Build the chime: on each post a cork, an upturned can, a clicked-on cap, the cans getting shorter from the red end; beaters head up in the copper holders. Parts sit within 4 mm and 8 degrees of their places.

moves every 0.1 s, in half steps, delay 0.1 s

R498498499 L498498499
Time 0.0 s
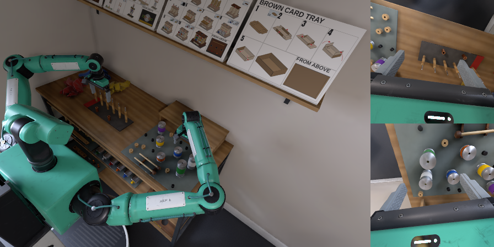C544 R527716425500600500415500552110e545676335 L402696488500600501414500552110e310657479

hold
R498500499 L498500499
Re501494503 Le502494504
Re502488501 Le499488504
Re502486501 L498500496e499486504
Re502486501 Le501486506
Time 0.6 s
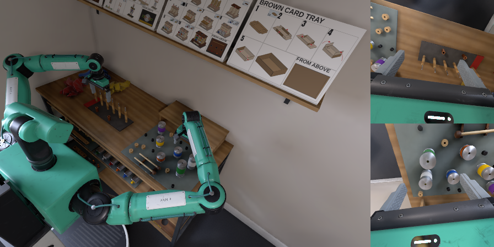C544 R527717425500600500415500552110e545674335 L402696488500600501414500552110e310656479

Re503482502 Le500484507
Re503480502 Le500480507
Re503478502 Le500478507
R498500496e502476501 Le500478507
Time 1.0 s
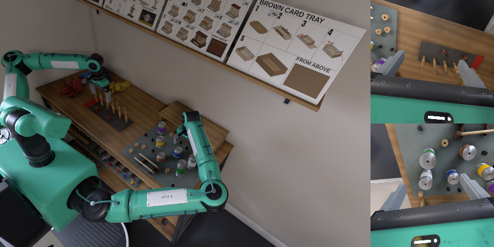C544 R527717425500600500415500552110e546669334 L402696488500600501414500552110e309651480

Re502474501 Le500478507
Re502476504 Le500476507
Re502474504 L497498498e500474507
Re502472504 Le500474507
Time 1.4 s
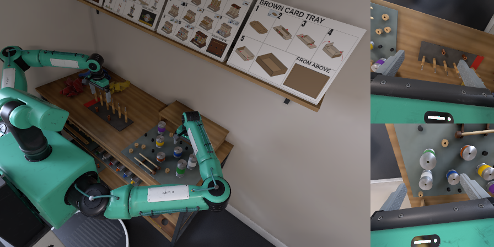C544 R527717425500600500415500552110e546665334 L402696488500600501414500552110e309647481

Re502472504 Le503474507
R497496498e501474506 Le503476507
Re501476506 Le503478507
Re501476506 Le503478507
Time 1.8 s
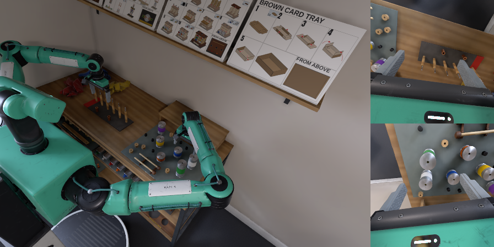C544 R527717425500600500415500552110e547659334 L402696488500600501414500552110e309641482

Re501476506 Le504476508
Re501478506 Le504478505
Re501482506 L499496497e504482505
Re501488506 L498496496e504488505
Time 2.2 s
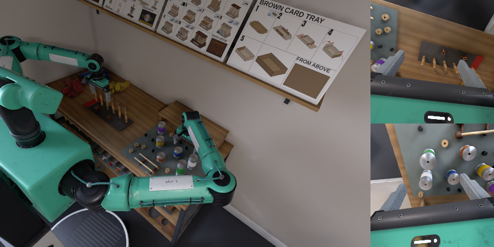C544 R527717425500600500415500552110e547653334 L402696488500600501414500552110e309636483

R498496499 Le502490504
hold
hold
hold
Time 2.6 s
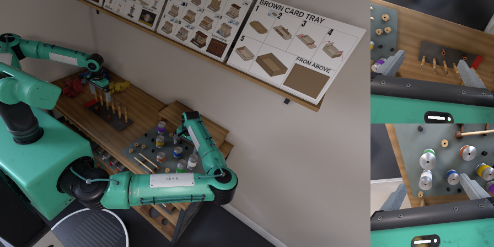C544 R527717425500600500415500552110e547651335 L402696488500600501414500552110e309634484

hold
B500499499
B503493490
B507481475
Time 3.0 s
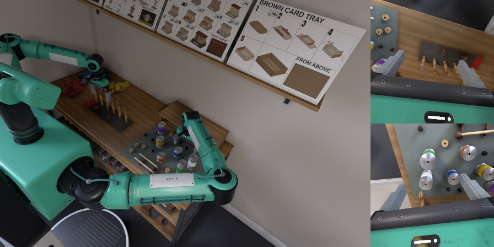C544 R527717425500600500415500553110e547651334 L403696488500600501415500552110e309634484

B511469460
B514459447
B517452437
B518449433
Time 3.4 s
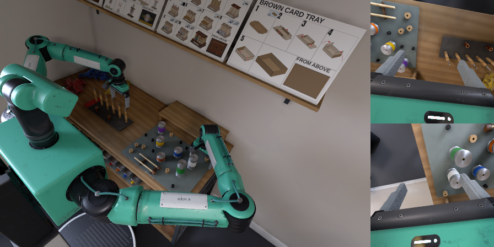C544 R552717401500600499423500564110e558651313 L437696481500600500422500563110e339634489

B517449433
B515452437
B514459446
B511469458
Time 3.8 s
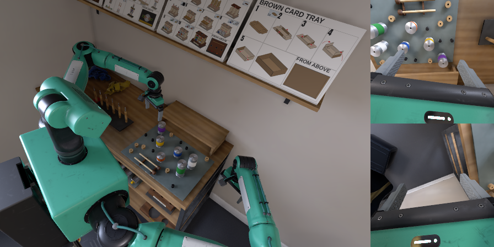C544 R582717361500600500437500578110e570651273 L485696462500600501436500577110e389634489

B507480473
B503492489
hold
R492494504
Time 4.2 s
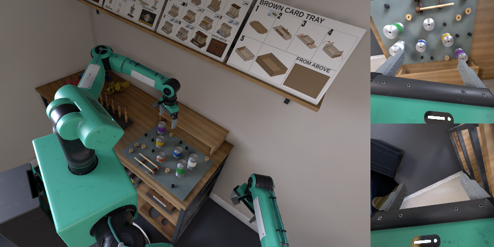C544 R590717347500600500442500582110e573651256 L499696453500600501441499581110e411634486

hold
hold
hold
hold
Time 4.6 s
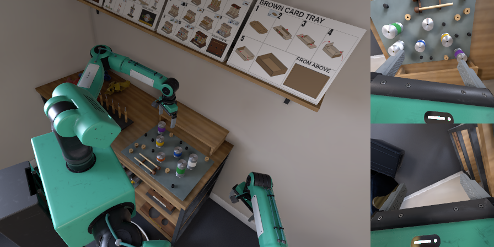C544 R590717347500600500442500582110e573651256 L499696454500600501441500581110e412634487

hold
hold
hold
L483512503500502500460
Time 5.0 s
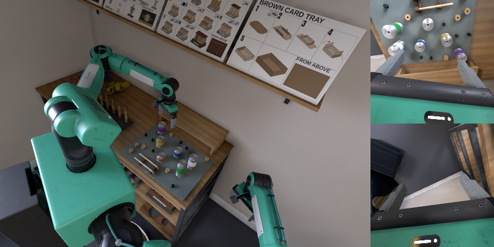C544 R589716348500600500442500582110e573651256 L499696454500600501441500581110e412634487

L466528508500506500460
L447550514500510500460
L437570518500512500464
L434580518500516500500
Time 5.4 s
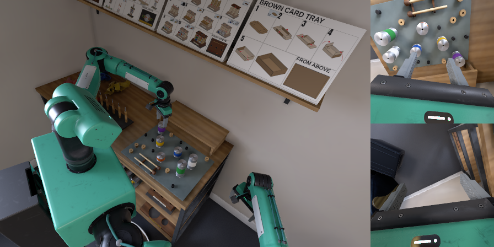C544 R590717347500600500442500582110e573651256 L491705456500600501446500584051e405638488

L435582516500518500500e443540505
L437582515500518500500e446538502
L437582515500518500500e445538499
L438584516500518500500e449540497
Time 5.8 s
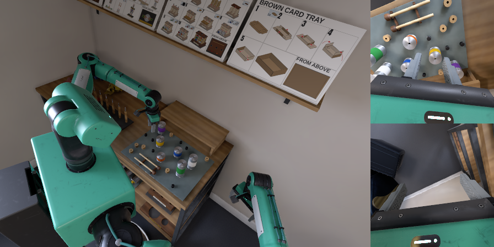C544 R589716347500600500442500582110e573651256 L477723460500600500457500591044e392647489

L438584516500516500500e451536493
L438586516500516500500e454532493
L442584514500514500500e460536492
L445586513500512500500e464540492
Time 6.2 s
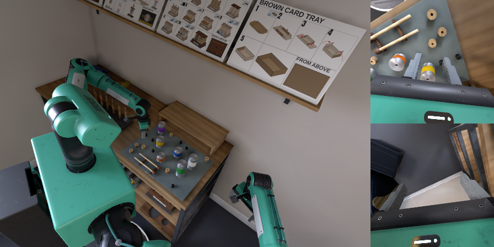C544 R589716348500600500442500582110e573651256 L464742464500600500469500595044e380656487

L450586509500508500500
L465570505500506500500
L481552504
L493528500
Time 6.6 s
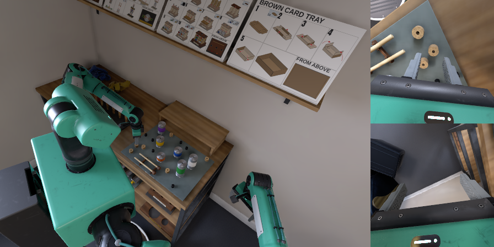C544 R589716348500600500442500582110e573651256 L455760466500600500475500597044e374663485

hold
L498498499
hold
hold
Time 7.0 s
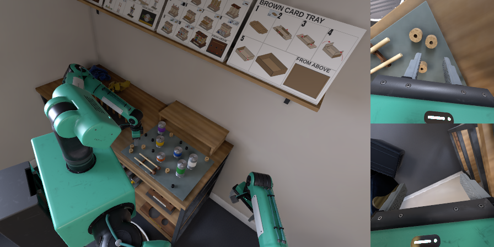C544 R589717348500600500442500582110e573652256 L454762466500600500475500597044e374664485

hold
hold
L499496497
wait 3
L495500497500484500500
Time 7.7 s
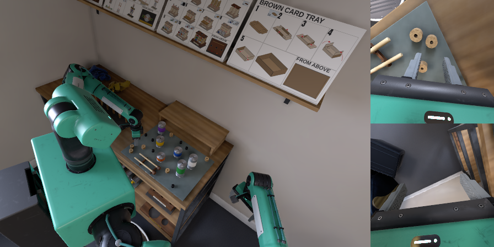C544 R589716348500600500442500582110e573652256 L454762466500600500475500597044e374664485

L489502495500468500500
L487502494500462500500
L487502494500462500500
L489502495500462500500
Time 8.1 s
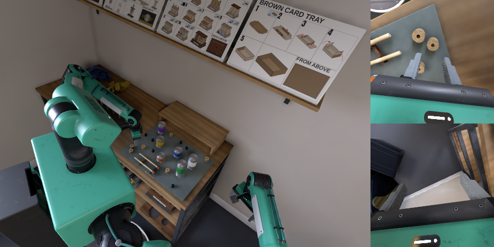C544 R589716348500600500442500582110e573652256 L453762465500600500457500590044e373664485

L491502496501462498500
L489502495503462499500
L488506492502462501500e503496502
L487518491500464500500
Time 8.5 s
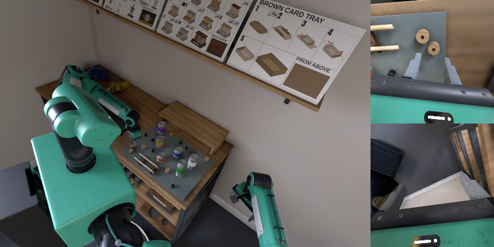C544 R589716348500600500442500582110e573652256 L451763464500600501433500574044e370665484

L487528491500470500500
L488534492500484500500
L495532497500496500500e509522501
L497520498e504518501
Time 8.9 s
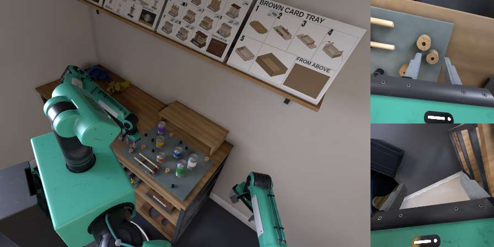C544 R589717348500600500442500582110e573651256 L449769463500600501419500558044e372666484

Le506504502
L501498498
hold
L498498499500500500460
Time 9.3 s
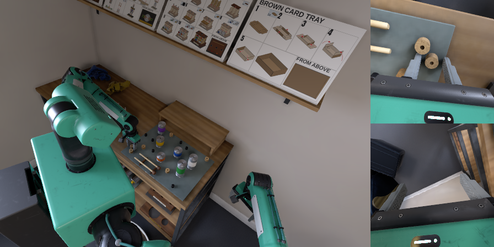C544 R589716348500600500442500582110e573651256 L448772462500600500419500558044e372668485

L498498499500500500460
L498498499500500500467
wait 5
L500496500
L500480500
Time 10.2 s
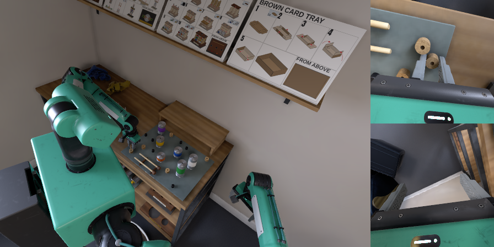C544 R589716348500600500442500582110e573651256 L448772462500600500419500558025e372668484

L497460501
L484438516500502500500
L468428536500506500500
L450436558500510500500
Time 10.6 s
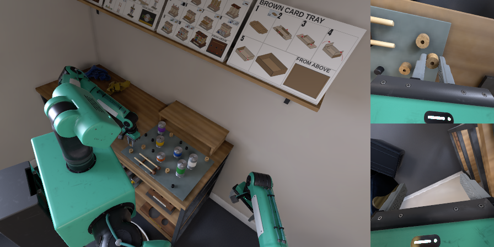C544 R590717348500600500442500582110e573651256 L447764464500600500419500559025e366666482

L437454574500512500500
L433464580500514500500
L432464582500518500500
L432466582502520501500
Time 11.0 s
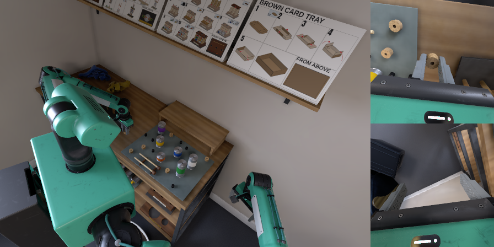C544 R589716347500600500442500582110e573651256 L435753479500600500425501566025e348664472

L432466582502520501500
L432466582502522501500e462506464
L432466582500522500500e469508471
L432466582500524500500e477508477
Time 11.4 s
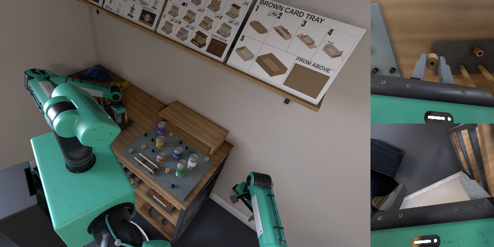C544 R589716348500600500442500582110e573651256 L417744499500600500438501578025e335664461

L432464582502524501500
L433464580502524501500
L433466580502524501500
L432466582502524501500
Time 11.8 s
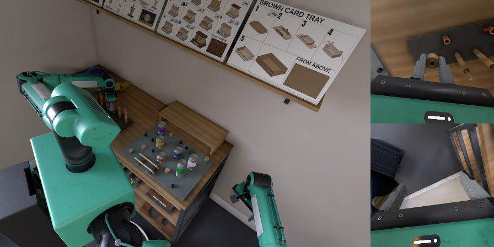C544 R589716348500600500442500582110e573651256 L402737517501600499453501588025e332664458

L432464582502524501500e507502507
L433464580502524501500e513502513
L433464580502522501500e516500516
L433464580502522501500e523500523
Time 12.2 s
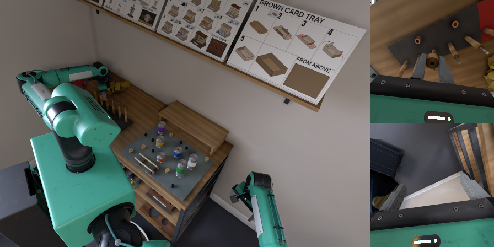C544 R589716348500600500442500582110e573651256 L387730535501600499469501595025e334664460

L433464580502520501500
L435464581502518501500
L432466582502518501500
L432470582502516501500
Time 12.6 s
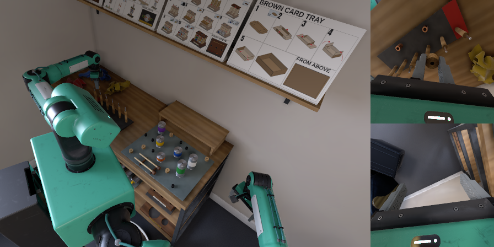C544 R589716348500600500442500582110e573651256 L374723551501600499482501598025e338664464

L437482578502512501500
L458508551503508502500
L480530522
L494524505
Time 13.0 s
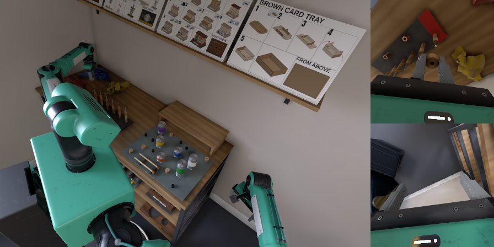C544 R589717348500600500442500582110e573651256 L360722566501600499492501600025e350662474

hold
L499498497
hold
L501500498
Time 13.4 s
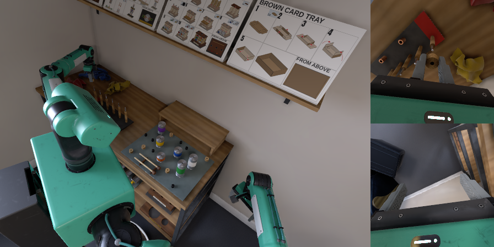C544 R589716348500600500442500582110e573651256 L360724567500600500492500600025e351662474

L501516498
L502534497
L502546497
L501550498
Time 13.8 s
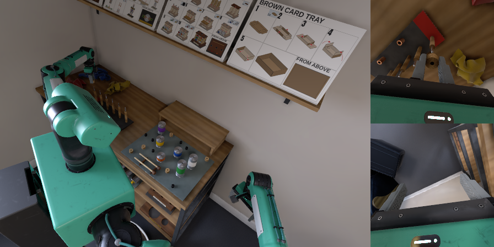C544 R589716348500600500442500582110e573651256 L360729567500600500492500600025e352662475

L501542498
L499532497
L499528497
L499526497
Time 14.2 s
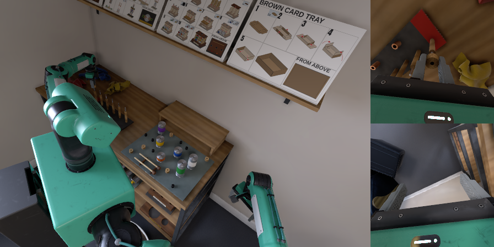C544 R589716348500600500442500582110e573651256 L360740567500600500492500600025e355664476

L499524497
L498522496
L498514496
hold
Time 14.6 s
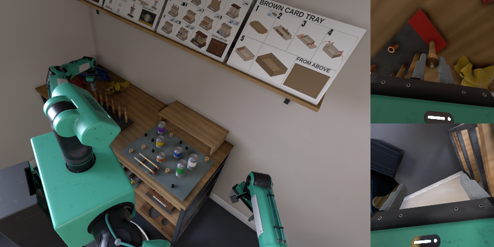C544 R589716348500600500442500582110e573651256 L360745567500600500492500600025e356665477

hold
hold
L499498497500500500540
L499498497500500500540
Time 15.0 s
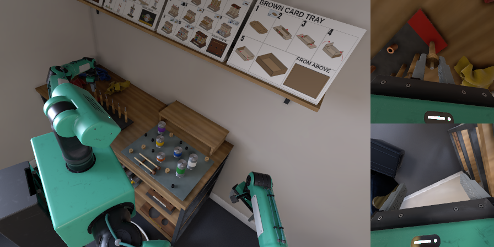C544 R589716348500600500442500582110e573651256 L360745567500600500492500600029e356665477

L499498497500500500532
L501496496
hold
hold
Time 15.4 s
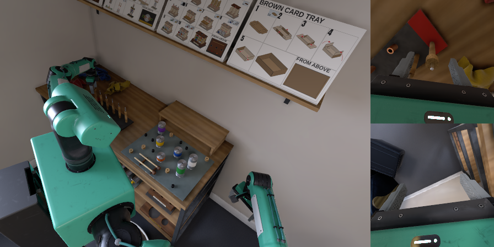C544 R589716348500600500442500582110e573651256 L360746567500600500492500600072e356665477

hold
hold
L499486497
L499464497
L507444490
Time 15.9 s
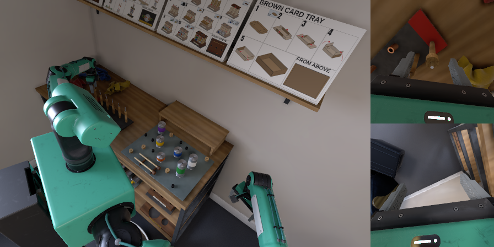C544 R589716348500600500442500582110e573651256 L360744567500600500492500600072e356665477

L519434479500500500500
L539440464
L561454443
Re502498504 L575470430e457506468
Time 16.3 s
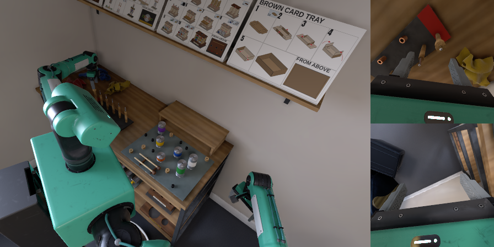C544 R589716348500600500442500582110e573651256 L367731562500600500492500600072e348662472

L580482426
L582492423
L580496422
L582498423
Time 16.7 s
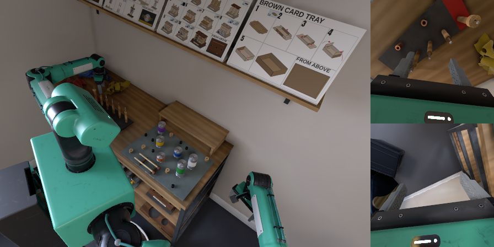C544 R589716348500600500442500582110e573651256 L386728545500600501492499600072e338663464

L582500423
L580502422
L582502423e508502506
L582502423e515504510
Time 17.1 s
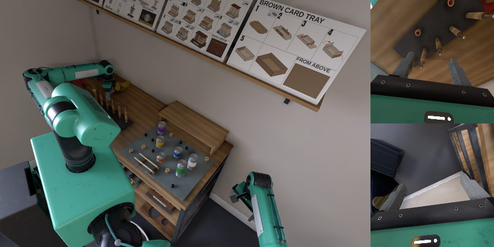C544 R589716348500600500442500582110e573651256 L402728531500600501492499600072e337663463

L582500423e519502515
L581500424e522498520
L581502424e529498525
L581502424
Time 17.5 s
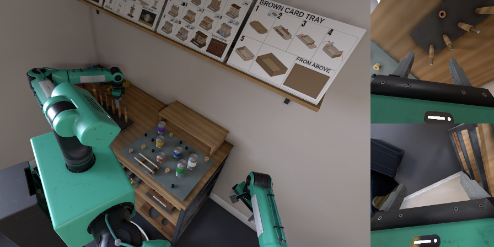C544 R589716348500600500442500582110e573651256 L420729515500600501492499600072e340663466

L579500423
L579500423
L581500424
L581500424
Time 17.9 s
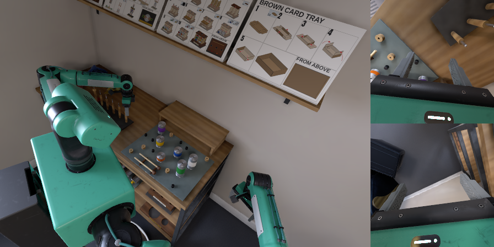C544 R589716348500600500442500582110e573651256 L441729497500600501492499600072e351662474

L581500424
L578500425e577494540
L578500425498502499500e582492539
L578500425e589494537
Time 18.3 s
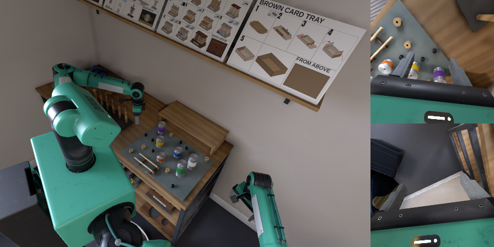C544 R589716348500600500442500582110e573651256 L457729483500600500492500600072e362662481

L580500426e597498532
L580500426e600498527
L579500423e606498522
L578500425e610498517
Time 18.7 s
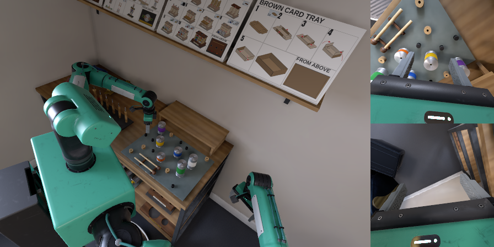C544 R589717348500600500442500582110e573651256 L475730468500600500493500600072e382661488

L580500426e611498511
L580500426e617500503
L578500425e613502498
L578500425e613506490
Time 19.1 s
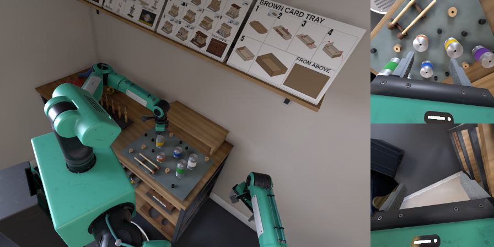C544 R589717347500600500442500582110e573651256 L493730452500600500493500600072e407660491

L578502425e615506481
L579504428e612506475
L579506428e609506468
L577510427e608508460
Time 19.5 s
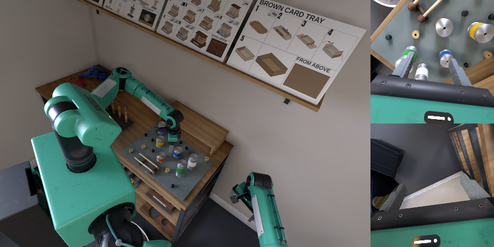C544 R590717347500600500442500582110e573651256 L513732434500600500493500600072e437661486

L576516428500500500500
L561524443
L538532463
L517528482
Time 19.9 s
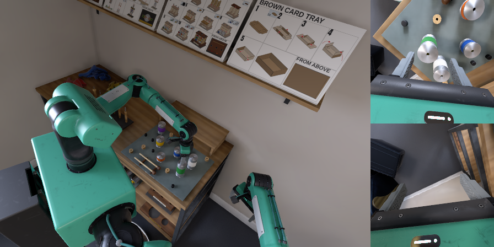C544 R590717347500600500442500582110e573651256 L527737422499600500492500600072e455665478

L503514495
hold
hold
hold
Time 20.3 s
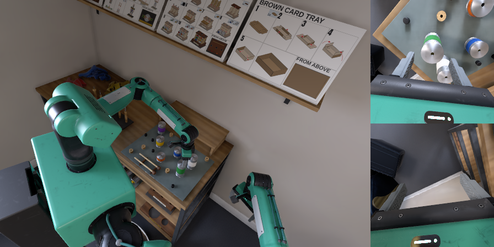C544 R589716347500600500442500582110e573651256 L528739421500600500493500600072e456666477

hold
hold
L494498501
hold
hold
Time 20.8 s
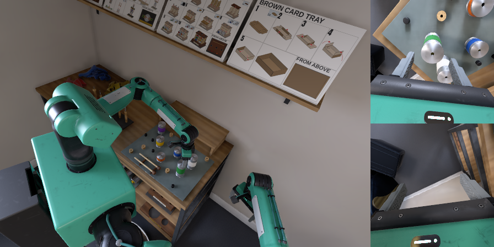C544 R590717347500600500442500582110e573651256 L528739421500600500493500600072e456666477

hold
L497512501
L497526501
L497540501
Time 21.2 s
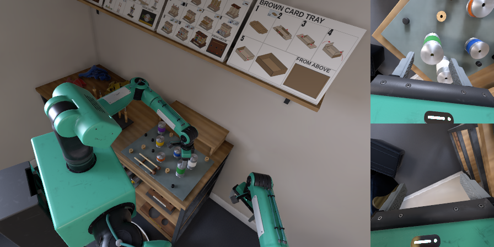C544 R590717347500600500442500582110e573651256 L528741421500600500493500600072e456667477

L497544501
L498538499498500499500
L498526499e501512498
L497512501
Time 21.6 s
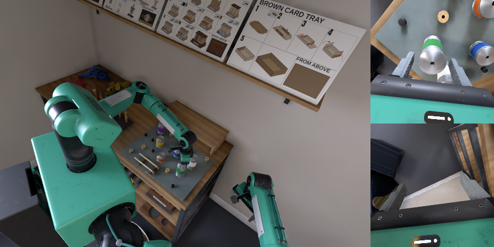C544 R590717347500600500442500582110e573651256 L528750421500600499493501600072e456672476

hold
L497498501
hold
L497500501500500500460
L497498501500500500460
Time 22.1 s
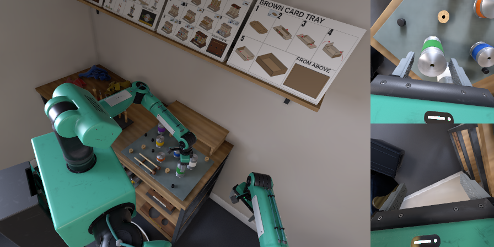C544 R590717347500600500442500582110e573651256 L528751421500600500493500600072e456672476

L497498501500500500460
L497498501500500500490
L497498501500500500490
L497498501500500500490
L498496499
L498480499
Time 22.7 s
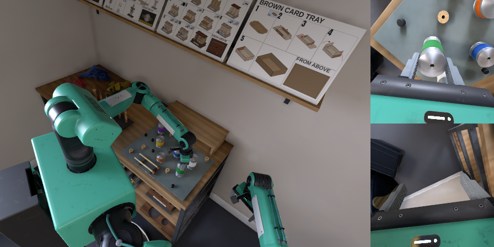C544 R590717347500600500442500582110e573651256 L528751421500600500493500600052e456672476

L496458502
L489428509
L479406517e476450517
L463400533e456444528
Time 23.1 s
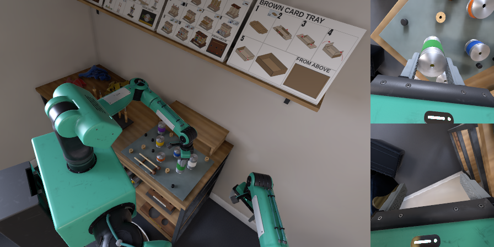C544 R590717347500600500442500582110e573651256 L527739422500600500493500600052e455668478

Re503500507 L447408546500500500500e434452532
L432426560e414462538
L423444571
L416458576
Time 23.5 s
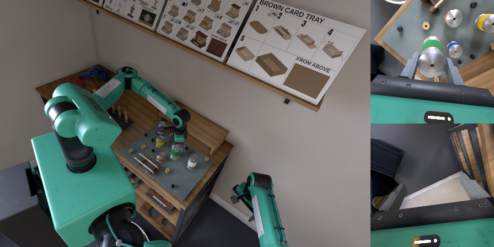C544 R590717347500600500442500582110e573651256 L514721433501600500493500600052e440657485

L412470578
L410482579
L409488580e384498510
L409490580e378498504
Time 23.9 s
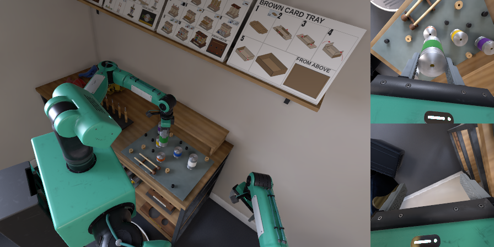C544 R589717347500600500442500582110e573651256 L495716450500600499493501600052e415656490

L410492579e381506496
L411492580e387506488
L411492580
L412490578
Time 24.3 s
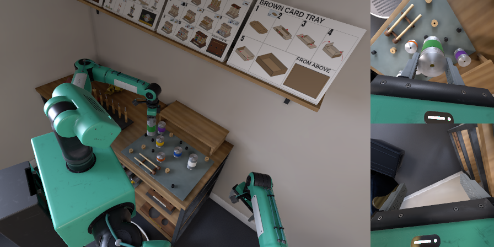C544 R589717347500600500442500582110e573651256 L475714467500600499493501600052e387656489

L412490578
L410492579
L410492579
L412490578
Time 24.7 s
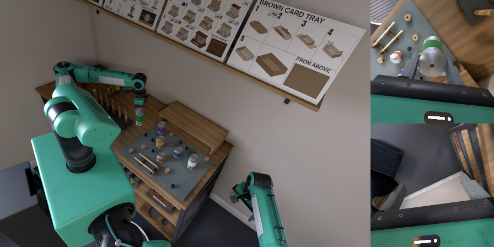C544 R589716348500600500442500582110e573651256 L456713484500600499493501600052e365659482

L412490578
L412490578
L411490577
L411490577
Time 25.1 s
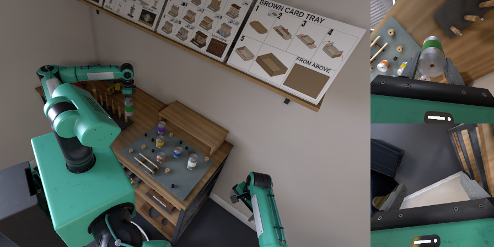C544 R589716348500600500442500582110e573651256 L436711502500600499493501600052e349662473

L412492578
L412490578
Re502500501 L412490578e480510484
L412490578
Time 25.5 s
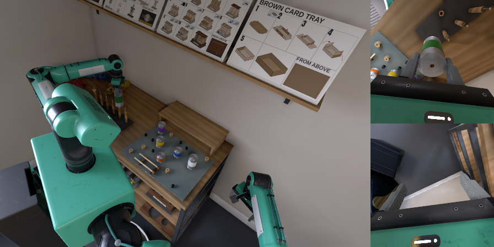C544 R589716348500600500442500582110e573651256 L416709519500600499493501600052e341663466

L412490578
L412492578
L412490578
L412490578504498501500
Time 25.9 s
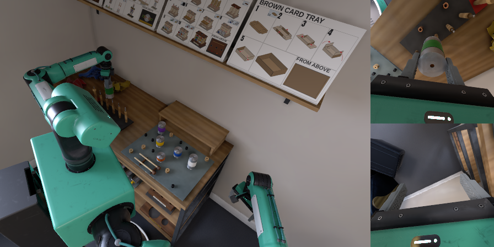C544 R589716348500600500442500582110e573651256 L396708536500600498493502600052e338664464

L412490578
L414492579
L414496579
L415504578
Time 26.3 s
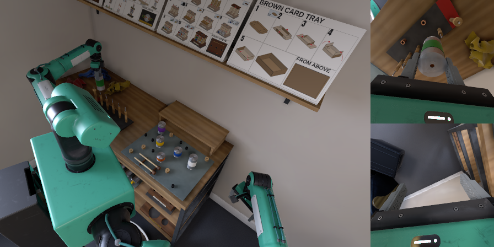C544 R589716348500600500442500582110e573651256 L374707556501600499492501600052e343662468

L421510572
L445520552
L468528529
L488516511
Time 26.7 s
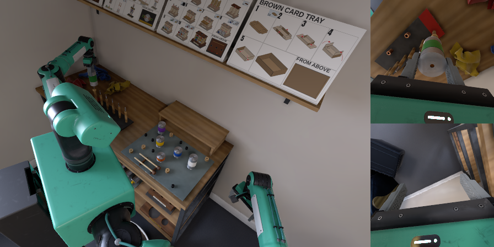C544 R589716348500600500442500582110e573651256 L361711567501600499492501600052e350661474

L497502501
hold
L501498498
hold
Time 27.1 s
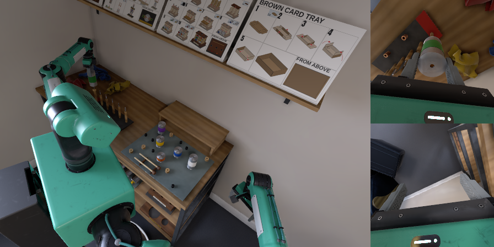C544 R589716348500600500442500582110e573651256 L360713568500600500492500600052e351661474

L501500498
L501518496
L501540496
L501568496
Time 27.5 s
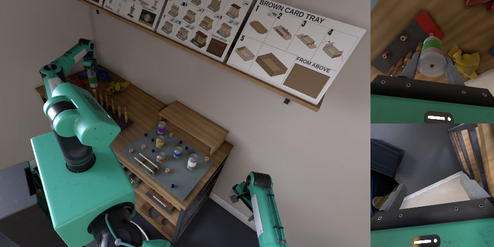C544 R589716348500600500442500582110e573651256 L361716568500600500492500600052e352661475

L499588497
L499592497
L499584497
L498562496
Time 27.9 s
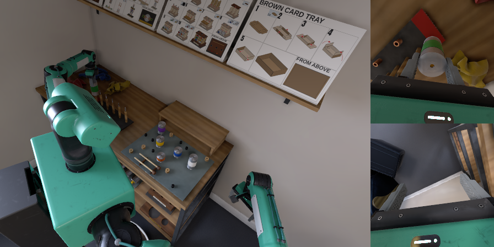C544 R589716348500600500442500582110e573651256 L361735568500600500492500600052e354663476

L499542494
L498530496
L499524497e518502512
L499512497
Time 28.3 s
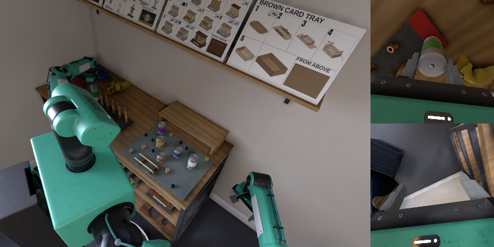C544 R589716348500600500442500582110e573651256 L361746568500600500492500600052e357665478

hold
hold
L499496497
hold
hold
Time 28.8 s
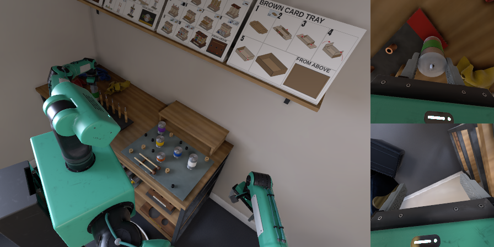C544 R589716348500600500442500582110e573651256 L361747568500600500492500600052e357665478

L502496497
L503494495
hold
L501496496
hold
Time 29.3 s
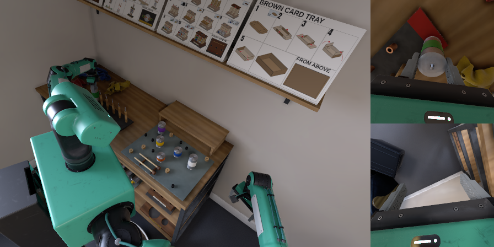C544 R589716348500600500442500582110e573651256 L361746567500600500492500600052e357664478

hold
L499498497500500500513
hold
hold
L499496497
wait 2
L501488496
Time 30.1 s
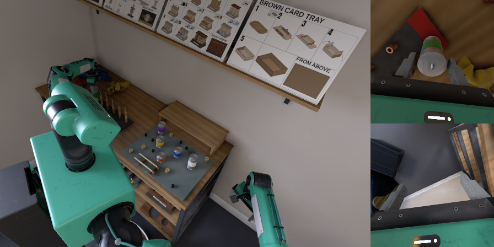C544 R589716348500600500442500582110e573651256 L361747567500600500492500600065e357665478

L501468496
L503448495
L510434490
L526434476
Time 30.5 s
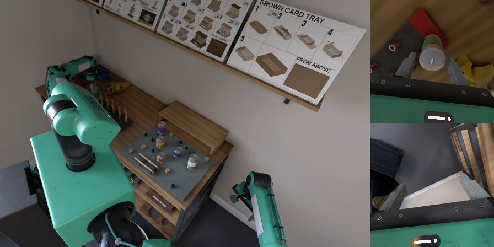C544 R589716348500600500442500582110e573651256 L362741567500600500492500600065e355663476

L554446457e459498475
L575462440e459504472
L584476434e468504476
Re502500501 L587486433e480504484
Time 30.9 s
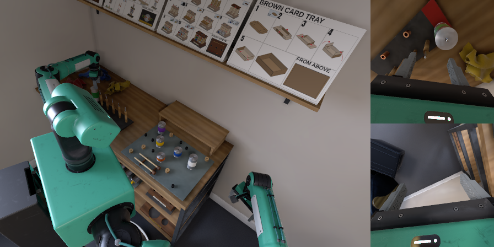C544 R589717348500600500442500582110e573652256 L372730559500600501492499600065e345662470

L586492431
L586496431
L586500431
L589500430
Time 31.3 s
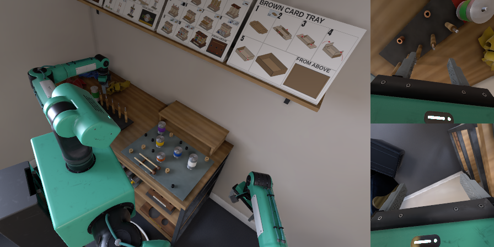C544 R589716348500600500442500582110e573652256 L393727544500600501492499600065e341662467

L589500430
L586500431498502499500
L586500431
L586500431
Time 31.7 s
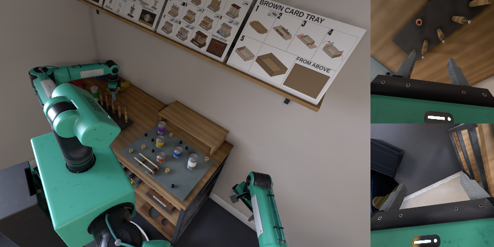C544 R589716348500600500442500582110e573652256 L411728532500600501492499600065e342662468

L586500431
L588500432
L585502432
L585506432
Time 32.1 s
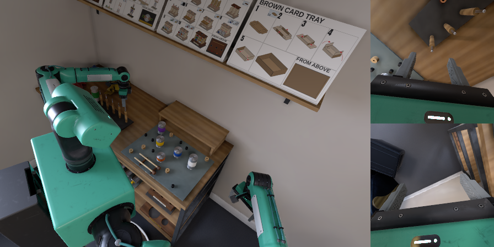C544 R589716348500600500442500582110e573652256 L430728517500600501492499600065e348662472

L584512434e556498536
Re501496506 L583520436e564494534
L579534438498500499500
L572548440
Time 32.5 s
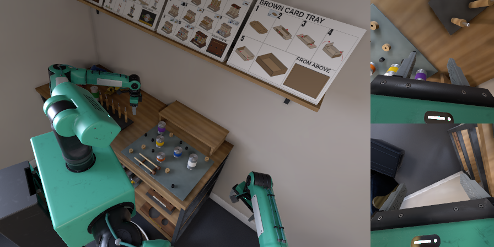C544 R589716348500600500442500582110e573651256 L449731504500600501492499600065e360662479

L562564448
L550578459
L533592469e562518519
L519590479
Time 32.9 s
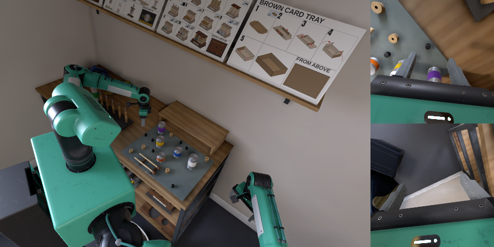C544 R589717348500600500442500582110e573651256 L464745493500600500492500600065e374665485

L510572490
L501550496
L498522499
hold
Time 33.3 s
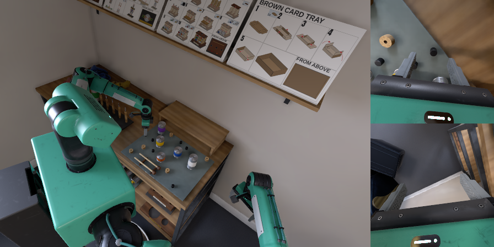C544 R589716348500600500442500582110e573651256 L467762491500600500492500600065e381669487

hold
L500516500500500500471
L502536501
L502542501
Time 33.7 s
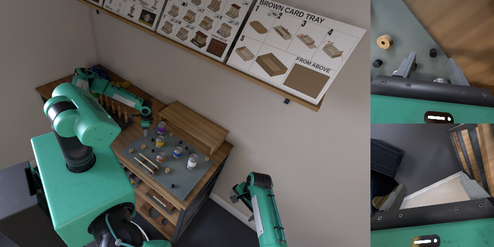C544 R589716347500600500442500582110e573651256 L467765491500600500492500600045e383670488

L500534500
L498518499
hold
L498498499
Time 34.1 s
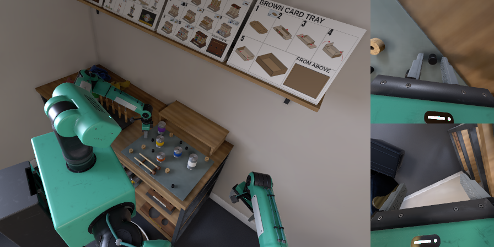C544 R589716348500600500442500582110e573651256 L467771491500600500492500600036e385672488

hold
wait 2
L498500499
hold
hold
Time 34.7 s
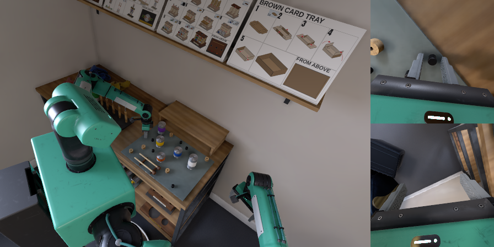C544 R589716348500600500442500582110e573651256 L467772491500600500492500600036e385672488

L498498499
hold
hold
L498498499500500500464
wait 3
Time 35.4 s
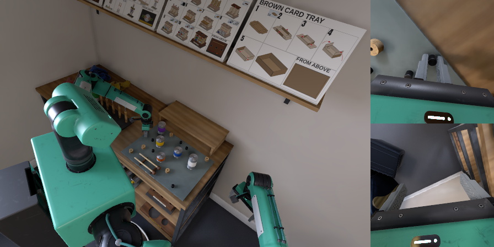C544 R589716348500600500442500582110e573651256 L467772491500600500492500600017e385672488

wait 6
L499488497
L498470499
L496442502
L491416506
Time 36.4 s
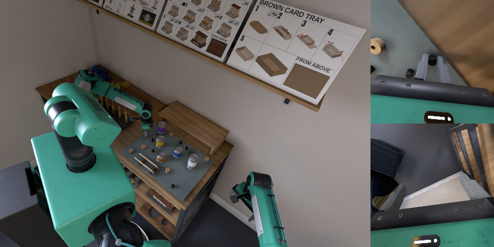C544 R589717348500600500442500582110e573651256 L467769491500600500492500600017e384671488

L479402512
L465400522e452466489
L452406535
L441418544
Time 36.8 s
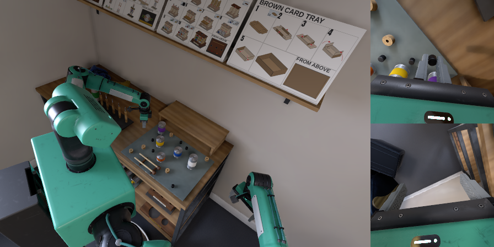C544 R589716348500600500442500582110e573651256 L461747495500600500492500600017e370664484

L429434551
L420448557
L415460560
L413470564
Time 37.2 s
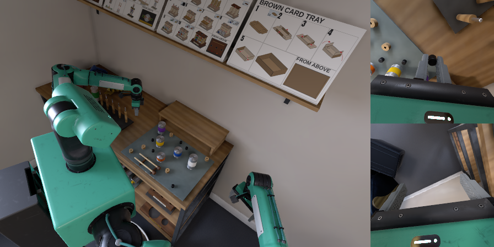C544 R589716348500600500442500582110e573651256 L445733507500600499492501600017e356662477

L412480565502500501500
L412486565
L410486564
L410486564
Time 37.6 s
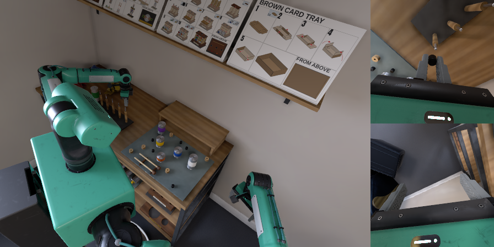C544 R589716348500600500442500582110e573651256 L428730520500600500492500600017e348662472

L410488564
L410488564e484504484
L411486563e491506489
L410486564e495504494
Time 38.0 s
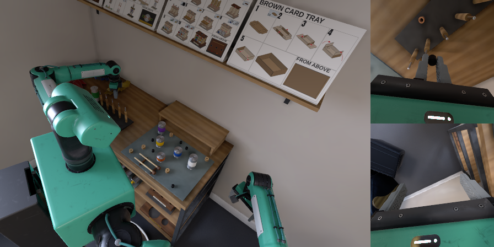C544 R589717348500600500442500582110e573652256 L405727536500600499492501600017e342662467

L412486565e501500498
L412488565e508500503
L412490565
L412492565
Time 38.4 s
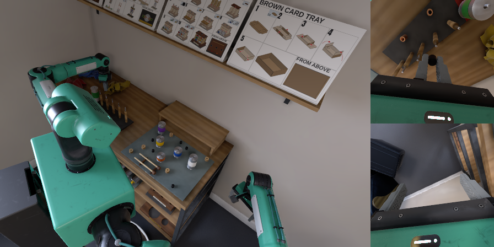C544 R589716348500600500442500582110e573651256 L385725550501600499492501600017e342662468

L411496563
L413500564
L427512554
L452526535
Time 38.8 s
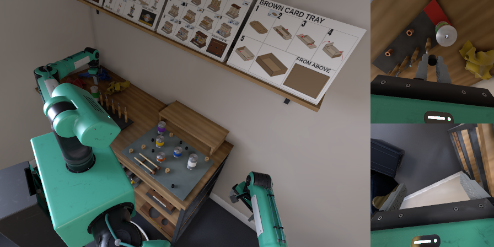C544 R589716348500600500442500582110e573652256 L366725564501600499492501600017e350662473

L476524517
L492510504
hold
hold
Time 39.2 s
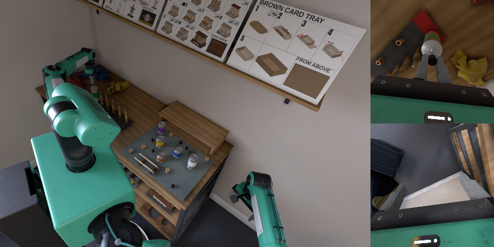C544 R589716348500600500442500582110e573652256 L361730568500600500492500600017e353663475

L499498497
L499508497
L498526496
L498536496
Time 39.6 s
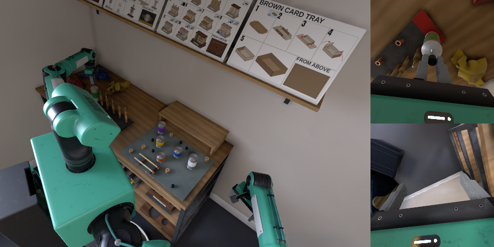C544 R589716348500600500442500582110e573652256 L361731567500600500492500600017e353663475

L498534496
L499530497
L501526496
L498522496
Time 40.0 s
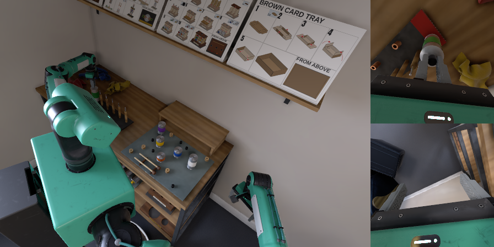C544 R589716348500600500442500582110e573651256 L361738567500600500492500600017e354664476

hold
L498504496
L498494496
L498490496
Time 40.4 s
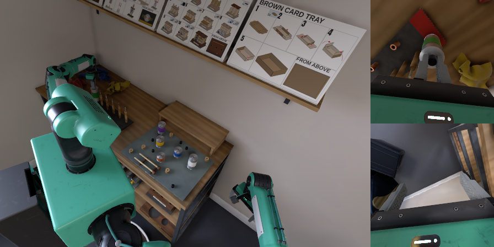C544 R589717347500600500442500582110e573651256 L361740567500600501492499600017e355664476

L498488496
hold
hold
hold
L498488496500500500527
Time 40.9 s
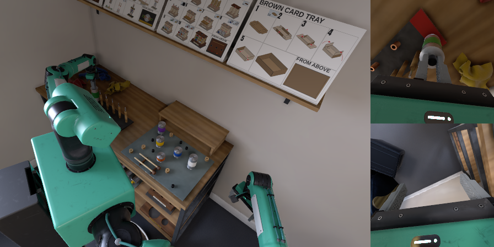C544 R589716348500600500442500582110e573652256 L361740567500600500492500600017e354664476

hold
hold
hold
hold
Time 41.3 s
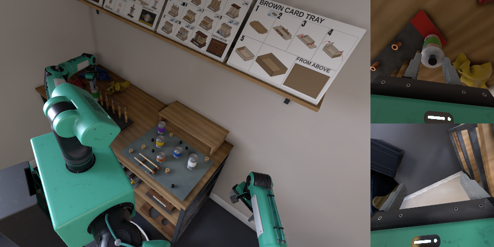C544 R589716347500600500442500582110e573651256 L360738567500600500492500600044e354664476

hold
hold
hold
L501484496
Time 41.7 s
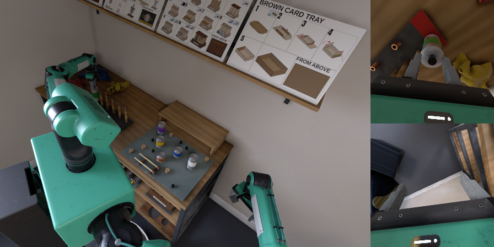C544 R589716348500600500442500582110e573652256 L361739567500600500492500600044e354664476

L501464496
L515454479
L537456446
Re502498504 L554468421e433498452
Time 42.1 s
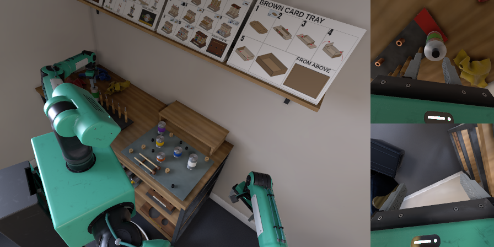C544 R589716348500600500442500582110e573652256 L365731562500600500492500600044e347662471

L562484409e441504452
L566500407e455508459
L568510408
L568514408
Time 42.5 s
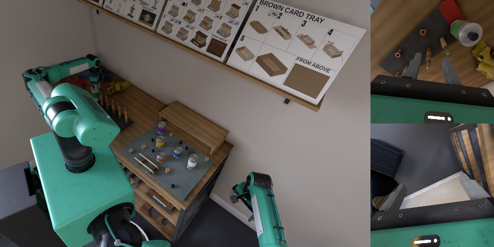C544 R589716348500600500442500582110e573651256 L377730546500600501492499600044e337663463

L566516407
L566516407
L566516407
L566518407e494502491
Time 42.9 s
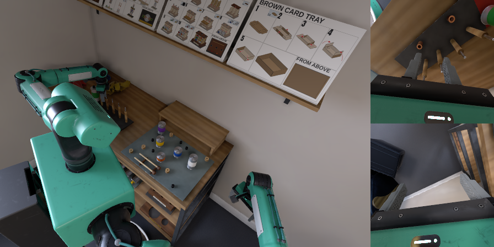C544 R589716348500600500442500582110e573651256 L394734524500600501492499600044e331662457

L566518407e498504499
L566518407e505504503
L566518407
L565518409
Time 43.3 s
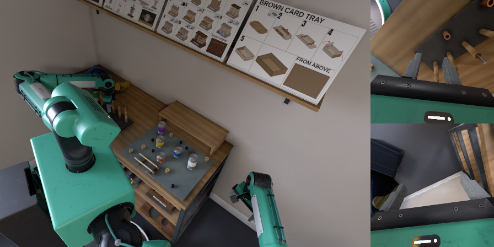C544 R589716348500600500442500582110e573651256 L407737507500600501492499600044e331663456

L565518409
L565518409
L565518409
L565520409
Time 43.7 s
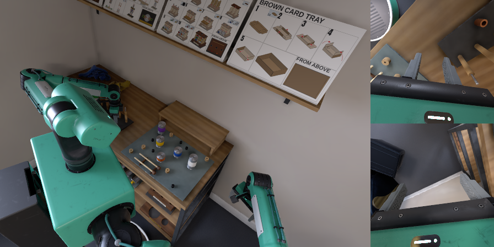C544 R589716348500600500442500582110e573651256 L422742488500600501492499600044e335662461

L564522410
L563524412
L563528412
L559536414
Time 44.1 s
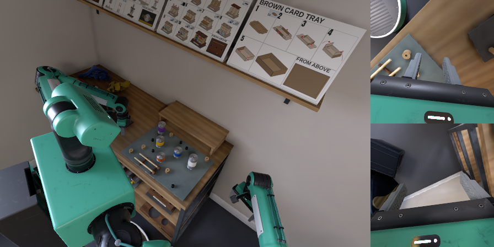C544 R589716348500600500442500582110e573651256 L438748467500600501492499600044e350663474

L555546419e599518553
L543554437
L525552464
L507540483
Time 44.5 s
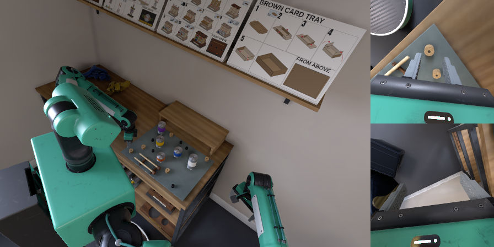C544 R590717348500600500442500582110e573651256 L448758454500600501492499600044e365666482

L499518494
L498502499
hold
hold
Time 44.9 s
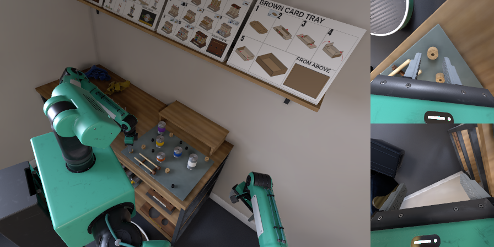C544 R589716347500600500442500582110e573651256 L448762453500600500492500600044e369668483

hold
L500520500
L500540500
L500544500
L500538500
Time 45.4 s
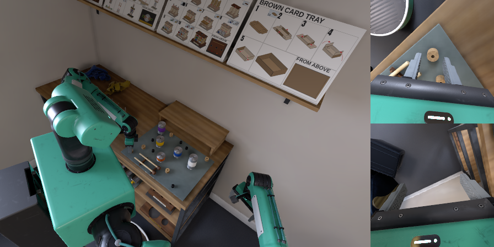C544 R589716347500600500442500582110e573651256 L449767454500600500492500600044e371670484

L498522499
hold
hold
L498498499500500500460
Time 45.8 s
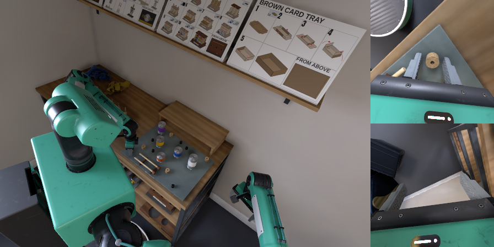C544 R589717348500600500442500582110e573651256 L449772454500600500492500600044e374672485

L498498499500500500460
L498498499500500500460
hold
hold
L498500499500500500473
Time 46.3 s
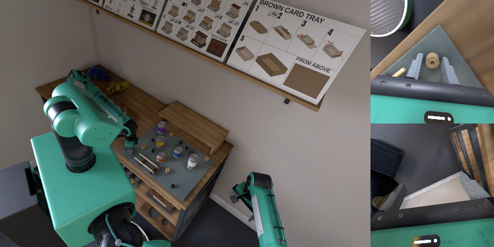C544 R589716348500600500442500582110e573651256 L449772454500600500492500600025e374672485

hold
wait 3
L498496499
L498482499
L499464502
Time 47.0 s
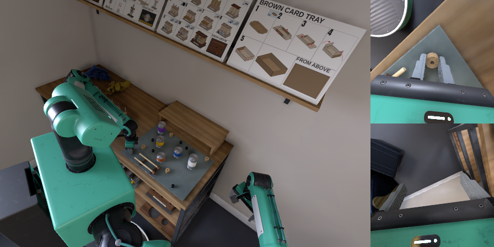C544 R589717348500600500442500582110e573651256 L449771454500600500492500600025e373672485

L490442515
L477430533
L461438553
L449452571
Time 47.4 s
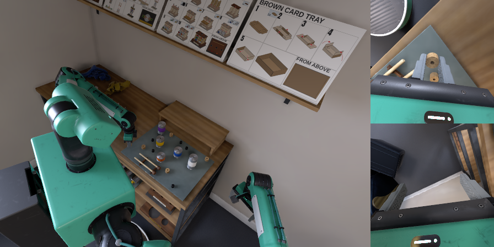C544 R589716347500600500442500582110e573651256 L444757461500600500492500600025e360666479

L442462581
L441466583
L443468582e438492455
L443466582e449498458
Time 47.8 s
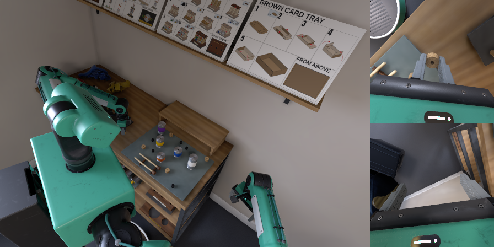C544 R589716348500600500442500582110e573651256 L433751476500600500492501600025e347663471

L442466581e457498461
L442468581e464500468
L442468581
L442468581
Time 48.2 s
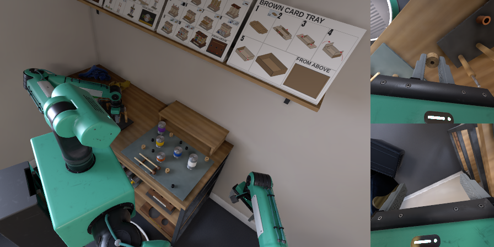C544 R589716348500600500442500582110e573651256 L418743497500600499492501600025e335662461

L442466581
L442466581503500499500
L442466581e496504492
L443466580e500506500
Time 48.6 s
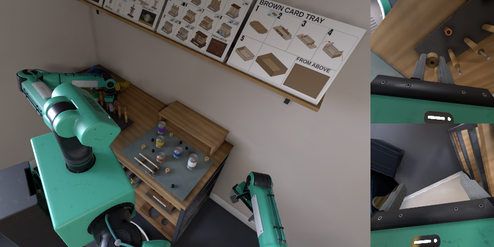C544 R589716348500600500442500582110e573651256 L405736515501600500492500600025e332662458

L443466580e507504507
L442468581e513500513
L443466582e516500516
L443466580e520500521
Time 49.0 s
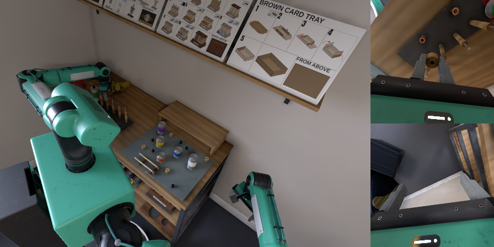C544 R589716348500600500442500582110e573651256 L394730531501600500493500600025e333663459

L443466580e525500524
L442466581
L442474581
L448486576
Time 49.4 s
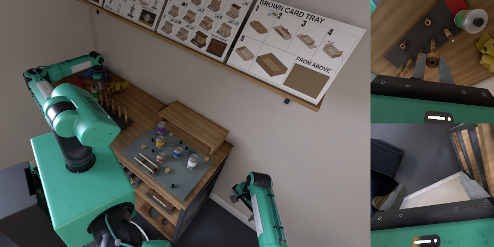C544 R589716348500600500442500582110e573651256 L379722551501600499493501600025e340662466

L466510549
L484530520
L493524503
hold
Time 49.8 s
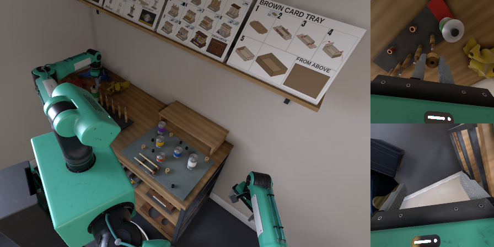C544 R589716348500600500442500582110e573651256 L374726558501600500492500600025e344662469

L501498496
hold
hold
hold
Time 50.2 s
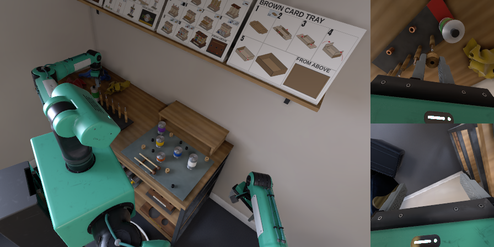C544 R589716348500600500442500582110e573651256 L374727558501600500492500600025e344662469

hold
L501496496
hold
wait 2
L499514497
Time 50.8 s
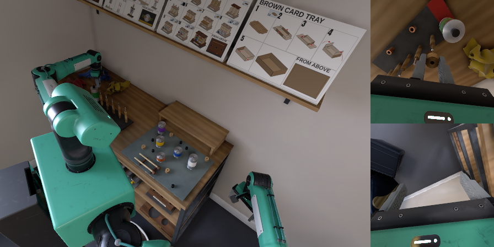C544 R589716348500600500442500582110e573651256 L374727558500600500492500600025e344662469

L499532497
L498542499
L498540499
L498534496
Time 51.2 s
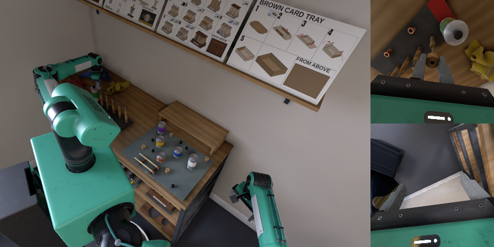C544 R589716348500600500442500582110e573651256 L374733558500600500492500600025e345662470

L498528496
L499526497
L499524497
L499524497
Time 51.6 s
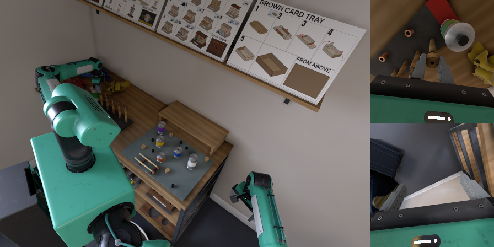C544 R589716348500600500442500582110e573651256 L374741558500600500492500600025e346663471

L499522497
L499512497
hold
hold
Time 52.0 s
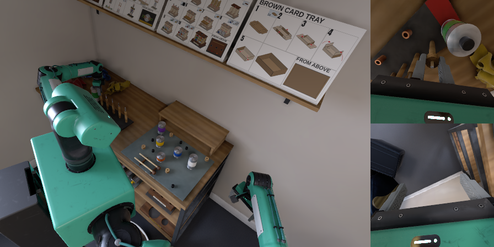C544 R589716348500600500442500582110e573651256 L374745558500600500492500600025e348663472

L499498497500500500540
L499498497500500500540
L499498497500500500540
L499498497500500500524
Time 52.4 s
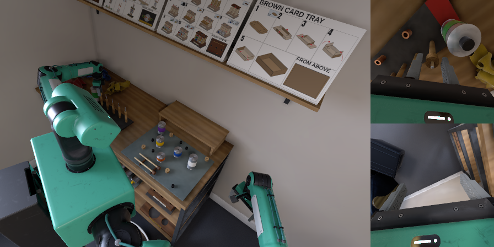C544 R589716348500600500442500582110e573651256 L374745558500600500492500600048e348663472

hold
hold
hold
L499496497
L499484497
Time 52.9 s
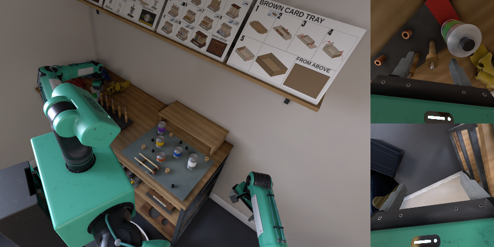C544 R589716348500600500442500582110e573651256 L374746558500600500492500600072e348663472

L499464497
L508446491
L520434482
L543438466
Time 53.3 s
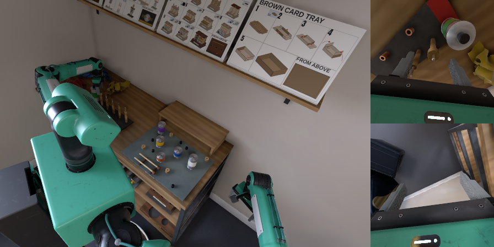C544 R589716348500600500442500582110e573651256 L375737557500600500492500600072e346662471

L565456448
Re502498504 L582474437e490506490
L586486435
L588492435
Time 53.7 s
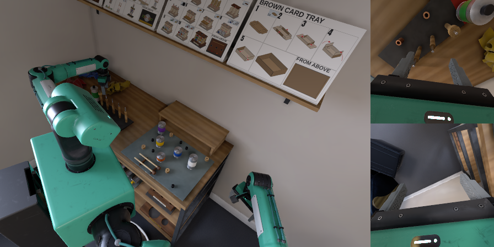C544 R589716348500600500442500582110e573651256 L390729546500600501492499600072e341662467

L588498432
L588500432
L588502432
L588502432
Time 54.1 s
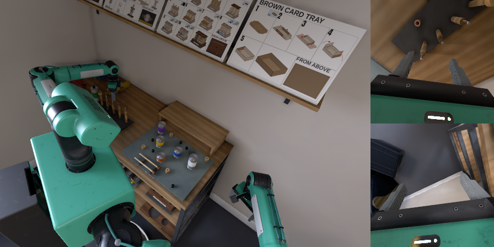C544 R589716348500600500442500582110e573651256 L410729532500600501492499600072e342662468

L588502432
L587502433
L587502433
L587502433
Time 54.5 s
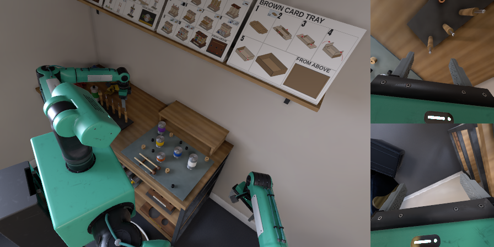C544 R589716348500600500442500582110e573651256 L429730519500600501492499600072e348662472

L587502433
L585502432
Re501502503 L587502433e565498532
L587502433e571496534
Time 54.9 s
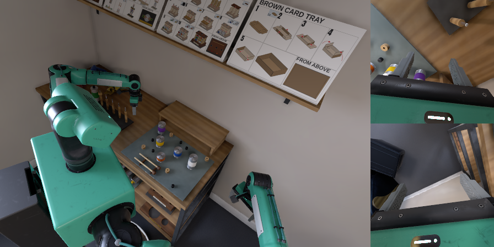C544 R589716348500600500442500582110e573651256 L449731505500600501492499600072e358663478

L587500433e578496531
L585502432
L587502433
L587504433498500499500
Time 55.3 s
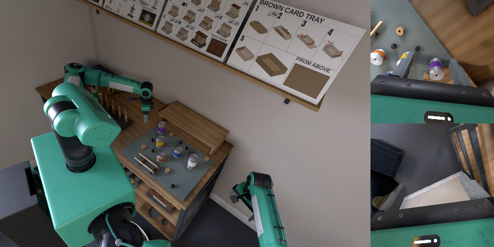C544 R589716348500600500442500582110e573651256 L471732489500600501492499600072e379662487

L586502435e596500520
L584502434e599496515
L585500432
L587502433
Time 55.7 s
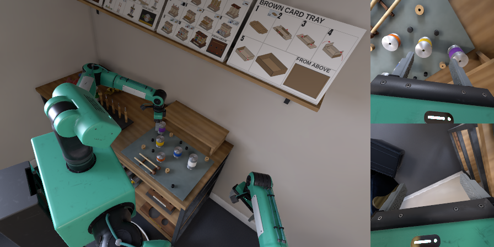C544 R589717348500600500442500582110e573651256 L488732477500600500492500600072e394662490

L586502435
L586502435
L586502435e604504486
L584504434e607504479
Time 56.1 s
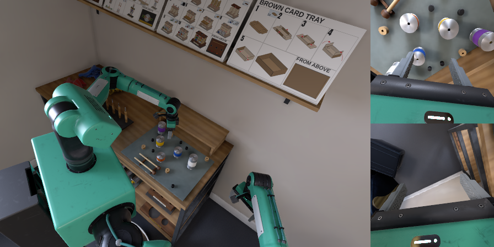C544 R589717348500600500442500582110e573651256 L508733463500600500492500600072e417664490

L584504434e603508474
L584506434e606508466
L585508437e602510461
L585510437e595514456
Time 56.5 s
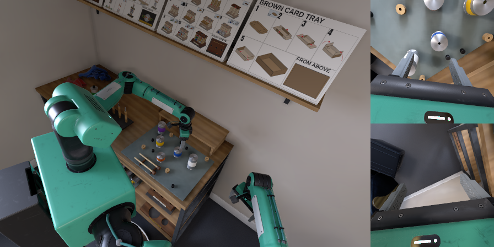C544 R589717347500600500442500582110e573651256 L527735449500600500492500600072e439665485

L582518437e592520451
L567524449e578520454
L541534468
L517528485
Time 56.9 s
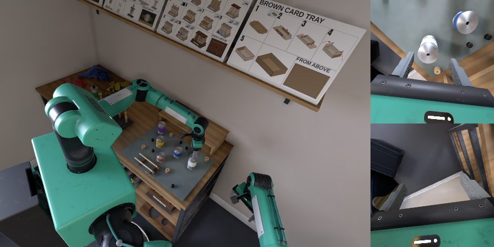C544 R590717347500600500442500582110e573651256 L544739437500600500492500600072e459668475

L503514495
hold
hold
hold
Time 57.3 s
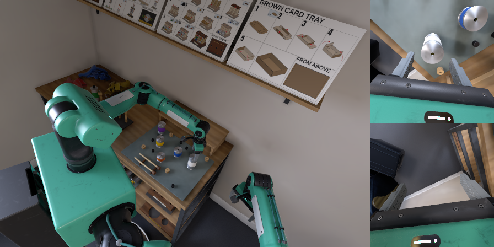C544 R589716347500600500442500581110e573651256 L546743436500600500492500600072e462670473

hold
L496498502
L493498503
L493498503
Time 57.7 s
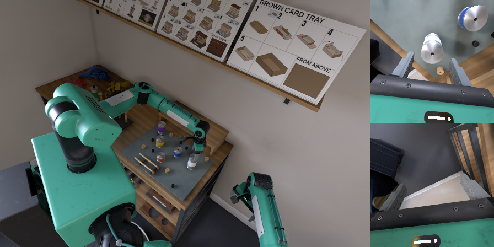C544 R590717347500600500442500582110e573651256 L546743436500600500492500600072e462670473

hold
hold
L498512499
L498526499
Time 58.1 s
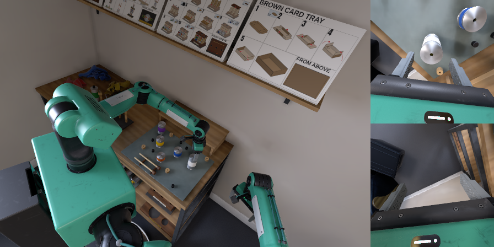C544 R590717347500600500442500582110e573651256 L545743437500600500492500600072e461670474

L498538499
L497542501500500500500
L496538499
L497526501
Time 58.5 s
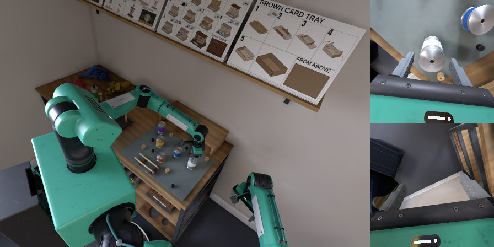C544 R590717347500600500442500582110e573651256 L545752436500600500492500600072e462676472

L497512501
hold
hold
hold
L499498502500500500460
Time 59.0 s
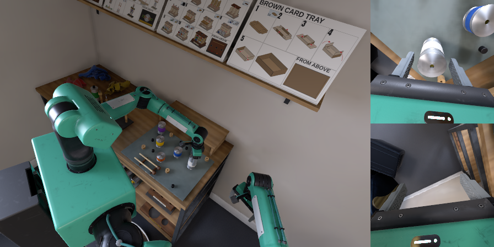C544 R590717347500600500442500582110e573651256 L545754436500600500492500600072e462677472

L497498501500500500460
L498498499500500500460
L497498501500500500490
L497498501500500500490
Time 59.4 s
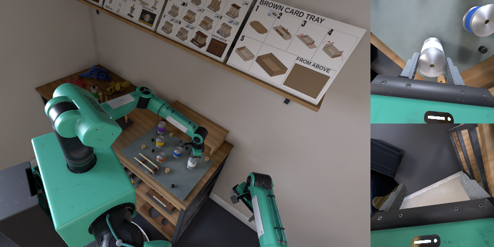C544 R590717347500600500442500582110e573651256 L546754436500600500492500600052e462677472

L497498501500500500490
L497488501e503490499
L497472501e502484501
L493448503e495476507
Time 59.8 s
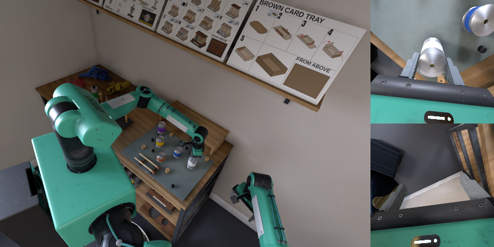C544 R590717347500600500442500582110e573651256 L546753436500600500492500600052e462676472

L487422508e488460514
L475408519e475454522
L460408531e458456529
L444418539e445458535
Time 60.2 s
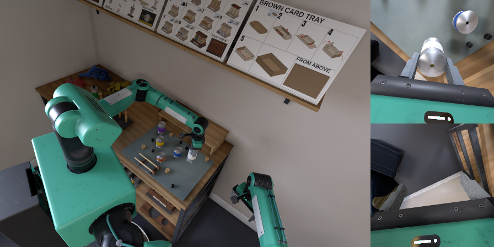C544 R590717347500600500442500582110e573651256 L542736439500600500492500600052e458668476

L431432547e431466537
L423448556e418476538
L418460560e416482534
L414472562e408488532
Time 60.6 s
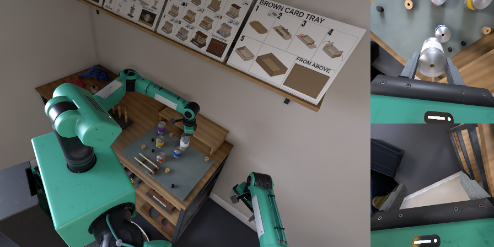C544 R590716347500600500442500582110e573651256 L527723450500600500492500600052e443660484

L414480562e410494525
L411488563e406496520
L413488564
L411490563
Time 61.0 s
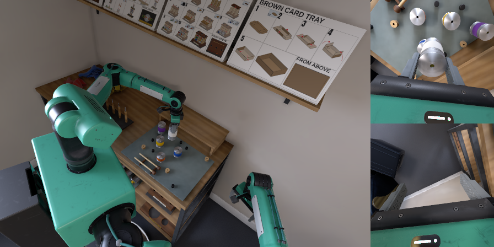C544 R589717347500600500442500582110e573651256 L508719463500600500492500600052e421657489

L411492563
L413492564
L414492562e411498495
L412492561
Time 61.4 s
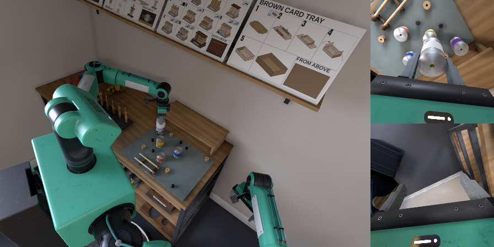C544 R589716348500600500442500582110e573652256 L488717477500600500492500600052e398659490

L412492561
L414494562
L414492562
L414490562
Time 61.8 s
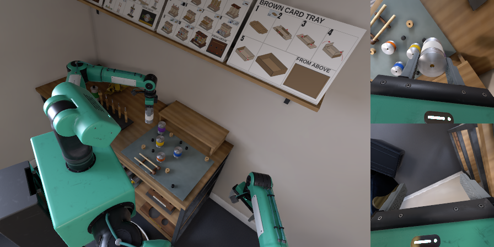C544 R589716348500600500442500582110e573651256 L469716490500600500492500600052e378659487

L414490562
L412492561
L412492561
L414490562
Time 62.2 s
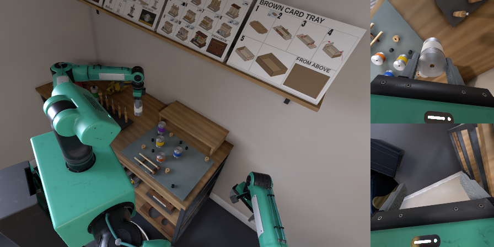C544 R589716348500600500442500582110e573651256 L450715504500600500492500600052e361660480

L414490562
L412492561
L412490561e463508477
L415490560e469510479
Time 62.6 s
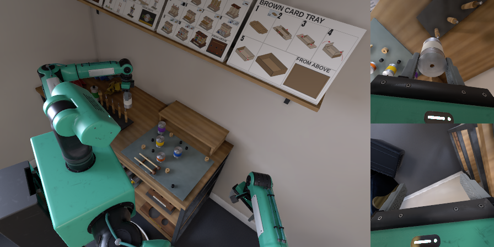C544 R589716348500600500442500582110e573651256 L430713518500600499492501600052e350661473

L415490560e475506483
L414490562e481502485
L414492562e485504487
Re502502501 L415492560e488506492
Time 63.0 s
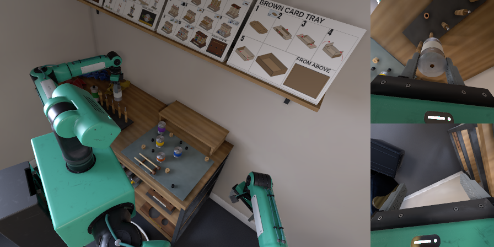C544 R589716348500600500442500582110e573651256 L411712532500600499492501600052e343662469

L413490559
L413492559
L414498562
L415500560
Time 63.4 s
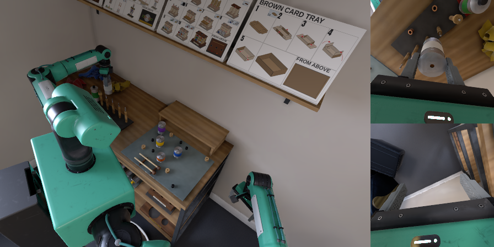C544 R589716348500600500442500582110e573652256 L392711545500600499492501600052e341663467

L416506559
L430516549
L454526532
L478524514
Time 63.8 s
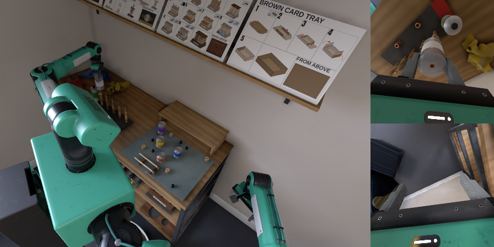C544 R589716348500600500442500582110e573652256 L375714557500600499492501600052e344662469

L495510504
hold
hold
hold
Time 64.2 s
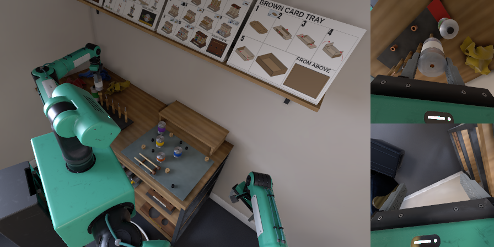C544 R589716348500600500442500582110e573652256 L374716558500600500492500600052e345662470

hold
hold
L502496494
L503496492
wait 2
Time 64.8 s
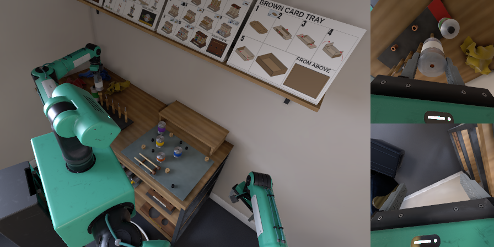C544 R589716348500600500442500582110e573652256 L374716558500600500492500600052e344662469

L499516497
L499538497
L499564497
L499580497
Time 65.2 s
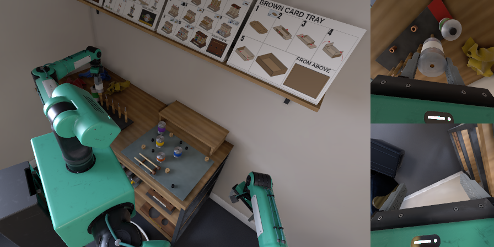C544 R589716348500600500442500582110e573652256 L374723558500600500492500600052e344662469

L499582497
L499574497
L499554497
L499536497
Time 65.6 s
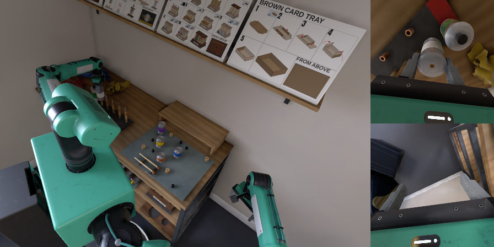C544 R589716348500600500442500582110e573652256 L374741558500600499492501600052e347663471

L498526496
L498520496
L499512497
hold
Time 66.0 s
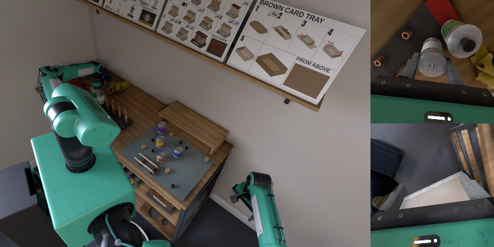C544 R589716348500600500442500582110e573652256 L374747558500600500492500600052e348663472

hold
L499498497500500500513
hold
hold
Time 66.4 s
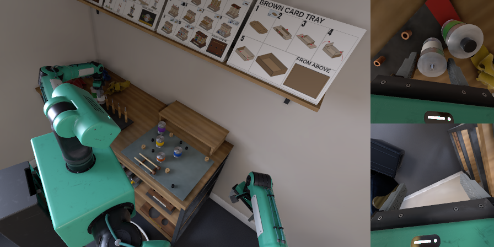C544 R589716348500600500442500582110e573652256 L374747558500600499492501600065e349663473

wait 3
L499492497
L499476497
L502456497
L507440493
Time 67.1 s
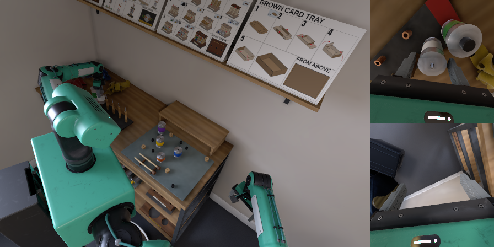C544 R589716348500600500442500582110e573652256 L374745558500600500492500600065e348663472

L516434484500502500500
L542444463500504500500
L567462444500506500500
L580476436500508500500
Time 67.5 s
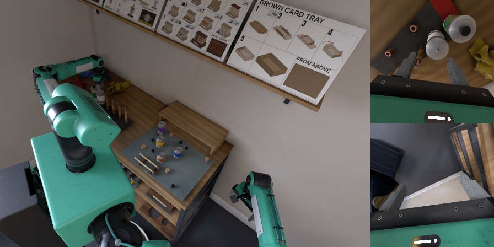C544 R589716348500600500442500582110e573652256 L381732553500600500494500600065e343662468

L583488436500508500500
L584496434500510500500
L584500434498510499500
L584502434498510499500
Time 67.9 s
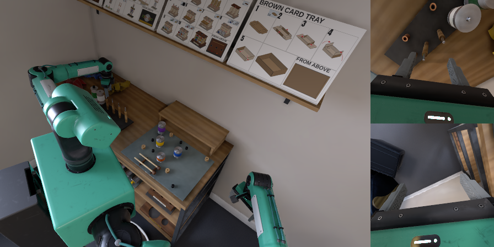C544 R589716348500600500442500582110e573652256 L399730539499600501501499600065e342661467

L584504434498512499500
L584506434498512499500
L582506433498512499500
L582504433500514500500
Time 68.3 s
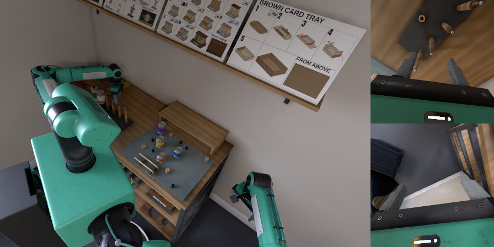C544 R589716348500600500442500582110e573652256 L416731527499600500509500600065e344661469

L582504433501514498500
L584504434499512497500
L583504436498512499500
L583506436500512500500
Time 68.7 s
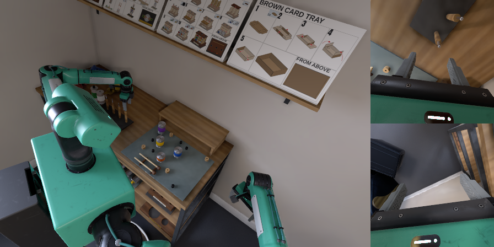C544 R589716348500600500442500582110e573652256 L437732512500600500519500598065e353663476

Re499500502 L582508433500512500500e561504532
L581510434498510499500
L582512437498510499500
L578524435500510500500
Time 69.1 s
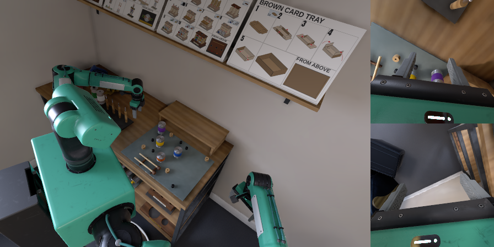C544 R589716348500600500442500582110e573652256 L456735499500600500528500596065e367664483

L576532438501510498500
L571546442498508499500
L565558448498506499500
L550572459
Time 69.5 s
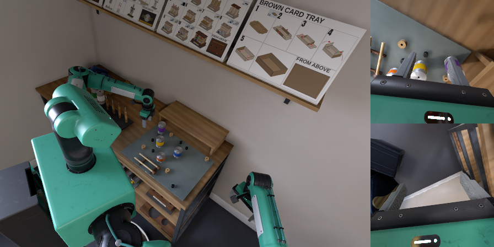C544 R589716348500600500442500582110e573652256 L471742487500600500534500594065e379667487

L535582470501502498500e560528507
L517574482
L506554492
L499528497
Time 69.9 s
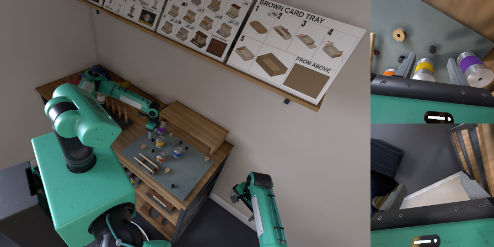C544 R590716348500600500442500582110e573651256 L479759481500600500535500594065e391673489

hold
L497498501
hold
L498498499
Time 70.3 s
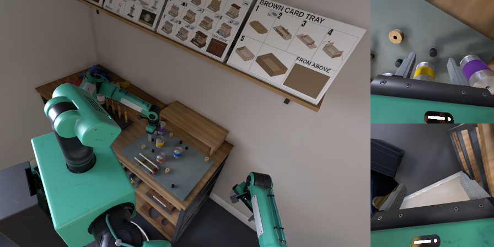C544 R589716347500600500442500582110e573651256 L480763481500600500535500594065e392675489

hold
hold
L497498501
hold
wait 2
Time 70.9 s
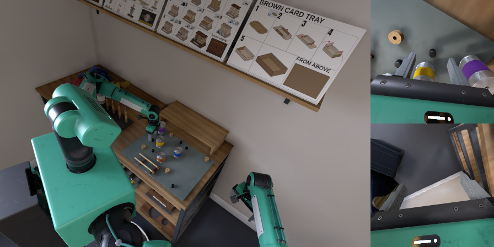C544 R589716348500600500442500582110e573651256 L479763481500600500535500594065e392675489

L501516498500500500471
L501536498
L500542500
L498534499
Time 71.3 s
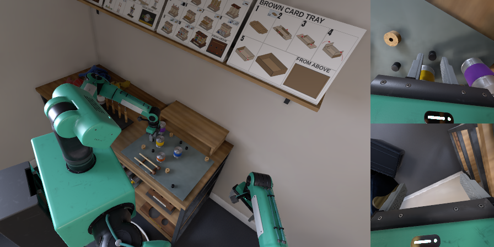C544 R589717348500600500442500582110e573651256 L480769481500600500535500594036e394677489

L498518499
hold
hold
hold
L498498499500500500464
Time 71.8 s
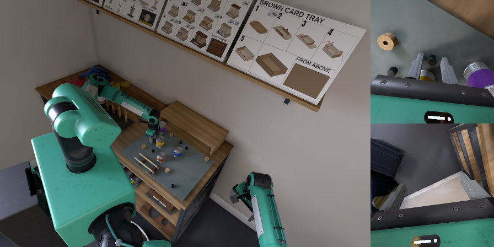C544 R589716348500600500442500582110e573651256 L480772481500600500535500594036e394678489

hold
hold
hold
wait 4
L498488499
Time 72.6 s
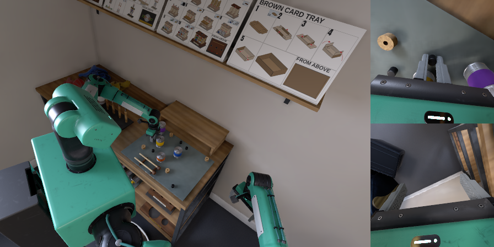C544 R589716348500600500442500582110e573651256 L480772481500600500535500594017e394678489

L498470499
L497444501
L491418506e482466502
L481402514
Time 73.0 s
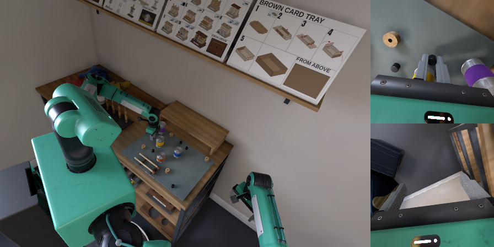C544 R589717348500600500442500582110e573651256 L479765481500600500535500594017e392676489

L467400523499498502500
L452410535499496502500
L439422543500494500500
L428436552500492500500
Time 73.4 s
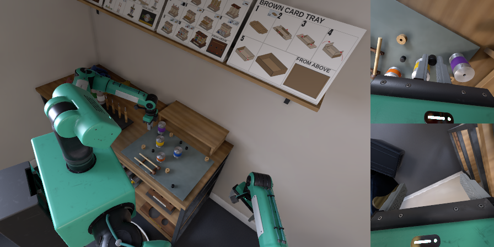C544 R589717347500600500442500582110e573651256 L473745486500600500534500594017e381668487

L422450558500492500500
L417462562502490501500
L413474564501490503500
L413482564500488500500
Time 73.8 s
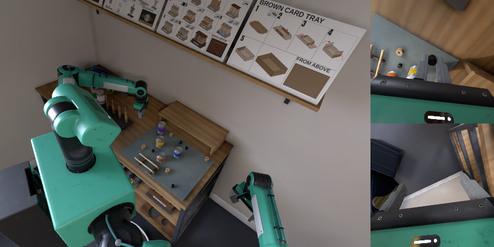C544 R589716348500600500442500582110e573651256 L455733499500600500528500596017e364664482

L412488565500488500500
L410490564502488501500
L412490565502486501500
L412490565502486501500
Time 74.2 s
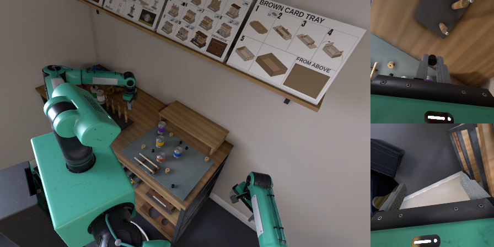C544 R589716348500600500442500582110e573651256 L436731513500600500519500598017e351662474

L410490564502486501500
L410490564500488500500e472502484
L413490564500488500500e480504486
L413490564502488501500e485502490
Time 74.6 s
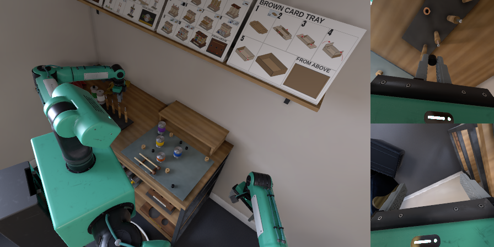C544 R589717348500600500442500582110e573652256 L416729527500600499509500600017e344661469

L412490565502488501500e489500495
L410490564502488501500e496500499
L411492563502488501500e501500503
L413494564502490501500e507500507
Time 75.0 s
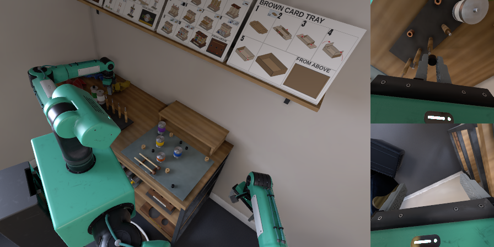C544 R589716348500600500442500582110e573652256 L394727543500600499499501600017e341662467

L413496564502492501500e515502513
L427502554502494501500e519502515
L448512537502496501500e517502514
L472512520e515502510
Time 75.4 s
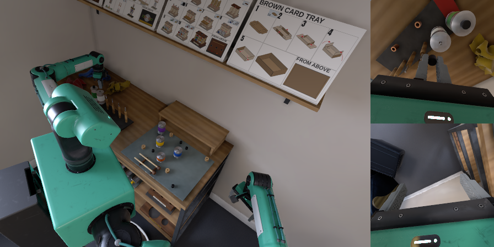C544 R589716348500600500442500582110e573652256 L376728556500600499493501600017e344662469

L488504507
hold
hold
hold
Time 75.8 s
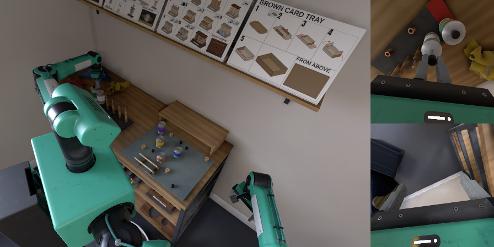C544 R589716348500600500442500582110e573652256 L374729558500600500493500600017e345662470

hold
hold
L502498497
hold
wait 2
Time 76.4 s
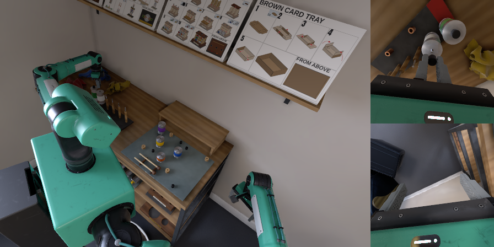C544 R589716348500600500442500582110e573652256 L374729558500600500493500600017e345662470

L498516496
L498534496
L498536496
L499532497
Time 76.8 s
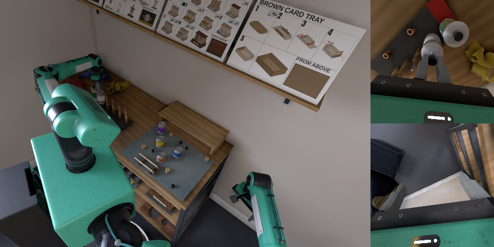C544 R589716348500600500442500582110e573652256 L374735558500600500493500600017e345662470

L501528496
L501524496
L499514497
L498510496
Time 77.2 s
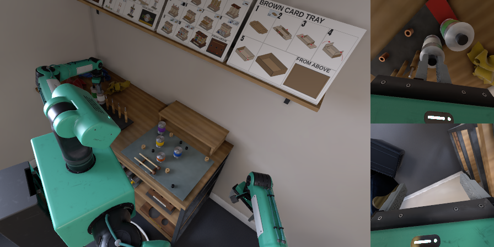C544 R589716347500600500442500582110e573652256 L374739558500600501493500600017e346662471

L498500496
L498492496
L498490496
hold
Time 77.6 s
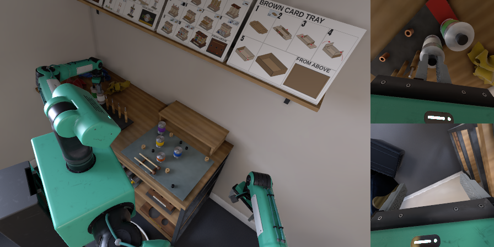C544 R589716348500600500442500582110e573652256 L374739558500600500493500600017e346662471

hold
hold
L498490496500500500527
hold
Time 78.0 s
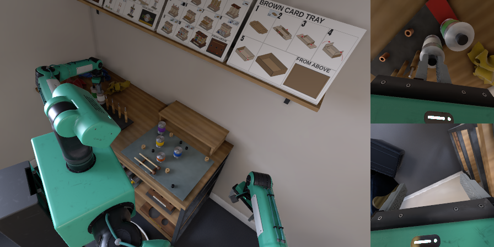C544 R589716348500600500442500582110e573652256 L374739558500600500493500600017e346662471

hold
hold
L501498498
hold
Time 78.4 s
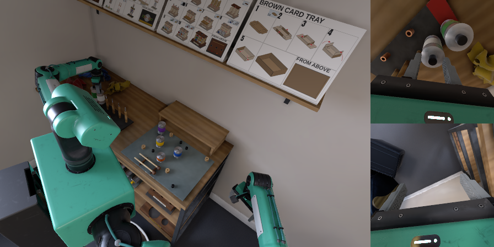C544 R589716348500600500442500582110e573652256 L374738557500600500493500600044e346662471

hold
hold
L499492497
L502474497
L506456492
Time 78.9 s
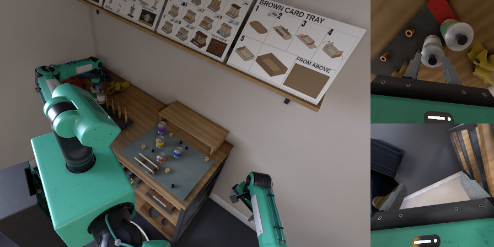C544 R589716348500600500442500582110e573652256 L374738558500600500493500600044e346662471

L527450468
L551454443
L567468427e471500478
L573484419e477502484
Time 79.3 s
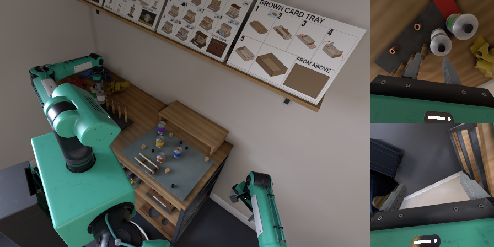C544 R589716348500600500442500582110e573652256 L380729552500600500493500600044e341661467

L575494418e484502489
L575500418e493500493
L575506418e497500498
L577508417e502502504
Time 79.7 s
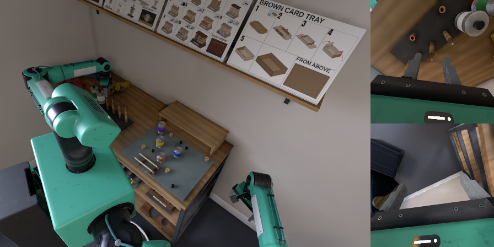C544 R589716348500600500442500582110e573652256 L396727535500600501493499600044e337661463

L577506417
L575508418
L575508418
L574508417
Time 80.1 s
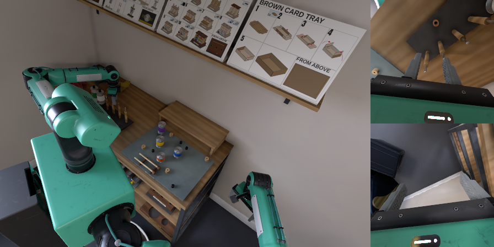C544 R589716348500600500442500582110e573652256 L413729518500600501493499600044e338661464

L574508417
L575508418
L574508420
L573508419
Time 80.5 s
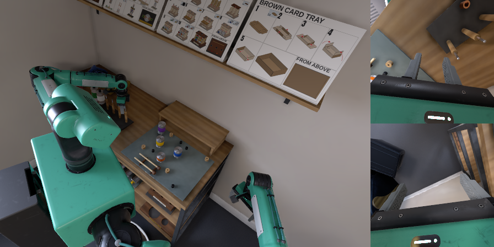C544 R589716348500600500442500582110e573652256 L430731501500600500493500600044e343661469

L573512419
L571518420
L572524423e573512543
L569532424e581510541
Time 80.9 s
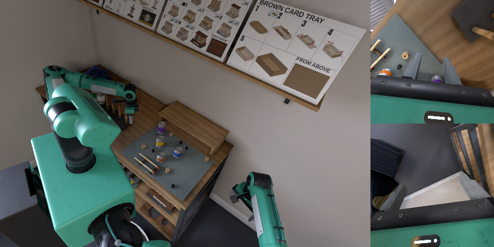C544 R589716348500600500442500582110e573652256 L447734484500600500493500600044e355664477

L564544428500498500500
L559558436
L545576448
L532586461
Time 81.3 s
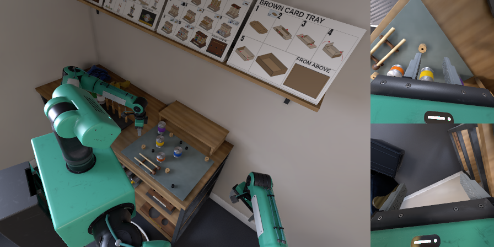C544 R589717348500600500442500582110e573652256 L462745469499600501492499600044e373667485

L516576477
L504556491
L499530497
hold
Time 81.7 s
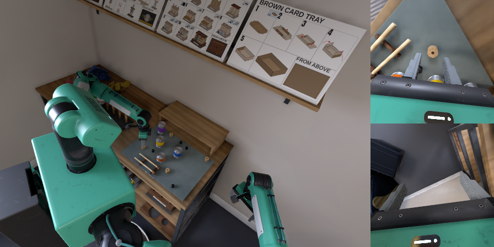C544 R589717348500600500442500582110e573652256 L467761464499600500492500600044e382674487

hold
hold
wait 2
L497498501
hold
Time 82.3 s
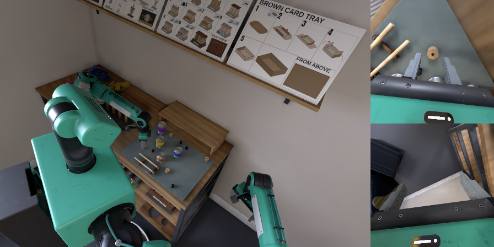C544 R589716348500600500442500582110e573652256 L467762464500600500492500600044e383674487

L497498501
hold
hold
L500518500
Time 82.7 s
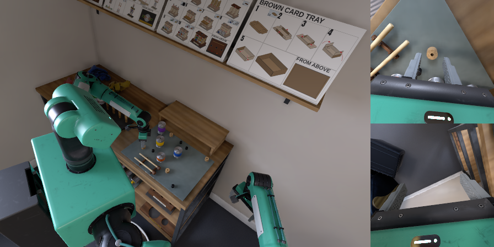C544 R589716348500600500442500582110e573652256 L466762464500600500492500600044e382674487

L501538498498502499500
L498544499e518510502
L498538499
L500520500
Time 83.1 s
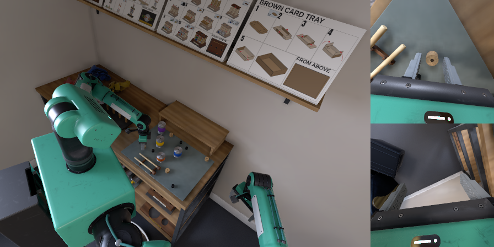C544 R589717348500600500442500582110e573652256 L467770464500600500493501600044e384676487

L497506498
hold
hold
L500498500500500500460
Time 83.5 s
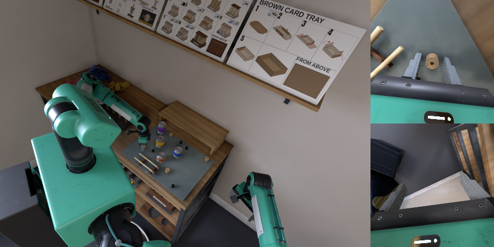C544 R589716348500600500442500582110e573652256 L466772464500600500493500600044e385677487

L500498500500500500460
L499498497500500500469
hold
L498498499
hold
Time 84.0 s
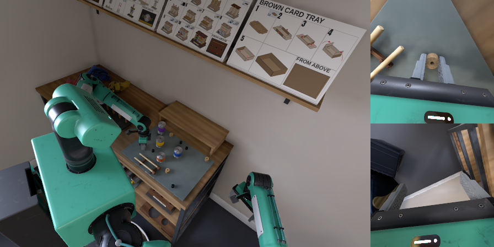C544 R589716348500600500442500582110e573652256 L467772464500600499493501600024e385677487

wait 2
L498496499
L498482499
L497462501
L490434508
L483416518
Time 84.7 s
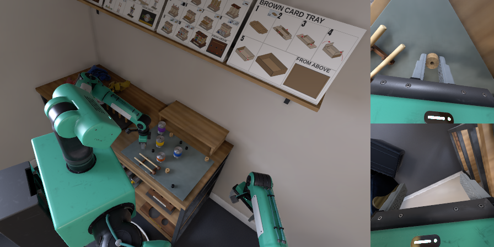C544 R589717348500600500442500582110e573652256 L466766464500600499493501600024e382674487

L471412531
L457418545
L446428558502500501500
L440440563
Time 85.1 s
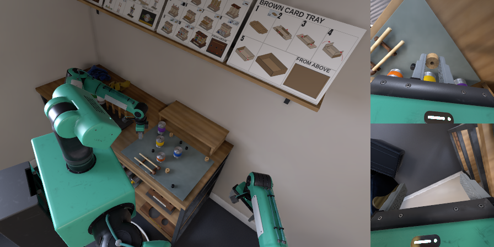C544 R589716347500600500442500582110e573652256 L459748473500600500493500600024e367667483

L436450568
L431460572
L432466575
L431470576
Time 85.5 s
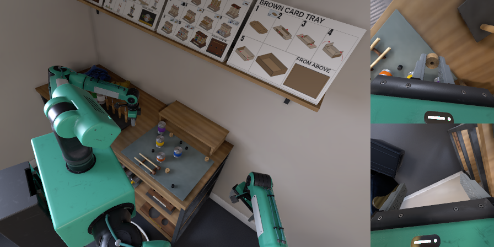C544 R589716348500600500442500582110e573652256 L446738486500600500493500600024e355664477

L429472575
L429474575
L429476575
Re502500504 L429476575e473502479
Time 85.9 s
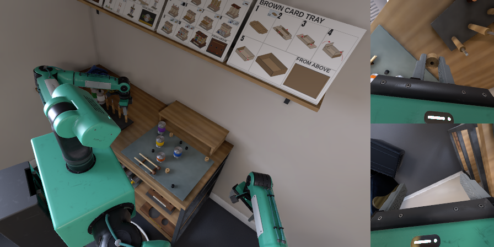C544 R589716348500600500442500582110e573652256 L431733502500600500493500600024e344661469

L429476575
L429476575
L428476577
L429476575
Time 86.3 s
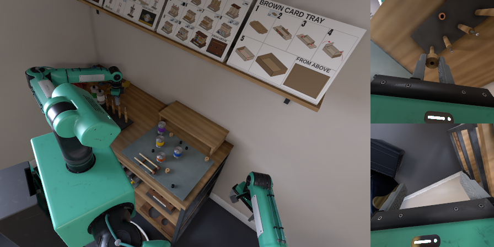C544 R589716348500600500442500582110e573652256 L415728519500600499493501600024e339661465

L429478575
L429482575
L429486575
L431494572
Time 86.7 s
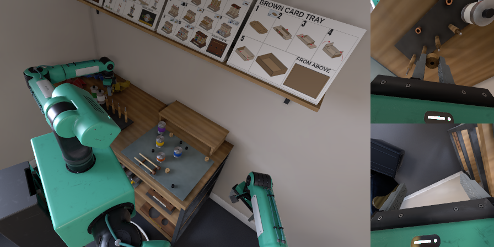C544 R589716348500600500442500582110e573652256 L397723538501600499493501600024e339661465

L452510552
L472522530
L488518511
hold
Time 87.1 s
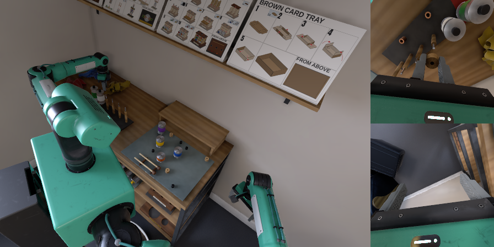C544 R589716348500600500442500582110e573652256 L387726548500600499493501600024e341661467

hold
hold
hold
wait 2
L501496496
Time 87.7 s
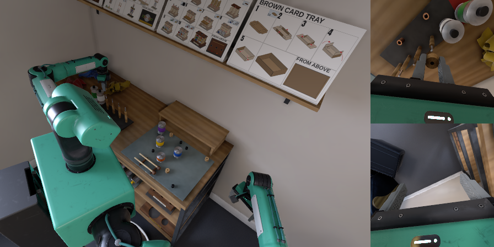C544 R589716348500600500442500582110e573652256 L387727548500600500493500600024e342661467

hold
hold
hold
L501516496
L501534496
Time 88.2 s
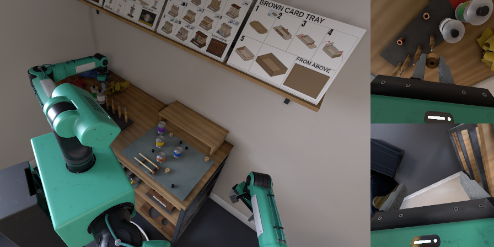C544 R589716348500600500442500582110e573652256 L387727548500600500493500600024e341661467

L499540497
L499540497
L499536497
L499528497
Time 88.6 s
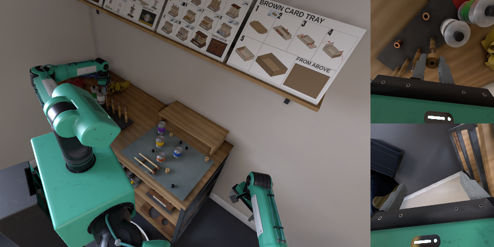C544 R589716348500600500442500582110e573652256 L387735548500600500493500600024e343661468

L498526496
L499526497
L499524497
L499522497
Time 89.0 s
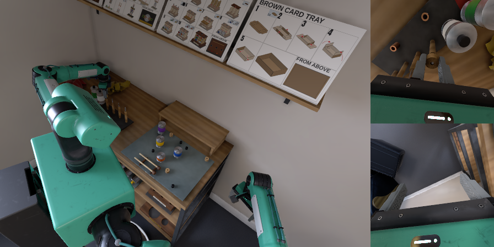C544 R589716348500600500442500582110e573652256 L387743548500600500493500600024e344661469

L498512496
hold
hold
L499498497500498500540
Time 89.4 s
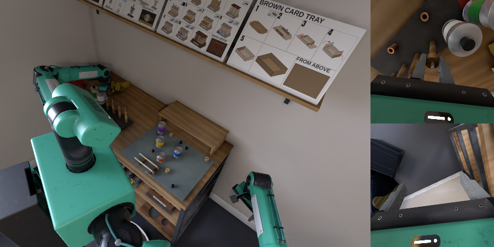C544 R589716348500600500442500582110e573652256 L387745548500600500493500600024e345662470

L499498497500500500540
L499498497500500500539
hold
L499496497
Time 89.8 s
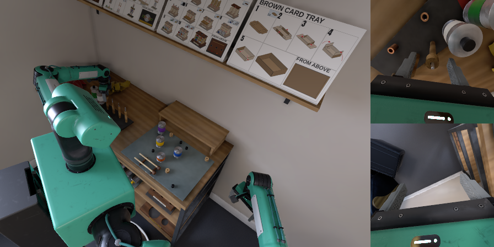C544 R589716348500600500442500582110e573652256 L387746548500600500492500600072e345662470

hold
hold
hold
L499484497
L499464497e491504496
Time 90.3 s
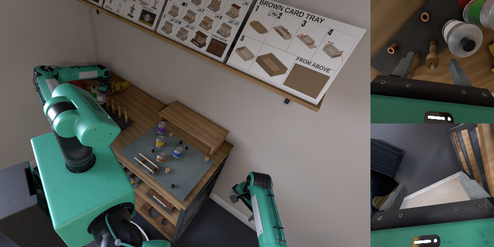C544 R589716348500600500442500582110e573652256 L387745548500600500492500600072e345662470

L509444494e489504495
L526434486e492500497
L552440477e501498503
L578460464500498500500e512500508
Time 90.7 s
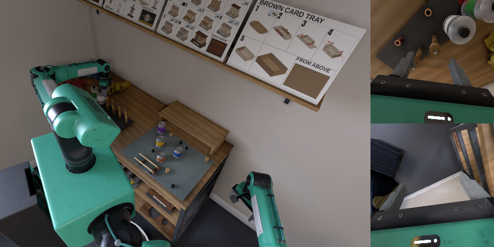C544 R589716348500600500442500582110e573652256 L391734546500600500492500600072e343662468

L597478455500496500500e520502516
L600490452500494500500e529504522
L600496452500494500500
L600498452500496500500
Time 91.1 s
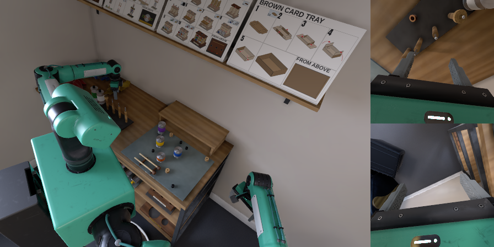C544 R589717348500600500442500582110e573652256 L412730538500600500489500599072e346662471

L600500452500496500500
L600504452500494500500
L600504452498494499500
L600504452499494497500e562504533
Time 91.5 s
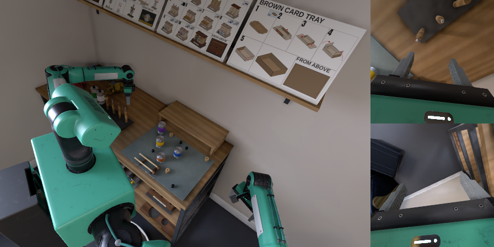C544 R589716348500600500442500582110e573652256 L437731527500600500484500599072e358664478

L600504452501494498500e565500532
L600504452500494500500e573502531
L600506452500494500500e576506528
L600508452500494500500e580504525
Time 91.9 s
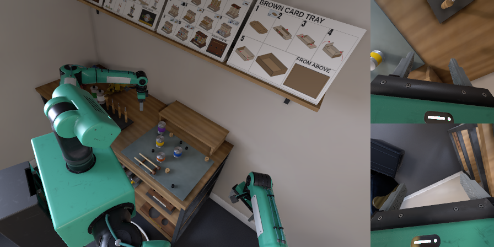C544 R589717348500600500442500582110e573652256 L457732519500600501480499598072e369664483

L598512453
L597514455500496500500
L597524455499496497500
L593536457499496497500
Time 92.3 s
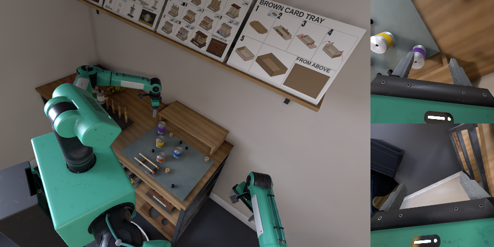C544 R589716348500600500442500582110e573651256 L479735509499600500476499597072e387665489

L570546465
L539548478
L514538490
L501516498
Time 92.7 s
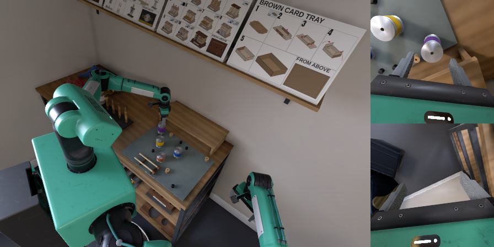C544 R590717348500600500442500582110e573651256 L493745503500600500475500597072e401670490

L498502499
hold
hold
L498510499e512498501
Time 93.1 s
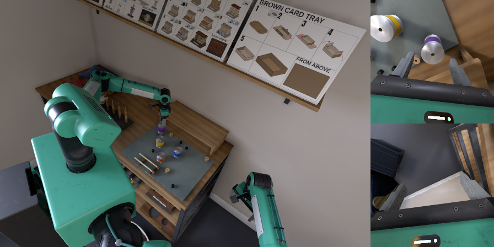C544 R589716347500600500442500582110e573651256 L493747503500600500475500597072e402671490

L497522501
L496534499
L497542498
L497538498
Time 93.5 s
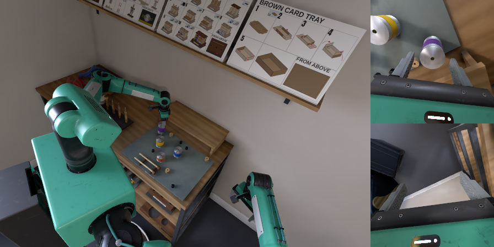C544 R589716347500600500442500582110e573652256 L493753504500600500475500597072e403672490

L499526497
L499510497
hold
hold
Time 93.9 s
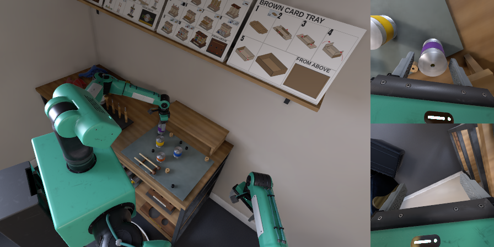C544 R589716348500600500442500582110e573652256 L493758503500600500475500597072e404675490

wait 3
L498500499
L497500501
hold
hold
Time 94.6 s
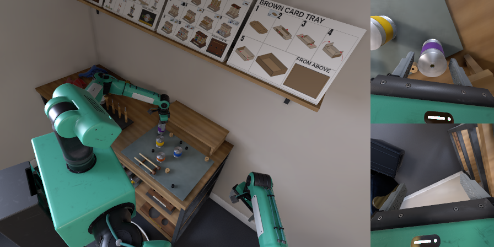C544 R589716348500600500442500582110e573652256 L492758504500600500475500597072e404675490

hold
L499498497500500500460
L498498499500500500460
L498498499500500500460
L498496499500498500490
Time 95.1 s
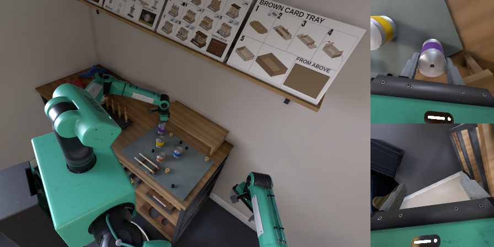C544 R589716348500600500442500582110e573652256 L492758504500600500475500597051e404675490

L499496497500500500490
L499498497500500500490
L498488499
L498472499
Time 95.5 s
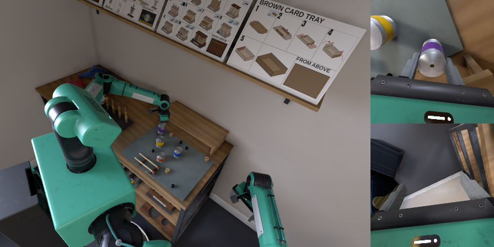C544 R589716348500600500442500582110e573652256 L493758504500600500475500597051e404675490

L494446501
L489420502
L478404507e476460503
L465402515502502501500
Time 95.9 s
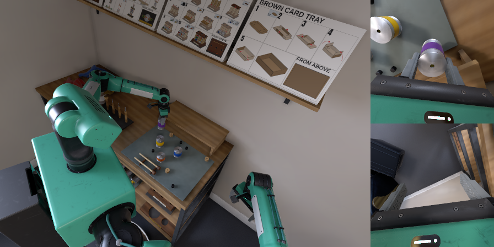C544 R589717348500600500442500582110e573652256 L490742504500600500475500597051e399668490

L448408523
L433420527499502502500
L421438533499504502500
L414450538500504500500
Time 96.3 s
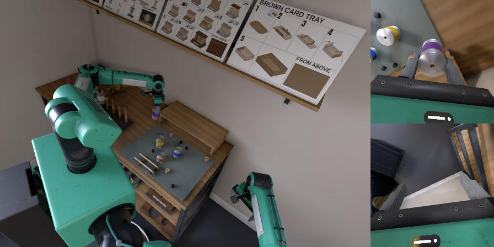C544 R589716348500600500442500582110e573652256 L476724510500600500477500597051e385663488

L407464540500504500500
L404474541500504500500
L401484541500506500500
L401490541500506500500
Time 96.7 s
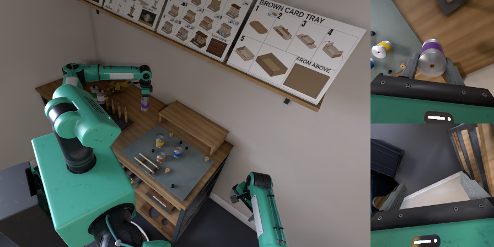C544 R589716348500600500442500582110e573652256 L458719518501600500480500598051e373663485

L401492541499504502500
L401492541501504503500
L401494541502506501500
L401494541500506500500
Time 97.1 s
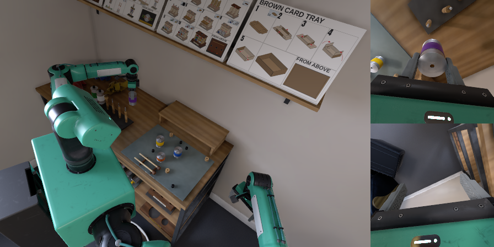C544 R589716348500600500442500582110e573652256 L434718528500600500485500599051e355663477

L401492541500506500500
L401494541502506501500
L401494541502504501500
L404494541500504500500
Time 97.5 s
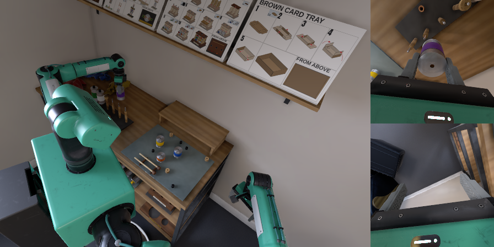C544 R589716348500600500442500582110e573652256 L412717538500600500489500599051e346662471

L404496541500504500500
L402498540502504501500
L417504533
L441514523502502501500
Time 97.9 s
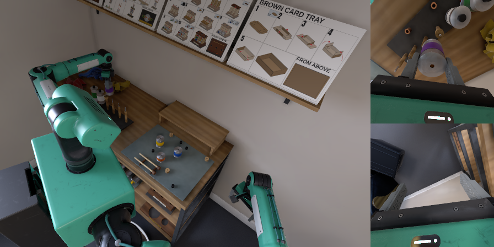C544 R589716348500600500442500582110e573652256 L393717546500600500491500600051e342662468

L468514512
L489506502
hold
hold
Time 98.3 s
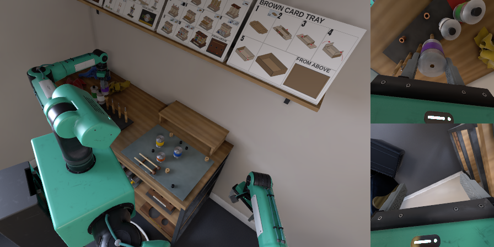C544 R589716348500600500442500582110e573652256 L387720548500600500492500600051e341662467

L499496497
hold
Re502492504 L499500497e503488502
L499514497
L499532497
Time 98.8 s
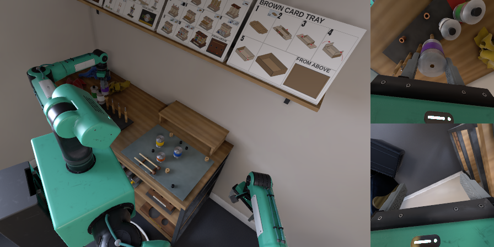C544 R589716348500600500442500582110e573651256 L387720548500600500492500600051e341661467

L499558497
L501572498
L499572497
L498562496
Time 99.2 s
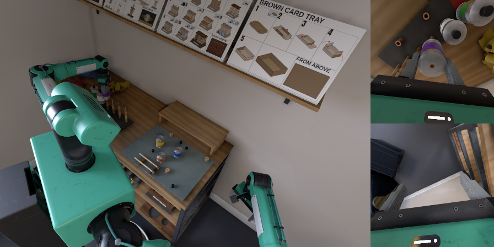C544 R589716348500600500442500582110e573651256 L387732548500600500492500600051e343660468

L498546496
L499530497
L499524497
L499520497
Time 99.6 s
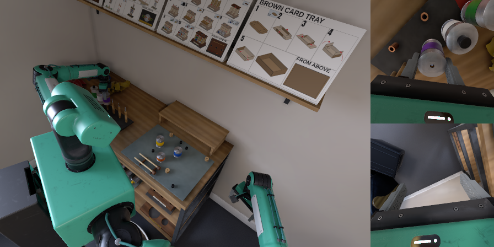C544 R589716348500600500442500582110e573651256 L387744548500600500492500600051e345661470

L499510497
hold
hold
hold
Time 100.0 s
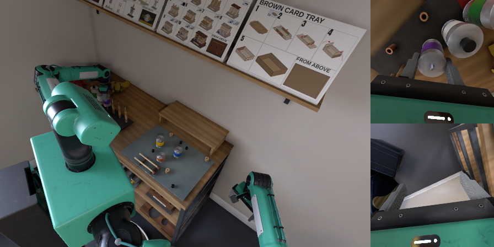C544 R589716348500600500442500582110e573651256 L387747548500600500492500600051e345661470

L499498497
L499498497500500500513
hold
hold
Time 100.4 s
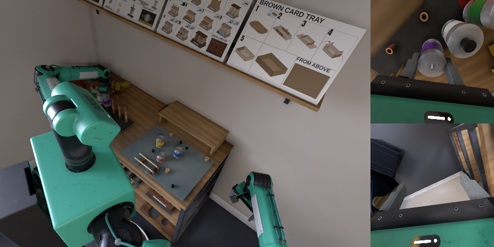C544 R589716348500600500442500582110e573651256 L387747548500600500492500600055e346661470

hold
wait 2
L499486497
L499466497
L502446494
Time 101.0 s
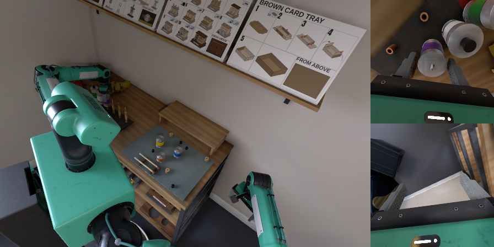C544 R589716348500600500442500582110e573651256 L387745548500600500492500600064e345661470

L508432488
L528438470500498500500
L552454449500496500500
L569470431500496500500
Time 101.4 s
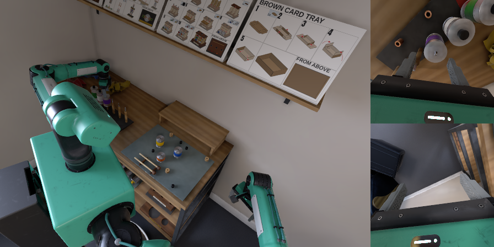C544 R589716348500600500442500582110e573651256 L390734545500600500491500600064e342659467

L574484424500496500500e494504498
L574492424500494500500e501508503
L575498426498494499500
L576502424498494499500
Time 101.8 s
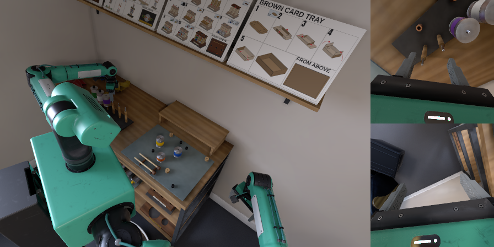C544 R589717348500600500442500582110e573651256 L406730531499600501488499599064e340660466

L575504423498494499500
L575504423498494499500
L575504423500494500500
L575506423500492500500
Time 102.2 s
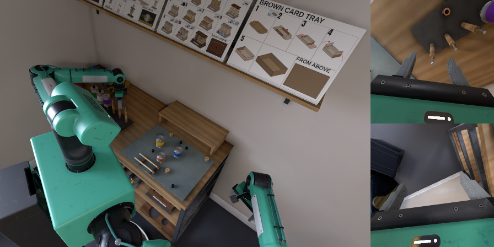C544 R589716348500600500442500582110e573651256 L423731515500600500483500599064e343660469

L574506424498492499500
L574506424498494499500
L574504424500494500500
L574504424501492498500
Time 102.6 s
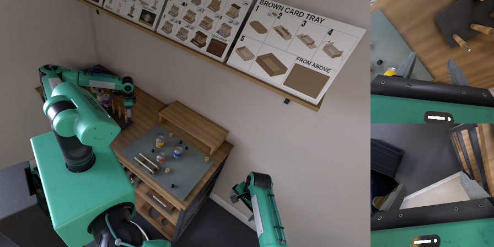C544 R589716348500600500442500582110e573651256 L440732499500600500478500597064e351662474

L574506424499492497500
L574510424498494499500e573512535
L575512426498494499500e586510534
L574518427500494500500
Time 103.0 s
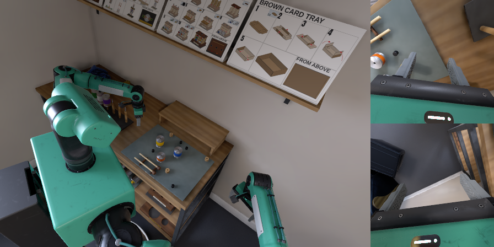C544 R589716348500600500442500582110e573651256 L457734483500600500472500596064e365665482

L570528427500494500500
L566538431
L561550435498498499500
L552566446498496499500
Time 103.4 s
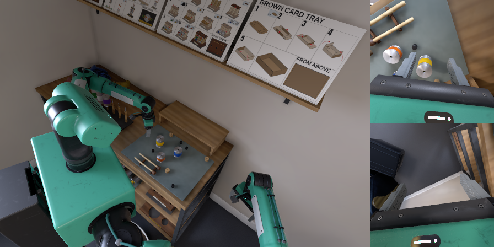C544 R589717348500600500442500582110e573651256 L473741468500600501468499595064e384669488

L538582458e568538503
L523580474e549532500
L509564487e528526498
L501540496
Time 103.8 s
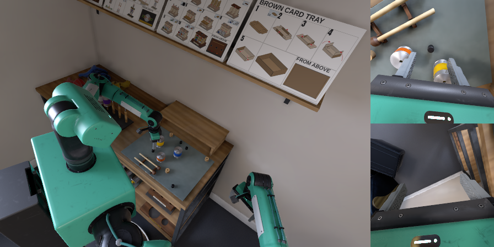C544 R590717348500600500442500582110e573651256 L483757459499600500467500594064e398677489

L497518498
L498502499
hold
hold
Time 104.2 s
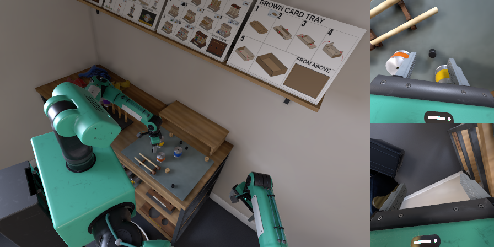C544 R589716347500600500442500582110e573651256 L483763458500600500467500594064e399679489

L498498499500500500472
hold
hold
hold
hold
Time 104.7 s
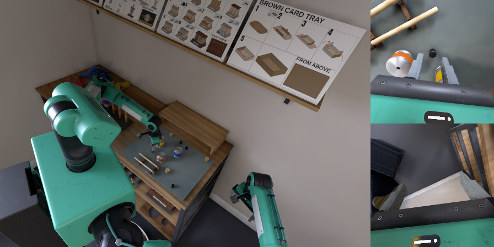C544 R589717347500600500442500582110e573651256 L483763458500600500467500594036e399679489

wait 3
L500508500
L499526502
L499538502
L500538500501500498500
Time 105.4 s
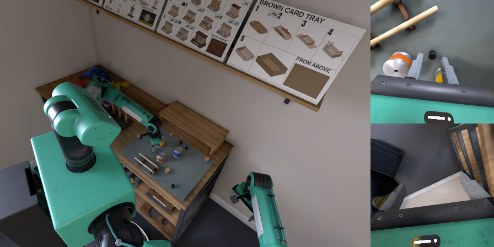C544 R589716347500600500442500582110e573651256 L483767458500600500467500594036e400681489

L498528499
hold
hold
hold
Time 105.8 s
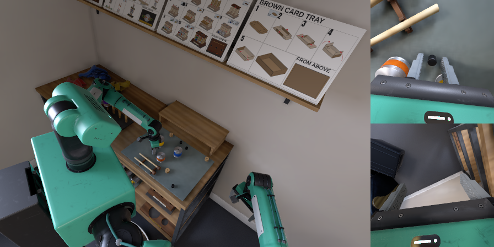C544 R589716348500600500442500582110e573651256 L483772458500600500467500594036e401683488

L500498500500500500464
hold
hold
hold
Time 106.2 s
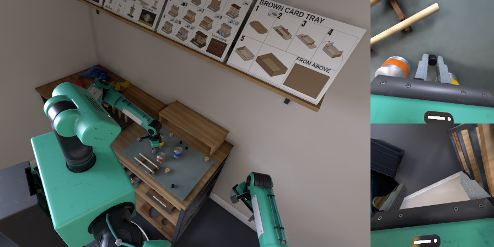C544 R589717347500600500442500582110e573651256 L483772459500600500467500594017e401683488

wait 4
L498490499
L498472499
L494446505
L484422513
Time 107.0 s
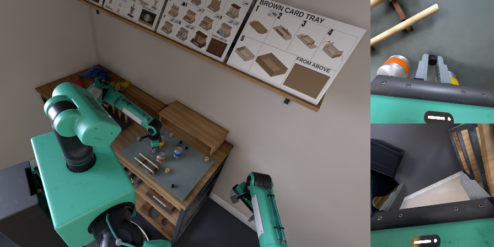C544 R589717348500600500442500582110e573651256 L483768459501600500467500594016e399681488

L471412524500502500500e458452505
L457414538
L445426552499502502500
L437438561499504502500
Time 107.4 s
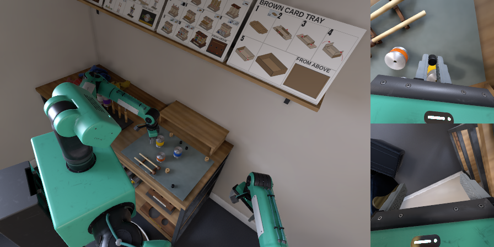C544 R589717347500600500442500582110e573651256 L476749465501600500468500595016e385671488

L430450566500506500500
L427460571502506501500
L424468572502506501500
L424474572500506500500
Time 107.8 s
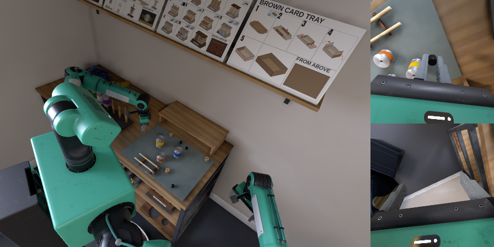C544 R589716348500600500442500582110e573651256 L460739480500600500472500596016e366666482

L421478572500506500500
L421480572502506501500
L423480573502508501500
L423480573502508501500
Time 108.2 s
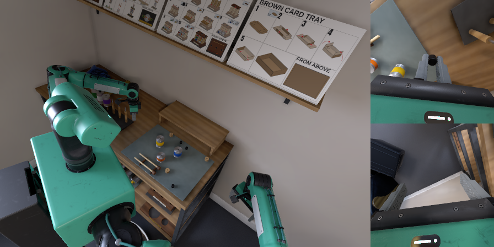C544 R589716348500600500442500582110e573651256 L445735494501600500476500597016e355663476

L423480573500506500500
L423480573500506500500
L421480572502508501500
L421478572502508501500e477500484
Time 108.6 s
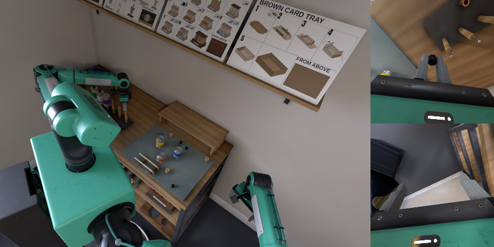C544 R589716348500600500442500582110e573651256 L428731510501600500481500598016e345660470

L423478573502506501500e482502488
L423480573502506501500e487500491
L424484572500506500500e493500495
L421486572500506500500e498502499
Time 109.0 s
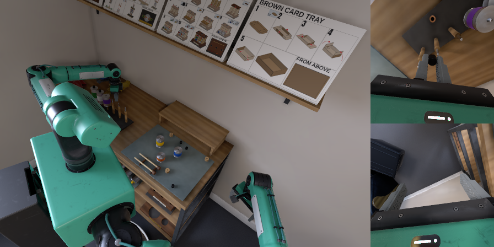C544 R589716348500600500442500582110e573651256 L409727528500600500488500599016e340660466

L421488572502506501500
L424492572502504501500
L437506561502504501500
L458522539
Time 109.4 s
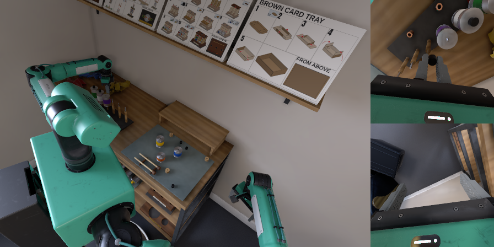C544 R589716348500600500442500582110e573651256 L393725542501600499491501600016e340660466

L478522519
L492510504
hold
hold
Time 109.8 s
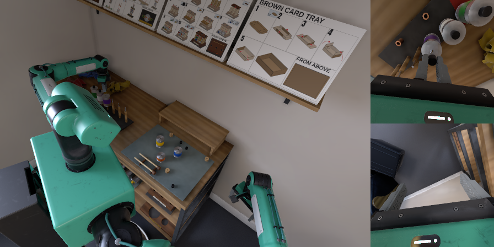C544 R589716348500600500442500582110e573651256 L387730548500600500492500600016e342660467

hold
hold
L501516496
L502534494
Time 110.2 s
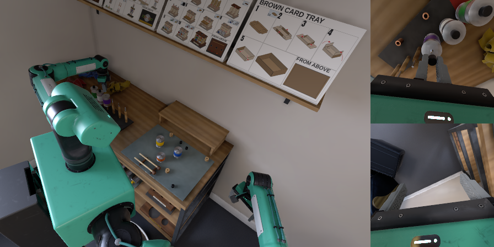C544 R589716348500600500442500582110e573651256 L387730548500600500492500600016e342660468

L501538496
L499534497
L499528497
L499524497
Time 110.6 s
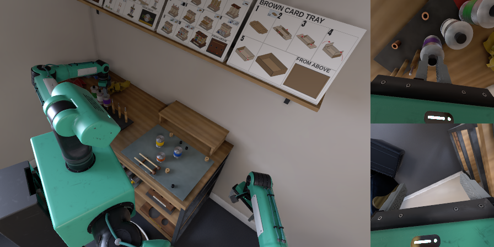C544 R589716348500600500442500582110e573651256 L387739548500600500492500600016e343660469

L499514497
L499510497
L499500497
L499492497
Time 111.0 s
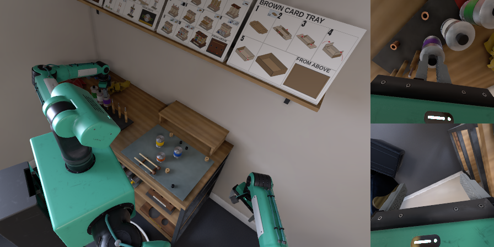C544 R589717347500600500442500582110e573651256 L388740548500600500492500600016e344660469

L499490497
hold
hold
hold
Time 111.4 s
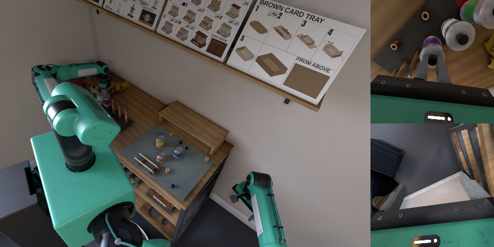C544 R589716348500600500442500582110e573651256 L388740548500600500492500600016e344660469

L499490497500500500528
hold
hold
hold
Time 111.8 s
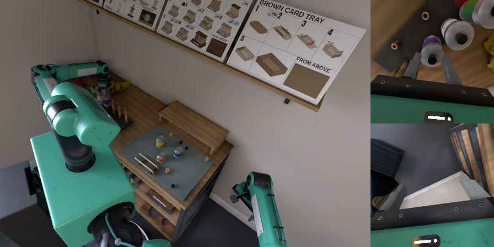C544 R589716348500600500442500582110e573651256 L387738548500600500492500600044e344660469

hold
hold
hold
hold
L499492497
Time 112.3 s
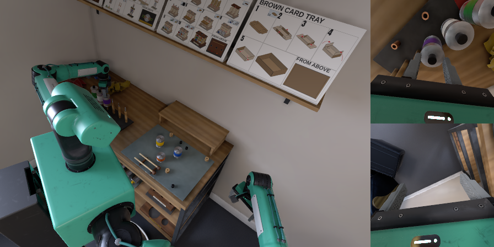C544 R589716348500600500442500582110e573651256 L388739548500600500492500600044e344660469

L501474496
L506456492
L527450468
L551456440
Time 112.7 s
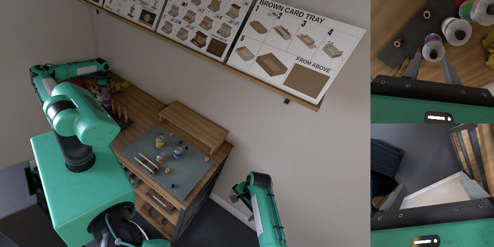C544 R589716348500600500442500582110e573651256 L390731545500600500492500600044e341659467

L566472424e485502490
L573486419e492506494
L575498418
L574504417
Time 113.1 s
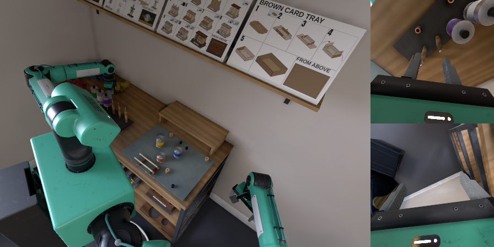C544 R589716348500600500442500582110e573651256 L404728531500600500492500600044e339660465

L575508416
L575508416
L575508418
L574510417
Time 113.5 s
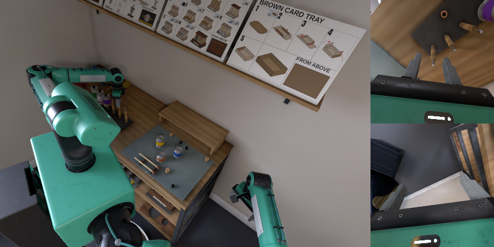C544 R589716348500600500442500582110e573651256 L421730514500600500492500600044e341659466

L574510417
L573510419
L574510417
L574510417
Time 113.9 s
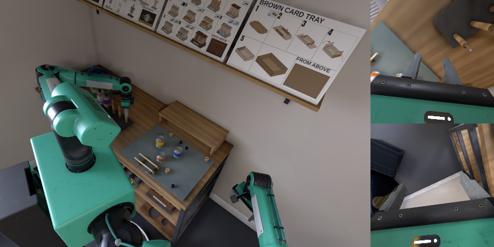C544 R589716348500600500442500582110e573651256 L437732497500600500492500600044e347661472

L573510419
L573510419e571512539
L573510419e578508539
L573510419
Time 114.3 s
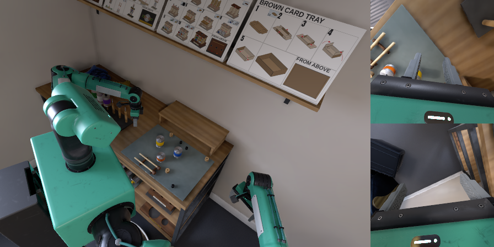C544 R589716348500600500442500582110e573651256 L454735479500600500492500600044e360664479

L573510419
L574510417
L574510417
L573510419
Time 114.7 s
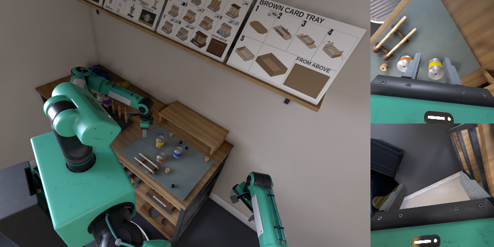C544 R589716348500600500442500582110e573651256 L471738462500600500492500600044e380668487

L571510420e614522510
L571512420e616518504
L571518420
L571522420
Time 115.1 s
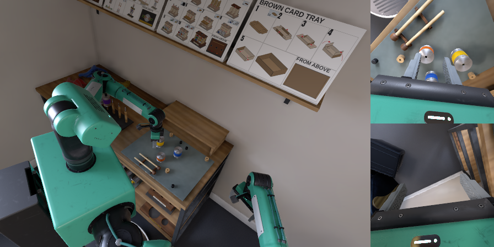C544 R589716347500600500442500582110e573651256 L490741443500600500492500600044e410674490

L569530421
L565540426
L557556435e591536470
L546568447
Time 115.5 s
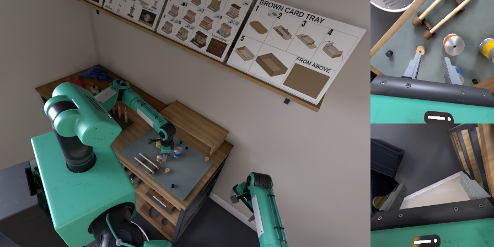C544 R590717347500600500442500582110e573651256 L503749429500600500492500600044e428680486

L527566468
L509554487
L499530497
hold
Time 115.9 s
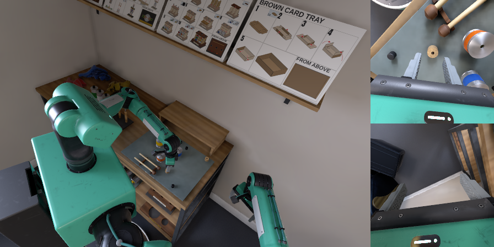C544 R590717347500600500442500582110e573651256 L509762423500600500492500600044e439688481

hold
hold
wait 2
L496500502
hold
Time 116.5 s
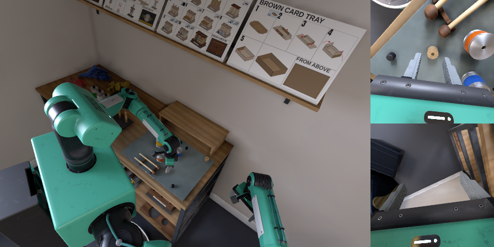C544 R590717347500600500442500582110e573651256 L509762423500600500492500600044e439689481

hold
hold
L498518499
L498536499
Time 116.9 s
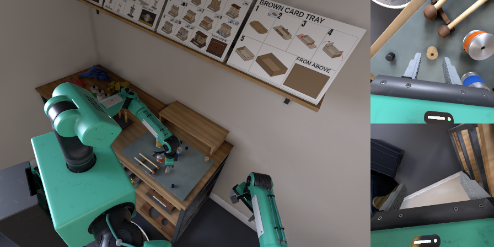C544 R590717347500600500442500582110e573651256 L509763423500600500492500600044e439689481

L497542501
L499536502
L497520501
hold
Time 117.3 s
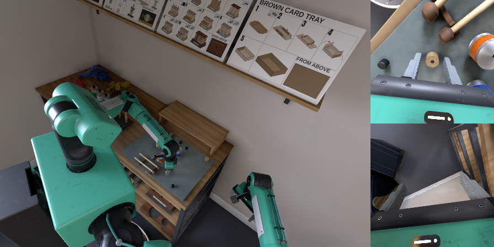C544 R590717347500600500442500582110e573651256 L509771423500600500492500600044e439693480

L497498501
hold
L498498499500500500460
L498498499500500500460
L497498501500500500464
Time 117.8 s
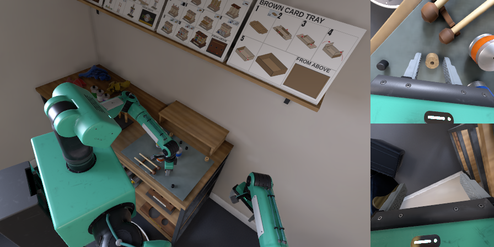C544 R589717347500600500442500582110e573651256 L509772423500600500492500600036e439693479

hold
hold
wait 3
L498496499
L497482501
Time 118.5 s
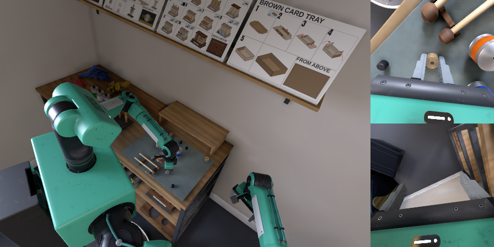C544 R590717347500600500442500582110e573651256 L509772423500600500492500600023e438693480

L495462504e499476509
L483442518
L466430535
L449434553
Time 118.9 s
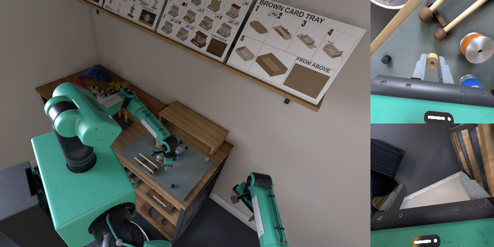C544 R590717347500600500442500582110e573651256 L506762425500600500492500600023e437689482

L439444565
L434454571
L432462575e403460521
L429470575e401462514
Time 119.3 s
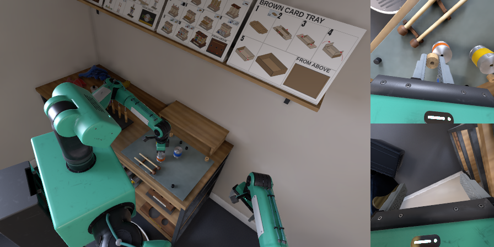C544 R589717347500600500442500582110e573651256 L491750442500600500492500600023e412678489

L431472576e399470506
L431474576e398470500
L428478577
L429478575
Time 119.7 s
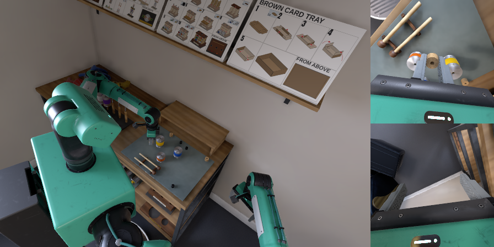C544 R589717347500600500442500582110e573651256 L478745456500600500492500600023e395672489

L431478576
L430478578
L430478578
L429478575
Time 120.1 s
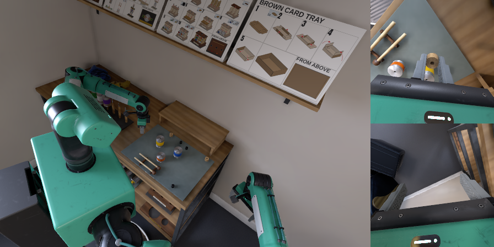C544 R589716348500600500442500582110e573651256 L462740473500600500492500600023e373667485

L429478575
L429478575
L430478578
L431478576
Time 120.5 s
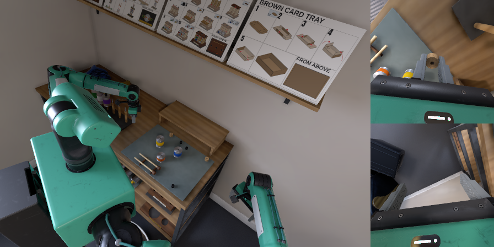C544 R589716348500600500442500582110e573651256 L446736490500600500492500600023e357663478

L431476576
L429478575
L429478575
L429478575
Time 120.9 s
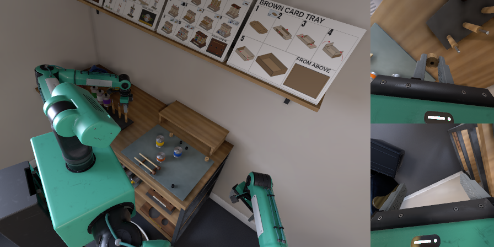C544 R589716348500600500442500582110e573651256 L430731507500600499492501600023e347661471

L429476575e480500486
L431478576e485502490
L428480577e489500495
L429482575e497500498
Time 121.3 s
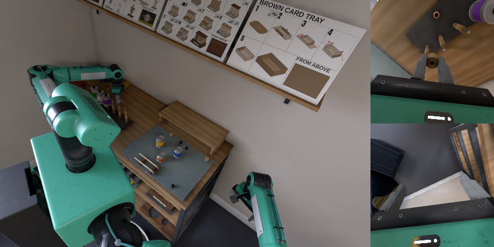C544 R589716348500600500442500582110e573651256 L415727524500600499492501600023e342660467

L434486571e502502501
L450498555
L467508533
L485506514
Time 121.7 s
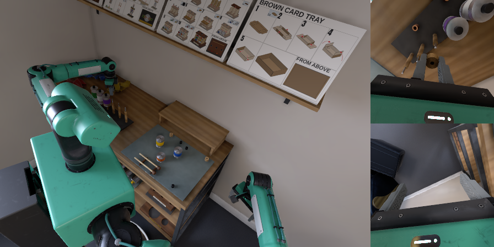C544 R589716348500600500442500582110e573651256 L402726538500600499492501600023e341660467

L496500502
hold
hold
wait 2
L502496494
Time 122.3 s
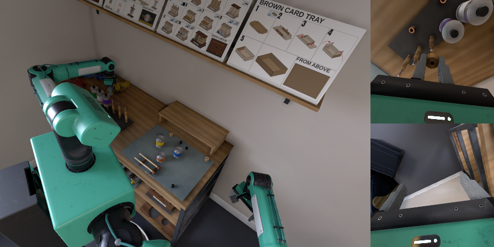C544 R589716348500600500442500582110e573651256 L400727539500600500492500600023e342660467

hold
hold
hold
L499514497
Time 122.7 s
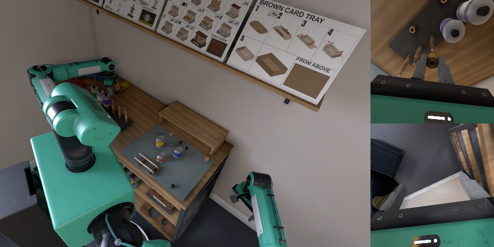C544 R589716348500600500442500582110e573651256 L401726538500600500492500600023e341660467

L499532497
L498542496
L498542496
L499536497
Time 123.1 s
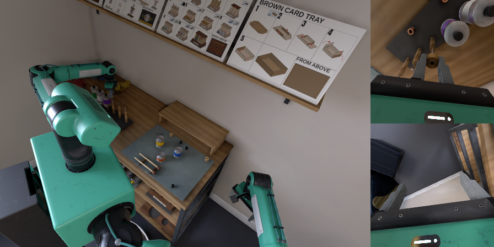C544 R589716348500600500442500582110e573651256 L401734538500600500492500600023e342660468

L499530497
L499524497
L499524497
L498526496
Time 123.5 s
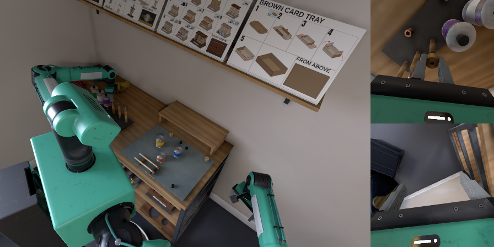C544 R589716348500600500442500582110e573651256 L401741538500600500492500600023e344660469

L499522497
L499512497
hold
hold
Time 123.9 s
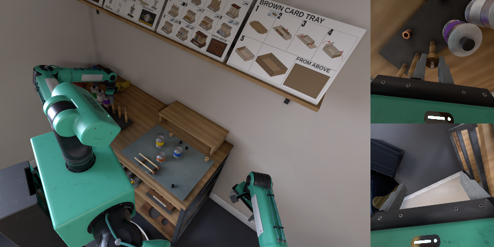C544 R589716348500600500442500582110e573651256 L401745538500600500492500600023e345661470

L499498497500500500540
L499498497500500500540
L499498497500500500540
L499496497500500500523
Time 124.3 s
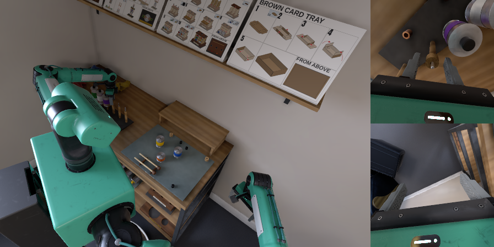C544 R589716348500600500442500582110e573651256 L401745538500600500492500600060e345661470

hold
hold
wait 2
L499494497
L499476497
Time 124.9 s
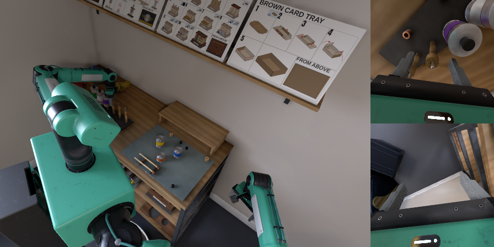C544 R589716348500600500442500582110e573651256 L401745538500600500492500600072e345661470

L501454496
L513438487
L533436474
L557452456
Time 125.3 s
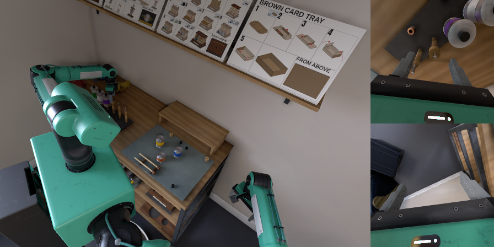C544 R589716348500600500442500582110e573651256 L403735537500600500492500600072e343660468

L577472441
L588486435
L588496432
L588502432
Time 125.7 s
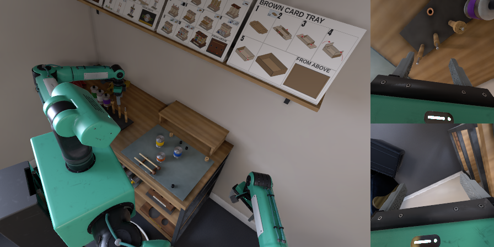C544 R589716348500600500442500582110e573651256 L420730525500600500492500600072e345660470

L587504433
L587506433
L588506432
Re499500502 L587508433e559506533
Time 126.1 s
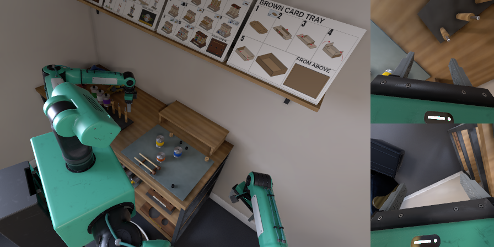C544 R589716348500600500442500582110e573651256 L440731511500600500492500600072e353662475

L587508433
L588506435
L585510432
L587510433
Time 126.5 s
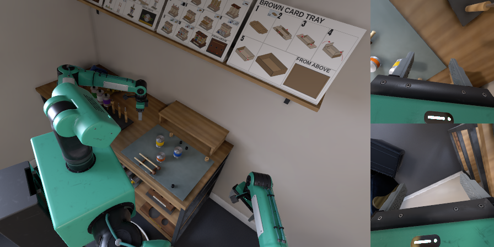C544 R589716348500600500442500582110e573651256 L462734495500600500492500600072e370665484

L587514433
L584518434
L583522436
L579534438e594522511
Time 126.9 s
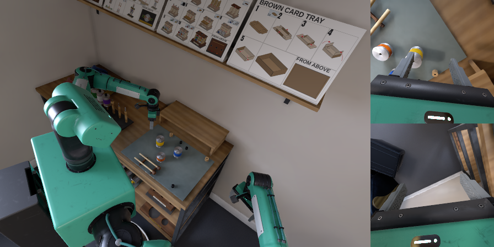C544 R589716348500600500442500582110e573651256 L481738482500600500492500600072e389669489

L572544445e590522506
L548550462e562524501
L521548480e534520499
L505528493e516514499
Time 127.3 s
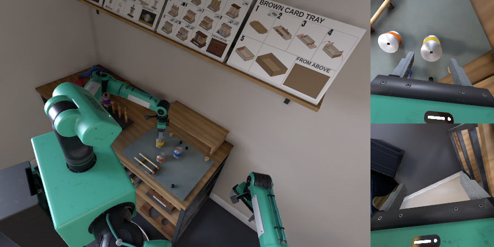C544 R590717348500600500442500582110e573651256 L493748473499600500492500600072e402672490

Le506508499
hold
hold
hold
hold
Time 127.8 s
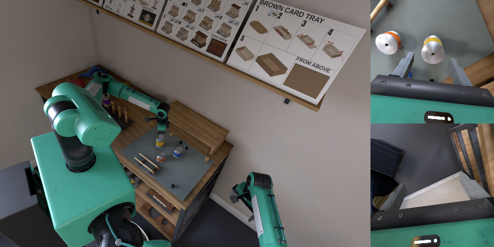C544 R589717347500600500442500582110e573651256 L493750473500600500492500600072e403674490

L497498501
hold
L497498501
hold
hold
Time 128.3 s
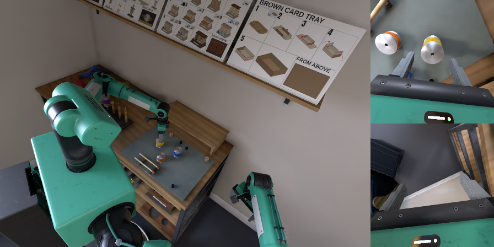C544 R589716347500600500442500582110e573651256 L493750474500600500492500600072e403674490

hold
L498510499
L497524498
L497538498
L498544499
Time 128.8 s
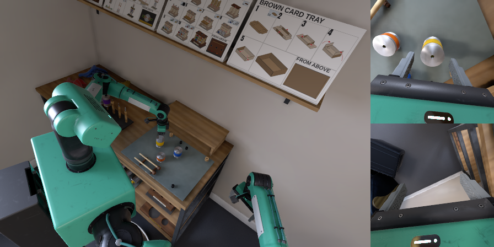C544 R589716347500600500442500582110e573651256 L492754473500600500492500600072e403675490

L498538499
L497526498
L498512499501500498500
hold
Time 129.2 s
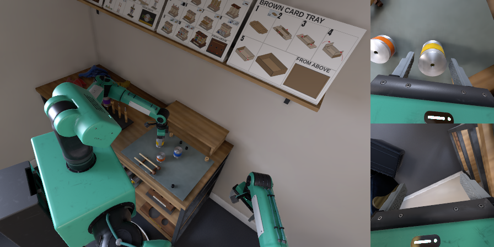C544 R589717348500600500442500582110e573651256 L492761473500600500492500600072e404679489

hold
L496498499500500500460
L497498501500500500460
L498498499500500500460
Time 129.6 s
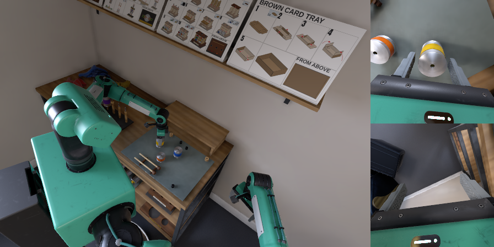C544 R589716347500600500442500582110e573651256 L492761473500600500492500600057e404679489

L498498499500500500490
L498498499500500500490
L498498499500500500490
L498496499
L498482499
L497462501e501482503
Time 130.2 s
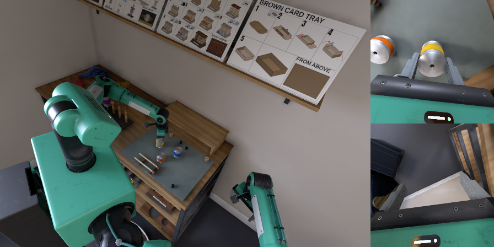C544 R589717348500600500442500582110e573651256 L492761473500600500492500600052e404679489

L492434504e489468505
L484414509
L470408518
L458412529
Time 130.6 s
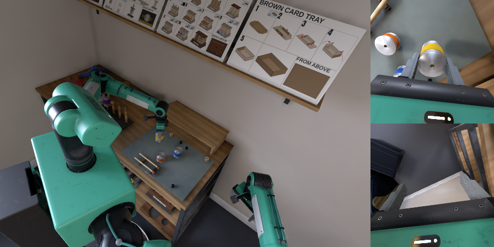C544 R589717347500600500442500582110e573651256 L490746475501600500492500600052e400673490

L445422542
L433434549
L425448553
L422458558
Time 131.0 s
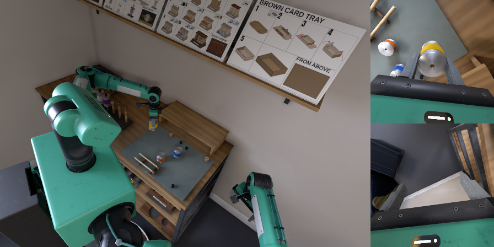C544 R589716348500600500442500582110e573651256 L477730484501600500492500600052e386666488

L419470558
L416476559
L415482560502500501500
L415484560
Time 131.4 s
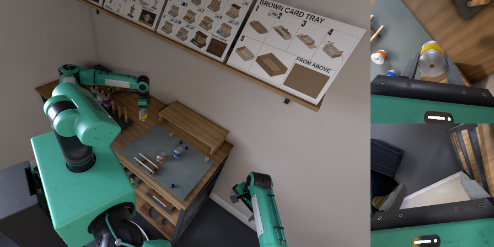C544 R589716348500600500442500582110e573651256 L456724499500600500492500600052e364663482

L415486560
L415486560
L416486559
L417484562
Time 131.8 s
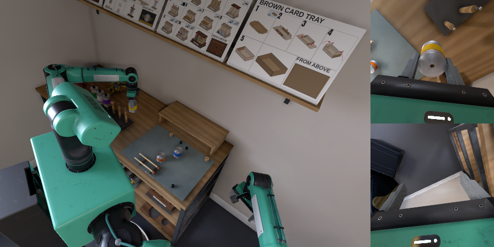C544 R589716348500600500442500582110e573651256 L440721511500600500492500600052e354662476

L417486562
L415488560
L413490559
Re502498504 L415492560e480504484
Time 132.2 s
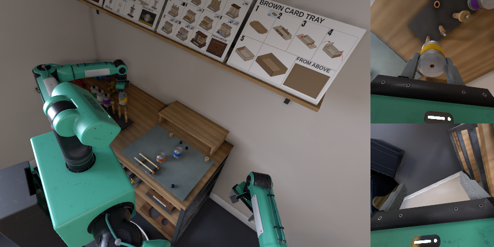C544 R589716348500600500442500582110e573651256 L421719524500600500493500600052e346660470

L416498559e484506489
L421504555e490504493
L442518538
L468526522
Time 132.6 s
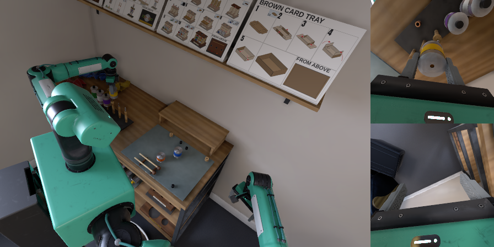C544 R589716348500600500442500582110e573651256 L402721537501600500493500600052e341661467

L487518508
hold
hold
hold
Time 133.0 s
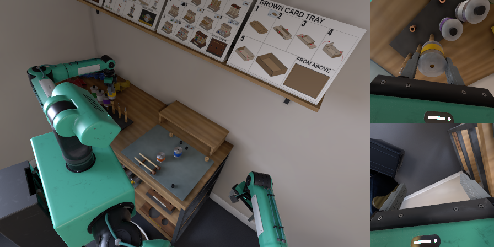C544 R589716348500600500442500582110e573651256 L401723539500600500492500600052e341661467

hold
hold
hold
L501496496
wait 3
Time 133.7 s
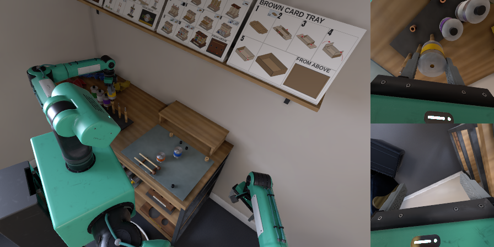C544 R589716348500600500442500582110e573651256 L401723538500600500492500600052e341660467

L498520496
L498544496
L499566497
L499576497
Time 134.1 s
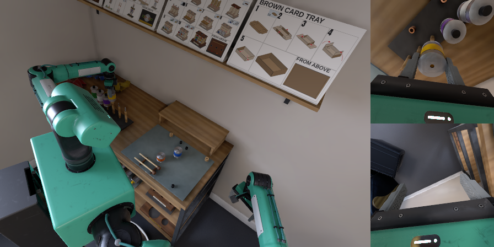C544 R589716348500600500442500582110e573651256 L401730538500600500492500600052e341660467

L499566497
L498546496
L498532496
L499524497
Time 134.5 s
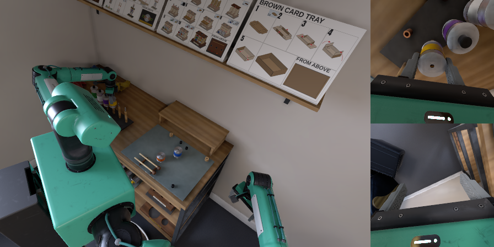C544 R589716348500600500442500582110e573651256 L401744538500600500492500600052e344661469

L499514497
hold
hold
L499498497500500500513
hold
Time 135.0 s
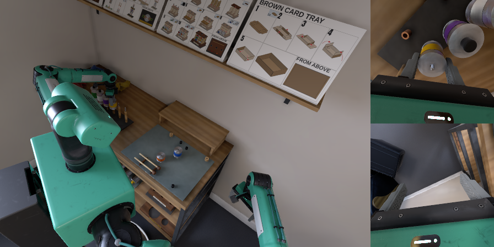C544 R589716348500600500442500582110e573651256 L401747538500600500492500600052e345661470

hold
hold
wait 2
L498494499
L498476499
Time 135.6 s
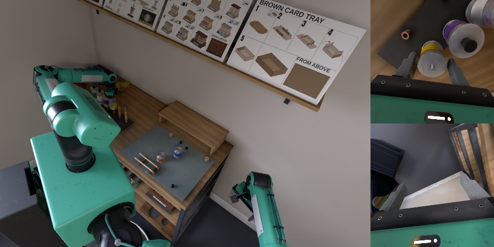C544 R589716348500600500442500582110e573651256 L401747538500600500493500600065e345661470

L502454497
L510438492
L522432486500498500500
L552446473501494498500
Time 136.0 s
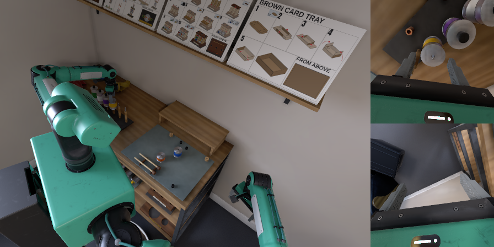C544 R589716348500600500442500582110e573651256 L403735537500600500492500600065e343660468

L582468459501488498500
L596486452501486498500
L599496451502484497500
L599502451502482494500
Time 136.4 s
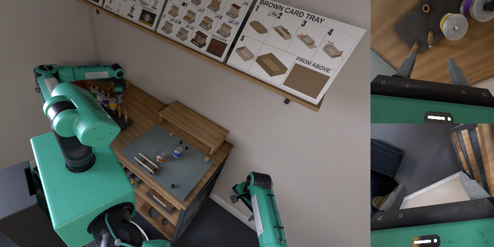C544 R589716348500600500442500582110e573651256 L420731530501600502483499599065e346661471

L596506452502480494500
L596508452502480497500
L596510452502478497500e557508534
L598510453502478494500e559504533
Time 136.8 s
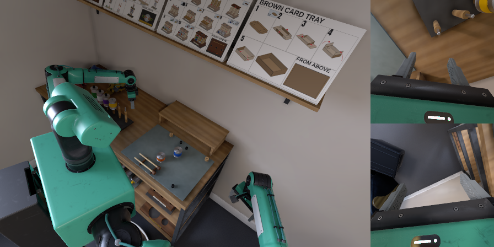C544 R589716348500600500442500582110e573651256 L444733519504600504466497594065e358663478

L598510453502478494500e566506531
L596510452503476495500e572510530
L594510451503476495500e576512528
L596510452502476494500e580510525
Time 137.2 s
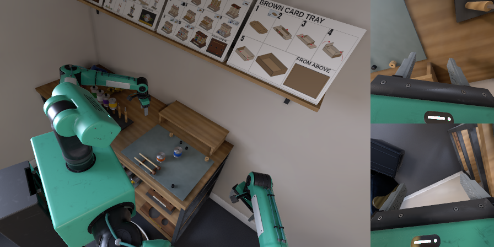C544 R589716348500600500442500582110e573651256 L466736509507599507450497586065e372665485

L596512452502476494500e582512522
L595510453505478493500e584512519
L595510453503478495500e594512516
L597510455502478494500
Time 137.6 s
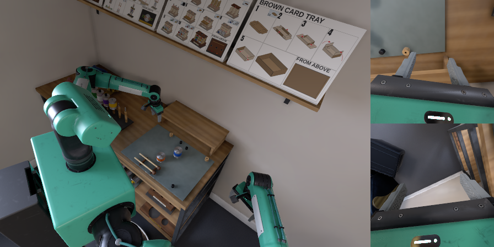C544 R589717348500600500442500582110e573650256 L485738501509599511437497578065e386666488

L597514455502480494500
L593518452503482495500
L592522454502482497500
L588532456502484497500e602518490
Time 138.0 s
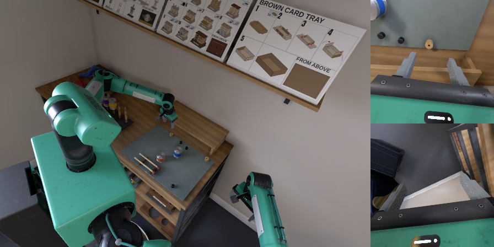C544 R589717348500600500442500582110e573650256 L507742491510598514426499567065e406670490

L585542457502486497500
L575554462502490497500
L560568469501492496500
L534566482
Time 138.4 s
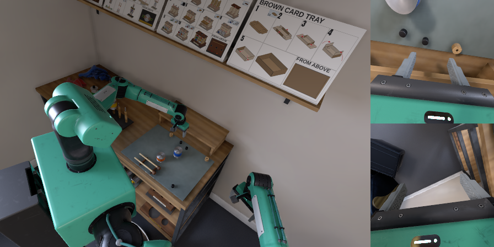C544 R590717347500600500442500582110e573651256 L525753483511598516420499559065e427676487

L512554493
L499530497
hold
hold
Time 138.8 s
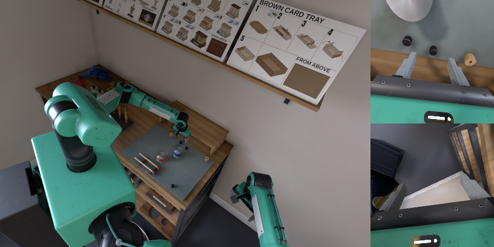C544 R589717347500600500442500582110e573651256 L528763482511598516419500558065e433682485

L497498501
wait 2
L497498501
L496498502
hold
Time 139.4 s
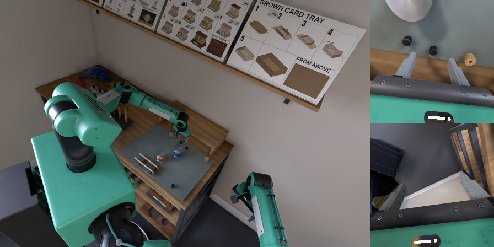C544 R589717347500600500442500582110e573651256 L528762482512598516419500559065e433682485

hold
hold
L497516501500498500471
L497534501e512512493
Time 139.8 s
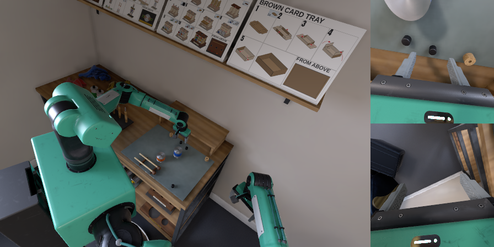C544 R589716347500600500442500582110e573651256 L528764482511598516419500558050e433683484

L498538499
L498530499
L497518498
hold
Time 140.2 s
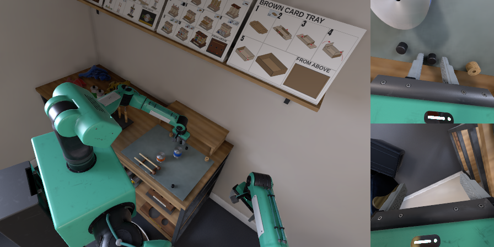C544 R590717347500600500442500582110e573651256 L528771482511598516418500558036e434685484

hold
L498498499502500501464
hold
hold
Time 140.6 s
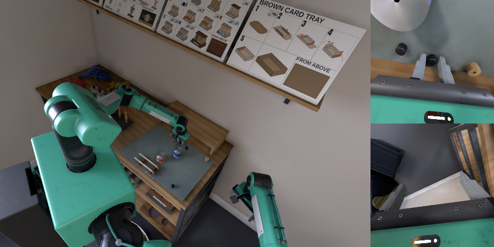C544 R589716347500600500442500582110e573651256 L528771482511598517418499558017e434686483

L497498501
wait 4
L498494499
L497480501
L493460503
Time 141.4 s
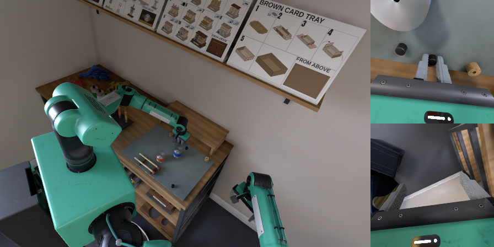C544 R589717347500600500442500582110e573651256 L528771482511598517418499558017e434685483

L475438512499504497500
L452424520498506499500
L430430532500508500500e428460523
L416442537500512500500e418460521
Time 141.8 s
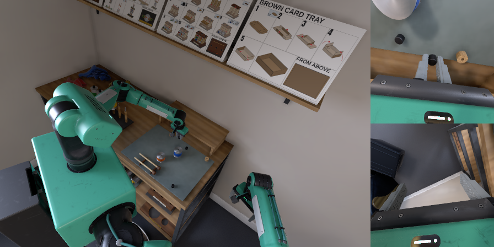C544 R590717347500600500442500582110e573651256 L523759485512598516420500560017e426680487

L408452542500514500500
L406460542499516502500
L405464544499518502500
L402470544500520500500
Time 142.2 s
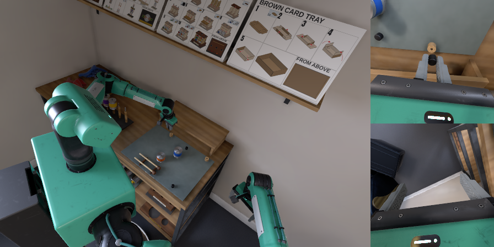C544 R589716347500600500442500582110e573651256 L504748493514598515427500568017e405672490

L402472544500522500500
L402474544500522500500
L402474544500522500500e413474482
L402476544500524500500e417476477
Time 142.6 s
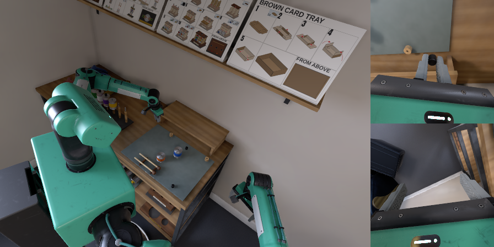C544 R589716348500600500442500582110e573651256 L479741504517598512440500580017e377666486

L405474544500524500500
L403474543500524500500
L402474544500524500500
L402474544502524501500
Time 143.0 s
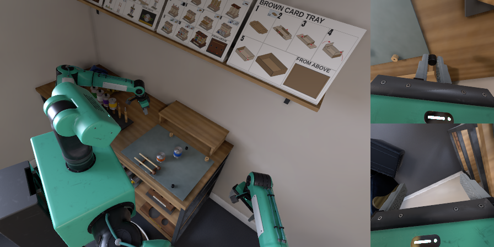C544 R589716348500600500442500582110e573650256 L460737512518598509454500589017e362664481

L403474543501524503500
L403472543500522500500
L402474544500520500500
L400476543500520500500
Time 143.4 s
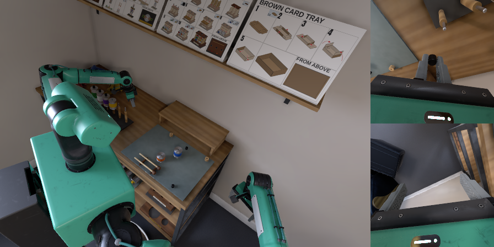C544 R589716348500600500442500582110e573650256 L439731522520598506470500596017e348661472

L402476544500520500500e462498474
L402480544502518501500e468502476
L402486544502516501500e475502480
L405494539500514500500
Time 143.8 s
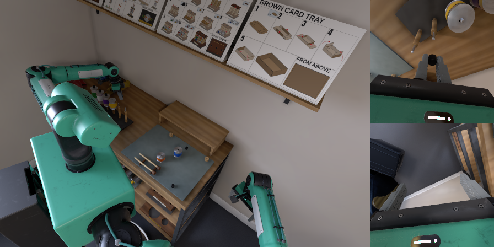C544 R589716348500600500442500582110e573651256 L417727532521598503485500599017e339660465

L429508529500508500500
L457522517502504501500
L483518508
hold
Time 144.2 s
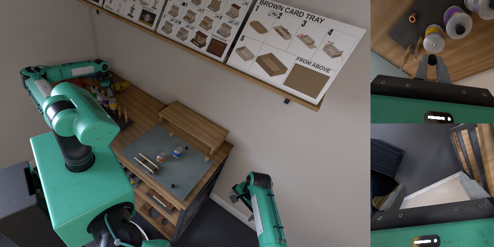C544 R589716348500600500442500582110e573651256 L401730539521598502492500600017e336660462

hold
hold
L498496496
hold
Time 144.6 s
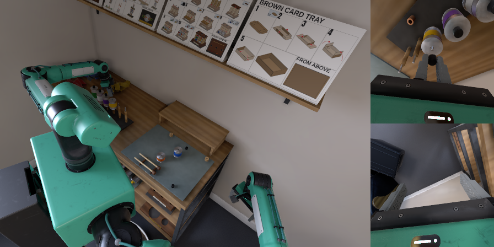C544 R589716348500600500442500582110e573651256 L401730539520598502492500600017e336660462

L499506497
L501524496
L499534494
L498532496
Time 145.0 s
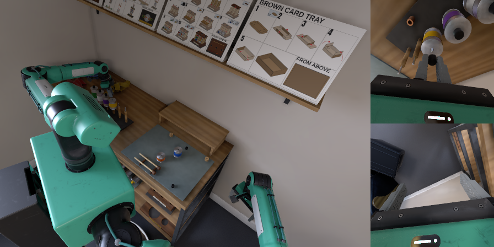C544 R589716348500600500442500582110e573651256 L401733539520598502492500600017e336660463

L499528497
L499526497
L498520496
hold
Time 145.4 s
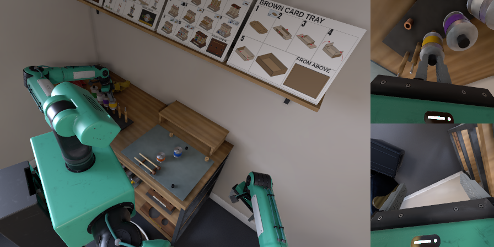C544 R589716348500600500442500582110e573651256 L401739538521598502492499600017e338660464

L497506498
L497496498
L497490498
hold
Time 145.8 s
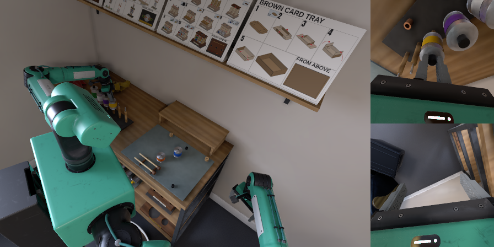C544 R589717348500600500442500582110e573651256 L401739538521598502493499600017e338660464

hold
hold
hold
L498490496500500500523
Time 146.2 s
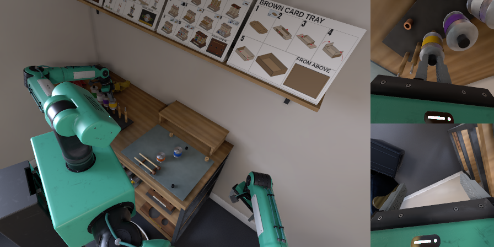C544 R589716348500600500442500582110e573651256 L401739538520598502493499600017e338660464

hold
hold
hold
hold
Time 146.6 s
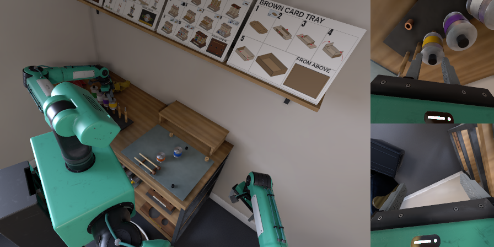C544 R589716348500600500442500582110e573651256 L400738538520598502493499600040e337659463

hold
hold
hold
L499484497
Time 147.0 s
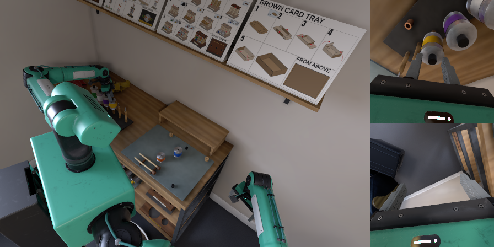C544 R589716348500600500442500582110e573651256 L401738538520598502493500600040e337659463

L502464497
L524454490500496500500
L559456475501492498500
L588472463501488498500
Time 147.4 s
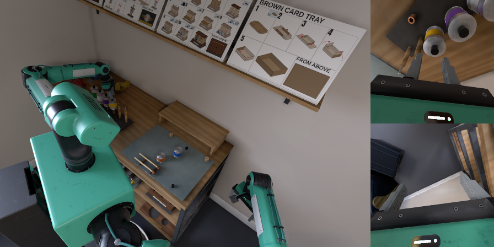C544 R589716348500600500442500582110e573651256 L404731537521598502490500600040e337659463

L600492457501484498500
L603506456501482496500
L601512458501480496500
L600514457503478495500
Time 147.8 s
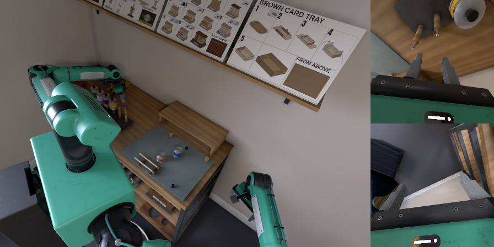C544 R589716348500600500442500582110e573651256 L429731528522597506476499597040e344660469

L600518457503476495500
L600520457501476496500
L600520460501476496500
L599520459503474495500
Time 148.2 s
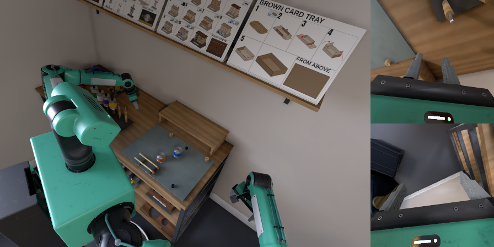C544 R589716348500600500442500582110e573651256 L452735520523596512459498591040e355663477

L600520457503474495500e575512539
L599520459502474494500e582510537
L600520460502476494500
L597524457502476497500
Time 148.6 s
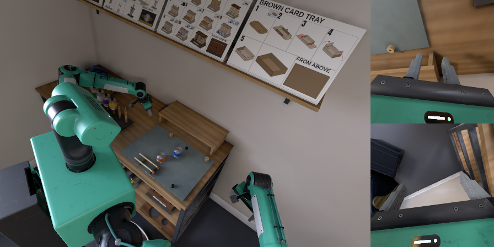C544 R589716348500600500442500582110e573651256 L471740512524595518444499583040e367665483

L596524459502478497500
L596528459501480496500
L595532461501480496500e604520515
L592540461502484497500
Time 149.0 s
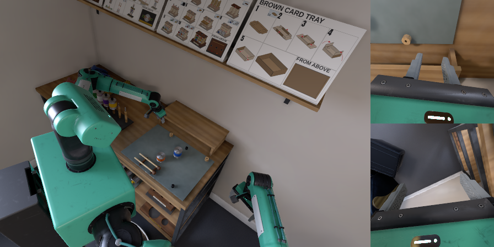C544 R589716348500600500442500582110e573651256 L493746504523595522431500572040e387670488

L586548462502488497500
L565556469502490497500
L536554483
L512540493
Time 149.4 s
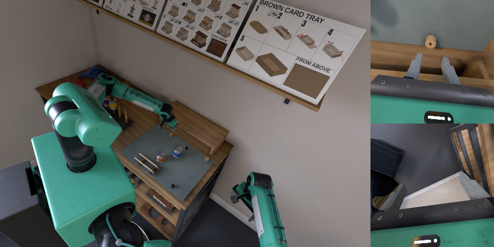C544 R590717347500600500442500582110e573651256 L511759498522594526424500565040e409678489

L499518497500500500500
L498502499
hold
hold
hold
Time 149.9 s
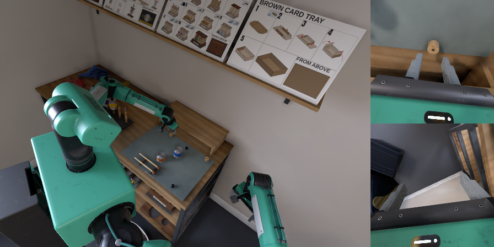C544 R589716347500600500442500582110e573651256 L511761497522594526424500565040e411679489

L497516498
L497534498
L497540498
L497532501e512512496
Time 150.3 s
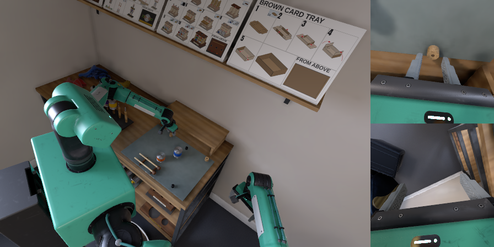C544 R589716347500600500442500582110e573651256 L511767497522594526424500565040e411681489

L498518499e511504498
hold
L498498499
hold
L498498499498500499460
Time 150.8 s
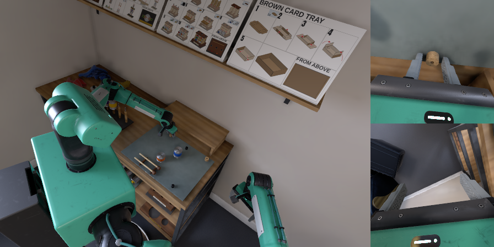C544 R589717347500600500442500582110e573651256 L511770497522594526424500565040e413682488

hold
hold
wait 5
L498496499
L497480501
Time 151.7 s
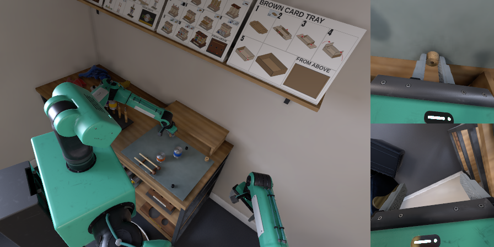C544 R589717347500600500442500582110e573651256 L511770497523594525424501565025e412682488

L492460502
L469442510501504498500
L443434519500508500500
L421434526500512500500
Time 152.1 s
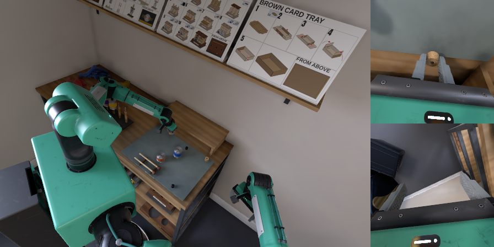C544 R590717348500600500442500582110e573651256 L508763498523594526425500566025e407679489

L412442529500516500500
L408448532500520500500
L408454532500522500500
L405456532500524500500
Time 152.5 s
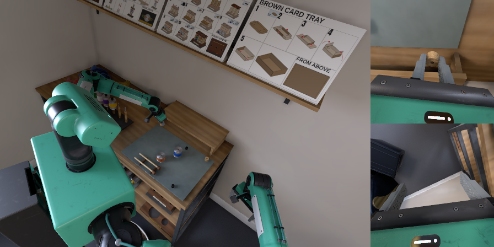C544 R589716348500600500442500582110e573651256 L487749505527594522435500576025e380670487

L405458532500526500500
L405458532500528500500
L404460531499528502500
L404460531499528502500
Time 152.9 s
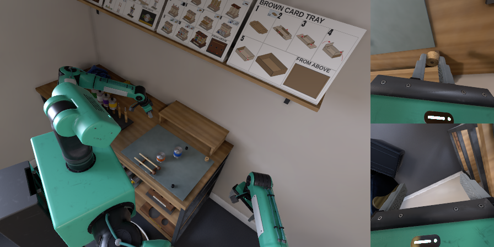C544 R589716348500600500442500582110e573651256 L466740512531594517452500588025e359664479

L404460531500528500500
L404460531500528500500
L403462533500526500500
L403464533500524500500e448494462
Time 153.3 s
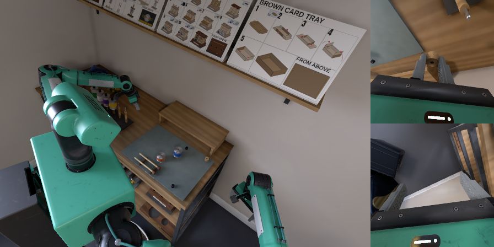C544 R589716348500600500442500582110e573651256 L445732519533594509471501596025e344660469

L401466531500524500500e454500464
L403470533500522500500e459500467
L405478532502518501500e469498471
L428500523502512501500
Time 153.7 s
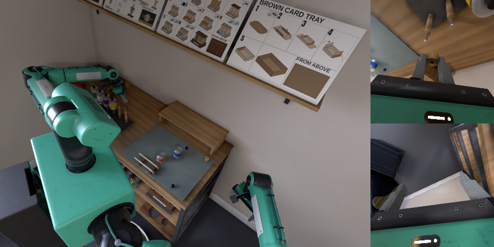C544 R589716348500600500442500582110e573651256 L426726525535594504486501599025e336660463

L455518513500506500500
L479516505
hold
hold
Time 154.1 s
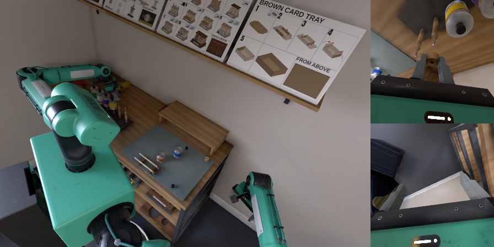C544 R589716348500600500442500582110e573651256 L415728529535594502492501600025e334659460

hold
hold
hold
L503496495
hold
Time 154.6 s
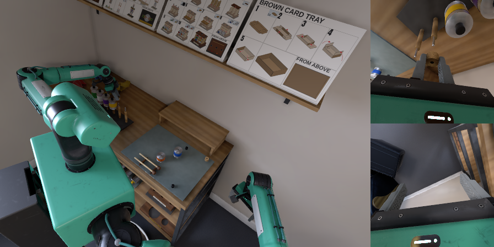C544 R589716348500600500442500582110e573651256 L415728529535594502492501600025e333659459

hold
hold
L497518498
L497538498
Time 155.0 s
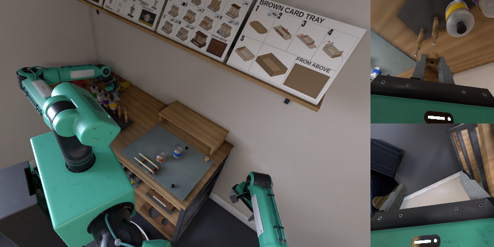C544 R589716348500600500442500582110e573651256 L415729529535594502492501600025e334659460

L498542496
L499538497
L499534497
L499530497
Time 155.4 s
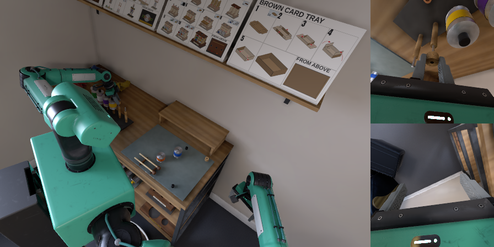C544 R589716348500600500442500582110e573651256 L415738529535594502492501600025e335659461

L499530497
L499528497
L499514497
hold
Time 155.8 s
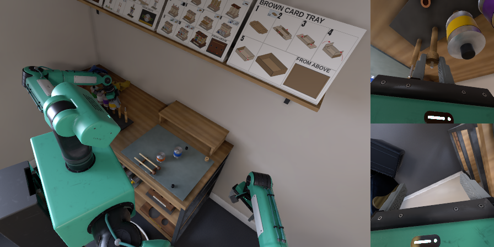C544 R589716348500600500442500582110e573651256 L415744529535594502492501600025e337659463

hold
L499498497500500500540
L499498497500500500540
L499498497500500500540
L499498497500500500526
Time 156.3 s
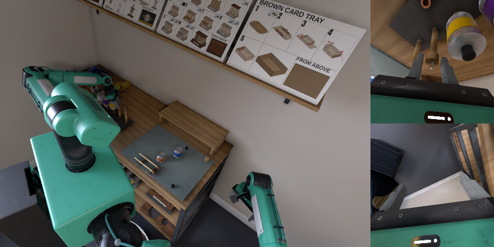C544 R589716348500600500442500582110e573651256 L415744529535594502492501600057e337659463

hold
hold
hold
L499496497
L499484497
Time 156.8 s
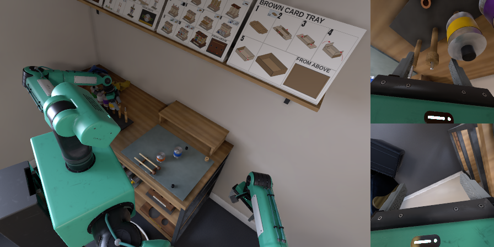C544 R589716348500600500442500582110e573651256 L415744529535594502492501600072e337659463

L499466497
L506448492
L517436485
L540444469501500503500e501506503
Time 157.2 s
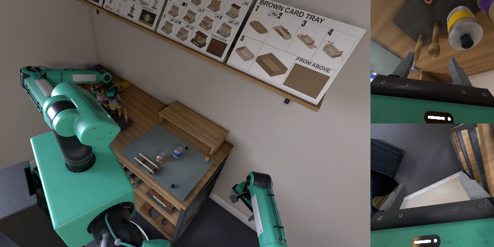C544 R589716348500600500442500582110e573651256 L416736528535594502492501600072e335659461

L566466453501500506500
L583486443500500507500
L586498438498500506500
L586502438498502506500
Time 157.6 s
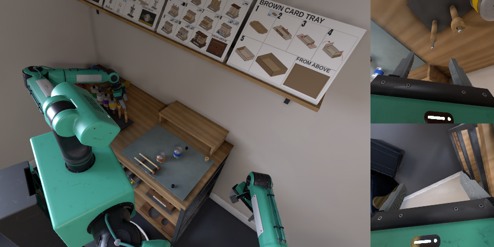C544 R589717348500600500442500582110e573651256 L433730516530595502491501600072e340660465

L583506438500502507500
L583510438500500507500
L583512438499500509500
L583514438499500509500
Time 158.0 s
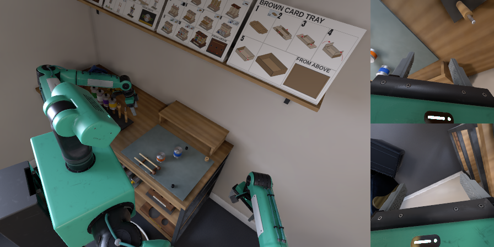C544 R589716348500600500442500582110e573651256 L450732505525597502492500600072e348661472

L583514438500500510500
L581514439500500510500e589512544
L581514439499502509500e597508540
L582512440499502509500
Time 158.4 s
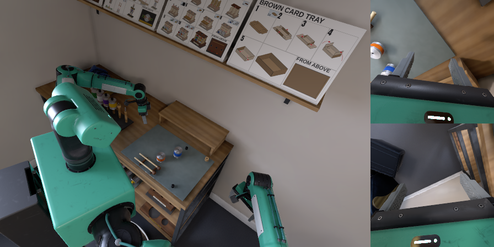C544 R589717348500600500442500582110e573651256 L468736493518598501492500600072e365664482

L583514438500500510500
L583514438500500510500
L582512440499500509500
L581514439499500509500e614514510
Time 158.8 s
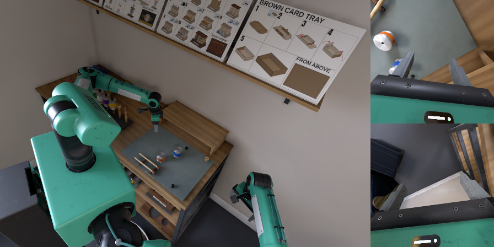C544 R589717348500600500442500582110e573650256 L487739480510600501492500600072e387667489

L581516439500500507500e614512503
L582516440500500507500e614514496
L582518440500500507500e614516489
L580524441501500506500e612516482
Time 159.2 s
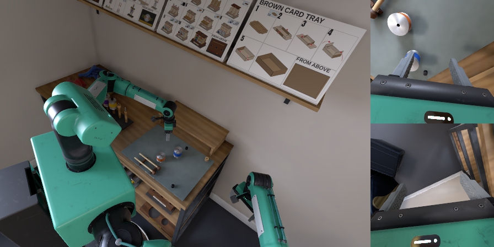C544 R589717347500600500442500582110e573650256 L508744466503600500492500600072e418671489

L578528442499500504500
L563532454
L539538471
L516530487500500500500
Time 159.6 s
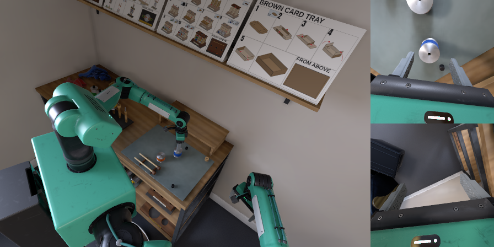C544 R590717347500600500442500582110e573651256 L522750457500600500492500600072e434674486

L503514495
hold
hold
hold
hold
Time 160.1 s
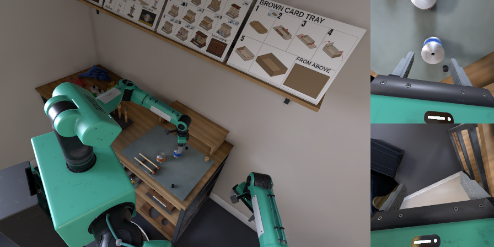C544 R590717347500600500442500582110e573651256 L523753456500600500492500600072e437677484

hold
L494498501
hold
hold
hold
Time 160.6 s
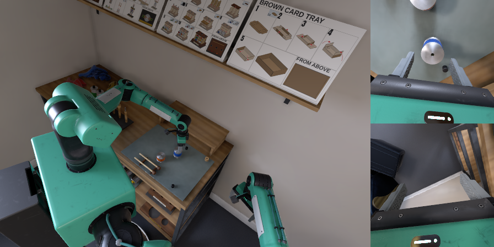C544 R589717347500600500442500582110e573651256 L523753456500600500492500600072e437677485

L497512501
L497524501
L497536501
L498544499501502498500
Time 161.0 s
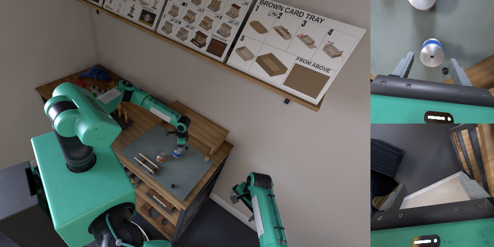C544 R589717347500600500442500582110e573651256 L523757456500600500492500600072e437678484

L498538499
L497524501
L497512498500500500500
hold
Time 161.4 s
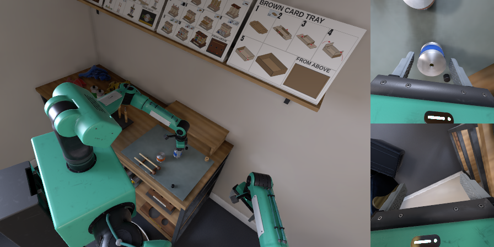C544 R590717347500600500442500582110e573651256 L523765456500600500493500600072e437682483

hold
hold
L499498502500500500460
L499498502500500500460
L498498499500500500460
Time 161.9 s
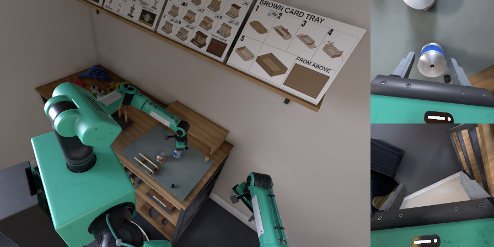C544 R589717347500600500442500582110e573651256 L523765456500600500493500600059e438683483

L498498499500500500490
L498498499500500500490
L497498501500500500490
L497488501
L497472501e499480504
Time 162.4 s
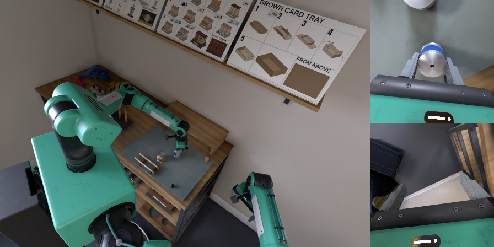C544 R590717347500600500442500582110e573651256 L523765456500600500493500600052e438683483

L489450505
L478428514
L460420526
L442424538
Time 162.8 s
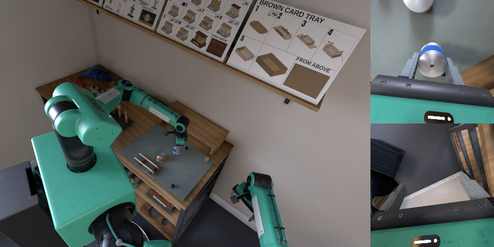C544 R590717347500600500442500582110e573651256 L521755458500600500493500600052e434677485

L428438548
L422450553e414468519
L418460556
L416466556
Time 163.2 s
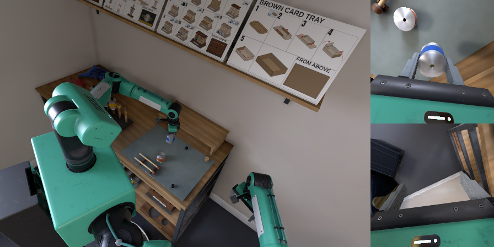C544 R589717347500600500442500582110e573651256 L506741467500600500493500600052e417670490

L414472558
L413476559
L413478559
L414480558e413484489
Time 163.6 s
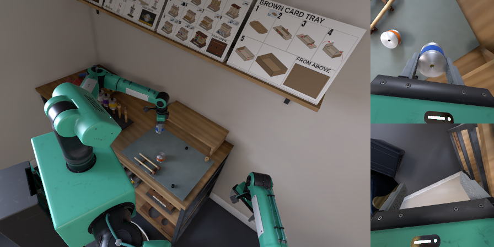C544 R589716347500600500442500582110e573651256 L485734481500600500493500600052e390666489

L414480558e418484485
L413480559e419488481
L412480558
L413480557
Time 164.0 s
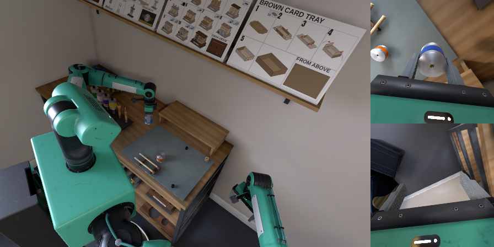C544 R589716348500600500442500582110e573650256 L466730494500600500493500600052e371663484

L414480558
L415480560
L413480559
L414480558
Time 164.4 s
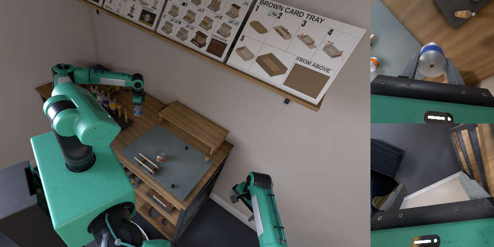C544 R589716348500600500442500582110e573650256 L449727505500600500493500600052e360662479

L413482557
L413484557
L413488559
L414496558
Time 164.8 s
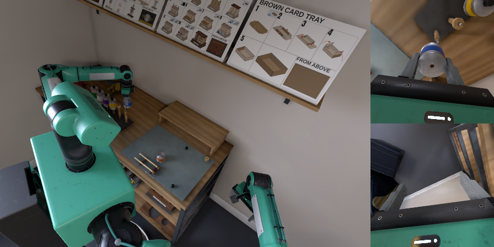C544 R589716348500600500442500582110e573650256 L430723518500600499493501600052e349661473

L428508548
L452520530e487504494
L477520513e494506498
L493510503e499504502
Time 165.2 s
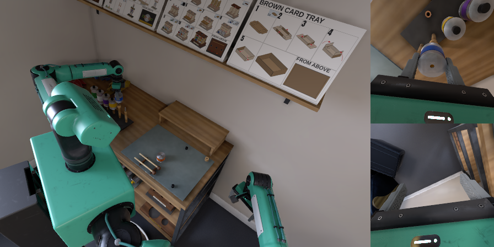C544 R589716348500600500442500582110e573651256 L415725529500600499493501600052e344661469

hold
hold
L499496497501498498500
hold
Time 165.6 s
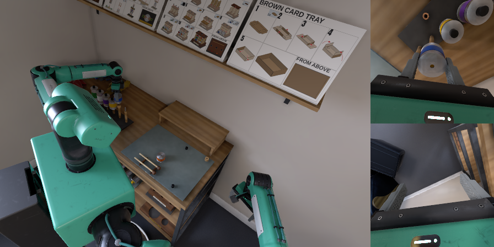C544 R589716348500600500442500582110e573651256 L414727529500600500493500600052e343661468

L499498497500500500500
hold
hold
L502498494
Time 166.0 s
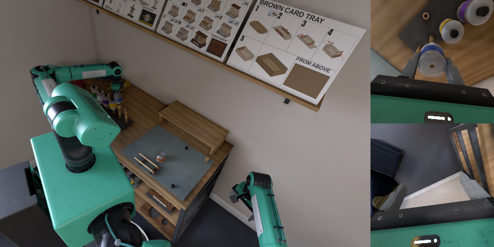C544 R589716348500600500442500582110e573651256 L414727529500600500492500600052e343661469

hold
hold
hold
L499516497
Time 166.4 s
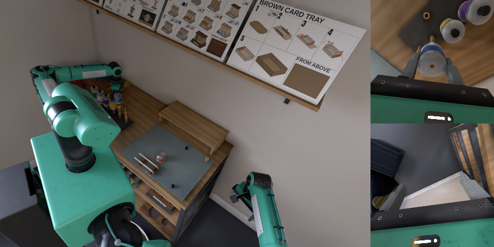C544 R589716348500600500442500582110e573651256 L414727529500600500492500600052e343661469

L499538497
L498556499
L498564499
L499552497
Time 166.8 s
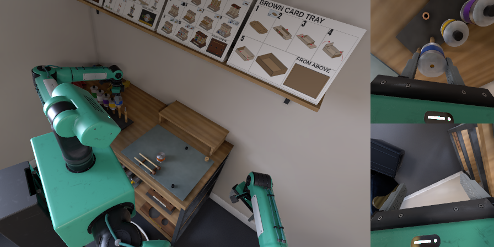C544 R589716348500600500442500582110e573651256 L414735529500600500492500600052e344661469

L499536497
L498528496
L498524496
L499514497
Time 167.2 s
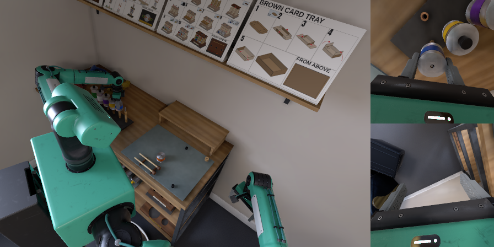C544 R589716348500600500442500582110e573651256 L414745529500600500492500600052e346662471

hold
hold
L499498497500500500513
hold
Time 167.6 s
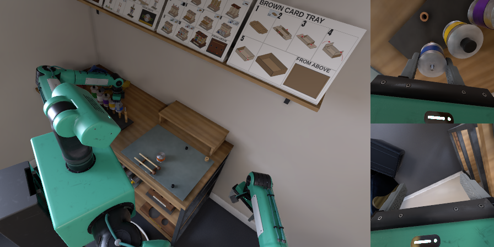C544 R589716348500600500442500582110e573651256 L414747529500600500492500600052e347662471

hold
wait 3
L499494497
L499476497
L501454498
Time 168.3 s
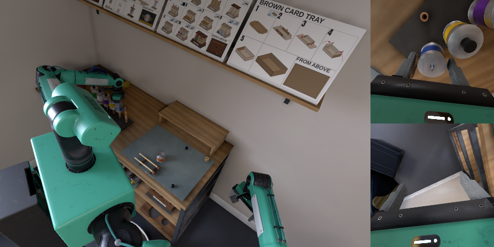C544 R589716348500600500442500582110e573651256 L414747529500600500492500600065e347662471

L509438494
L521434488500498500500
L550448473500492500500
L579468459500488500500
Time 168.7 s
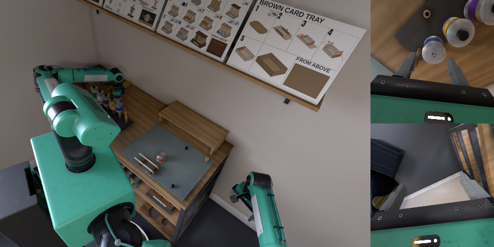C544 R589716348500600500442500582110e573651256 L418734527500600500491500600065e346661471

L593486452500486500500
L596496452500484500500
L596502449500482500500e561502535
Re501500503 L594506448500482500500e564498537
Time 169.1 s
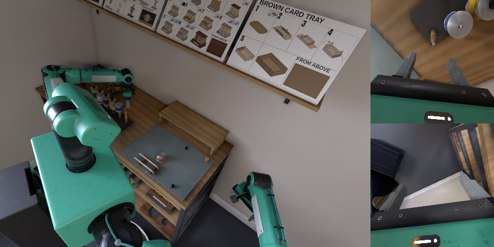C544 R589717348500600500442500582110e573651256 L436731519500600500481500598065e354663476

L593510450500480500500
L593508452501478498500
L594510451500478500500
L594510451500476500500
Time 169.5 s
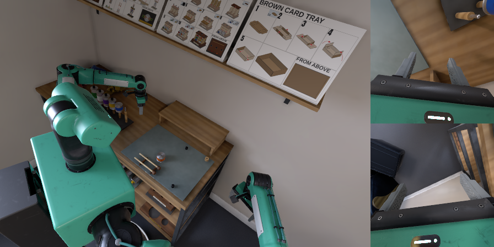C544 R589716348500600500442500582110e573651256 L459734508500600500464500593065e372664485

L593510452500476500500
L592512451499476497500e589506519
L593510450499476497500e594506516
L592510451500476500500e599504512
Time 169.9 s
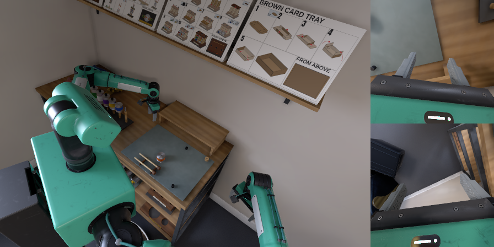C544 R589716348500600500442500582110e573651256 L478736499500600500449500586065e386665489

L593510452500478500500e598512506
L594510451501478498500e597516501
L592514451501478498500e600512496
L590514453501480498500
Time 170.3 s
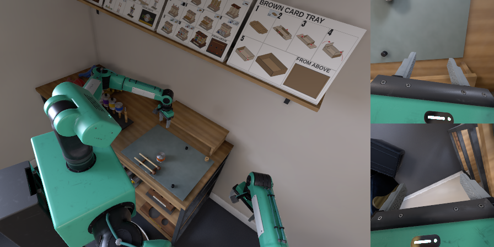C544 R589716348500600500442500582110e573651256 L499739489500600500435500576065e407667490

L593516452500482500500
L590524453500482500500
L588532453501484498500
L583542457501486498500e590528467
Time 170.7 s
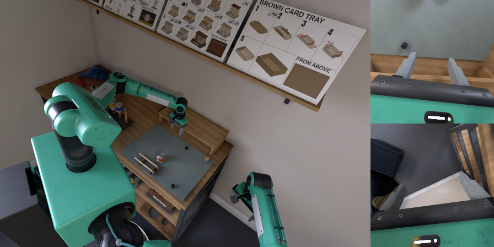C544 R590717347500600500442500582110e573651256 L522744478499600500423499564065e433672486

L572556462501490498500e585532464
L558568469501492498500e571538464
L532566481e545536473
L512554493
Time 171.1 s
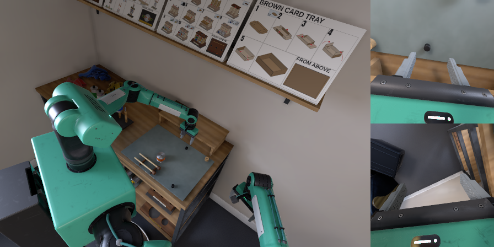C544 R590717347500600500442500582110e573651256 L536755471499600500419499558065e446677481

L500530500
hold
hold
hold
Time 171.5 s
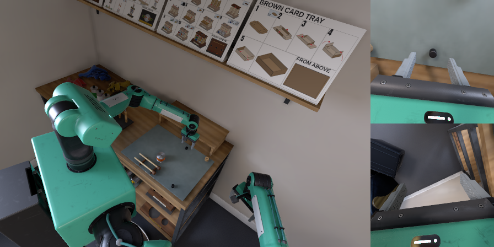C544 R589716347500600500442500582110e573651256 L538763470500600501419499558065e449681479

hold
hold
L496498502
L493498503
hold
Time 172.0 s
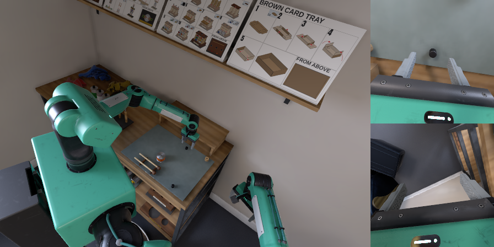C544 R590717347500600500442500582110e573651256 L538763470500600501419500558065e449681479

hold
hold
L498516499498500499471
L498532499
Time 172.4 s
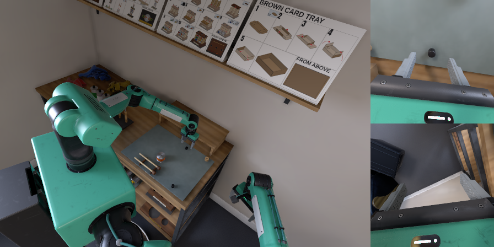C544 R589717347500600500442500582110e573651256 L538763471500600501419500558065e448681479

L498538499499500502500
L498532499
L498518499
L497504501
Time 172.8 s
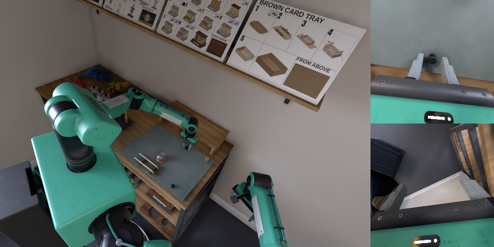C544 R590717347500600500442500582110e573651256 L538770470499600500419500558036e450685477

hold
hold
L497498501501500498464
hold
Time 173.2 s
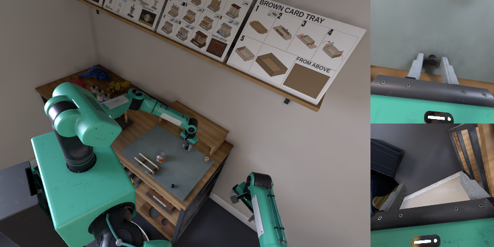C544 R589717347500600500442500582110e573651256 L538771470500600500419500558036e450686477

hold
hold
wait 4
L497490501
L497472501
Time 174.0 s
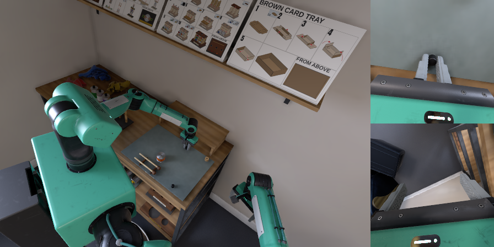C544 R590717347500600500442500582110e573651256 L538771471500600500419500558017e449686477

L480454508500502500500
L455442520500504500500e459466528
L434440532497508501500e440464534
L418448538497512501500e425464536
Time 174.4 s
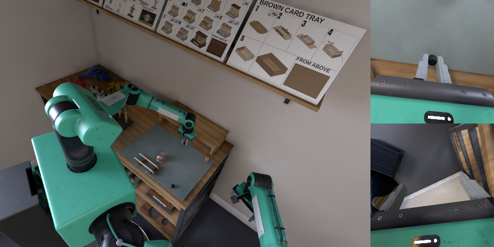C544 R590717347500600500442500582110e573651256 L532761473500600500420500560017e444681481

L410458543500514500500
L409462544500516500500
L406466545499518502500
L406470545499520502500
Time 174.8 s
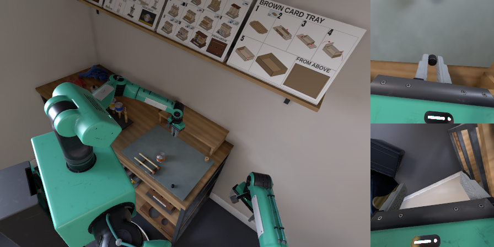C544 R589716347500600500442500582110e573651256 L510751484500600500429500570017e419673489

L406472545500522500500
L406472545500522500500e416478506
L406472545500522500500
L406472545500522500500
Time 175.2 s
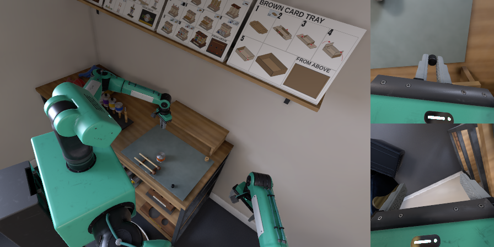C544 R589716348500600500442500582110e573651256 L492746492501600500440501580017e403669490

L406472545500522500500
L406474545499524502500
L407474543501524503500
L407472543502522501500
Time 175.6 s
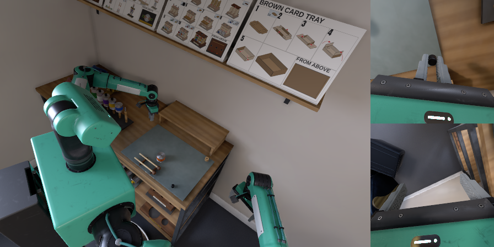C544 R589716348500600500442500582110e573651256 L471741502500600499455501589017e383666488

L407472543500522500500
L405472544500522500500
L406474545500522500500
L406474545500520500500
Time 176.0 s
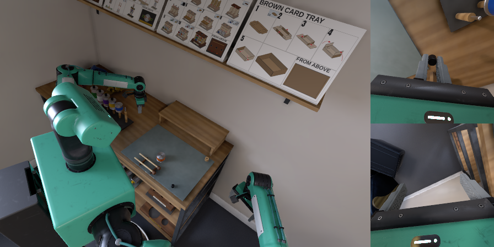C544 R589716348500600500442500582110e573651256 L448734513501600500473501596017e361663480

L406474545500518500500
L407474543502518501500
L407476543502516501500
L407478543500514500500
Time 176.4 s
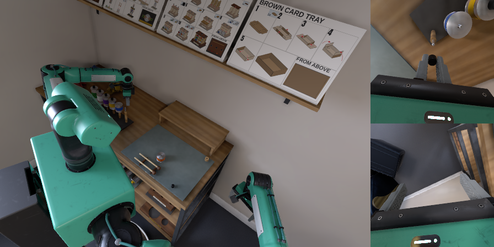C544 R589716348500600500442500582110e573651256 L430730521501600500485500599017e352662475

L419486537500512500500
L443500526e481502489
L469508513502504501500e492506497
L488504504e499504502
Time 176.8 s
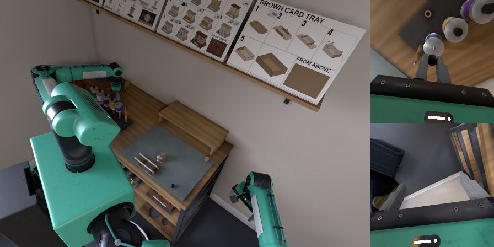C544 R589716348500600500442500582110e573651256 L414729529501600500492500600017e343661469

Le502500504
hold
hold
hold
hold
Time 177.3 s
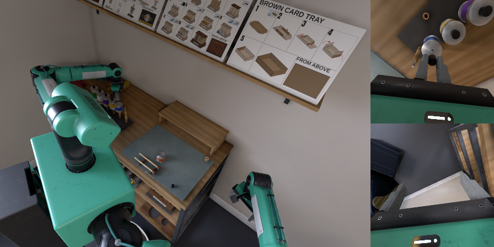C544 R589716348500600500442500582110e573651256 L414729529500600500493500600017e343661469

L502498494
hold
hold
hold
L498516499
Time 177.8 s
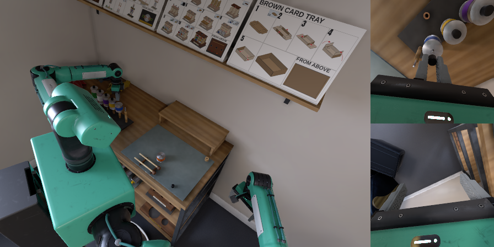C544 R589716348500600500442500582110e573651256 L414729528500600500493500600017e343661468

L498534499
L499538497
L499532497
L499528497
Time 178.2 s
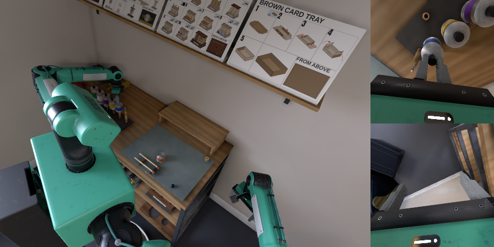C544 R589716348500600500442500582110e573651256 L414735529500600500492500600017e344661469

L499524497
L499514497
L498508496
L498500496
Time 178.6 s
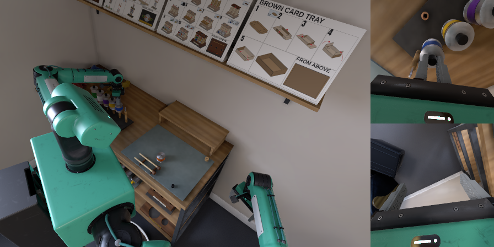C544 R589716347500600500442500582110e573651256 L414739529500600501493499600017e345661470

L498490496
L498488496
hold
hold
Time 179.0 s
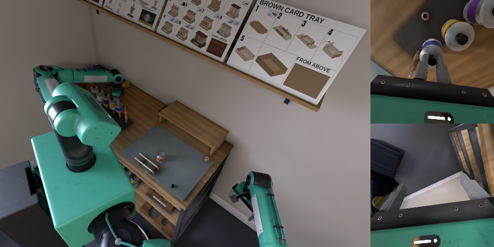C544 R589717348500600499442500582110e573651256 L414739529500600500493500600017e345661470

hold
L498488496500498500527
hold
hold
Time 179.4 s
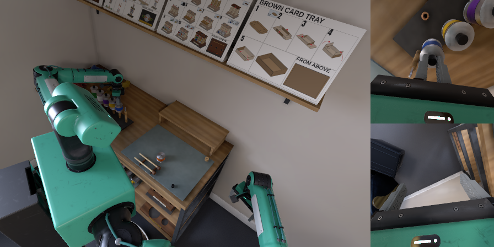C544 R589716348500600500442500582110e573651256 L414739529500600500492500600025e345661470

hold
L501500498
hold
hold
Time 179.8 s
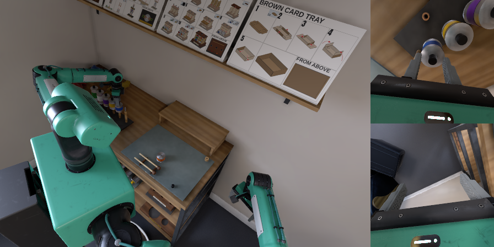C544 R589716348500600500442500582110e573651256 L414738529500600500492500600044e344661469

hold
L499494497
L501476498
L509458494
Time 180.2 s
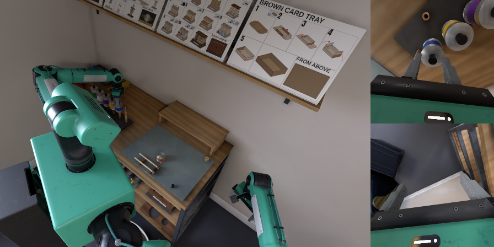C544 R589716348500600500442500582110e573651256 L414738529500600500492500600044e344661469

L536452479500498500500
L566458463501494498500
L586476452501490498500
L593494450501488498500
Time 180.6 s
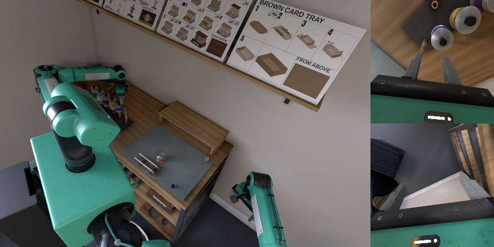C544 R589716348500600500442500582110e573651256 L424729524501600501489500599044e346661471

L594506448501488498500
L594510448501488496500e556504536
Re501496506 L594512448501486496500e562500533
L593512450502484497500e566500535
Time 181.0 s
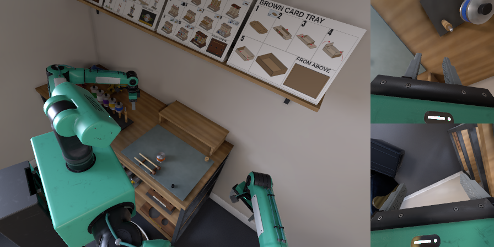C544 R589716348500600500442500582110e573651256 L446730513503600501479499598044e356662477

L593514450502484497500
L593516450501484496500
L593518450501484496500
L593516450503482495500
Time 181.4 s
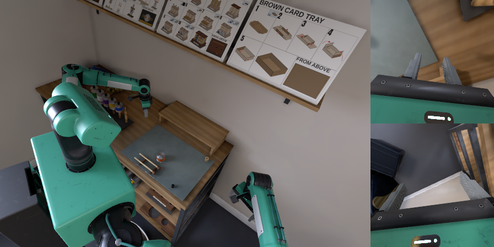C544 R589716348500600500442500582110e573651256 L466734503505600503467499594044e371663484

L594514448503482495500
L593516450501482496500e592510517
L592516451501482496500e593510513
L593516450503482495500e594510508
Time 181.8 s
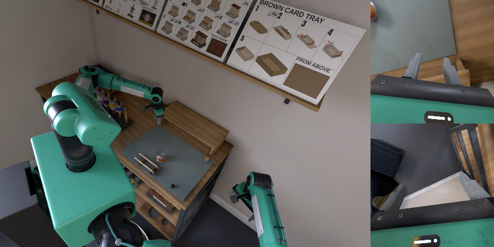C544 R589716348500600500442500582110e573651256 L487738493507600505454498589044e389666489

L593516450503482495500e600514503
L593514450503482495500e599518497
L592516451503482495500e601518491
L592516451502482497500e601514487
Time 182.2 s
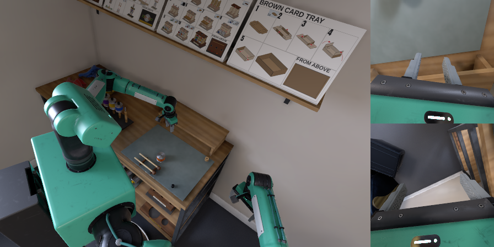C544 R589716348500600500442500582110e573651256 L509742482509599509442498582044e410669490

L590516450501482496500
L592516451502482494500
L592516451503484495500
L590516450502484497500
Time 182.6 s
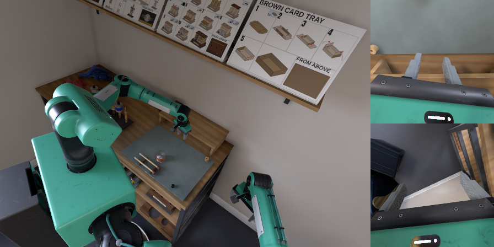C544 R590716347500600500442500582110e573651256 L529746472510599512431499573044e431672487

L592516451502486497500e599518454
L592518451503486495500e598514449
L592520451502488494500e592518444
L589524452501488496500e593524435
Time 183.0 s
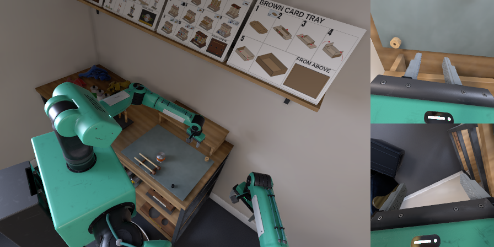C544 R590717347500600500442500582110e573651256 L550750462511598514424499564044e453676478

L588528453502490497500e589526427
L581534456502492497500e581528424
L556538471
L529536486501498498500
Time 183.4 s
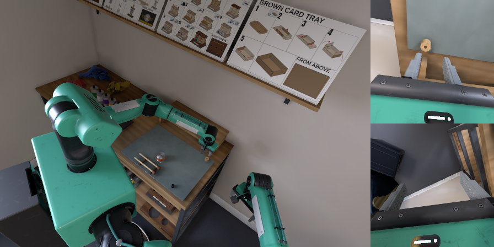C544 R590717347500600500442500582110e573651256 L569757452511598516419500559044e472681463

L508522496
L500506500
hold
hold
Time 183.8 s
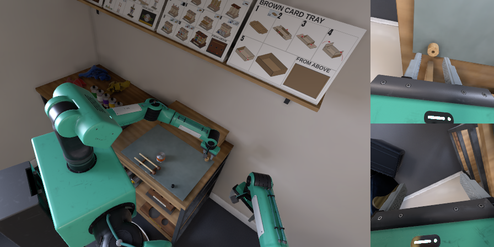C544 R589716347500600500442500582110e573651256 L572762451511598516419500558044e476684458

hold
hold
L496498502
L493498503
hold
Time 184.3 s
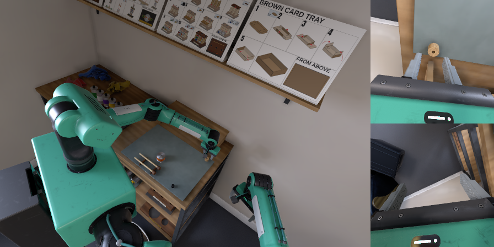C544 R590717347500600500442500582110e573651256 L572762451511598516419500558044e476685458

hold
L497498501
hold
L497508501
L498524499
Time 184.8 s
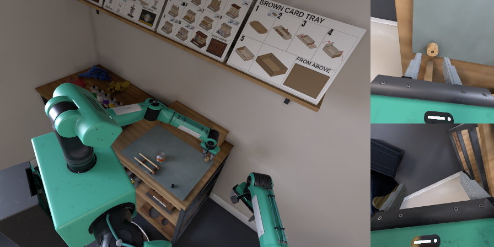C544 R590717347500600500442500582110e573651256 L572762451511598516419500558044e476685459

L497536498
L497538498
L497526501
L496512502
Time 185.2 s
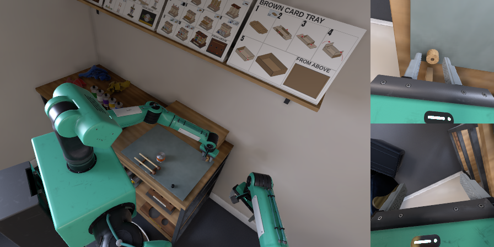C544 R590717347500600500442500582110e573651256 L572769451511598516419500558044e476689456

hold
hold
hold
L497496501498498499460
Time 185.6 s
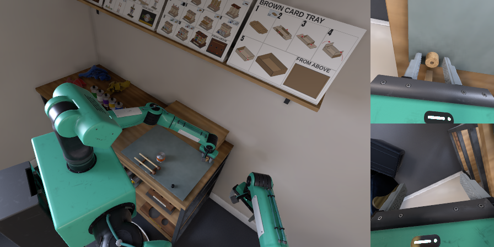C544 R590717347500600500442500582110e573651256 L572771451511598516419500558044e476690456

L497496501498498499460
L496498499500500500467
hold
hold
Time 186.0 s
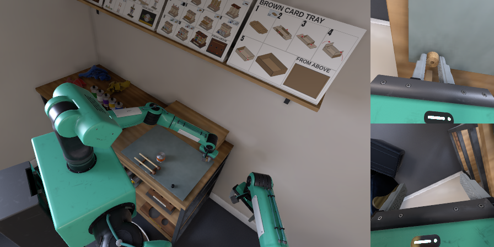C544 R590717347500600500442500582110e573651256 L571770451511598516418500558024e476690456

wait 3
L497488501
L497472501
L482456509501502498500e489474524
L454444522500504500500e463464550
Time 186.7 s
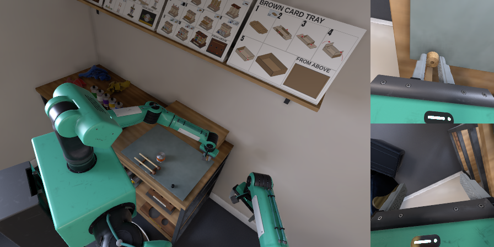C544 R590717347500600500442500582110e573651256 L571767451512598516419500558024e476688457

L431440533498506499500e439464567
L417450540497510501500e429470568
L411460545499512502500
L408466546500514500500
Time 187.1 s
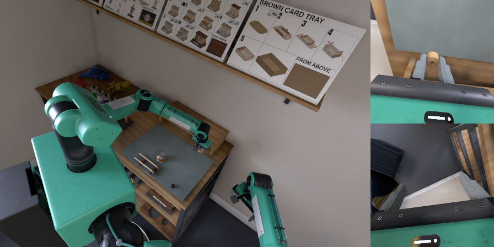C544 R589716347500600500442500582110e573651256 L554755460513598515423501564024e458679474

L406468545500514500500
L405472547499516502500e410478547
L405476547499516502500e408474542
L405476547499518502500
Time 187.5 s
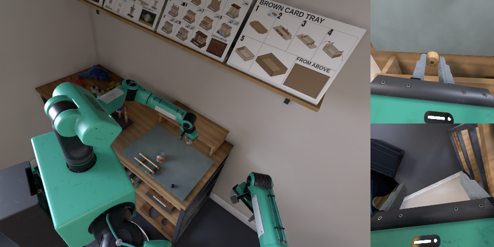C544 R590717347500600500442500582110e573651256 L536749468515598514430501571024e442675483

L405476547499518502500
L405474547500518500500
L405476547500520500500
L406476545500520500500
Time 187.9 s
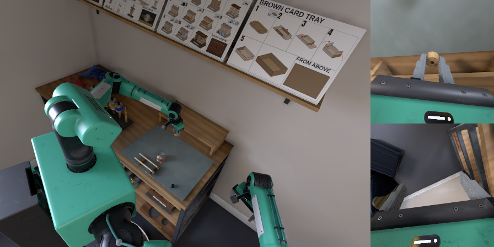C544 R589716347500600500442500582110e573651256 L513744479517598511442501582024e413670490

L406476545500520500500e400480504
L406476545500520500500e402480498
L406476545499520502500e405482493
L407478543499520502500
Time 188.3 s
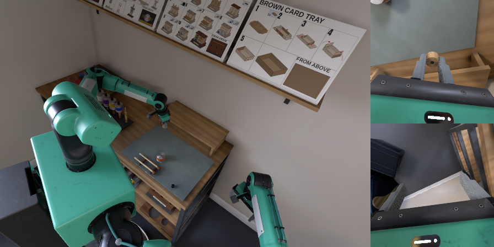C544 R589716348500600500442500582110e573650256 L495739488519598509454501589024e396667490

L409476544500520500500
L406474545502520501500
L406476545502518501500
L407476543500518500500
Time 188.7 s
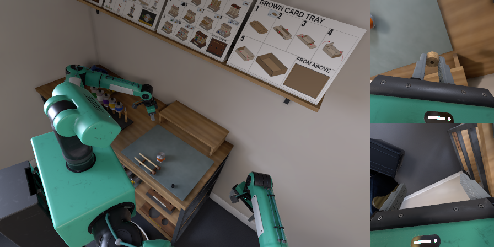C544 R589716348500600500442500582110e573651256 L474734497519598506468500595024e374664485

L407476543500518500500
L406476545500516500500
L406476545500514500500
L406478545499514502500
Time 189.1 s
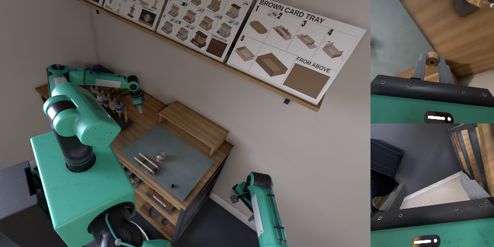C544 R589716348500600500442500582110e573651256 L454729507520598503480501598024e356662477

L409480544500514500500
L409480544502512501500
L419490537502508501500e462500474
L444504525500506500500e477504484
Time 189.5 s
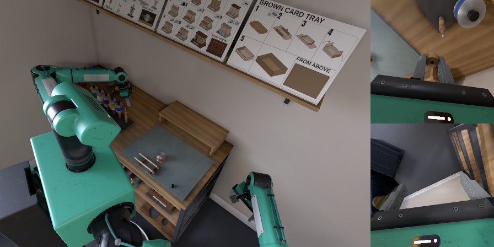C544 R589716348500600500442500582110e573651256 L433726517520598502490501599024e344660469

L469508513e491502496
Le499500502
hold
L499498497
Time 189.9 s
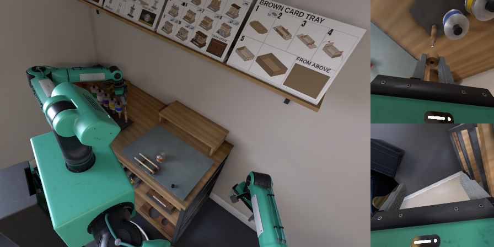C544 R589716348500600500442500582110e573651256 L428727519520598501492501600024e340661466

hold
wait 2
L501498496
hold
hold
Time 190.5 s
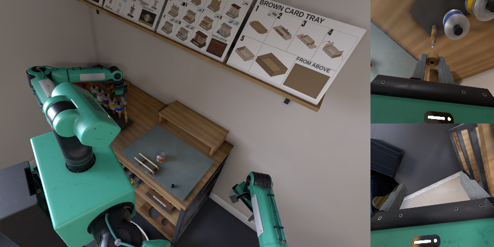C544 R589716348500600500442500582110e573651256 L428727519520598501492501600024e340661466

hold
L499514497
L501530498
L501538498
L499536497
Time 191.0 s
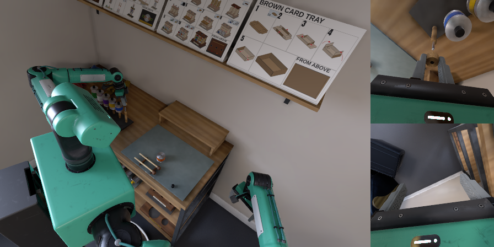C544 R589716348500600500442500582110e573651256 L428731519520598501492501600024e341661467

L498532496
L498528496
L499526497
L499524497
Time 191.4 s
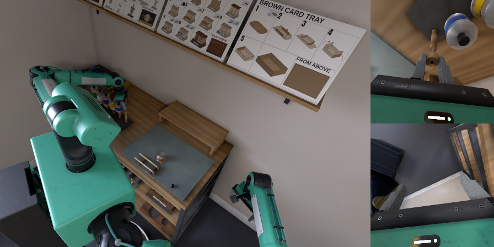C544 R589716348500600500442500582110e573651256 L428739519520598501492501600024e343661468

L499524497
L499522497
hold
hold
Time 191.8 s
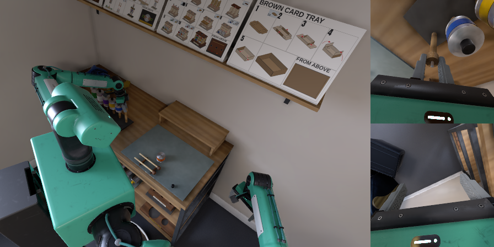C544 R589716348500600500442500582110e573651256 L428745519520598501492501600024e344661469

hold
L499500497500500500540
L499500497500500500540
L499500497500500500540
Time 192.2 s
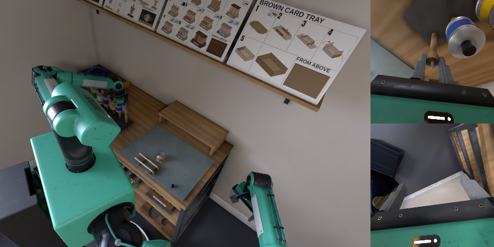C544 R589716348500600500442500582110e573651256 L428745519520598501492501600046e344661469

L498498499500500500526
hold
L499496497
hold
hold
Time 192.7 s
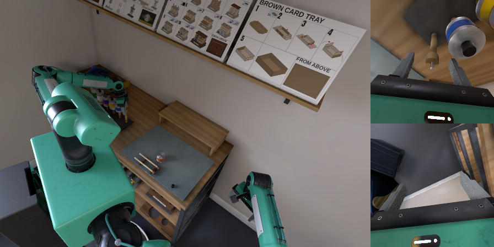C544 R589716348500600500442500582110e573651256 L428745519520598501492501600072e344661469

L498486499
L498466499
L506448492
L515438481
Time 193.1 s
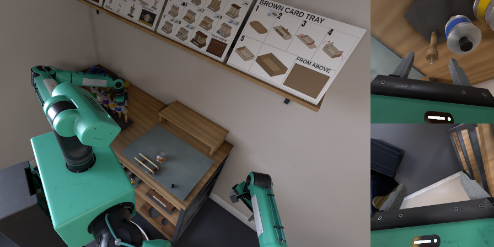C544 R589716348500600500442500582110e573651256 L428740519520598501492501600072e343661468

L532444464501498503500
L551462440499496504500
L566480424499496504500
L570492419499496504500
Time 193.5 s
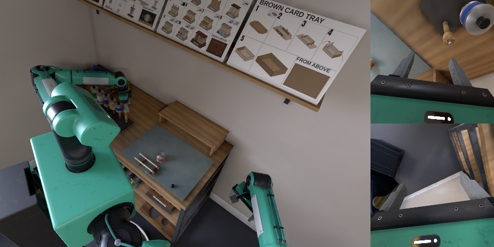C544 R589716348500600500442500582110e573651256 L437730510518598501490501599072e343661468

L569500421498496506500
L567502420498496506500
L567506420498494506500e564508541
L567508420498494506500e574504541
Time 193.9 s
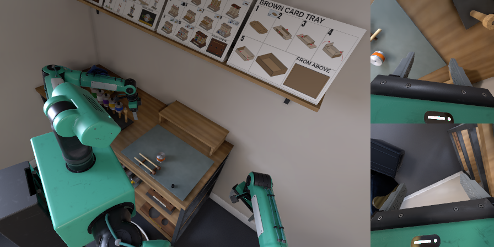C544 R589716348500600500442500582110e573651256 L453731493514599501486501599072e352662475

L569508421500494507500e583504542
L567508420500494507500e590508538
L566510422498494506500e596506534
L566512422498496506500
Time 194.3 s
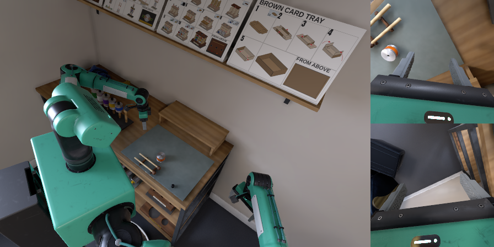C544 R589717348500600500442500582110e573651256 L468733476508600501481500598072e369663484

L566516422498496506500
L566520422498494506500
L565526423498494506500
L561534425499496504500
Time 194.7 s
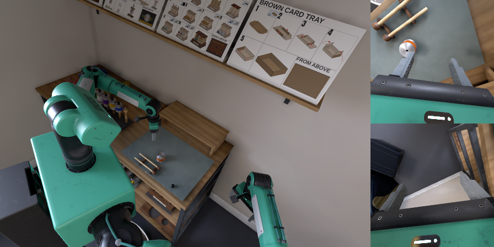C544 R589717348500600500442500582110e573651256 L483737460503600500477500597072e392666490

L556548432501498503500e603526498
L547562442499498502500e591530492
L533566459
L515558479500500500500
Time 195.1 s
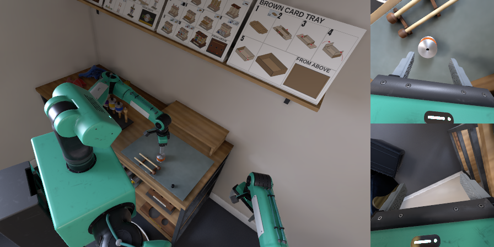C544 R590717347500600500442500582110e573651256 L496749446500600500475500597072e414672490

L502540494
L498516499
L498502499
hold
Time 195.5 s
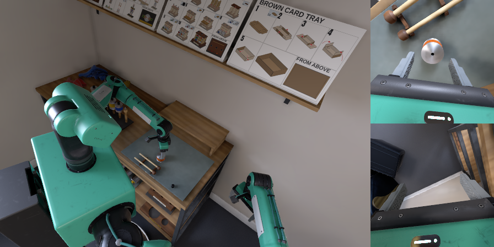C544 R589716347500600500442500582110e573651256 L497757445500600500475500597072e419677489

hold
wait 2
L496498502
hold
hold
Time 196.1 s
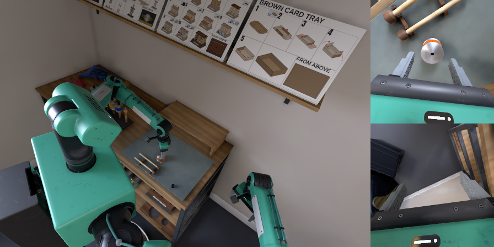C544 R589717347500600500442500582110e573651256 L497757445500600500475500597072e418677489

hold
L498512499
L498526499
L498540499
L498546499
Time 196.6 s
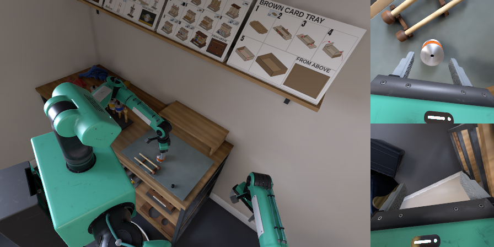C544 R589717347500600500442500582110e573651256 L497761445500600500475500597072e419679488

L497540498
L497526501
L498512499
L498502499
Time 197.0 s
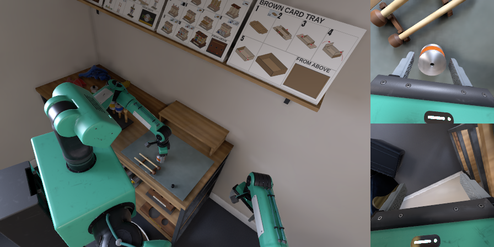C544 R589717347500600500442500582110e573651256 L497768445500600500475500597072e420682487

hold
hold
L497498501500500500460
L497498501500500500460
L498498499500500500460
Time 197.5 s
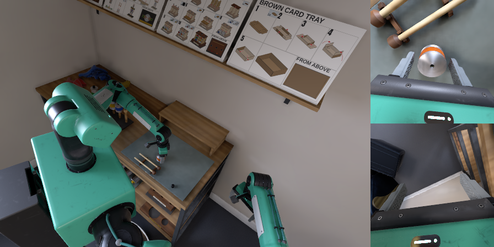C544 R589717347500600500442500582110e573651256 L497769445500600500475500597061e420683487

L498498499500500500460
L498498499500500500490
L498498499500500500490
L498498499500500500490
hold
L499490502e503490502
L498472503e499480504
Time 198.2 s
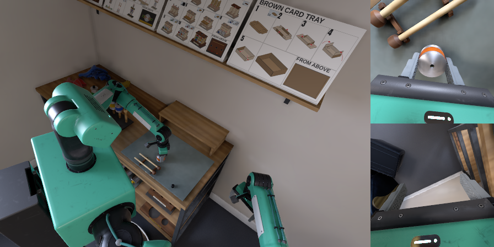C544 R589717347500600500442500582110e573651256 L497768445500600500475500597051e420682487

L485454514
L467440533
L451436551500502500500
L440440563500504500500
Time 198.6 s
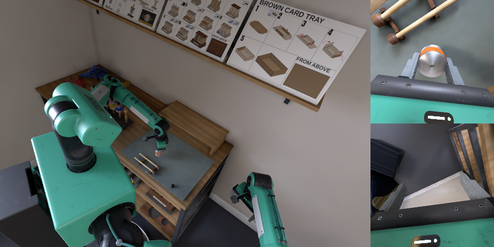C544 R590717347500600500442500582110e573651256 L492758450500600500475500597051e414677489

L435450570500504500500
L433456573500504500500
L432460575499506502500e408470493
L432460575500506500500e414468487
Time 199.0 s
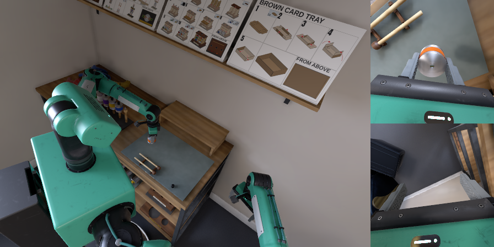C544 R589716347500600500442500582110e573651256 L478747465500600500479500598051e393670489

L432462575500506500500
L431464576502506501500
L431466576502506501500
L431466576500506500500
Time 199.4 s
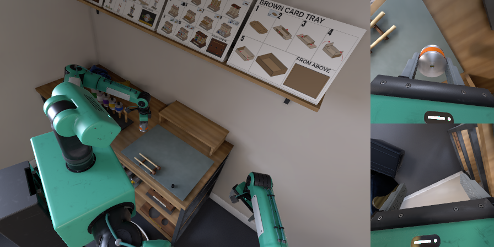C544 R589716348500600500442500582110e573651256 L462739482500600500484500599051e373664485

L429466575500506500500
L431466576502506501500
L432466575502504501500
L431468576502504501500
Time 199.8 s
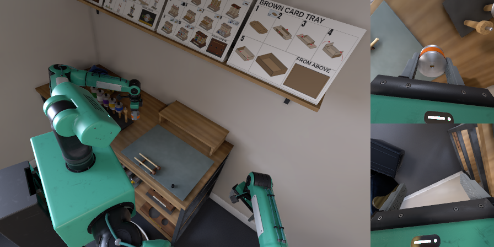C544 R589716348500600500442500582110e573651256 L447732498500600500488500599051e358662478

L429474575500506500500
L429478575
L441492564502502501500
L461512543502502501500
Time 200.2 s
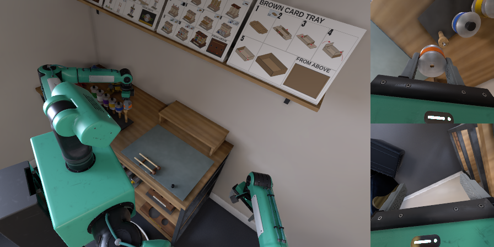C544 R589716348500600500442500582110e573651256 L431727515500600499491501600051e349661473

L478520521
hold
hold
hold
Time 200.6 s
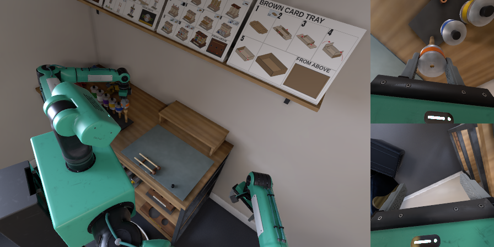C544 R589716348500600500442500582110e573651256 L427730519500600500492500600051e348661472

hold
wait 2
L502498497
hold
hold
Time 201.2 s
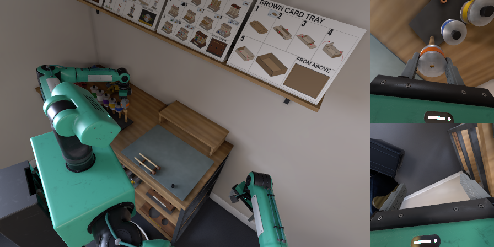C544 R589716348500600500442500582110e573651256 L428730519500600500492500600051e348661472

hold
L498514496
L498530496
L498544496
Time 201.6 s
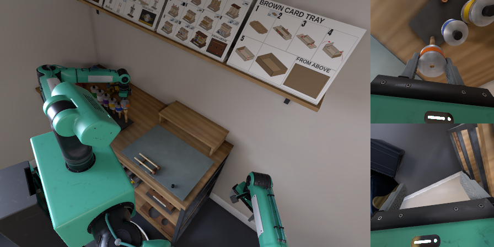C544 R589716348500600500442500582110e573651256 L428733519500600500492500600051e348661472

L497550498
L498542499
L499530497
L498524496
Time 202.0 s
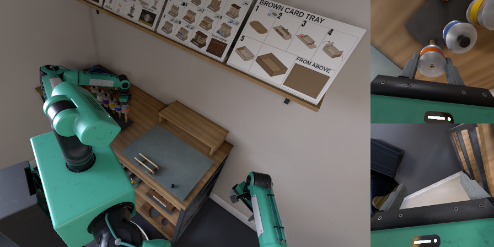C544 R589716348500600500442500582110e573651256 L427743519500600499492500600051e350662473

L498520496
L499510497
hold
hold
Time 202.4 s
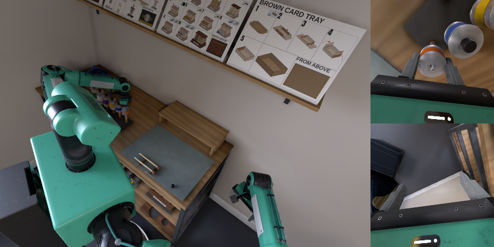C544 R589716348500600500442500582110e573651256 L427746519500600500492500600051e351662474

L498498499500500500513
hold
L499498497
hold
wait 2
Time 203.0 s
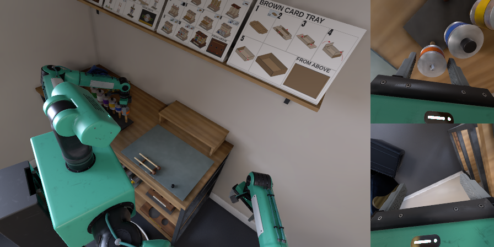C544 R589716348500600500442500582110e573651256 L427747519500600500492500600064e351662474

L499494497
L499476497
L501456498
L506440492
L512436479
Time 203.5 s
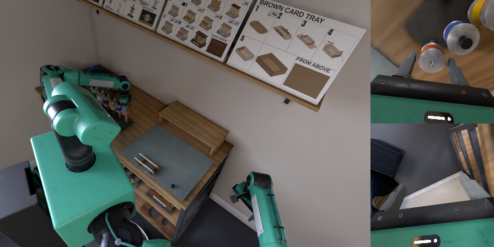C544 R589716348500600500442500582110e573651256 L428742519500600500492500600064e350662473

L533450452
L553468427
L562486416
L562498414
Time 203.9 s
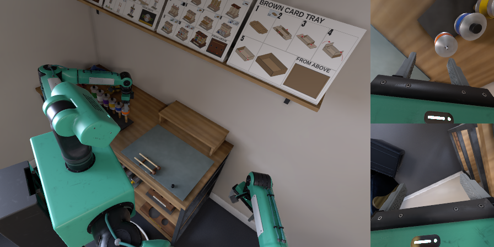C544 R589716348500600500442500582110e573651256 L435732510500600500492500600064e350661473

L561506411
Re499500504 L561510411e548502526
L562512414
L562510416
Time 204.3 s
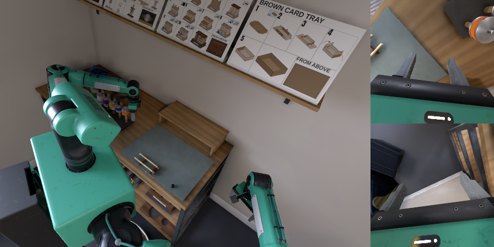C544 R589716348500600500442500582110e573651256 L449733491499600500492500600064e358662478

L560514413
L562514414e576506530
L560514413e583506528
L560512415e590508525
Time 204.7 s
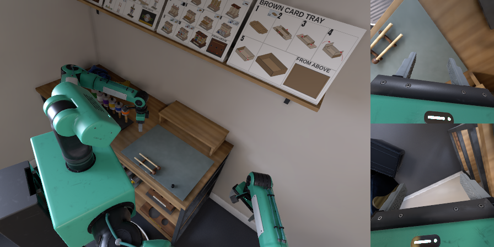C544 R589717348500600500442500582110e573651256 L463736473500600500492500600064e372664485

L559514414
L560514413
L560514413
L560514415
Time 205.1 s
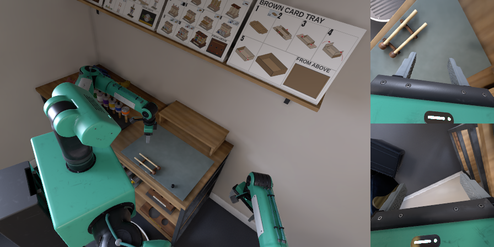C544 R589716348500600500442500582110e573651256 L477739455500600500492500600064e392667490

L559514414e610516498
L559514414e613516490
L559514414e611520484
L559516414e608524477
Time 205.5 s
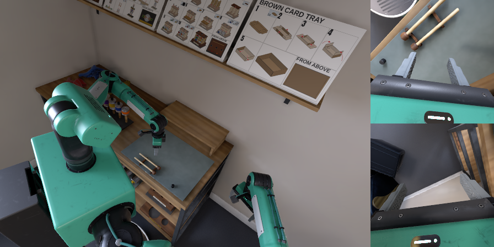C544 R589716347500600500442500582110e573651256 L492743434499600500492500600064e423672489

L558516416e606526469
L556520415e604526462
L556524415e597530457
L555530416e592534451
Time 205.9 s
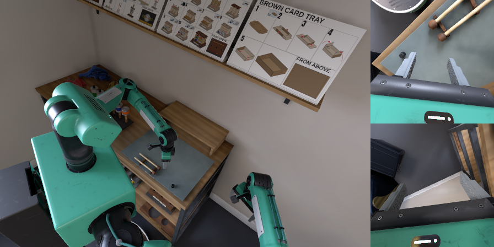C544 R590717347500600500442500582110e573651256 L504747418499600500492500600064e441676483

L550540423e582536447
L545548431e569536448
L529552454
L511546481
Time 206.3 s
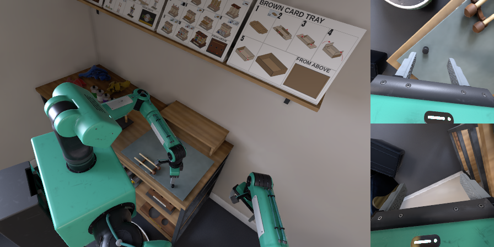C544 R590717347500600500442500582110e573651256 L517757399499600500492500600064e461685470

L501528496
hold
hold
hold
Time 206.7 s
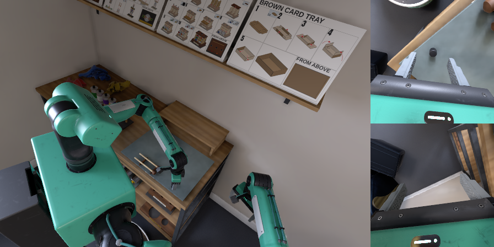C544 R589717347500600500442500581110e573651256 L518763398500600500492500600064e462688469

hold
hold
L496498502
L493498503
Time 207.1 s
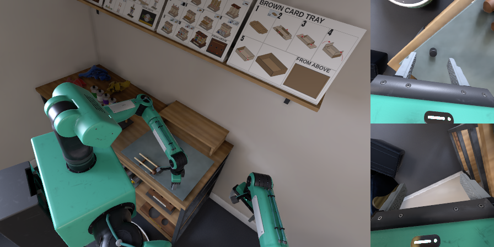C544 R590717347500600500442500582110e573651256 L518763398500600500492500600064e462688469

hold
hold
hold
L499518502500500500472
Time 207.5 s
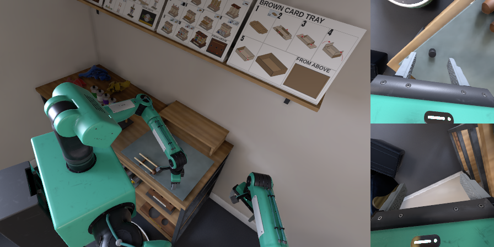C544 R590717347500600500442500582110e573651256 L518763399500600500492500600064e461688470

L499538502
L497544501
L499536502
L497520501
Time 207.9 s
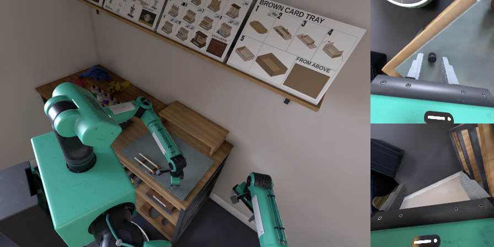C544 R590717347500600500442500582110e573651256 L518770399500600500492500600036e461691468

hold
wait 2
L497500501500500500464
hold
hold
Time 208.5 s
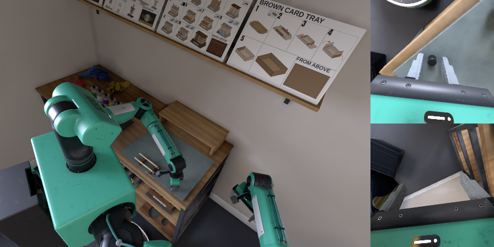C544 R590717347500600500442500582110e573651256 L518772399500600500492500600036e461693468

hold
hold
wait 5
L499488502
L499470502
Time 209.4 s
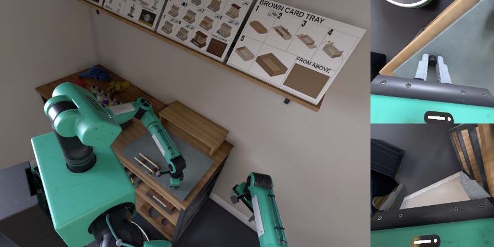C544 R590717347500600500442500582110e573651256 L518772399500600500492500600017e461693468

L490450510e496466517
L478434529
L462436552
L447452573500500500500
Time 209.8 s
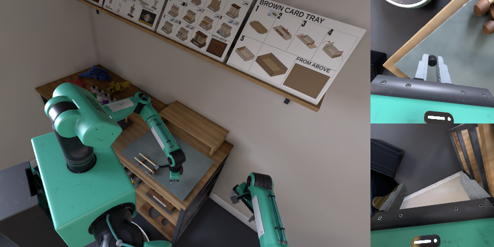C544 R590717347500600500442500582110e573651256 L515760403500600500492500600017e459687472

L440466585
L437472588e404466551
L437474588e402464544
L436476587e397468536
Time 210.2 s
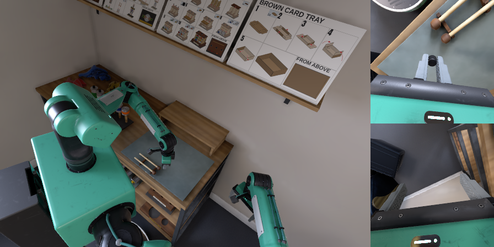C544 R589717347500600500442500582110e573651256 L500752424500600500492500600017e434677485

L436476587e392470530
L436476587e393472521
L436474587500500500500e392476513
L437474585e391476507
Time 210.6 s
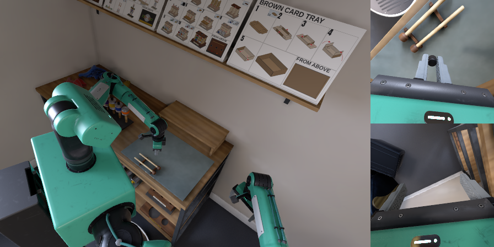C544 R589716347500600500442500582110e573651256 L488748440500600500492500600017e415672490

L437474585e393478500
L437474585e398478493
L436476587e404476488
L436476587
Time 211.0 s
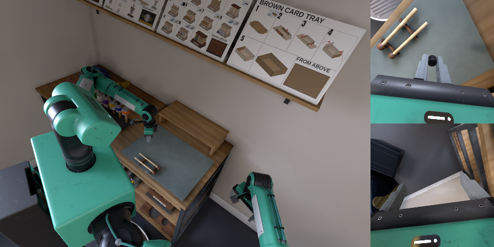C544 R589716347500600500442500582110e573651256 L472742461501600499492501600017e385665488

L437474585
L435474584
L435474584
L437474585
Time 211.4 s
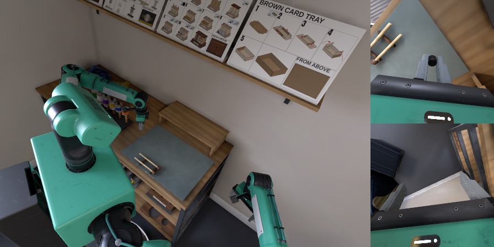C544 R589716348500600500442500582110e573651256 L459737478501600499492501600017e370664484

L435474584
L435476584
L435476584
L435474584
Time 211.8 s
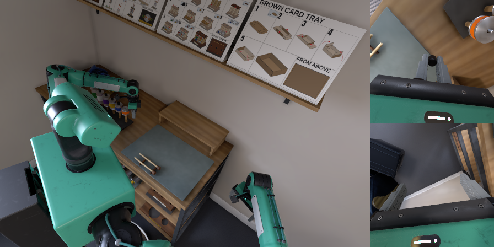C544 R589716348500600500442500582110e573651256 L443731499500600499492501600017e353662476

L436474582
L435476584
L447488570
L464508546
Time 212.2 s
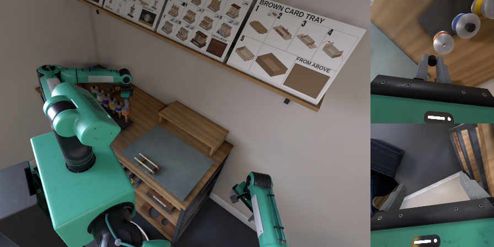C544 R589716348500600500442500582110e573651256 L431727515501600499492501600017e348661472

L481514524
L493506507
hold
hold
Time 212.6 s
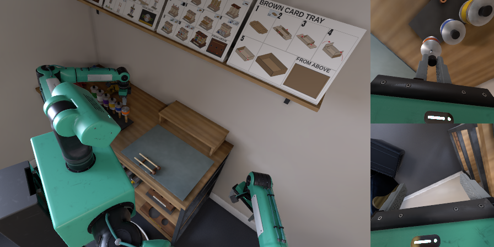C544 R589716348500600500442500582110e573651256 L427729520500600499492501600017e348661472

hold
hold
L502498494
hold
hold
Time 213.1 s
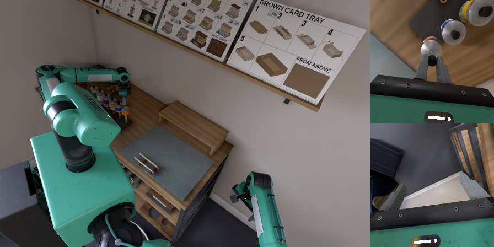C544 R589716348500600500442500582110e573651256 L427729519500600499492501600017e348661472

hold
L498516496
L498536496
L499540497
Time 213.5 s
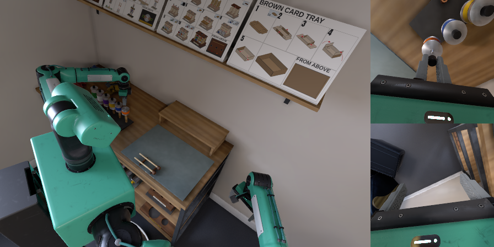C544 R589716348500600500442500582110e573651256 L427732519500600499492501600017e348662472

L499532497
L499528497
L499526497
L498516496
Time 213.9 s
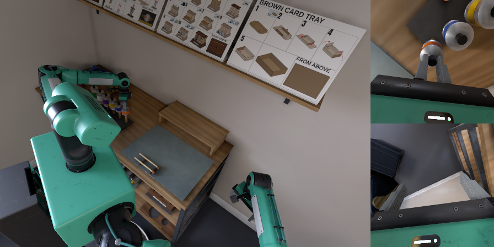C544 R589716348500600500442500582110e573651256 L427739519500600500492500600017e349662473

L498508496
L498500496
L498490496
L498488496
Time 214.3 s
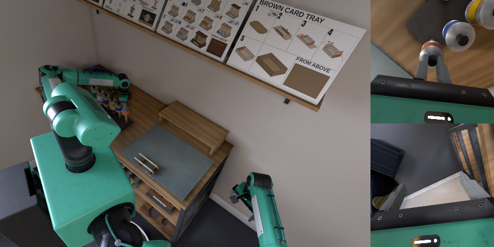C544 R589717347500600500442500582110e573651256 L427740519500600500492500600017e349662473

hold
hold
hold
L498488496500502500513
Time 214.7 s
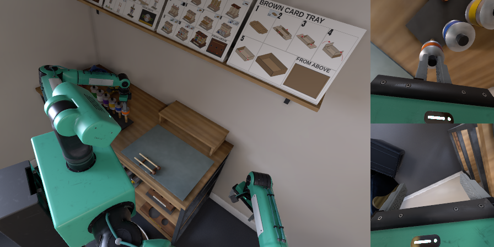C544 R589716348500600500442500582110e573651256 L427740519500600500492500600017e349662473

hold
hold
hold
hold
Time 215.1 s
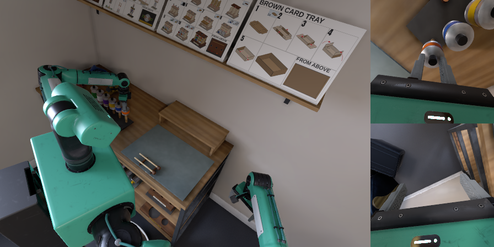C544 R589716347500600500442500582110e573651256 L427738519500600500493500600030e349662472

hold
hold
hold
L499494497
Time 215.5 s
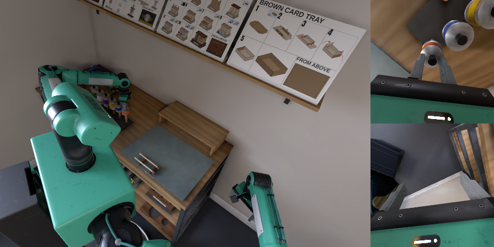C544 R589716348500600500442500582110e573651256 L427739519500600499493501600030e349662473

L501478496
L504460491
L521456469502504504500
L540464442503508509500
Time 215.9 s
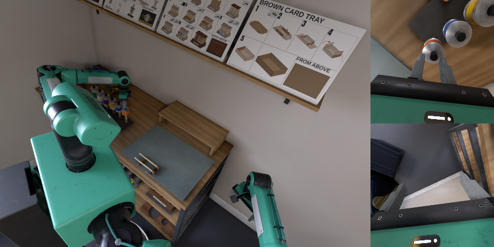C544 R589716348500600500442500582110e573651256 L428733518500600500493500600030e348661472

L552482424505512513500
L555502416506514516500
Re499500502 L555512416506516519500e566502538
L555516419505520521500
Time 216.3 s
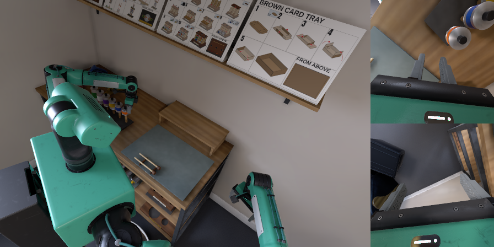C544 R589717348500600500442500582110e573651256 L441732499487599505505496600030e358662478

L554518421506520523500
L551524419506520523500
L551522421507522525500
L553522422507522525500e625512530
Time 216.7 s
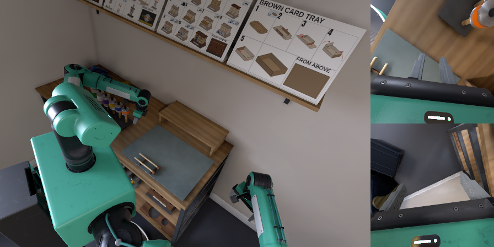C544 R589717348500600500442500582110e573651256 L452736485473596512519493598030e373663485

L554522421507522525500e635514522
L553522420507522525500e639516513
L551524421506522523500e643520501
L553522420506520523500e652500490
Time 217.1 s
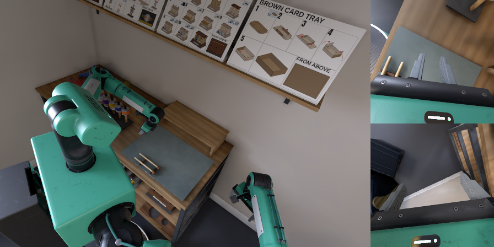C544 R589717348500600500442500582110e573651256 L465741468458588523537493593030e401667490

L551522419506520523500e661482477
L550522420505520521500e660480462
L547526418505516518500e649494449
L544528418506514516500e632516442
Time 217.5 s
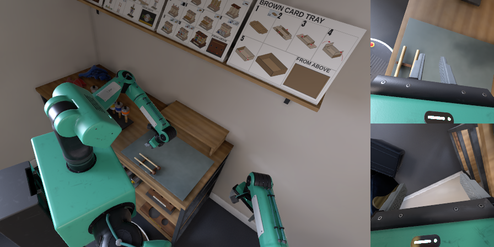C544 R590717347500600500442500582110e573651256 L477747451448578534551497586030e435665486

L541534419504514515500e615530438
L535540424502512511500e607518433
L522542447501506506500e576516445
L510536471501502503500
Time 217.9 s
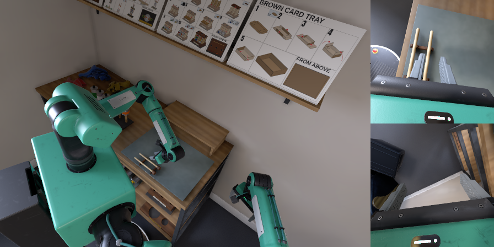C544 R590717347500600500442500582110e573651256 L486755434444571542559499581030e462668473

L501522488
L498508499
hold
hold
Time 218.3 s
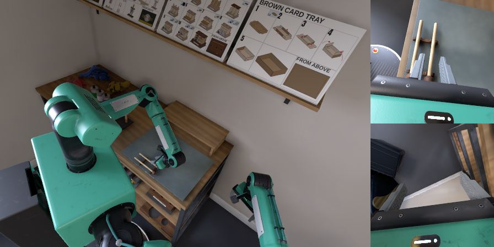C544 R589716347500600500442500582110e573651256 L487759432443571542559500580030e467671469

hold
hold
L496498502
L495498504
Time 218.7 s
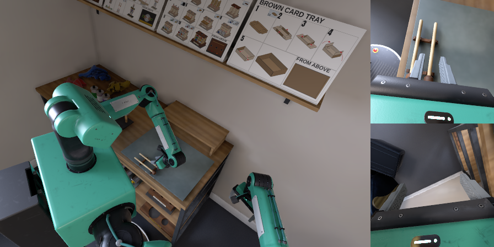C544 R590717347500600500442500582110e573651256 L487759432443571542559500580030e467671469

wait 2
L497500501
hold
L496506502500500500496
L491514506
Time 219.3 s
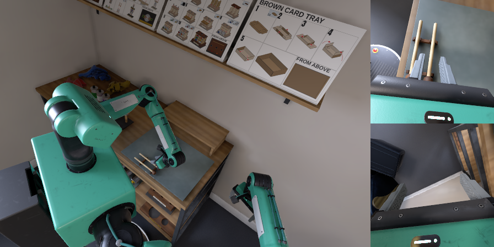C544 R590717347500600500442500582110e573651256 L487759432443571542559500580030e467672469

L487528508
L484538509
L487538508
L489530505
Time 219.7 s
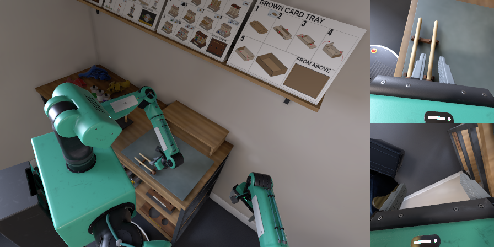C544 R590717347500600500442500582110e573651256 L484766434443571542559500580026e466676470

L493520503
hold
hold
hold
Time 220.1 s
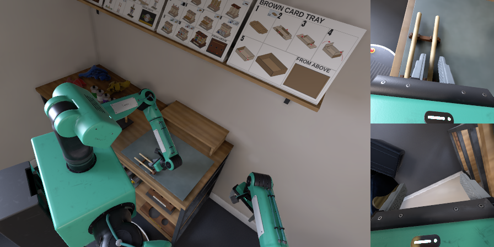C544 R590717347500600500442500582110e573651256 L484770434443571542559500580026e465678469

L497498501500500500474
hold
hold
hold
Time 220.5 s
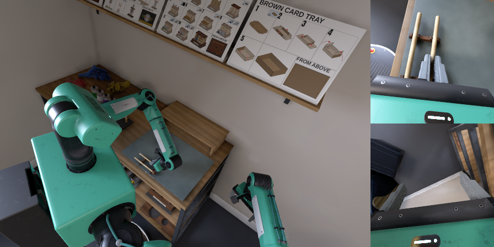C544 R590717347500600500442500582110e573651256 L484770434443571542559500580009e465678469

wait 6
L497492501
L497480501
L497460505
L493440514499500497500e485454519
L480432532499498494500
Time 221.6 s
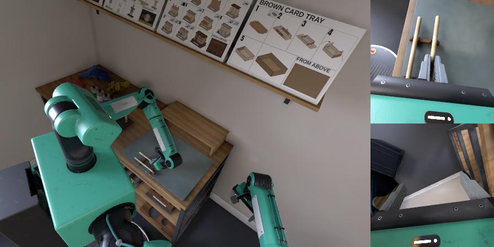C544 R590717347500600500442500582110e573651256 L483765435443571542559500580009e464675471

L466436557497496493500
L455448573495496489500
L447458580493496485500
L443468580494496484500e378458550
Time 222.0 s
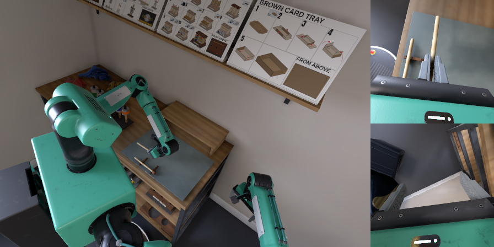C544 R590717347500600500442500582110e573651256 L476751448448576538558498582009e443661484

L440474577494494481500e368466540
L436478575493494478500e351472534
L433482573491494477500e337488522
L430484571490492476500e320512508
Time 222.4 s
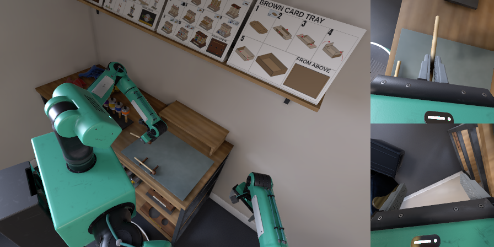C544 R590717347500600500442500582110e573651256 L464746463457584533554495584009e419655490

L426486568489492473500
L425486567490492472500
L425484563489492470500
L425484560489490470500
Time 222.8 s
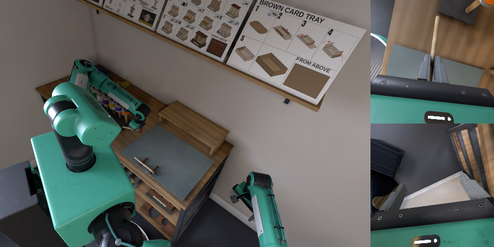C544 R589716348500600500442500582110e573651256 L448743478474594524548491587009e378658487

L423484559490490469500
L422484558490490469500
L422482558487490469500
L423482556487490469500e402538409
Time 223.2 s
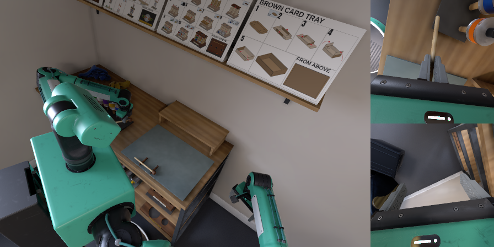C544 R589716348500600500442500582110e573651256 L431740491496599514539489591009e343665468

L423482556488490468500e422542412
L423482556488490468500e441538423
L421482555490492469500e456534433
L421480555489492470500e468534447
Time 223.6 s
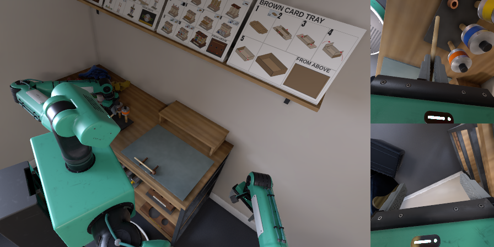C544 R589716348500600500442500582110e573651256 L411736505522597504529490595009e323675445

L421480555489490470500e479530459
L420480557489490470500e489526473
L420480557489492473500e497524486
L420480557491492474500e504520501
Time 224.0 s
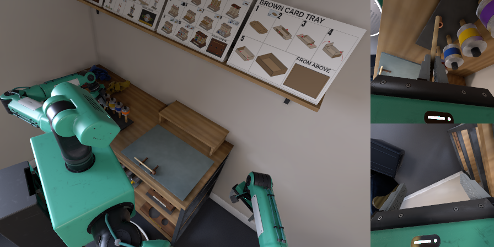C544 R589716348500600500442500582110e573651256 L396733515542591499521492597009e320680439

L420480557490492476500e511516512
L420480557490492476500
L419484558491494477500
L419490558494494481500
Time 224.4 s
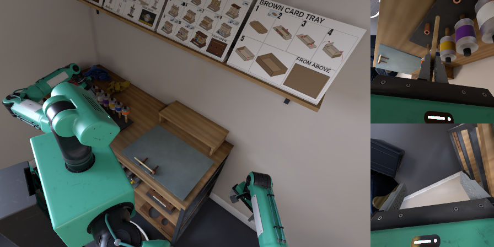C544 R589716348500600500442500582110e573651256 L378729528559580495514496599009e322684441

L419494558494494484500
L433506549495496489500
L457522531496498495500
L479522512498498499500
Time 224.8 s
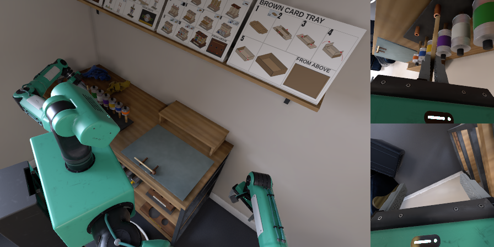C544 R589716348500600500442500582110e573651256 L360729541570571493510499599009e331681453

L493510503
hold
hold
hold
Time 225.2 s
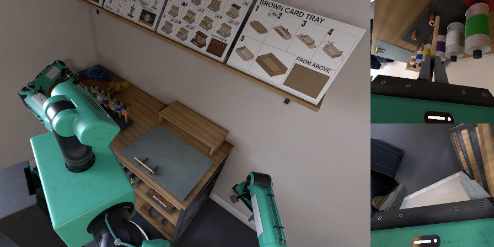C544 R589716348500600500442500582110e573651256 L358732543570571493510500600009e332681454

hold
hold
L502496494
hold
hold
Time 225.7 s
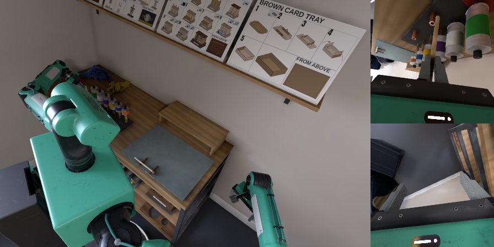C544 R589716348500600500442500582110e573651256 L358732542570571493510500600009e331681454

hold
L520502492
L539508486
L553512483
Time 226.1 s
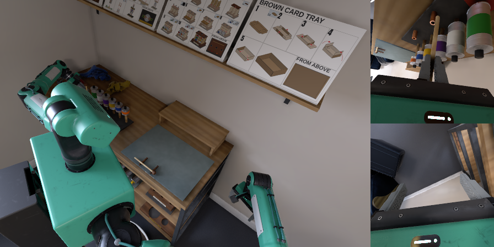C544 R589716348500600500442500582110e573651256 L360732542570571493510500600009e331682453

L558514482
L542518485
L518522491
L505524496
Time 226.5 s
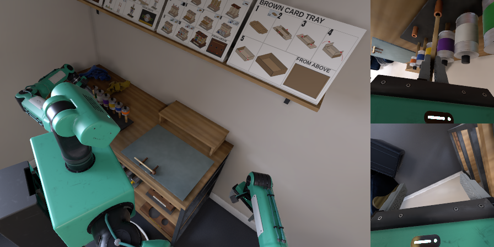C544 R589716348500600500442500582110e573651256 L371737539570571493510500600009e329685450

L499526497
L499528497
L499526497
L499524497
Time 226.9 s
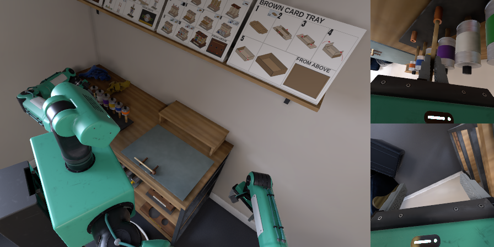C544 R589716348500600500442500582110e573651256 L372742539570571493510500600009e330686451

L499522497
L499512497
hold
hold
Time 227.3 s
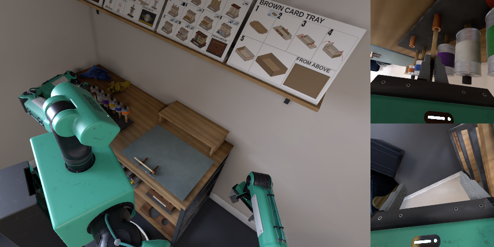C544 R589716348500600500442500582110e573651256 L372747539570571493510500600009e331687451

hold
L499502497500500500521
hold
L499502497
hold
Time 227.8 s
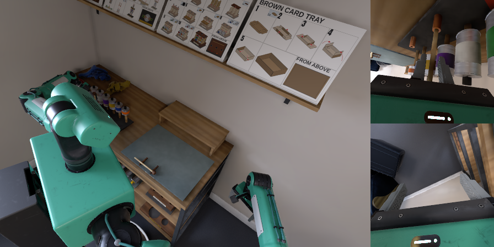C544 R589716348500600500442500582110e573651256 L372747539570571493510500600030e331687451

hold
hold
hold
hold
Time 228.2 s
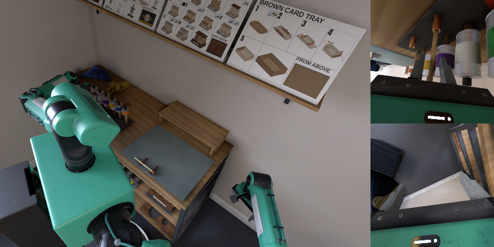C544 R589716348500600500442500582110e573651256 L372747539570571493510500600030e331687451

L491488499
L476474500
L466460501
L460448502
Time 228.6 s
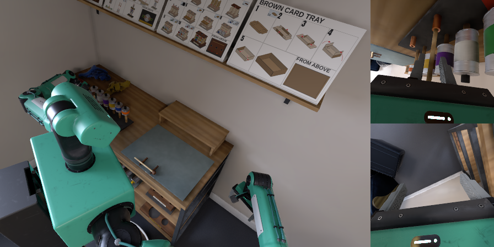C544 R589716348500600500442500582110e573651256 L368744539570571493510500600030e330686451

L470432501
L491412496
L520412482502502504500
L548430462503502509500e473496465
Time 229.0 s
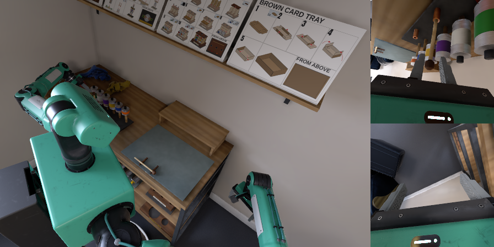C544 R589716348500600500442500582110e573651256 L364731540570571493510500600030e328682450

L566458446505504513500e472504459
L576488438506506516500e477506463
L582508437508506517500
L583516436510508521500
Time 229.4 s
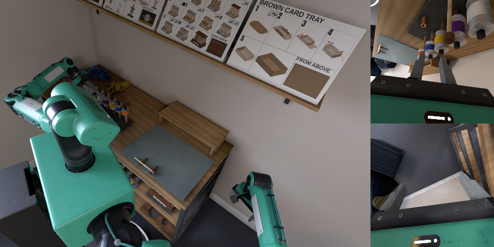C544 R589716348500600500442500582110e573651256 L379722528561579495513497599030e322682440

L583516436510508524500
L581516434509508526500e496484499
L580516436511508527500e506482516
L581514439512510528500e512476528
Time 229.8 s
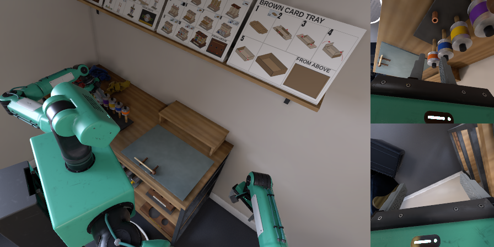C544 R589716348500600500442500582110e573651256 L395725517547588497519493598030e320679439

L581512439511510530500e519470540
L581514439511510530500e532464556
L581514439513510531500e544466567
L578512439513510531500
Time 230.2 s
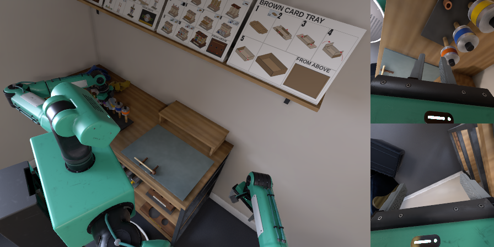C544 R589716348500600500442500582110e573651256 L413729504526597503527490596030e324673447

L578510439512510532500
L576514438512510532500
L576512438513510533500
L576510438513510533500
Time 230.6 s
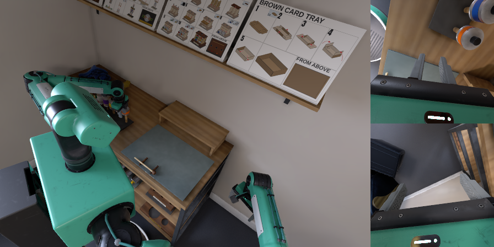C544 R589717348500600500442500582110e573651256 L433732490498599513538489592030e346663471

L576510436513508531500
L574510432513508531500e666474573
L570508429511510530500e680478556
L569506428511510530500e684480539
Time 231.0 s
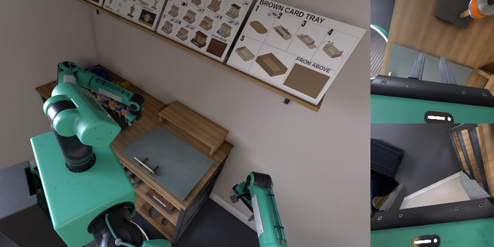C544 R589717348500600500442500582110e573651256 L448735478478595522546490588030e372659485

L565508423510508528500
L563508419509508526500
L556508415510506524500
L551508411509506523500e662510473
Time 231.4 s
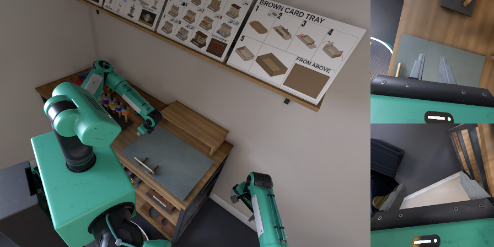C544 R589717348500600500442500582110e573651256 L465737460458585533554494584030e420658490

L546508408506506519500e659494456
L540508403506506516500e649490445
L535512403506504516500e638494437
L528524405505504513500e622512431
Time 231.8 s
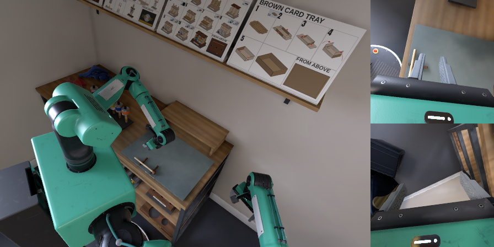C544 R590717347500600500442500582110e573651256 L475739442449577539557497582030e446657482

Re502506504 L521544420503502509500e597538440
L511570442501502506500e563560454
L503578468e538562466
L498570489e518550481
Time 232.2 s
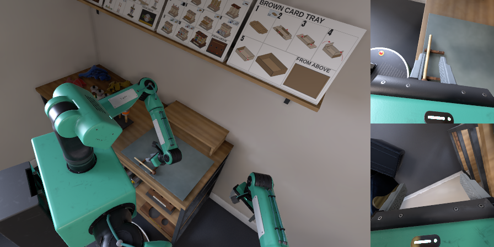C544 R590716347500600500442500582110e573651256 L481748425443571542559499580030e468663469

L498544499
L497520501
L497502501500500500500
L497498501
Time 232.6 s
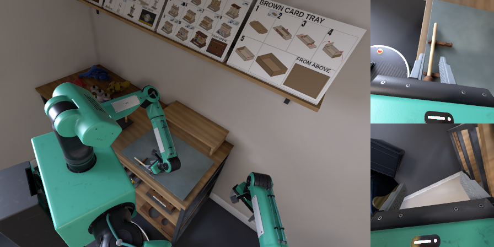C544 R590717347500600500442500582110e573651256 L481759423443571542560500580030e470671467

hold
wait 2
L496500502
L495500504
hold
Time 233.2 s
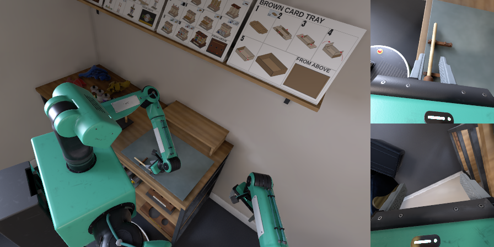C544 R590717347500600500442500582110e573651256 L481759423443571542559500580030e470671467

hold
hold
L493510503500500500496
L488522507
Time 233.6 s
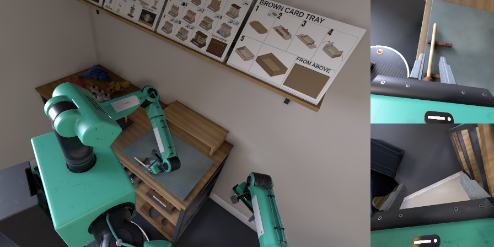C544 R590717347500600500442500582110e573651256 L480759424443571542560500580030e470671467

L486534510
L486540510
L488536507
L492526504
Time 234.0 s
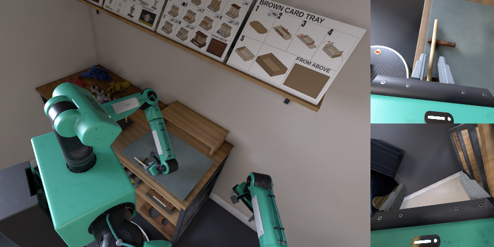C544 R590717347500600500442500582110e573651256 L478767426443571542560500580026e469675467

L496512502
L497502501
hold
hold
L497500501498500499474
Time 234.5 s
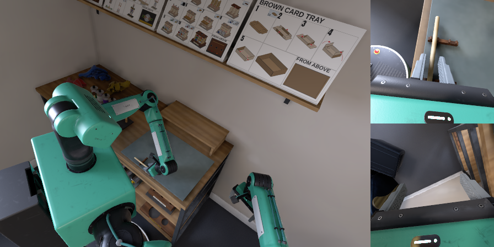C544 R590717347500600500442500582110e573651256 L477770426443571542560500580026e468678467

hold
hold
hold
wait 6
L497496501
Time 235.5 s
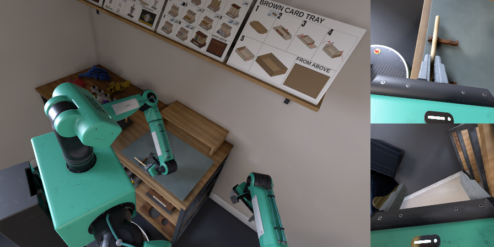C544 R590717347500600500442500582110e573651256 L477770426443571542560500580009e468678467

L497484501
L498470503
L498454521499498497500
L495444543499496494500e469444532
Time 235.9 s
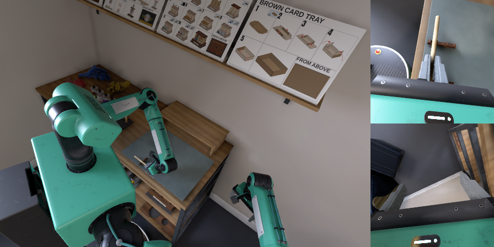C544 R590717347500600500442500582110e573651256 L477765427444571542559500580009e468676468

L490448571500494490500e444438546
L484458591497494486500
L477466598495492482500
L471470599496490478500
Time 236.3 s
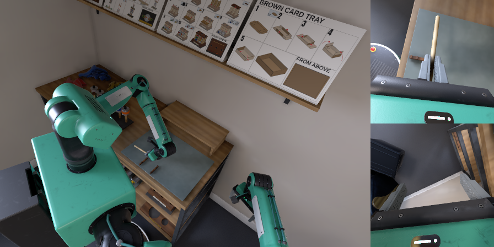C544 R590717347500600500442500582110e573651256 L475755443448577538556496583009e454663478

L462474595496488473500
L452478588494488469500e337488543
L446480579493486468500e324504530
L441482571494484467500e324504513
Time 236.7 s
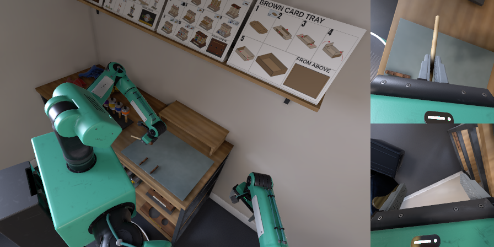C544 R590717347500600500442500582110e573651256 L466750463463588530546489588009e422657489

L441482561494486467500e324512496
L438482555494486467500e323518478
L436484551494484467500e330520461
L437482546495484465500
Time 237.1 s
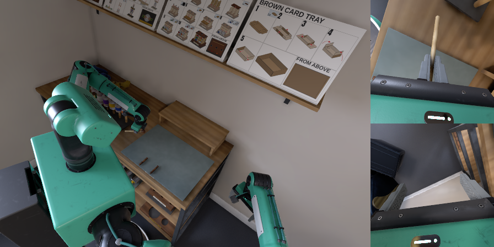C544 R589716348500600500442500582110e573651256 L452746476483596522533484593009e382659488

L437482542494484467500
L437482542494484467500
L436482541494486467500
L434482540494486467500
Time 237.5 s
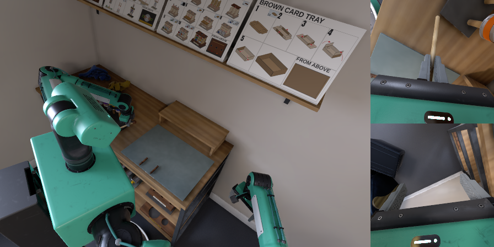C544 R589716348500600500442500582110e573651256 L438743486507598517517482597009e349663472

L432480539492484466500e399530399
L431480540492484466500e410532397
L433480541495484465500e429532403
L429478543494484467500e443528410
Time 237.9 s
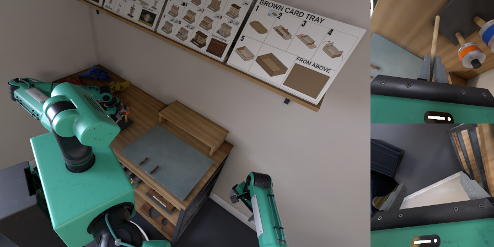C544 R589716348500600500442500582110e573651256 L423739495530594514501485599009e326669450

L425476546494484467500e456530416
L421476548494486467500e467536424
L417476550494486467500e478544434
L415476553493486468500e487548448
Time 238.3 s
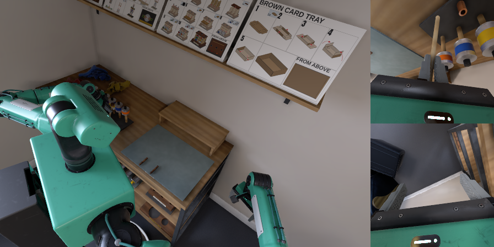C544 R589716348500600500442500582110e573651256 L407734505552584514487491599009e315676430

L414478555493486471500
L417482554495488475500
L436494541497492483500
L459506525498496492500
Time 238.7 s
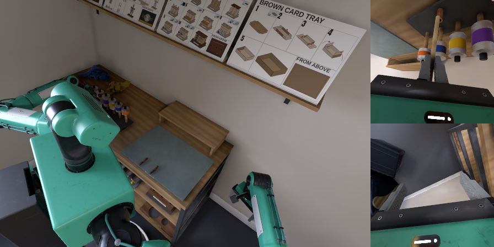C544 R589716348500600500442500582110e573651256 L388730516567572517477499597009e314685422

L480508511499498497500
L493502503
hold
hold
hold
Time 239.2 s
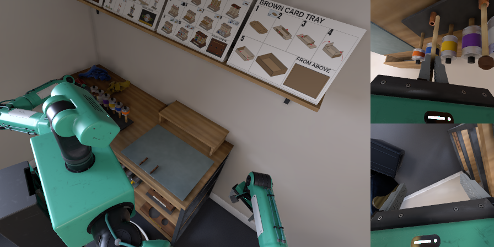C544 R589716348500600500442500582110e573651256 L384732519569571517475501597009e315687422

hold
L501498496
L502496494
hold
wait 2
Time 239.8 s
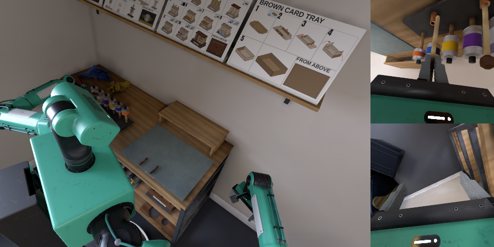C544 R589716348500600500442500582110e573651256 L385732518569571517475500597009e314687421

L520502499502500497500
L540508501503500495500
L555514501e511510522
L559518502e514510526
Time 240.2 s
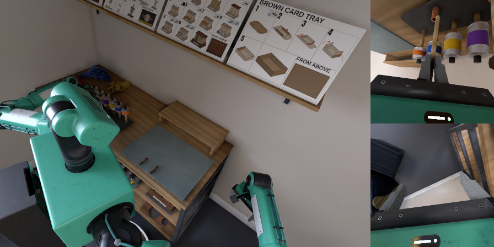C544 R589716348500600500442500582110e573651256 L390733519570569518475500597009e315688423

L540520501e511506522
L517522500
L504524498
L499526497
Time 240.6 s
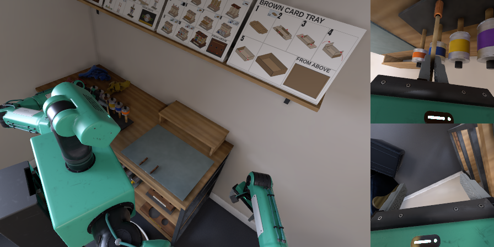C544 R589716348500600500442500581110e573651256 L398738520570569518476500597009e317690427

L499528497
L499526497
L499524497
L499522497
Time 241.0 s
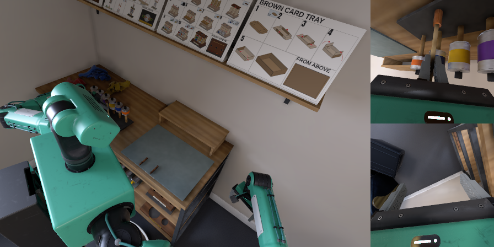C544 R589716348500600500442500582110e573651256 L398745520570569518476500597009e318691427

L498514496
hold
hold
hold
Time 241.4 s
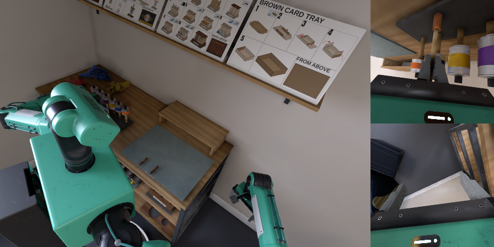C544 R589716347500600500442500582110e573651256 L398747520570569518475499597009e318693427

L498504499497500501531
hold
L499500497500500500500
L499496497
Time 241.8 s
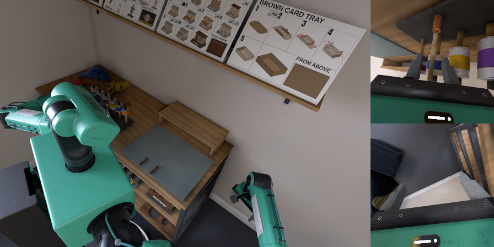C544 R589716348500600500442500582110e573651256 L398748520570569518475500597040e318693427

hold
hold
hold
hold
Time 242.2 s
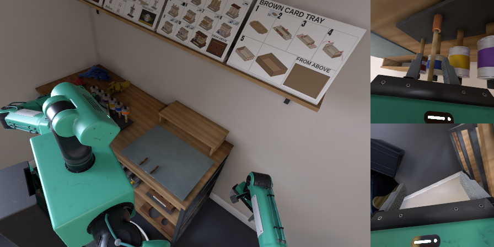C544 R589716348500600500442500582110e573651256 L398747520570569518475500597040e318693427

L491490496
L478476493
L464462490
L450448485
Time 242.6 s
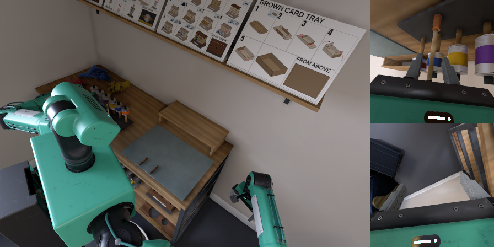C544 R589716348500600500442500582110e573651256 L395744519570569518475500597040e318692426

L441434484
L441422484e484484467
L451426486e488488475
L465442491
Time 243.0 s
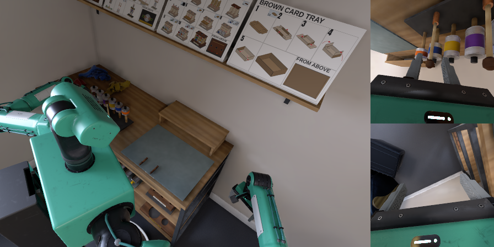C544 R589716348500600500442500582110e573651256 L381728515570569518475500597040e313688417

L479462495
L491484496
hold
hold
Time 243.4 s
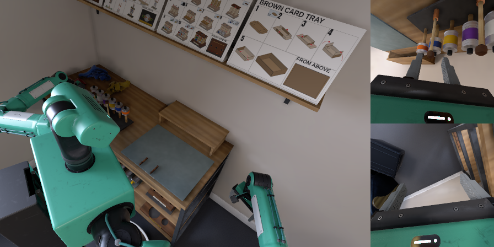C544 R589716348500600500442500582110e573651256 L379723515570569518475500597040e313686416

hold
hold
hold
hold
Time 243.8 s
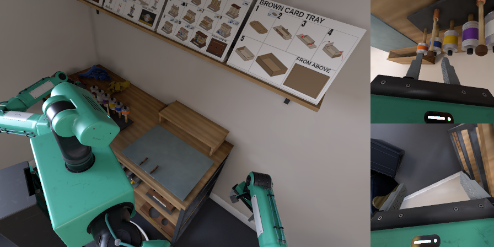C544 R589716348500600500442500582110e573651256 L379723515570569518475500597040e313687416

hold
hold
hold
hold
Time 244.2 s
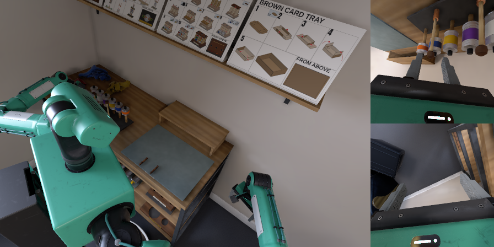C544 R589716348500600500442500582110e573651256 L379723515570569518475500597040e313687416

done
